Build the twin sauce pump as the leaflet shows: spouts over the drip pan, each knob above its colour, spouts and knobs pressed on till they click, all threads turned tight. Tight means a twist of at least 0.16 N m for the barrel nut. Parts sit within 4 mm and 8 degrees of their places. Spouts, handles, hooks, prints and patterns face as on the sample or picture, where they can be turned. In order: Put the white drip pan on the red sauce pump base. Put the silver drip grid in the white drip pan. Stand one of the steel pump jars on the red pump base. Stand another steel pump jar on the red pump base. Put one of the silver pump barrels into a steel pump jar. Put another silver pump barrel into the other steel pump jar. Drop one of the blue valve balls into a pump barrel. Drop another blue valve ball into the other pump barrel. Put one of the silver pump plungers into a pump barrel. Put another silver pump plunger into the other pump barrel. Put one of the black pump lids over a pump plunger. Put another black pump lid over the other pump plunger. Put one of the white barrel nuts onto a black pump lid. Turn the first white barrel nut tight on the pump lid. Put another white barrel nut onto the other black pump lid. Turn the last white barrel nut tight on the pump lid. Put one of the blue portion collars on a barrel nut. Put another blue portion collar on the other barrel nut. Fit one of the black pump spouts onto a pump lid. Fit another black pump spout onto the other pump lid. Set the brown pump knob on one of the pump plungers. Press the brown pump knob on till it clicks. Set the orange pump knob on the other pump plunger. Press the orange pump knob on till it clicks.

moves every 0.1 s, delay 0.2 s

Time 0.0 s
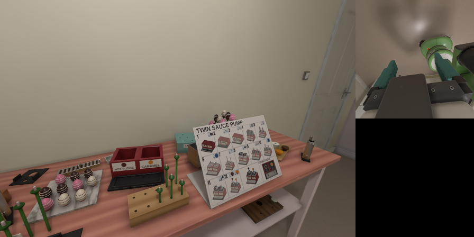C519 R473535213500600500591500542094e518501148 E475519

hold
E505510
E519534
E537567
E554599
E565619
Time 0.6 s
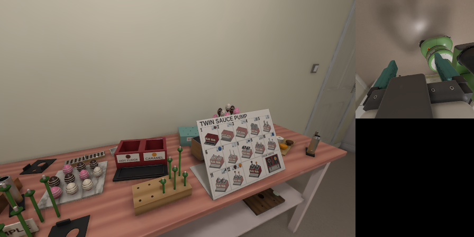C526 R472532215500600500593500536094e513498147 E479526

E567623
E560610
E544582
hold
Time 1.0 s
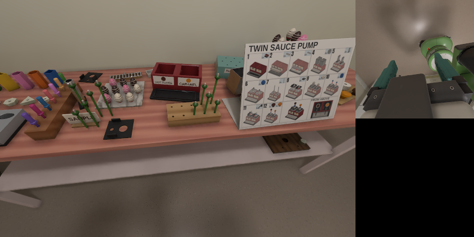C552 R471521225500600500599500512094e493487149 E493551

hold
hold
hold
hold
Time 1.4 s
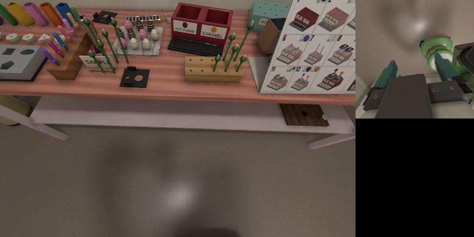C564 R471516232500600500600500500094e484482154 E500564

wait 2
R500499500
R500496500e500497500
R500492500e500492500
R500488500e500487500
R500484500e500483500
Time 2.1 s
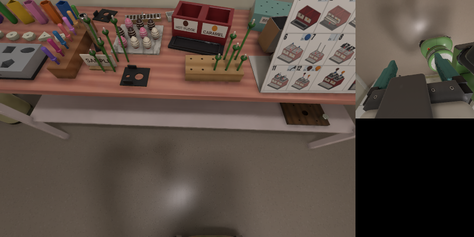C564 R471516232500600500600500500094e484482154 E500564

R501479500e500480500
R501475500e500478501
R500473500e500477501
R500474500e500477501
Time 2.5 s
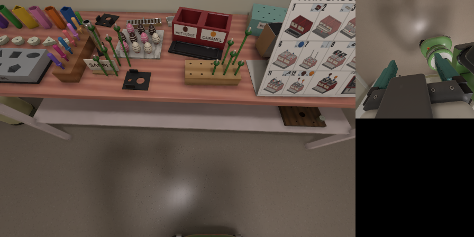C564 R471516232500600500600500500094e484482154 E500564

R500477500e500478500
R500479500e500479500
R500480500e500479500
R500479500e500479500
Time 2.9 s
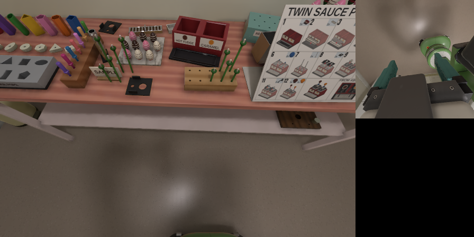C564 R471514232500600500600500500094e484482154 E500564

R500480500e500479500
R500479500e500479500
R500479500e500479500
R500479500e500479500
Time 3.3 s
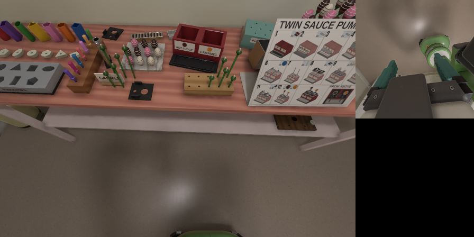C564 R471514232500600500600500500094e484482154 E500564

R500478500e500479500
R501479500e500479500
R501480500e500479499
R500479500e500479499
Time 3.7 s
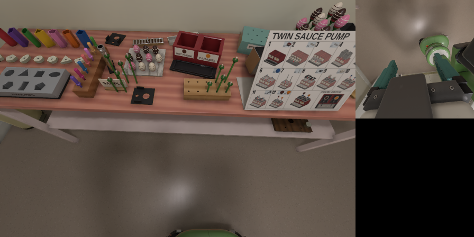C564 R471514232500600500600500500094e484482154 E500564

R500477499e500479500
R500479500e500479500
R500480500e500479500
R500480500e500479500
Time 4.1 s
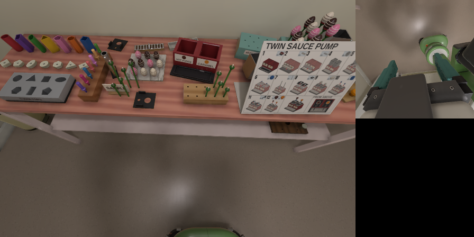C564 R471514232500600500600500500094e484482154 E500564

R500478500e500479500
R500479500e500479500
R500478500e500479500
R501478500e500479500
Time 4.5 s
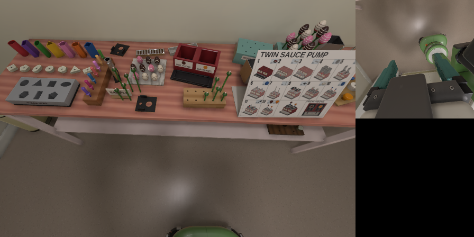C564 R471514232500600500600500500094e484482154 E500564

R501479500e500479500
R500480500e500479500
R500483500e500481499
R500487500e499484498
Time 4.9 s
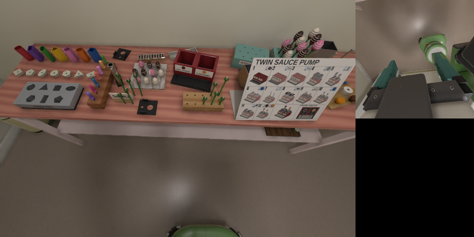C564 R471514232500600500600500500094e484480154 E500564

R500492500e499490499
R500496499
hold
hold
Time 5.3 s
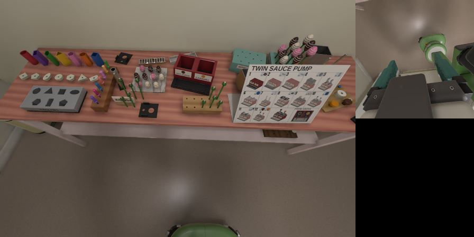C564 R471516232500600500600500500094e484483154 E500564

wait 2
B501500500
B503500500
B507500500
B511500499
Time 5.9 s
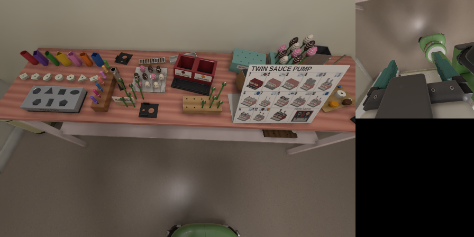C564 R471516232500600500600500500094e484482154 E500564

B515499499
B518499499
B521500499
B525500499
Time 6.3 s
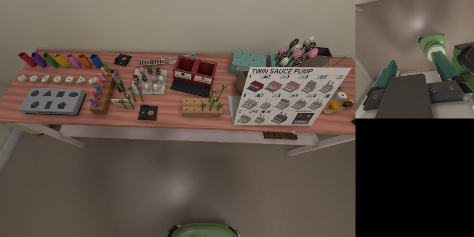C564 R471516232500600500600500500094e484482154 E500564

B528499499
B531499498
B534499498
B537499498
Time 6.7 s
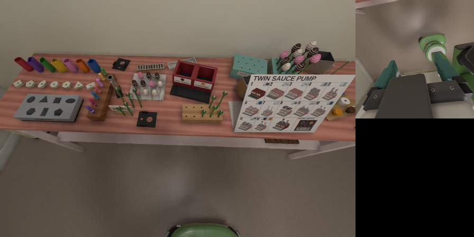C564 R471516232500600500600500500094e484482154 E500564

B539499498
B540499498
B542499498
B544499497
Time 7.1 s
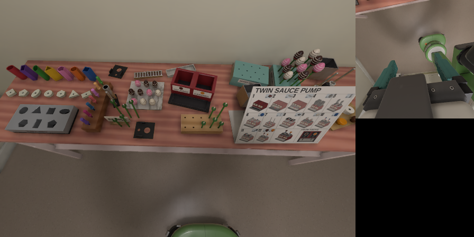C564 R471516232500600500600500500094e484482154 E500564

B545499497
B546499498
B546499498
B546499497
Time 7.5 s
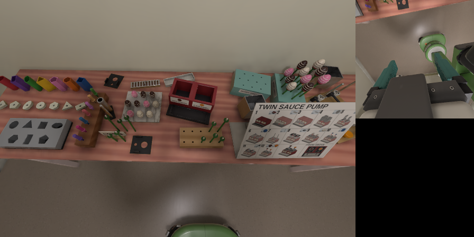C564 R471516232500600500600500500094e484482154 E500564

B546499497
B546498498
B546498498
B545499498
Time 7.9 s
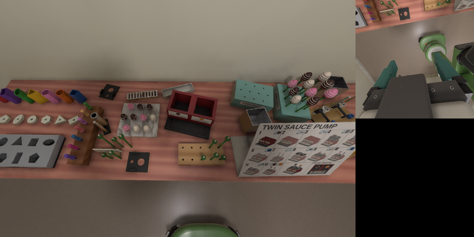C564 R471516232500600500600500500094e484482154 E500564

B543499497
B541499497
B540499498
B538499498
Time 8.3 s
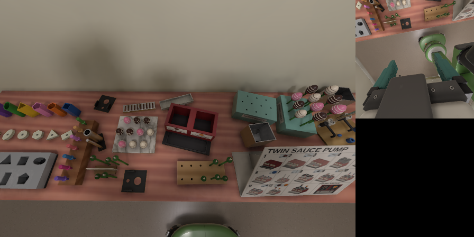C564 R471516232500600500600500500094e484482154 E500564

B535499498
B533499498
B530500499
B527500499
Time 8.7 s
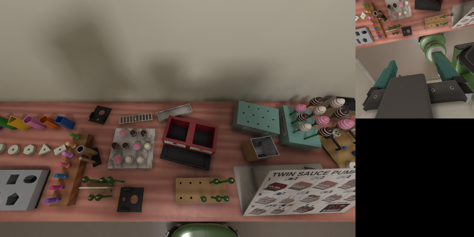C564 R471516232500600500600500500094e484482156 E500564

B524499499
B520499499
B516500499
B513500499
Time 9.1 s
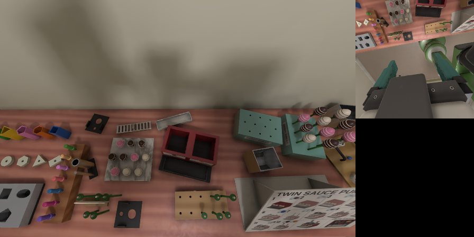C564 R471516232500600500600500500094e484482154 E500564

B510500499
B506500500
hold
hold
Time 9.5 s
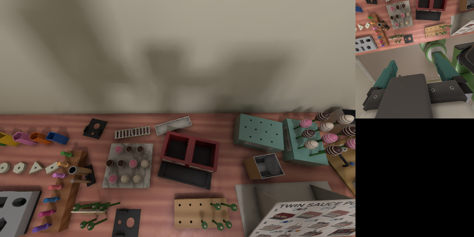C564 R471516232500600500600500500094e484482154 E500564

hold
hold
R499508501500501500460
R498517502500502500460
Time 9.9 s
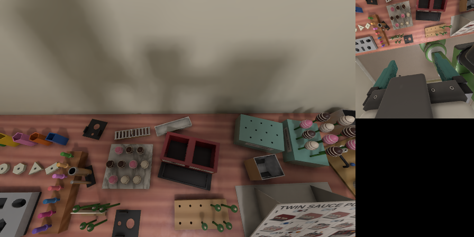C564 R471516232500600500600500500094e484482154 E500564

R496530506500504500460e491514501
R495539509500505500500e487518504
R495547515500508500500e482523508
R497551519500510500500e479526513
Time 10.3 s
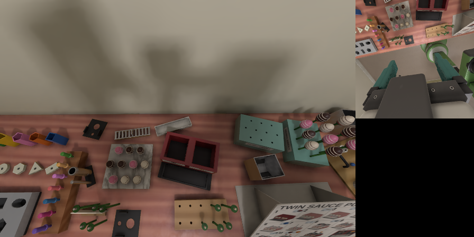C564 R469525233500600500600500496094e481486154 E500564

R499552524500512500460e478526518
R500550528500513500460e477527523
R502548531501514500460e477528528
R503546534501515500461e478526531
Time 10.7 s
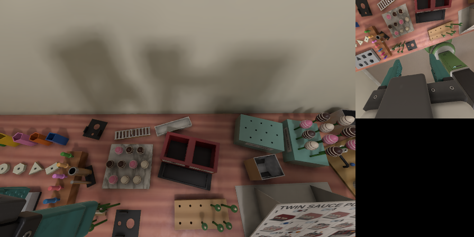C564 R468546242500600499598500481065e473496159 E500564

R505544536500516500500e479525536
R506542538500517501500e481525539
R507541540501517501500e484524541
R508539541501517500500e487522544
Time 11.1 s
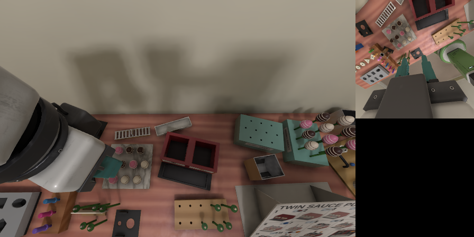C564 R470568258500600499590499457025e462510177 E500564

R509539541500518500500
R509538541500518500500
R509538541501517500500e495534543
R510538541501516501500
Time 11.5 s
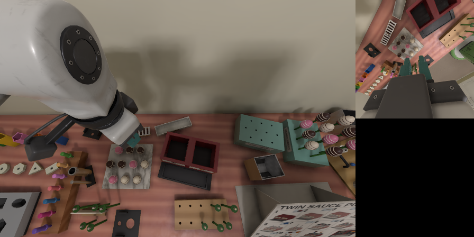C564 R474585276500600499576499435022e457520195 E500564

R510540540501516501500e503549540
R510540540500516500500e506546539
R510542538500515500500e509535540
R510542537501514501500e510523538
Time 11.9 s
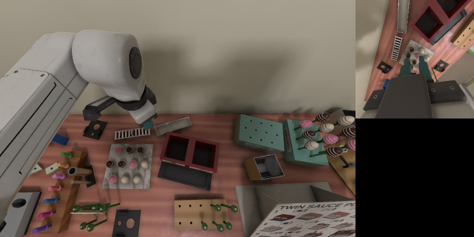C564 R478602293500600499559499419022e458538213 E500564

R509545534501513500500e512523535
R508546532501512500500e514525533
R507549528501511500500e515525529
R507551524501509500500
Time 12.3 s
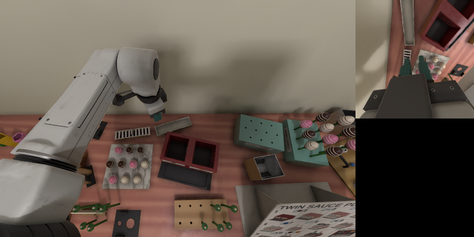C564 R481618306500600499544499410022e461545225 E500564

R505551520501507500500
R503549516501505500500
R501542510
R500534506500501501500
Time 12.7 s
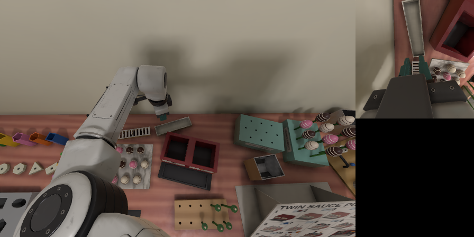C564 R484639316500600500532499405022e468557237 E500564

R500524503e508509507
R500516502
R499507501501500500500
hold
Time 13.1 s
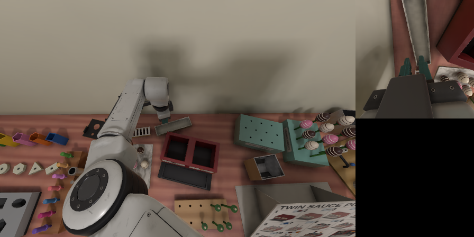C564 R484653318500600499530499405022e474564241 E500564

R500499499
hold
hold
R503506501
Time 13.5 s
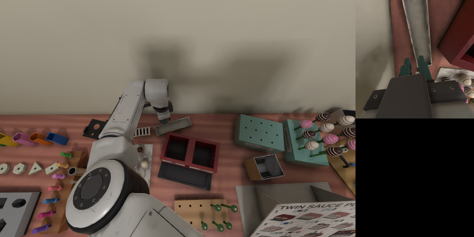C564 R484654318500600500530500405022e475565242 E500564

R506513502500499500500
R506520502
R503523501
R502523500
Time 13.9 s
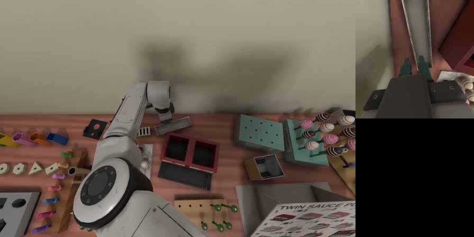C564 R486657318500600500531500405022e476567242 E500564

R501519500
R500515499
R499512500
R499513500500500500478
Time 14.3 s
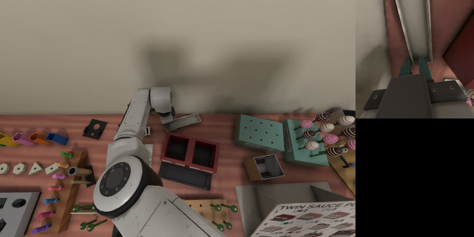C564 R486665319500600500531500405022e480572244 E500564

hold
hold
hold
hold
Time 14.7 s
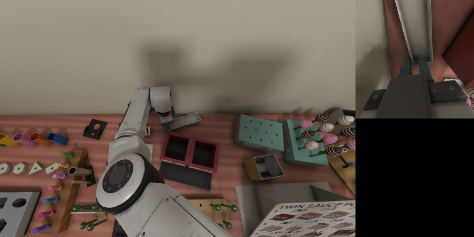C564 R486666319500600498531498405023e480572246 E500564

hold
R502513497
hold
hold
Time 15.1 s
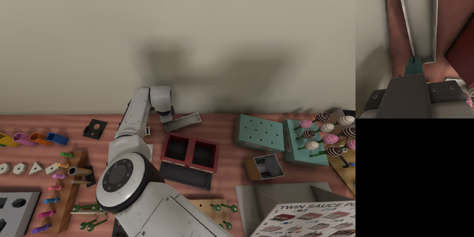C564 R486666320499600499531500405002e481572246 E500564

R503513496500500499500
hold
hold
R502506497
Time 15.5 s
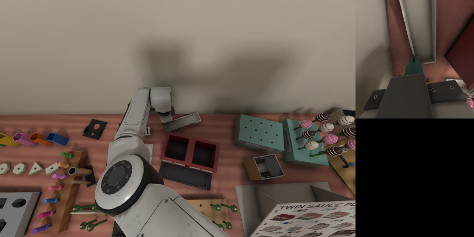C564 R486666320499600500531501405002e480572245 E500564

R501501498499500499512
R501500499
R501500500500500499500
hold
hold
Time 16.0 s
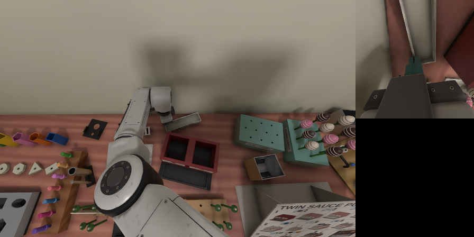C564 R486665319499600500531500405002e480571245 E500564

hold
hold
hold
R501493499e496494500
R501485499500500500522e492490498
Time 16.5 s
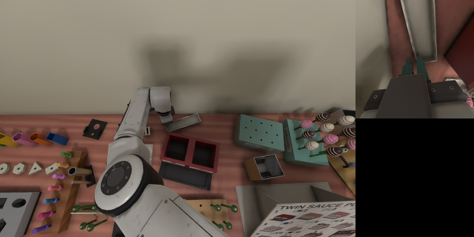C564 R486665319500600500531500405014e480572245 E500564

R502473499e488485495
R508468497e487484493
R520470493
R533480487500501500500
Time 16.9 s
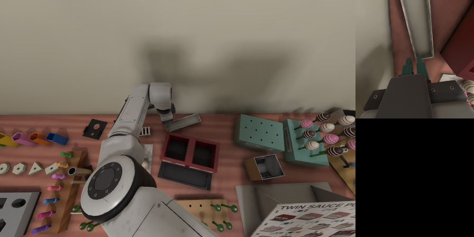C564 R487656319499600500531500405023e476566243 E500564

R536490486500502499500
R530497489
R518505493
R507509497
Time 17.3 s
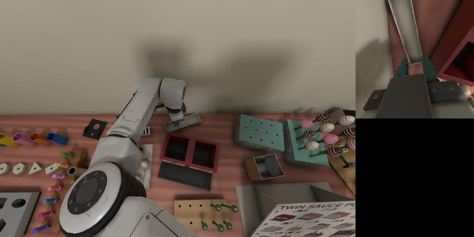C564 R499650314500600501529501404036e474564240 E500564

R501507499
hold
R500500500
hold
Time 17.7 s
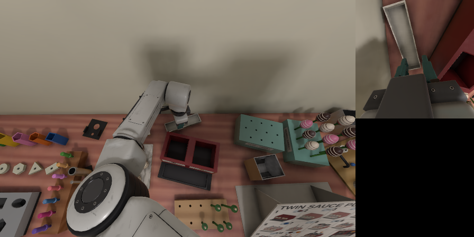C564 R502653313500600500529500404036e474566240 E500564

hold
R504503502500499501500
R509507503500497501500
R510513503500497500500e507505508
R507519502500497500500
R504522501
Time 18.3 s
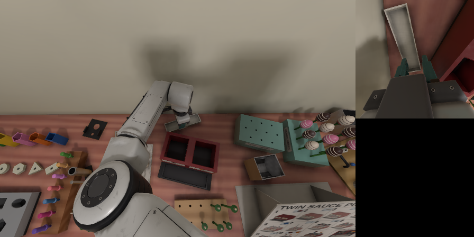C564 R505655314500600500532500405036e476567241 E500564

R502522500
R500518500
R501515499
R500511500
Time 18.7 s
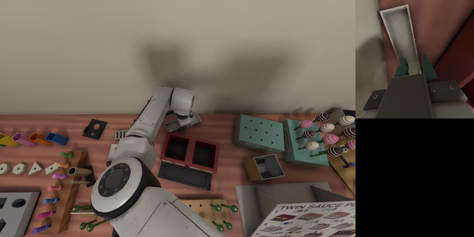C564 R506664314500600500533500406036e479571243 E500564

R500509500
hold
hold
hold
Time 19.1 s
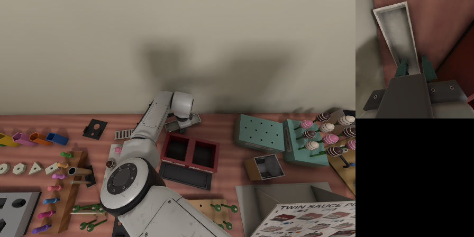C564 R506668314500600500533500406036e481574244 E500564

R500500500500500500464
hold
hold
hold
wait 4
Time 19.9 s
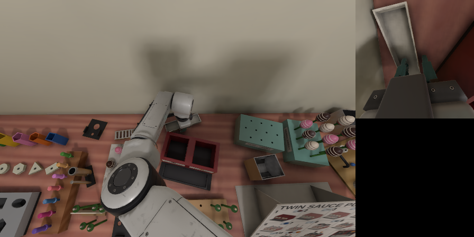C564 R506668314500600500533500406033e481574244 E500564

hold
hold
hold
hold
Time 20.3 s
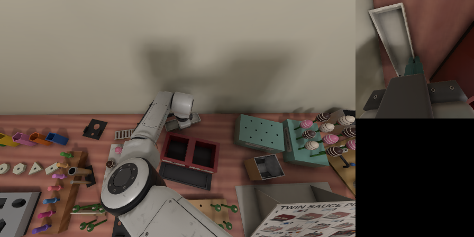C564 R506668314500600500533500406002e481574244 E500564

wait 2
R500492500
R500483500
R500472500
R500463499e486480497
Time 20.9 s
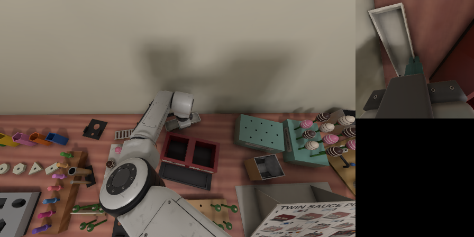C564 R506666314500600500533500406002e481574244 E500564

R500453496500501500500e483475495
R500449490500502499500e481473490
R500454477500505499500
R499463464499508500500
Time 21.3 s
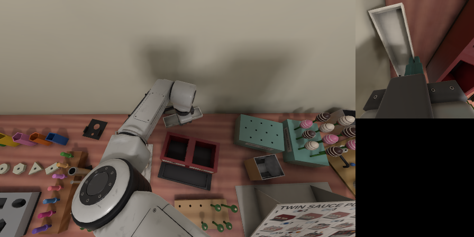C564 R506650313499600500532501405002e476566242 E500564

R499478453499512500500
R499491447499514500500
R499498444500515499500e485490456
R499500444500516499500
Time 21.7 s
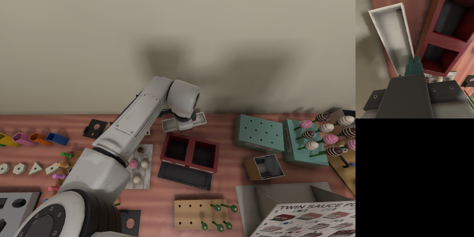C564 R505637298499600500520500402002e467558230 E500564

R499500444499516500500
R500501444499516500500
R499501446500515500500
R499502450500513500500
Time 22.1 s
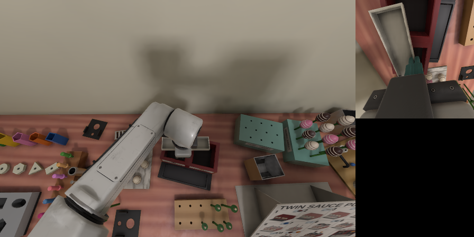C564 R505637274500600500497500400002e461553212 E500564

R499503458500510500500
R500505468499507500500
R500507480499504499500
R500509491500502500500
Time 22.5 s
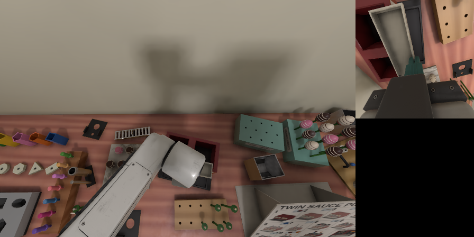C564 R505638254499600500479500402002e460548192 E500564

R500506497500501500500
hold
hold
R499506498
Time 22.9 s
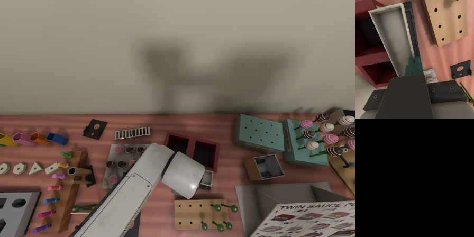C564 R505641251500600500477500403002e460548190 E500564

R498513497
R499519497500499500500
R499523499
R500525499
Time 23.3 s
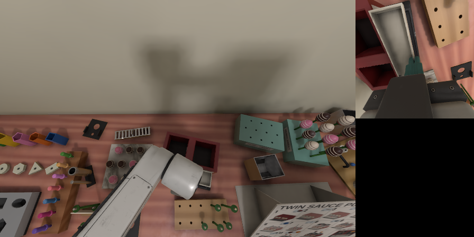C564 R504645250500600500477500403002e461549190 E500564

R500525500
R500524500
R500523500
R500519499
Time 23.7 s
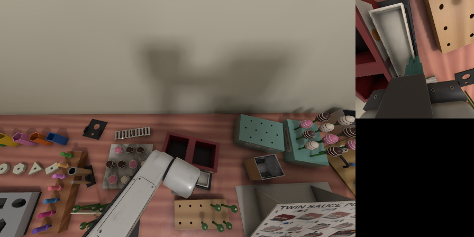C564 R504655250500600500477500403002e462556191 E500564

R500514500
R500510500
R501508500
R500507500
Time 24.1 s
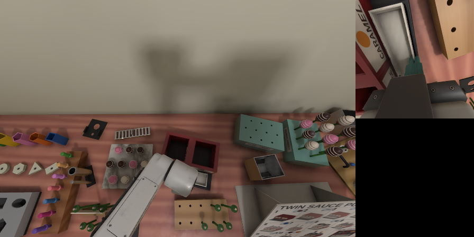C564 R504663250500600500477500403002e464560192 E500564

R500506500
hold
hold
R500501500500500500513
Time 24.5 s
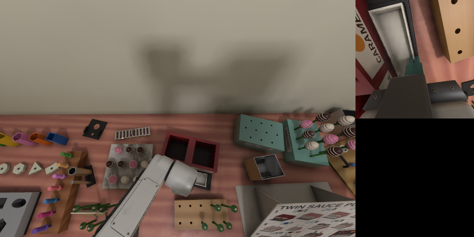C564 R504666250500600500477500403002e465563192 E500564

hold
hold
hold
hold
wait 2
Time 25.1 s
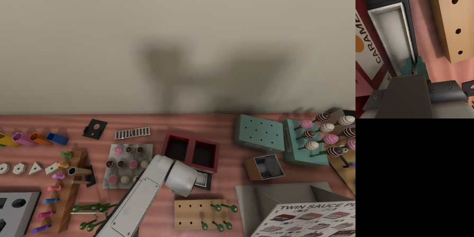C564 R504666250500600500477500403015e465563192 E500564

hold
R500492500
R500483500500500500513
R499472501500499500500e495485494
R496464503500497500500e494481494
R489458510500492500500e493478495
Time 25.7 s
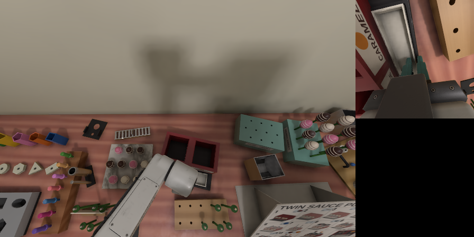C564 R504661250499600500478500403015e463559191 E500564

R481457518500486500500
R473463526500478499500
R467472530500472500500
R466482531500469500500
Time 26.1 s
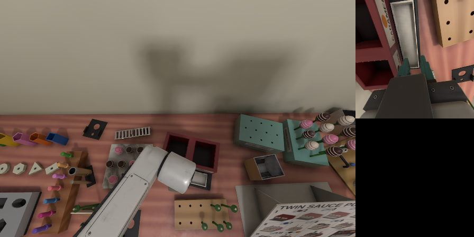C564 R498644256499600500492500400028e461551190 E500564

R467488531500469500500
R468493530500469500500
R468495529500469500500
R469497529500468500500
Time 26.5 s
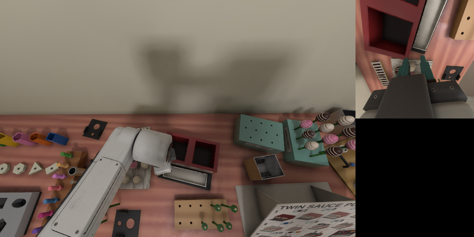C564 R486637267500600500531500405028e461551193 E500564

R469499528500468500500
R469501528500469501500e501505523
R469502528500469501500e501503525
R469503529500469501500
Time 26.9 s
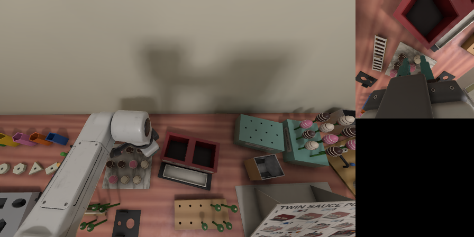C564 R471636280501600500574499433028e461555203 E500564

R468505530500469500500
R467509531500469501500
R466513532501469501500
R467520530501472501500
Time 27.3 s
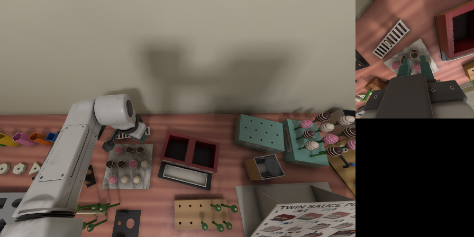C564 R460637291501600499594499466028e462557212 E500564

R471527526500477501500
R480530518500486501500
R490529510501493501500
R495522503
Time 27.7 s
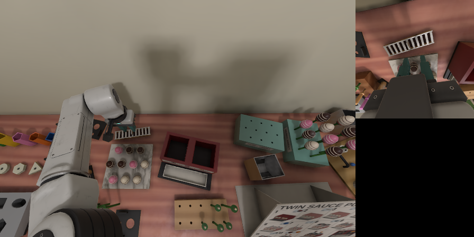C564 R446645304501600499600499506028e468562228 E500564

R499515501
R500507500
hold
hold
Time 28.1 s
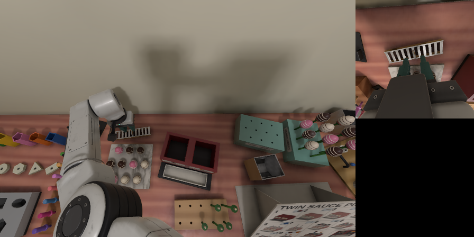C564 R443655306500600500599500513028e472566234 E500564

hold
hold
R499504500500499500500
R498510500500498500500
R498516500
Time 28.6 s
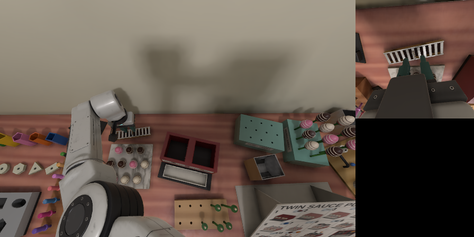C564 R443656306500600500599500513028e472567234 E500564

R499518499500499500500
R500517499
R500513500
R500510500
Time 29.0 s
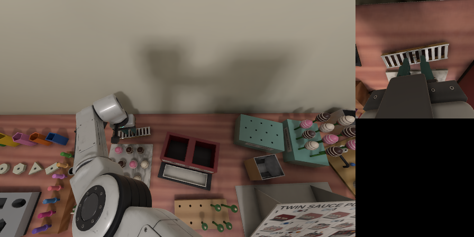C564 R443662306500600500599500515028e475569237 E500564

R500508500
hold
R500501500
hold
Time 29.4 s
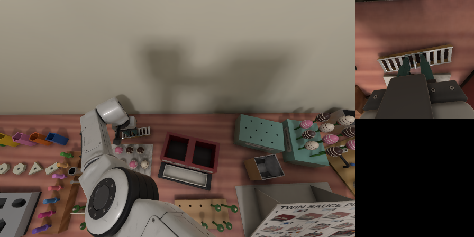C564 R443666306500600500599500515028e478572240 E500564

R500500500500500500472
hold
hold
hold
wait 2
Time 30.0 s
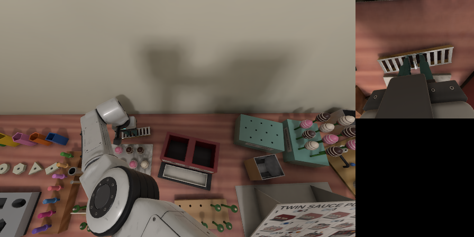C564 R443667306500600500599500515021e478572240 E500564

hold
hold
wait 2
R501492500e494493497
R501482500e489489492
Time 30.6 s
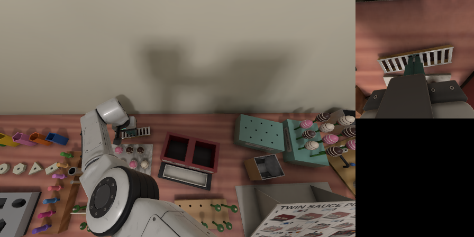C564 R443667306500600500599500515005e478572240 E500564

R500469499
R502460498
R507452494500501500500
R513449489499502500500
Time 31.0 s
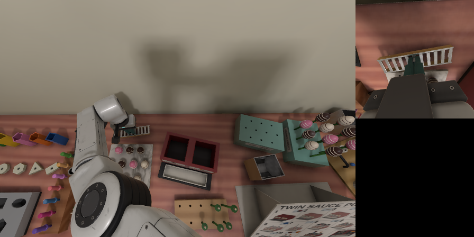C564 R443660306500600500599500515005e474568237 E500564

R523455482499503500500e481480465
R533465475500505499500e484484462
R541480469500506499500e490493460
R545491466500507499500e495499462
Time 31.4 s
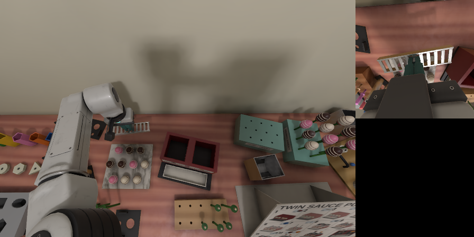C564 R450639300499600500599501511005e464558219 E500564

R547498465499508499500e498503466
R546500465499509499500e499503468
R546500465500509499500e501504471
R547500465500508499500e502503473
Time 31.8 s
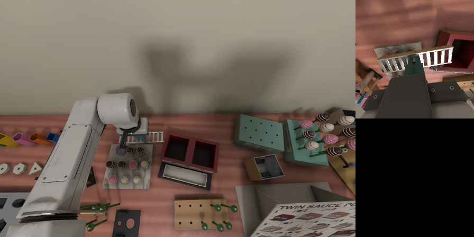C564 R466635288499600500600501503005e462558208 E500564

R547500465500508499500e502501475
R546500465499508500500
R546502465499508500500
R546505466500508499500
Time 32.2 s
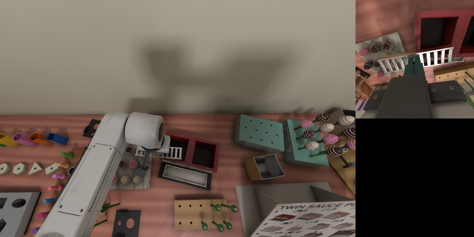C564 R485635274500600500600500490005e463559196 E500564

R541514470500506499500
R534523475500505500500
R522529484
R510530492
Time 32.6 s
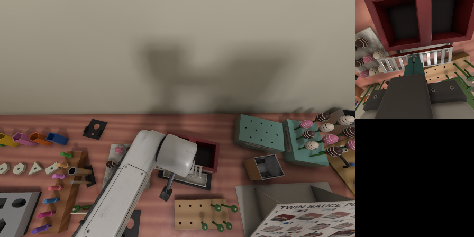C564 R503638260500600500598500480005e465562188 E500564

R503524498
R500515500
R500507500
hold
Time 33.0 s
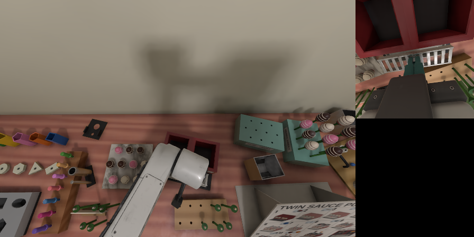C564 R509650255500600500597500478005e468568187 E500564

hold
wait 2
R500505500
R501512501
R501514500
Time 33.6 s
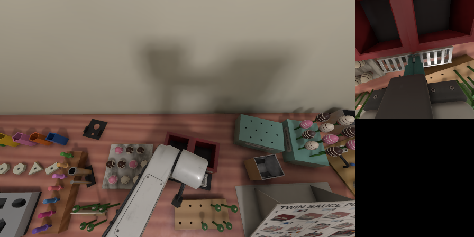C564 R509652255500600500597500478005e469569187 E500564

R501512500
R500509500
R500508500
R500508500
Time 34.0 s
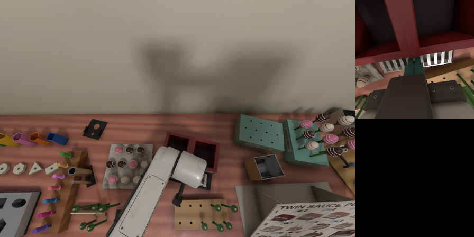C564 R509657255500600500597500478005e470571188 E500564

R500509500
R500508500
R500507500
hold
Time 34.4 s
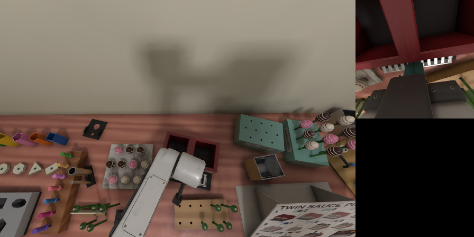C564 R509661255500600500597500478005e471573188 E500564

hold
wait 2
R500500500500500500513
hold
hold
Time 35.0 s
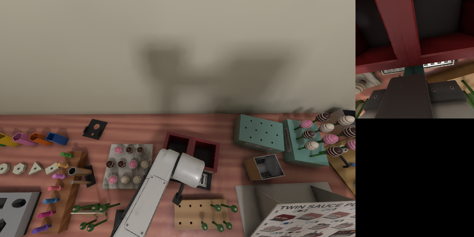C564 R509663255500600500597500478005e471574188 E500564

hold
hold
hold
hold
hold
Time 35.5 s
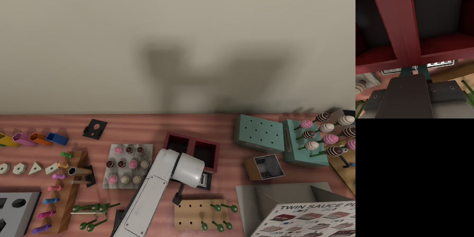C564 R509663255500600500597500478018e471574188 E500564

R500492500
R500483500500501500540
R501471501500501500540
R503462503500501499540
R508455509500503500540
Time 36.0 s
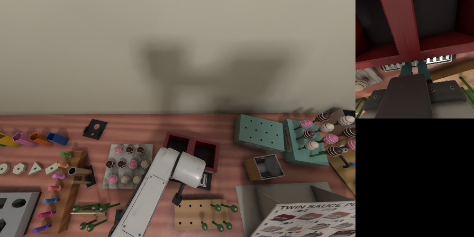C564 R509656256500600500597500477018e469571188 E500564

R516453515499506500540
R525457523499510500540
R532464528500514500540
R539473530500517500540
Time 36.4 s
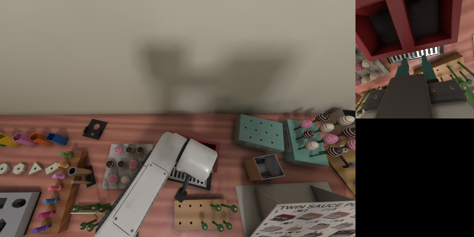C564 R515637262500600500595500469043e465565197 E500564

R543481530500518500540
R545487527500519500533
R547491522500519500500
R548495516500519500500
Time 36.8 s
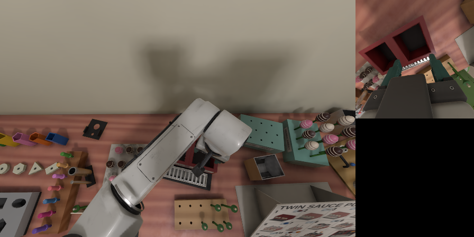C564 R530629272500600500586500449075e466565216 E500564

R548497511500520500500
R549499505500520499500
R550500500500519499500
R550501494501519500500e531505541
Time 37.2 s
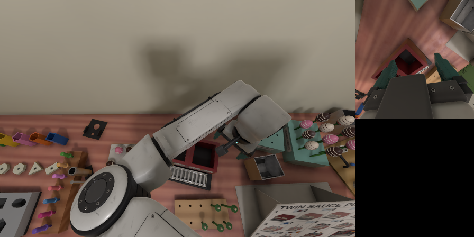C564 R550627279499600500568500427094e475568240 E500564

R549502489501519500500e534504539
R549503482500520500500
R549505478500519499500
R547507475500518499500
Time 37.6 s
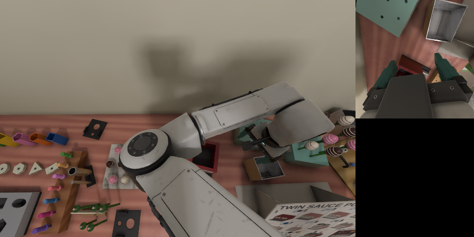C564 R571628276499600500545500411094e488570257 E500564

R542510475500516500500
R532515478500512500500
R521519484500507500500
R511517492
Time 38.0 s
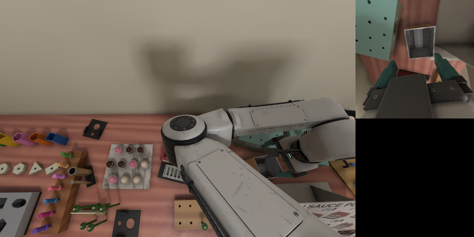C564 R591633264499600500520500402094e508576269 E500564

R504513497500501499500
R500507500
hold
R500500500
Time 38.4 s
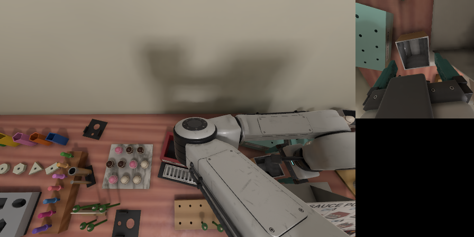C564 R594638262500600500517500401094e511579269 E500564

hold
hold
R499505500500501500500
R499510500
R499516499500501500500
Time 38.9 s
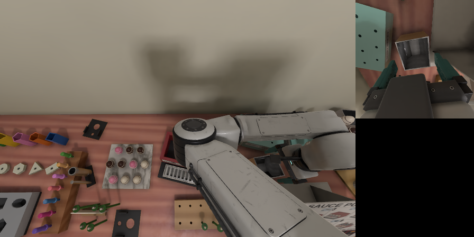C564 R594639262500600500517500401094e511579269 E500564

R500518499
R500517500
R500513500
R500510500
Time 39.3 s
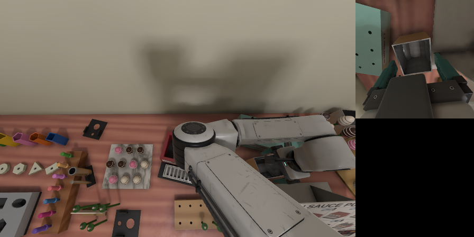C564 R593645262500600500516500401094e511581267 E500564

R500508499
hold
R500501500
hold
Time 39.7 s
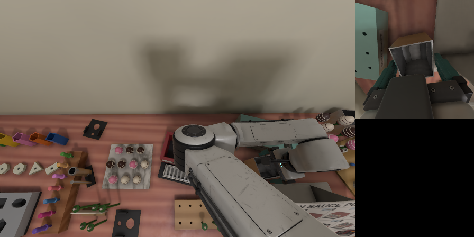C564 R593650262500600500516500401094e511582266 E500564

R500500500500500500460
R500500500500500500460
R500499500500500500460
hold
R500499500500500500460
R500500500500500500490
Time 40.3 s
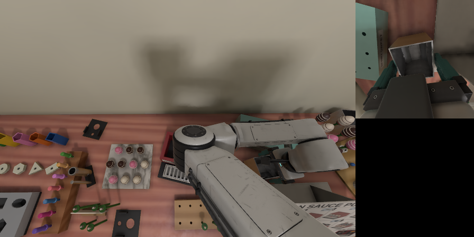C564 R593650262500600500516500401086e511583266 E500564

R500500500500500500490
R500500500500500500490
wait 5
R500492500
R500483500
R500470500
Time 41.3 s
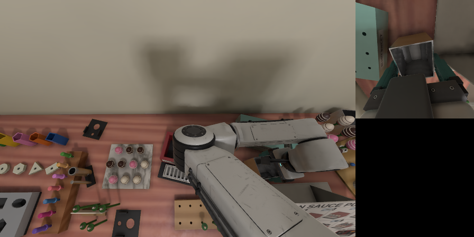C564 R593650262500600500516500401085e511583266 E500564

R499460500
R493453504500498500500
R485451510500495501500e487478509
R474457516500491501500e476477502
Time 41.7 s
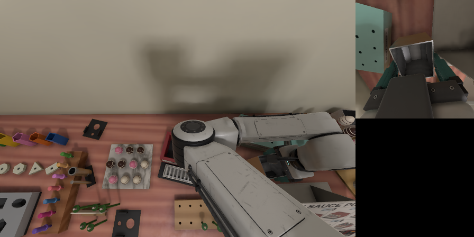C564 R593636262500600500516500401085e509578269 E500564

R464466521500487500500
R456477524500484500500
R453485524500482500500
R452493521500481500500
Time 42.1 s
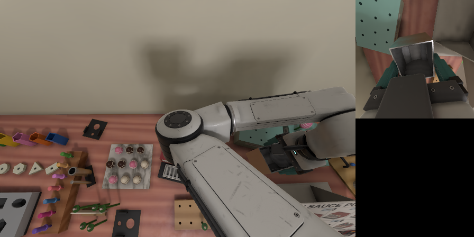C564 R583621268500600500527500404085e501571268 E500564

R451496519500481500500
R451498517500481501500
R452499514500481501500
R452500511500481500500e474492463
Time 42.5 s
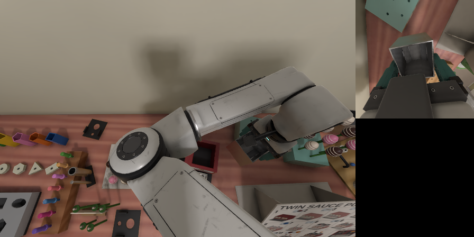C564 R563617278500600500552499415085e484566255 E500564

R451499509500480500500
R450499507500480500500
R450499505500481501500
R449499502500481501500
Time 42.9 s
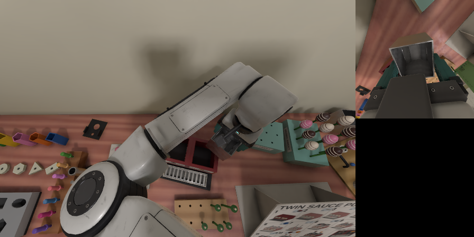C564 R540617283500600500576499435085e471563235 E500564

R447499500500481500500
R447499498501482500500
R450499496501484501500e491493465
R458500495500487501500e493493472
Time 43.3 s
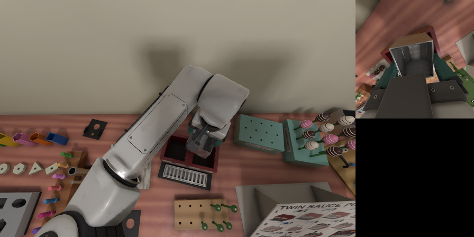C564 R518617284500600500591499459085e465562218 E500564

R467500495499490500500e495495478
R479502497500494500500
R489503498500497500500
R496503499
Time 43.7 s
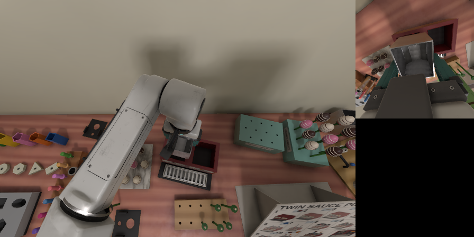C564 R503617282500600500597500474085e463560210 E500564

hold
hold
hold
R502506500
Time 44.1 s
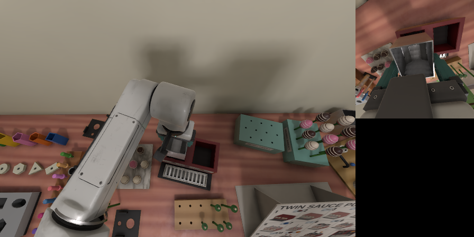C564 R500618282500600500597500477085e463561208 E500564

R503513501
R502515501
R501513501
R500510500
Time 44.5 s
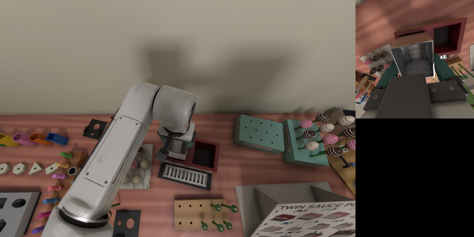C564 R501623282500600500597500477085e464563208 E500564

R500509500
R500509500
R500511500
R501518499
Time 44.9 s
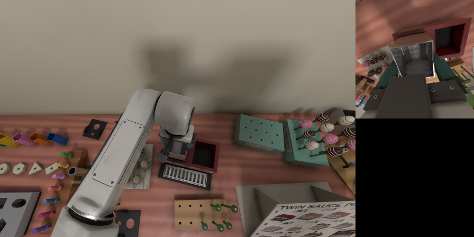C564 R500627282500600500597500477085e465565208 E500564

R500523500
R500525500
R500526500
R501524500e504508499
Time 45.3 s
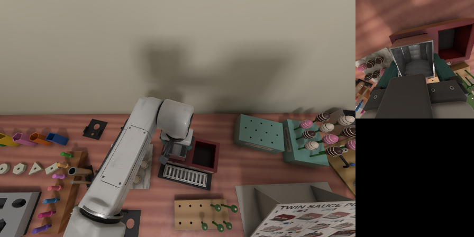C564 R500635282500600500597500477085e467568207 E500564

R501520500
R501514500
R500509500
R500504500
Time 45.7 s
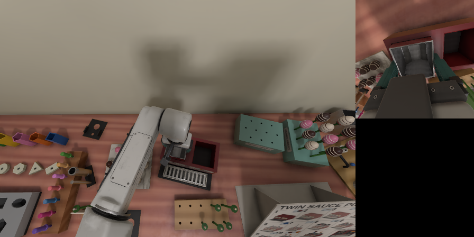C564 R500645282500600500597500477085e469573207 E500564

hold
hold
R501500500501500500510
hold
hold
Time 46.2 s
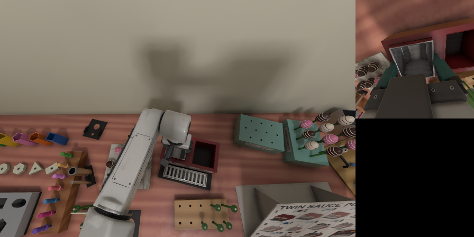C564 R500646282500600500597500477085e470573207 E500564

hold
hold
R500500500
hold
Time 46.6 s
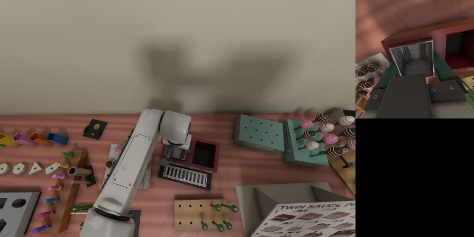C564 R500646282500600500597500477091e470573206 E500564

hold
R500493500
R500484500
R500474500
R500466500499501500500
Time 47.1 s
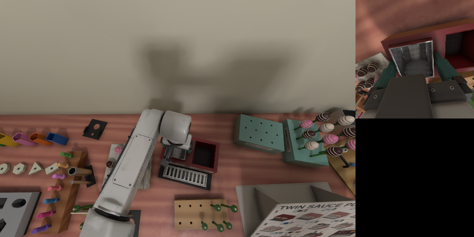C564 R500645282500600501597500477094e469572206 E500564

R499457502499502500500
R499451504500504500500
R497449507500508500500e488471511
R496451510500512500500e488468514
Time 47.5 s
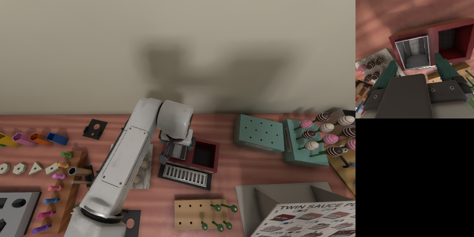C564 R500632283500600500597500475094e466567207 E500564

R495460512500515500500
R495470513500517500500
R495480514499518500500
R495487514500518500500
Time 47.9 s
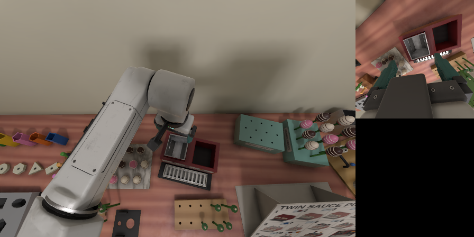C564 R499611287500600500591500458094e461553214 E500564

R495492513500518500500
R495495513500518500500
R495497514500517500500
R495499513500516500500
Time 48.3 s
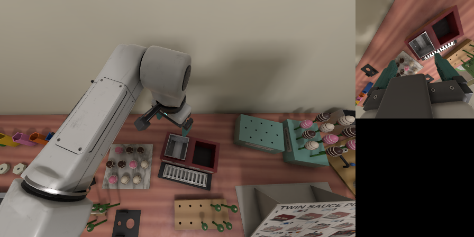C564 R496606293500600500576500435094e461549219 E500564

R496500511500513500500
R497500509500510500500
R498500506501507500500
R498500504501505500500
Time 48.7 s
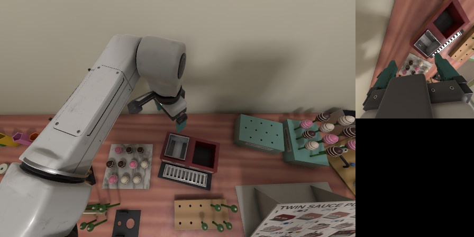C564 R495605297500600499562499422094e461548222 E500564

hold
hold
hold
hold
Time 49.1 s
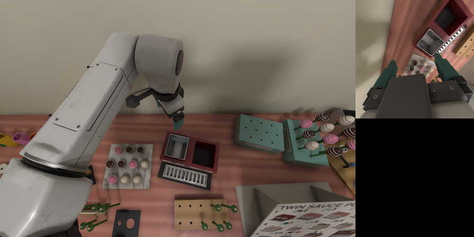C564 R494605299500600500556500417094e461548223 E500564

B500498500
B500493500
B500488500
B500483500
B500479500
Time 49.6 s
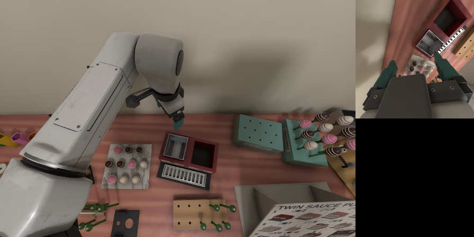C564 R494605299500600500556500417094e461547223 E500564

B500474500
B500469500
B500465500
B500461500
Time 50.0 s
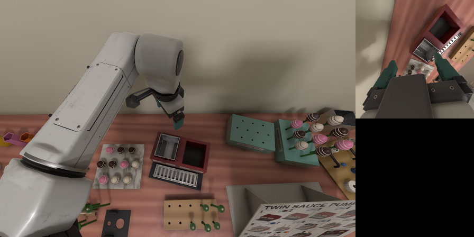C564 R494605299500600500556500417094e460547223 E500564

B500457500
B500453500
B500450499
B500446499
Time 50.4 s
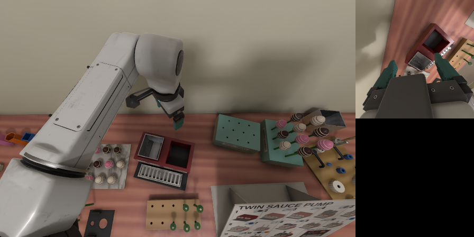C564 R494605299500600500556500417094e459548223 E500564

B500443500
B500440500
B500438500
B500436500
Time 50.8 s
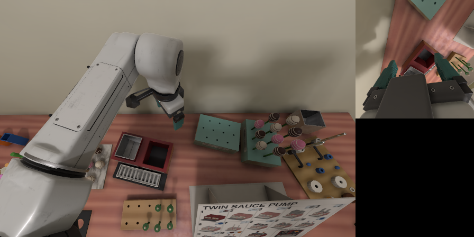C564 R494605299500600500556500417094e458548223 E500564

B500434500
B500432500
B500430499
B500429499
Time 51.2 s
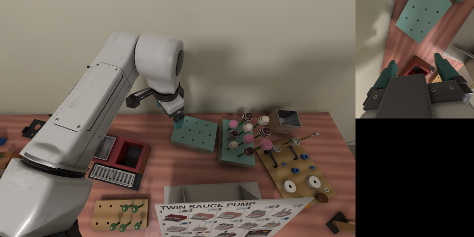C564 R494605299500600500556500417094e458548223 E500564

B500429500
B500429500
B500429500
B500429500
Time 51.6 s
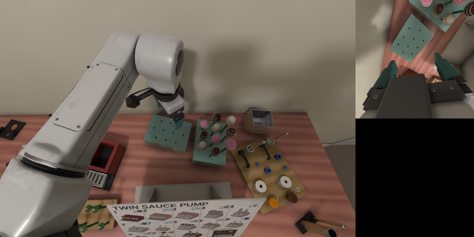C564 R494605299500600500556500417094e458548223 E500564

B500430500
B500431499
B500432499
B500434500
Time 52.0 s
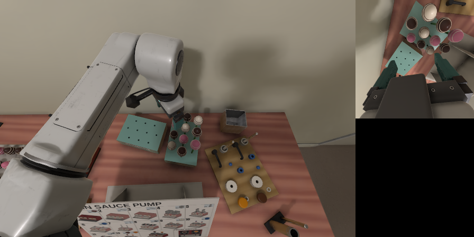C564 R494605299500600500556500417094e458548223 E500564

B500436500
B500439500
B500441500
B500444500
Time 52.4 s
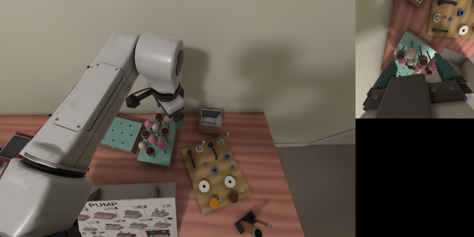C564 R494605299500600500556500417094e458548223 E500564

B500447500
B500450499
B500454499
B500458500
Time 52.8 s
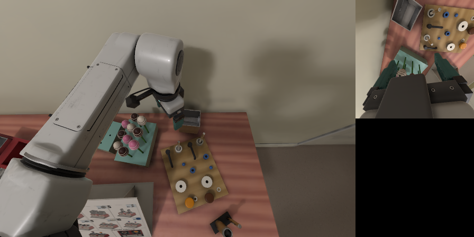C564 R494605299500600500556500417094e459548223 E500564

B500463500
B500467500
B500471500
B500475500
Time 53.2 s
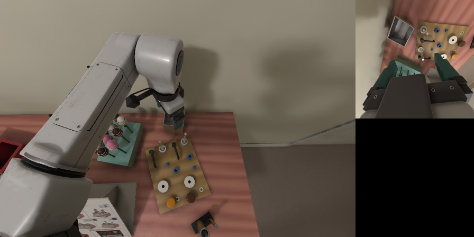C564 R494605299500600500556500417094e459548223 E500564

B500480500
B500485500
B500490500
B500494500
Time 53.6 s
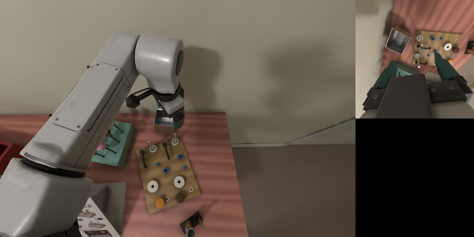C564 R494605299500600500556500417094e461548223 E500564

hold
hold
hold
R499499502500503500500
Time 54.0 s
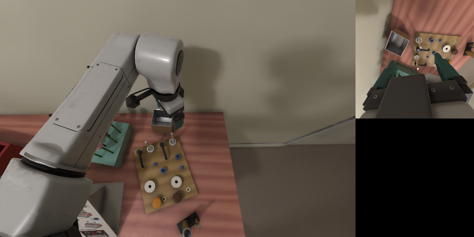C564 R494605299500600500556500417094e461548223 E500564

R497499505500506500500
R494499509500509500500
R492500511500512500500
R491501513500516500500
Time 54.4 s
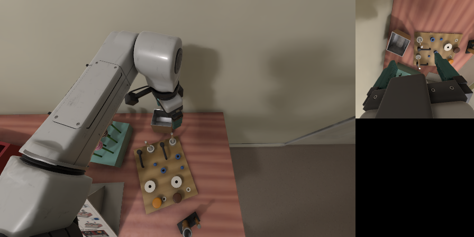C564 R493605301500600500551500414094e462547224 E500564

R491502513500518500500
R491503513500519500500
R491506513500519500500
R491510514501519500500
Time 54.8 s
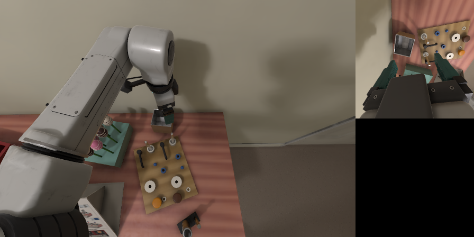C564 R489606306500600500530500405094e462546228 E500564

R491516514501518500500
R491527514500518500500e506508512
R492537513500517500500e507511512
R493544510500512501500
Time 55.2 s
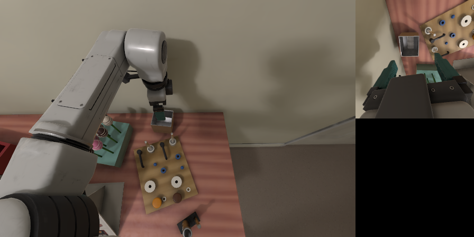C564 R485611312501600500503500400094e464547232 E500564

R495545507501507501500
R498541504501504500500
R499532501
R500522500
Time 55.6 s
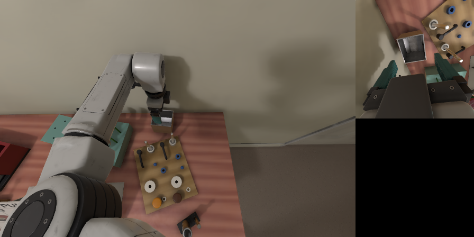C564 R483631316500600500487500401094e468556236 E500564

R500514500
R500507500
hold
hold
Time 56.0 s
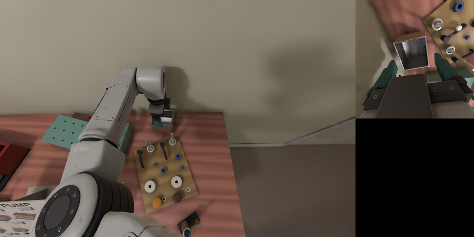C564 R483638316500600500486500401094e470560237 E500564

hold
hold
hold
R500498500
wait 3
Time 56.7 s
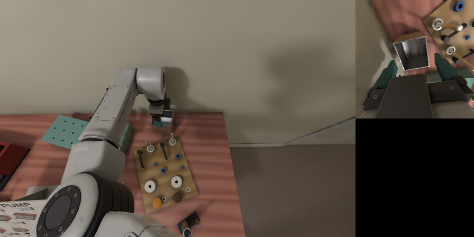C564 R483638316500600500487500401094e470560237 E500564

R501505501500499500500
R501511503
R501516503500499500500
R500518501
R500518500e505507504
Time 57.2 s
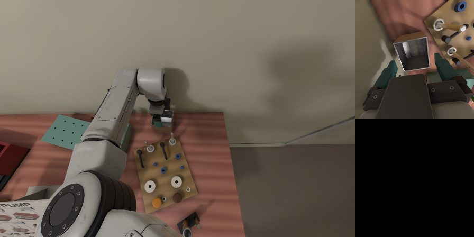C564 R483640317500600500487500401094e471561237 E500564

R500514500e504505505
R500511500e503503503
R501508499
R500504500
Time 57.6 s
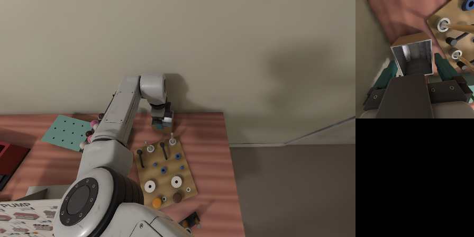C564 R483647317500600500488500401094e473564239 E500564

R500501500
R500500500
R500500500500500500460
R500500500500500500460
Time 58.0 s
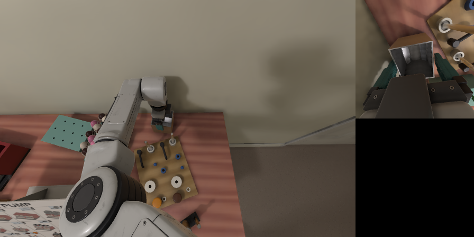C564 R483650317500600500488500401094e473565239 E500564

R500499500500500500460
R500499500500500500460
R500499500500500500460
R500499500500500500490
R500499500500500500490
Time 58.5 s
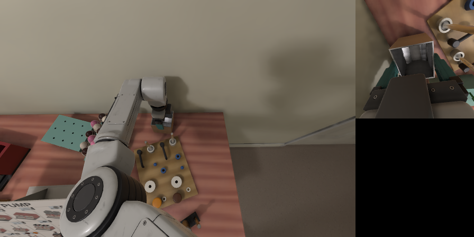C564 R483650317500600500488500401085e473565239 E500564

R500499500500500500490
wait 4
R500491500
R500482500
R500470499
R502460498500499500500
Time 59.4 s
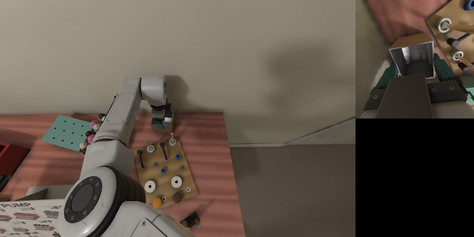C564 R483647317500600500488500401085e472564239 E500564

R502450498500498500500
R504445498500498500500e488472497
R507443496500497500500e488470497
R510443494500495500500e489470495
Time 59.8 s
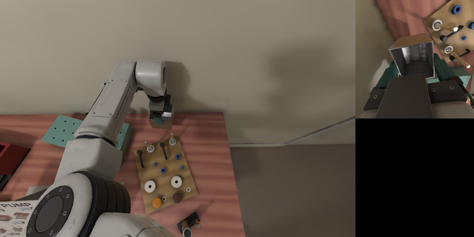C564 R484628317500600500490500400085e468555236 E500564

R514445490499492500500
R518447488499489500500
R522452485500486500500
R525457483500483500500
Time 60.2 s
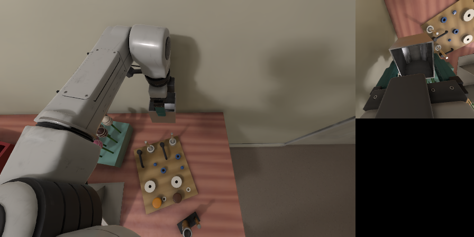C564 R488607314500600500499500400085e465545235 E500564

R527465482500481499500
R527474483500480499500
R526481483500480500500
R526485483500481500500
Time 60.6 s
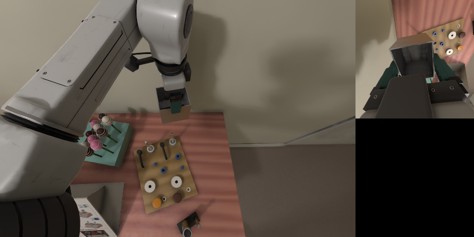C564 R499591307500600500524500403085e462539233 E500564

R526489483500481500500
R526492483500481499500
R527495482499480499500
R527497482499480500500
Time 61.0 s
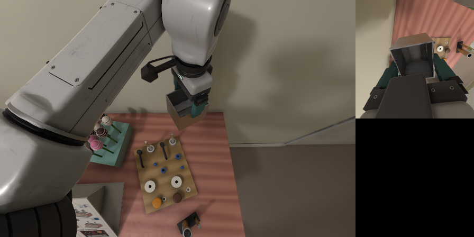C564 R509585300500600501550501413085e462538232 E500564

R527498482500481500500e501499504
R526499483500483500500e501496505
R523499484500485500500e502498506
R520499487500488500500e502499507
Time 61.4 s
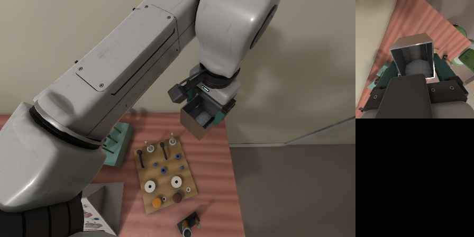C564 R521584292500600501572501430085e463539234 E500564

R515499490500492499500
R510499493499495499500
R505499497500497500500
hold
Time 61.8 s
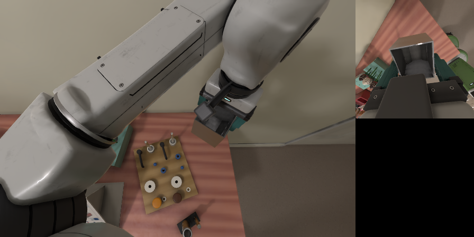C564 R528584287500600501582500442085e464538236 E500564

R500499499500500500500
R500499500
hold
Re502506501
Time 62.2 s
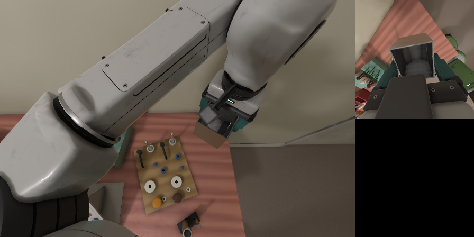C564 R529584286500600500583500444085e464539237 E500564

Re503513501
hold
Re502508501
hold
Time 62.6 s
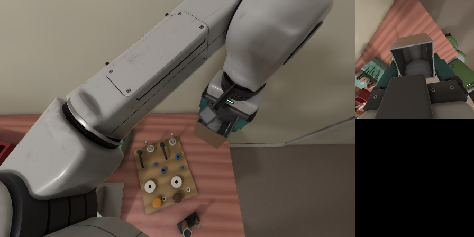C564 R529584287500600500583500444085e465542237 E500564

hold
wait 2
B500503500
B500506500
B500510500
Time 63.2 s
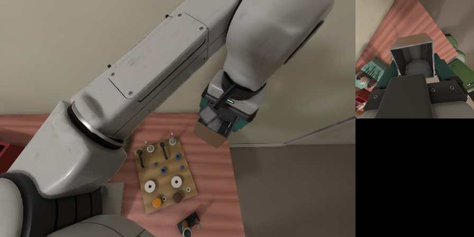C564 R529584287500600500583500444085e465544237 E500564

B500513500
B500516500
B500519500
B500522500
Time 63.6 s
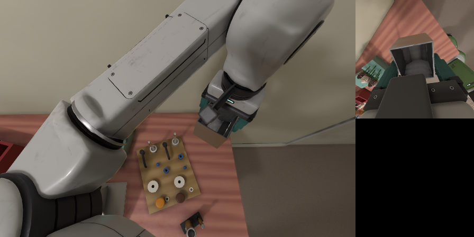C564 R529584287500600500583500444085e465544237 E500564

B500525500
B500527500
B500530500
B500533500
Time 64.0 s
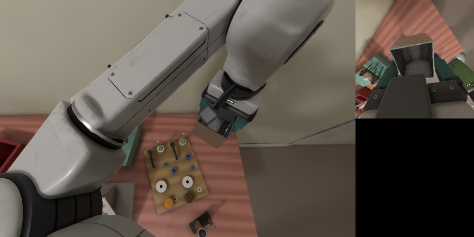C564 R529584287500600500583500444085e465544237 E500564

B500536499
B500539499
B500541500
B500543500
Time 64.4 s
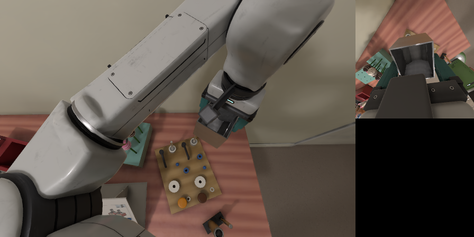C564 R529584287500600500583500444085e463544237 E500564

B500545500
B500547500
B500549500
B500551500
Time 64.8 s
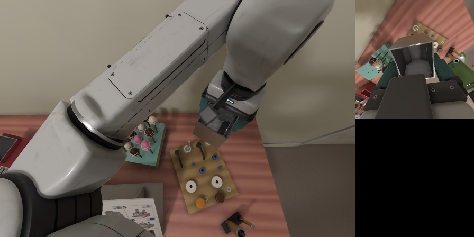C564 R529584287500600500583500444085e462544237 E500564

B500552500
B500553500
B500555499
B500556499
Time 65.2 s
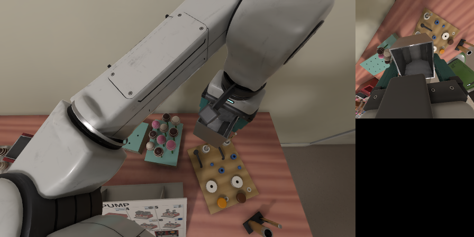C564 R529584287500600500583500444085e465544237 E500564

B500557500
B500558500
B500559500
B500559500
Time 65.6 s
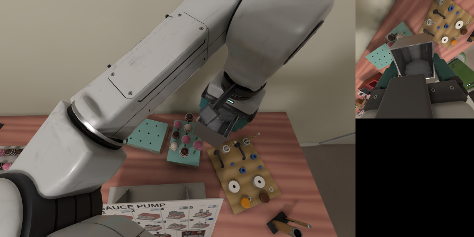C564 R529584287500600500583500444085e465544237 E500564

B500559500
B500559499
B500559499
B500559500
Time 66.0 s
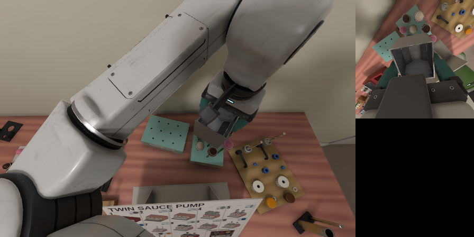C564 R529584287500600500583500444085e465544237 E500564

B500558500
B500557500
B500557500
B500556500
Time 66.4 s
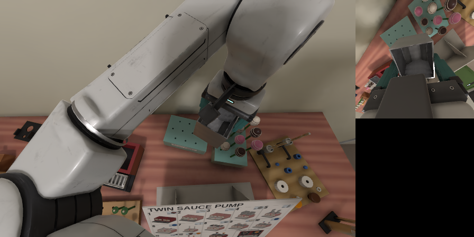C564 R529584287500600500583500444085e465544237 E500564

B500555500
B500554500
B500552499
B500551499
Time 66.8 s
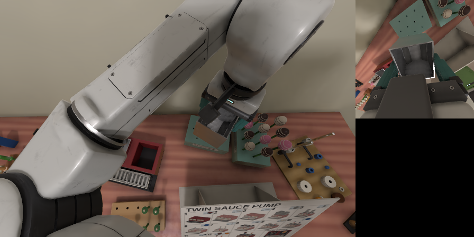C564 R529584287500600500583500444085e465544237 E500564

B500549500
B500547500
B500545500
B500543500
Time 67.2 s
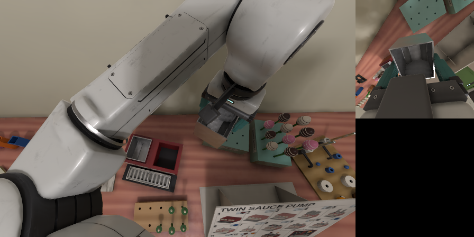C564 R529584287500600500583500444085e465544237 E500564

B500541500
B500538500
B500536500
B500533500
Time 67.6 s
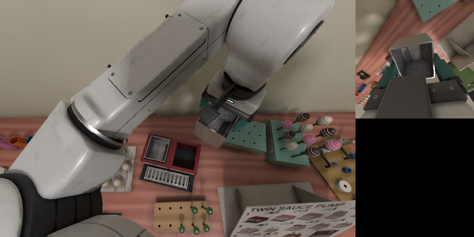C564 R529584287500600500583500444085e465544237 E500564

B500530500
B500528500
B500525499
B500522500
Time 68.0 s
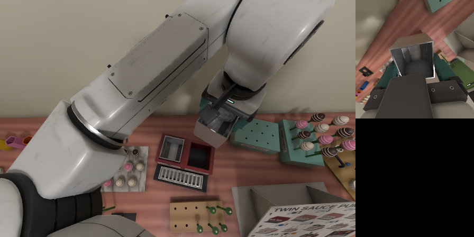C564 R529584287500600500583500444085e465544237 E500564

B500519500
B500516500
B500513500
B500509500
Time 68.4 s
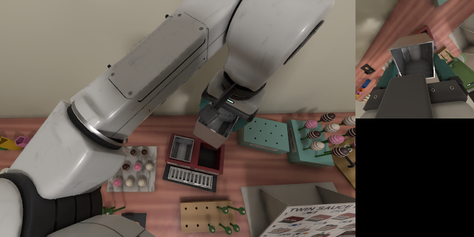C564 R529584287500600500583500444085e465544237 E500564

B500506500
hold
hold
hold
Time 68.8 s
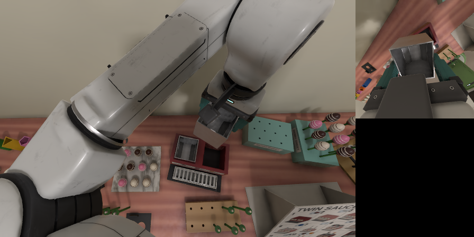C564 R529584287500600500583500444085e465544237 E500564

R507499502500498500500e501491507
R515499504500495500500e503482515
R526499504500490500500e507486523
R531501500500487500500e511493526
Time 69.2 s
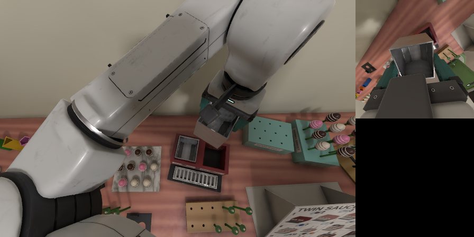C564 R530584287500600500583500445085e465542238 E500564

R527510486500485500500e509500516
R518520473500483500500e500501500
R506533469500485500500e494512486
R497542474500489500500e493522478
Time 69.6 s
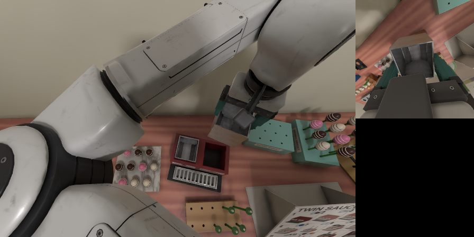C564 R541586286500600500592500460085e469539247 E500564

R495547482500494499500e496528477
R496546488500496500500e498526481
R498540494
R499531497
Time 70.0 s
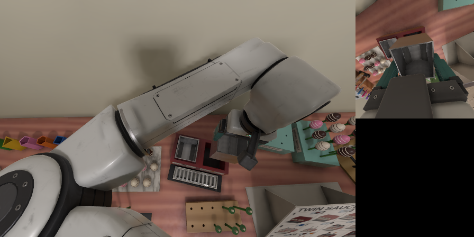C564 R541603275500600501597500476085e467546240 E500564

R499521499
R500513499
R500506500
hold
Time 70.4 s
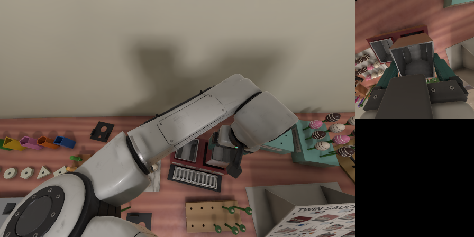C564 R540618274500600501597500477085e467555235 E500564

hold
hold
R500506500
R499513500
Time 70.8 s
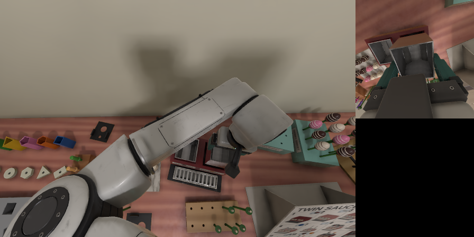C564 R541619274500600501597500477085e467555235 E500564

R499515500500499499500
R500513500
R500510500500500500500
R500508500
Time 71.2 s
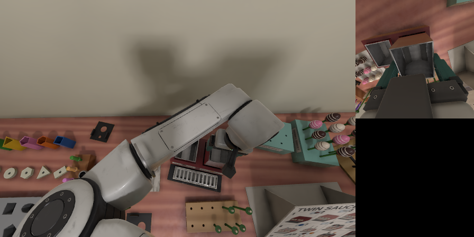C564 R540624274501600501598500478085e468558234 E500564

R500509500
R500512500
R501517499
R501522499
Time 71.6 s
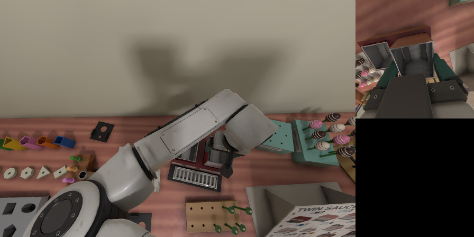C564 R540629274500600501597500478085e468560233 E500564

R500526500
R500526500e504510499
R500523500e504508500
R500519500
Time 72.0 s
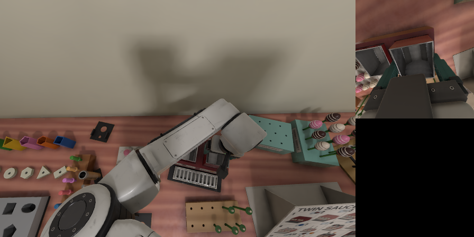C564 R540639274500600501598500478085e470564232 E500564

R500514500
R500509500
hold
hold
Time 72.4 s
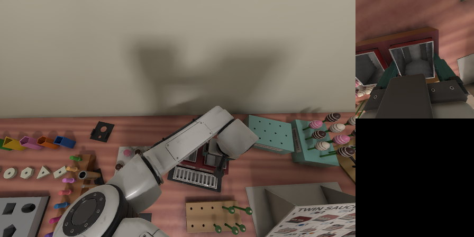C564 R540647274500600500598500478085e472568231 E500564

hold
R500500500500500500510
hold
hold
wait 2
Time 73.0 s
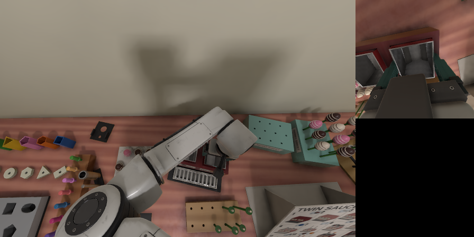C564 R540647274500600501597500478088e472568231 E500564

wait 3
R500492499
R500483499500500500460
R496472499500499500460
R490465499500499500460
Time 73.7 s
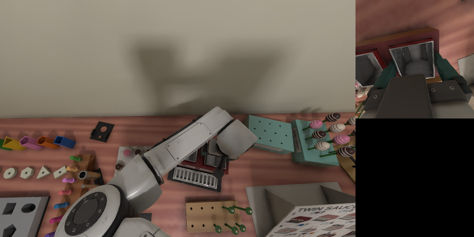C564 R540646274500600501597500478094e471568231 E500564

R477462497499497500500
R463465494499495500466
R453473493500494500500
R448480492500493500500e483471455
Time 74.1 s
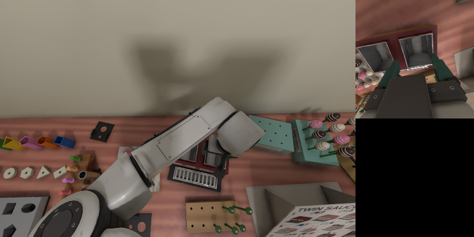C564 R536633273500600500598500480075e467560228 E500564

R447486492500492500500e487474454
R445489492500491500500
R445492492500491500500
R444494492500491500500
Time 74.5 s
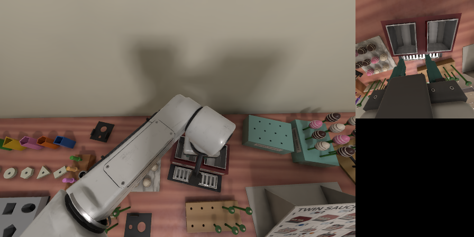C564 R515623270500600500599500490050e460548210 E500564

R444496492500491500500
R444497492500490501500e501489470
R444498492500490501500e502491476
R444499492500490500500e502492479
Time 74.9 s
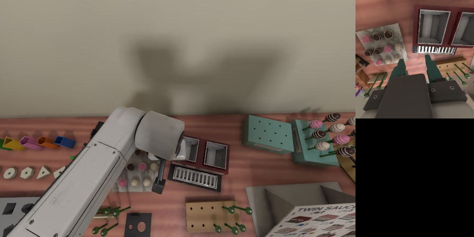C564 R491621267501600500600499503050e459543193 E500564

R445500492500490500500
R445500492500490501500
R444501492500491501500
R444502491500491500500
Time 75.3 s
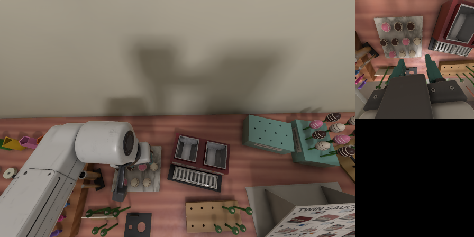C564 R465620263500600500598500519050e460539183 E500564

R445502492500491500500e500499500
R445503492500491500500
R444504492500491501500
R445506492500491501500
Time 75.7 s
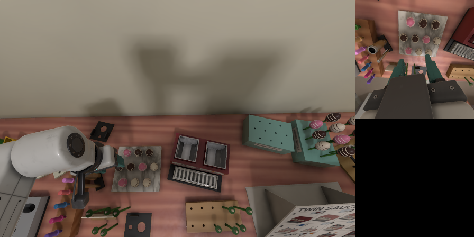C564 R445621260501600500595499531050e460540182 E500564

R447507493500492501500e498506516
R452510493500493501500e498507519
R462514495500495501500e499509519
R474517496500497501500
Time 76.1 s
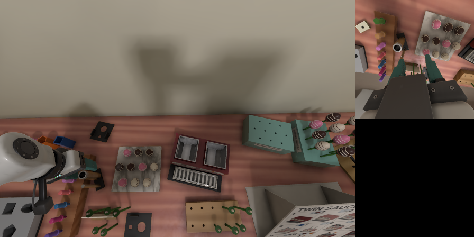C564 R421623256501600500591499542050e460543187 E500564

R486516499
R496513500
R500507500
hold
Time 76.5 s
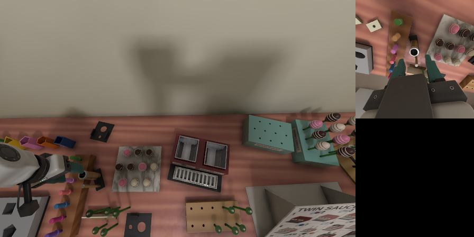C564 R409629255500600500588500547050e459547193 E500564

R500500500
hold
hold
R501506500
R501513500
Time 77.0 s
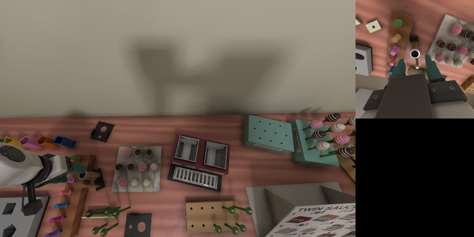C564 R409631255500600500588500547050e460548194 E500564

R501520500
R500523500
R500525500
R500524500
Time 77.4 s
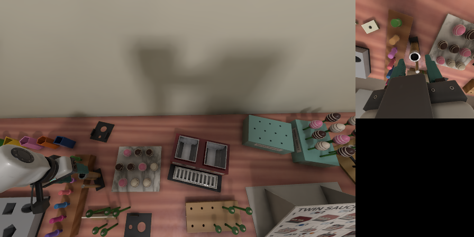C564 R410637255500600500588500547050e460551195 E500564

R500520500
R500516500
R500512500
R500509500
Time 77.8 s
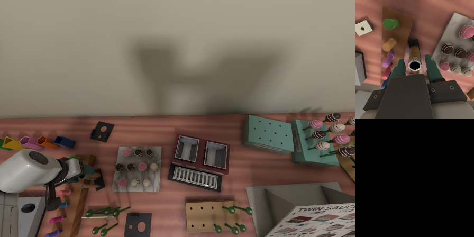C564 R409647255500600500588500547050e462557198 E500564

hold
R501502500
hold
R501500500500500500460
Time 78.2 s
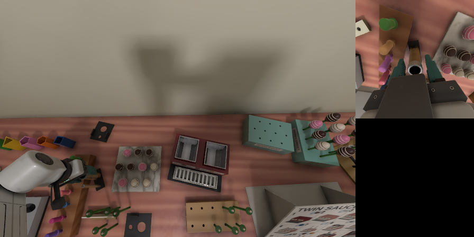C564 R409650255500600500588500547050e463560200 E500564

R500499500500500500460
R500499499500500500460e498497501
hold
hold
R500500500500500500460
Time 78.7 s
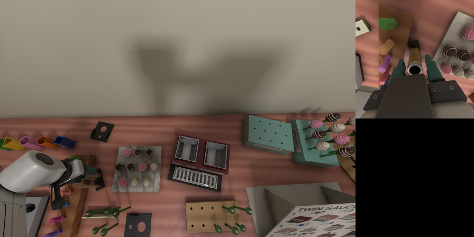C564 R410650255500600500588500547050e463559200 E500564

R500500500500500500464
hold
hold
hold
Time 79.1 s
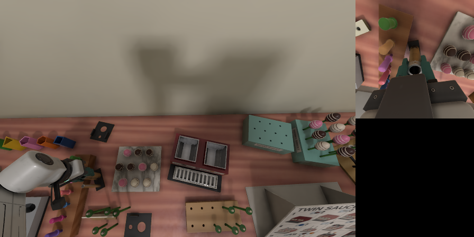C564 R409650255500600500588500547031e463559200 E500564

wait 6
R500493500
R500483500
R499468500
R500458500
R506450502500501499500e494470482
R514448504500502500500e494466480
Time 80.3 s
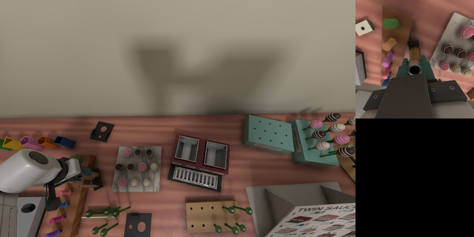C564 R409641255500600500588500547031e461553196 E500564

R528455508500505500500
R542466511500507499500
R551476514500509499500
R554483515500510499500e500488491
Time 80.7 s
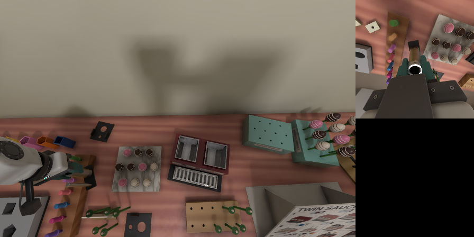C564 R415624256499600500590501544031e459543190 E500564

R556489516500511499500e499489497
R557493516500512499500e499494501
R557495516500512500500e498495507
R557497517500512500500
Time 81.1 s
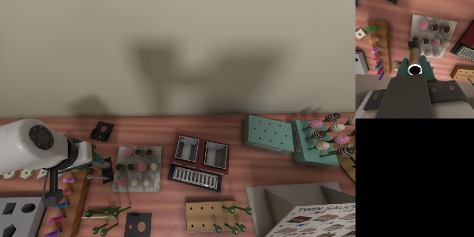C564 R437616262500600500595500531031e459538185 E500564

R557498517500513499500
R556499516500513499500
R556499516500512500500e497500523
R557500516500512500500e498501529
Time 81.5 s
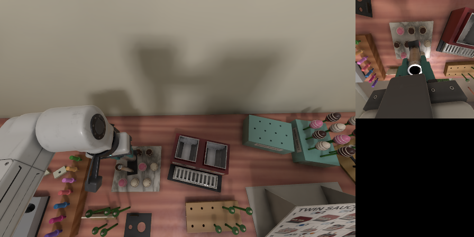C564 R464614270500600500599500511031e458537191 E500564

R556499516500512499500e499502533
R556500515500511499500e500504535
R554500515500511500500
R552500514500510500500
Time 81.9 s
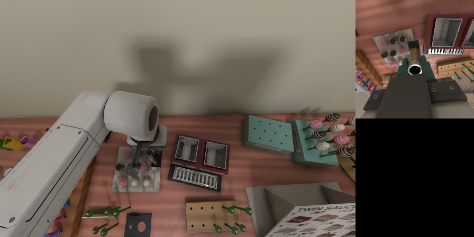C564 R484615276500600500600500496031e457538200 E500564

R544500512500508500500
R535500510500506500500
R522502506
R512504503500501499500
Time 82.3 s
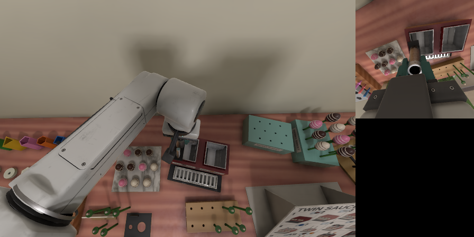C564 R505615282500600500598500482031e459540215 E500564

R504503501
hold
R500500500
hold
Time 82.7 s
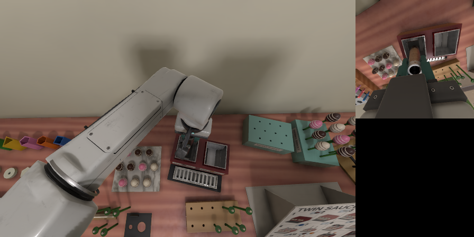C564 R512617284501600500598500479031e460543221 E500564

hold
R500505500
R500510500e501501503
R500511500e501503502
R500508500
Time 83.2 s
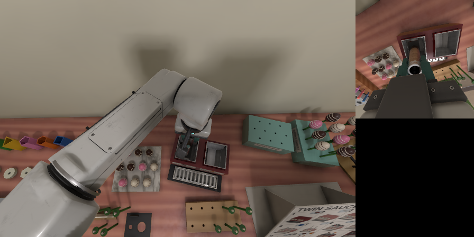C564 R512618284501600500598500479031e460543221 E500564

R500508499
R500507499
R500506500
R500505500
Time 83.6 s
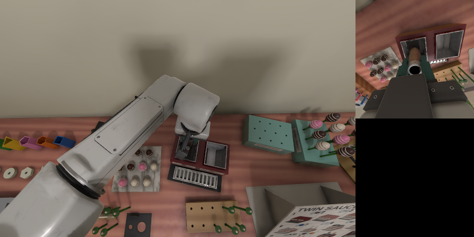C564 R512623284501600500598500479031e460545221 E500564

R500503500
hold
hold
R500507500
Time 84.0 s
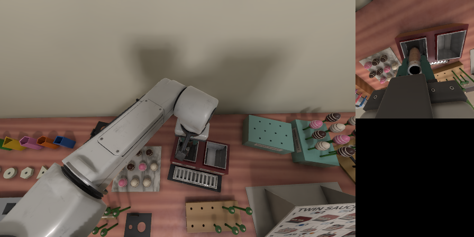C564 R512624284500600500598500479031e461546221 E500564

R500515500
R501522500
R501524500
R500525499
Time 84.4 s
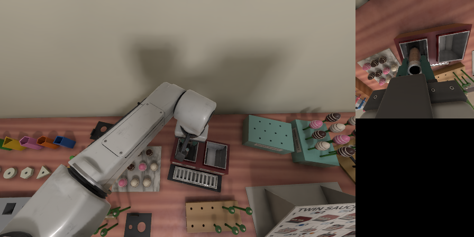C564 R512630284501600500598500479031e462550221 E500564

R500524499
R500521500e504509504
R500516500500501501500
R500512500
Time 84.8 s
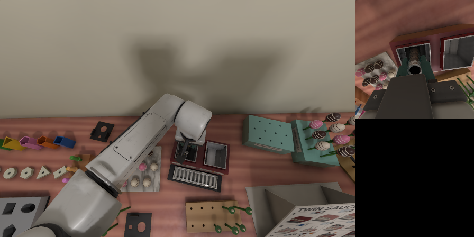C564 R512640284501600500598500479031e463555221 E500564

R501510499
R500508500
R500506500
R500503500
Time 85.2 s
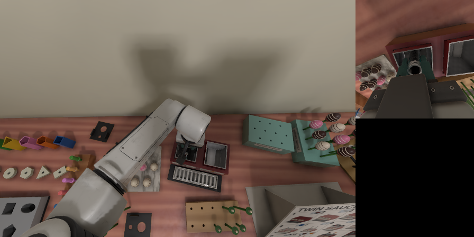C564 R512645283500600500598500478031e464557222 E500564

R500501500
hold
hold
R500500500500500500512
hold
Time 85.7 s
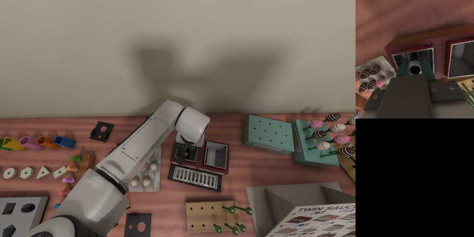C564 R512646284500600500598500478031e464558222 E500564

hold
hold
hold
hold
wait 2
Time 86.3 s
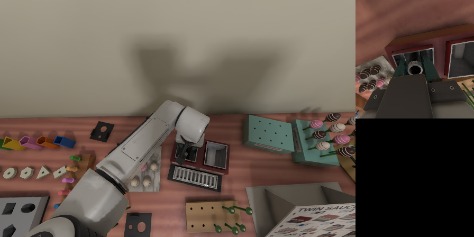C564 R512646284500600500598500478043e465558222 E500564

R500493500
R500484500
R500475500
R500469500500500500508
R500468499
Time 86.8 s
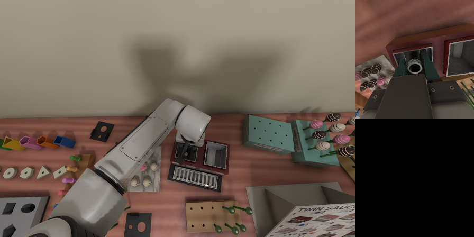C564 R512642284500600500598500478043e463555222 E500564

R500471499
R500479500
R500487500
R500494500
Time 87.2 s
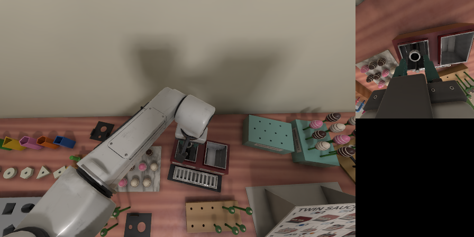C564 R512631284500600501598500478043e462550221 E500564

hold
hold
hold
hold
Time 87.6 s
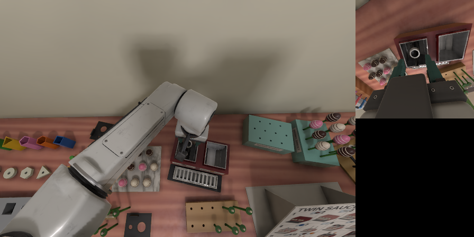C564 R512627284500600500598500478051e461548221 E500564

hold
B500498500
B500490500
B500478500
R502499500 B500467500
B500458500
B500451501
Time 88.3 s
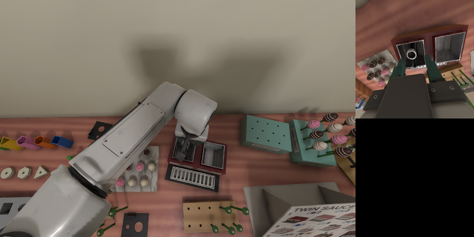C564 R512627284500600500598500478051e461548221 E500564

B500445501
B500441500
B500439500
B500439500
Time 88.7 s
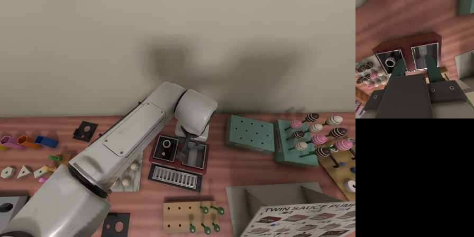C564 R512627284500600500598500478051e461548221 E500564

B500442500
B500447500
B500454501
B500462501
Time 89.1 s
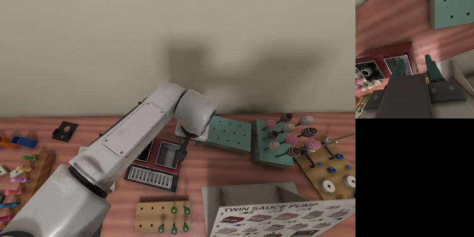C564 R512627284500600500598500478051e464548221 E500564

B500472500
B500484500
hold
hold
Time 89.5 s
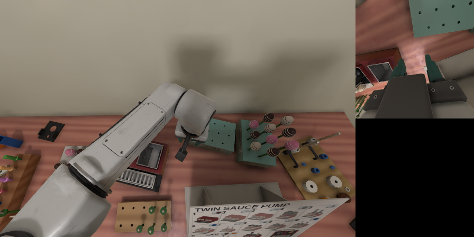C564 R512627284500600500598500478051e461549221 E500564

hold
hold
R501492500
R504484500
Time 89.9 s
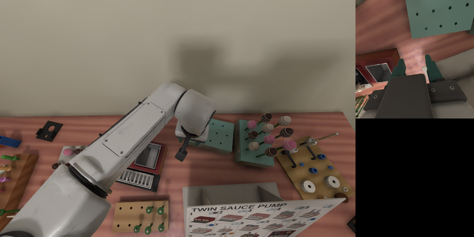C564 R512627284500600500598500478051e461548221 E500564

R512474499
R521469499
R534469499
R544473499e508492534
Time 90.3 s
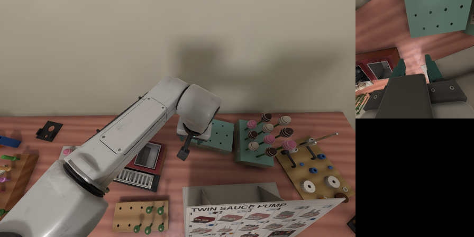C564 R514621284500600500598500478051e461546222 E500564

R551479497e513497541
R554484495e518502545
R555489494e524505548
R555492493e528506549
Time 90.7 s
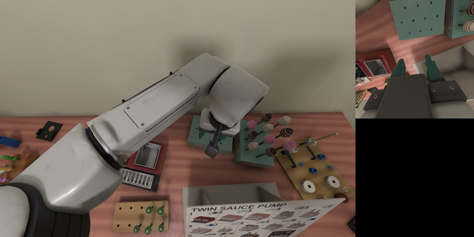C564 R531610283500600501598500478051e464543235 E500564

R555494491e532509548
R555495490500499500500e537510548
R555496489e542510547
R554498487e546510544
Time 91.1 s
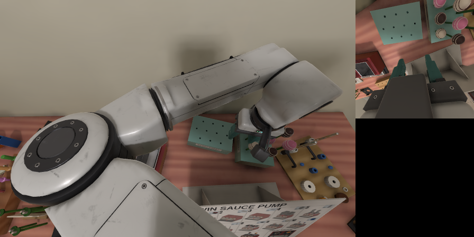C564 R554606280500600500598500478051e475545255 E500564

R554499485e549512540
R554500484e554511537
R553500483e557510533
R553500481e559509529
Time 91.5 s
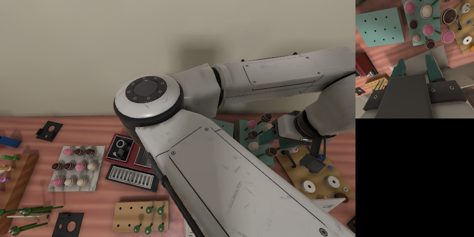C564 R580605274500600500598501479051e500551278 E500564

R552500480e560508524
R552500478e562508519
R551500477e562507514
R550500476e562505510
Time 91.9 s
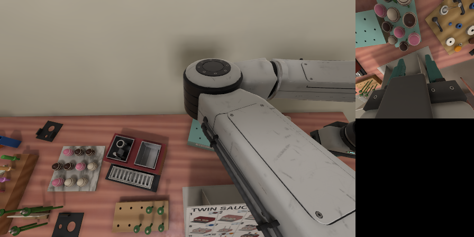C564 R599605267499600500598501479051e519553287 E500564

R549501474500499499500e561505505
R549501473
R548502471
R547503470500500500500
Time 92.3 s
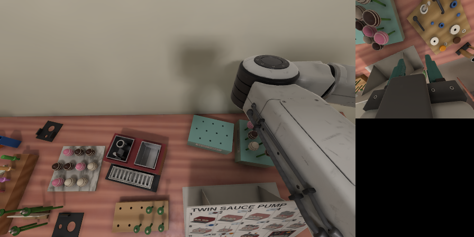C564 R620605257500600500598501480051e546555291 E500564

R546504469e557502489
R545505468e555500486
R545506467e553501482
R544507466e550503478
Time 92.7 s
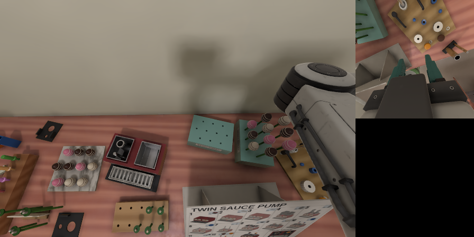C564 R640607244499600500598501480051e571557288 E500564

R542509465e548503475
R540512464e545503473
R540515464e542505470
R538518465e538506468
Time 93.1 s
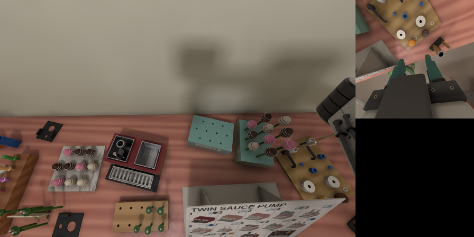C564 R658610230499600500598501480051e593558279 E500564

R533524467500499499500e532508469
R527529472e525509472
R518531481
R510529490
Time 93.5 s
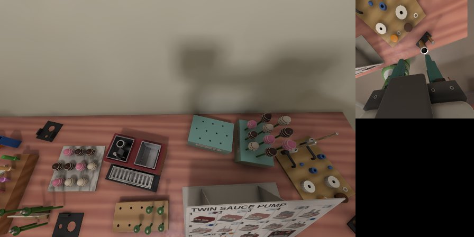C564 R674618215499600500598501481051e609561266 E500564

R503523496
R501514500
R500507501
hold
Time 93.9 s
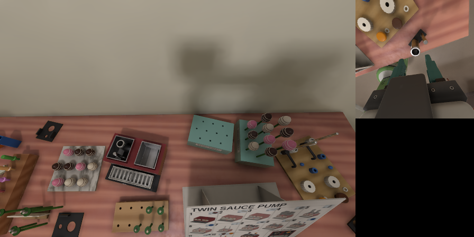C564 R679629210500600500598500481051e613565259 E500564

hold
hold
R501505500500501500500
R502512500500502500500
R501519499
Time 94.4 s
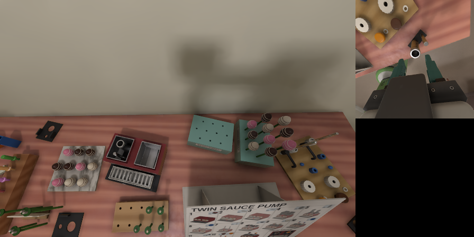C564 R679631210500600500598500481051e613566259 E500564

R500523499500501500500
R500525499e499508494
R500524500
R500520500
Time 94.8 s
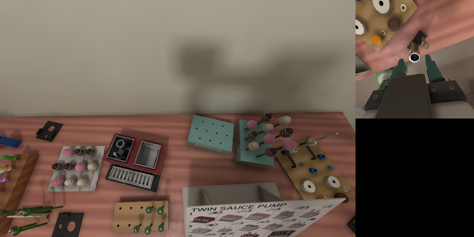C564 R680640210500600500598500479051e612570256 E500564

R499517500
R500512500
R500509500
R500505500
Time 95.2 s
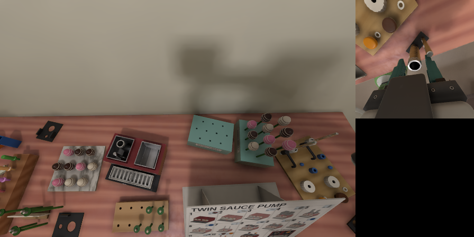C564 R680648210500600500598500479051e612573254 E500564

hold
hold
R500499500500500500460
R500499500500500500460
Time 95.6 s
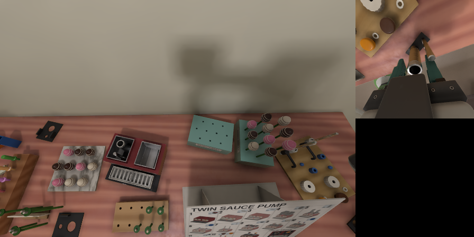C564 R680650210500600500598500479051e612574253 E500564

R500499500500500500460
hold
R500500500500500500460
R500500500500500500461
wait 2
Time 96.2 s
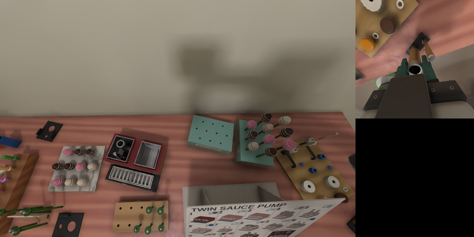C564 R680650210500600500598500479030e612574253 E500564

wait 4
R500492500
R500483500
R500470501e503486509
R499460501e504481512
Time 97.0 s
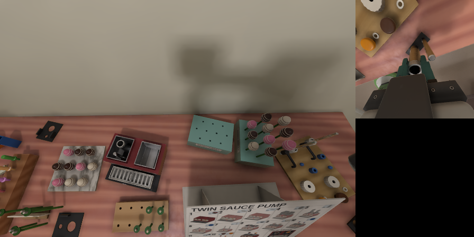C564 R680648210500600500598500479030e612573254 E500564

R497450505500501500500e502478516
R495446507500502500500e499478517
R492445513500503500500e496475520
R489447517500505500500e493475521
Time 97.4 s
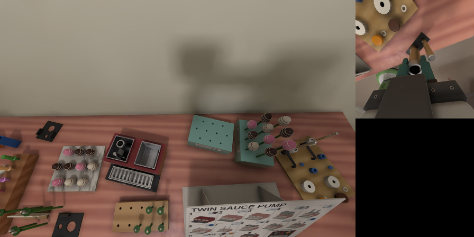C564 R679630211500600500597500478030e612564261 E500564

R485450523500506500500e488476524
R482454527500507501500e483478525
R478459532500509501500e478479527
R475463535500510500500
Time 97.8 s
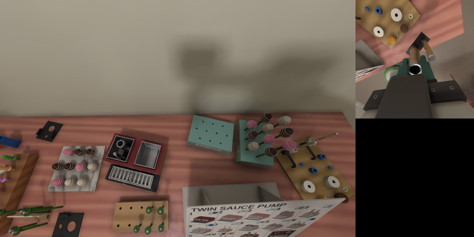C564 R675611217501600500596500472030e609557268 E500564

R472468538500511500500
R470472540500512500500e464477528
R468477541500513501500e460472528
R466481541500514501500e457476525
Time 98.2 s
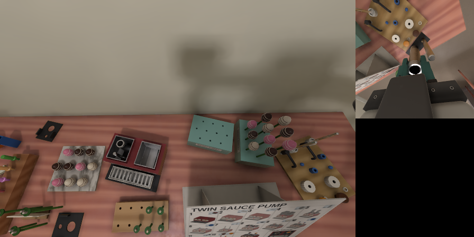C564 R664596232500600500591500459030e598549279 E500564

R464485540500515500500e453486521
R462488540500515500500e449493518
R460490539500515500500e449493514
R459492537501515500500
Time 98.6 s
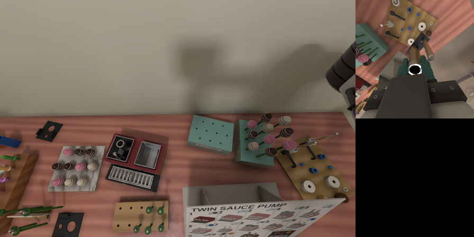C564 R650588249500600500581500441030e580540290 E500564

R457494536501516500500
R456496535500517500500
R454498533500517501500
R453498531500517501500
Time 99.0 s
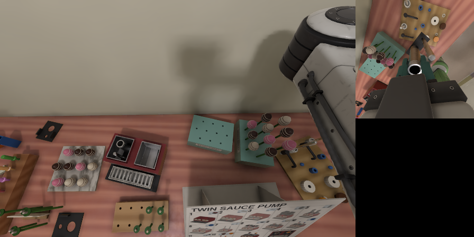C564 R633584265501600501566500425030e557538295 E500564

R452499529500517500500e443497493
R450499527500517500500e444498489
R449499525500517500500e444499485
R449499522500517500500e446497482
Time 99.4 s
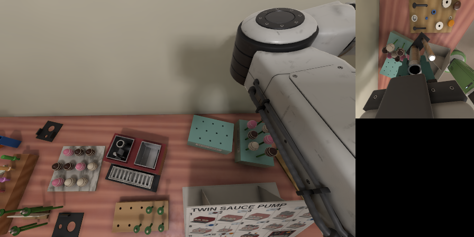C564 R613584278500600500545500411030e533538294 E500564

R447500520500518500500
R446500517500518500500
R445499515500517500500
R445499512500517501500e451499468
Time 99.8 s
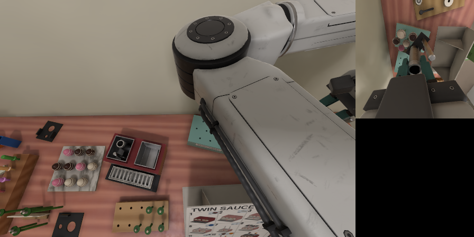C564 R592584288501600500522500402030e510538286 E500564

R445500510500518501500e455497466
R445501507500518500500e456496462
R444502505500517500500
R443502503500517500500
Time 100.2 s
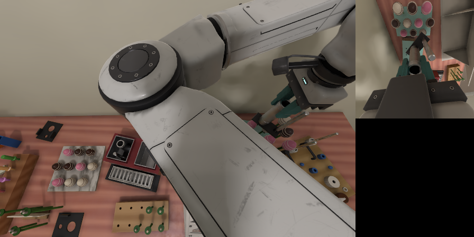C564 R569584293500600500497500400030e490538273 E500564

R444502500500517500500
R444503498500517500500
R444504495500516500500e472497452
R444505493500516500500
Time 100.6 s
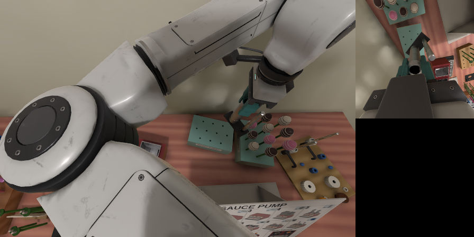C564 R545585295501600500472500404030e473538255 E500564

R444505491501516501500
R445507490500516501500
R446508488500515500500
R446510487500515500500e490500455
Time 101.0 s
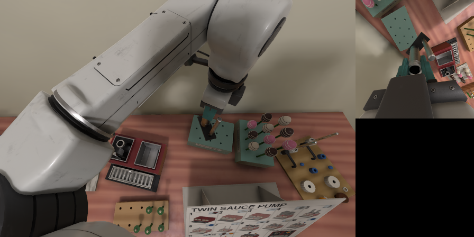C564 R521588292501600500451500413030e463538234 E500564

R447512485500514500500e492500455
R448515485500514500500e495503458
R450518483500513500500e498505462
R452522483500512501500e500507466
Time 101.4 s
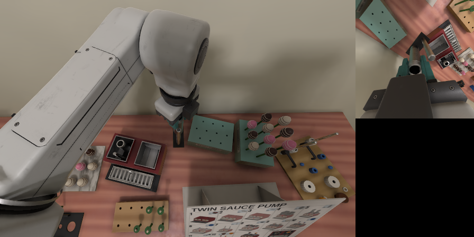C564 R496593286501600500432501427030e458540211 E500564

R458527484500510501500e502511471
R465532486500509500500e503512477
R476532490500506500500
R486529494500503500500
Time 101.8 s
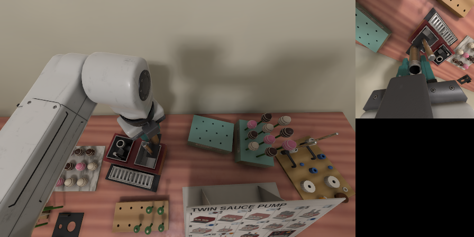C564 R477604279500600500421500439030e458544198 E500564

R495522498
R498514499
R500506500
hold
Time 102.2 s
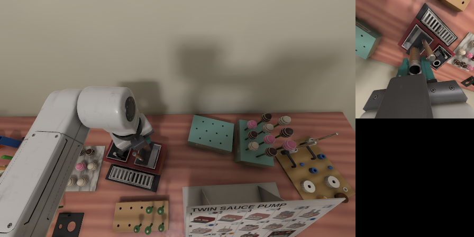C564 R472615277501600500418500442030e460549196 E500564

hold
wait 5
R500505499
R500510499
R500512500
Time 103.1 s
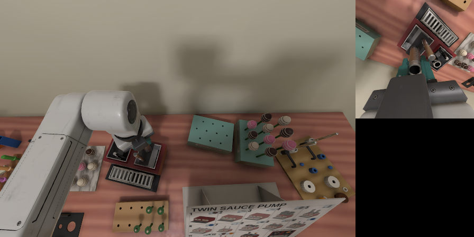C564 R471616277500600500418500442030e460549196 E500564

R500510500
R500508500
R500507500
R500506500
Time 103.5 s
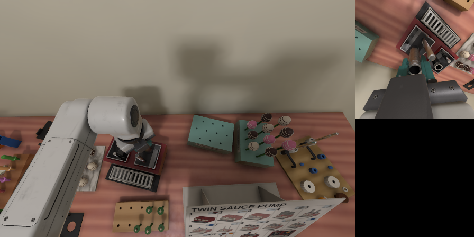C564 R471621277501600500418500442030e460552196 E500564

R500505500
R500503500
hold
hold
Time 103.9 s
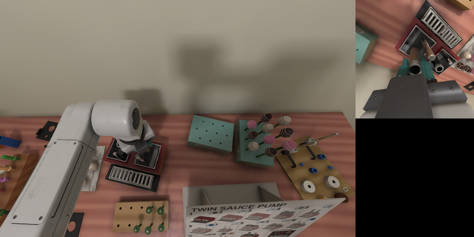C564 R471624277500600500418500442030e461553196 E500564

hold
R501507499
R501515499
R500521500
R500523500
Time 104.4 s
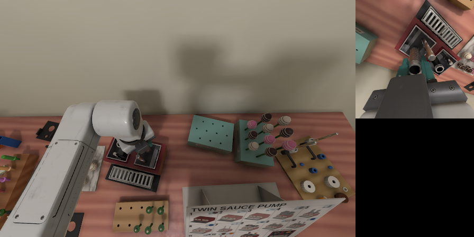C564 R471625277501600500418500442030e461554196 E500564

R500526500
R500526500
R500521500
R501515500
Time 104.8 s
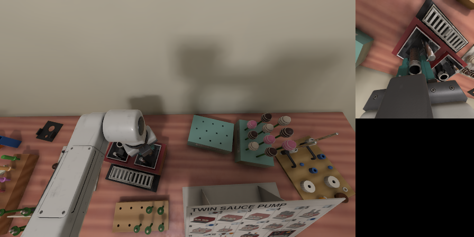C564 R471635277501600500418500442030e463560197 E500564

R500511500
R500510500
R500508500
R500507500
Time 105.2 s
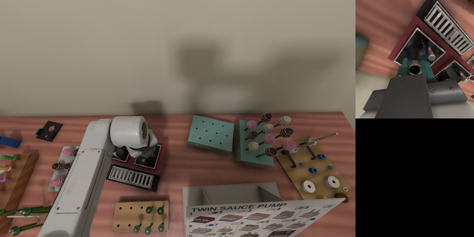C564 R471643277501600500418500442030e465563197 E500564

hold
hold
hold
R501500500500500500512
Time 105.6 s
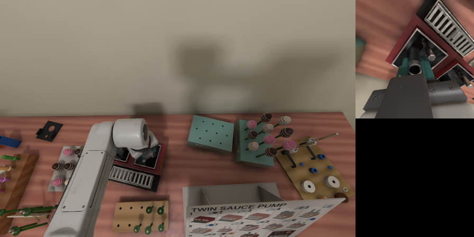C564 R471646277500600500418500442030e465565198 E500564

hold
hold
hold
hold
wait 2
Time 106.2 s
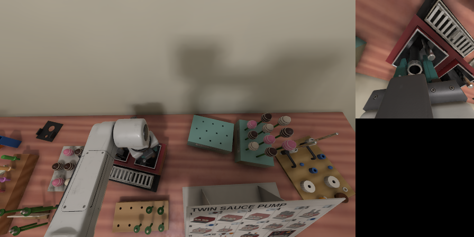C564 R471646277500600500418500442042e465565198 E500564

hold
R501492500e497494500
R501482500e495489499
R500470501e493483498
R501461501500500500492
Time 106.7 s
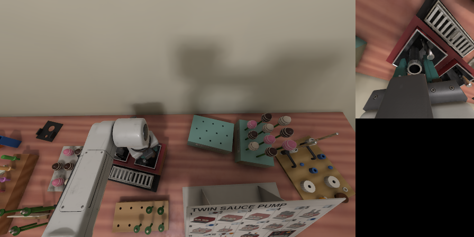C564 R472644277500600500418500442042e465564198 E500564

R506454499
R516451498500499500500
R528456498500498500500
R540464498500497500500
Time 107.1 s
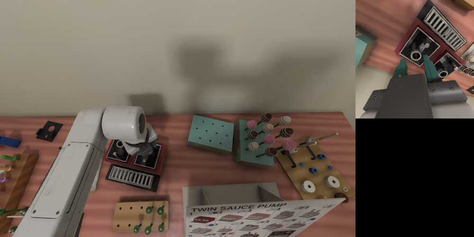C564 R473627277500600500418500442042e462556197 E500564

R548472497500497500500
R552477497500496500500
R554483497499496499500e499499522
R555487497499496499500
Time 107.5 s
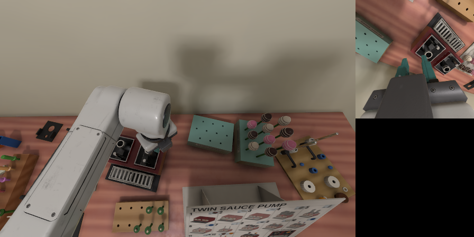C564 R493612276500600500421500438034e460551200 E500564

R555490496500496500500
R556491497500495500500
R556493497500495500500
R556495497500495500500
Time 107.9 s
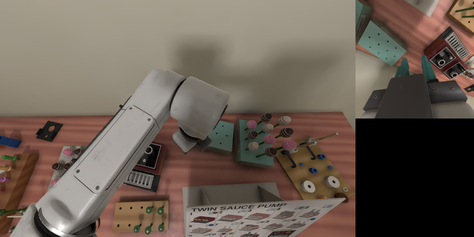C564 R513608275500600500425500434034e460552209 E500564

R556496496500495499500e514503551
R556497497500495499500e517495557
R556498497500495500500e523497561
R557498497500495500500e530494564
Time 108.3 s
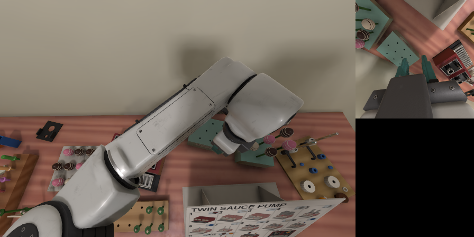C564 R537605273500600500430500429034e465556228 E500564

R557499496500495499500e536498560
R556499496500495499500e543505555
R556500496499495500500e548503554
R556500497500495500500e554494553
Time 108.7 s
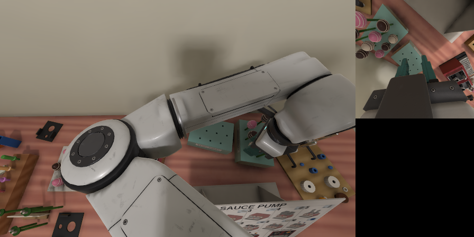C564 R561605272500600500435500424034e477553255 E500564

R556500497500495500500e556498546
R557499497500495499500e559506537
R557499497500495499500e560507531
R556500497500495500500
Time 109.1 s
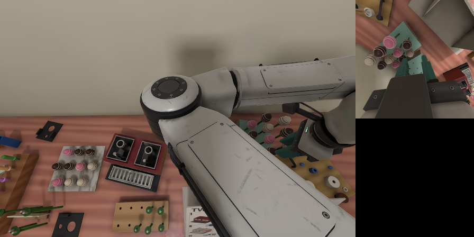C564 R587605270500600500441500419034e506554280 E500564

R556501496500495500500
R556503496500495499500
R555507497501496499500
R554513497501496500500
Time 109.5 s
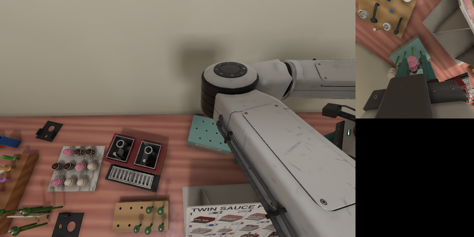C564 R608605269500600499447499415034e525556287 E500564

R551522497500496500500
R546530497500497499500e542512496
R538539498500498499500e534514493
R532545498500498499500
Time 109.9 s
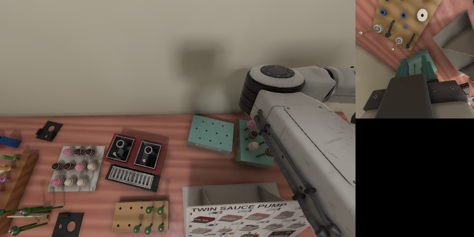C564 R630612268499600500452499412034e548560290 E500564

R524550499
R518552500501499499500
R512552500e509528483
R507551500
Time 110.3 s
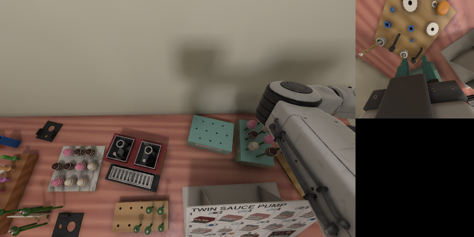C564 R642631267500600499454499411034e561567286 E500564

R503544500
R501534501
R500523500
R499515500
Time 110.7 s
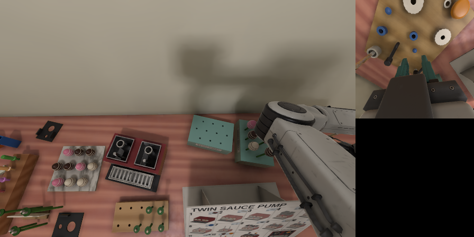C564 R645651267500600500454500411034e564578279 E500564

R499507500
R500502500
hold
hold
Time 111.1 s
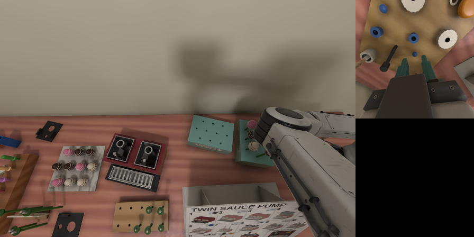C564 R645657267500600500454500411034e565581277 E500564

hold
R500504500
R500510500
R500516500
R499518500500499500500
R499516500
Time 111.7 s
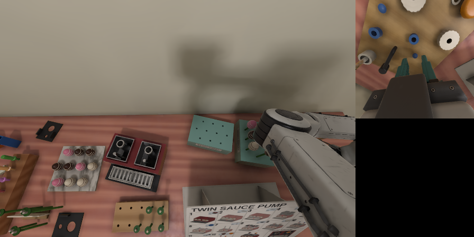C564 R645659267501600500454500411034e565581276 E500564

R500513500500500500500
R500510499e504500499
R500507499e503499500
R500503500e501500500
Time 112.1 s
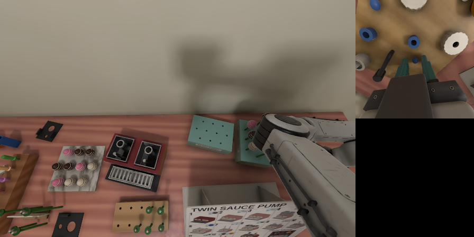C564 R645666267500600500455500411034e566584274 E500564

hold
hold
R500500500500500500466
hold
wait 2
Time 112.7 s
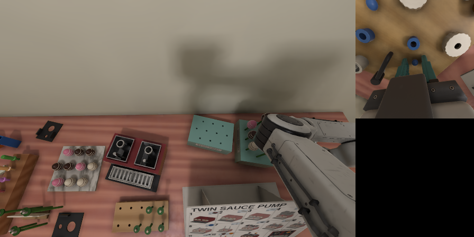C564 R645667267500600500455500411034e566584274 E500564

hold
hold
hold
hold
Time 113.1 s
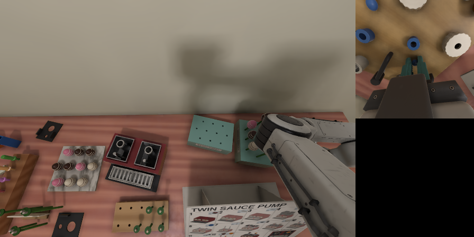C564 R645667267500600500455500411014e566584274 E500564

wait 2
R500492500
R500482500
R499470501
R499461500
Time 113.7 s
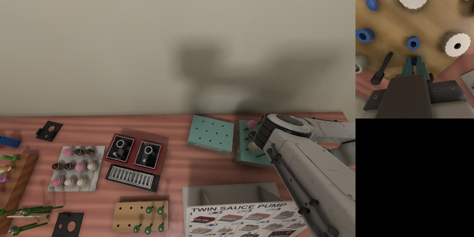C564 R645666267500600500455500411013e566584274 E500564

R497452500500499500500
R495447500e494478516
R492444501500498501500
R489444501500498501500
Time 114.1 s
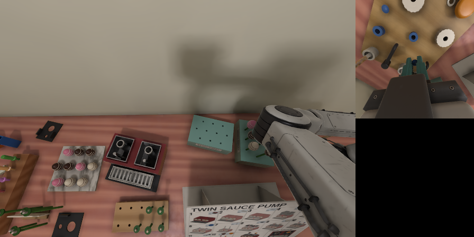C564 R645651267501600500455500411013e563579278 E500564

R484446501500497500500
R480448501499496500500
R473452502499494501500e478481511
R467456503500493501500e473479511
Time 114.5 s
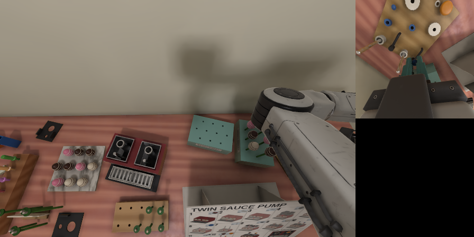C564 R640628267501600501458501409013e559570285 E500564

R460463504500491500500e465473511
R454472504500490500500e456474508
R449482504499488501500e450474504
R445490504499487501500e444481497
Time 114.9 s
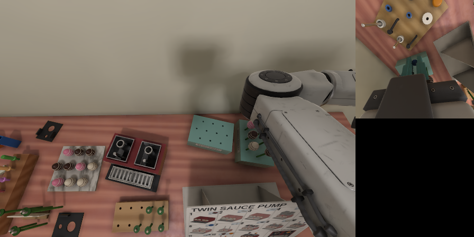C564 R624608269501600501469501405013e542558290 E500564

R444496504499486501500e440491489
R444500504500485500500e439499481
R444500505500485500500
R443500505500485500500
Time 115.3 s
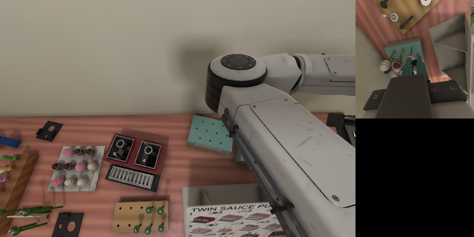C564 R604604270500600500485500401013e524553288 E500564

R444500505499485501500
R445501504500485501500
R444501504500485501500
R444500504500484500500e449493451
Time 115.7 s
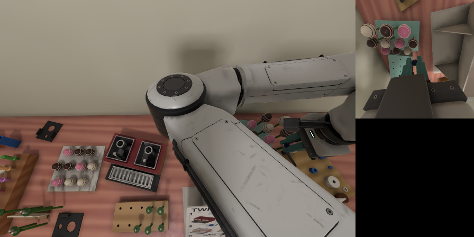C564 R578604273500600500510500400013e493554271 E500564

R444500505500484500500e454491448
R444501505500484500500
R444501505500484500500
R444501504500484501500
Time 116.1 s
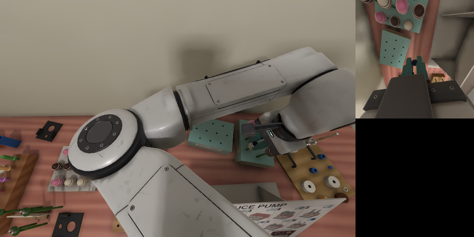C564 R557604274500600500529500404013e477551255 E500564

R445502504500484501500
R445502505500484500500
R444502505500484500500e486492453
R444502505500484500500e489492456
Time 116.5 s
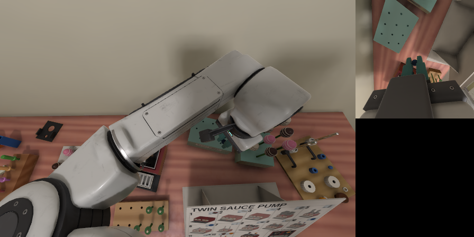C564 R534605276500600500551500414013e464549232 E500564

R444503505500484501500e492494461
R444504505500485501500e496497468
R444504504500485500500e498498472
R445505504500485500500e498497475
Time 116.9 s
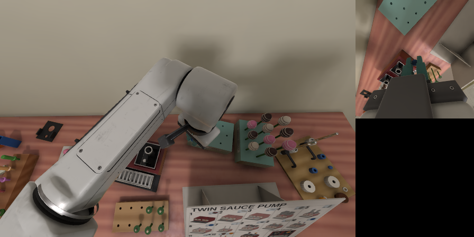C564 R510606278500600500569500428013e460547213 E500564

R445505504500485501500
R445506505500486501500e502507487
R444507505500486500500
R445509505500487500500
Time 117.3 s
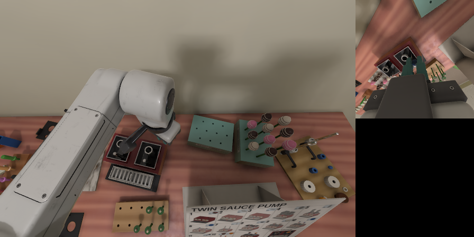C564 R487608280500600500583500445013e459546203 E500564

R445511505501487501500
R447513505501488501500
R450516504500489501500e501504505
R455519504500490501500e501504509
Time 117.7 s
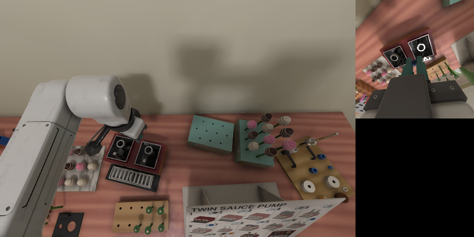C564 R464612282501600500592499462013e460549200 E500564

R465521503500493501500e501505511
R476522503500495501500
R489519502
R497514501
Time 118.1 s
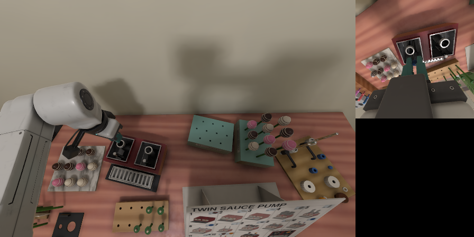C564 R445620283500600500597500475013e460551203 E500564

R500507500
hold
hold
hold
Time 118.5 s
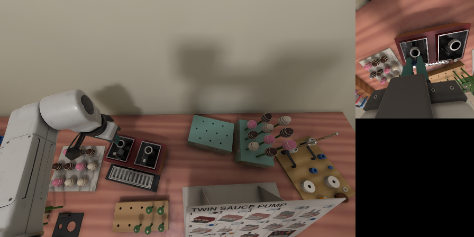C564 R442626284500600500597500478013e461554205 E500564

R501505500
R501511500501500500500
R501516500
R501518500
R501516500
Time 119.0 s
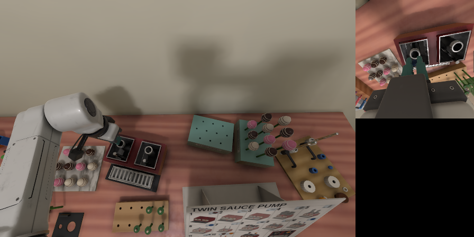C564 R442630284500600501597500478013e462557205 E500564

R500512500
R500508500
R500506500
hold
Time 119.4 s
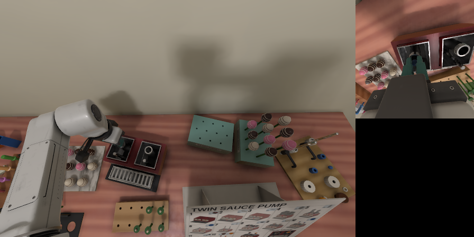C564 R442635284500600501597500478013e463559205 E500564

hold
hold
R501500500500500500510
R501500500500500500509
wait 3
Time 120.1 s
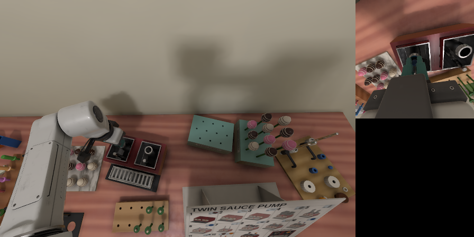C564 R442637284500600501597500477013e463560206 E500564

hold
hold
hold
hold
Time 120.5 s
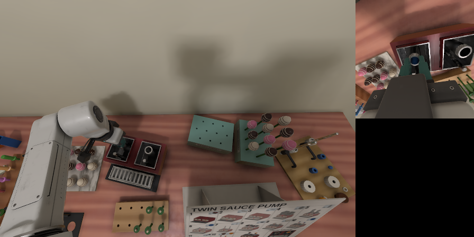C564 R442637284500600501597500477022e463560206 E500564

hold
hold
R500492500
R500483500499500500512
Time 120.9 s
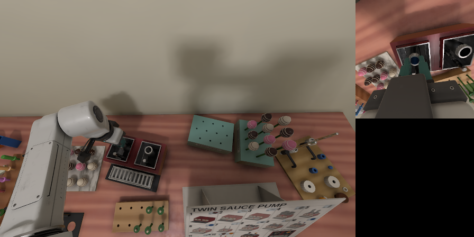C564 R442637284500600501597500477022e463560206 E500564

R504472499e494483496
R511465499e494482492
R525463497e494482489
R538465496
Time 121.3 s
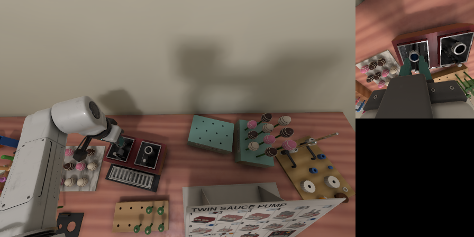C564 R443630284500600500597500478022e462557205 E500564

R547471496
R552478496500501499500
R554483495e500499497
R555486495e500499502
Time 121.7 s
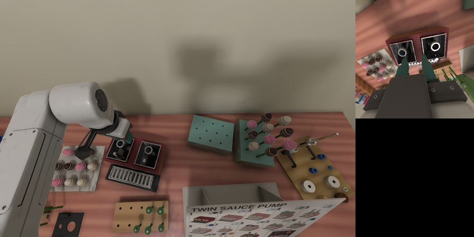C564 R457616283499600500597501477034e460551200 E500564

R556489495e500500506
R557491495e500501510
R557492495
R556493495
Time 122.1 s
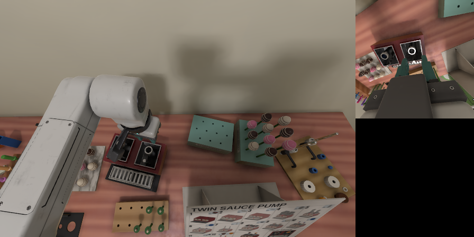C564 R479610281500600500597500477034e460551200 E500564

R557494496500501500500
R556495495
R556496495
R556496495e508508538
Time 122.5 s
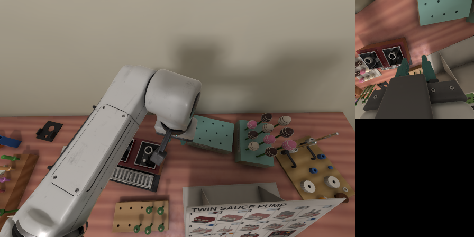C564 R506607278499600500597501476034e461554211 E500564

R557497496500501499500e508498545
R557498495e511492550
R556498495e517499552
R556498495e524505554
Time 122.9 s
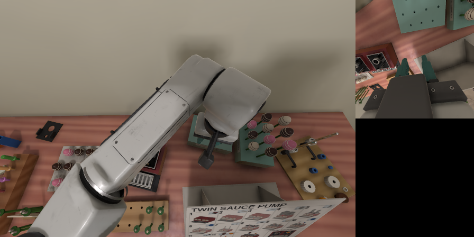C564 R527605277499600501597501475034e464555224 E500564

R557499495e528497559
R557499495500501500500e534495560
R556500495e541503556
R556500495e547506552
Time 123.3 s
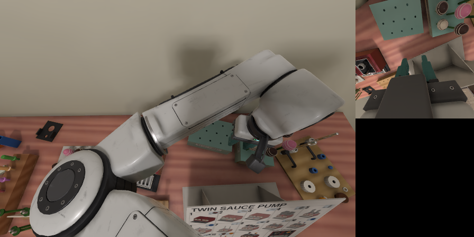C564 R550605275500600501597500475034e473554247 E500564

R556500495e550494552
R557499495500501499500e553493547
R557500495e557500540
R556500495
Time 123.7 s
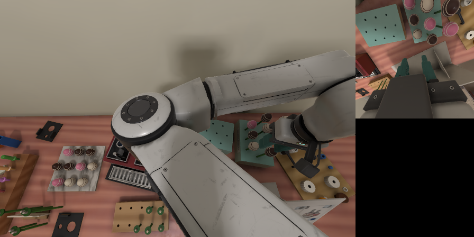C564 R577605272499600500597501474034e498553275 E500564

R556500495
R556499495500501500500
R556500495e561501518
R556500495e560499513
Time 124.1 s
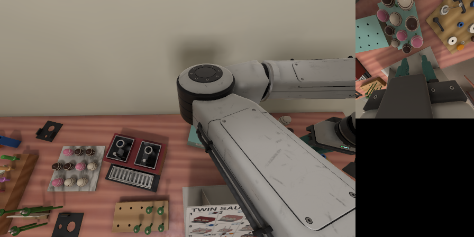C564 R598605270500600500596500474034e517555285 E500564

R556500495e558498509
R557501495e558500504
R556503495500501499500e556499500
R556506495e554499497
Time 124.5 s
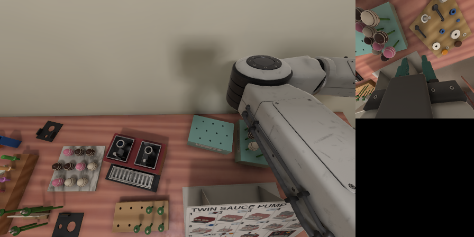C564 R621605268499600500596501473034e543555291 E500564

R555511496e552500493
R553516496
R550522496
R548528496501501499500
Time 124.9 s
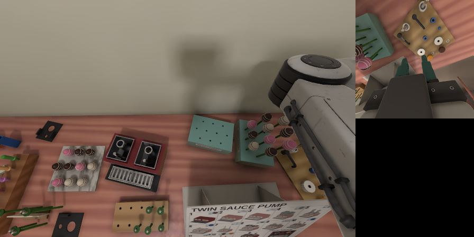C564 R648609266499600500596500472034e571555289 E500564

R543535497
R537541498
R529547499
R523551499
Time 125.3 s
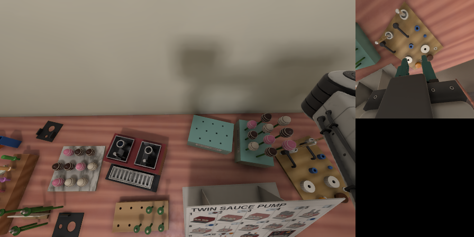C564 R665619264499600500596501471034e585559283 E500564

R515552499
R509550500
R505543501
R502535501
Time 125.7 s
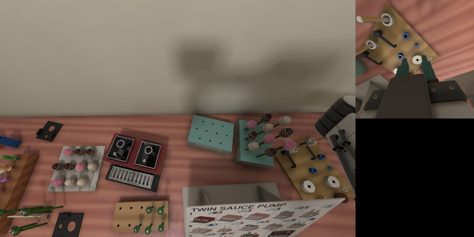C564 R676642263499600500596501471034e595569271 E500564

R500524501e504507493
R499515501
R500507501
hold
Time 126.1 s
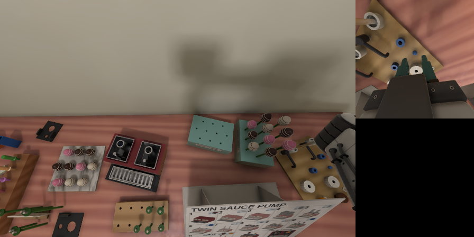C564 R676655263500600500596500471034e597573268 E500564

hold
hold
R500505500
R501510499
R501515499
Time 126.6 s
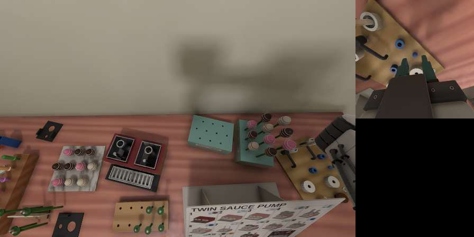C564 R677657264500600500596500471034e597574267 E500564

R501517500
R500516500
R499513499
R500509500
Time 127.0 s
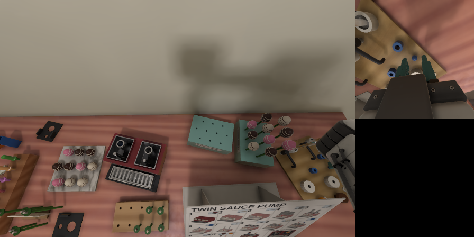C564 R677662264500600500596500471034e599576264 E500564

R500507500
R500504500
hold
hold
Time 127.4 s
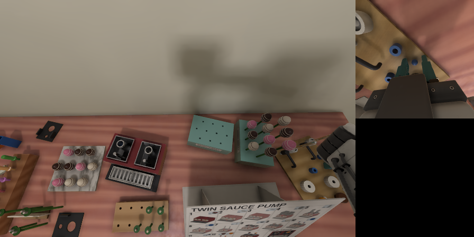C564 R677667264500600500596500471034e600577262 E500564

R500500499500500500466
hold
hold
hold
hold
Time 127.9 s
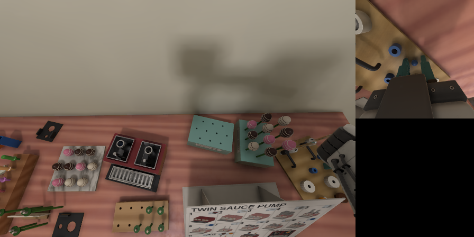C564 R677668263500600500596500471025e600578262 E500564

hold
hold
hold
R500491500
R500481500
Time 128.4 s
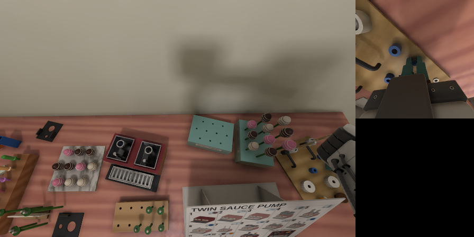C564 R677668263500600500596500471013e600578262 E500564

R499469501e493488516
R497459501e491484520
R493450501e487481523
R489446500e484481523
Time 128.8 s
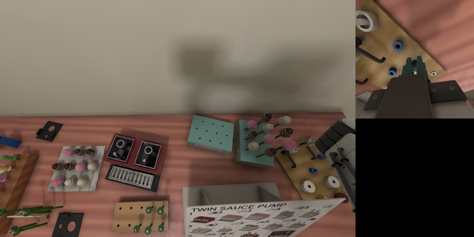C564 R676656263500600501596500471013e597573268 E500564

R483445501e480482523
R477447501e477482523
R471450502e473483522
R466454502e470484521
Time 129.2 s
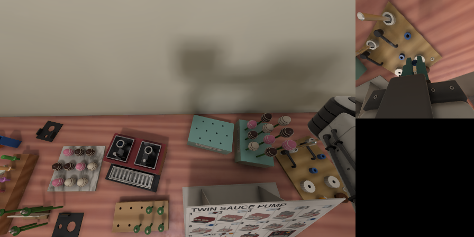C564 R671636264501600501596500471013e591567275 E500564

R460459503e465486520
R455464503499499501500
R451470503
R449475503
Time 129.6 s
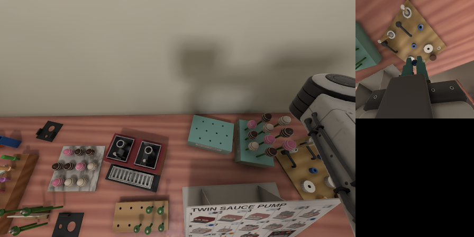C564 R656618265501600501596500471013e578561285 E500564

R446480503e450495509
R444483503e447496506
R443488504e445494503
R443492504500499501500e444484503
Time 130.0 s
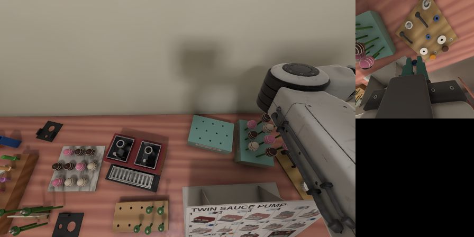C564 R634608266501600501596500472013e558559290 E500564

R443495504e442483499
R442497503499499500500e438490491
R442498504e436495484
R442499504e437496478
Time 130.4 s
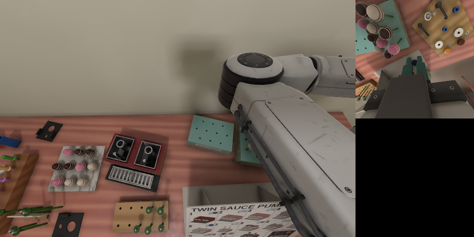C564 R610604268500600501596500473013e535554291 E500564

R442500503500499501500e438495473
R443500503e438493468
R443500504e439490463
R443500504
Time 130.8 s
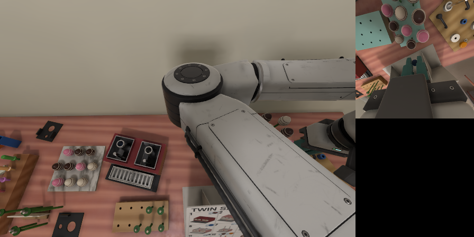C564 R586604269500600501597500474013e508552282 E500564

R442500503
R442500504500499500500
R442501504
R443501504e462485442
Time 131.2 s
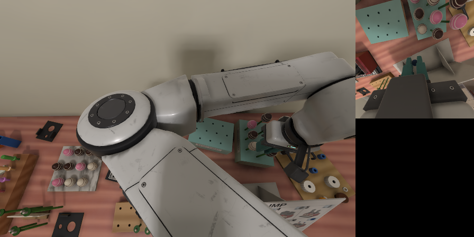C564 R562604271500600500597500474013e483548264 E500564

R443501504500499501500e466482442
R443502504e473493440
R442503503e480499440
R443504504500499500500e485496445
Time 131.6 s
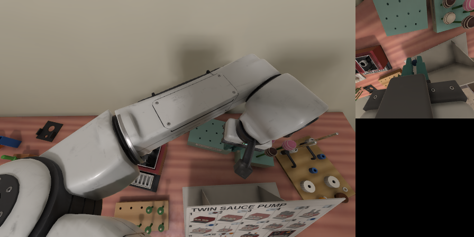C564 R538605273500600500597500475013e465542239 E500564

R443505504e490491453
R443506504
R443507504
R443509503
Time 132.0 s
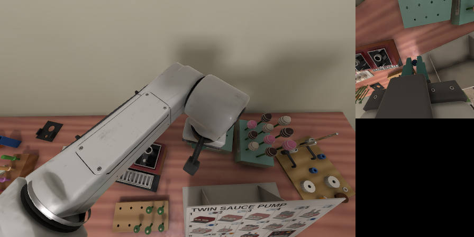C564 R514607274500600500597500476013e459540216 E500564

R444511503500499500500
R445514503e500499480
R448518504
R453522503
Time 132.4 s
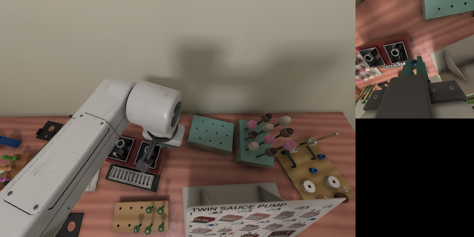C564 R490611276501600500597499477013e458540202 E500564

R466525502
R478526501
R489521501
R496514501
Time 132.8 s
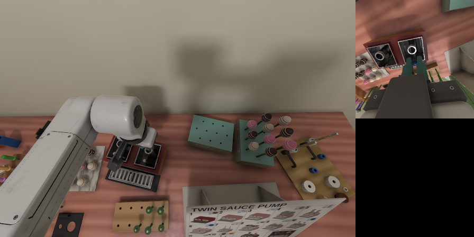C564 R473621277501600500597499477013e458543198 E500564

R500507500
hold
hold
hold
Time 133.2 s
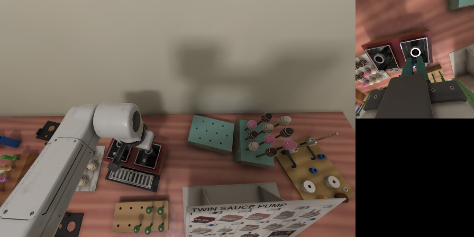C564 R471626277500600500597500477013e459547198 E500564

R502505501
R503510501
R503516501e501505503
R501518500e502507503
R500517500
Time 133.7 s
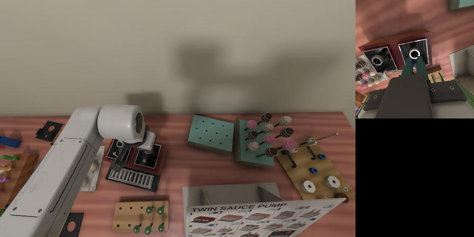C564 R472629277500600500597500477013e459548198 E500564

R500513500
R500508500
R500505500
R500503500
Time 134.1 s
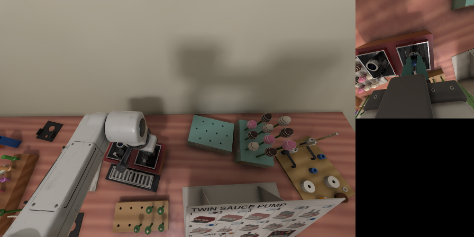C564 R472636277500600500597500477013e460551199 E500564

hold
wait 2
R501499500500500500510
R501499500500500500509
R500500500
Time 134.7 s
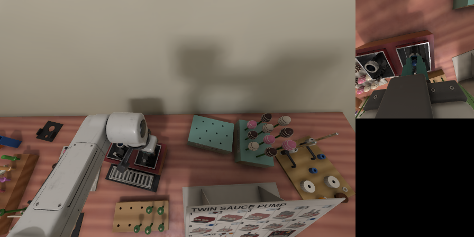C564 R472637277500600500597500477013e460552199 E500564

hold
hold
hold
hold
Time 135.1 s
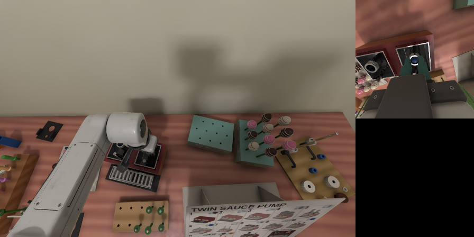C564 R472637277500600500597500477022e460552199 E500564

hold
hold
hold
R500492500
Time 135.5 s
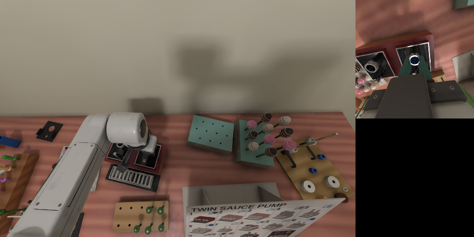C564 R472637277500600500597500477022e460552199 E500564

R501483500500500501512
R503472500
R508464500
R521460500e495478502
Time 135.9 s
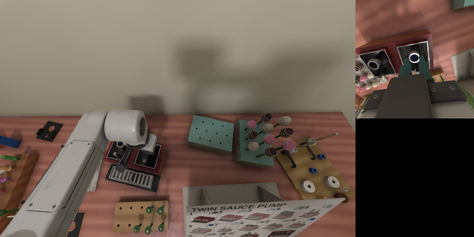C564 R472631277500600500597501477022e460549199 E500564

R534462501e495478507
R544468502
R549475502
R552481502
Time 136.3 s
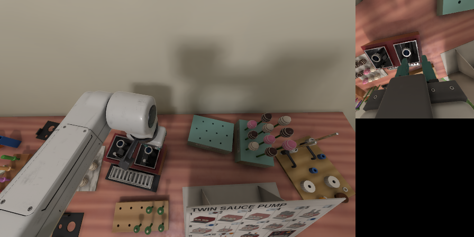C564 R482616278499600500597501477034e458542200 E500564

R554485502500501499500e501498528
R555489502e503500534
R555491502e505501539
R556493502e509506544
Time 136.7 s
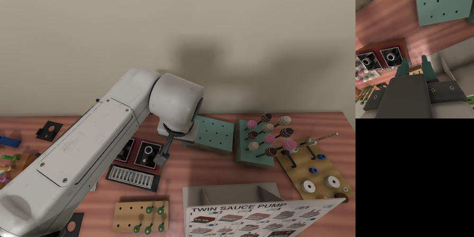C564 R504609279500600501597501476034e458540209 E500564

R556494502500501500500e512509547
R556495502e516509551
R556496502e520508553
R556497502500501499500e525509553
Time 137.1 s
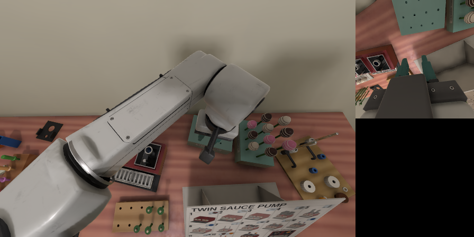C564 R530606279499600500597501475034e463542232 E500564

R556498503e531510554
R556499502e537510554
R556500502500501500500
R555500502
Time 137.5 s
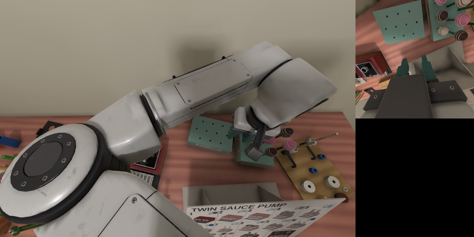C564 R551605280500600500597500475034e471545249 E500564

R556500502
R556500502500501500500e551506542
R556500503e553504538
R556500502e554503533
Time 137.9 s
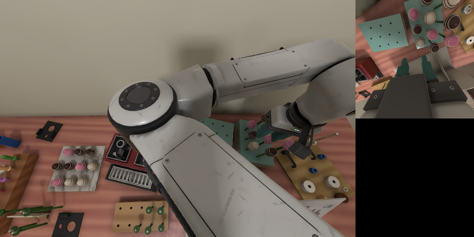C564 R574605281500600500596501474034e490550270 E500564

R556500502500501499500e555503528
R556499502
R555499502
R556500502
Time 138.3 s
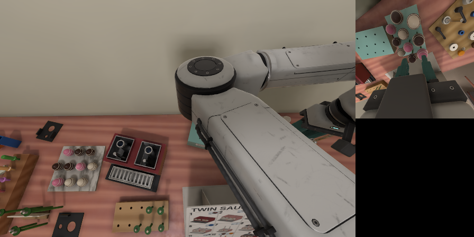C564 R598605282500600500596500472034e513551285 E500564

R556501502500501500500e557499512
R555506502e554499508
R552513502e550503503
R543525502e540510498
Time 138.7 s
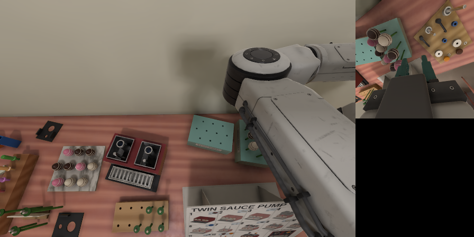C564 R621605283499600500596501472034e537552291 E500564

R532534501e530514495
R518536501
R508532501
R502523501
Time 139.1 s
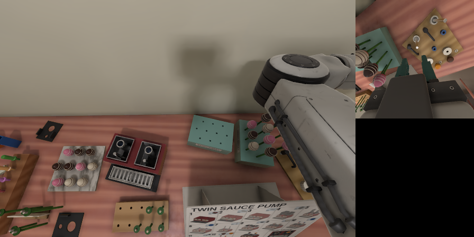C564 R638617283499600499596501471034e555555291 E500564

R500515500
R499507500
hold
R500500500
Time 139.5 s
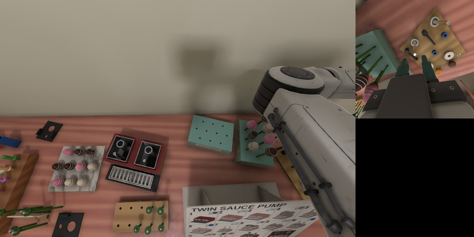C564 R639625284499600500596500471034e557560289 E500564

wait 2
R501505500
R502512500
R501518500500501500500
R500521500e501507497
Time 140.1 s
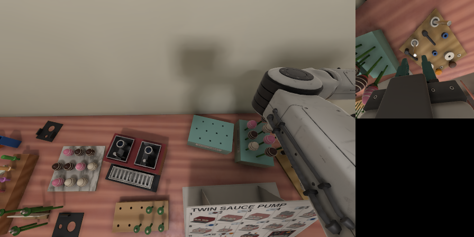C564 R639627284500600500596500471034e557562288 E500564

R500522500
R500521500
R500518500
R500515500
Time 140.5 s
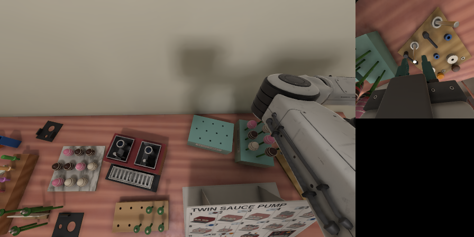C564 R639635284500600500596500471034e558564287 E500564

R500511499
R500508500
R500504500
hold
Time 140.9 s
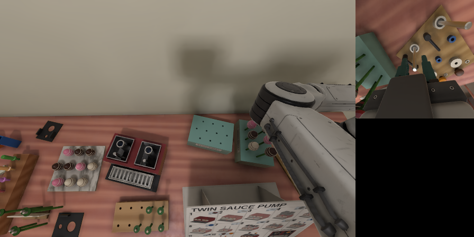C564 R639642284500600500596500471034e558568285 E500564

hold
R500499500500500500466
hold
hold
hold
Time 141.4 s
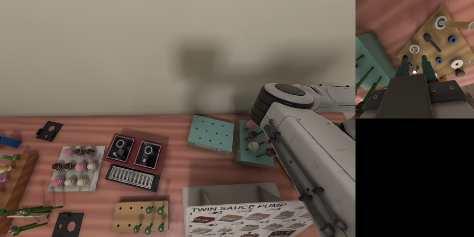C564 R639643284500600500596500471034e558569285 E500564

hold
hold
hold
hold
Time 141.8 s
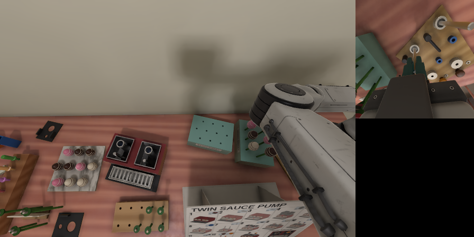C564 R639643284500600500596500471009e558568285 E500564

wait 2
R500493499
R500485499
R500479500
R500476501e499487506
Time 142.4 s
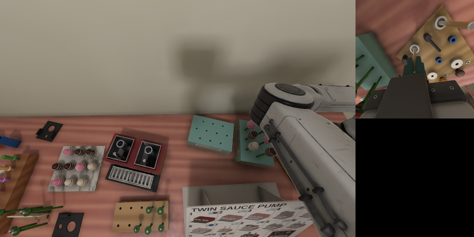C564 R639641284500600500596500471009e558567286 E500564

R500472500e498485507
R499466500e498482508
R497456501e496479509
R495448503e494474510
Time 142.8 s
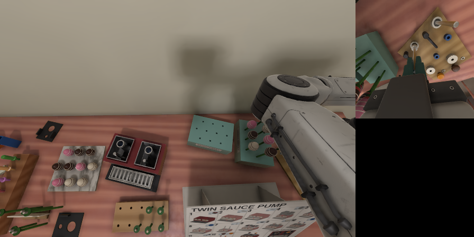C564 R639632284500600500596500471009e558563288 E500564

R491445503e491472510
R488446504e489472509
R483447506e486475507
R478449508500499500500e480475506
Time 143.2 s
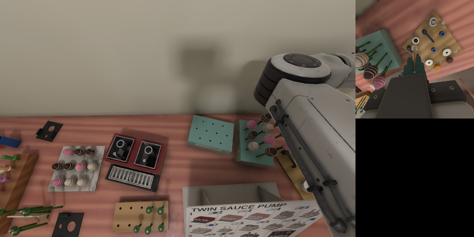C564 R637612285500600500596500471009e555553292 E500564

R472453510e473474505
R466457512e467468504
R460464514e460466501
R455471515e455476496
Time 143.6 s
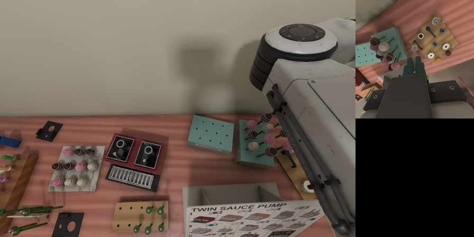C564 R628590288500600500596500471009e547542294 E500564

R450479515e451487491
R448486514e450485488
R446493513500499501500
R445496512
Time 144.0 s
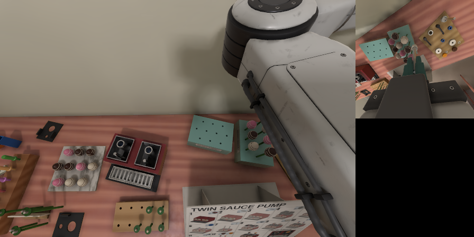C564 R610579294500600500596500471009e528533293 E500564

R445498511500499500500
R444500510e450491473
R444500509e451490470
R444499508e457504469
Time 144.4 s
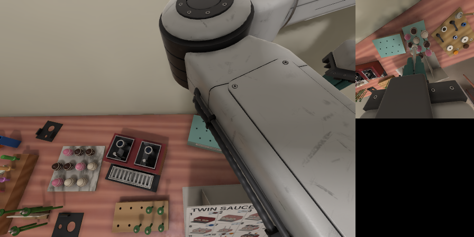C564 R584576300500600500596500472009e501529282 E500564

R445500506499499500500e462524468
R444499505e466524467
R443500503500499501500e467515465
R443499502e469503464
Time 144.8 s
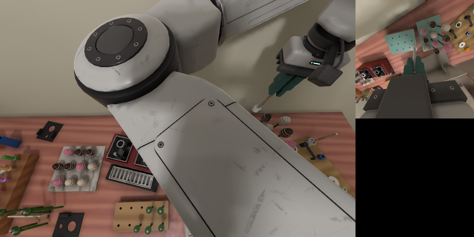C564 R561576303501600500596499473009e485536269 E500564

R444500500e470505462
R444500500500499500500e474509462
R443501498e477508461
R443500497e479500462
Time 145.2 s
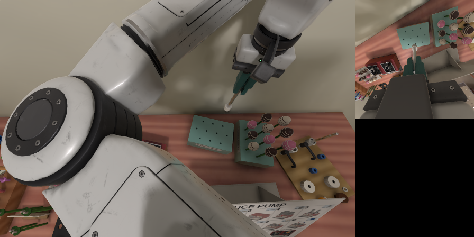C564 R540576304500600500596500474009e475537257 E500564

R444502495
R444502494500499501500
R444502492
R445503491e488498465
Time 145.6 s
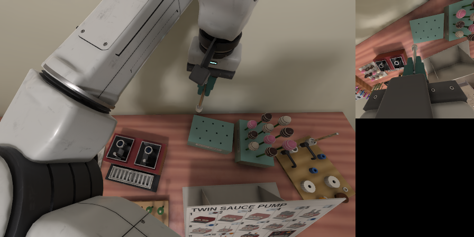C564 R513576302500600500597500475009e464539237 E500564

R445505490500499500500e490498466
R445505489e491493467
R446507488e492492467
R446508486e494490471
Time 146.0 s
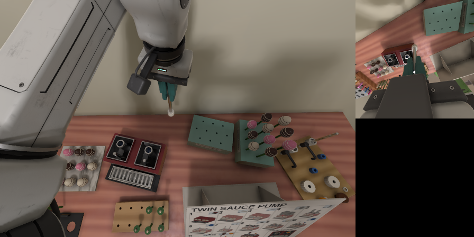C564 R493578299500600500597500476009e460539226 E500564

R447510485e496497473
R447512484e497500474
R449517484500499500500e499506479
R451520484e500507482
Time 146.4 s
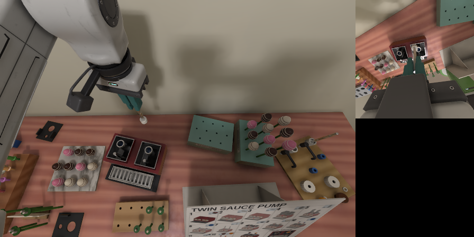C564 R467582293500600500597500476009e458537211 E500564

R457526484e501510485
R463530486e502514488
R474531490e502514492
R485528494
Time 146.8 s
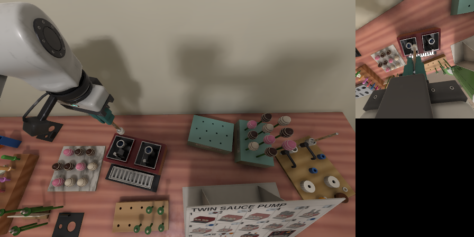C564 R449590287501600500597499477009e458539205 E500564

R494522497
R498514499
R500507500
hold
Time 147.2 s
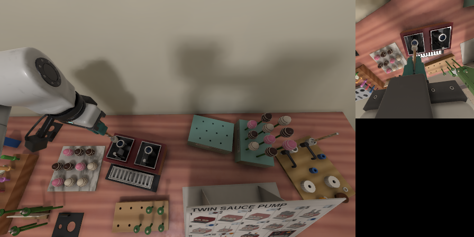C564 R442602284500600500597500477009e458545203 E500564

hold
hold
R502506500
R503513500
R503516500
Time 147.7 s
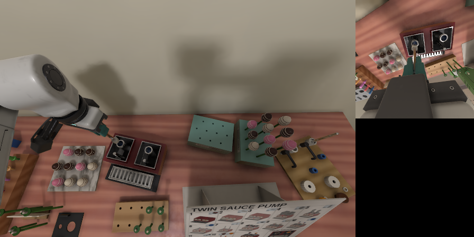C564 R442604284500600500597500477009e459546203 E500564

R501514500
R500512500
R500509500
R500507500
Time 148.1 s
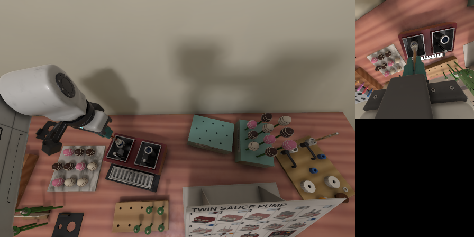C564 R442610284500600500597500477009e460549203 E500564

R500506500
R500504500
hold
hold
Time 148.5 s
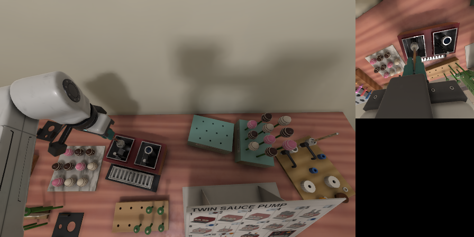C564 R442613284500600500597500477009e460551204 E500564

R501508500
R501516500
R501523500e503509501
R501527500
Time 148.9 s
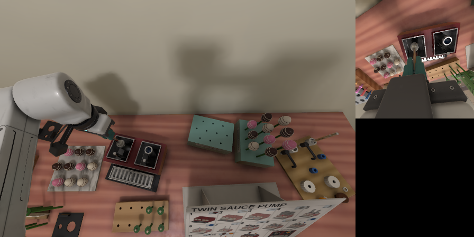C564 R442615284500600500597500477009e460553204 E500564

R501529500
R501529500
R501526500
R501522500
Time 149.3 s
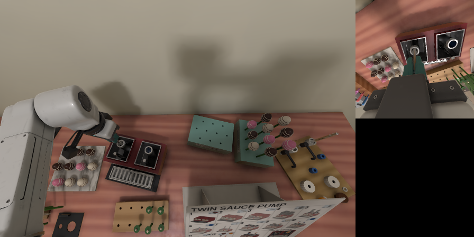C564 R442625284500600500597500477009e462557205 E500564

R501517500
R501512500
R501508500
hold
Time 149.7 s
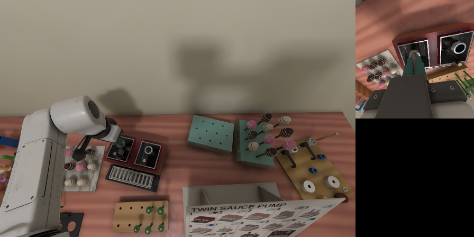C564 R442632284500600500597500477009e463560205 E500564

hold
hold
R501501500500500500513
hold
hold
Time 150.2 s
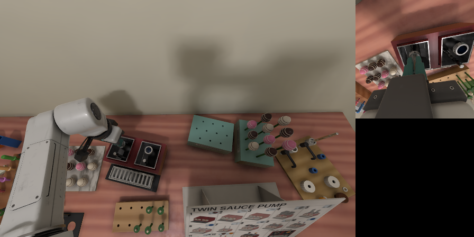C564 R442634284500600500597500477009e464561205 E500564

hold
hold
hold
hold
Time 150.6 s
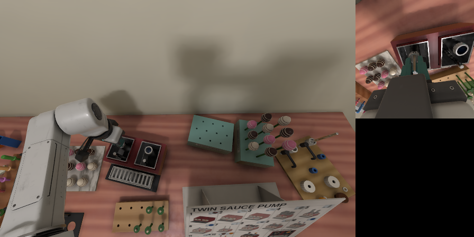C564 R442634284500600500597500477021e464561205 E500564

hold
R500500500
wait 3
R500492500
R500482500
R500469500e493482496
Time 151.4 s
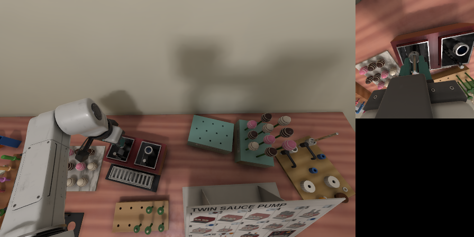C564 R442634284500600500597500477022e464562205 E500564

R505462500500500500512
R519460501
R536465501
R548473502
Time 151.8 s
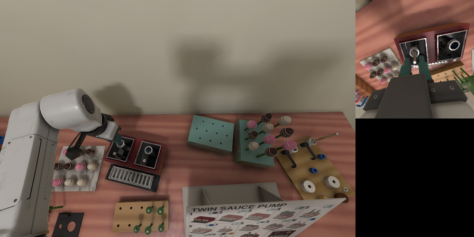C564 R443623284499600500597501477022e461555204 E500564

R553481502500500499500e499496499
R556487502e500499504
R557490502e501503508
R558492503500501500500e501505512
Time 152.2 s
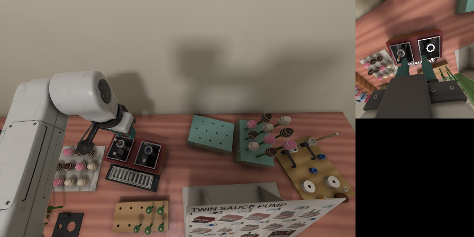C564 R461611285499600500597501477034e460552202 E500564

R557493502e502504517
R557494502e503505521
R557495502e504506525
R558497502500501499500e506508529
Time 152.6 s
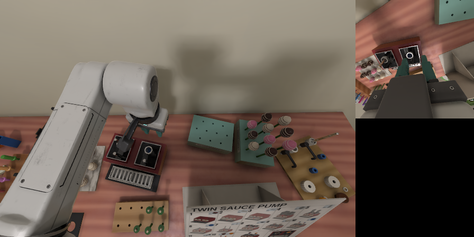C564 R488607286499600500597501476034e461554209 E500564

R557497502e508508532
R557497503e509505537
R557498503e507492542
R558498502e511492546
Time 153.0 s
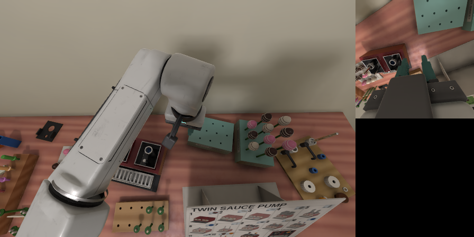C564 R509606287499600501597501476034e463557218 E500564

R557498501e517501546
R557499502500501499500e524508547
R557499502e526499550
R557499502500501500500e528490553
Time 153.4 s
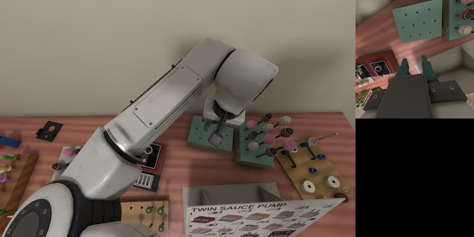C564 R533605288499600500597501475034e468555237 E500564

R557500502e533494551
R558500503e541503548
R557500503e544506543
R557500502500501499500e547504540
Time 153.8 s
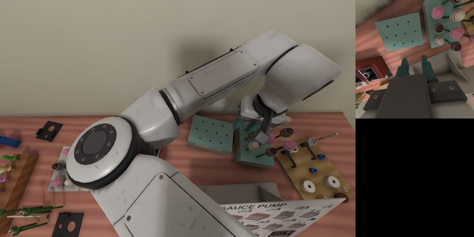C564 R557605288499600500597501474034e480554258 E500564

R557499502
R557499502
R557500502
R557500502500501500500
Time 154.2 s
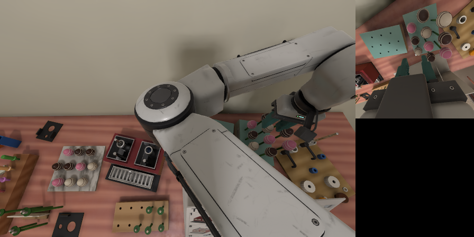C564 R581605289500600500596500473034e500556276 E500564

R557500502e555498522
R557500502e555495519
R557500502e555494515
R558500502
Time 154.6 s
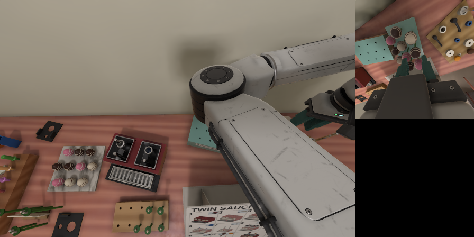C564 R605605290499600500596501473034e523557287 E500564

R557501502501501499500
R557504502
R556507503
R556510503e554495496
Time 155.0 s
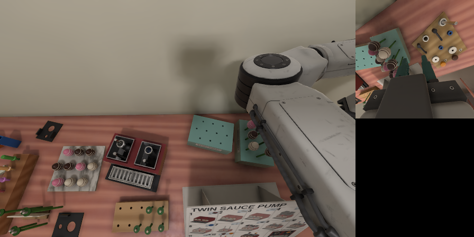C564 R629605291499600500596500472034e547555291 E500564

R554514503
R549521503
R542527502500501500500
R528530502
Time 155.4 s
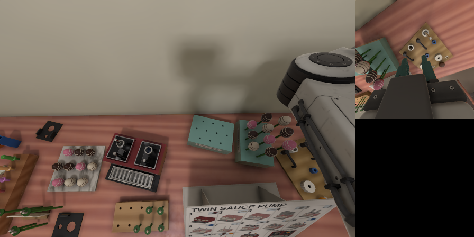C564 R652609292500600500596500472034e570553290 E500564

R515529501
R505524502501500499500
R501516501
R500507501
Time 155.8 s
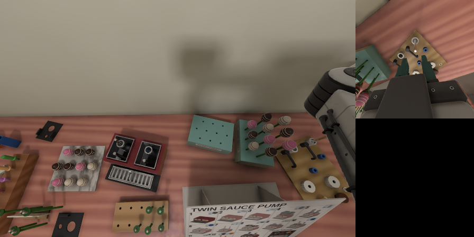C564 R665621292499600500596501471034e583557284 E500564

hold
hold
hold
hold
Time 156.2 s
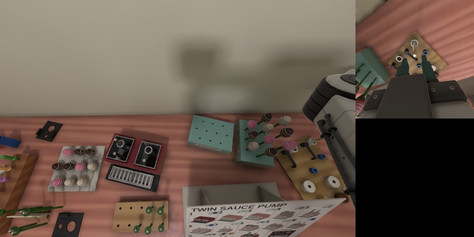C564 R666625293500600500596500471034e584559283 E500564

R500506500
R500512500
R500519500
R500521500
R500523499
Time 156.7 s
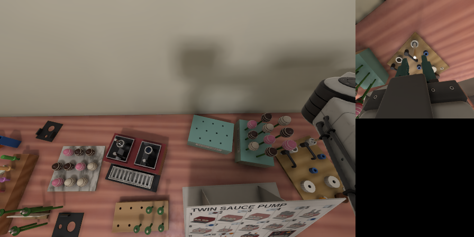C564 R665629293500600500596500471034e584560282 E500564

R500521499
R500518500
R499515500
R500511500
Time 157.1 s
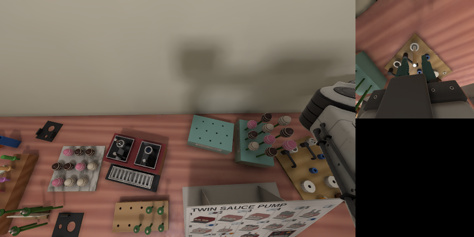C564 R665638293500600500596500471034e585565280 E500564

R500508500
hold
hold
hold
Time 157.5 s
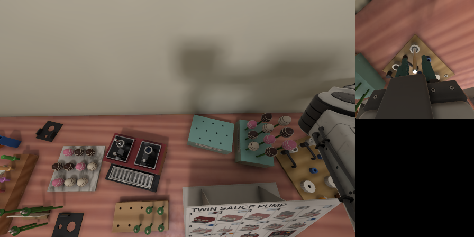C564 R665643293500600500596500471034e586567278 E500564

R500500500500500500466
hold
hold
hold
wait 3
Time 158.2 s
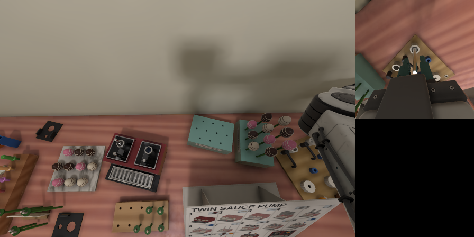C564 R665643293500600500596500471022e586567278 E500564

hold
hold
hold
R500492500
R500485500
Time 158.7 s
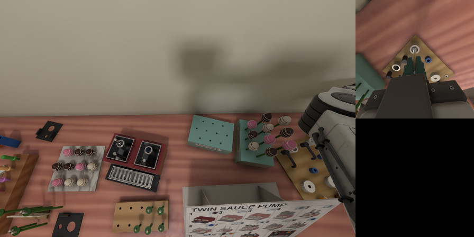C564 R665643293500600500596500471009e586567278 E500564

R500479500
R500476499
R499470500e496485509
R498464500e495482510
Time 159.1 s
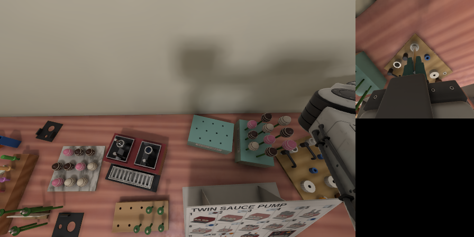C564 R665637293500600500596500471009e585566280 E500564

R496455500e493478512
R494448501
R490444502
R485445501
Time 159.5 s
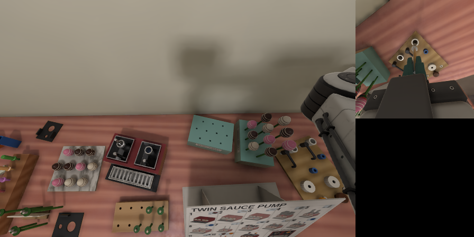C564 R664620293500600501596500471009e583559284 E500564

R478448502
R473451503e475478513
R466456504e469479513
R460462503e462475513
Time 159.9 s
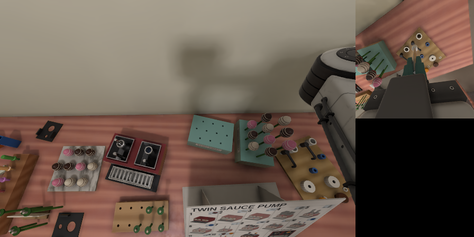C564 R657598294500600501596500471009e576550289 E500564

R453470503e454471512
R449477504499499500500e449473509
R446485503e446487504
R444491503e445488500
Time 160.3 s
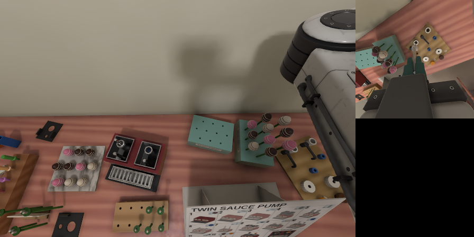C564 R639583295500600501596500471009e561539294 E500564

R443497502500499501500e442487496
R442499501e442492492
R443500500e443500488
R443500500e444504484
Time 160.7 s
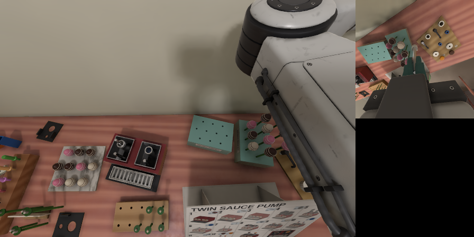C564 R613581296500600501596500473009e531533294 E500564

R444499499e447502481
R444500498499499500500e448503477
R444500498e447498473
R443499497500499500500e446486468
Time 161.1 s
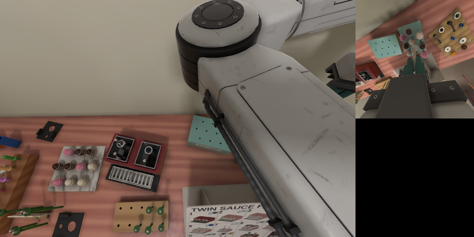C564 R592580296500600501596500473009e514534288 E500564

R443500496e450488465
R444500495500499501500e456509463
R444500495e460525460
R444500495e462520457
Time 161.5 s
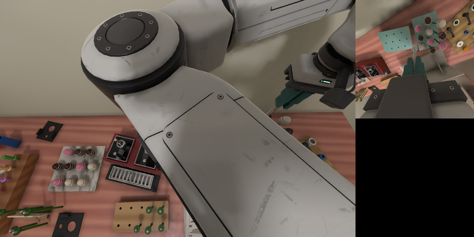C564 R568580295500600501597500474009e492530275 E500564

R443501494
R444501493500499500500
R444501492
R444502491e474502449
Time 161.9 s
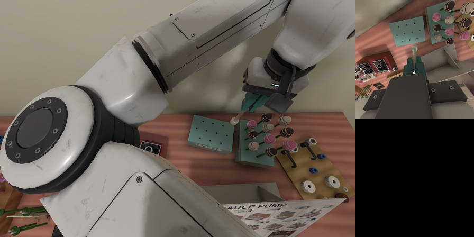C564 R545580293500600500597500475009e475538257 E500564

R445504491e478500450
R445505490500499501500e483501452
R445505490e485496452
R445506489e486490450
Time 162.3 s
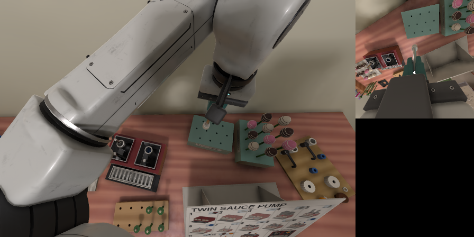C564 R521582289500600500597500476009e464540236 E500564

R445508488500499500500e490487453
R446510487e493487456
R447513487e496494460
R448517487e499503465
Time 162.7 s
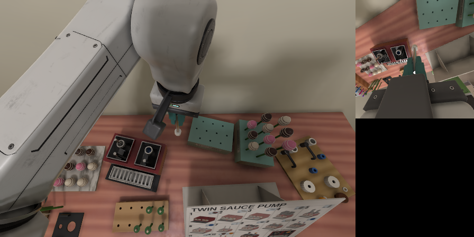C564 R498585284500600500597500477009e458537215 E500564

R453522488e501509471
R459526489
R471527492500499501500
R482526494
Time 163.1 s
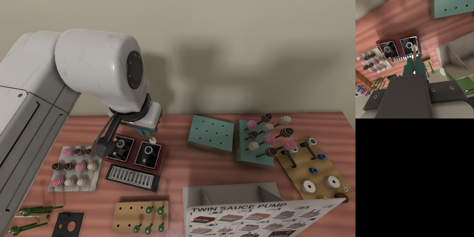C564 R476594279500600500597500477009e458538198 E500564

R492521497
R497515499500500500500
R500507500
hold
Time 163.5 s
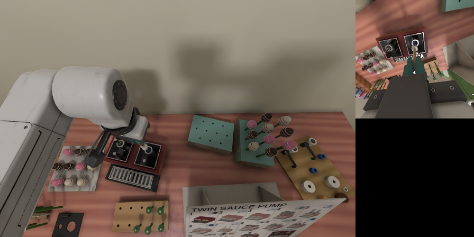C564 R471603277500600500597500478009e459544195 E500564

hold
hold
R502506501
R504513501
R504516501
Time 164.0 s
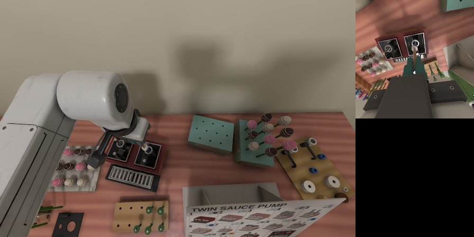C564 R471604277500600500597500478009e459544195 E500564

R501514500
R500511500e501503500
R500509500
R500507500
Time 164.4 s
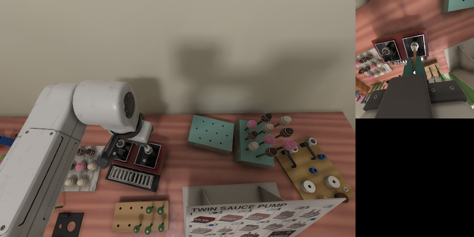C564 R472611277500600500597500478009e459548196 E500564

R501507499
R500504499
hold
hold
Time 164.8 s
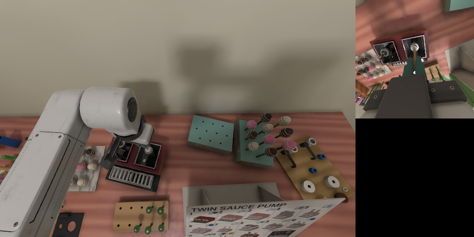C564 R472614277500600500597500478009e460549196 E500564

R500508500
R501515500
R501522500
R500526500
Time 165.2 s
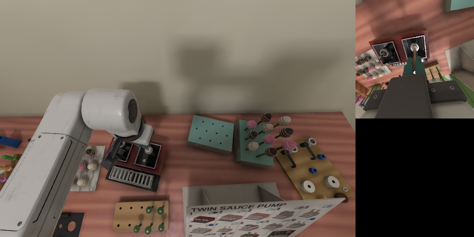C564 R472616277500600500597500478009e460550196 E500564

R500529500
R501529500
R501526500e503511502
R501522500
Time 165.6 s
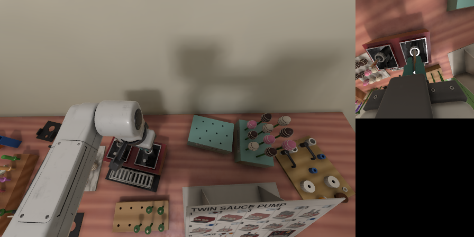C564 R472626277500600500597500478009e461555196 E500564

R500517500
R500512500
hold
R501503500
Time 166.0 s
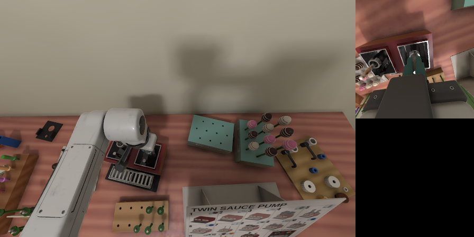C564 R472633277500600500597500478009e463558197 E500564

hold
hold
hold
R500501500500500499513
hold
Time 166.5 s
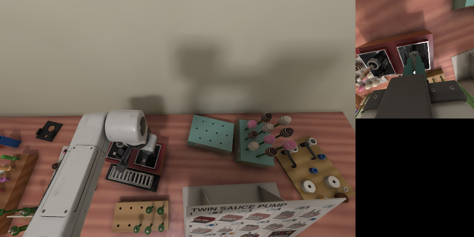C564 R472634277499600500597501478009e463559197 E500564

hold
hold
R501501501
hold
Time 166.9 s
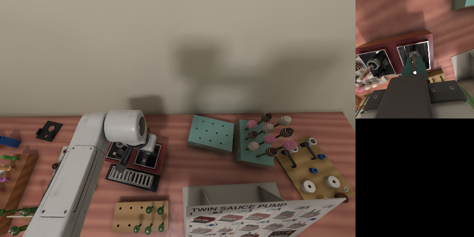C564 R472634277500600500598500478017e463559197 E500564

hold
hold
R500493500
R500485500
R500476499
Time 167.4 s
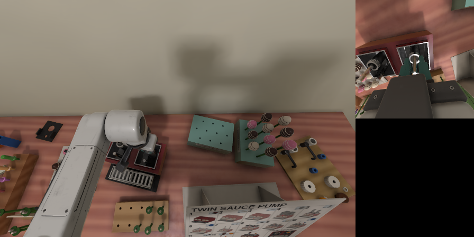C564 R472634278500600500598500478022e463559197 E500564

R500471499500500500540
R500469500500500501540
R500473500500500500540
R500480500500500500540
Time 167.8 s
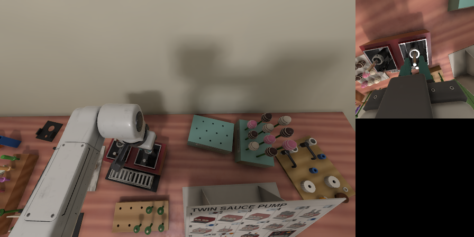C564 R472625277500600500597500478022e462555196 E500564

R500488499500500500540e498491501
R500494500500500500540
R500498500500500500540
R500500500500500500540
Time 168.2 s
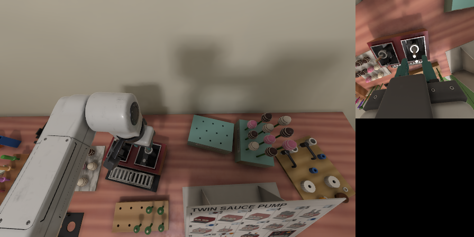C564 R472617277500600500597500478040e460551196 E500564

R500500500500500500537
hold
hold
hold
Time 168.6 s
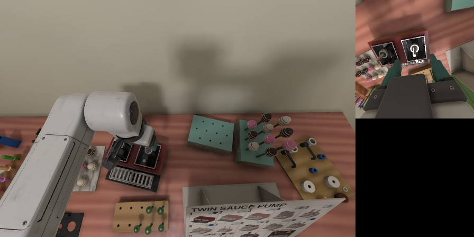C564 R472617277500600500597500478076e460550196 E500564

hold
hold
B500501500
B500504500
B500507500
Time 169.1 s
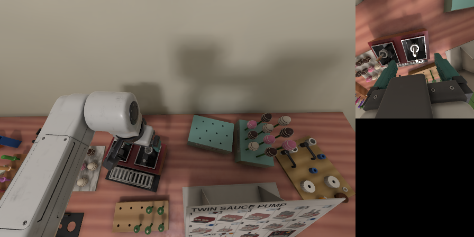C564 R472617277500600500597500478094e460551196 E500564

B500510500
B500512500
B500514500
B499517500
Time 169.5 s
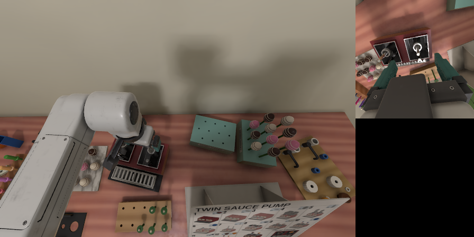C564 R472617277500600500597500478094e461551196 E500564

B499520500
B500523500
B500526500
B499528501
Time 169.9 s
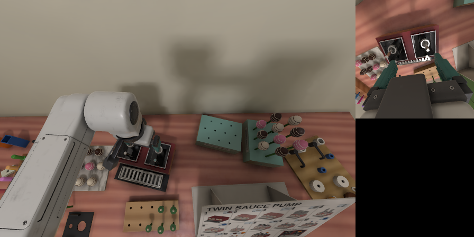C564 R472617277500600500597500478094e461551196 E500564

B499530501
B500532500
B500534500
B499537500
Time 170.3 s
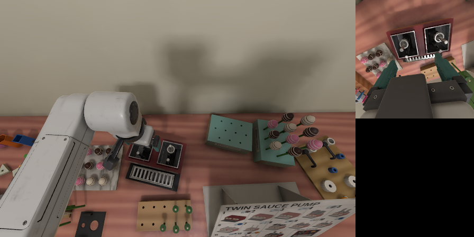C564 R472617277500600500597500478094e460551196 E500564

B499539500
B499541500
B499542501
B499544501
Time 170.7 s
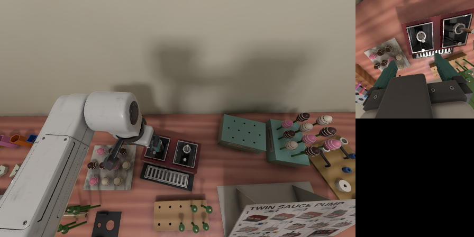C564 R472617277500600500597500478094e462551196 E500564

B500546500
B500547500
B499549500
B499550500
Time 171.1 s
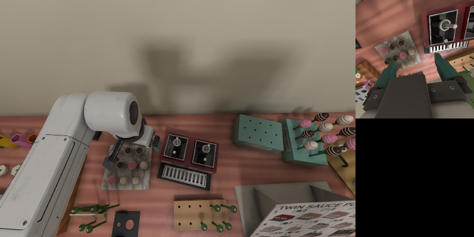C564 R472617277500600500597500478094e463551196 E500564

B499551501
B499552501
B499553500
B499554500
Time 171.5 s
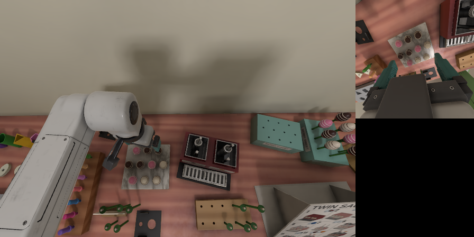C564 R472617277500600500597500478094e463551196 E500564

B499555500
B499555501
B499555501
B499555500
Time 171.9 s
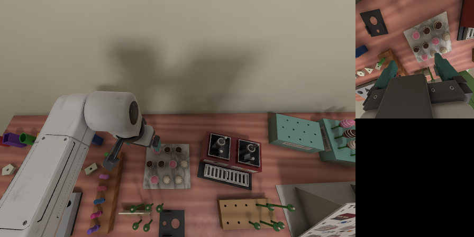C564 R472617277500600500597500478094e463551196 E500564

B499556500
B499556501
B499555501
B499555500
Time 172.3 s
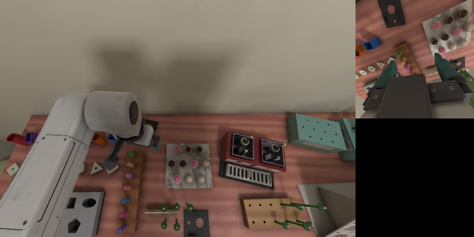C564 R472617277500600500597500478094e463551196 E500564

B499554500
B499554500
B499553500
B499552500
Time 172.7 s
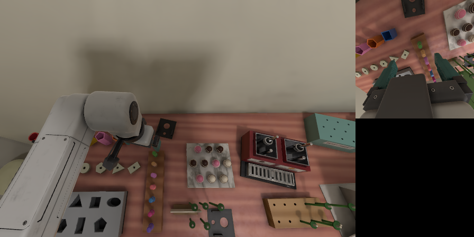C564 R472617277500600500597500478094e463551196 E500564

B499551501
B500550501
B500549500
B499547500
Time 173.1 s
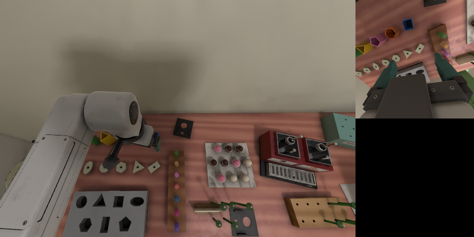C564 R472617277500600500597500478094e460551196 E500564

B499546501
B499544501
B499543500
B499541500
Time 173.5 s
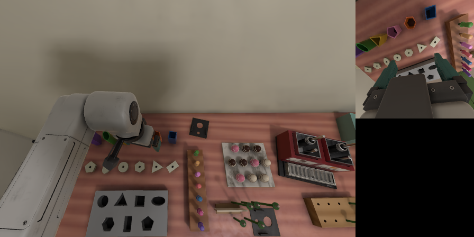C564 R472617277500600500597500478094e463551196 E500564

B499539500
B500536500
B500534500
B499532501
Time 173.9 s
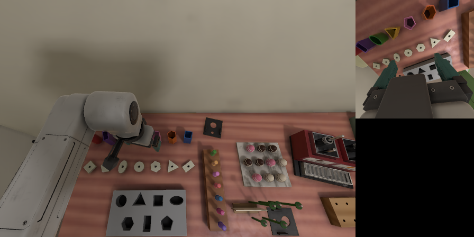C564 R472617277500600500597500478094e462551196 E500564

B499530500
B500528500
B500525500
B500523500
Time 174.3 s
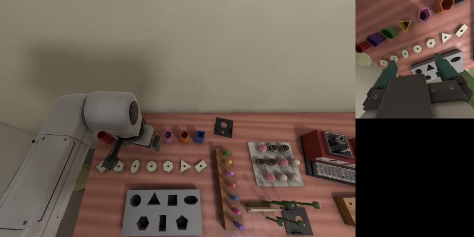C564 R472617277500600500597500478094e462551196 E500564

B499520500
B499517500
B500515500
B500512500
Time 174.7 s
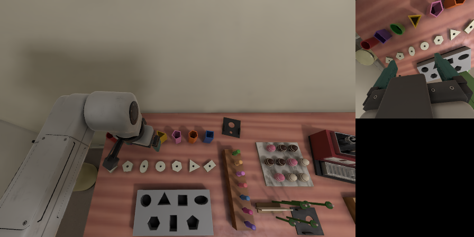C564 R472617277500600500597500478094e461550196 E500564

B500510501
B500507501
B500504500
hold
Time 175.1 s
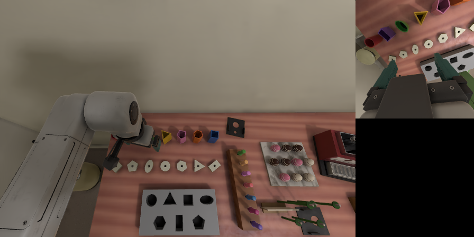C564 R472617277500600500597500478094e461551196 E500564

hold
hold
R508499502
R517499505
R530500509
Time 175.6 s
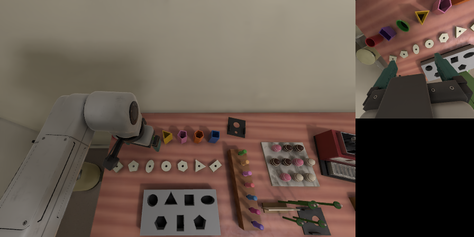C564 R472617277500600500597500478094e460551196 E500564

R540500512
R549499514
R553499515e503506534
R555500516500501500500e504505538
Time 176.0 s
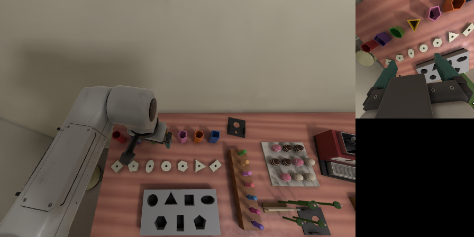C564 R485617281500600500597500478094e461554204 E500564

R556501516
R556502516
R556502516
R556504516
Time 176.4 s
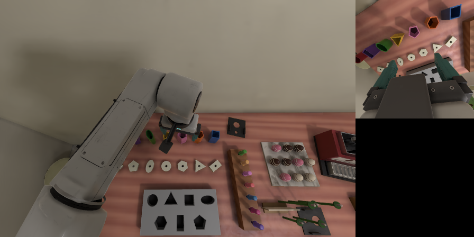C564 R509617288499600500597501477094e464557222 E500564

R556506516e521511547
R555508516
R555509515500501500500
R554512515
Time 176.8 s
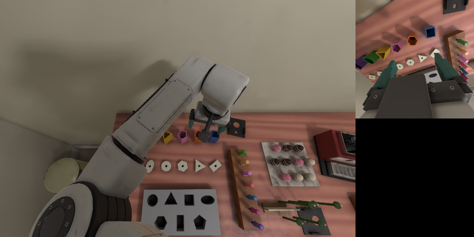C564 R529618294499600500597501477094e470561236 E500564

R553516516
R552520515e536513535
R550525514e537513531
R545531513
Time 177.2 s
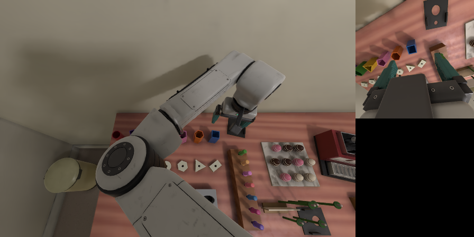C564 R552624301499600500597501476094e484567254 E500564

R541537512
R533541510
R524544507
R514541504e517516499
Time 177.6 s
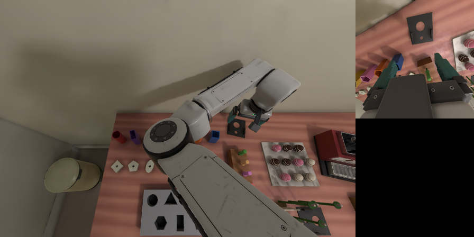C564 R571636306499600500597501476094e500574265 E500564

R506535502e511512497
R501525501e505508496
R500516500
R500507500
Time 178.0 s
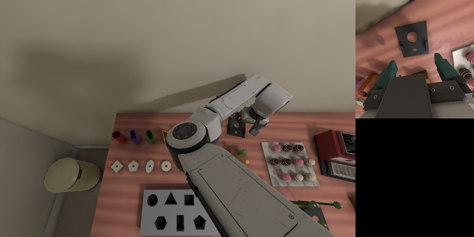C564 R578655308499600500597501476094e509581266 E500564

hold
hold
R500505499500501500500
R500511499
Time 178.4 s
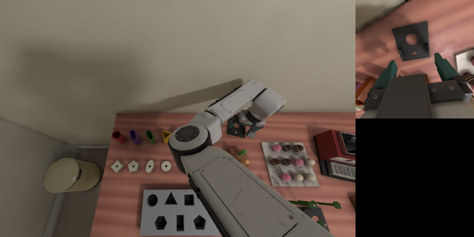C564 R578658308500600500597501476094e510582265 E500564

R500516499
R500518500
R500516500
R500513500
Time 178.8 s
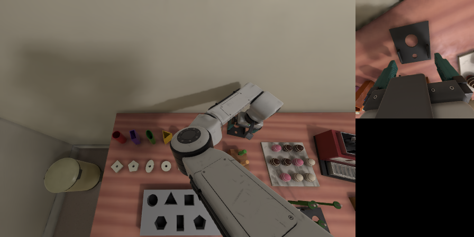C564 R578664308499600500597501475094e511585264 E500564

R500509500
R500508500
R500504500
hold
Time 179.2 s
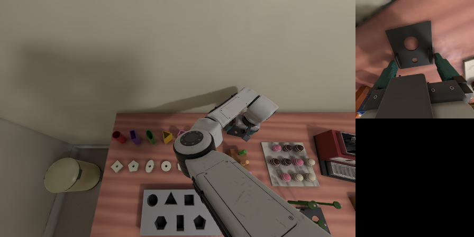C564 R578668308499600500597501475094e512586264 E500564

hold
R500500500500500500460
R500500500500500500460
R500500500500500499460
R500499500500500499460
R500499500500500500460
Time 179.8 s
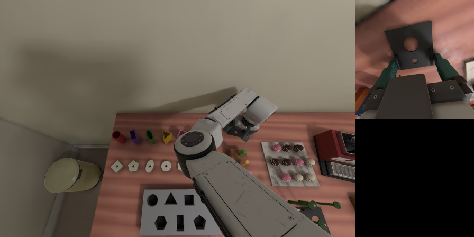C564 R578669308500600500597500475088e513587263 E500564

R500499500500500500490
R500500500500500500490
R500500499500500500490
hold
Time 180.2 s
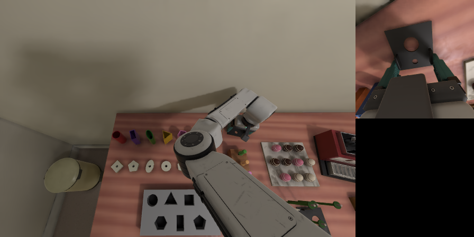C564 R578669308500600500597500475081e513587263 E500564

hold
hold
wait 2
R500492500
R500484500e495492505
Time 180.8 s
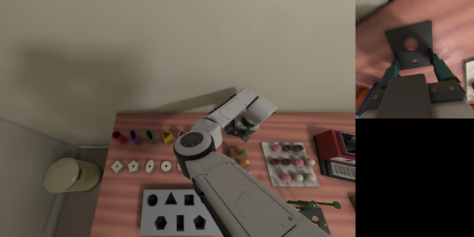C564 R578669308500600500597500475081e513587263 E500564

R500473500
R502465500
R506456499
R510451498
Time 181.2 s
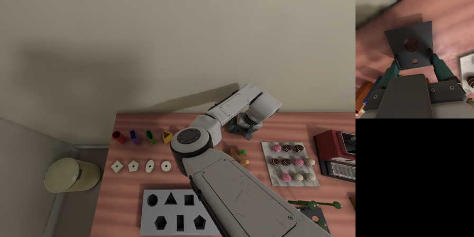C564 R578661308500600500597500475081e511584264 E500564

R516450497e502481517
R523452495e508481520
R530456493e517484521
R535461492e524487521
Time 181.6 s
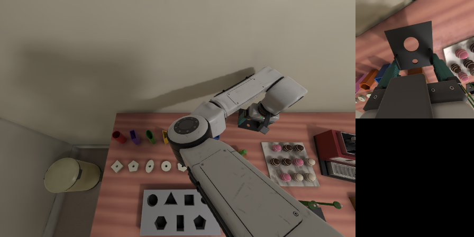C564 R583641307500600500597500475081e509577269 E500564

R541467492e530488521
R545472491
R548477490
R549482490
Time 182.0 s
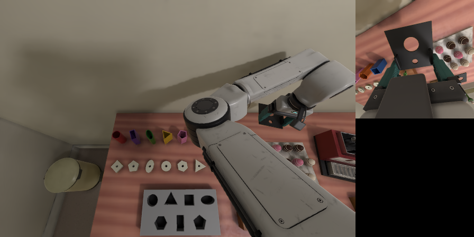C564 R601624303500600500597500475081e522571280 E500564

R551486489e546492515
R551489489e547491512
R552492489e548492508
R552495489e549493505
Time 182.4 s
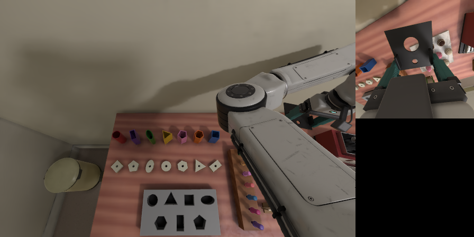C564 R622618299500600500597500475081e541567286 E500564

R553497489e550493502
R552498489
R550499490
R546500491
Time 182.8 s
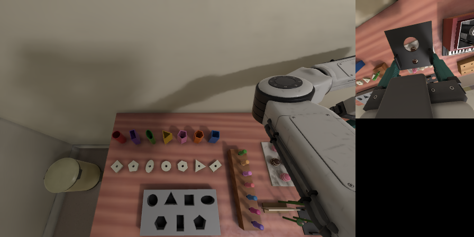C564 R644616294500600500597500475081e562564287 E500564

R539499492
R530500493
R519502496
R510504498
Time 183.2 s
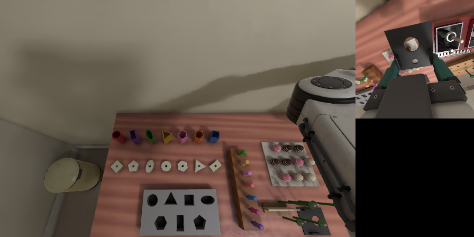C564 R660616291500600500597500475081e576562285 E500564

hold
hold
R500500500
hold
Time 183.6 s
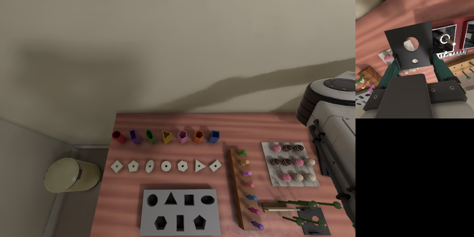C564 R664618290500600500597500475081e581562283 E500564

hold
R506499496
R513499492e514494497
R520500489
R522500488501499500500
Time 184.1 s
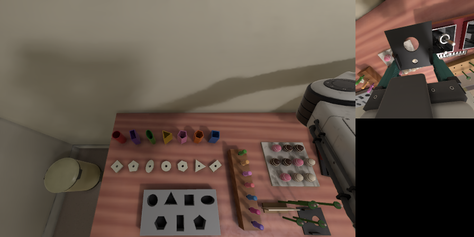C564 R664618290500600500597500475081e582562282 E500564

R524500486
R524500486
R524501487
R524502487
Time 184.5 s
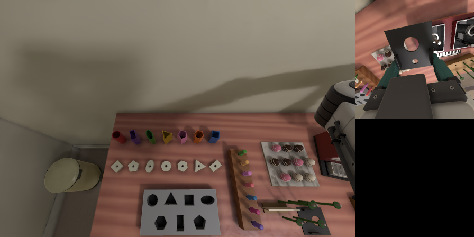C564 R673618285500600501597500476081e591560279 E500564

R524502487
R522505488
R514514493
R506522497
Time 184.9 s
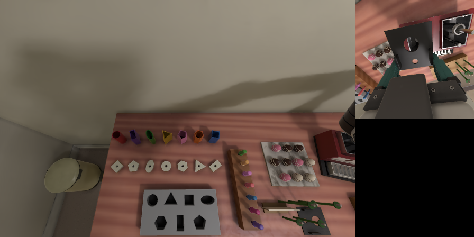C564 R684619279500600500597500476081e601558274 E500564

R501526499
R500524499
R500519500
R500513501
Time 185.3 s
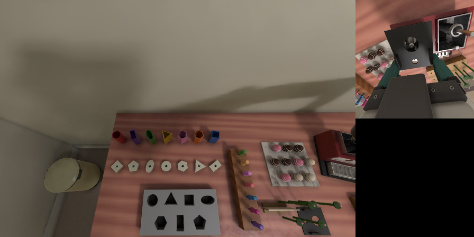C564 R687628277500600501597500476081e606562268 E500564

R500511500
R499510499e502501499
R500510499
R500509500
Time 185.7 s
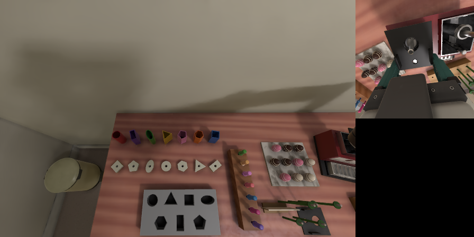C564 R687635277500600501597500476081e606563267 E500564

R500510500
R500509500
R500509500
R500507500
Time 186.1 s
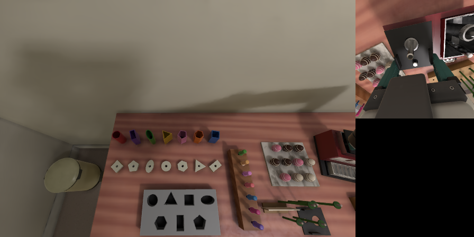C564 R687639277500600501597500476081e607564266 E500564

R500504500
hold
hold
R500500500500500500511
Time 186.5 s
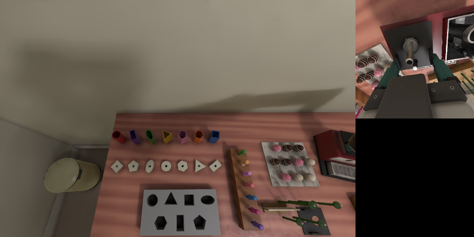C564 R687641277500600501597500476081e607565265 E500564

hold
hold
hold
hold
hold
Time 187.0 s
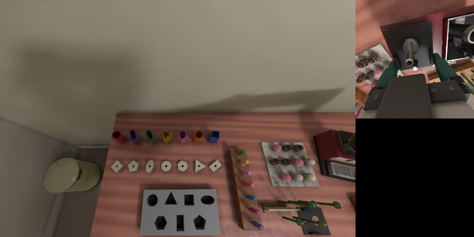C564 R687641277500600500597500476092e607565265 E500564

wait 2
R500493500
R500484500
R500472500
R499463499500501501460
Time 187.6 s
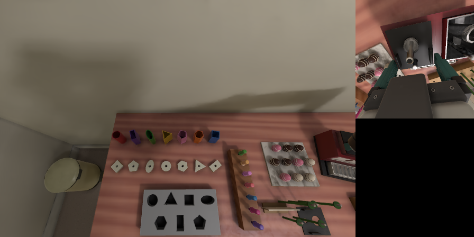C564 R687639277500600501597500476092e607565265 E500564

R498455497500502501460
R494453492500503500460e491483516
R485462480500508500500
R476475467499514500500
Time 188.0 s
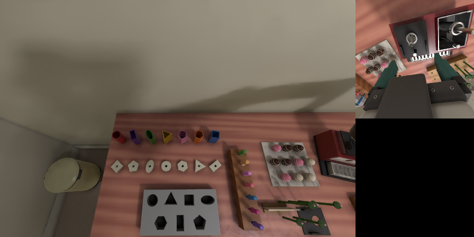C564 R687623277500600501597500474092e605560270 E500564

R472488461499518501460
R472494461499519501467
R473499462500519501500e483509506
R474501464500519500500e485508505
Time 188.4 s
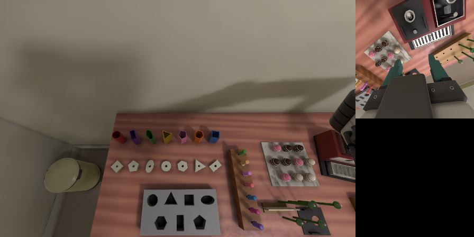C564 R676614262500600501588500452057e595561277 E500564

R475502465499519500500e488508503
R476503465499519501500e490507502
R476504466500519501500
R476504467500519501500
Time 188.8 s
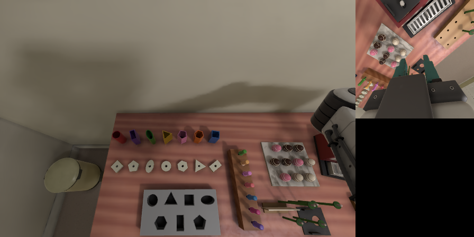C564 R665614247501600501572500430042e589564278 E500564

R476505467499519500500
R477507467499519500500
R476509467500519500500
R476511466500519501500e499506497
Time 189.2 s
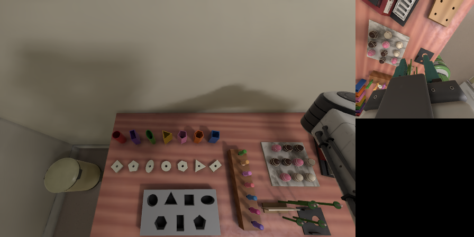C564 R657616235501600500553500415042e587566278 E500564

R475514465500519501500e500507496
R475518465500518500500e500509494
R475524464499518500500e500513492
R475529465499517500500
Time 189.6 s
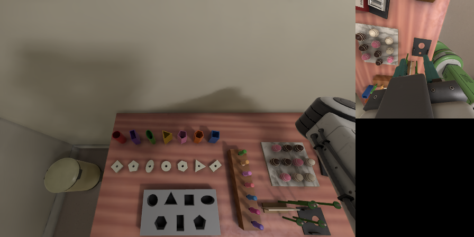C564 R645623219501600501525501403042e586571276 E500564

R477536468500515500500
R481541473500512500500
R486545480500508501500
R490545487500505500500e496515490
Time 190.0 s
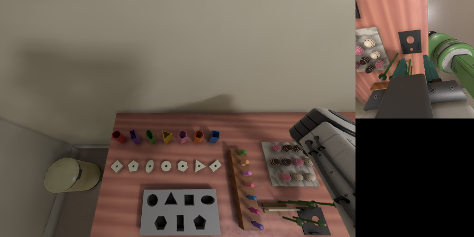C564 R636637206501600500503500400042e585578271 E500564

R494539493500503500500
R498531497
R500522499
R500514500
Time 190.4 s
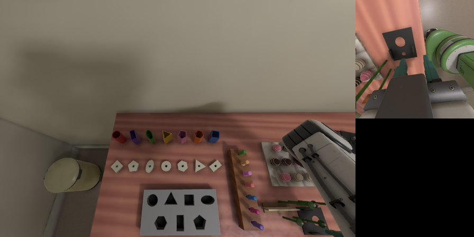C564 R633654202500600501498501400042e584584268 E500564

R500506500
R500502500
hold
hold
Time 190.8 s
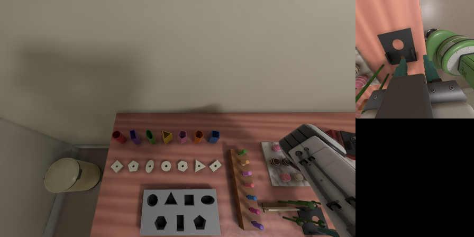C564 R633658202500600501498501400042e583585267 E500564

hold
R500505499
R500511499
R500516499
R501518500
R501516500
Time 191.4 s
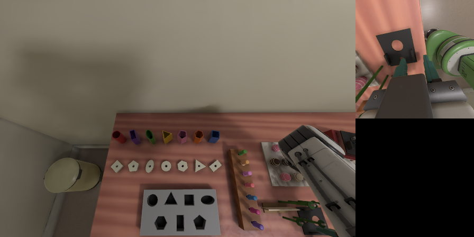C564 R633660202500600500498500400042e582586266 E500564

R500513499
R499510499
R500508500
hold
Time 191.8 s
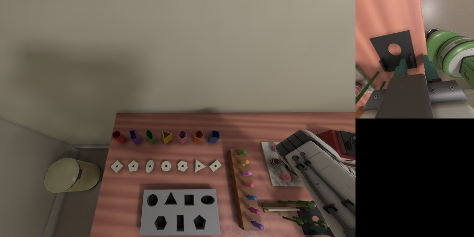C564 R633667202500600500498500400042e582589263 E500564

R500501500
hold
R500500500500500500460
R500500500500500500460
R500500500500500500460
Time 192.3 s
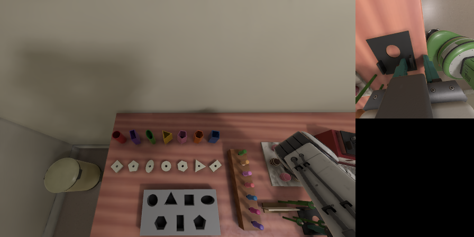C564 R633669202500600500498500400042e581590263 E500564

hold
hold
R500499500500500500467
hold
hold
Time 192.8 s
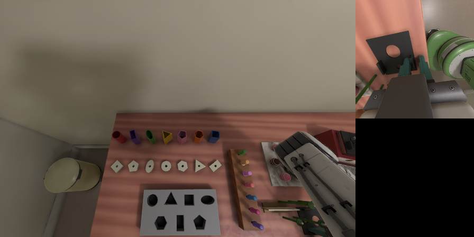C564 R633669202500600500498500400020e581590263 E500564

R500500500
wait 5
R500501500
hold
hold
R500493500e502495504
R500483500e503492506
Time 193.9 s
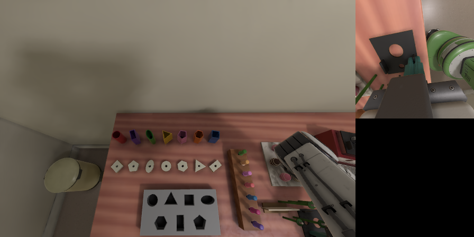C564 R633669202500600500498500400005e581590263 E500564

R500470500e504489509
R500460500e504488510
R500450500e507484511
R500445500e509482511
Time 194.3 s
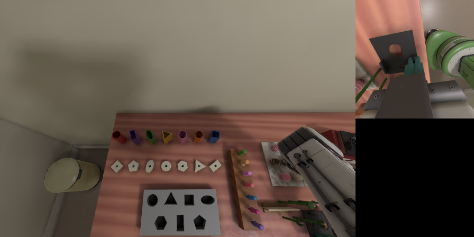C564 R633658202500600500498500400005e583586266 E500564

R500443500e511481510
R499443501e512481509
R497444505500499500500e508480511
R493448513500498500500e504470518
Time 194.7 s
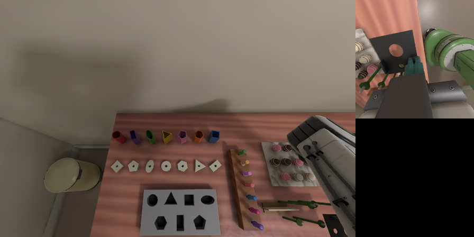C564 R633634202501600500498500400005e587578271 E500564

R485460527500496500500e489464528
R478473539500494501500e468471531
R473484546500492501500e449482529
R471491548500492500500e439487524
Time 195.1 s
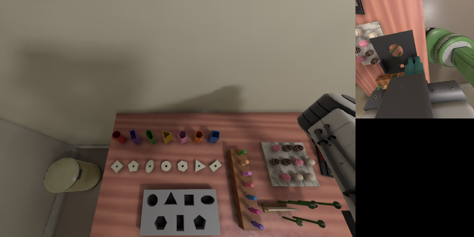C564 R627617212501600500503500400005e582565281 E500564

R469497548500492500500e434488519
R468499548500492500500e432487513
R466499546500491501500
R465499545500491501500
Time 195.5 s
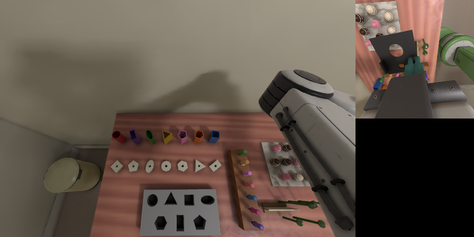C564 R615615232501600500515500401005e554560289 E500564

R463500544500491500500
R462500543501490500500
R460500541501490500500e435483486
R459500540500490501500e439481482
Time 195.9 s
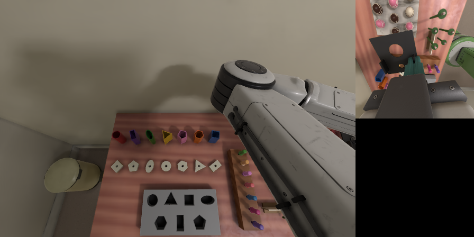C564 R601615249501600500526500404005e532556289 E500564

R458499538500490500500e440489474
R456499536500490500500e443494468
R454500534501490500500
R453500533501490501500
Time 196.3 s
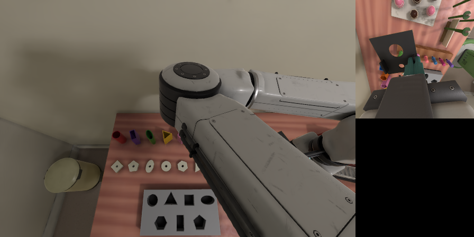C564 R581615267501600500542500409005e499550277 E500564

R452500530500490501500
R450499528500490500500
R448499525500489500500
R448499522500489500500e469488463
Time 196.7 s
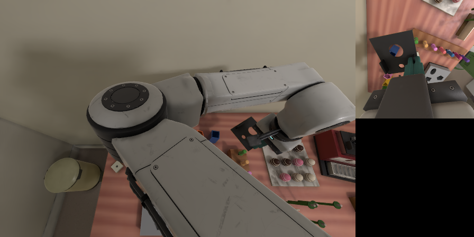C564 R564615279500600500553500415005e485547267 E500564

R447500520501490500500e472486463
R446500518501490500500
R444500515500489501500
R444499512500489501500e482500462
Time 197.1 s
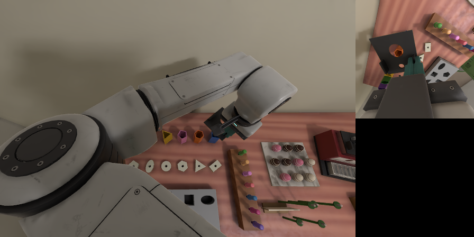C564 R542615288501600500565500424005e471542251 E500564

R444499509500490500500
R443500506500490500500
R443500504500490501500
R443500502501490501500e492509465
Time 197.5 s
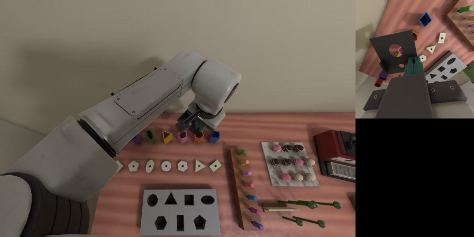C564 R518615293500600500576500435005e464541235 E500564

R443499500501490500500e494512465
R443500497500490500500
R443500495500491500500
R444500493500491501500
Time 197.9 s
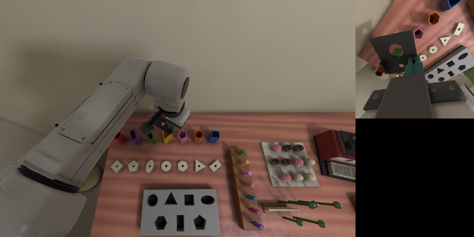C564 R494615293500600501585500447005e460543220 E500564

R443499491500491501500e497495479
R444499489500491501500e498496483
R444500488500491500500e498496483
R445500486500491500500e499498485
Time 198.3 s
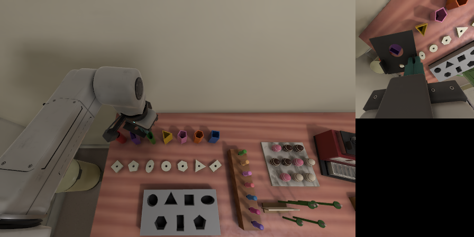C564 R470615290500600500591500458005e458543210 E500564

R447499485500492500500e500499486
R451499485501493501500e500500489
R458500487500494501500e500500493
R466500489500495501500e500500496
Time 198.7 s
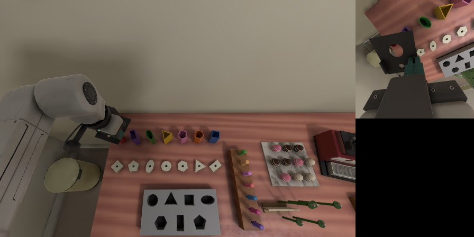C564 R445615283500600501596500471005e458542203 E500564

R477500492500497500500e500499498
R485500494500498500500e500499498
R493500497e500499499
R498499499
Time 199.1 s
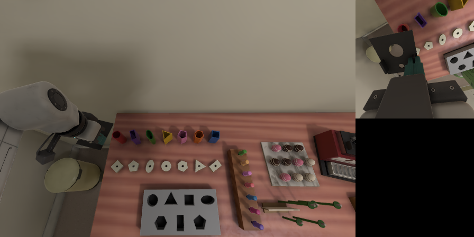C564 R435615280500600500597500476005e458542202 E500564

hold
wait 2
B500498500
B500494500
B500490500
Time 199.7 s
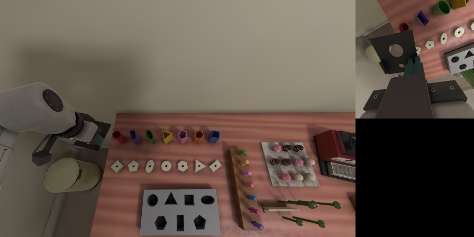C564 R433615279500600500597500476005e458542202 E500564

B500485500
B500481500
B500477500
B500473500
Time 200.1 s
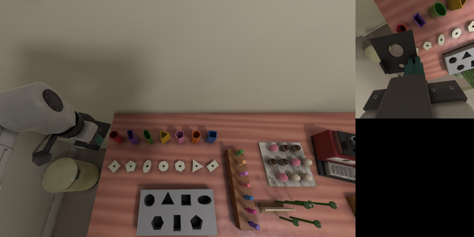C564 R434615280500600500597500476005e458542202 E500564

B500469500
B500466500
B500462500
B500458500
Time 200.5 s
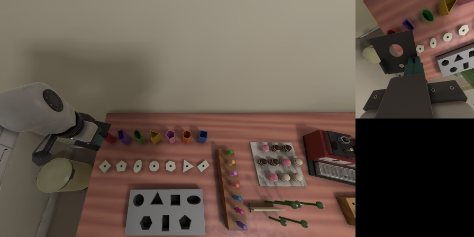C564 R433615280500600500597500476005e458542202 E500564

B500454500
B500451500
B500448501
B500445501
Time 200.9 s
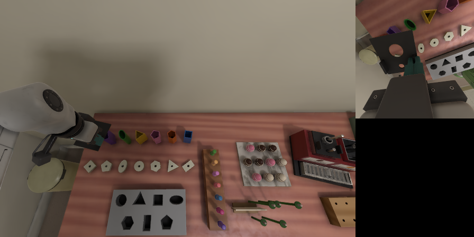C564 R433615280500600500597500476005e458542202 E500564

B500442500
B500440500
B500438500
B500436500
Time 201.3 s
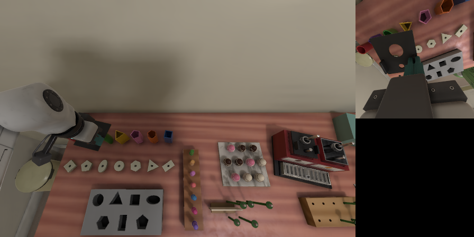C564 R433615280500600500597500476005e461542202 E500564

B500433500
B500431500
B500430500
B500430500
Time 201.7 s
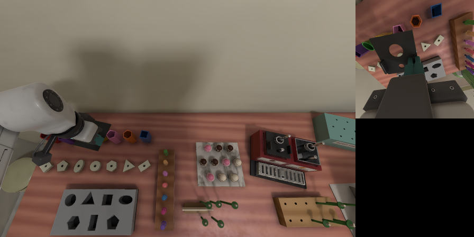C564 R433615280500600500597500476005e458542202 E500564

B500429500
B500427500
B500427501
B500427501
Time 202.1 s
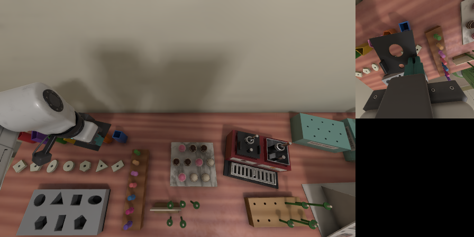C564 R433615280500600500597500476005e458542202 E500564

B500427500
B500427500
B500428500
B500429500
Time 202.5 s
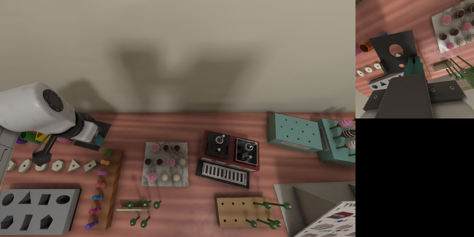C564 R433615279500600500597500476005e458542202 E500564

B500430500
B500431500
B500432500
B500434500
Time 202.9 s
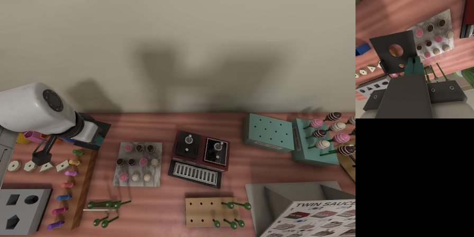C564 R433615279500600500597500476005e458542202 E500564

B500436501
B500439501
B500441500
B500444500
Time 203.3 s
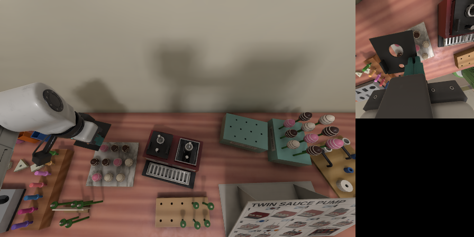C564 R433615280500600500597500476005e458542202 E500564

B500447500
B500450500
B500453500
B500456500
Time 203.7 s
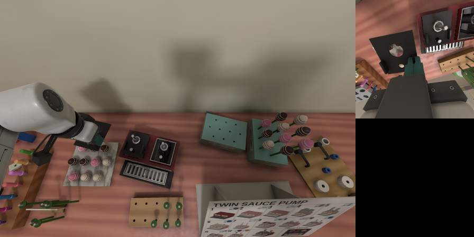C564 R433615280500600500597500476005e458542202 E500564

B500459500
B500463500
B500467500
B500471500
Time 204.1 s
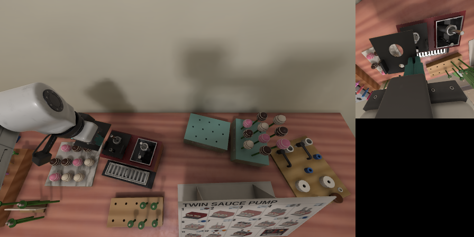C564 R433615280500600500597500476005e460542202 E500564

B500475500
B500480500
B500484500
B500488500
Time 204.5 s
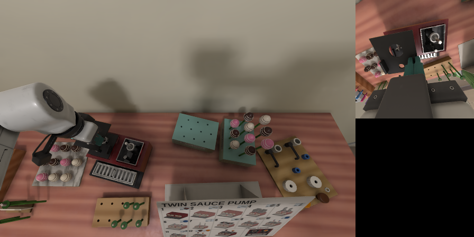C564 R433615279500600500597500476005e458542202 E500564

B500492500
B500496500
hold
hold
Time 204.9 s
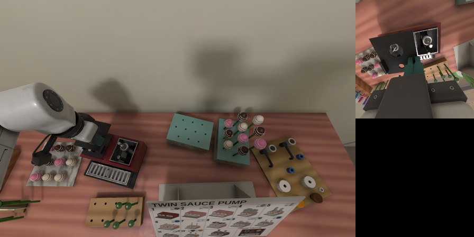C564 R433615279500600500597500476005e458542202 E500564

R507500496
R515500493
R522500490
R525500489
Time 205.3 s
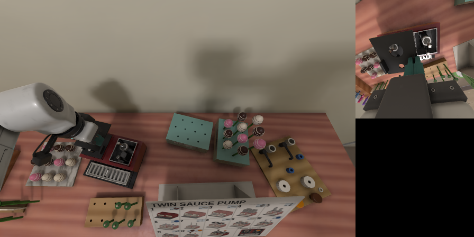C564 R435615279500600500597500476005e458542199 E500564

R526501487
R525503488e502501484
R524506488e502502486
R522509490e502503489
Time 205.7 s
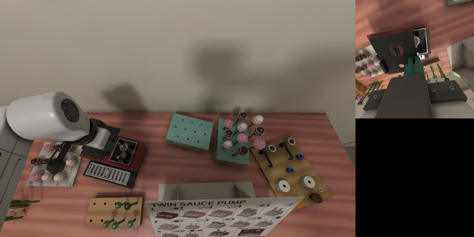C564 R444615275500600500597500476005e458542194 E500564

R515517493e502508495
R506523498
R501528499
R500526500
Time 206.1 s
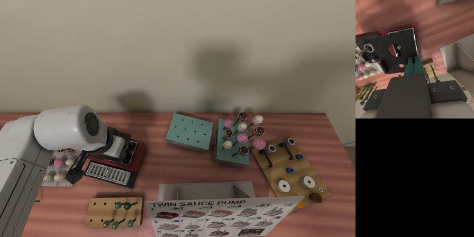C564 R453620271500600500597500476005e459544190 E500564

R500521500
R500516500
R500512500
R500511500
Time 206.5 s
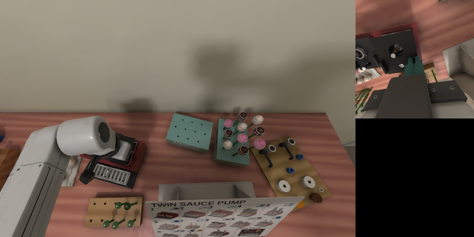C564 R453631270500600500597500476005e461551191 E500564

R500510500
R500510500
R500510500
R500510500
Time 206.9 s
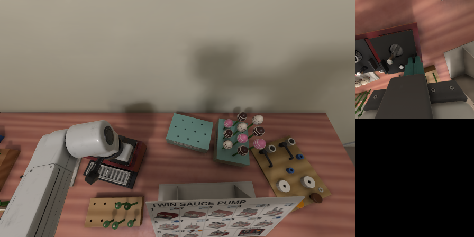C564 R453636270500600500597500476005e461553191 E500564

R500509500
R500507500
R500504500
hold
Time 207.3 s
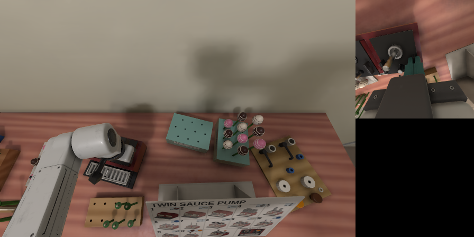C564 R453640270500600500597500476005e462556192 E500564

hold
R500500500500501500513
hold
hold
hold
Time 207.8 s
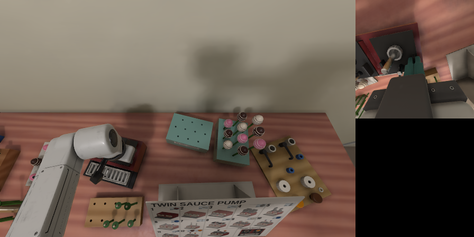C564 R453641270500600500597500476005e462556192 E500564

hold
hold
hold
hold
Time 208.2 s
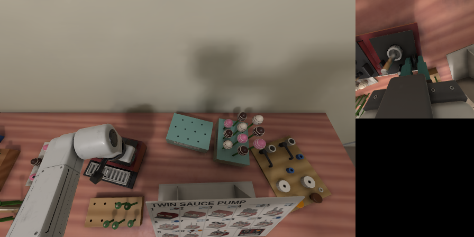C564 R453641270500600500597500476018e462556192 E500564

R500492500e498493499
R500483500e497489497
R500472499e495482496
R501463500500500500540
R504454501500500500540
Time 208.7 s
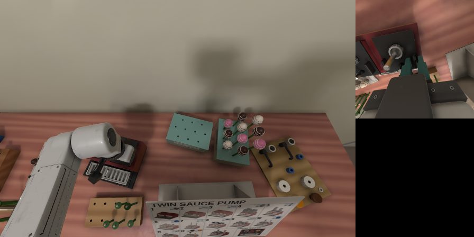C564 R453638270500600500597500475018e462554192 E500564

R510451503500500500540
R525458506500500500540e495477502
R539468510500500499534
R548478512
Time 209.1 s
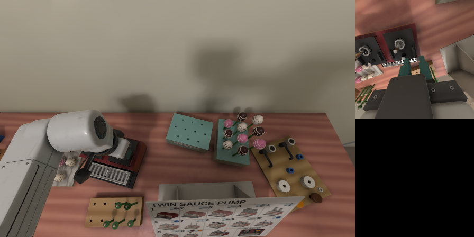C564 R456618271499600501597501476033e459542190 E500564

R552484512
R554489510499501500500e498497523
R555492509e498497525
R555494507e499500527
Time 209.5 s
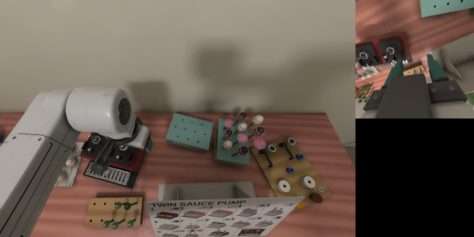C564 R476609276500600501597500475062e458540197 E500564

R555495506e500504528
R556495504500501500500e502506532
R556496502e504506536
R556497501e505508537
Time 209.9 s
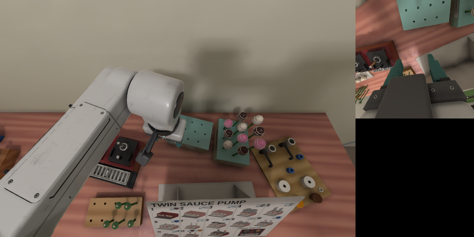C564 R496607278500600500597500475062e458540206 E500564

R555498499500501499500e509509540
R556498497e511509542
R556499494e514509545
R555499492500501500500
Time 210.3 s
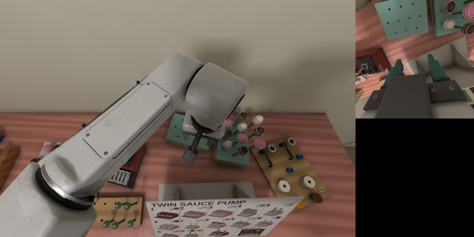C564 R520605279500600500596500473062e460543222 E500564

R555500491
R555500489
R554500487
R554499485500501500500
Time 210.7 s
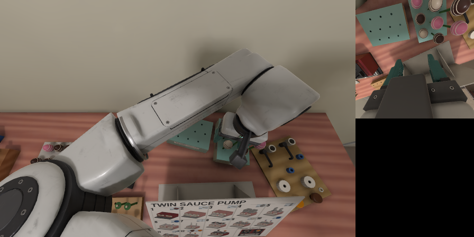C564 R543605276500600500596500472062e468547242 E500564

R553500484e544512549
R553500482500501499500e547509546
R552500479500501499500e551497547
R551500478e556498544
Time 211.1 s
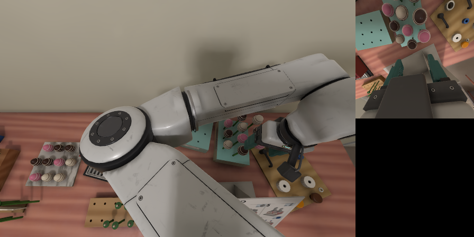C564 R565605270499600500596501471062e484554263 E500564

R550502477e561505537
R549507475e563514528
R548512475500501500500
R544521475
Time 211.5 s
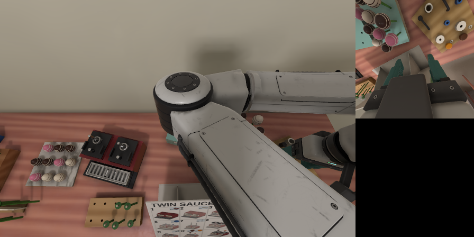C564 R589606260500600500596500471062e514556283 E500564

R540528476
R533537479
R527543482
R519549487500501499500e517524490
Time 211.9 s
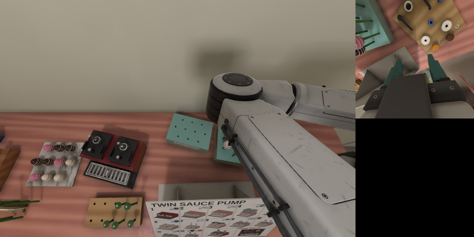C564 R605614251499600500595501470062e532563286 E500564

R513552491e509521489
R507551495e502520488
R503548498e496524483
R501541500e494522484
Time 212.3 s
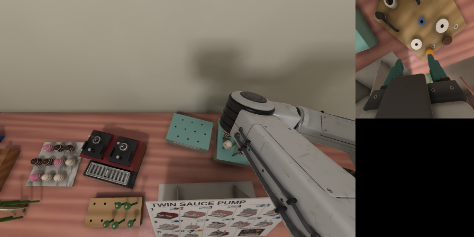C564 R614634245500600500595501469062e541574282 E500564

R500533500e496515488
R500523500
R499514500
R500507500
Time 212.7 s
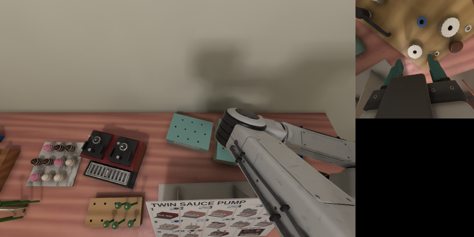C564 R615652244500600500595500469062e540582276 E500564

hold
hold
hold
hold
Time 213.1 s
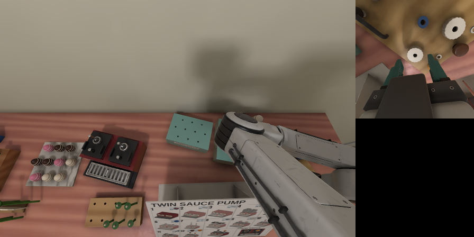C564 R615656244500600500595500469062e539584275 E500564

R500507500
R501515500
R501519500
R500519500
R500516500
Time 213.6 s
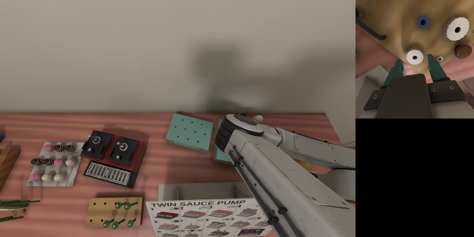C564 R615660244500600500595500469062e540585274 E500564

R500512500
hold
hold
R500500500
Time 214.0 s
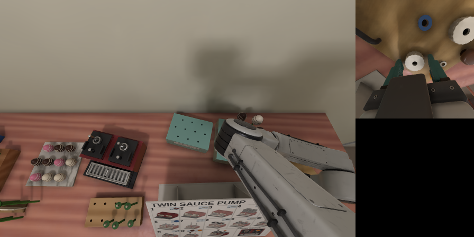C564 R615666244500600500595500469062e540588272 E500564

R500500500500500500460
R500500500500500500460
R500499500500500500460
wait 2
R500500500500500500460
R500500500500500500460
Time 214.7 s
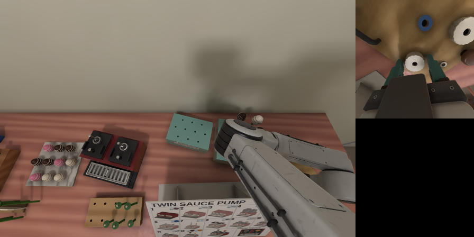C564 R615666244500600500595500469055e540588272 E500564

R500500500500500500490
R500500500500500500490
R500500500500500500490
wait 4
R500492500e501496505
R500483500e501493507
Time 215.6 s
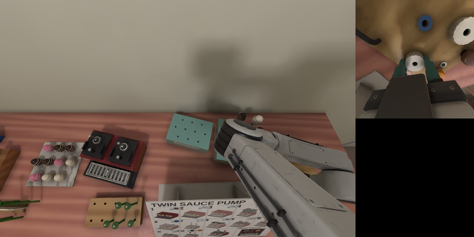C564 R615666244500600500595500469044e540588272 E500564

R499471500e499489509
R499461500e498487510
R497452502e497483512
R495447503e497481513
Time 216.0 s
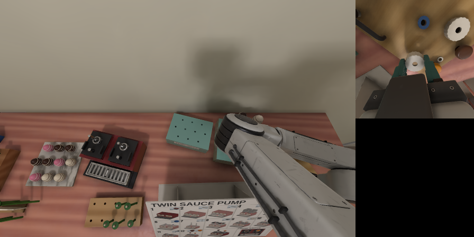C564 R615658244500600500595500469044e540585275 E500564

R493445505e496479514
R490445506e494478513
R486446508e490477512
R482448511e484475511
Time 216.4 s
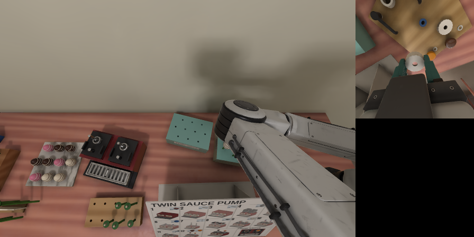C564 R612633246500600500595500469044e537575281 E500564

R476453515e477471510
R471457518500499500500e469458512
R464464521e459458505
R460470523e449465495
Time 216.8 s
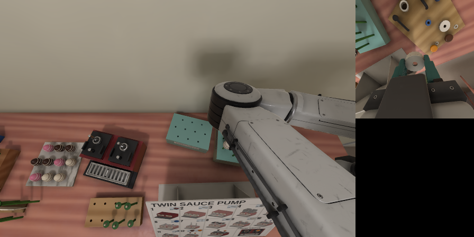C564 R604615251500600500595500469044e531566285 E500564

R455480524e442476483
R452488525500499501500e439481475
R450495525e439484468
R450498524
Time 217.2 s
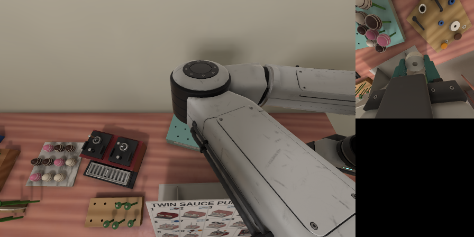C564 R587604261501600500595500470044e511552283 E500564

R449500523
R448500522500499500500
R448500521
R448500519e463485454
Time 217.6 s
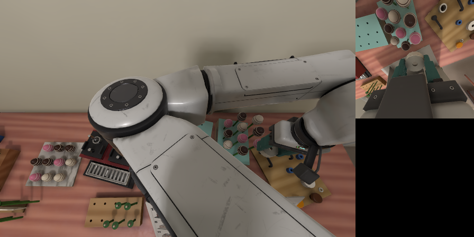C564 R563603272500600500596500471044e481545263 E500564

R447500518
R447499517e474495454
R447499516500499500500e479501455
R446500515e483497459
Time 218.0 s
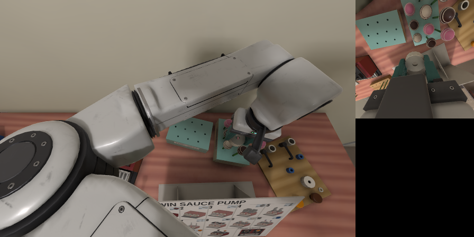C564 R544603279500600500596500471044e470540248 E500564

R445500514e486499461
R445500513e489500464
R446500511500499501500
R445500510
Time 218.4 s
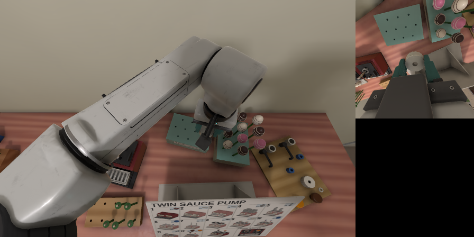C564 R521603285501600500596499472044e462540230 E500564

R445499509
R445499507
R445500506501499500500e497494482
R444500505
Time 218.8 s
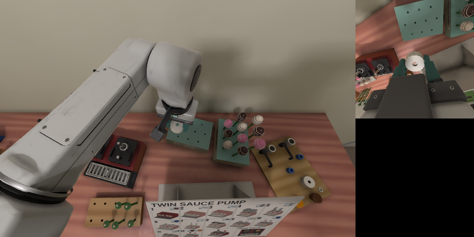C564 R498603289500600500596500473044e459539218 E500564

R444500504
R444500503
R444500501500499501500e499496494
R444500500e499495496
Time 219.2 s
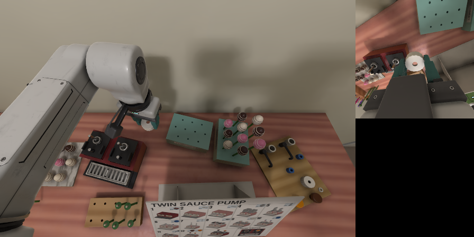C564 R471603292501600500597500474044e458538210 E500564

R444500499e499495499
R445500498
R445500496
R445501496500499500500
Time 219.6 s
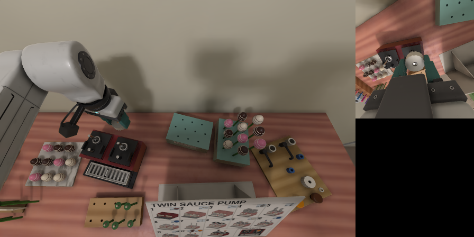C564 R451603291500600500597500475044e457536209 E500564

R447502495e501500512
R451503495e502499512
R458504495e502499513
R467506496
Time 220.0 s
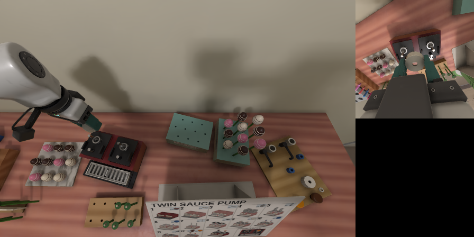C564 R428604289501600500597499475044e458537212 E500564

R480507498
R491507499
R498505500
hold
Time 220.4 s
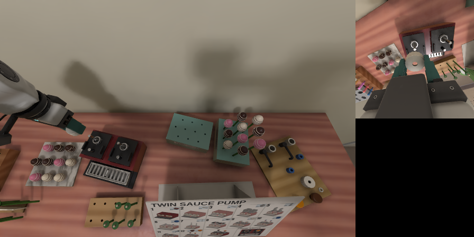C564 R416606288500600500597500476044e459538217 E500564

hold
hold
hold
R502507500
R503514500
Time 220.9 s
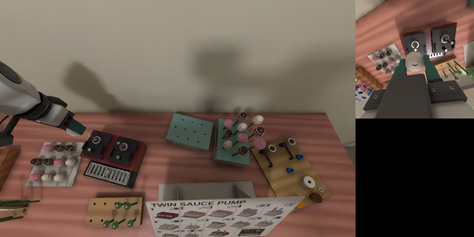C564 R416607288500600500597500475044e459538218 E500564

R502521500
R501523500
R501524500
R500520500
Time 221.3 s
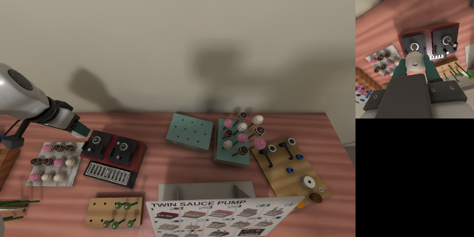C564 R416614288500600500597500476044e459541218 E500564

R500514500
R500510500
R500508500
R500508500
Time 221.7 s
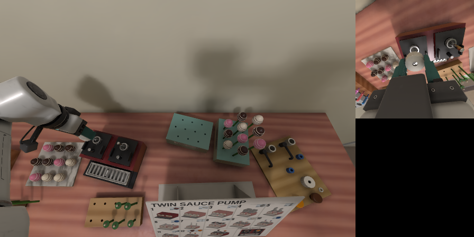C564 R417622288500600500597500476044e461547220 E500564

R501508500
R501508500
R500508499
R500509500
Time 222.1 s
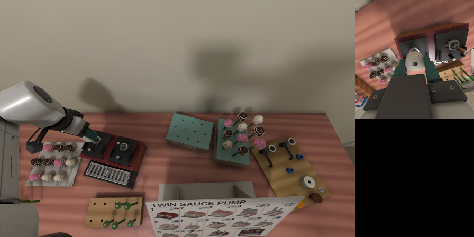C564 R417625288500600500597500475044e461548220 E500564

R500513500
R500517500
R500519500
R500518500e504506506
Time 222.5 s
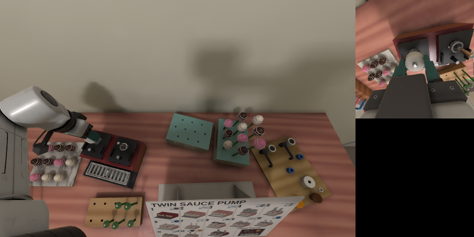C564 R417631288500600500597500475044e462552222 E500564

R500515500
R500509499
R500504500
hold
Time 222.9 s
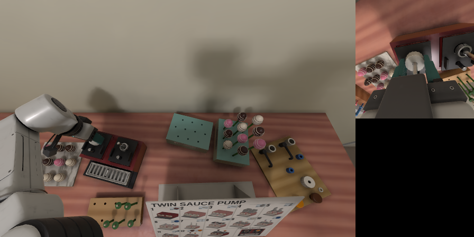C564 R417637288500600500597500476044e464554224 E500564

hold
R501502500500511500506
R501502500500524500500
R501502500500538500500
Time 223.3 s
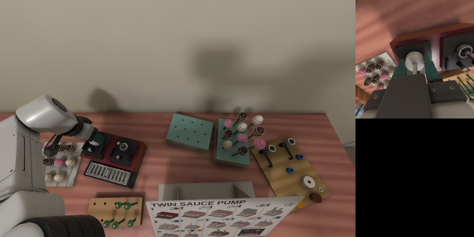C564 R416637288500600500596500471044e464554225 E500564

R500502500501548500500
R500502500501553500500e500500499
R501502500500553500500
R501502500500553501500
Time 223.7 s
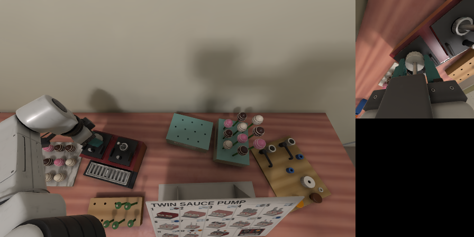C564 R416637288500600500567500426045e464555225 E500564

R501502500500554501500
R500502500500554500500e501499500
R500501500500552500500
R501501500500544500500
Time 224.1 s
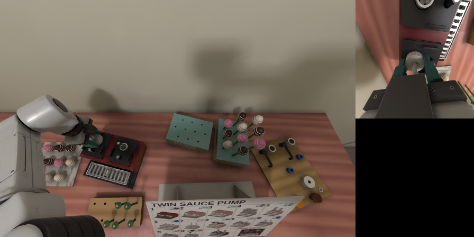C564 R416637288500600500489500401045e464554225 E500564

R501501500500534500500
R501501500500519500500
hold
R500501499500502500500
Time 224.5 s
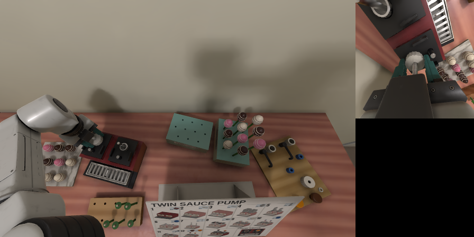C564 R417637288500600500445500417045e464554225 E500564

hold
hold
R501501500500500500510
R501501500500500500506
hold
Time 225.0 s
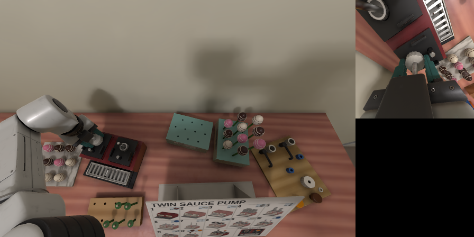C564 R416638288500600500442500418045e464554225 E500564

hold
hold
hold
R500497499
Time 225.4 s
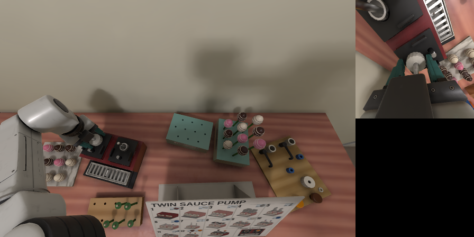C564 R417638288500600500442500418054e464555225 E500564

R500493499
R500490500
R500490500
R500493500500494500500
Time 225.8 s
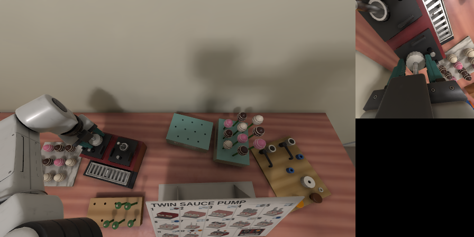C564 R417636288500600500442500418051e463554224 E500564

R500497500500482499500e500497500
R500499500500468499500
R500500500500456500500
R501500500500449500500e499499500
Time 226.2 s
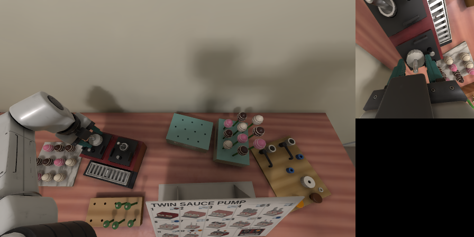C564 R417634288500600500457500410051e463553223 E500564

R501500499500446500500
R500499500500446500500
R500500500500446500500
R500500500500446500500e499499502
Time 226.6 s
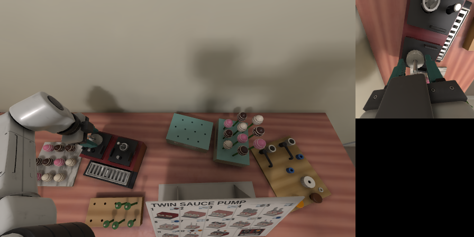C564 R417634288500600501528501404051e463552223 E500564

R500500500500445500500
R500499500500445500500
R501500500500446500500
R500500500500446500500
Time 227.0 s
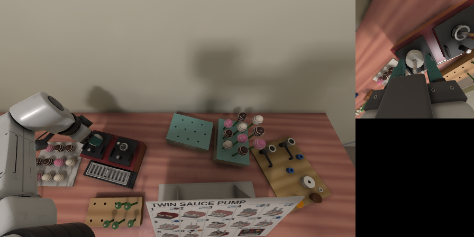C564 R417634288500600501588501452051e463552223 E500564

R500499500500446499500e500499502
R500499500500446499500
R500499500500446500500
R501500499500446500500
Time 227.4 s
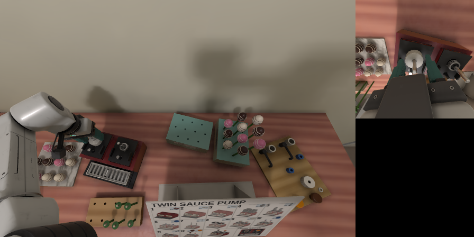C564 R417634288500600501596500528051e463553223 E500564

R500500499499446500500e500499501
R500500500500445500500
R500499501500445500500
R500499499500446500500e500500501
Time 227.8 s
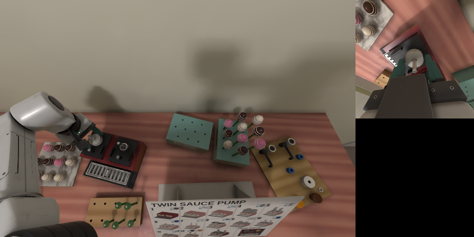C564 R417634288500600500549500587051e463553223 E500564

R500500500500446500500
R500500500500446500500
R501500500500446500500e500500500
R500499500500451500500
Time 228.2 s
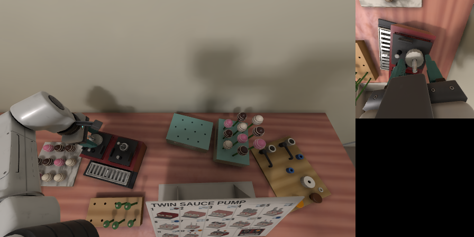C564 R417634288500600500473500596051e463554223 E500564

R500499500500460500500
R500502500500474500500
R500506499500488500500
R500509499
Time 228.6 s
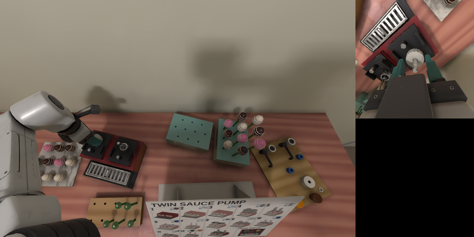C564 R417634288500600500421500561051e463554223 E500564

R500508500
R500505500
R500502500
hold
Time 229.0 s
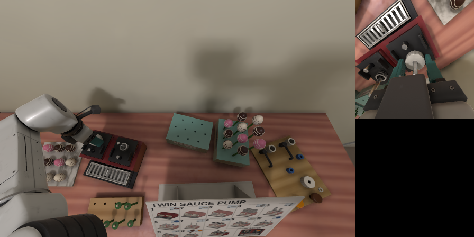C564 R417637288500600500417500556051e464556224 E500564

hold
hold
hold
R500500500500500500497
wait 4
R501499500500500500497
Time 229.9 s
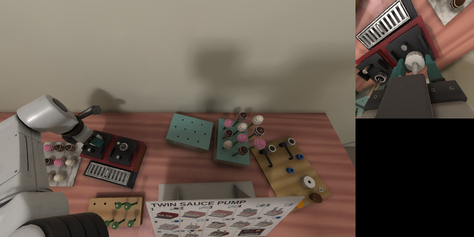C564 R416638288500600500417500556050e464556225 E500564

hold
R500499499500500500497
hold
R500499500500500500497
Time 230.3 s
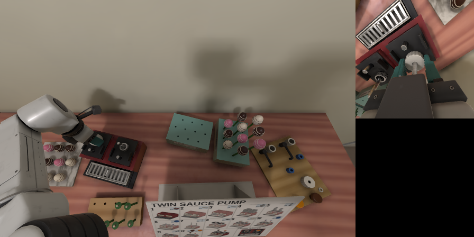C564 R417638288500600500417500556045e464556224 E500564

hold
R500500500500500500497
R500501500500502500500
R500501500500512500500
R500501500501524500500
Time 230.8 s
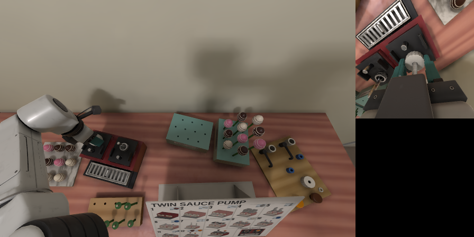C564 R417638288500600500417500556045e464556225 E500564

R500501500501538500500e499498499
R500501500500549500500
R500501500500554501500
R500501500501554500500
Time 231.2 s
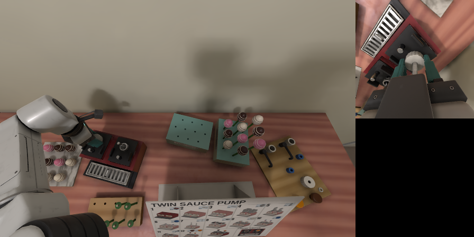C564 R417638288501600500439500579045e464556225 E500564

R500501500501555500500
R500501500500555500500e500498500
R501501500500555501500
R501501501501554500500
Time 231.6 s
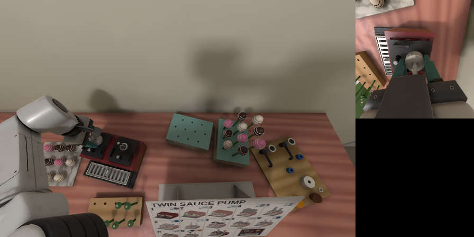C564 R416638288500600500522500598045e464556225 E500564

R500500501501554500500
R500500500500554500500e499498501
R500500500500555500500
R500500500500555500500
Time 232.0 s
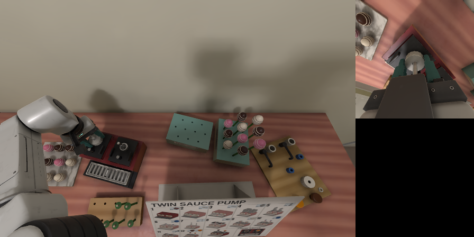C564 R417638288500600500578500562045e464556224 E500564

R501500500500554500500
R501500500500554500500e500498500
R500500500501554500500
R500500500501554500500
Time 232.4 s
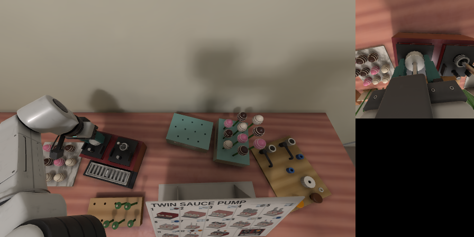C564 R417638288500600500598500479045e464555224 E500564

R500500500500554500500
R501500500500555500500e499498502
R501500500500555500500
R501499500500555500500
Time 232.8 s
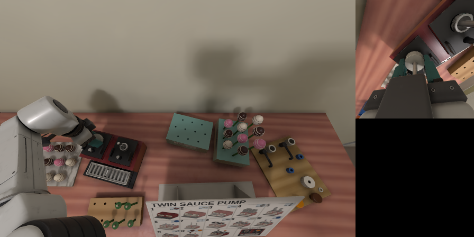C564 R416638288500600500555500416045e464555224 E500564

R500499500500554500500
R500499500500552500500
R500499500500544500500e500498500
R500499500500534500500
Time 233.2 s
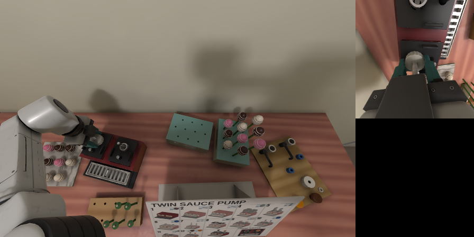C564 R417638288500600500489500401045e464555224 E500564

R500499500500520500500
hold
hold
hold
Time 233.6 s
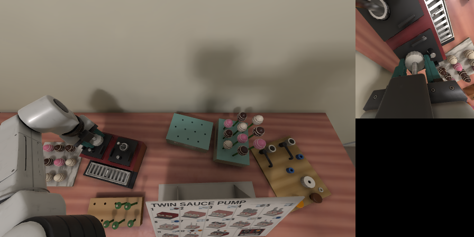C564 R417638288500600500443500418045e464554225 E500564

hold
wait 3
R501498500500500500506
hold
hold
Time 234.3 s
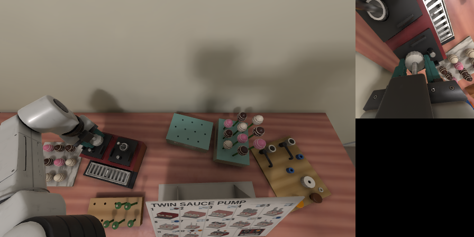C564 R417638288500600500442500418045e464555225 E500564

R500499500
hold
R500500499
R500498499
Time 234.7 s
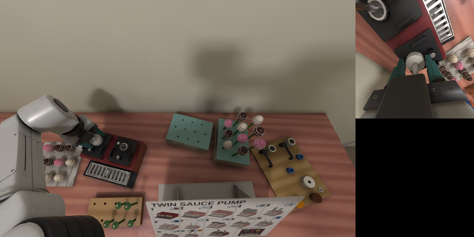C564 R417638288500600500442500418051e464554225 E500564

R500493499
R500489500
R500490500
R500493500500494500500
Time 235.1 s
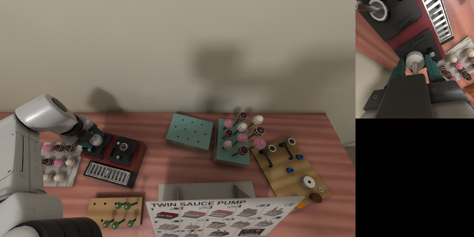C564 R417636288500600500442500418051e463554224 E500564

R500497500500482500500
R500499500500469500500e500497499
R501500499500457499500
R500499500500450500500
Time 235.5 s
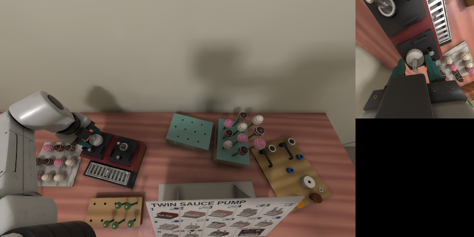C564 R417634288500600500457500410051e463552223 E500564

R500500500500448500500
R500500500500447500500e500499499
R500500499500447500500
R500499500500447500500
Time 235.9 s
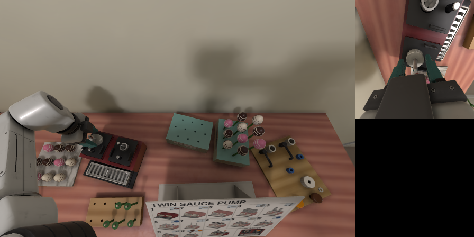C564 R417634288500600500535500406051e463552223 E500564

R501499500500447500500
R501500500500447500500e500499499
R500500500500448500500
R500500500500448500500
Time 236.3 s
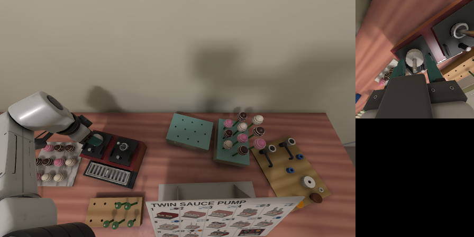C564 R417633288500600500586500448051e463553222 E500564

R500500500500447500500
R501500500500447500500
R500499500500447500500e500499500
R500499500500447499500
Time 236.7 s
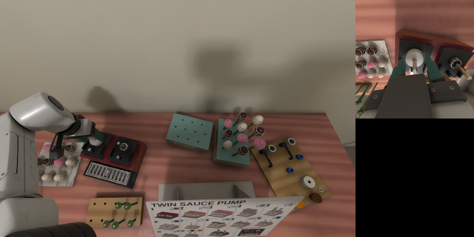C564 R417634288499600500595500531051e463554222 E500564

R500499500500447500500
R501500500500447500500e499499501
R500500500500447500500
R499499500500448500500
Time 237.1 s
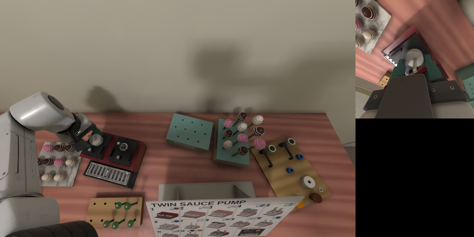C564 R417634288500600500556500583051e463554223 E500564

R501500500500448500500
R500499499500447500500
R500499499500447500500e500499499
R500500500500452500500
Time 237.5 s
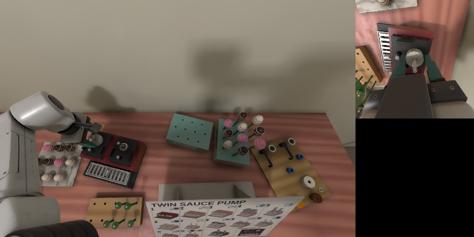C564 R417634288500600500484500599051e463554223 E500564

R500500500500461500500
R500503500500475500500
R500507499500488500500
R501510500
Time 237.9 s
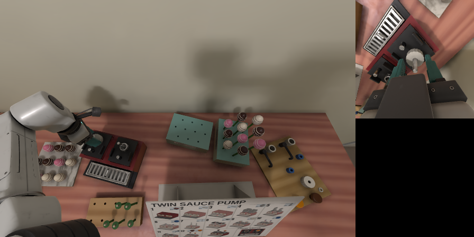C564 R417634288500600500429500570051e463554223 E500564

R501509500
R500506500
hold
R500500500
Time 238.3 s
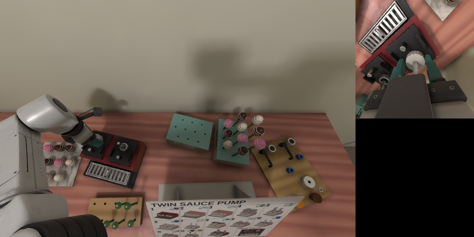C564 R417638288500600500424500566051e464556224 E500564

hold
hold
R500499500500500500497
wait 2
R500500500500500500497
R500500500500500500497
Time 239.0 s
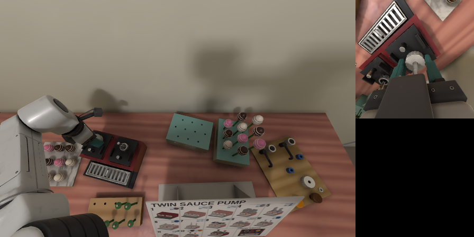C564 R417638288500600500425500566048e464556224 E500564

R500500500500500500497
hold
R501500499500500500497
hold
R500501500500500500497
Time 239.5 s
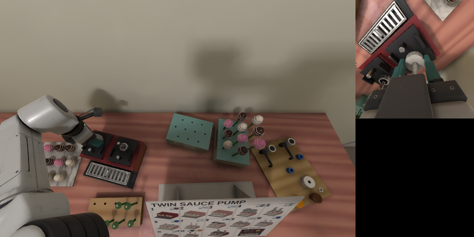C564 R417638288500600500425500566046e464556225 E500564

R500502500500502500500
R500502500500512500500
R500502500500524500500
R500502500500538500500e500498500
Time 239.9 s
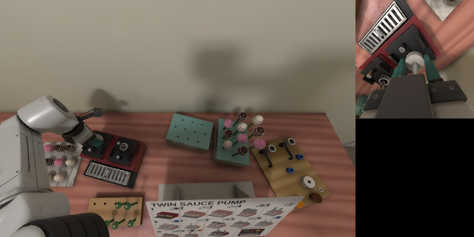C564 R417638288500600500426500568045e464556225 E500564

R500502500501548500500
R500502500501552500500
R500501500500553500500
R501501500500554501500e498497500
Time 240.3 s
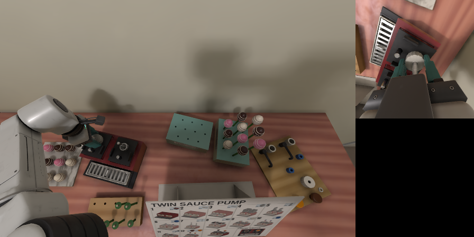C564 R417638288500600500465500594046e464556225 E500564

R501501500500554500500
R500501500500554500500
R500501500500553500500
R501501500501553500500
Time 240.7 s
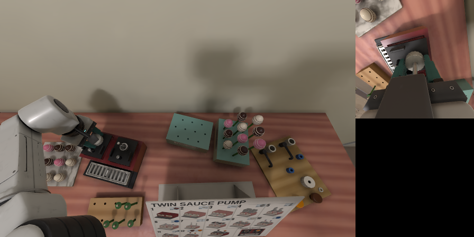C564 R417638288500600500548500588045e464555225 E500564

R501501500500553500500
R501501500500553500500e500499500
R501501500500553500500
R500501500500553500500
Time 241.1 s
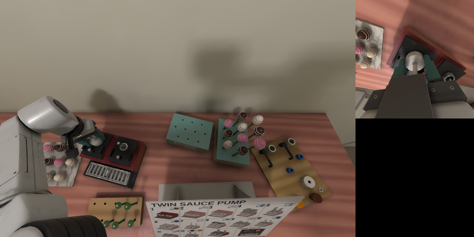C564 R417638288500600500592500539045e464556224 E500564

R500501500500553500500
R501500500500553500500e499498500
R501500500500553500500
R501500500500553500500
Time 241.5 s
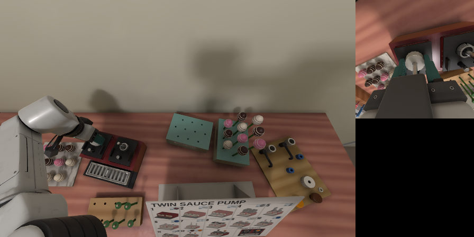C564 R416638288500600500593500465045e464556224 E500564

R500500500500553499500
R500500500500553499500e500497503
R501500500500553500500
R501500500500553500500
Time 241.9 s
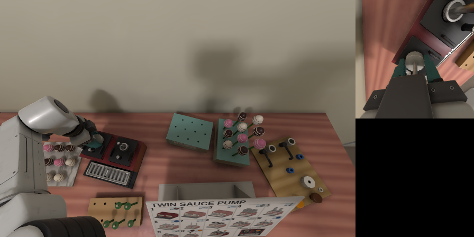C564 R417638288500600500534500406045e464555225 E500564

R500500500500552500500
R500500500500544500500
R500500500500533500500
R500500500501518500500
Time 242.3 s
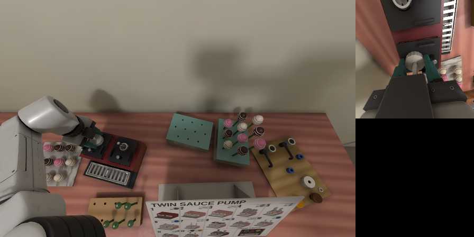C564 R417638288500600500469500405045e464555225 E500564

hold
R501500500500501500500
hold
hold
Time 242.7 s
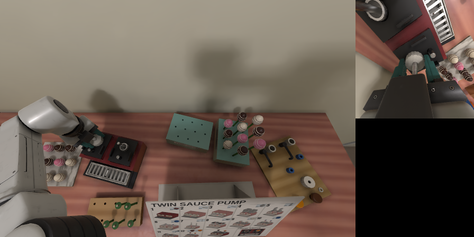C564 R417638288500600500442500419045e464555225 E500564

R500500500501500499506
hold
hold
R501500500500500500500
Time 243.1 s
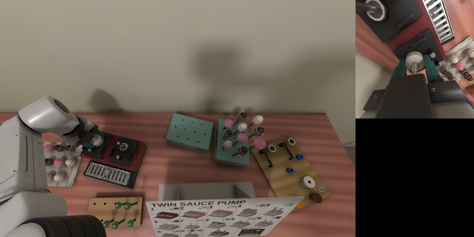C564 R416638288500600500442500419045e464555225 E500564

hold
hold
R500496500
R500491500
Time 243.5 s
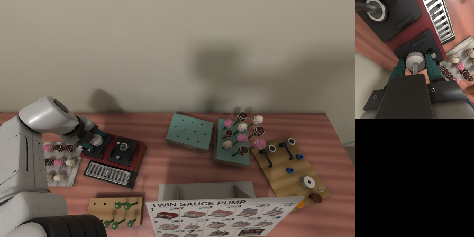C564 R417639288500600500442500419051e464555225 E500564

R500488500
R500489499
R500492500500493500500e497493499
R500496500500482500500
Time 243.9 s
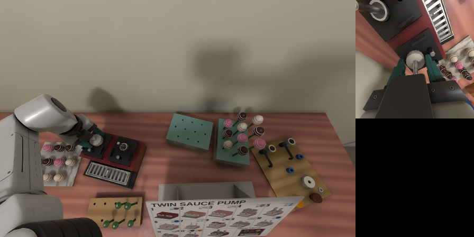C564 R417636288500600500442500419051e463554223 E500564

R500499500500468500500
R500500499500455500500
R500499500500448500500
R500499500500446500500e499498501
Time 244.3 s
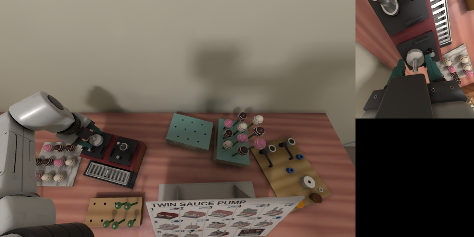C564 R417634288500600500463500407051e463552223 E500564

R501500500500445500500
R500500500500445500500
R500500500500445499500
R500500500500445499500
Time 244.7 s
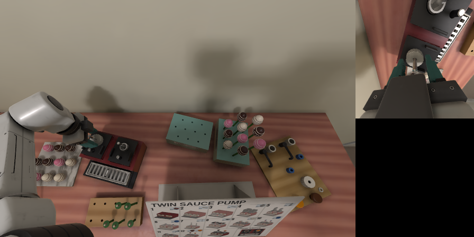C564 R417634288500600500538501408051e463552222 E500564

R501500500500445500500e499498500
R500499500500445500500
R500499500500444500500
R500500500499444500500
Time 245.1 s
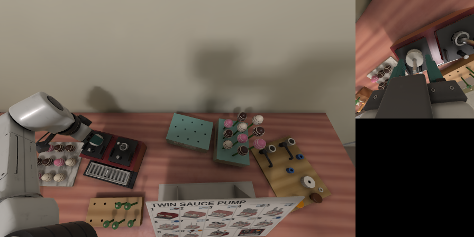C564 R417634288500600501593500462051e463553222 E500564

R500500500499445500500
R500499500500445500500e500499500
R500499499500445500500
R500499499500445500500
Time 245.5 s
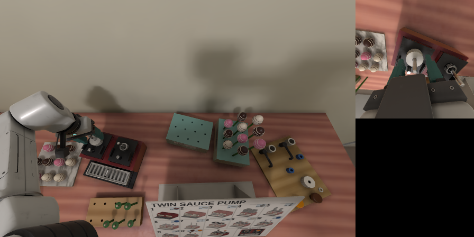C564 R417634288500600500587500549051e463553223 E500564

R501500500500445500500e500500500
R500500500500445500500
R500499500500445500500
R501500500500445500500
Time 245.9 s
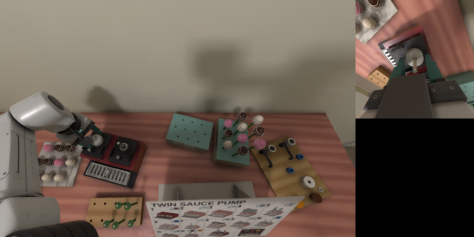C564 R417634288500600500536500593051e463554223 E500564

R500499500500450500500e500499499
R500500500500460500500
R500503500500473500500
R500508500
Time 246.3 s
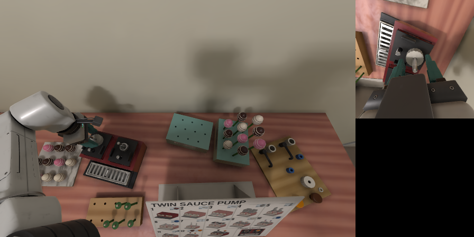C564 R417634288500600500461500592051e463554223 E500564

R500511499500497500500
R500511499
R500507500
R500504500
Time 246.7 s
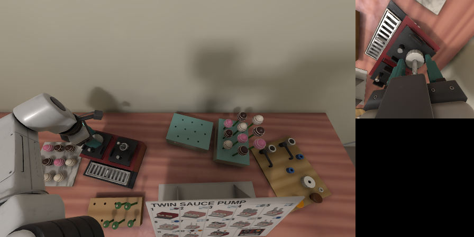C564 R417636288500600500440500580051e464555224 E500564

hold
hold
R500504500501500501497
hold
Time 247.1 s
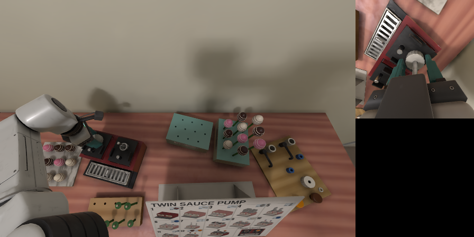C564 R417637288501600499440501580052e464556225 E500564

hold
hold
R500504500500500501497
hold
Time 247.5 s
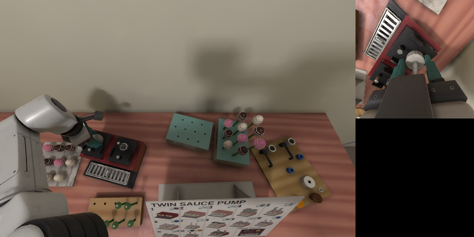C564 R417637288501600500439501580049e464556225 E500564

R500503500501501501497
hold
R500499500500500500497
hold
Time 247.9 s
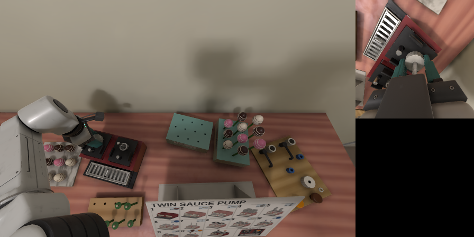C564 R417638288500600500440500580044e464556225 E500564

R500500500500500500497
R500501500
R500501500500507501500
R500501500500518501500
R500501500500532500500
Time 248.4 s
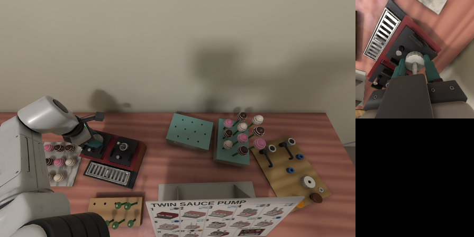C564 R417638288501600500440500580044e464556225 E500564

R500501500500545500500e500498501
R501501500500553500500
R500501500501555500500
R500501500501555500500
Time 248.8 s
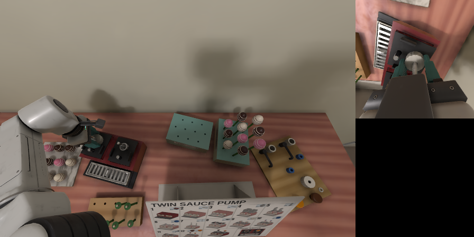C564 R417638288500600500477500597044e464556225 E500564

R500501500501555500500e499498499
R501501500500556500500
R500501501500556500500
R501501501501555500500
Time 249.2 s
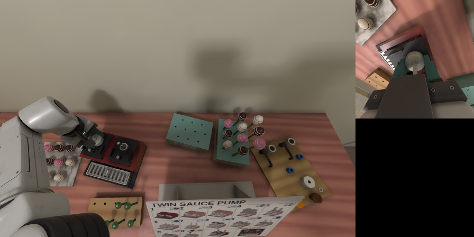C564 R417639288500600500553500585044e464556225 E500564

R501500500501555500500
R501500500501555500500e499498499
R500500500500555500500
R500500500500555500500
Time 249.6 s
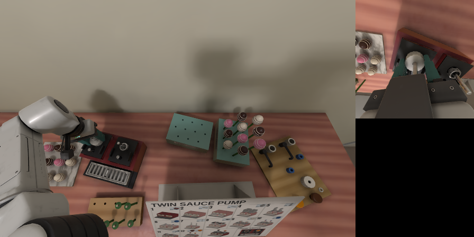C564 R417639288500600500598500521044e464556224 E500564

R501500500500555500500
R501500500500555500500
R501500500500555500500e499498500
R501500500500555499500
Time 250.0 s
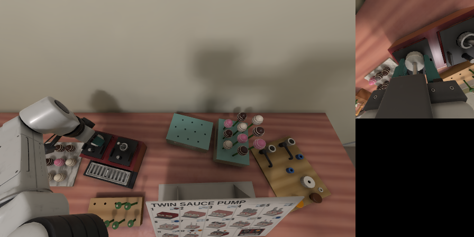C564 R417639288500600500584500445044e464556225 E500564

R500500500500555499500
R501500500500555500500
R501500500500555500500
R501500500500550499500e500496501
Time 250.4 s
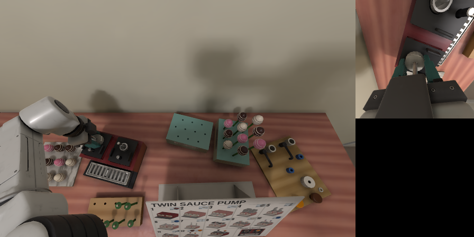C564 R417639288500600500520500402044e464555225 E500564

R500499500500541499500
R500499500500527500500
R500499500501512500500
hold
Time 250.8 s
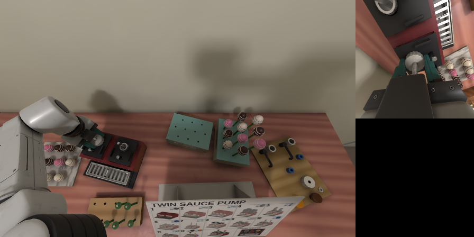C564 R417639288500600500452500412044e464555225 E500564

hold
R500500500500500500500
hold
R500500500500500500507
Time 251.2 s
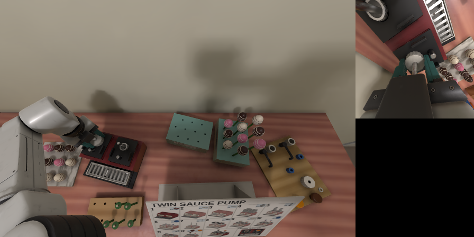C564 R417639288500600500443500418044e464555225 E500564

hold
hold
hold
R500498499
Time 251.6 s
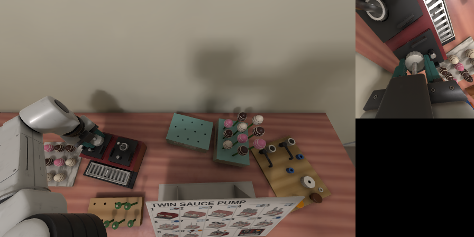C564 R417639288500600500443500418045e464555225 E500564

R500493499
R500488500
R500487500
R500489500500498500500
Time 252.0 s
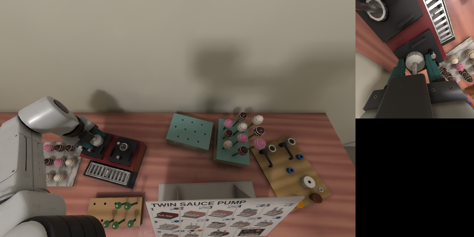C564 R417638288500600500443500418051e464554224 E500564

R500494500500488500500
R500497500500475500500
R501499500500461500500
R501500500500451500500
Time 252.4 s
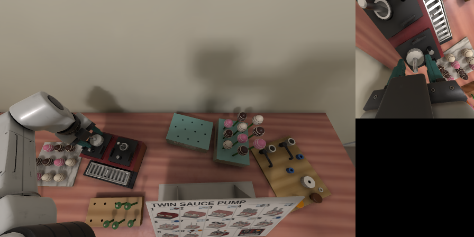C564 R417634288500600500448500415051e463552223 E500564

R500500500500446500500e500499500
R500500500500444500500
R500499500500444500500
R501500500500445499500
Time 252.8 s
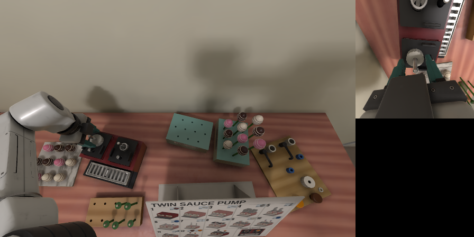C564 R417634288500600500521500402051e463552223 E500564

R500500499500445500500e500500499
R500500500500445500500
R500499500500444500500
R501500500500444500500e499499501
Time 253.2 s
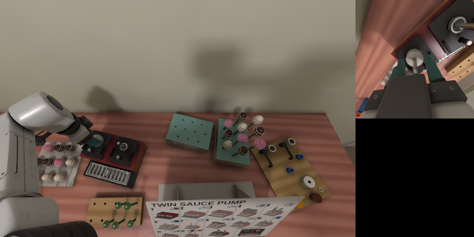C564 R417634288500600500584500446051e463553222 E500564

R500500500500445500500
R500499500500445500500
R501500500500445499500
R500499500500444500500e500499501
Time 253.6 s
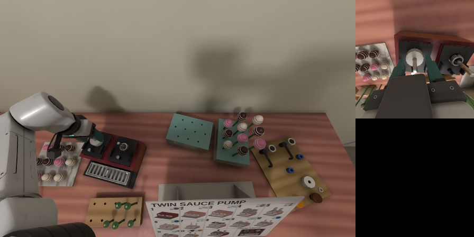C564 R417634288499600501599500513051e463553222 E500564

R500499500500444500500
R500499500500445500500
R500501499500445499500
R500500500500446500500e500500500
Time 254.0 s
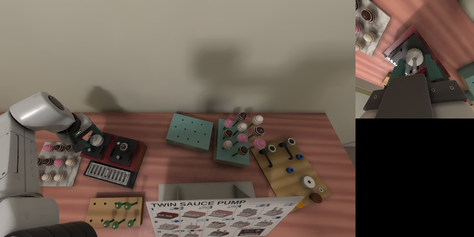C564 R417634288500600500559500581051e463553223 E500564

R500499500500454500500
R500500500500466500500
R500506499500481500500
R501512499
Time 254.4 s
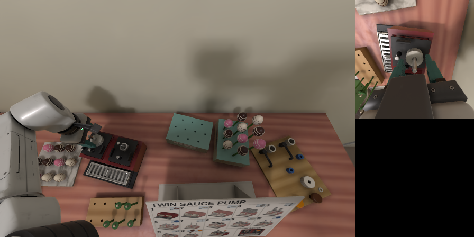C564 R417634288500600500489500599051e463554223 E500564

R500513500500499500500
R500510500
R500505500
hold
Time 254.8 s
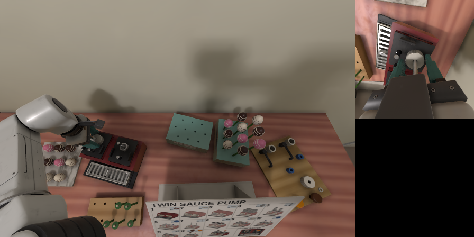C564 R417638288500600500472500596051e464556224 E500564

hold
hold
R500500500500500500497
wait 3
R501499500500500500497
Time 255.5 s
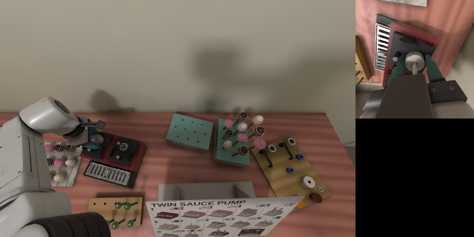C564 R417639288500600500472500596051e465557225 E500564

R501499500500500500497
R500499499500500500497
R500499499500500500497
hold
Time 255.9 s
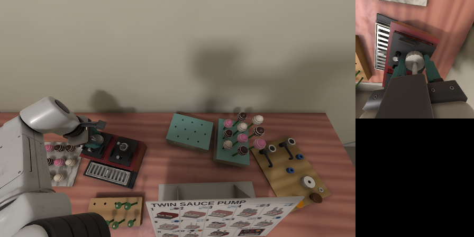C564 R417639288500600500472500596046e465557224 E500564

R500499500500500500497
R500500500
R500501500
R500501500500507500497
R500501500500519500500
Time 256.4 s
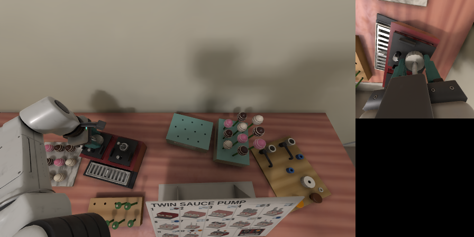C564 R417639288500600500472500596045e465557224 E500564

R500501500500533500500
R500501500500546500500e500497500
R500501500500554500500
R500501500500557500500
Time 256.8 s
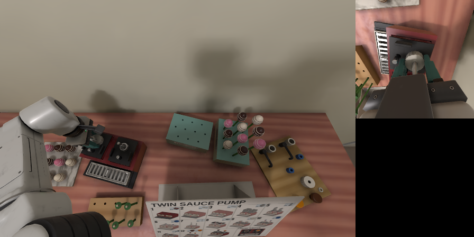C564 R417639288500600500497500600045e465557225 E500564

R500501501501557500500
R500501501501557500500e500498499
R501501500500557501500
R501501500500557501500
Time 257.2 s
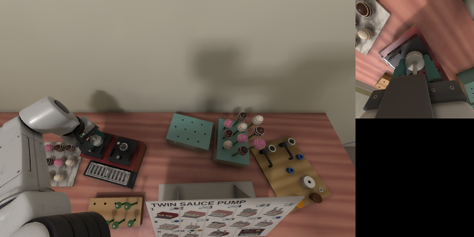C564 R417639288500600500569500572045e465557225 E500564

R500501500500556500500
R500501500500556500500
R501500500500557500500e499499501
R501500500500557500500
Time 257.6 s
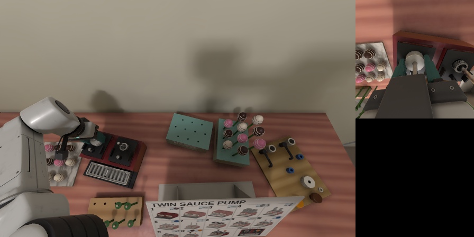C564 R417639288500600500600500500045e464556225 E500564

R501500500500557500500
R501500500500557500500
R501500500500557500500e499498501
R500500500500557499500
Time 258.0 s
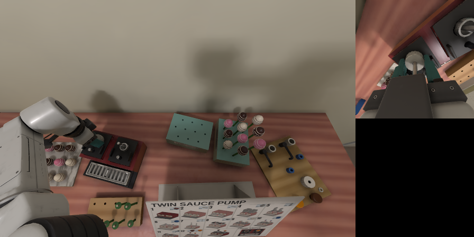C564 R417639288500600500568501427045e464556224 E500564

R500500500500551499500
R501500500500542500500
R501500500500529500500
hold
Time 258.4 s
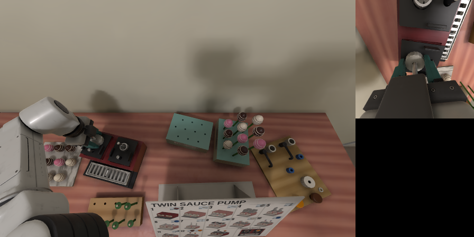C564 R417639288501600500490500401045e464556225 E500564

R500500500500504500500
hold
R500500500501501500497
hold
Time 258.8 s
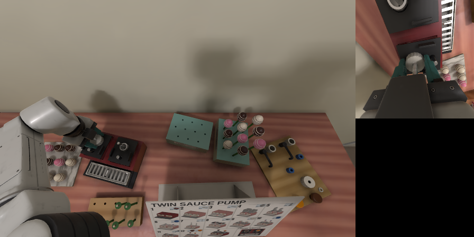C564 R417639288501600500472500404045e464556225 E500564

hold
R500500501500498500500
R500500501500495500507
hold
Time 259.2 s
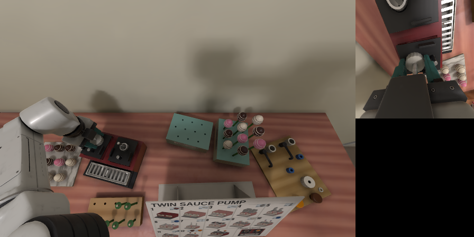C564 R417639288501600500472500404045e464556225 E500564

R500500500
hold
hold
hold
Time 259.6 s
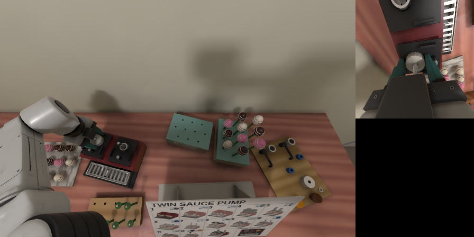C564 R417640288501600500476500403052e465556225 E500564

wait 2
R500491499
R500482499e494487493
R500470500
R502462500500499500510
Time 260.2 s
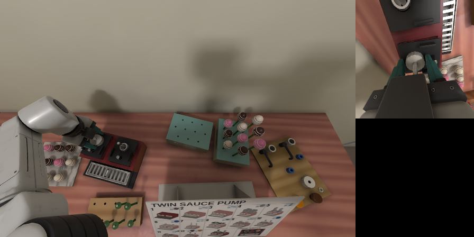C564 R417637288501600500476500403052e464556225 E500564

R509456500500498500500
R520455499500497500500
R535463499500496500500e492479474
R547473499500494500500
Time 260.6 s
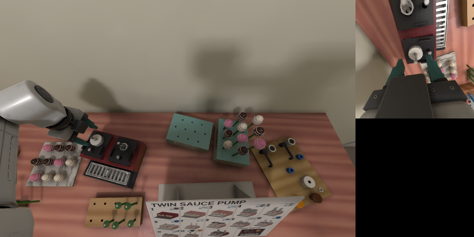C564 R419621288500600501478501402060e461547219 E500564

R555483499499493499500
R557487499499492499500
R557490498500491499500e499496486
R557492497500491499500e499495490
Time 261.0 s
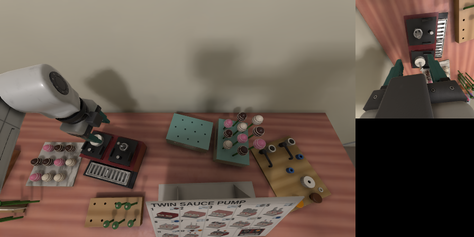C564 R439611287500600500487500401062e458541209 E500564

R557493497500491499500e499496495
R558495497500491500500
R558496496500491500500
R558496495500490499500
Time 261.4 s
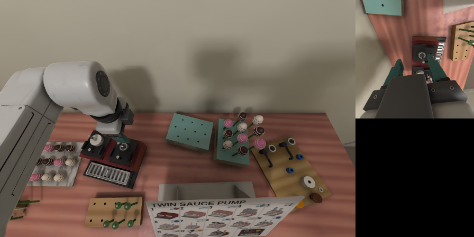C564 R462607286500600501500500400062e457539204 E500564

R558497495500490499500
R558497495499490499500e501503515
R557497494499490499500e502503519
R556498493500490500500e503506521
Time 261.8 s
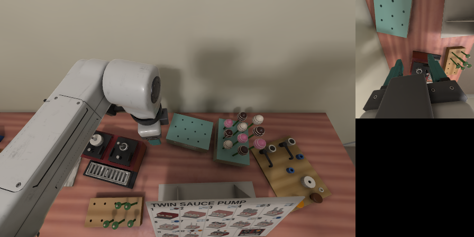C564 R486606284500600501514501401062e458541206 E500564

R557499493500490500500e504509525
R558499493500489499500e506510530
R557499492500489499500
R556499491500490500500
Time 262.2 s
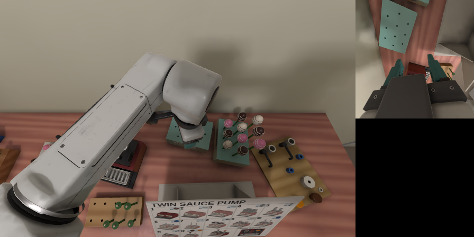C564 R510605281500600500528501404062e459543215 E500564

R556499491500490500500
R556499490499489500500
R557500489499489499500
R557500489500489499500
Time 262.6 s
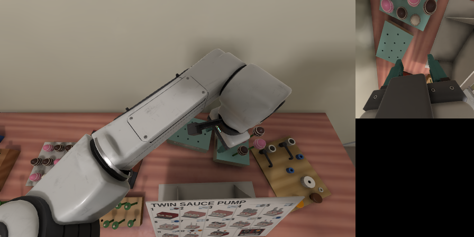C564 R537605277499600500544501410062e466550235 E500564

R556500489500489500500e534512552
R556500488500489500500e538498557
R556500488500490500500e544498556
R555499487500490500500e549498553
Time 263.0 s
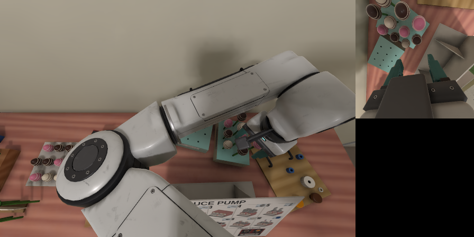C564 R557605273500600500556500417062e476555251 E500564

R555499486500490499500e554497548
R555500486500490499500e558501542
R556500486500490500500e563506537
R556500485500490500500e566497534
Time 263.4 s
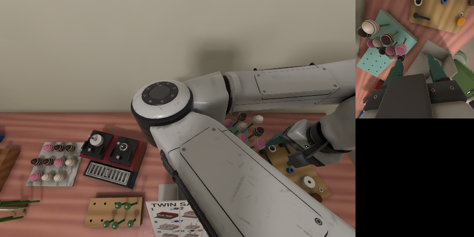C564 R581605267500600500567501426062e496554274 E500564

R555502485500490499500e565497526
R554505484500491499500e563504518
R554510484500491499500e562512510
R553514484500492500500e560514504
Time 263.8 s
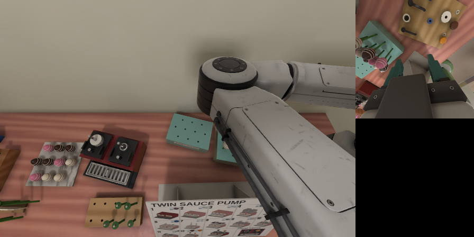C564 R604606261500600500577500436062e523554288 E500564

R550520484500492500500e555516498
R547526485500493499500e549518493
R542534486500494499500e541520490
R537540488500495499500
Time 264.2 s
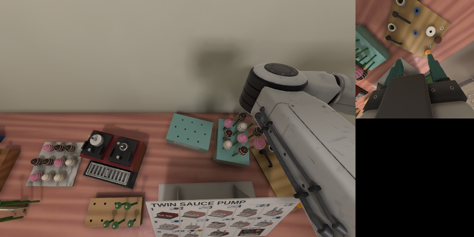C564 R625613254499600500584501446062e549559290 E500564

R530546490500496499500
R523551492500497500500
R515552495500498500500
R510550497
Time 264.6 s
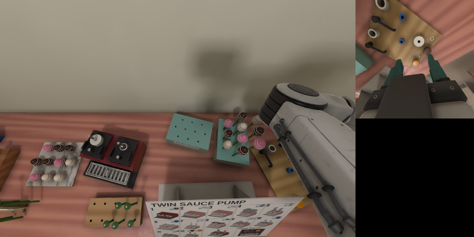C564 R640630249499600500588500452062e564568285 E500564

R505544499501499499500
R502535499
R500524499500500499500
R500515500
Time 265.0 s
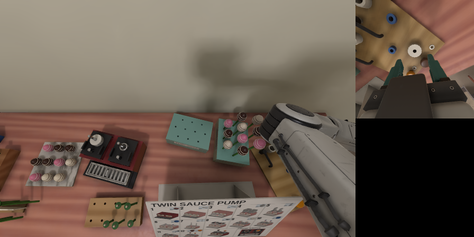C564 R644650248499600500589501454062e568578278 E500564

R500508501
hold
hold
hold
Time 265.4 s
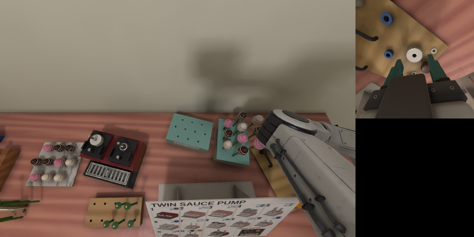C564 R644656248500600500589500453062e567582275 E500564

R499507500
R499515500
R500520499
R500519500
R500516500
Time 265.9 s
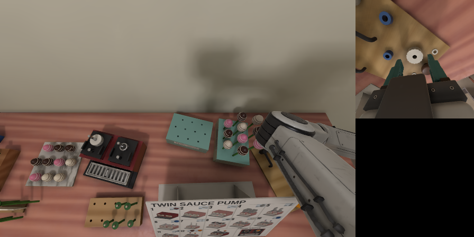C564 R644660248500600500589500453062e567584274 E500564

R500511500
R500506500
hold
hold
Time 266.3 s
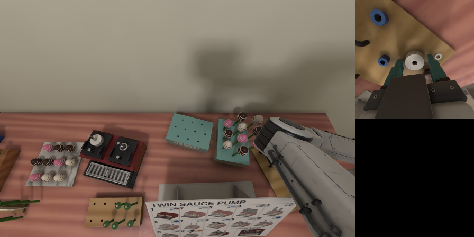C564 R644666248500600500589500453062e567586272 E500564

R500499500500500500460
R500499500500500500460
R500500500500500500460
R500500500500500500460
R500500500500500500460
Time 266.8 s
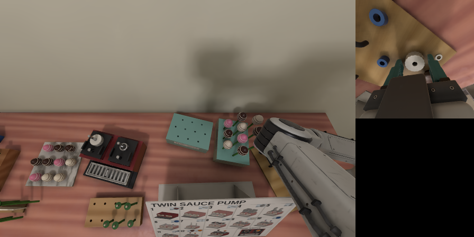C564 R644666248500600500588500453058e567586272 E500564

R500500500500500500490e502497502
R500500500500500500490
R500500500500500500490
hold
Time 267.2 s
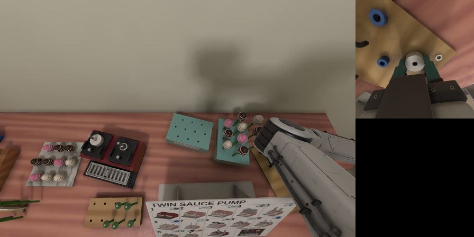C564 R644666248500600500588500453045e568585272 E500564

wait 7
R500493500
R500484500
R499472500
R498463500
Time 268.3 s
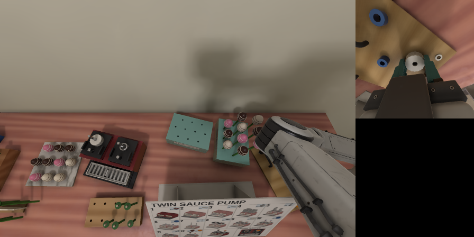C564 R644665248500600500588500453045e568585273 E500564

R495453502e496481515
R492448503e494477517
R487446505e490477517
R482448506e486479516
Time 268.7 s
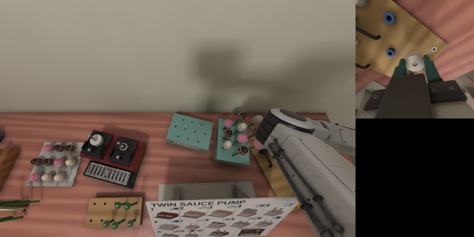C564 R643651249500600500589500453045e566580277 E500564

R476451509500499501500e480479515
R472453510e475481513
R466457511500499500500e469481511
R461463513500498500500e462482510
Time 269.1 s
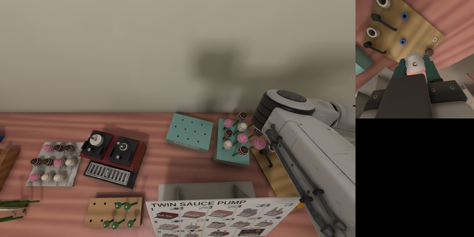C564 R634627252500600500589500454045e557569285 E500564

R457468514e457480508
R454473514e453470508
R451478515500498501500e447470504
R449483515e443478496
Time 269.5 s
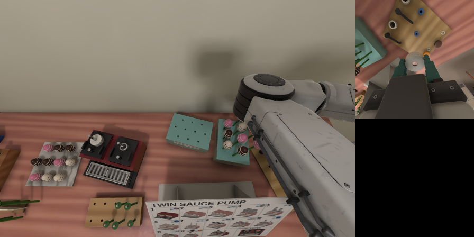C564 R620613256501600501590500456045e544563288 E500564

R448487515499498501500e440487487
R447490514499498501500e437488481
R446494514500498500500e437490473
R446497513500498500500e437489468
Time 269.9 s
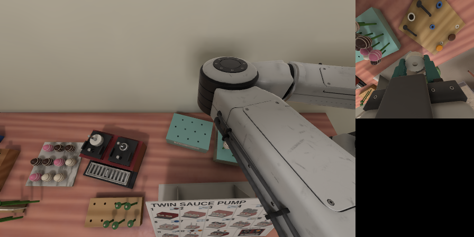C564 R599605263500600500591500458045e520553287 E500564

R446498513500498500500
R446499512500498501500
R445499511500498501500
R445500510500498500500
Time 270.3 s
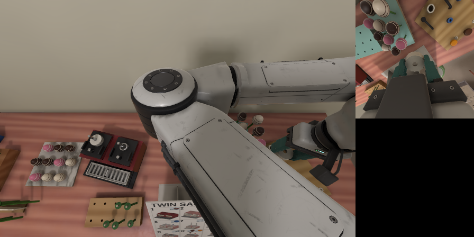C564 R573603269500600500592500461045e488548269 E500564

R445500510500497500500e456486446
R445500510e463484447
R445499509500498501500e468486447
R445500508500498500500e475491447
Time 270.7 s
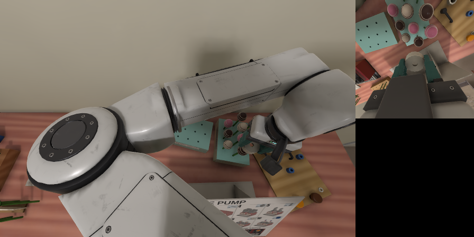C564 R553603273500600500593500463045e473544252 E500564

R445499507500497500500e480498447
R444500507
R444500507501498501500
R445500506501498501500
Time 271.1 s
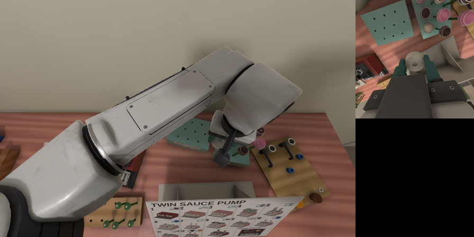C564 R530603276500600500594499466045e462540230 E500564

R445500505500498500500
R444500504500498500500e496490469
R444499504500498500500
R444499503500498501500
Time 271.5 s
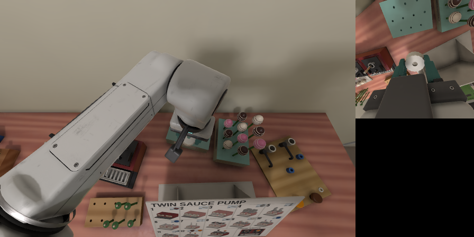C564 R504603279501600500595499469045e458537209 E500564

R445500503500498501500
R445501502500498501500
R444501501500498500500e500498488
R444501500500498500500e500497491
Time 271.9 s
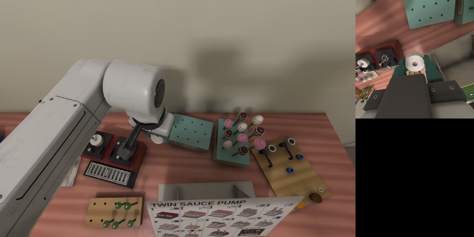C564 R483603280500600500596500472045e457536203 E500564

R447502500501498501500e500498495
R451503500e500500498
R458504499500499501500e500501501
R467504499500499500500e500501503
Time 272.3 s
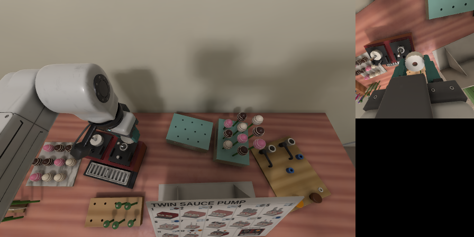C564 R460604281500600500597500474045e457536199 E500564

R480507500
R491508500
R498506500
hold
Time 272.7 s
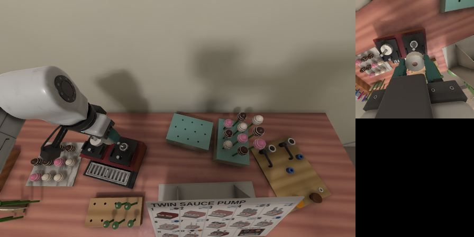C564 R446606280500600500597500476045e457536199 E500564

hold
R500499500
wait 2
R502506500
R503514501
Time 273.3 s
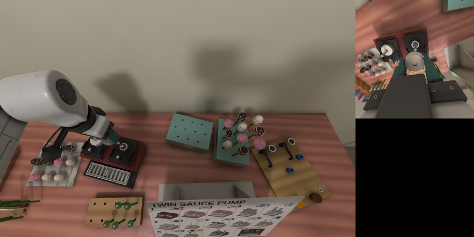C564 R445608280500600500597500476045e457537200 E500564

R503521501
R502524500
R501523500
R501520500
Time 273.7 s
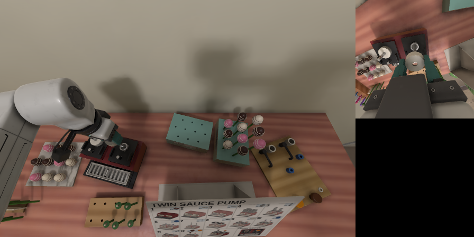C564 R446616281500600500597500476045e458542200 E500564

R500514500
R500510500
R500508500
R500508499
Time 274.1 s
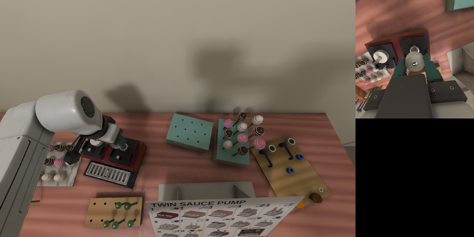C564 R446622281500600500597500476045e459546201 E500564

R500508499e500501501
R500508500
R500508500
R500509500
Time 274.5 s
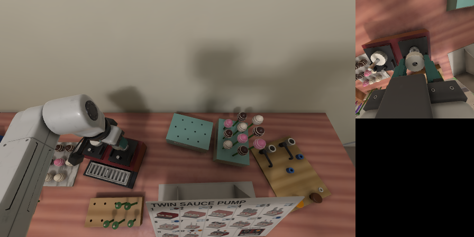C564 R446625281500600500597500476045e459547201 E500564

R500513500
R501517500
R501519500
R500518500
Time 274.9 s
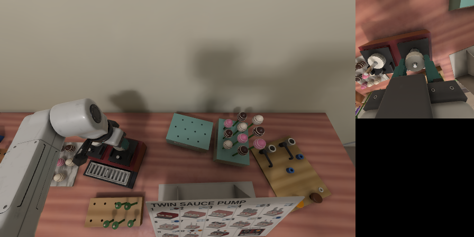C564 R446630281500600500597500476045e460549202 E500564

R500514500
R500509500
R500505500
hold
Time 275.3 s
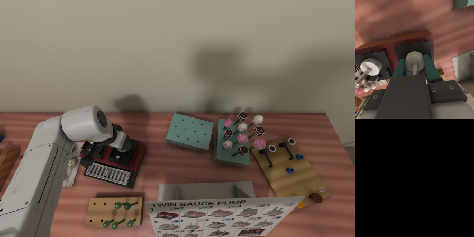C564 R446637281500600500597500476045e461554203 E500564

hold
R501502500500512500506
R501502500500525500500e499496501
R501502500500539500500
R501502500500549500500
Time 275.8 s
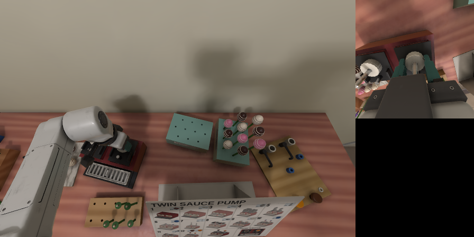C564 R446637281500600500595500470045e461554203 E500564

R501501500500554500500e498494503
R501501500500555500500
R500501500500555500500
R501501500500555500500e499496501
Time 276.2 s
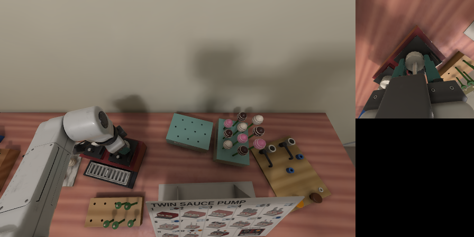C564 R446637281500600500559500419045e460552204 E500564

R501501499500555500500
R501501499500555500500
R500501500500555499500e499496502
R500501500500553499500
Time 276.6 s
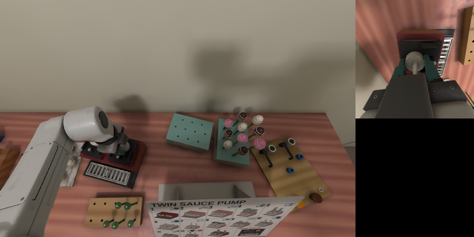C564 R446637281500600500484500401045e460550204 E500564

R501501499500545500500
R501501499500534500500
R501501499500519500500
R501501499500508499500
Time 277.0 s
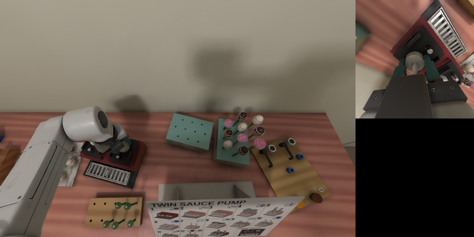C564 R446637281500600500422500437045e459548205 E500564

hold
hold
hold
R501501499500500500510
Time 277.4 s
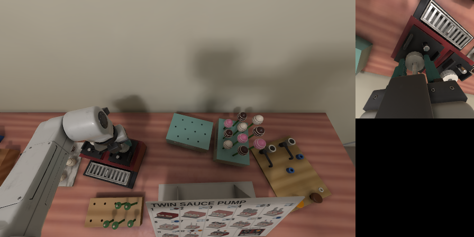C564 R446637281500600500412500452045e459549205 E500564

R501501499500500500506
hold
hold
R500500500
hold
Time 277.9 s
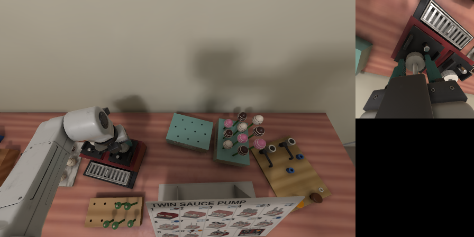C564 R446638281500600500412500452053e459549205 E500564

R500497500
R501492500e498491501
R500490500e498491500
R500490500
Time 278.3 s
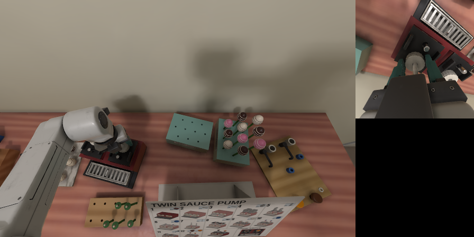C564 R446637281500600500412500452051e459547205 E500564

R500494500500493500500
R500496500500482500500
R500499499500469500500
R500500499500457500500e500501500
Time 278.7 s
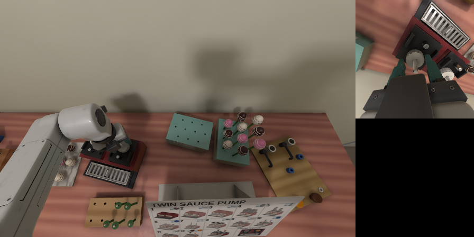C564 R446634281500600500416500446051e459546205 E500564

R500500500500450500500
R500499501500448500500
R500500500500447500500e501504499
R500500499500447500500
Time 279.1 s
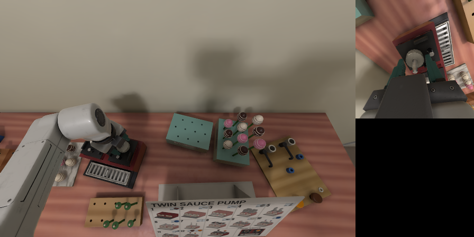C564 R446634281500600500463500407051e459547204 E500564

R500500499500447500500
R500500500500447500500e501503499
R500500501500447500500
R501499500500448500500
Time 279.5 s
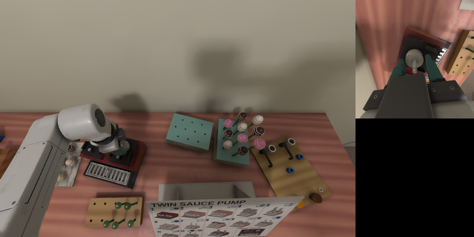C564 R446634281500600500547500412051e460549203 E500564

R501500500500448500500e501504499
R500499500500447500500
R500500500500447500500
R500500500500447500500e501505499
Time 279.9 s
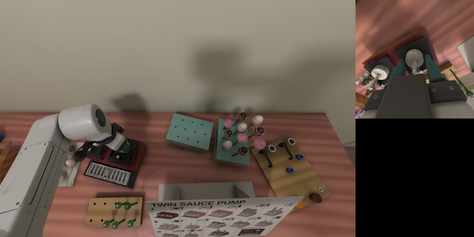C564 R446634281500600500595500468051e460551203 E500564

R500500500500447500500
R500499500500447500500
R501499500500447500500e502505499
R501500500500447500500
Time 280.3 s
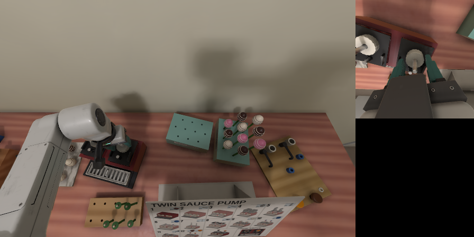C564 R446634281500600500594500533051e460553202 E500564

R500500500500448500500
R500500499500448500500e502506499
R500499500500447500500
R500500500500447500500
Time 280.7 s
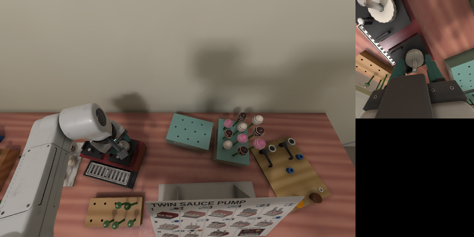C564 R446634281500600500546500589051e462556202 E500564

R500500500500452500500e502507499
R500499499500461500500
R500502499500475500500
R500507500500488500500
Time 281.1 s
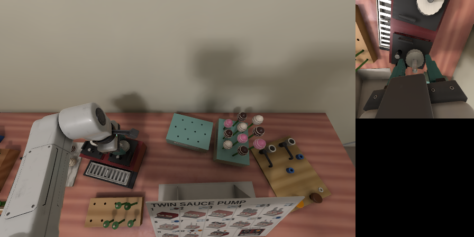C564 R446634281500600500476500597051e463559202 E500564

R500509500
R500508500
R500505500
hold
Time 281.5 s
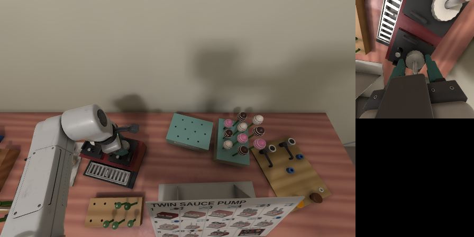C564 R446636281500600500460500592051e463561202 E500564

hold
hold
R500500500500500500497
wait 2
R501499500500500500497
R501499500500500500497
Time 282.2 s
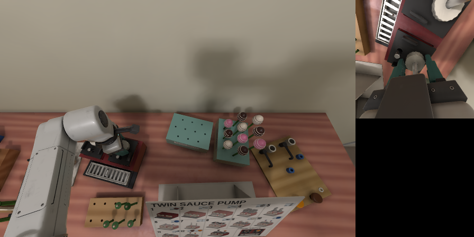C564 R446637281500600500460500592048e464562202 E500564

R500499500500500500497
R500500500500500500497
hold
R500500500500500500497
R500501500
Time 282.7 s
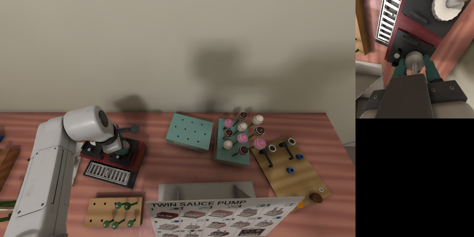C564 R446637281500600499460500592045e464562202 E500564

R500502500500507500497
R500502500501519500500e498495500
R500502500501534500500
R500502499500547500500
R500501500500555500500e497492502
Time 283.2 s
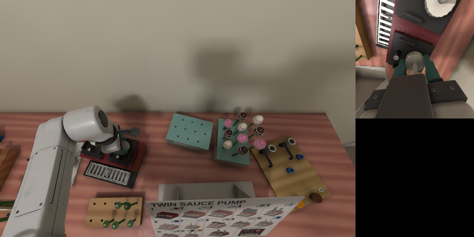C564 R446637281500600500477500597045e463561202 E500564

R500501500500558500500
R500501500500558500500
R501501500500558500497e497491502
R501501500500558500500
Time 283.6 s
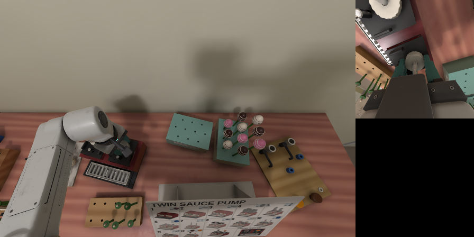C564 R446638281500600500552500586045e462558203 E500564

R500501500500558500500
R500501500500558500500e498493502
R500501500500558500500
R501501500500557500500
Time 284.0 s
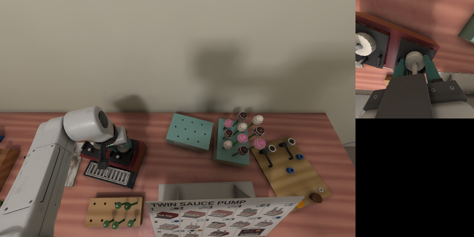C564 R446638281500600500598500519045e461555203 E500564

R501501500501557500500e498494501
R501500500501558500500
R501500500500558500500
R500500500500557500500e499496502
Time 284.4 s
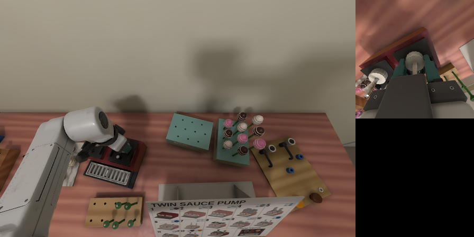C564 R446638281500600500581500441045e460552204 E500564

R500500500500557500500
R500500500500558500500
R500500500500558500500e499496502
R500500500500557500500
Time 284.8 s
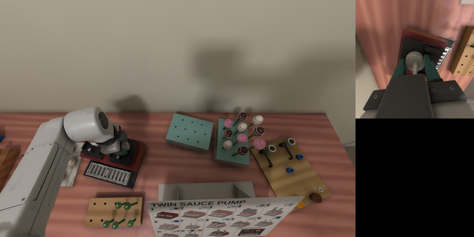C564 R446638281500600500511500401045e460550204 E500564

R500500500500557500500e499495501
R501500500500552500500
R501500500500542500500
R500500500500528500500
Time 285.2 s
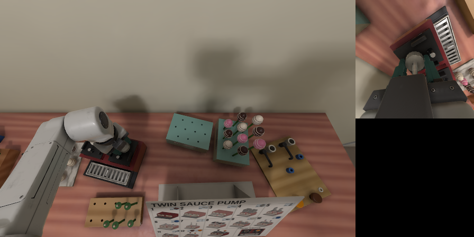C564 R446638281500600500429500430045e459548206 E500564

R500500500500513499500
R500499499501503499497
hold
R500500500500500500500
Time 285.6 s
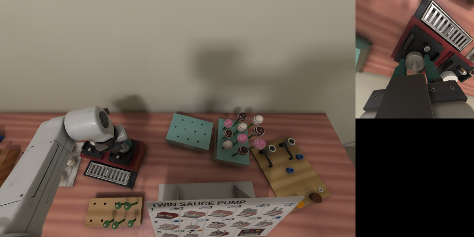C564 R446638281500600499414500450045e459548206 E500564

hold
hold
hold
hold
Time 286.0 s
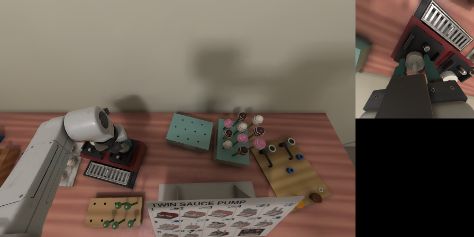C564 R446638281500600500414500450045e459548206 E500564

R501499500500500500507
Re499496501
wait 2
R500500499
hold
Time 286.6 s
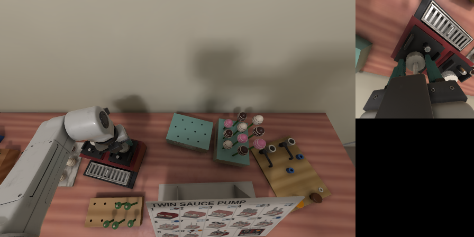C564 R446638281500600500413500450052e459547206 E500564

R500497500
R500493500
R500490500
R500490500
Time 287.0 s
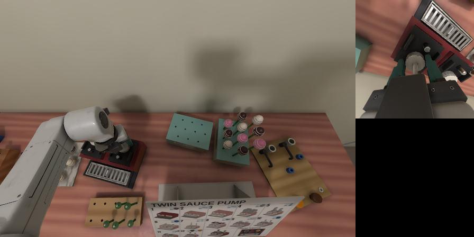C564 R446638281500600500414500450052e459547206 E500564

R500492500500493500500
R500496500500482500500
R500499500500468500500e500500500
R501500500500455500500
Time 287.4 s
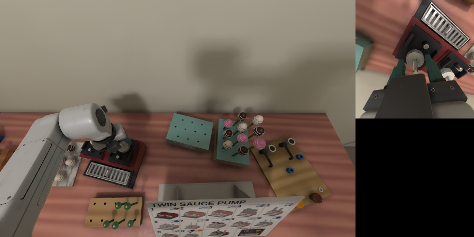C564 R446634281500600500417500444052e459546205 E500564

R500500500500447500500
R500500500500444500500e501503498
R500500500500444500500
R500500500500444500500
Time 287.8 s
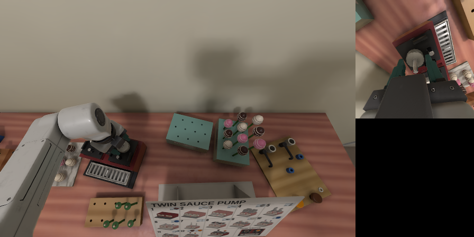C564 R446634281500600500459500409052e459547204 E500564

R500500499500444500500e500502499
R500499499500444500500
R500499500500444500500
R500500500500444500500
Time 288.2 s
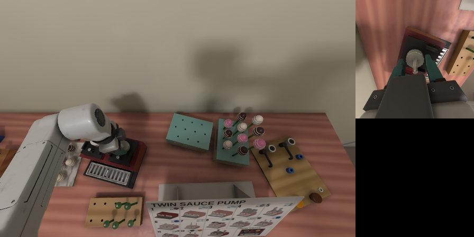C564 R446634281500600500538500407052e459548204 E500564

R500500500499445500500e501503500
R501500500499445500500
R500499500500444500500
R500500500500444500500e501504499
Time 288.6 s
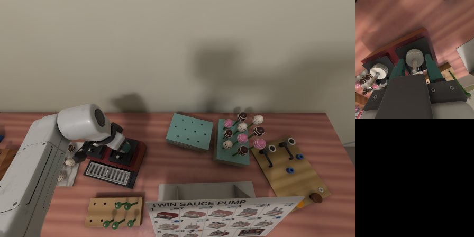C564 R446634281500600500593500463052e460550203 E500564

R500500500500444500500
R501500500500444500500
R501500499500444500500e502506498
R500499500500445500500
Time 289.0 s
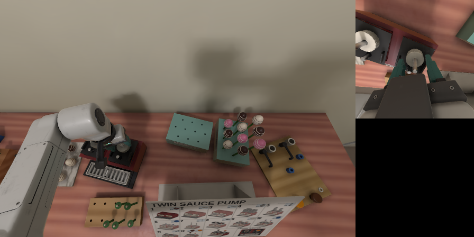C564 R446634281500600500591500541052e460552203 E500564

R500499501500445500500
R500500500500444500500e502507499
R500500499500449500500
R500500500500459500500
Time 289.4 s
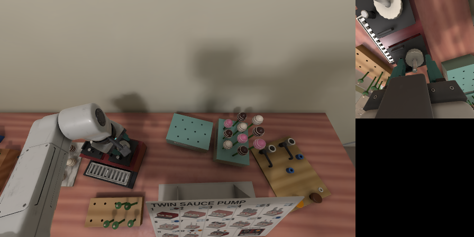C564 R446634281500600500534500594052e461555202 E500564

R500502500500473500500
R500508500500488500500
R500510500500497500500
R501509500
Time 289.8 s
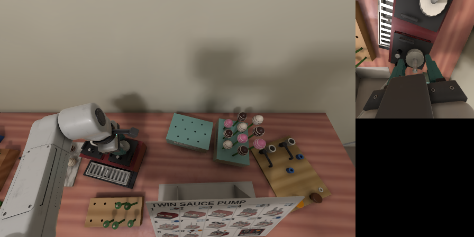C564 R446634281500600500475500597052e462558202 E500564

R500506500
hold
hold
hold
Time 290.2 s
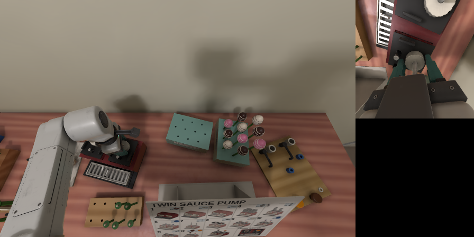C564 R446638281500600500472500596052e463560202 E500564

hold
R501499499500500500497
hold
R500500500
hold
R500500500500500500497
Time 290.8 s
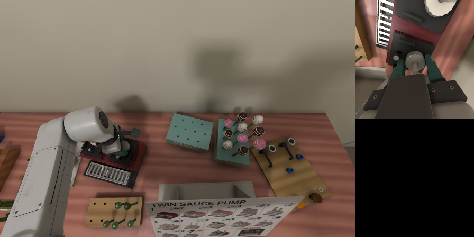C564 R446638281500600500473500596052e463560202 E500564

Re499497500
R500499500500500500497
hold
R500499500500500500497
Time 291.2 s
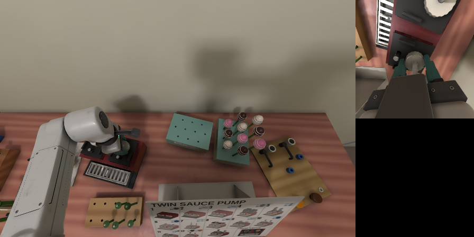C564 R446638281500600500473500596046e463560202 E500564

R500500500500500500497
R500501500500502500500
R501501500500512500500
R501501500500525500500
R500501500500540500497e497492502
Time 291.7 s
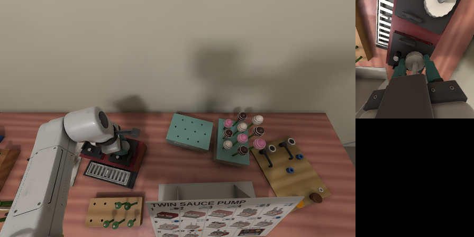C564 R446638281500600500473500596045e463559202 E500564

R500501500500550500500
R500501500500555500500
R501501500500556500500e498494501
R501501500500556500500
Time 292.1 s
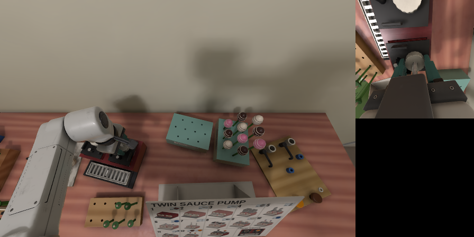C564 R446638281500600500534500594045e462557203 E500564

R501501500500556500500e498493502
R500501500500556500500
R500501500500556500500
R501501500500556500500e498494501
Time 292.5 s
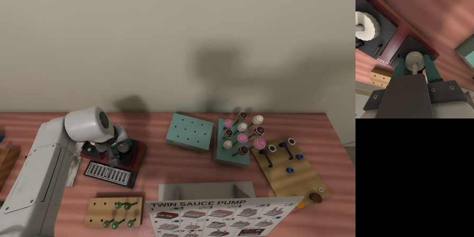C564 R446638281500600500587500550045e461554204 E500564

R501500500500556500500
R501500500500556499500
R501500500500556499500e499495502
R501500500500556500500
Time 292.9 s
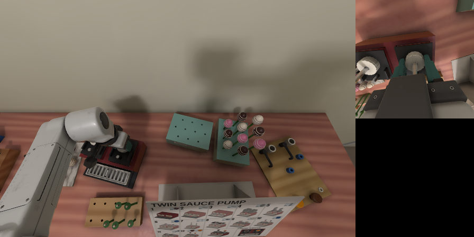C564 R446638281499600500596501472045e460552204 E500564

R501500500500556500500
R500500500500556499500e499496502
R500500500500556499500
R500500500500556500500
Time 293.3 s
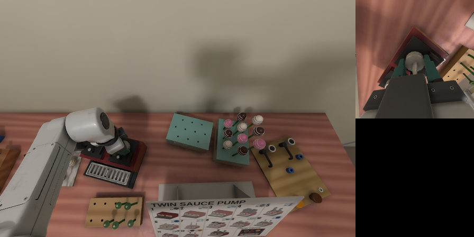C564 R446639281499600500546501411045e460551205 E500564

R501500500500556500500e499495501
R501500500500556500500
R500500500500554500500
R500500500500546500500e499496502
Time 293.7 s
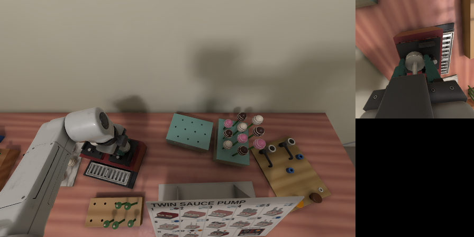C564 R446639281500600500468500405045e459549205 E500564

R500500500501535499500
R500499500501520499500
hold
hold
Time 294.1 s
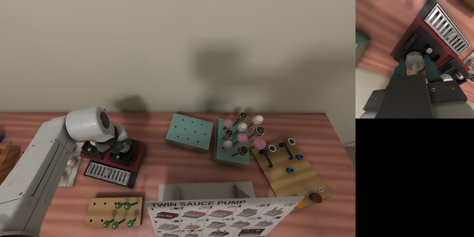C564 R446639281500600500417500445045e459547206 E500564

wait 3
R501499500
hold
hold
R501499500500500500506
hold
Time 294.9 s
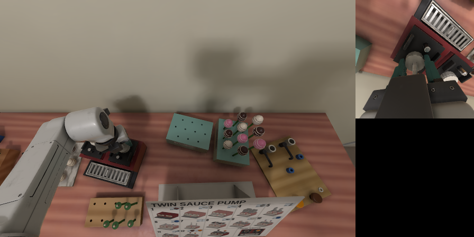C564 R446639281500600500414500450045e459547206 E500564

hold
hold
hold
hold
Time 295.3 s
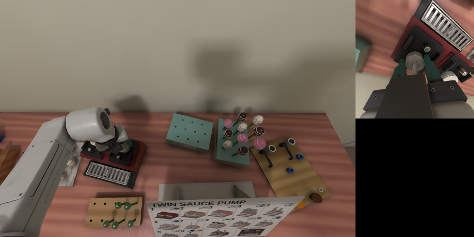C564 R446639281499600500414499450047e459547206 E500564

R500496500
R500491500
R500488499
R500489499
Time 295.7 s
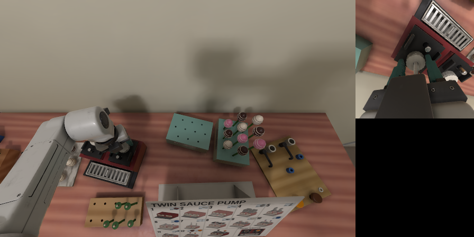C564 R446637281500600500414500450051e459547206 E500564

R500492500500494500500
R500496501500482500500
R500499500500469500500e500500500
R500500500500457500500
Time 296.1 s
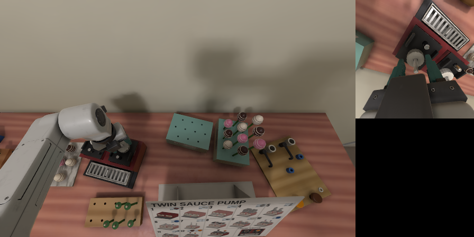C564 R446633281500600500420500440051e459545205 E500564

R500500500500449500500e500500500
R500500500500447500500
R500500500500447500500
R500500500500446500500
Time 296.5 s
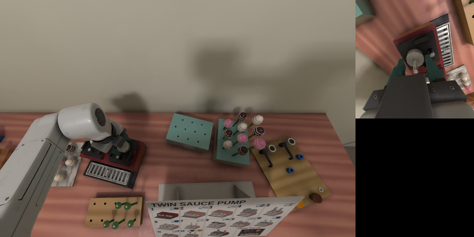C564 R446634281500600500466500406051e459545205 E500564

R500500499500446500500e500501500
R500499500500446500500
R500499500500447500500
R501500500500447500500
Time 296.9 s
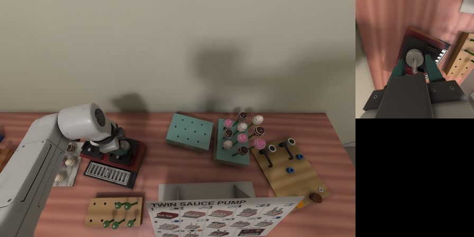C564 R446634281500600500541500409051e459547204 E500564

R500500499500446500500e501504498
R500500500500446500500
R500500500500447500500e500501501
R501500500500447500500
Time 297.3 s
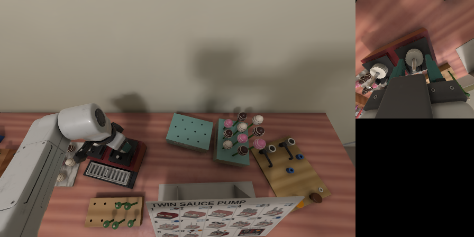C564 R446634281500600501593500464051e459548203 E500564

R500499500500446500500
R500499500500446500500
R500499500500447500500e501504500
R501500500500447500500
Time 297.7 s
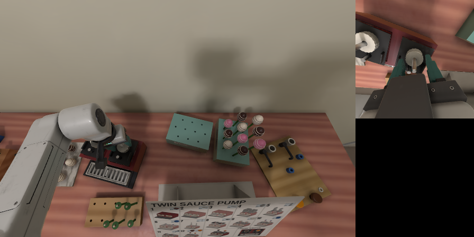C564 R446634281500600500592500539051e460550203 E500564

R501500500500446500500e501504500
R500500500500446499500
R499499500500452500500
R500500499500461500500e501504499
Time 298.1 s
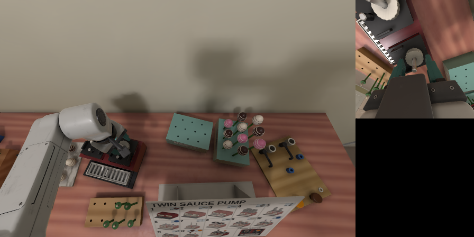C564 R446634281500600500539500592051e460552203 E500564

R501503500500474500500
R500509500500488500500
R500512500
R500510500
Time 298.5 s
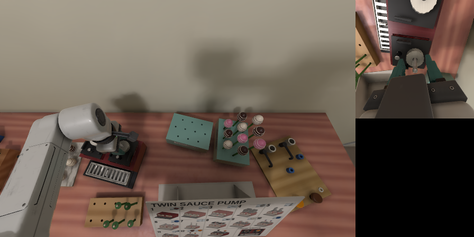C564 R446635281500600500490500599051e461555202 E500564

R500506500
hold
hold
hold
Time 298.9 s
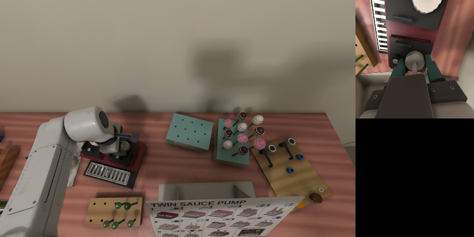C564 R446638281500600500490500600051e462557203 E500564

R501500500500500500497
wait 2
R500499500500500500497
hold
R500499500500500500497
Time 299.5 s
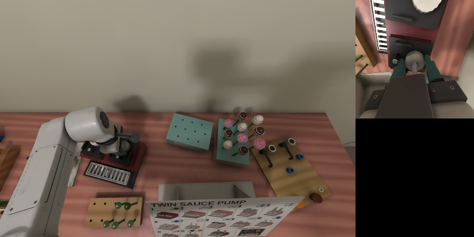C564 R446638281500600500490500600048e462557203 E500564

hold
R500500500500500500497
hold
R500501500500500500497
R500502500500506500500
R500502500500518500500
R500502500500532500500e499495501
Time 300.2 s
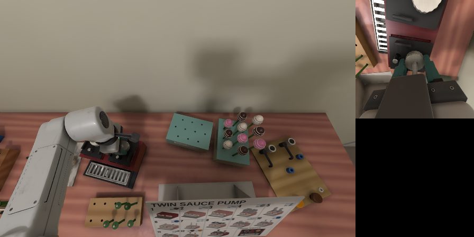C564 R446638281500600500490500600045e462557203 E500564

R500502500500544500500
R500502500500551500500
R500502500500554500500e498494501
R500501500500555500500
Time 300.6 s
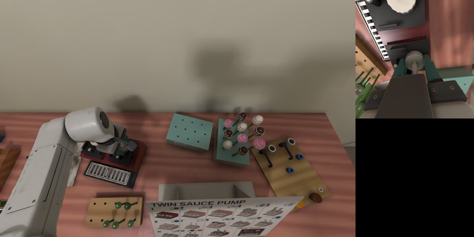C564 R446639281500600500530500595045e461556204 E500564

R501501500500555500500
R501501500501554500500e498494501
R501501500501554500500
R501501500500555500500
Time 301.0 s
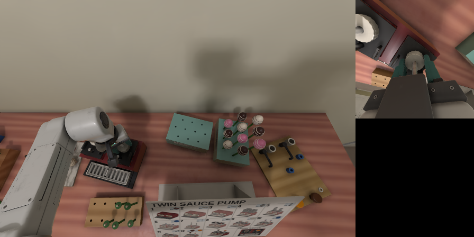C564 R446638281500600500588501547045e461553204 E500564

R501501501500554500500e499496503
R501501500500554499500
R501501500500554499500
R501501500500554500500e499497502
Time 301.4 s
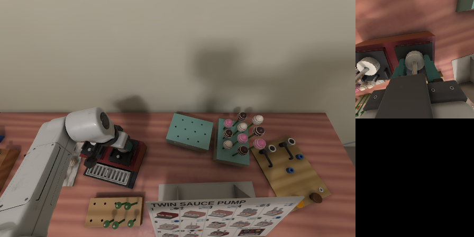C564 R446639281499600500596501472045e460551205 E500564

R501501500500554500500
R500501500500554500500
R500501500500554500500e499496502
R501501500500554500500
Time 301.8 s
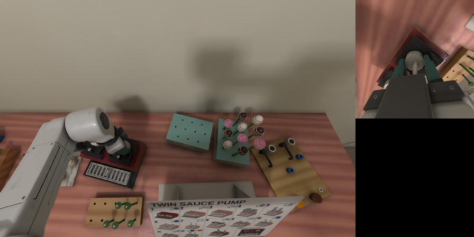C564 R446639281500600500549500413045e460549205 E500564

R501501500500554500500
R501500500500554500500e499497502
R500500500500554500500
R500500500500549499500
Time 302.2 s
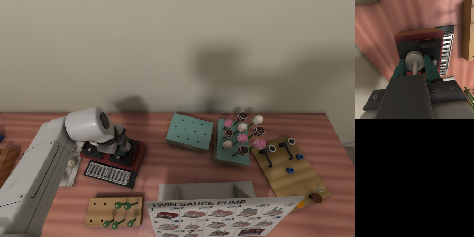C564 R446639281500600500474500404045e459548206 E500564

R500500500500539499500e500498500
R501500500501526499500
R501500500501512500500
hold
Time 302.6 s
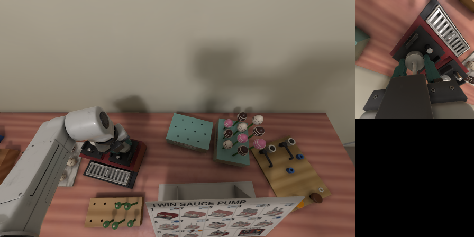C564 R446639281500600499419500442045e459547207 E500564

hold
R500500499500500499497
hold
hold
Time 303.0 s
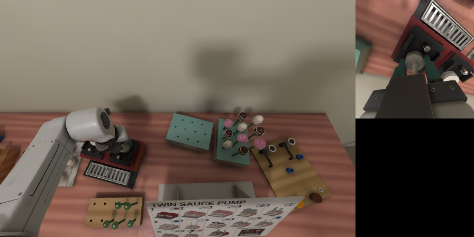C564 R446639281499600500413499451045e459547206 E500564

R500500500500500500506
hold
hold
hold
R500499500
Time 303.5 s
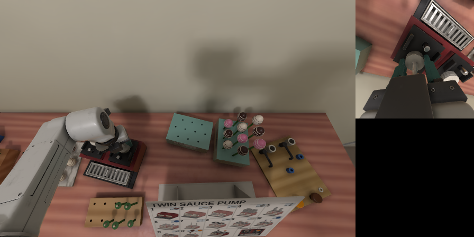C564 R446639281500600500413500451045e459547206 E500564

R500493500
R500488500
R500487500
R501489499500498499500
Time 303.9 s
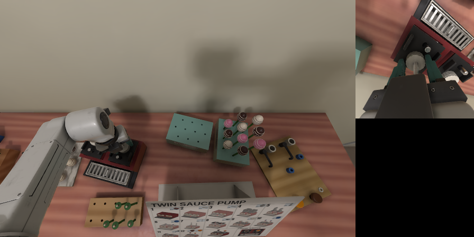C564 R446638281500600500413500451051e459546206 E500564

R500493499500488499500
R500497500500476500500e500498499
R501500501500462500500
R501500501500452500500e500500501
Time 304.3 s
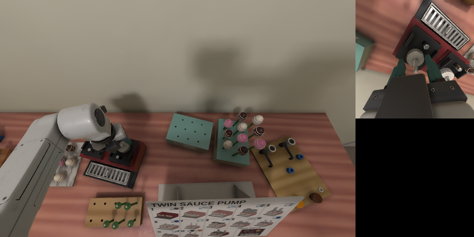C564 R446633281501600500416500445051e458544205 E500564

R500500500500447500500
R499499500500446500500
R500500499500445500500e500502499
R500500499499445500500
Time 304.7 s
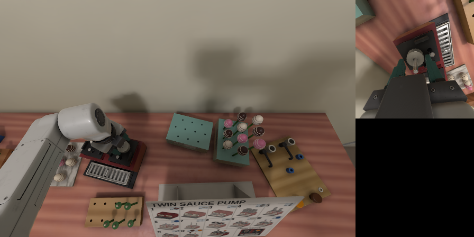C564 R446634281500600500474501403051e459545205 E500564

R500500500499446500500
R500499500500446500500e500502501
R500500500500446500500
R501500500500446500500
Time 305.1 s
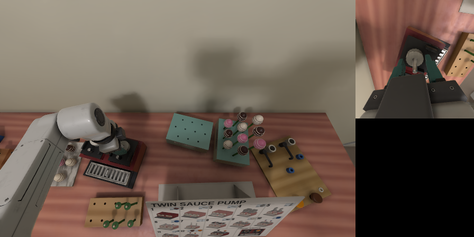C564 R446633281500600500541500409051e459546204 E500564

R501500500500446500500e501503499
R500499500500446500500
R500499500500445500500
R500500499499445500500e501504499
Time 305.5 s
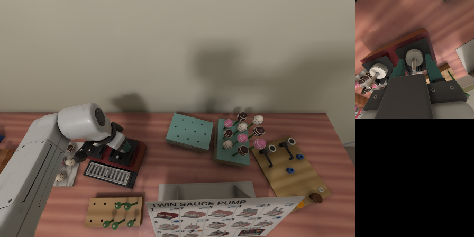C564 R446634281500600500593500464051e459547204 E500564

R500500499499446500500
R500500500500446500500e500501500
R500500500500446500500
R500499500500447500500
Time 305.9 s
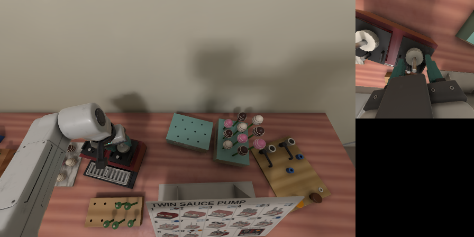C564 R446634281500600500591500541051e459549204 E500564

R501500500500455500500
R500501500500467500500
R500506500500482500500e501503502
R500512500500493500500
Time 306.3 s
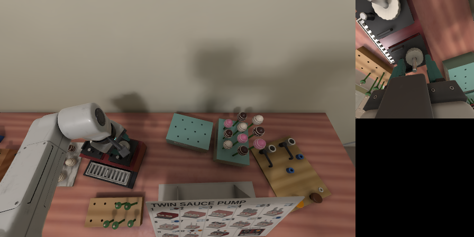C564 R446634281500600500541500591051e460551203 E500564

R501513500
R501510500
R500504500
hold
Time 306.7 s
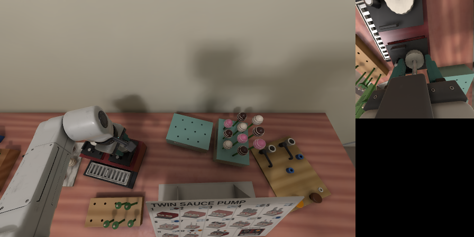C564 R446638281500600500525500597051e461553204 E500564

hold
R500500500500500500497
hold
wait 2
R500500499500500500497
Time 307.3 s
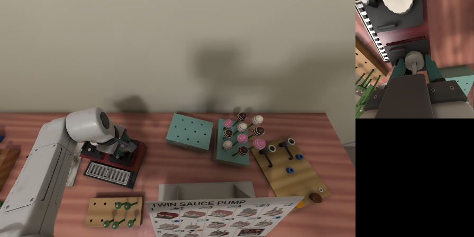C564 R446639281500600500525500597049e461554204 E500564

R500500499500500500497
R500499500500500500497
hold
R500500500500500500497
hold
R500501500500502500497
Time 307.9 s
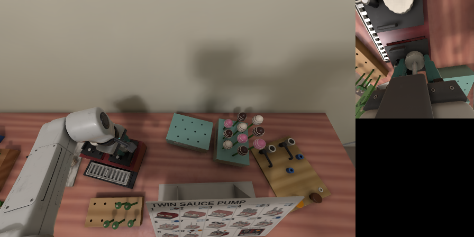C564 R446639281500600500525500597046e461554204 E500564

R500501500500512500500
R500501500500525500500
R500501500500540500500e498494502
R500501500500550500500
R500501500500555500500
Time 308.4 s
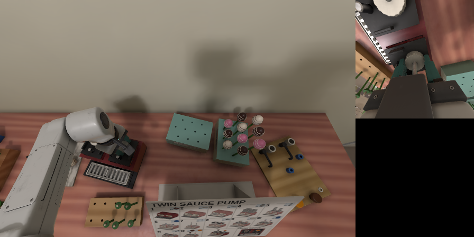C564 R446639281500600500541500591045e461554204 E500564

R501501500501557500500e499496500
R501501501501557500500
R501501501500556500500
R501501501500556500500e499496502
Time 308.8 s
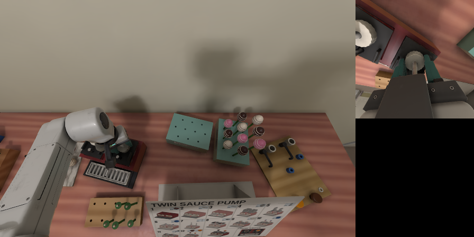C564 R446639281500600500592500539045e460552205 E500564

R501501500500556500500
R501501500500556500500e499496501
R501501500500556500500
R501501500500556499500e499496502
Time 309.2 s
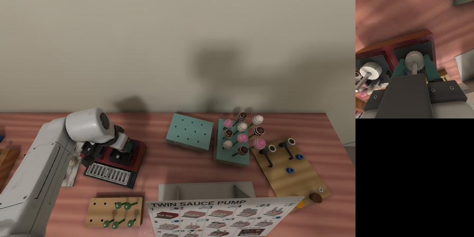C564 R446639281500600500592500460045e460550205 E500564

R501501500500556499500
R501500500500556500500
R501500500500556500500e499496502
R501500500500556500500
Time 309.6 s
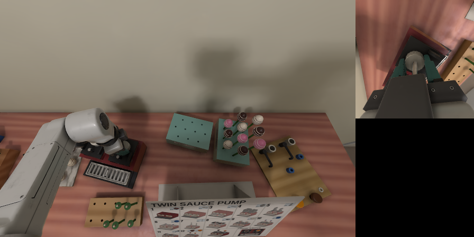C564 R446639281500600500535500406045e459548206 E500564

R501500500500554500500
R500500500500546500497e500499501
R500500500500535500500
R500500501500521500500
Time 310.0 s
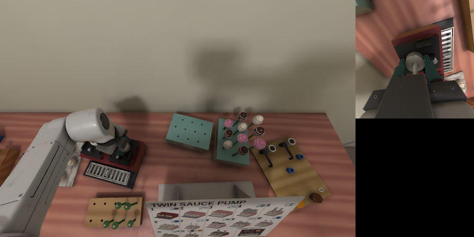C564 R446639281500600500458500409045e459547206 E500564

R501500501500509499506
hold
hold
R501500501501500500500
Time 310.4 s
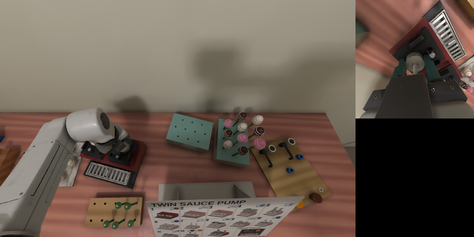C564 R446639281500600499431500428046e459547207 E500564

hold
hold
R501500500501497500500
R501500500501495500510
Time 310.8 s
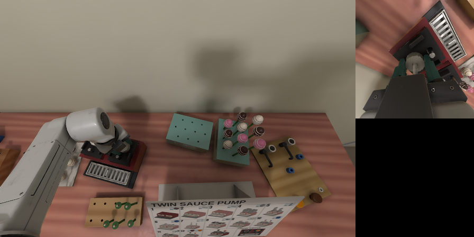C564 R446639281500600499431499428045e459547207 E500564

R500500500501496499507
R499500500500498499500
R500499500500499500500
R500499500
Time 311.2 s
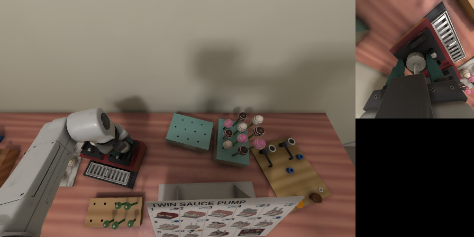C564 R446639281500600500434500425055e459547206 E500564

hold
hold
R500500500
hold
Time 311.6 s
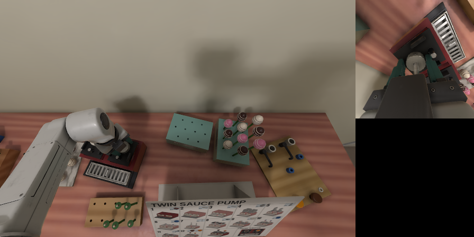C564 R446639281500600500435500424052e459547206 E500564

hold
hold
R500500500500500500497
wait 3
R501499500500500500497
R501499500500500500497
R500499500500500500497
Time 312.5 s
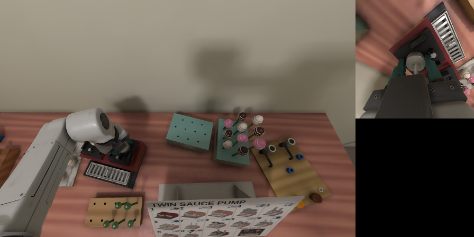C564 R446639281500600500435500424049e459548206 E500564

R500500500500500500497
hold
R500500500500500500497
R500500500500502500500
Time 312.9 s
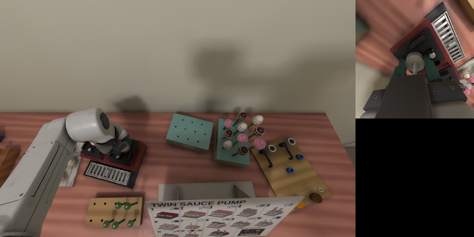C564 R446639281500600500435500424046e459547206 E500564

R500500500500512500497e499495502
R500500500500523500500
R501500500500526500500
R501499500500522500500
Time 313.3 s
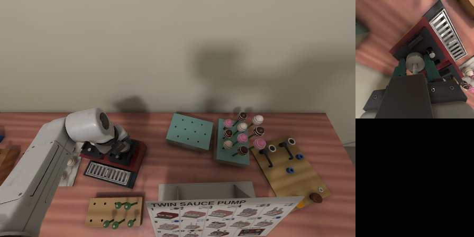C564 R446639281500600500427500432046e459547207 E500564

R501499501501513500497
hold
hold
R501500500500498499500
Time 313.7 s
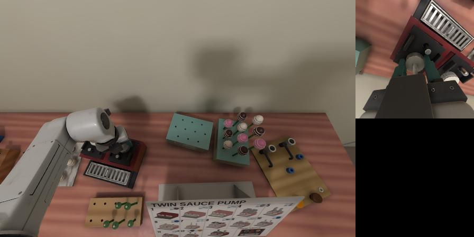C564 R446639281500600500412500452045e459546207 E500564

R501500500500495499510
R501500500500495499507
hold
hold
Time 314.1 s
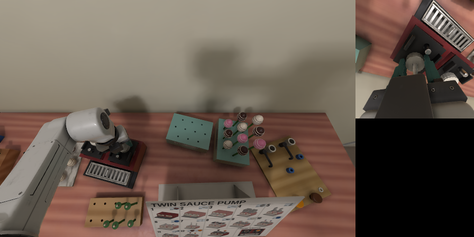C564 R446639281500600500414500448045e459546207 E500564

hold
hold
hold
hold
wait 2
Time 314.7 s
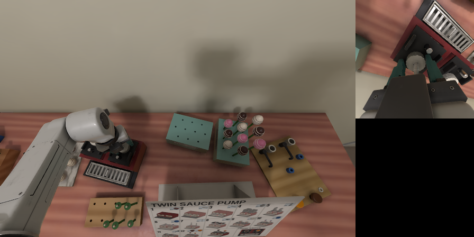C564 R446639281501600500415500447052e459547207 E500564

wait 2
R500492499
R500482499
R499469500
R501460501500500500497e496474493
R509454501500498500500e496469493
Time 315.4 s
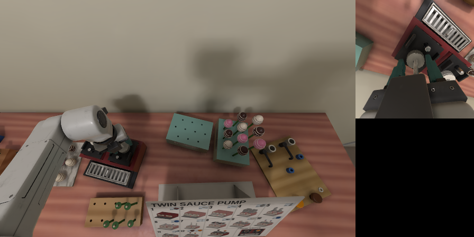C564 R446635281501600500415500447052e459545206 E500564

R521454502500496500500e497469493
R536462503500492500500e497474497
R547473503499489500500e499484501
R555482503499487499497e500500503
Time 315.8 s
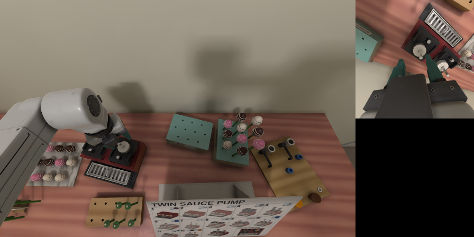C564 R452617281500600501417500444050e457535203 E500564

R557485504500487500500e500504505
R558492502500486500496e501514509
R557491502500485500500e501515511
R558493501500484499500
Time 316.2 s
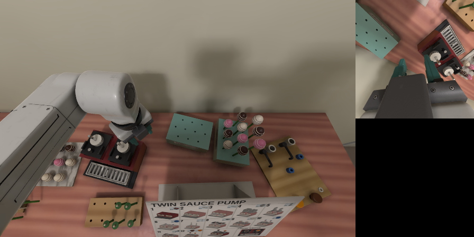C564 R474609283500600500429500430042e457530204 E500564

R558495501500483499500
R558496499500483500500e504514526
R558497498500483500500
R559497498500483500500
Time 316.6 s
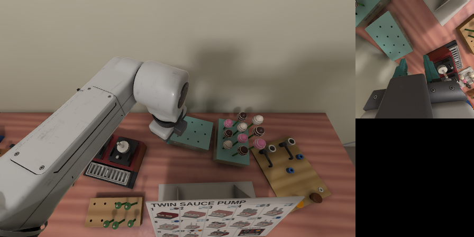C564 R498606283500600500447500415042e457535210 E500564

R558498497500482500500
R558498496500482499500
R558499495499482499500
R558499494499482500500
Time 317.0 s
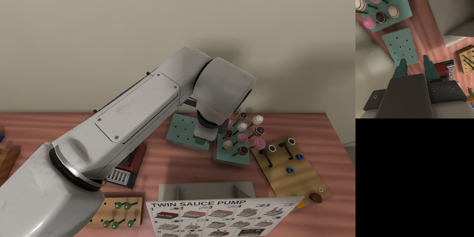C564 R523605282499600501470500405042e461542225 E500564

R558500493500482500500e526514550
R558500492500482500500
R558500492500482500500
R558500491500482500500
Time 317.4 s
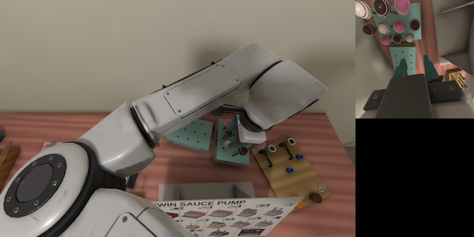C564 R547605279500600500495500400042e469548245 E500564

R557500490500482499500e547514546
R557500489500482499500e549501547
R557500488500483500500e554499545
R557500488500483500500e558503539
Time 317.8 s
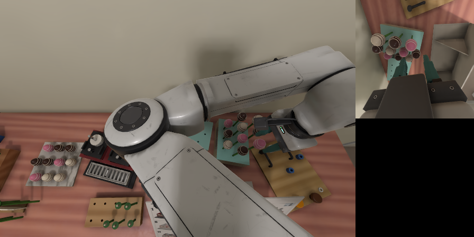C564 R571605275500600500520500402042e487555265 E500564

R557501487500483500500e560497536
R556505486500484500500e560499530
R555511485500485499500e560508520
R552519486500487499500
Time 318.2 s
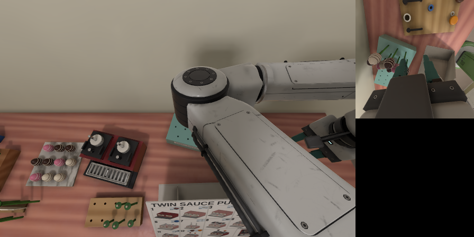C564 R595606270499600500543500410042e511555283 E500564

R548527486500488499500
R542536487500490500500
R535543489501491500500
R527549491501493499500
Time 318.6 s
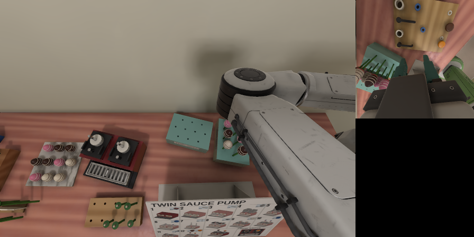C564 R616615264500600500559500419042e535560288 E500564

R521552493500495499500e517525488
R514553496e510528484
R509551498500498500500
R504545498
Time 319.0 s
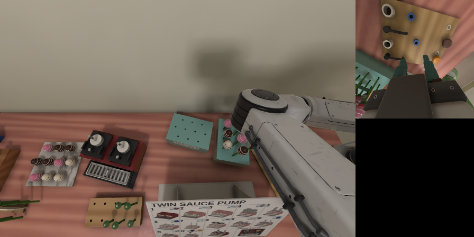C564 R627636261500600500566500425042e547572284 E500564

R502536499
R500525500
R500516500
R500507500
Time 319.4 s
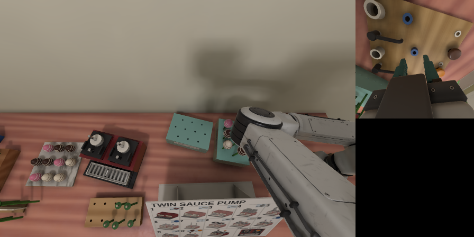C564 R629653260499600500567500426042e549581278 E500564

hold
hold
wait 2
R500505500
R500511500
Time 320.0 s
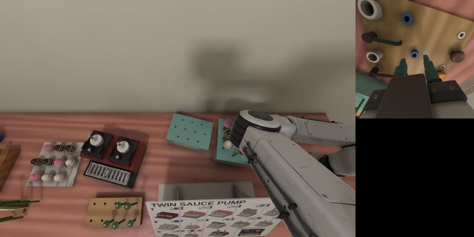C564 R629656260500600500567500426042e549583276 E500564

R500516500
R500518500
R500517500
R500513500e501502498
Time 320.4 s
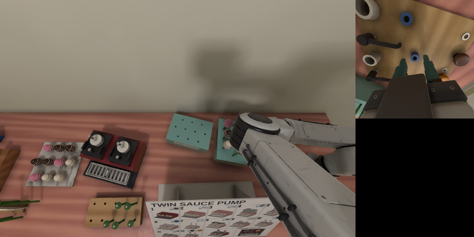C564 R629661260500600500567500426042e550585275 E500564

R500510500
R500507500
R500504499
hold
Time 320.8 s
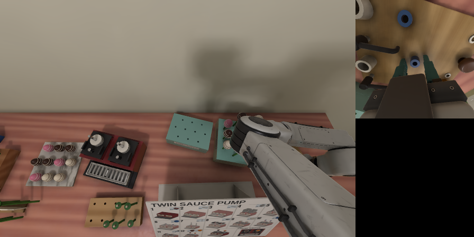C564 R629667260499600500567500426042e550587273 E500564

hold
R500500500500500499460
R500500500500500499460
R500500500500500500460
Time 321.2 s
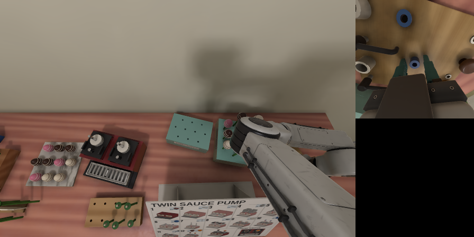C564 R629667260500600500567500426042e550587273 E500564

hold
R500499500500500500461
hold
hold
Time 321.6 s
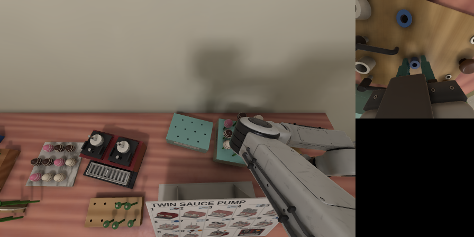C564 R629668260500600500567500426026e550587273 E500564

hold
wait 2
R500492500
R500482500
R499470500
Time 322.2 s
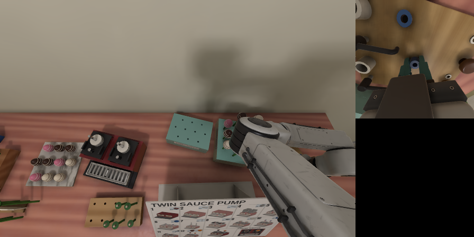C564 R629667260500600500567500426023e550587273 E500564

R498460501e497484513
R496450502e495479516
R493445502e493478516
R489444503500499501500e490478514
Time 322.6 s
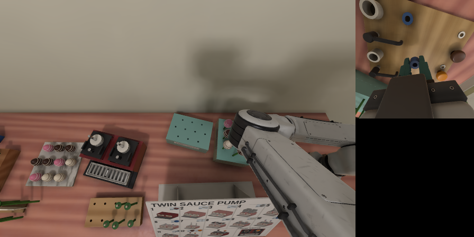C564 R628650261501600500567500426023e548581278 E500564

R485446504e487478513
R480447506500499500500e482477512
R474450508500498500500e476478510
R468454510e470479507
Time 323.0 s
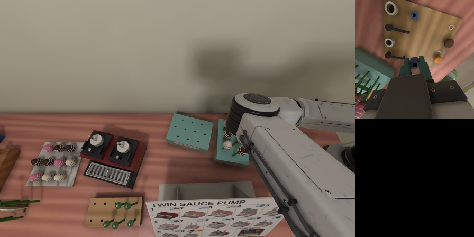C564 R623630262500600500568500427023e544574283 E500564

R463460511500497501500e465472507
R457467512500496501500e457466505
R452473513499496500500e448469497
R448481514499496500500
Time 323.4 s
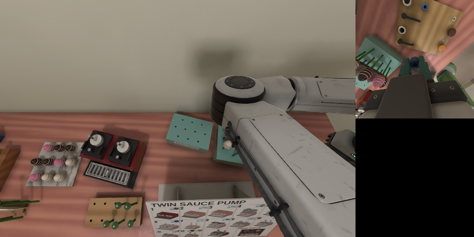C564 R609612266500600501571500429023e532564286 E500564

R446487514500496500500
R445493513500496501500
R445497513500496501500
R445499513500495500500e445490461
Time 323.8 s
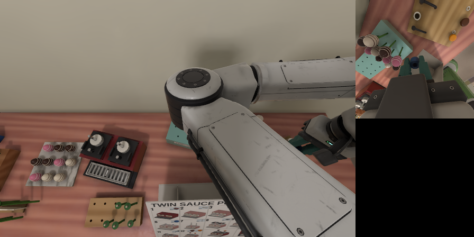C564 R588604272501600500574500433023e509554281 E500564

R444499511500495500500e448488457
R444500511500495501500e453490455
R444500511500495501500e458489453
R444500510500495500500
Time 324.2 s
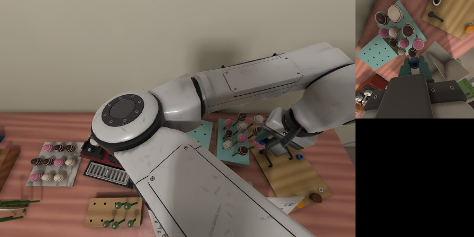C564 R561604278500600500579500439023e481550261 E500564

R443499510500495500500
R444500509500495500500
R444500509500495500500
R443500508500495501500
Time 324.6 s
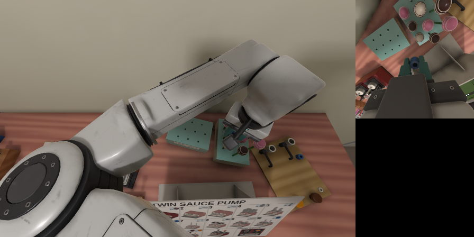C564 R541604281500600500583500444023e469547245 E500564

R443500507500495501500e486489461
R444500507500495500500e489488465
R443500506500495500500e492495466
R443500506500495500500e495503469
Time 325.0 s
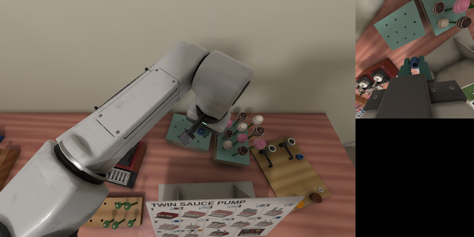C564 R517604285500600500587500450023e461543226 E500564

R443500505500495501500
R443500504500495501500
R443500504501495501500
R443501503501495500500
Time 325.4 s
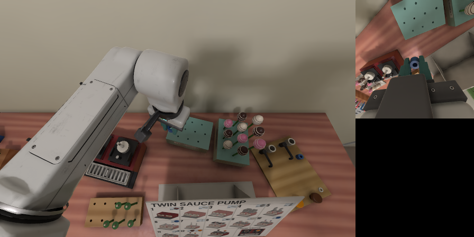C564 R490604287500600500591500458023e458542211 E500564

R443502502500495500500e499497490
R444502502500495501500e499495495
R443502502500495501500e499495498
R443503501500496501500e500499499
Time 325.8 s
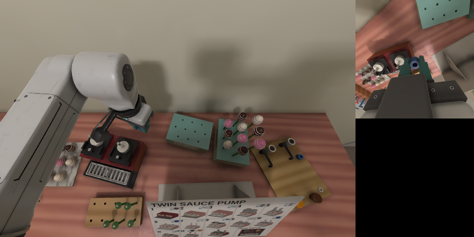C564 R469605288501600500593499463023e458542207 E500564

R443503500500496500500e500499503
R444504500500496500500e500498508
R444505500501496501500e500499512
R446507499501496501500e501501515
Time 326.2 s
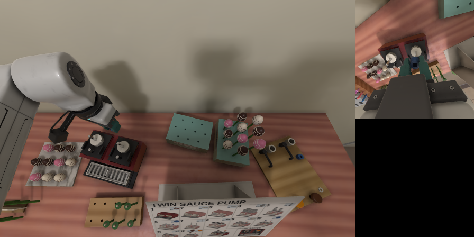C564 R445606289501600500595499469023e458541207 E500564

R449509498500496501500
R458511499
R469513499500498501500
R482513500
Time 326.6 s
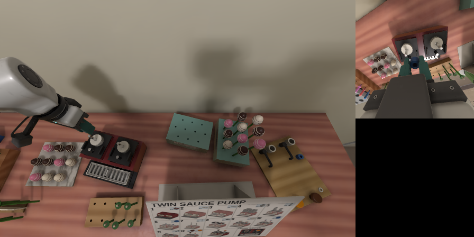C564 R423610288501600500597499475023e458541213 E500564

R492511500
R499507501
hold
R501500500
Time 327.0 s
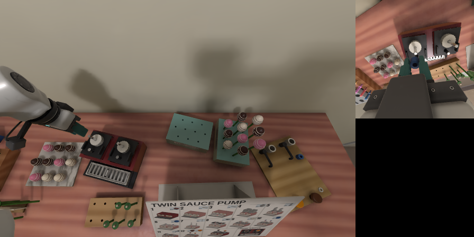C564 R416614288500600500597500476023e460544219 E500564

hold
hold
R501506500
R502513500
R502517499
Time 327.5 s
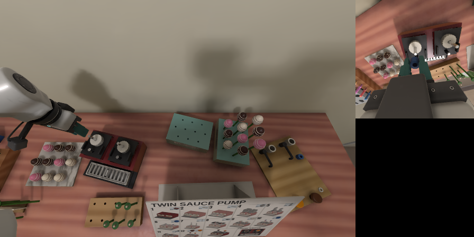C564 R416615288500600500597500476023e460544219 E500564

R501516499
R501513500
R500509501
R500507500
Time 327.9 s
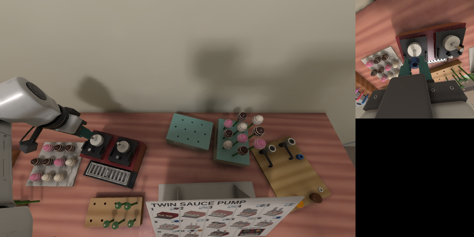C564 R417622288500600500597500476023e461548219 E500564

R500509500
R501514500
R500519500
R500521499
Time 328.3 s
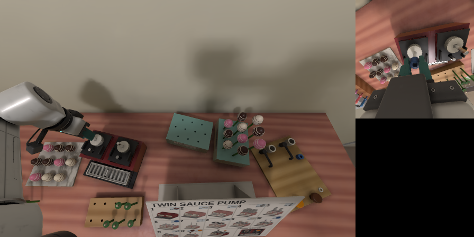C564 R416626288500600500597500476023e461550220 E500564

R500519500e504506505
R500514500
R500508500
R500504500
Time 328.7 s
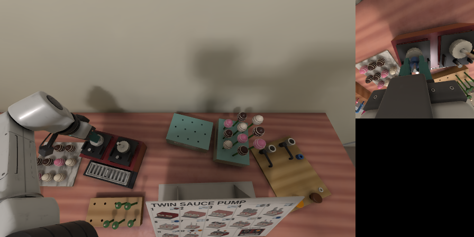C564 R416635288500600500597500476023e463554223 E500564

hold
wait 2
R500499499500500500513
hold
hold
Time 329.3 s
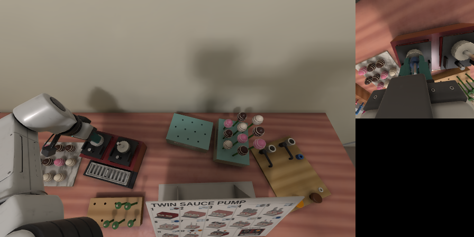C564 R416636288500600500597500476023e464554224 E500564

R501500500
hold
R500500500
hold
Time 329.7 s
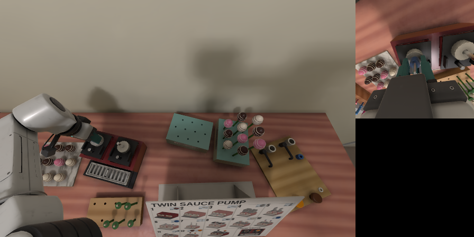C564 R417636288500600500597500476036e463554223 E500564

hold
hold
R500492500
R500483500
R500471500
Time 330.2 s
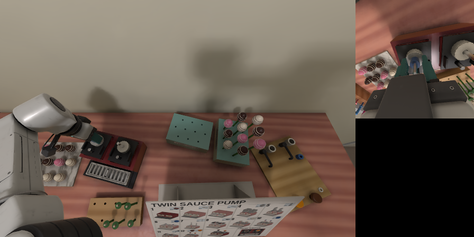C564 R416636288500600500597500476036e463554223 E500564

R503463500500500500506
R515459499500501500500
R529461498e491480474
R542470497500502500500e493484472
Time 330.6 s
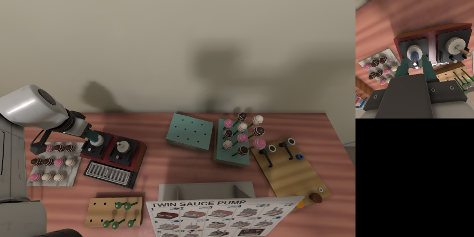C564 R417625288500600500597500476036e461550220 E500564

R550479497500502499500e496490474
R555486496500502499500e498496478
R556490497499503499500e499498484
R556492497499503499500e499497490
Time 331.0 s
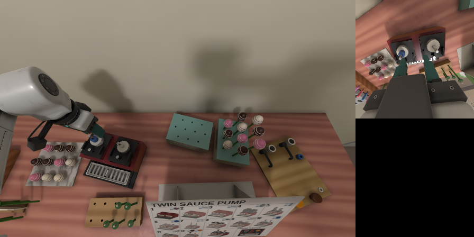C564 R435611287499600501596501473042e458543206 E500564

R556493497500503499500
R557494497500503499500
R558495497500503499500
R558496498500503500500e500500504
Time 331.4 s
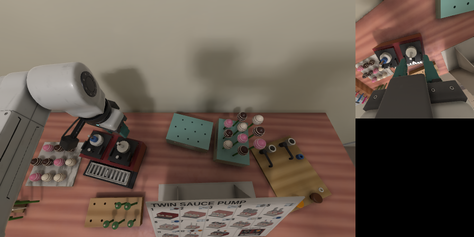C564 R455608285499600500595501470042e458542203 E500564

R557497497500503500500
R556497497499503499500
R556498497499503499500
R557497498500503499500e502504521
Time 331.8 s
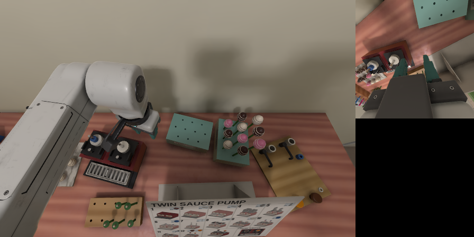C564 R479606284499600501594501466042e458543204 E500564

R557498497500503499500e503504525
R556499497500503500500e505505531
R556499497500504500500e507508534
R556499497500504500500e510508539
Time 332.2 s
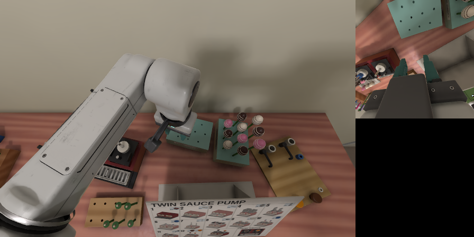C564 R503605283500600500592500462042e459545213 E500564

R556499496500503499500e514509542
R557500497500503499500e516511544
R556500497500503500500e521511548
R556500497500504500500e526509551
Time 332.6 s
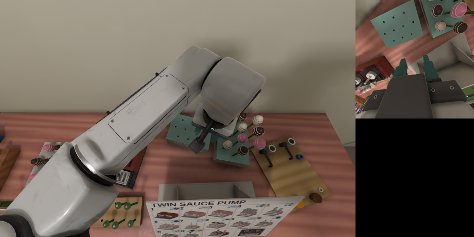C564 R526605282499600500590501457042e463548229 E500564

R556499497500504499500e530509550
R556499497500503499500e535510550
R556500497500503500500e540510550
R556500497500503500500e545508548
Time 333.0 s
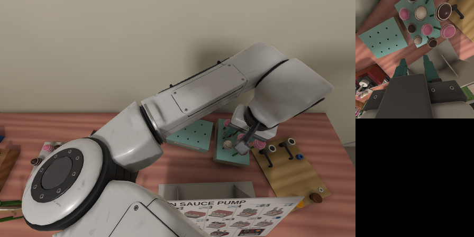C564 R553605280500600500588500452042e477553255 E500564

R556500497500503500500
R556500497500503500500
R556500496500504499500
R556500497500503499500
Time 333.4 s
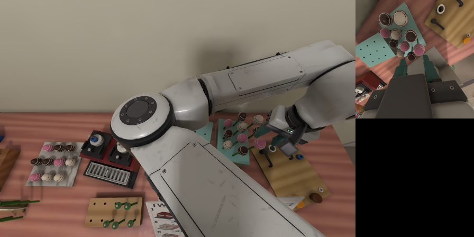C564 R573605279499600500586501449042e492555270 E500564

R556500497500503500500e557502528
R556503497500503500500e557500524
R556506497500503499500e556501518
R555511497500503499500e554504512
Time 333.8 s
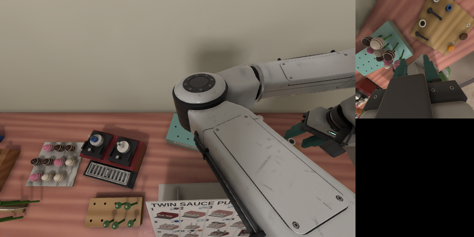C564 R597605278499600500584500445042e515558283 E500564

R553515497e553506507
R550522497501502500500e549509503
R547528497501503500500e545511499
R542536498e539514495
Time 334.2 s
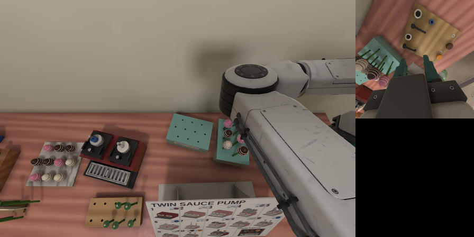C564 R620610277500600500581500442042e539559289 E500564

R536541498500502499500e533517491
R529547499e526520489
R522550499e520521488
R514552500e515521487
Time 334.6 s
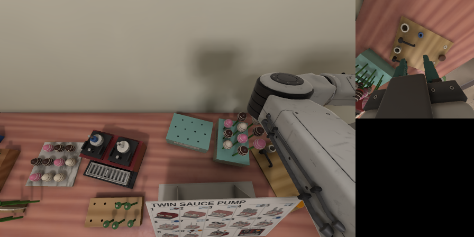C564 R638624275499600500580501439042e556564287 E500564

R509549500
R505542501
R502534500
R500524501
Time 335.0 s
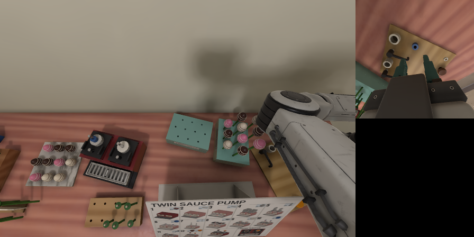C564 R645645275499600500579500439042e564573282 E500564

R499515500
R500507500
hold
R500500500500501500500
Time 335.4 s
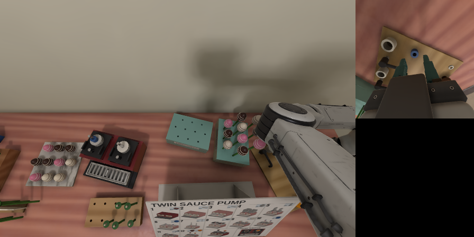C564 R646656275500600500579500439042e565578279 E500564

hold
hold
R500504500
R501510500
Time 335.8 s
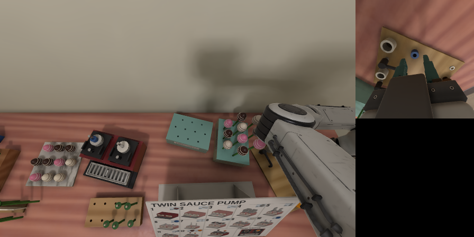C564 R646656275500600500579500438042e565578278 E500564

R501516500
R500518500e504504496
R500516500
R500513500
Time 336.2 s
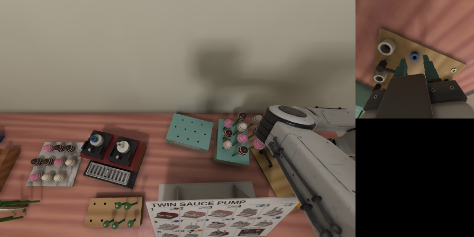C564 R646660275500600500579500438042e566580277 E500564

R500510500
R500507500
R500504500
hold
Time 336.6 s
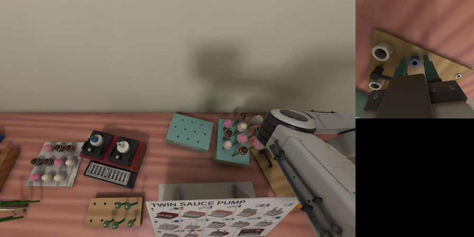C564 R646666275500600500579500438042e567582276 E500564

hold
R500499500500500500460
R500499500500500500460
R500499500500500500460
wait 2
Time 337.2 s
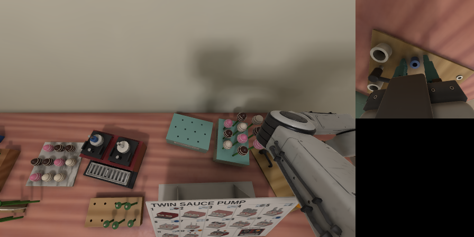C564 R646667275500600500579500438042e567582275 E500564

R500500500500500500465
hold
hold
hold
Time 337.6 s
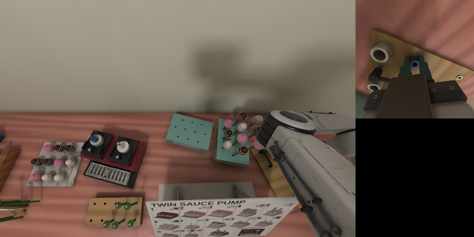C564 R646667275500600500579500438023e567582275 E500564

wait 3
R500492500
R500483500
R499471500
R498462499e493484513
R496452500e492479516
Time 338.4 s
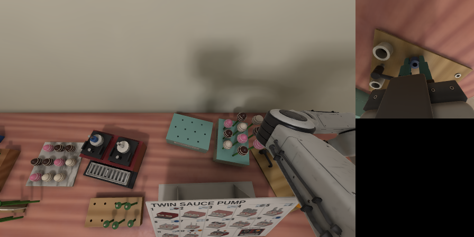C564 R646664275500600500579500438023e567581276 E500564

R494447500e490478516
R490444500500499500500e487478515
R486445500e485478514
R481447501500499501500e482478513
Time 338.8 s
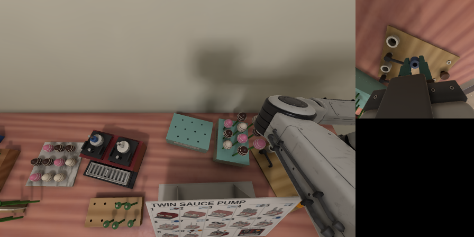C564 R644645275500600500579500438023e563573282 E500564

R476449501e478479512
R470453501499498500500e472481510
R463458501499498500500
R457465501500498500500
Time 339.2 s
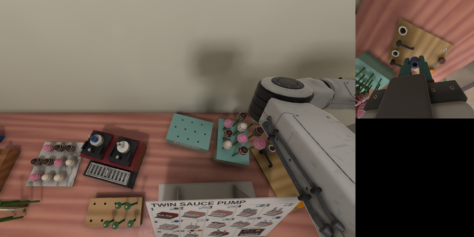C564 R635620276500600501580500440023e552562289 E500564

R452472501500497501500
R448480501500497501500e451490496
R445486501500497501500e443478496
R443493501499497500500e441478490
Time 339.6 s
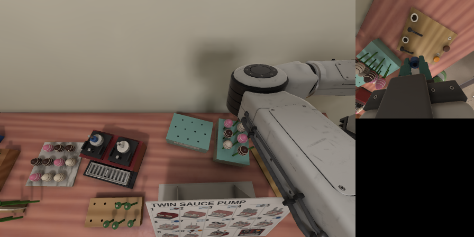C564 R619608276500600501582500442023e538559289 E500564

R443498501499496500500
R443500501499496500500
R443500501500496501500
R443500501500496501500e444494465
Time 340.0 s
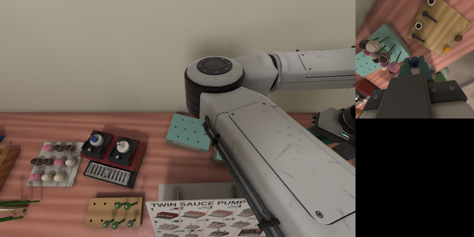C564 R596604277501600500584500446023e514552285 E500564

R444500502500496500500e446491460
R443499501500497500500
R443499501500497500500
R443500501500496501500
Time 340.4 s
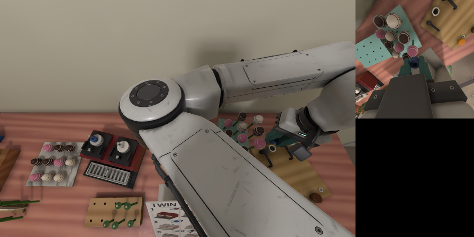C564 R569604277501600500588500452023e484550265 E500564

R444500502500496501500
R443500502500496500500e468488446
R443500502500496500500e471487445
R443500501500496500500e477488446
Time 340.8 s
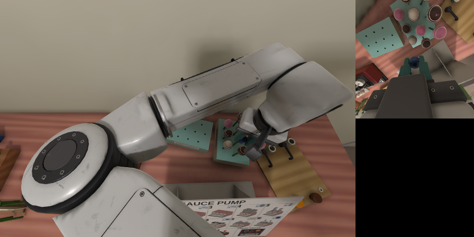C564 R548604278500600501590500456023e471548248 E500564

R444500501500496501500
R443500501500496501500
R443501501500496500500e492498456
R443501502500496500500e495502460
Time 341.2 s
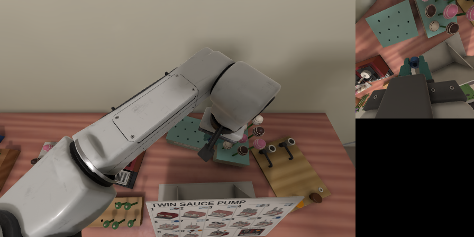C564 R521604279500600500592500461023e460542221 E500564

R444501502500497500500e497500466
R444501502500497501500e497496470
R443502501500496501500e498494475
R443503501500496501500e499495480
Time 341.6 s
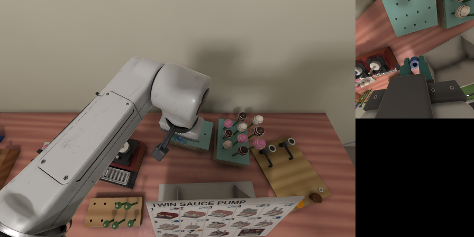C564 R497605279500600500594500466023e458542205 E500564

R443504501500497500500e500497485
R444504502500497500500e500499489
R444505502500497501500e500499494
R446507501500497501500e500500497
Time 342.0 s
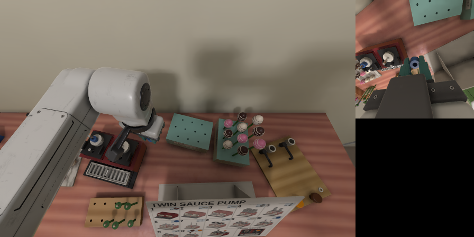C564 R477606280500600500595500470023e458541200 E500564

R450508501
R459511501501498500500
R469513501501498501500
R482513501
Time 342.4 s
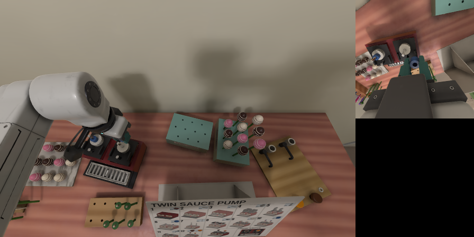C564 R454609280500600500597500474023e458541198 E500564

R493511501
R499507500
hold
hold
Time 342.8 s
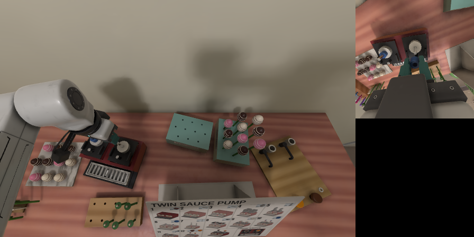C564 R445614281500600500597501476023e458544200 E500564

hold
R502506501
R503513501
R502517500
R500516499e501505503
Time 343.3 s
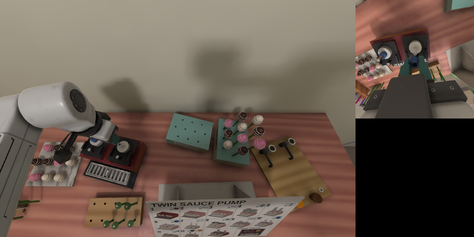C564 R445615281499600501597501476023e459545200 E500564

R500513500
R501509501
R501508500
R500509500
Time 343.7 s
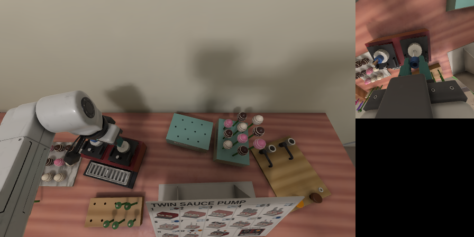C564 R446622281500600500597501476023e459548201 E500564

R500514500
R500519500
R500521499
R500519499
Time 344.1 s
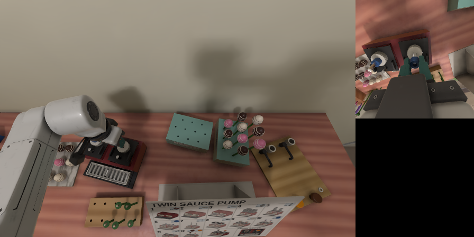C564 R446627281500600500597501476023e460550201 E500564

R500513500
R500509500
R500504500
hold
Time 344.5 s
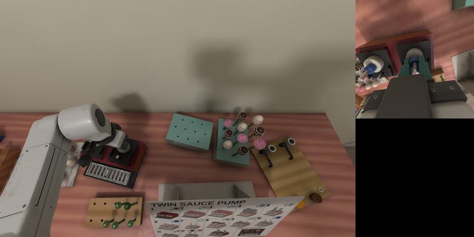C564 R446634281500600501597500476023e461555202 E500564

hold
R500500500499500500513
hold
hold
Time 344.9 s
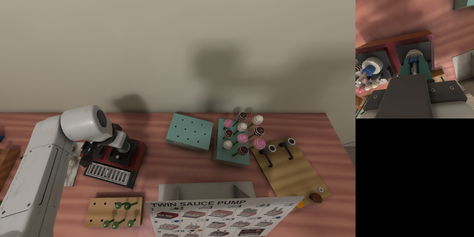C564 R446636281499600500597501476023e461556202 E500564

hold
hold
hold
hold
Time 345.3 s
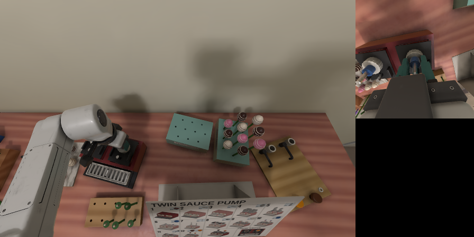C564 R446636281500600500597500476036e461555203 E500564

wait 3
R501492500
R500482500
R500471500e495482495
R502463500501500499503e494478494
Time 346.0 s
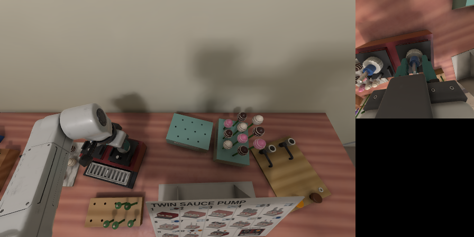C564 R446632281499600500597500476036e461554202 E500564

R513458499500499499500
R526458499500498500500
R540467500500496500500
R549476500500495500500e498490498
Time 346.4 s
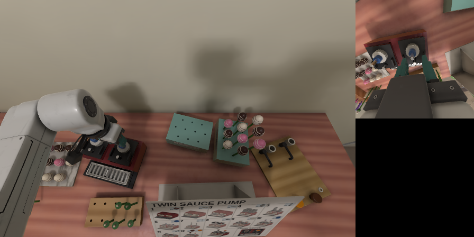C564 R451616281500600500597500477036e459545199 E500564

R554484500500495500500e499494504
R556488500499495500500e499497507
R556492500500495499500e500501511
R557494500500494499500e500503514
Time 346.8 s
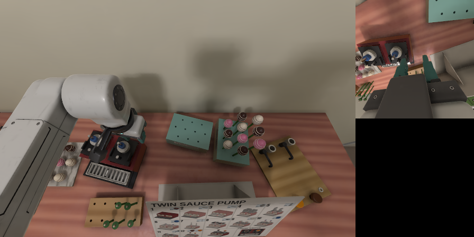C564 R470609281499600501599501483039e458542199 E500564

R557495500500494499500e501504520
R557495500499494499500
R557497500499494500500
R557498500500494500500
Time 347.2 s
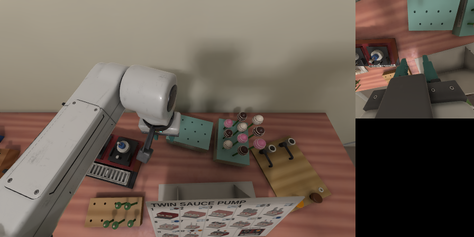C564 R493606281500600500600500491039e458543205 E500564

R557498500500493499500
R556498500500493499500e510510540
R557499500500494500500e513509545
R557500500500494500500e517511548
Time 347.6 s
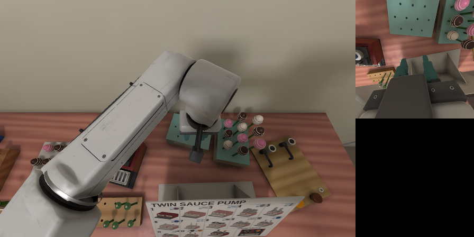C564 R517605281500600500600500501039e460547218 E500564

R557500500500493500500e522514550
R557500500500493500500e527514552
R557500500500494500500e532513552
R557500500500494499500e536509551
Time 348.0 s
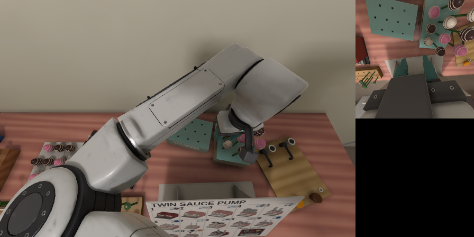C564 R541605281499600500599501510039e468552238 E500564

R557500500500494499500e538496553
R556500500500494500500e542494551
R556499500500494500500e548501546
R557501500500494499500e551508539
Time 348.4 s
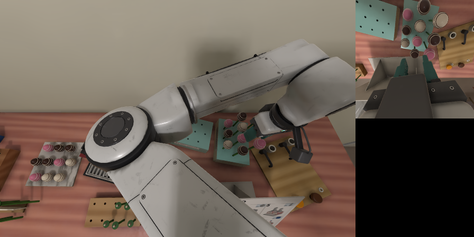C564 R565605281500600500598500519039e482554261 E500564

R556507500500494499500
R552515500500495500500
R543528499500497500500
R533541500501498500500e530522505
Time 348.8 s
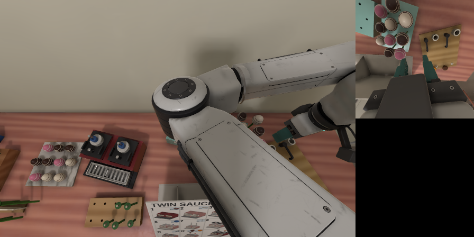C564 R588607281500600500596500527039e503556278 E500564

R521550500501498499500e518524496
R511553500e509524491
R504553500e503527486
R501551500e501529483
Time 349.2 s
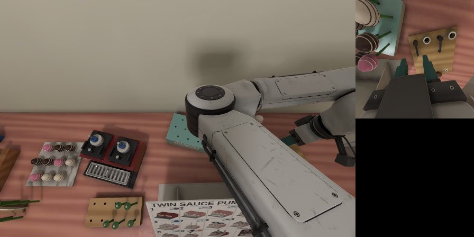C564 R601625281500600500595501530039e518565281 E500564

R499543500
R499534499
R500523500
R500515500
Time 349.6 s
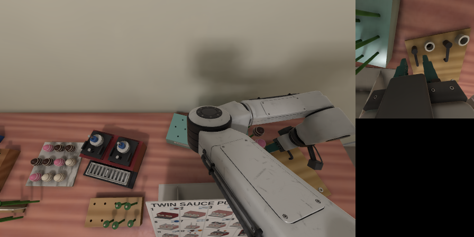C564 R601646281500600500595500530039e519578274 E500564

R500507500
hold
hold
hold
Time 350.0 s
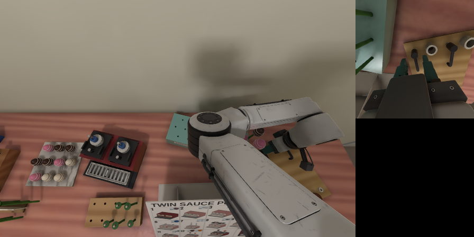C564 R601651281500600500595500530039e520579273 E500564

Re501491507
Re503479516
Re506469523
Re509466524
Re511465522
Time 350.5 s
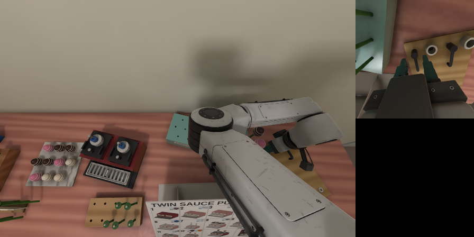C564 R601651281500600500595500530039e520576276 E500564

Re513466520
Re515465519
Re517466517
Re519467515
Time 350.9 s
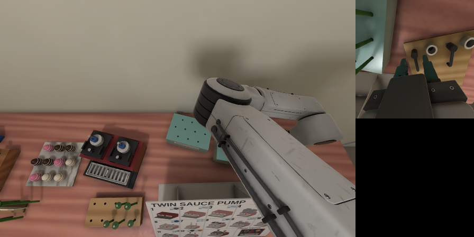C564 R601651281500600500595500530039e526558287 E500564

Re514477510
hold
hold
hold
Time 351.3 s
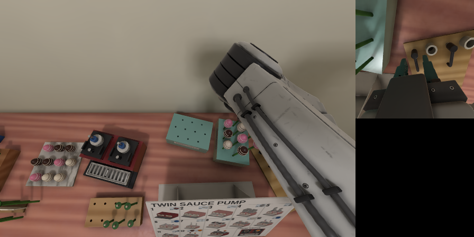C564 R601650281500600500595500530039e531549291 E500564

R499506500
R499513500
R500520500
R500522500
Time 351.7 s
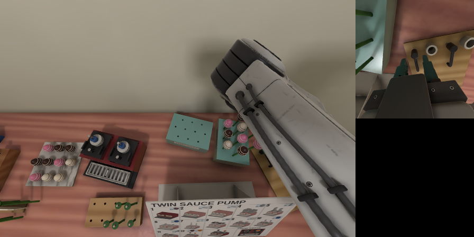C564 R601651281500600500595500530039e532549291 E500564

R500520499e506513497
R500516500e505509498
R500512500e504508498
R500509500e504505499
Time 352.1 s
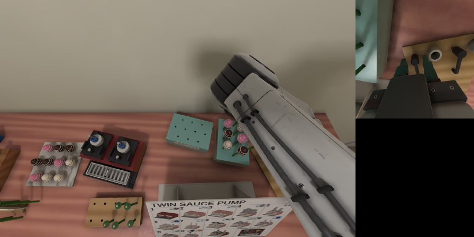C564 R601660281500600500595500530039e533555290 E500564

R500505500e502503499
hold
hold
R500499500500500500461
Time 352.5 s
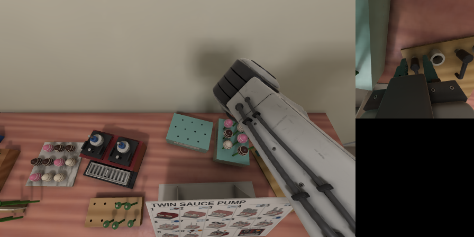C564 R601664281500600500595500530039e534557289 E500564

hold
hold
hold
hold
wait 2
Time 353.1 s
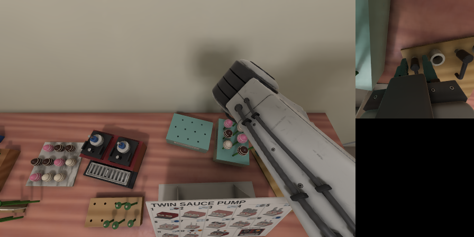C564 R601664281500600500595500530033e534557289 E500564

hold
hold
hold
R500500499e495507497
Re487519490
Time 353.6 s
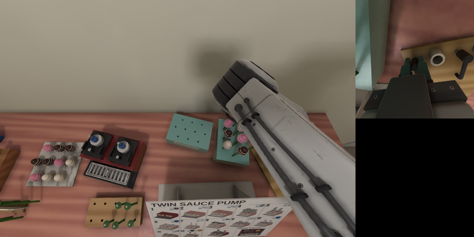C564 R601664281500600500595500530020e534557289 E500564

Re481529484
Re480532480
Re483534478
Re485533476
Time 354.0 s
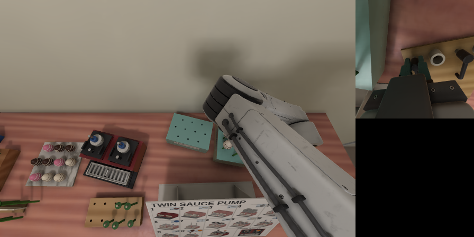C564 R601664281500600500595500530020e530563286 E500564

Re488533474
Re491533473
Re494529475
hold
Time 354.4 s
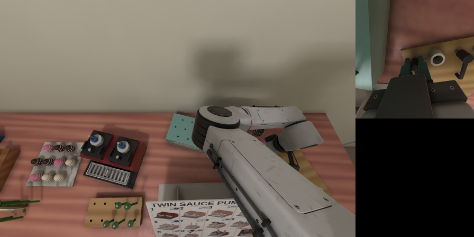C564 R601664281500600500595500530020e523577276 E500564

hold
hold
R500493500
R500485500
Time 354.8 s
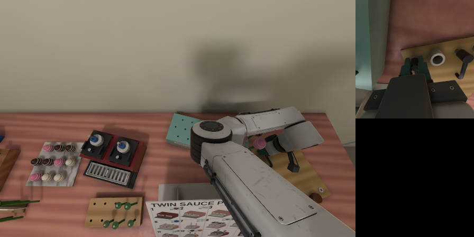C564 R601664281500600500595500530020e521584270 E500564

R500478501
R500473500
R499465500
R499456500
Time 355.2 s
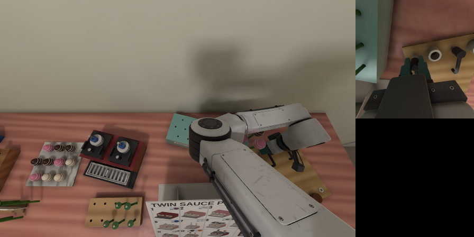C564 R601657281500600500595500530020e520583271 E500564

R497449500
R495446500e494477513
R492444500e492474514
R490444499500501501500e491474512
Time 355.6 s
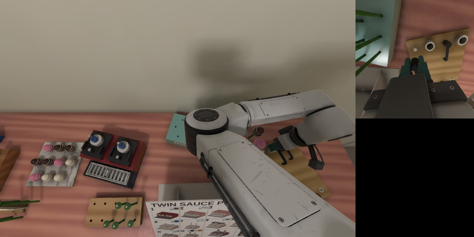C564 R600638281500600500595500530020e518577274 E500564

R485446499e487476508
R479449499499502500500e480467507
R469457500499503500500e469459503
R459465499500503500500e460466491
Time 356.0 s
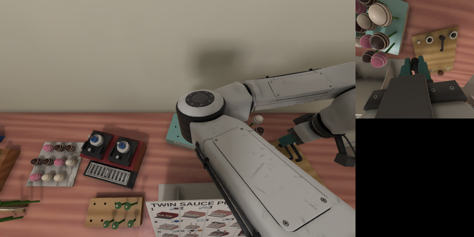C564 R595615281500600501596500529020e514566279 E500564

R451480499500503500500e452479477
R446492498499504500500
R444499499499505501500
R444500498500505501500
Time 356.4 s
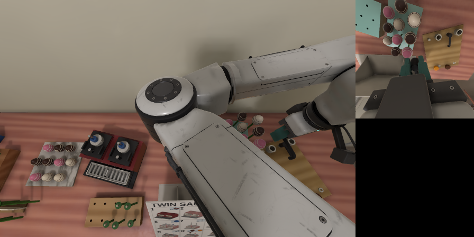C564 R577603280500600501597499525020e498553275 E500564

R443500499500505500500e456488451
R443500499500504500500
R444500499500505500500
R444500498500505500500
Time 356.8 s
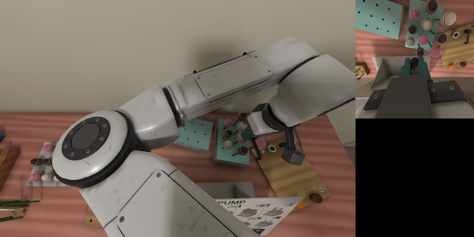C564 R553603280500600500598500517020e477550256 E500564

R444500498500505501500
R444501498500505501500e479485449
R444501499500506500500
R443501499500506500500
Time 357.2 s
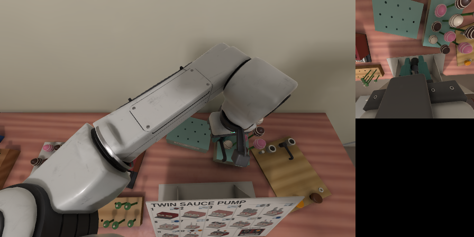C564 R527604279500600500600500509020e462544228 E500564

R443501499500505500500e493499456
R444501499500505501500
R444502499500506501500
R444502499500506501500
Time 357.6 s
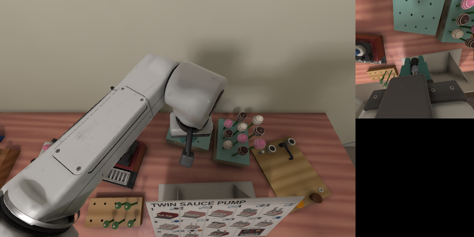C564 R506604279501600500600499503020e458542213 E500564

R444503499500505500500
R444503499500505500500e500496481
R444504498500505500500e500495485
R444504498500506501500e500495489
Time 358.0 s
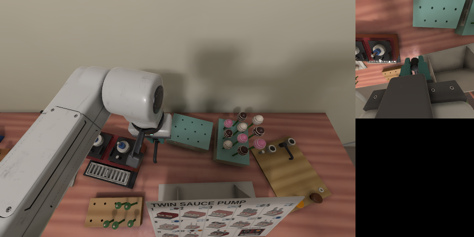C564 R482605278500600500600500495020e458541201 E500564

R444505498501505501500e500497493
R444506499501505501500
R444508499500505500500
R444508499500505500500
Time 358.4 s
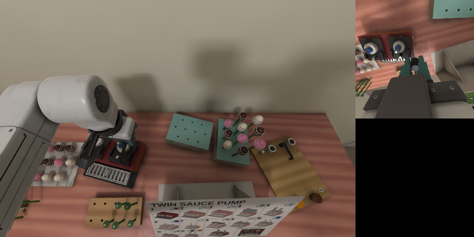C564 R459607278500600500599500487020e458539196 E500564

R445510499500504501500e500503510
R446513499500504501500e500503514
R449516500500504501500e501506518
R455519500500504501500e502510520
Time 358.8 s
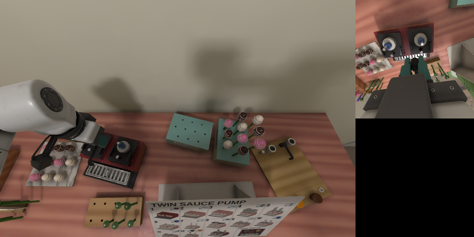C564 R435611277501600500598499481020e458541198 E500564

R466522500e502511520
R477523500500502501500
R488519500
R496514501
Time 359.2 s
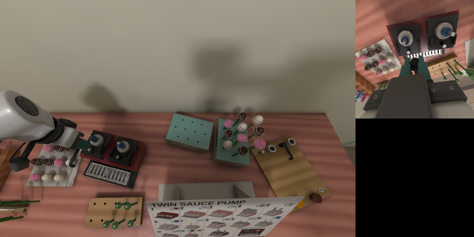C564 R417621277500600500597500476020e459545207 E500564

R500507501
hold
R501500500
hold
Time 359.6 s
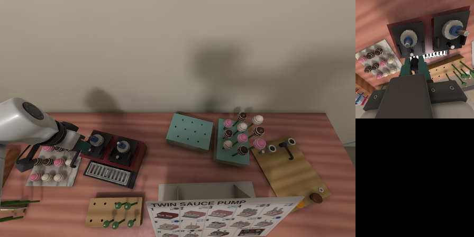C564 R416625277500600500597500475020e459547209 E500564

hold
R496504501498500500500
R493509502497500501500
R494515502497500501500
R497517500
R499515500
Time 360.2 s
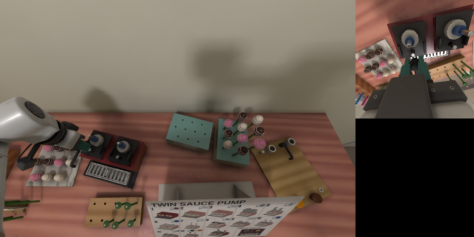C564 R415626277499600498597500475020e460548212 E500564

R500511500
R500508500
R500507499
R500507500
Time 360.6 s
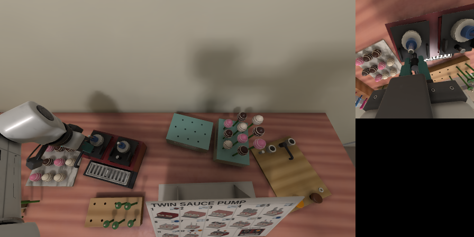C564 R414633277499600496597500476020e461551215 E500564

R500506500
hold
hold
R501500500
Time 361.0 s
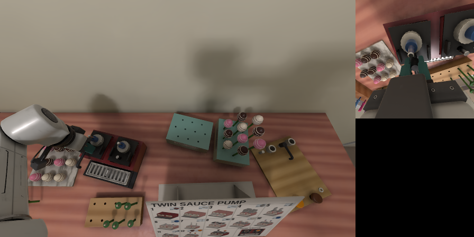C564 R414636277499600496597500476020e462553216 E500564

hold
hold
R500504500
R500508499
R501511499
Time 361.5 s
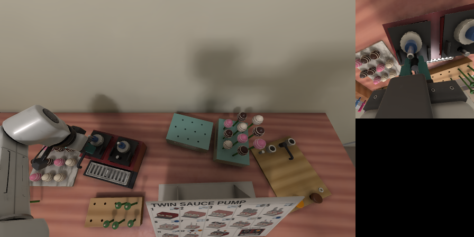C564 R414636277499600496597500476020e462553216 E500564

R501514499
R502518499
R502521498
R503521498
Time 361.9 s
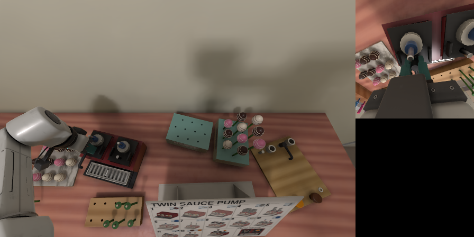C564 R413638278499600497597500476020e462555218 E500564

R503521498
hold
hold
R502515499
R501509500
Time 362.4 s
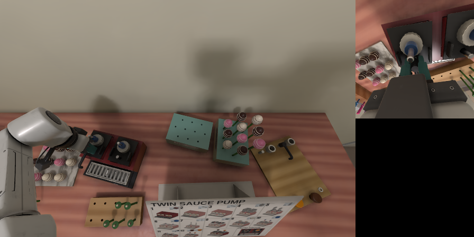C564 R413639278499600497597500476020e462555218 E500564

R501503500e499498501
R501499499
R501497499
R500496500
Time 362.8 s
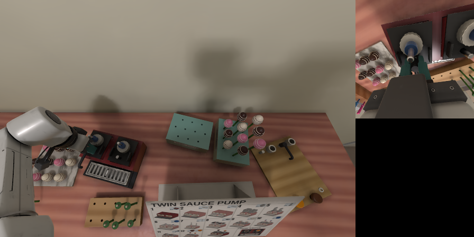C564 R414638277499600496597500476020e462554217 E500564

hold
hold
hold
hold
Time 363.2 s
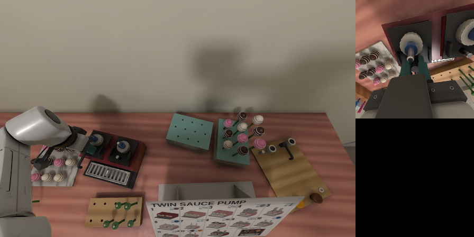C564 R414638277499600496597500475020e462554217 E500564

R500501499
R500503499500499500513
R500503499
hold
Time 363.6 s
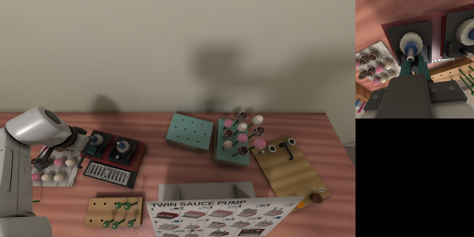C564 R414638277499600496597500476020e462554217 E500564

hold
hold
hold
hold
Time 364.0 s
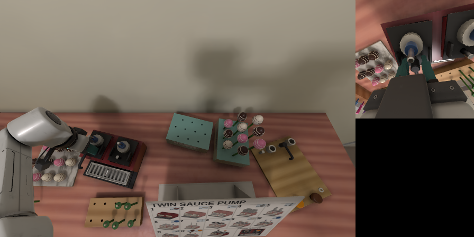C564 R414639277499600496597500476033e462554217 E500564

hold
R500492500
R501483500501500500505
R503471500502500499500
R509464501503500499500
R523462502502499499500e493480475
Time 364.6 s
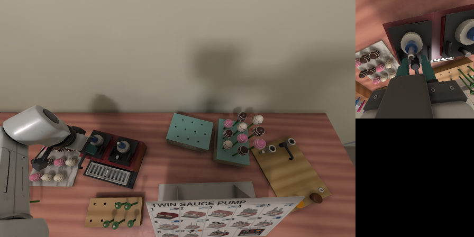C564 R414634277499600497597500476033e461551214 E500564

R538466502502498499500e494481472
R548473502501497499500
R553479502500497500500
R555484503500496500500
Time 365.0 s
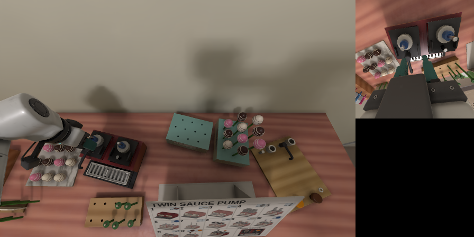C564 R423621278500600500597500478038e459545206 E500564

R556486503500496499500e499493490
R556489503500496499500e499494496
R557491503499496499500e499496500
R557493504500496499500e500501504
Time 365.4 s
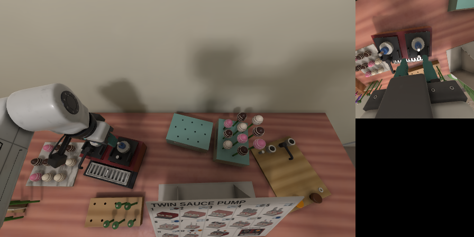C564 R445613279499600501598501483038e458542198 E500564

R557493504500496499500e500501507
R557493503500496499500e500501511
R557495503499495500500e500502517
R557496503500495500500e501504521
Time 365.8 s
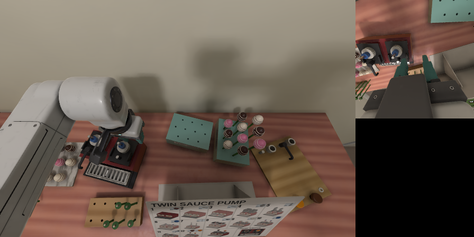C564 R471609281500600501599500489038e458541200 E500564

R557496503500496499500e501505522
R557496503500496499500e502505527
R557496504500495499500
R557497503500495500500
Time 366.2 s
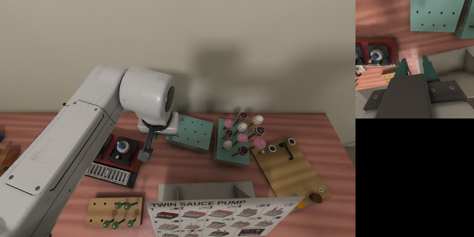C564 R492608282499600500600501495038e458542207 E500564

R556497503500495500500
R557497503500495500500
R557498503500495499500e516507548
R557498503500496500500e519508550
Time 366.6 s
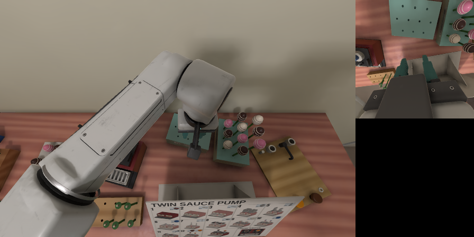C564 R516606283499600500600501502038e461546222 E500564

R557498503500496500500e524510551
R557499503500495499500e529512550
R556499503500495499500e534510550
R556499503500495500500e538510550
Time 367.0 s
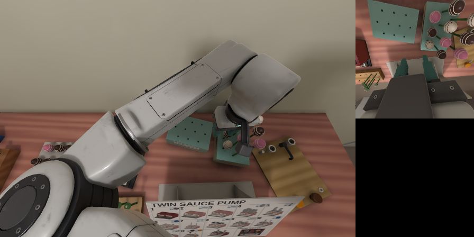C564 R540606284499600500600501508038e469550243 E500564

R557499503500496500500e542509548
R557500503500496500500e546510544
R556500503500496500500e548508540
R557500503500496499500e549506536
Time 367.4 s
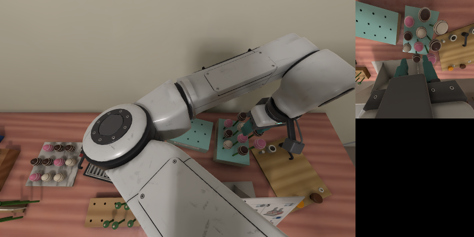C564 R567605286500600500599500516038e490554268 E500564

R557500503500496499500e552506532
R556502503500496500500e554503529
R556505503501496500500
R555512503501496499500
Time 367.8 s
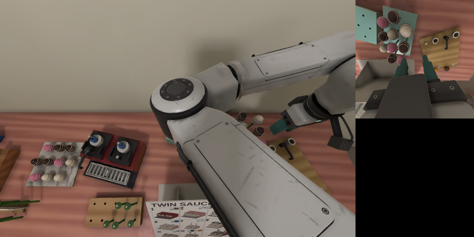C564 R587605287500600500598500521038e506556279 E500564

R552520503500496499500
R546529503500497500500e544513506
R540537503501498500500e538514502
R532545502501498499500e529519496
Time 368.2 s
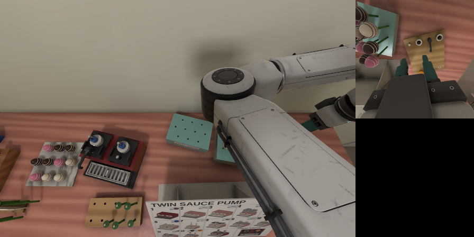C564 R610610288500600500596500527038e528560287 E500564

R524550501e522523492
R516552501e516523490
R510550501e511522489
R504543501e507519490
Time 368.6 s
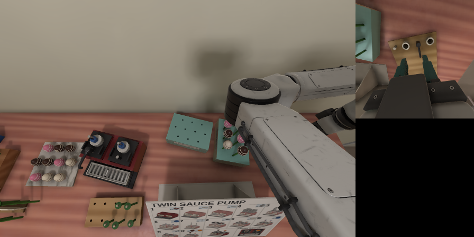C564 R624628289500600500595500530038e542567286 E500564

R501535500e504515492
R500524500500500500500
R500515500
R500507500
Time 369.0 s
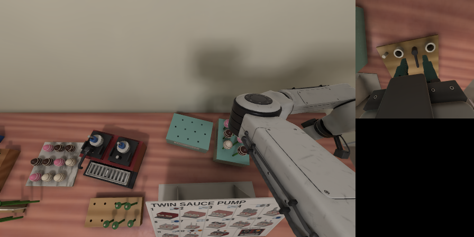C564 R627646289500600500595500530038e546575282 E500564

hold
R500500500
hold
hold
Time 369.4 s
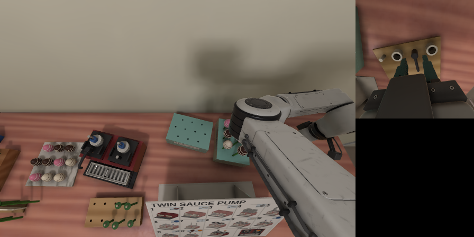C564 R627651289500600500595500530038e547576281 E500564

R500506500
R500513500500499500500
R500519500
R499521500
R499520499
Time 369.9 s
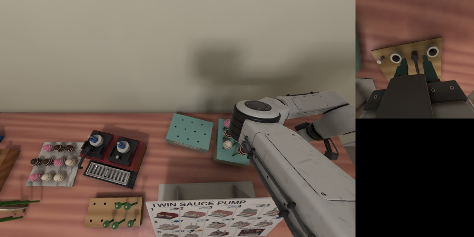C564 R627654289500600500595500531038e547578280 E500564

R500516499e502504497
R500512500
R500509500
R500505500
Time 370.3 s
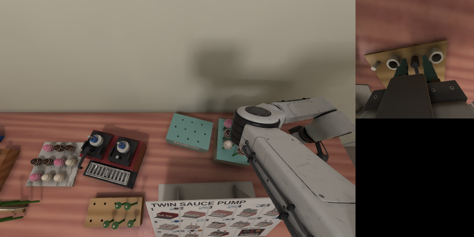C564 R627662289499600500595500531038e549581278 E500564

hold
hold
R500500500500500499462
hold
R500500500500500500500
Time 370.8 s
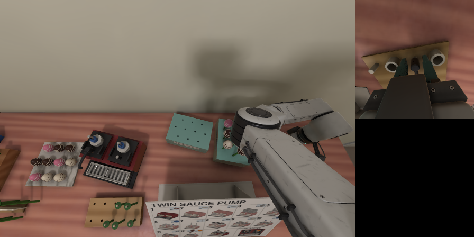C564 R627664289499600500595500531038e549582278 E500564

hold
R500499500
hold
hold
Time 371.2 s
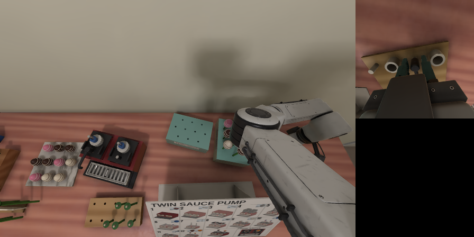C564 R627664289500600500595500531024e549582277 E500564

hold
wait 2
R500492499
R500484499
R500477500
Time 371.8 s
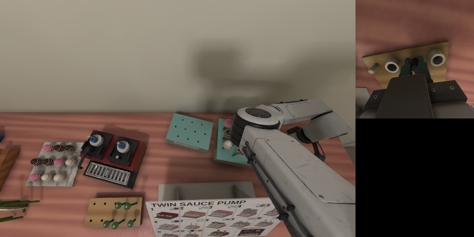C564 R627664289500600500595500531020e548582278 E500564

R499473500
R498463501e494483511
R497454500e492479513
R494447499e489477513
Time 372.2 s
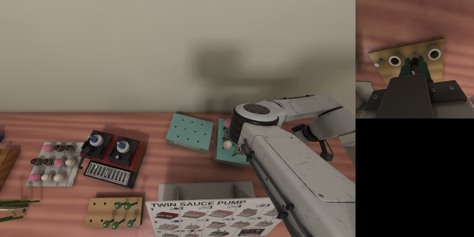C564 R627655289500600500595500531020e547579279 E500564

R490445498500501500500e487477512
R484445498e483476511
R479447498499502501500e480477509
R472451497499502501500e474479505
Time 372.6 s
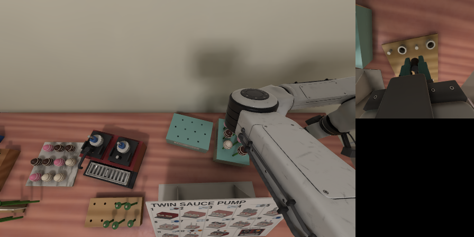C564 R625634289500600501595499530020e542570285 E500564

R466456496500502500500e468480502
R459463496500503500500e461483498
R453470495499504501500e456486493
R448479494499504501500e450490486
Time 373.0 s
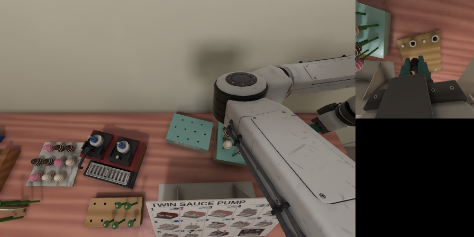C564 R613614287500600501596499528020e531561287 E500564

R445486494500505500500e447491480
R443494494500505500500e445495473
R443498494499505500500e445496468
R443499493499505501500e447495464
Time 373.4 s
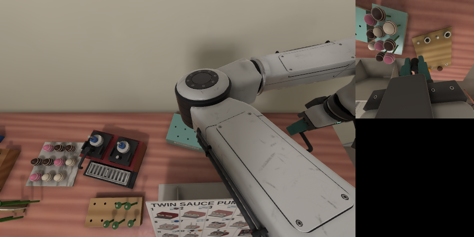C564 R592604285500600501598500521020e510556282 E500564

R443500493500505501500e448493459
R443500493500505500500e451492454
R443500494500505500500e454491450
R443499494500506500500
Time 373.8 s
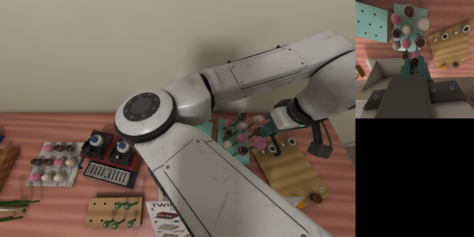C564 R568604283500600500599500514020e488554267 E500564

R443499494500506501500
R443500494500506501500
R443500494499505500500
R443500494499505500500e478486445
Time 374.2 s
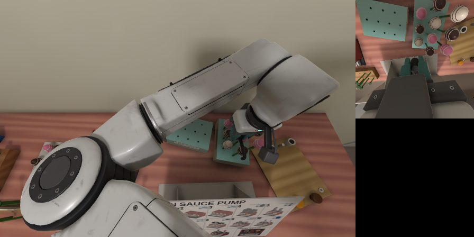C564 R544604280500600501600500506020e470550244 E500564

R443501494500506500500e483484447
R443501493500506501500
R443501493500505501500
R443502494500505500500
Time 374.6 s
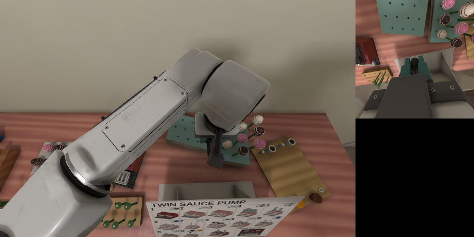C564 R521604278501600500600499498020e460545221 E500564

R443503494500505500500
R443505494500506500500e499492466
R444506494501506501500e500491471
R443507494500505501500
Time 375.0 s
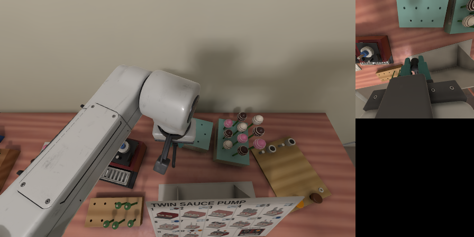C564 R496605275501600500600499491020e458542202 E500564

R444508494500505501500
R444511494500504500500
R446514494500504500500
R449518494500504500500e502506494
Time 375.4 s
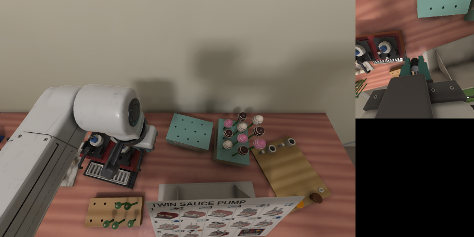C564 R473608273500600500599500483020e458540192 E500564

R455522495500504501500e501506499
R466526496e502511500
R479526498e502513503
R490521499500501501500e502510502
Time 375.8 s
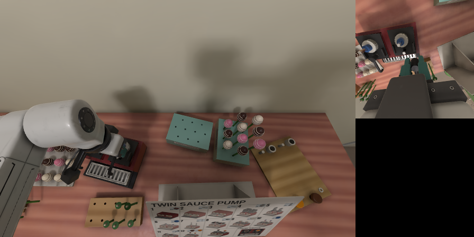C564 R451615270501600500597499477020e459543189 E500564

R497515500
hold
R501502500
hold
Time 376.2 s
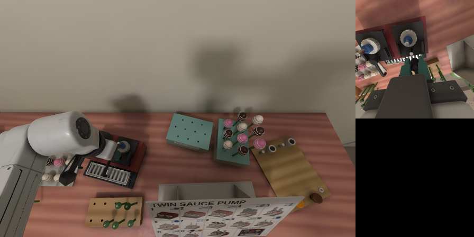C564 R445624269500600500597500476020e460547190 E500564

hold
R496503501499500500500
R492507502497499500500
R493514502497499500500
R497518501498500501500
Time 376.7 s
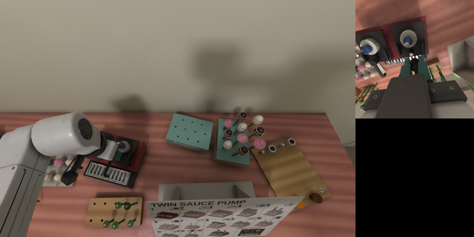C564 R445625270499600499597500476020e460548191 E500564

R499517500
R499511500
R500508500
R500507500
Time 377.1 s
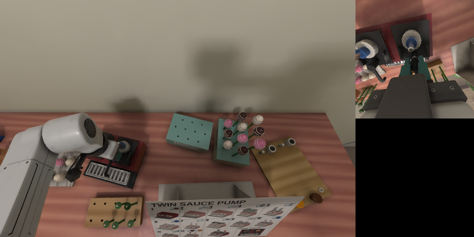C564 R443632270499600496597500476020e460551195 E500564

R500507500
R500506500
hold
hold
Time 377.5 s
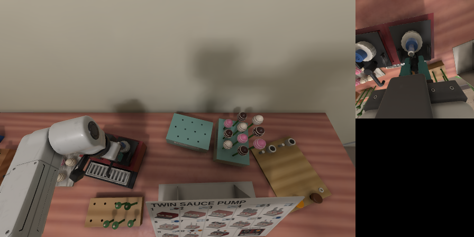C564 R443635270499600496597500476020e461553195 E500564

hold
R500504500
R500508500
R501511499
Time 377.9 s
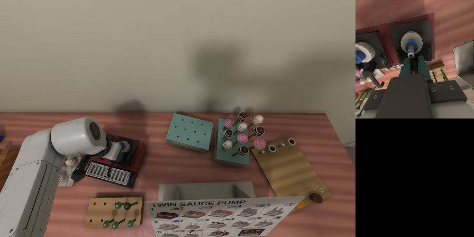C564 R443636270499600496597500476020e461553195 E500564

R501511499e501503502
R501515499
R501517499
R501518499
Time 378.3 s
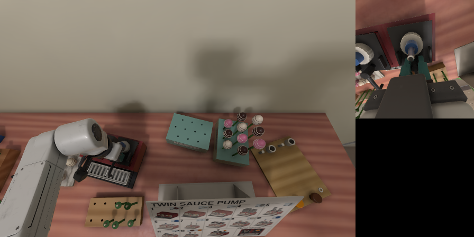C564 R443639270499600497597500477020e461555196 E500564

R502518499
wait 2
R501513499
R501508499
R501503499
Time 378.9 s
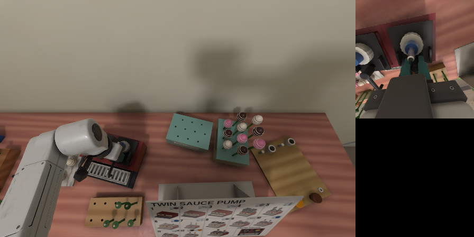C564 R442639271499600496597500477020e461554197 E500564

R500499499
R500497500
R500496500
hold
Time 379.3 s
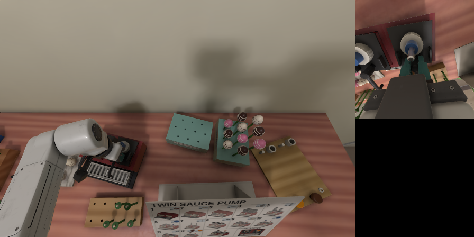C564 R443638270499600496597500477020e461554196 E500564

hold
hold
R500501500
R500503499500500499513
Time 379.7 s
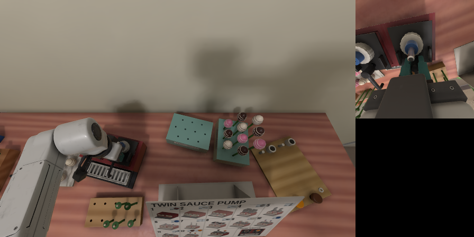C564 R443638270499600496597500476020e461554196 E500564

R500503499
hold
R501501500
hold
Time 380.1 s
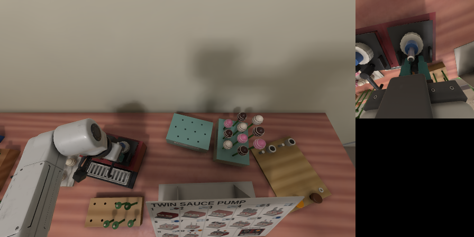C564 R442639270499600496597500477020e461554196 E500564

hold
hold
hold
R500491500
R500482500501500500523
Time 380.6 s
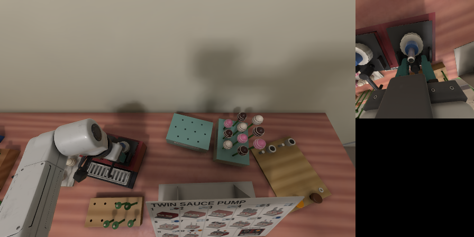C564 R443639270500600496597499476033e461555196 E500564

R502470501502500500500e496484492
R507462503503500500500e495479491
R520458509e495478495
R534462513502500499500e496483500
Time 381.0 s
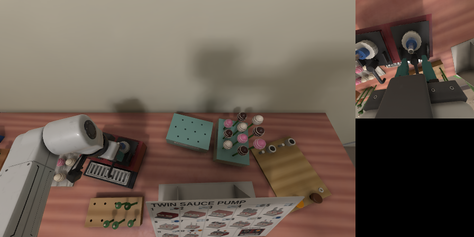C564 R443630270499600498597500476039e461551194 E500564

R545469516e497488505
R549476516e497490512
R552482516500501500500
R554486515
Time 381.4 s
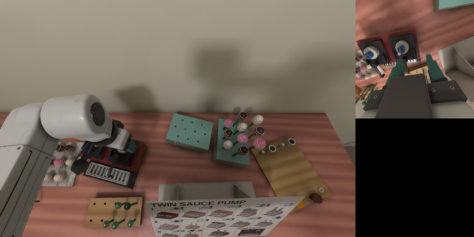C564 R461614277500600501597500477056e458542195 E500564

R556488514
R556491513e500499528
R557493511499501499500e501499532
R557493509e502501533
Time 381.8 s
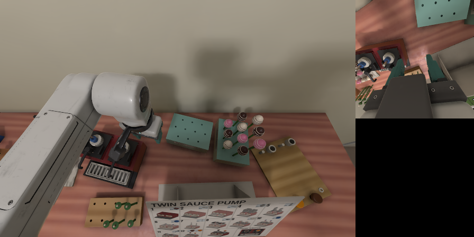C564 R484609283500600501597501476056e458542204 E500564

R557494507500501500500e504504534
R557495506e506505536
R558496504e509506540
R558497502e511507541
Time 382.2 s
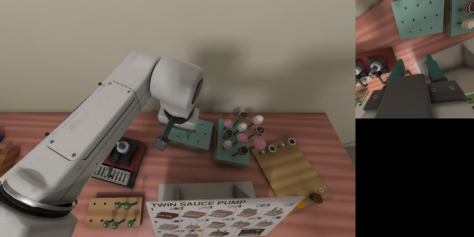C564 R505607286499600500597501475056e459542215 E500564

R558498499500501499500e514508542
R558498497e517509543
R558499495e522509546
R558499494500501500500
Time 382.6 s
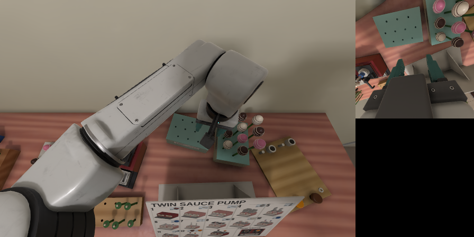C564 R529606286500600500597500474056e463545232 E500564

R557499491
R557500489
R556500486
R556500484500501500500e542510544
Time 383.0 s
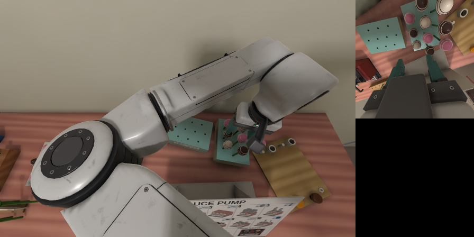C564 R553605283500600500596500473056e474549252 E500564

R555499482e546508542
R555499481e550509539
R554500479500501499500e554510534
R553500477e557507531
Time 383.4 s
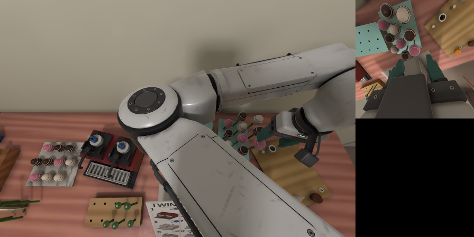C564 R576605276499600500596501472056e492553270 E500564

R552500475e559494531
R552500473e562492528
R551501472500501500500e564501520
R549502470e564508512
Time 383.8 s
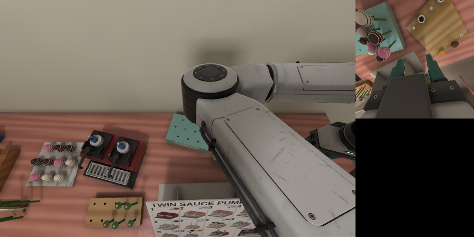C564 R599605266500600500596500471056e516555285 E500564

R548506469e563509506
R547511468e562512500
R544517468500501499500e557514495
R541523469e551516490
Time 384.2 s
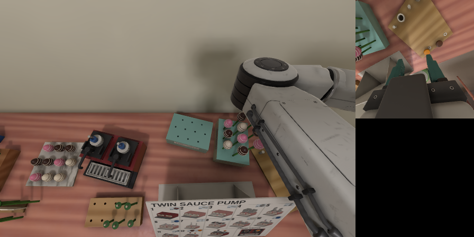C564 R619607254499600500596501471056e543556291 E500564

R537531470e544519486
R532538473e536521484
R526545478e527523483
R520550482e519525482
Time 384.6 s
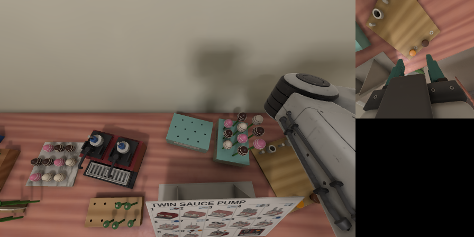C564 R636618241500600500595500470056e565563287 E500564

R514552487e510527482
R509551492e502529481
R504544496
R502535498
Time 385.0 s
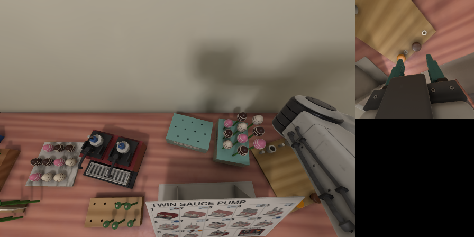C564 R644639234500600500595500470056e574573280 E500564

R500525500
R500516500
R500507500
R500502500
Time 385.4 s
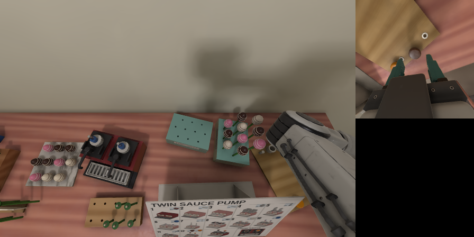C564 R644653233500600500595500470056e573582274 E500564

hold
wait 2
R500505499500501500500
R501512499
R501518499
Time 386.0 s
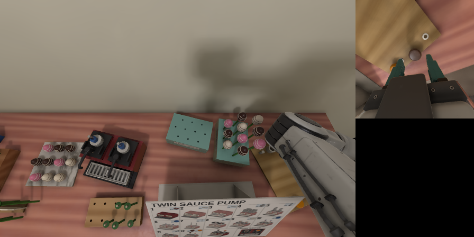C564 R645654233500600500595500470056e573582274 E500564

R500520499
R500518499e502504496
R500514500
R500511501
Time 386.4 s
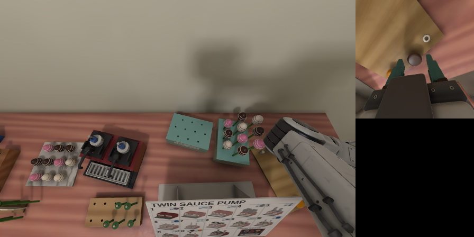C564 R645662233500600500595500469056e573585271 E500564

R500509499
hold
R500501500
hold
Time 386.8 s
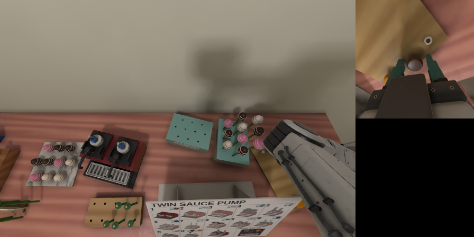C564 R645666233500600500595500469056e574586270 E500564

R500500500500500500460
R500499500500500500460
R500499500500500500460
hold
R500500500500500500460
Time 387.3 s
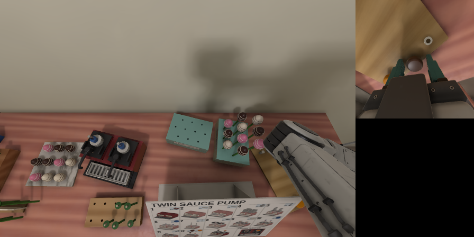C564 R645666233500600500595500469056e573586270 E500564

R500500500500500500462
hold
hold
hold
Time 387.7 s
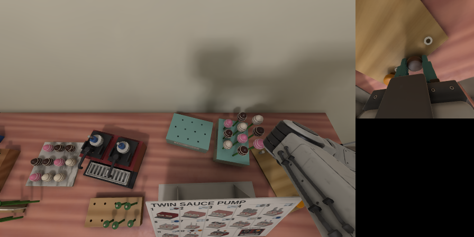C564 R645666233500600500595500469036e573586270 E500564

hold
R500492500
R500483500
R500470500
R498460501e501484513
R496451502e500480516
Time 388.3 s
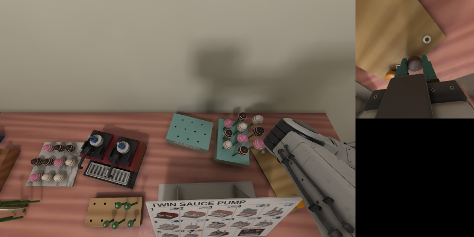C564 R645662233500600500595500469036e573585271 E500564

R493446504e498478517
R489445506e494478516
R486446509e491477516
R481449512e486478516
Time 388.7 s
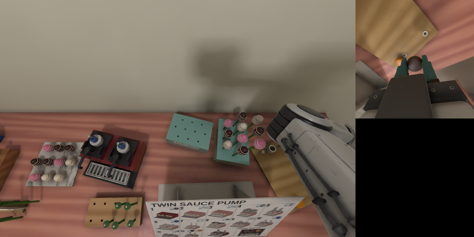C564 R643641234501600500595499469036e573578277 E500564

R476452514e481478517
R471455517e474479516
R466460520500499501500e467477516
R461467522e460467518
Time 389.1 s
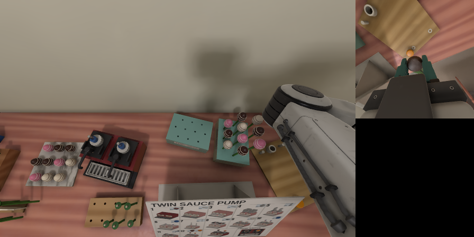C564 R632617240501600500595499469036e563566286 E500564

R457473523e452467515
R453479524e443476507
R451485524e438485499
R450491524e434488493
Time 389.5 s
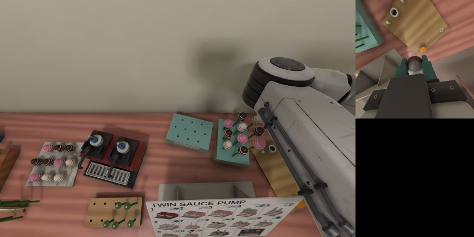C564 R617606249500600501595500470036e550556291 E500564

R449495524500499500500e432489486
R448498523e431490479
R448499523e433490473
R448500522e436489467
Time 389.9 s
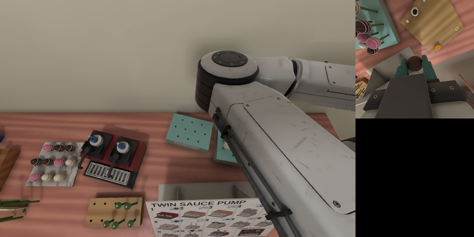C564 R596603259501600500596500471036e522551288 E500564

R447500521500499501500e439488463
R447500519e442488458
R447500518e448487455
R446500518e453486452
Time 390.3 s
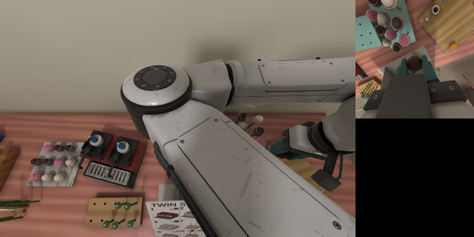C564 R574603268500600500596500471036e494546275 E500564

R446500517e457487450
R446499516500499500500e464491449
R446499515e470497449
R445499514
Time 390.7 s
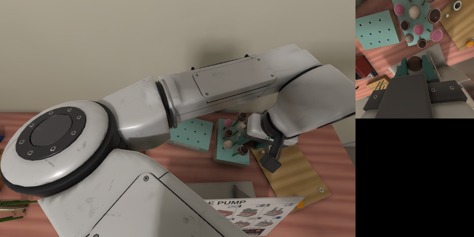C564 R551603275500600500596500472036e474541255 E500564

R445500514e481500454
R444500513e485499457
R444500511500499501500
R444500510
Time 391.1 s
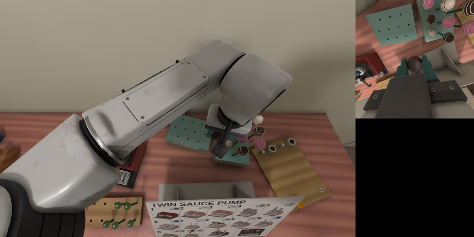C564 R525603282501600500596499472036e462540229 E500564

R445500509
R444500508
R444500507501499500500e496495475
R444501507e497493480
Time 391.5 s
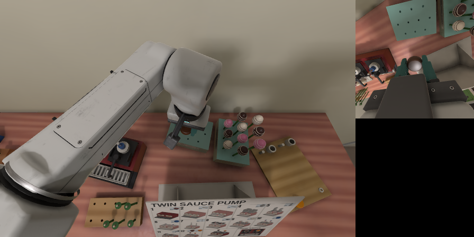C564 R505603286500600500596500473036e459539219 E500564

R444501506
R443501505
R443501504
R444502502500499501500e499497493
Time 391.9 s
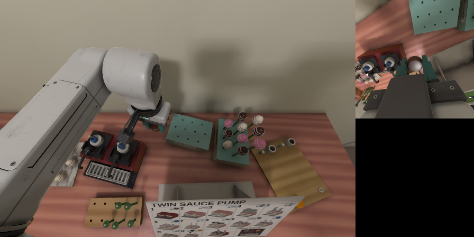C564 R478604289500600500597500474036e457537209 E500564

R444502502e500498498
R444502501e500499501
R444503500e500499504
R443504499
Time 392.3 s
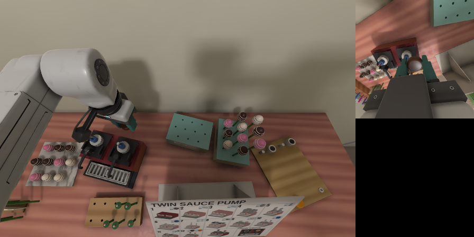C564 R457605289500600500597500475036e457537207 E500564

R444504498500499500500
R447506498
R450507497
R458509497e502503518
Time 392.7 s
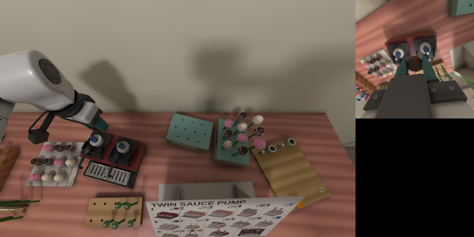C564 R434606289501600500597499475036e458537210 E500564

R468510498e503503515
R481511500e503505511
R492511500e502505506
R498506500
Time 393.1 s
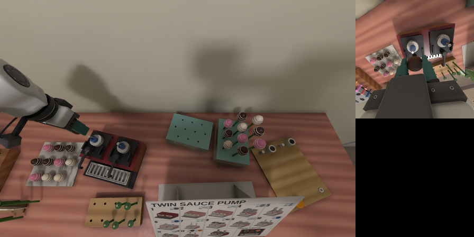C564 R417611288501600500597499476036e459540218 E500564

R500502500
hold
hold
hold
R501505499
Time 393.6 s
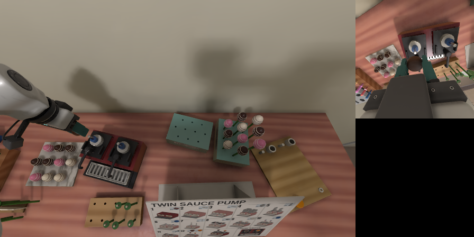C564 R416613288500600500597500476036e459541219 E500564

R501511499
R501517499
R501519499
R501515499
R500511500
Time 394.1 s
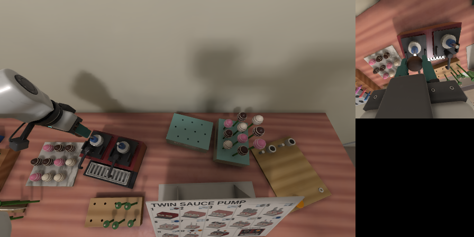C564 R416617288500600500597500476036e460543219 E500564

R500508501
R500507500
R500505500
R500505500
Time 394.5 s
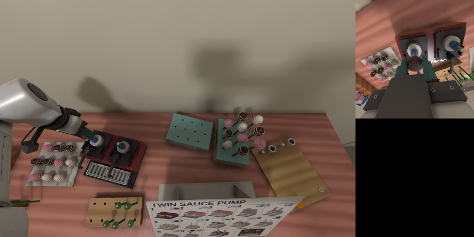C564 R416622287500600500597500476036e460546220 E500564

hold
R501501500
hold
hold
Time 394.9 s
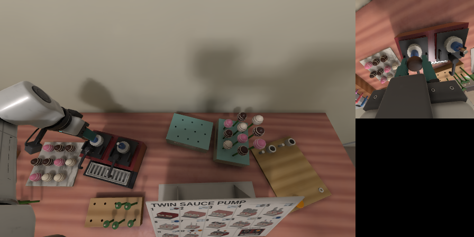C564 R416624287500600500597500476036e461547220 E500564

hold
R500501500
R500501500500500500510
R500501500
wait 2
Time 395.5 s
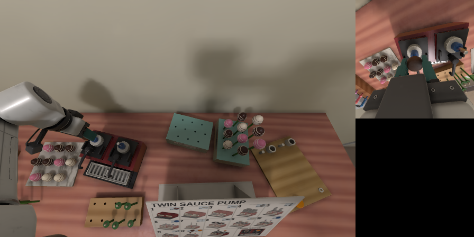C564 R417625287500600500597500476036e461548220 E500564

hold
hold
R500499499
R500495499
R500491500
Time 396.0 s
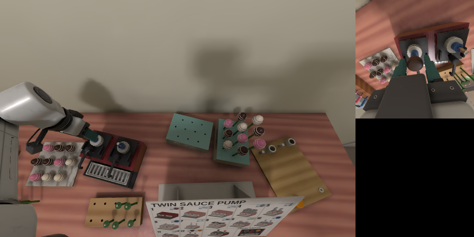C564 R416625288500600500597500476046e461548220 E500564

R500488500
R501487500
R500490500
R500496500
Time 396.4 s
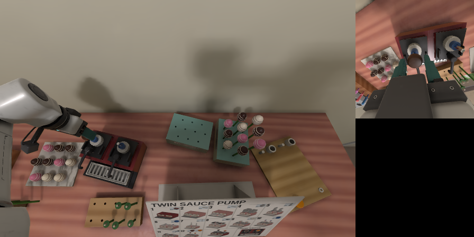C564 R416621287500600500597500476046e460546219 E500564

hold
R501500500500500500460
R500499500500500500460
R500499500500500500460
hold
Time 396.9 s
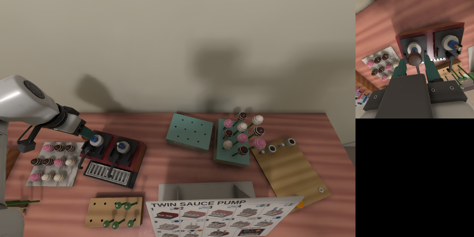C564 R417620287500600500597500476046e460545219 E500564

R500500500500500500462
hold
hold
hold
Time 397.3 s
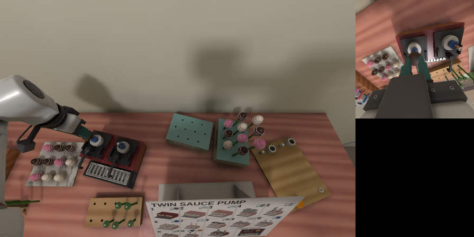C564 R416620287500600500597500476015e460545219 E500564

hold
hold
R501500500
R501503500
R500506499
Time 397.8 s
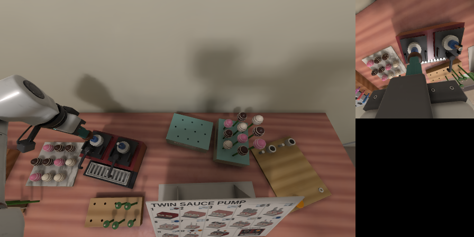C564 R416620287500600500597500476000e460545219 E500564

R501510499
R502515499
R502520498
R502523498e503508501
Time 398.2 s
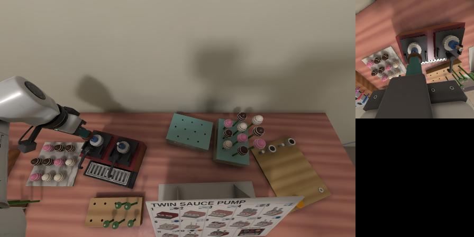C564 R416621288500600500597500476000e460546219 E500564

R503524498
R503525498
R503526498
hold
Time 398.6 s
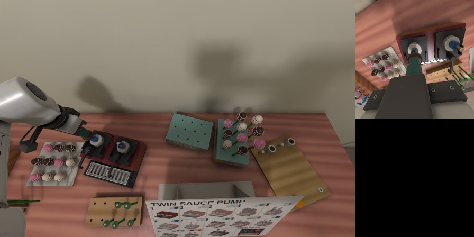C564 R416621288500600501597501476000e460545220 E500564

hold
R503518498
R504509498500500500540
R506494499500500500540
R512480501500500499540
R526472506500501500540
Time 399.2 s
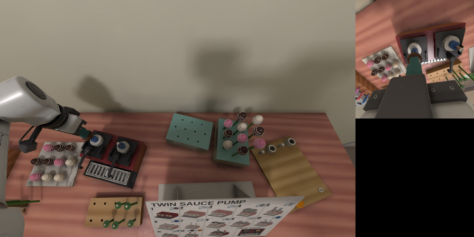C564 R417620287499600500597501476000e460545219 E500564

R542475510500501500540e496485487
R552483512500500500540e497488490
R555488511500500499533e498492494
R556492510e499495497
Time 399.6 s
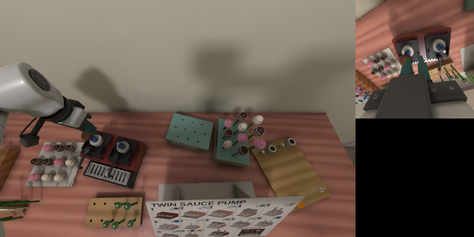C564 R430611290499600500597501475027e458539213 E500564

R556494509
R556495507
R557496506500501500500
R557496504e501499509
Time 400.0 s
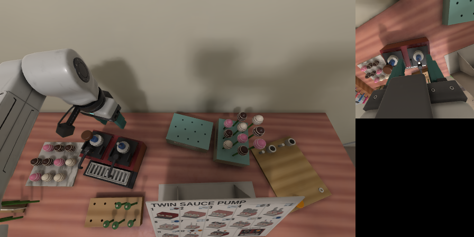C564 R450608294500600500597500475056e458538212 E500564

R557497503e501498510
R556497501e502499514
R557498500e503503516
R557498498499501499500e504509517
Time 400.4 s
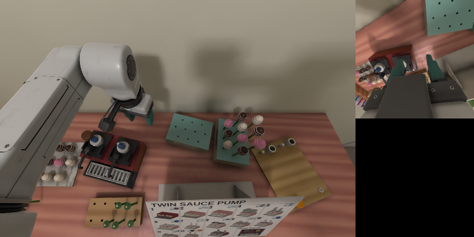C564 R474606296499600501597501474056e458538215 E500564

R557498496e505512518
R556499494e506510520
R556499493e506506522
R556500491500501500500e508505526
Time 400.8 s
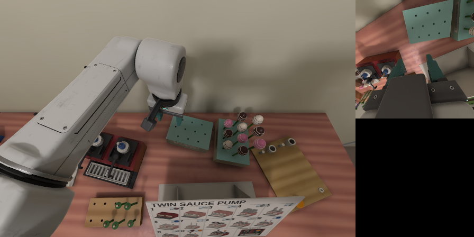C564 R497605295500600500596500473056e460540222 E500564

R556500489e510505529
R555500487
R554499485
R554499484
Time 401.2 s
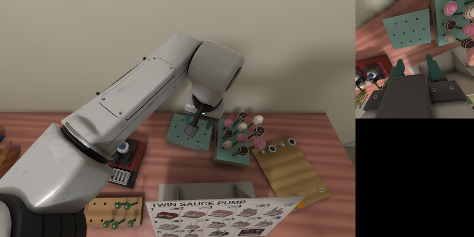C564 R521605292499600500596501473056e463543233 E500564

R554500482500501499500
R553500480e524509537
R552500478
R551500477500501500500
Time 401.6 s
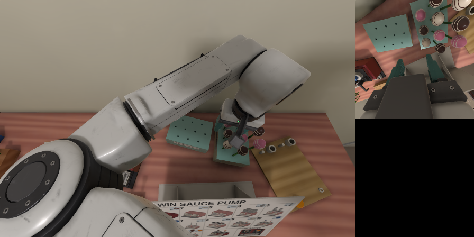C564 R544605285500600500596500472056e470547247 E500564

R551500475
R550500473
R549500472e547512538
R548500471e551509537
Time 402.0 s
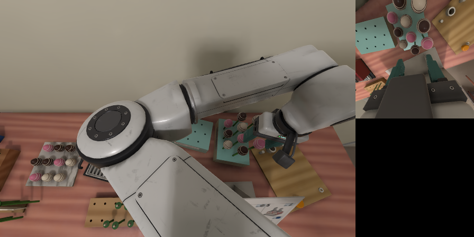C564 R565605275500600500596500471056e484552263 E500564

R548500469500501500500e556504537
R546501467e560495536
R545504466e563493532
R544508466e564503523
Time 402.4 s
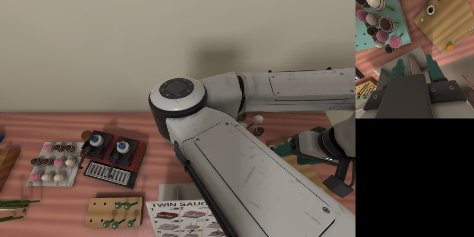C564 R586605263500600500596500471056e505556279 E500564

R543513466
R540519466
R537524466
R533532469500501499500
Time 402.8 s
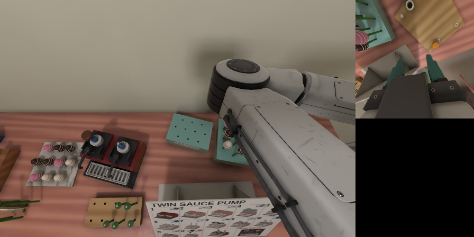C564 R604609249499600500595501470056e533557289 E500564

R529538472e537525489
R523544477e527525487
R518548482e518525485
R512550487e509524485
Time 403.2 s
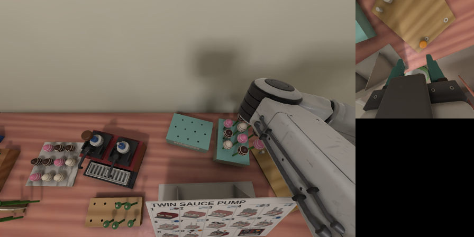C564 R618622236500600500595500470056e553568286 E500564

R508548492e503522485
R504542496e496523485
R502533498
R501523499
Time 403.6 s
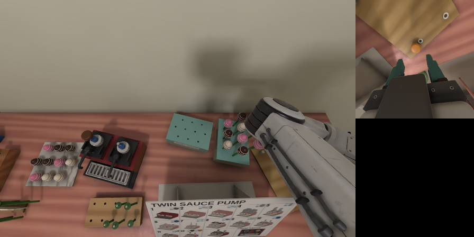C564 R624642230500600500595500469056e558578280 E500564

R500515500
R500507500
hold
hold
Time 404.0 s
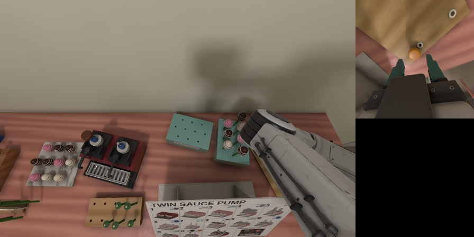C564 R624653229500600500595500469056e557583276 E500564

hold
R499506500
R499512500
R499518500
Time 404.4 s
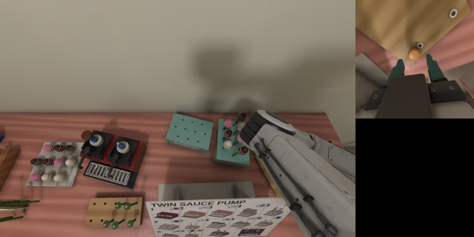C564 R624654229500600500595500469056e557583276 E500564

R499520500
R500519500
R500515499
R500512499
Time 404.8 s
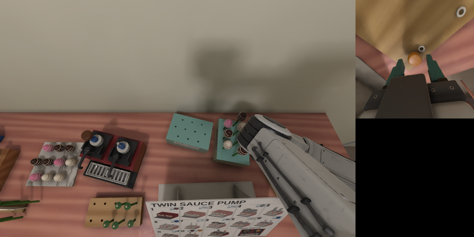C564 R624661229500600500595500470056e556586274 E500564

R500508500e502500499
R500505501
hold
hold
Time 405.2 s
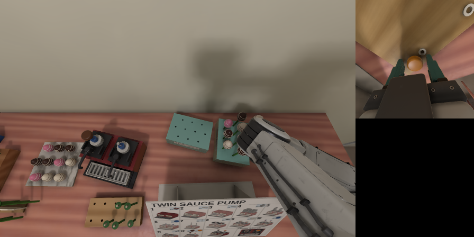C564 R624666229500600500595500469056e556588272 E500564

R500499499500500500460
R500499499500500500460
R500499500500500500460
hold
R500500500500500500460
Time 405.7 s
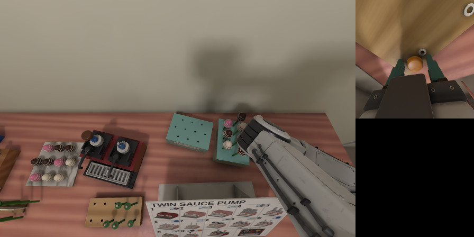C564 R624666229500600500595500469051e556588273 E500564

R500500500500500500462
hold
hold
hold
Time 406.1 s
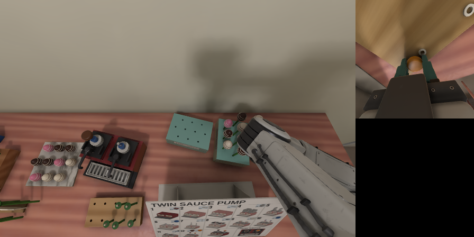C564 R624666229500600500595500469035e556588273 E500564

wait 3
R500493500
R500483500
R500471500
R499462501e502487511
R497453502e502482514
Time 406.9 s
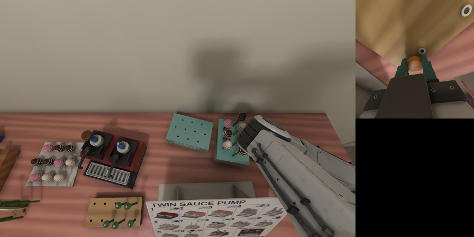C564 R624662229500600500595500469035e556586274 E500564

R496447505e500480515
R494444508e498478515
R491445510e495477515
R488447514e491476515
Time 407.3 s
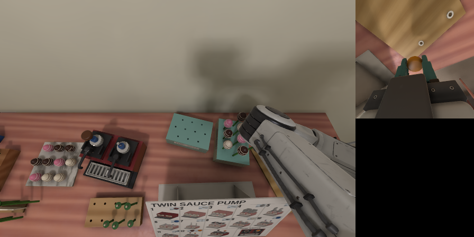C564 R623642231501600500595500469035e556577280 E500564

R485449518e485475515
R480453523e477474514
R475458527e469463516
R470465531e460456515
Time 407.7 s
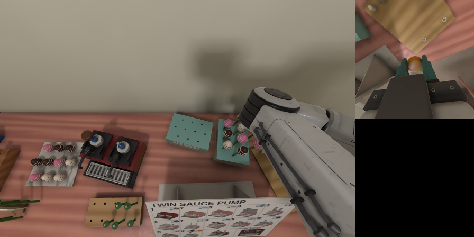C564 R618622236501600500595500469035e552570285 E500564

R466471534500499501500e450462508
R462480535e441473498
R459487536
R457493536
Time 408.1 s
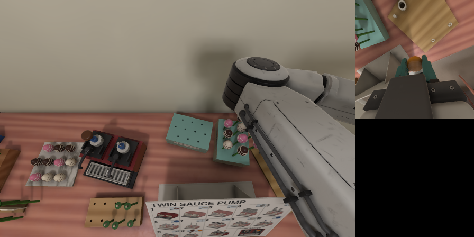C564 R604606250500600500595500470035e529552290 E500564

R456497535500499500500
R454499533
R453500531e444486468
R452500529e449485466
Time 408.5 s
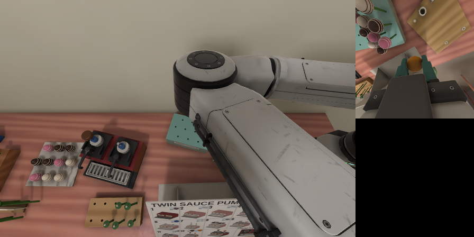C564 R589603264500600500596500471035e508548283 E500564

R451500528500499500500e454486463
R449499526
R448499523
R448500520500499501500e467500458
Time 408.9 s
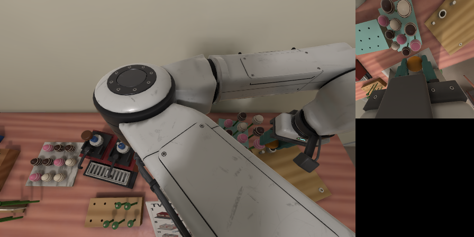C564 R568603276500600500596500471035e486542269 E500564

R447500519
R446500516
R445499514
R445500511e481500459
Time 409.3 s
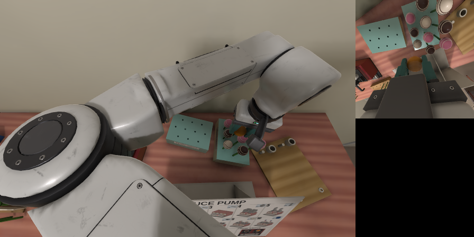C564 R546603285500600500596500473035e471541251 E500564

R445500509500499500500e484502460
R444501507e487505461
R444500505e490506464
R444501502e492507465
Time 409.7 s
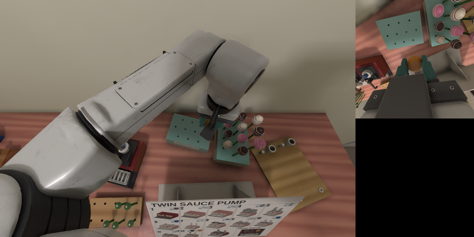C564 R523603290500600500596500473035e463540234 E500564

R444501499500499501500
R444501497
R444502495
R444502493501499500500
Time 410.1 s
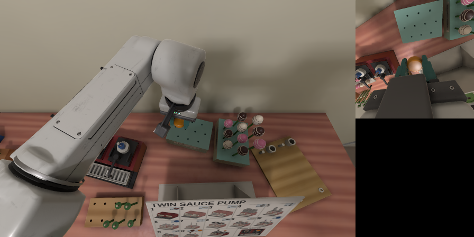C564 R500604291500600500597500474035e460542219 E500564

R444503491e497495474
R445504490
R445504488
R448506487
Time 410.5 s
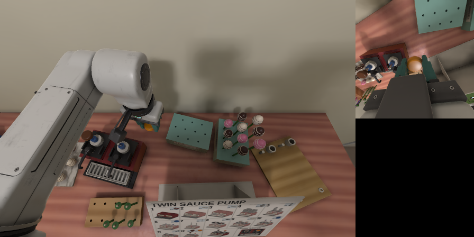C564 R476605289500600500597500475035e458541208 E500564

R452507487
R460509488500499501500e500500492
R469511490
R482511494
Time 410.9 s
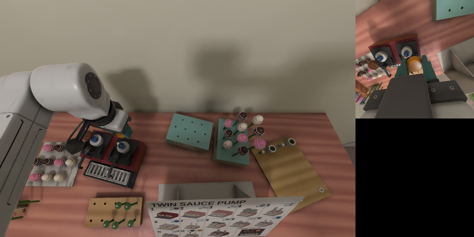C564 R452608283500600500597500475035e458542200 E500564

R493511498500500500500
R499506499
hold
hold
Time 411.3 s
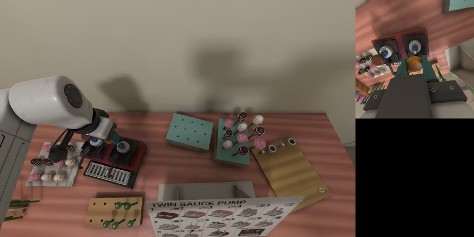C564 R445612281500600500597500476035e458543199 E500564

hold
R501506500
R501512500
R501517500
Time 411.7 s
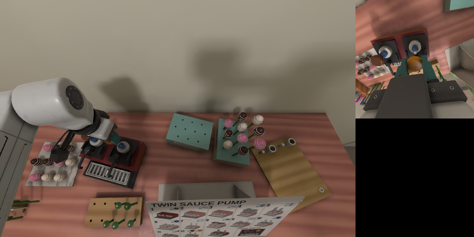C564 R445612281500600500597500476035e458543199 E500564

R501518500
R500515500
R500511500
R500508500
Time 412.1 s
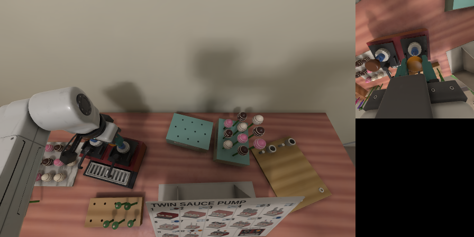C564 R446619281500600500597500476035e459547200 E500564

R500507500
R500506500
R500505500
R500503500e500499501
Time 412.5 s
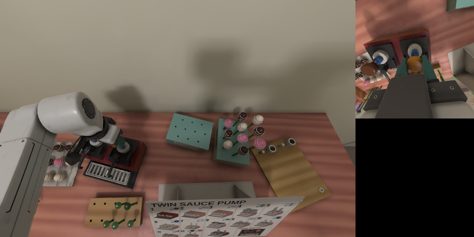C564 R445623281500600500597500476035e460550200 E500564

Re500498499
hold
hold
R500501500
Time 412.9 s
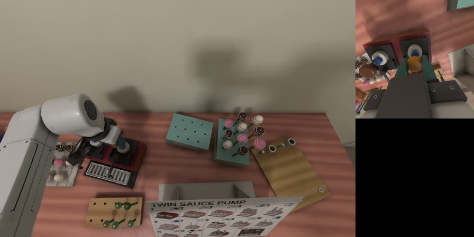C564 R445625281500600500597500476035e460550201 E500564

R500502500500500500510
hold
hold
hold
hold
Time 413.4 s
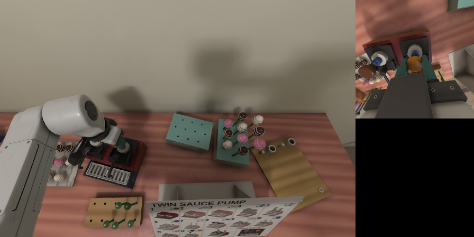C564 R445625281500600500597500476035e460550201 E500564

hold
R501499500
R501495500
R500491500
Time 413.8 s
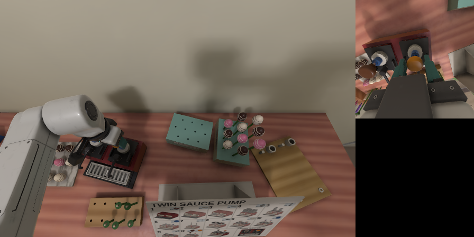C564 R446625281500600500597500476045e460550201 E500564

R500487500
R500486499
hold
R500497500
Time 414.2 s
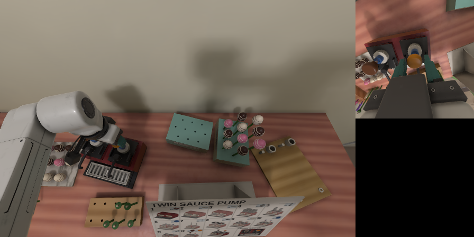C564 R446621281500600500597500476045e460549200 E500564

hold
R500499500500500500460
R500499500500500500460
R500500500500500500460
R501500500
hold
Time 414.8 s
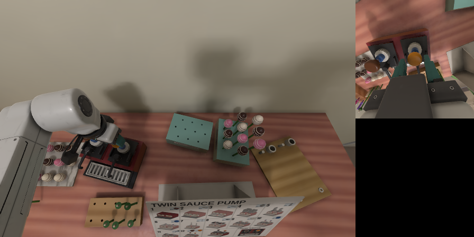C564 R445620281500600500597500476045e459548200 E500564

R500499500500500500464
hold
R500500500
hold
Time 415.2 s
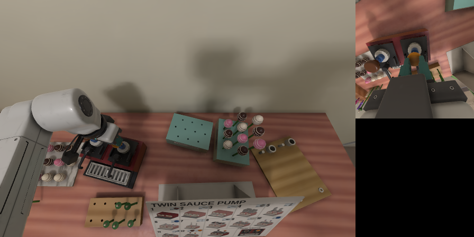C564 R446620281500600500597500476018e459548200 E500564

hold
R500501499
R500504499
R500507500
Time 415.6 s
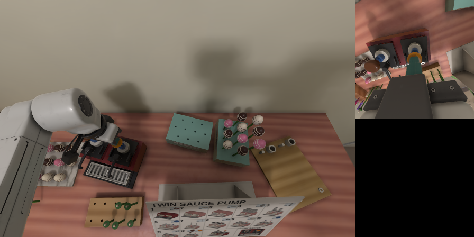C564 R446620281500600500597500476000e459548200 E500564

R501511500
R501516500e501505502
R501519499
R501521499
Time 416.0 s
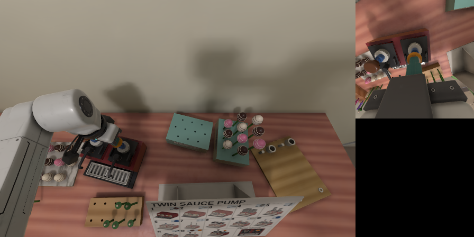C564 R445621281500600501597500476000e459549200 E500564

R502522499
R502523499
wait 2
R502516499
R502508499
R501495499
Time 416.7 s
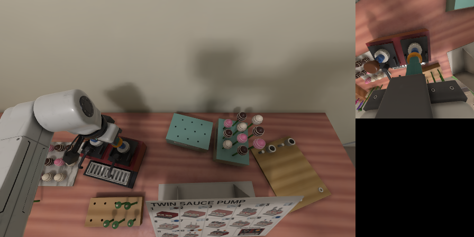C564 R445621281500600501597501476000e459548201 E500564

R501480499500500500540
R500462496500500500540
R500454490500500500540e496473488
R500462479500500500540e498476478
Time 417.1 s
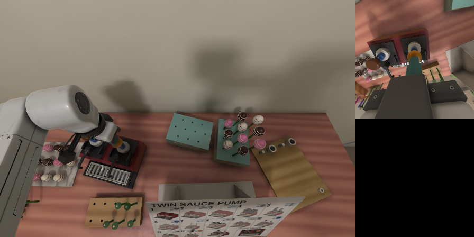C564 R446613280500600500597500476000e458544199 E500564

R500475470500500500540e501485470
R500488468500500499540e503493469
R500496472500500499539
R500500479
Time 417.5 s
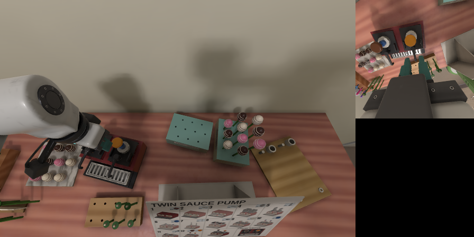C564 R446601271499600500597501476026e458538191 E500564

R501501487
R500501494
R500500498
hold
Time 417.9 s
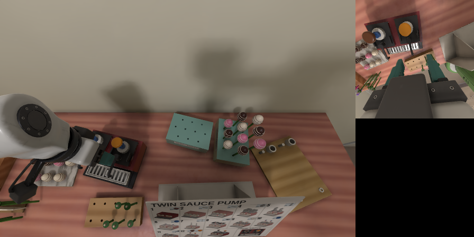C564 R446601263500600500597500476060e460537182 E500564

hold
hold
hold
hold
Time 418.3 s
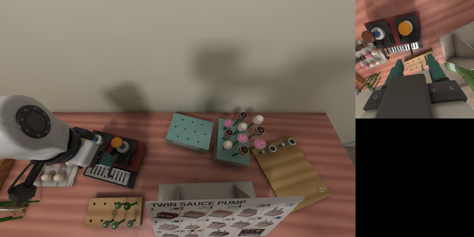C564 R446601263500600500597500476060e460537182 E500564

hold
hold
hold
hold
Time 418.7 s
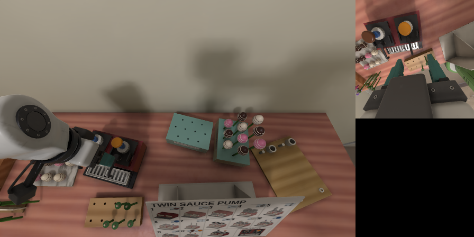C564 R446601263500600500597500476060e460537182 E500564

done
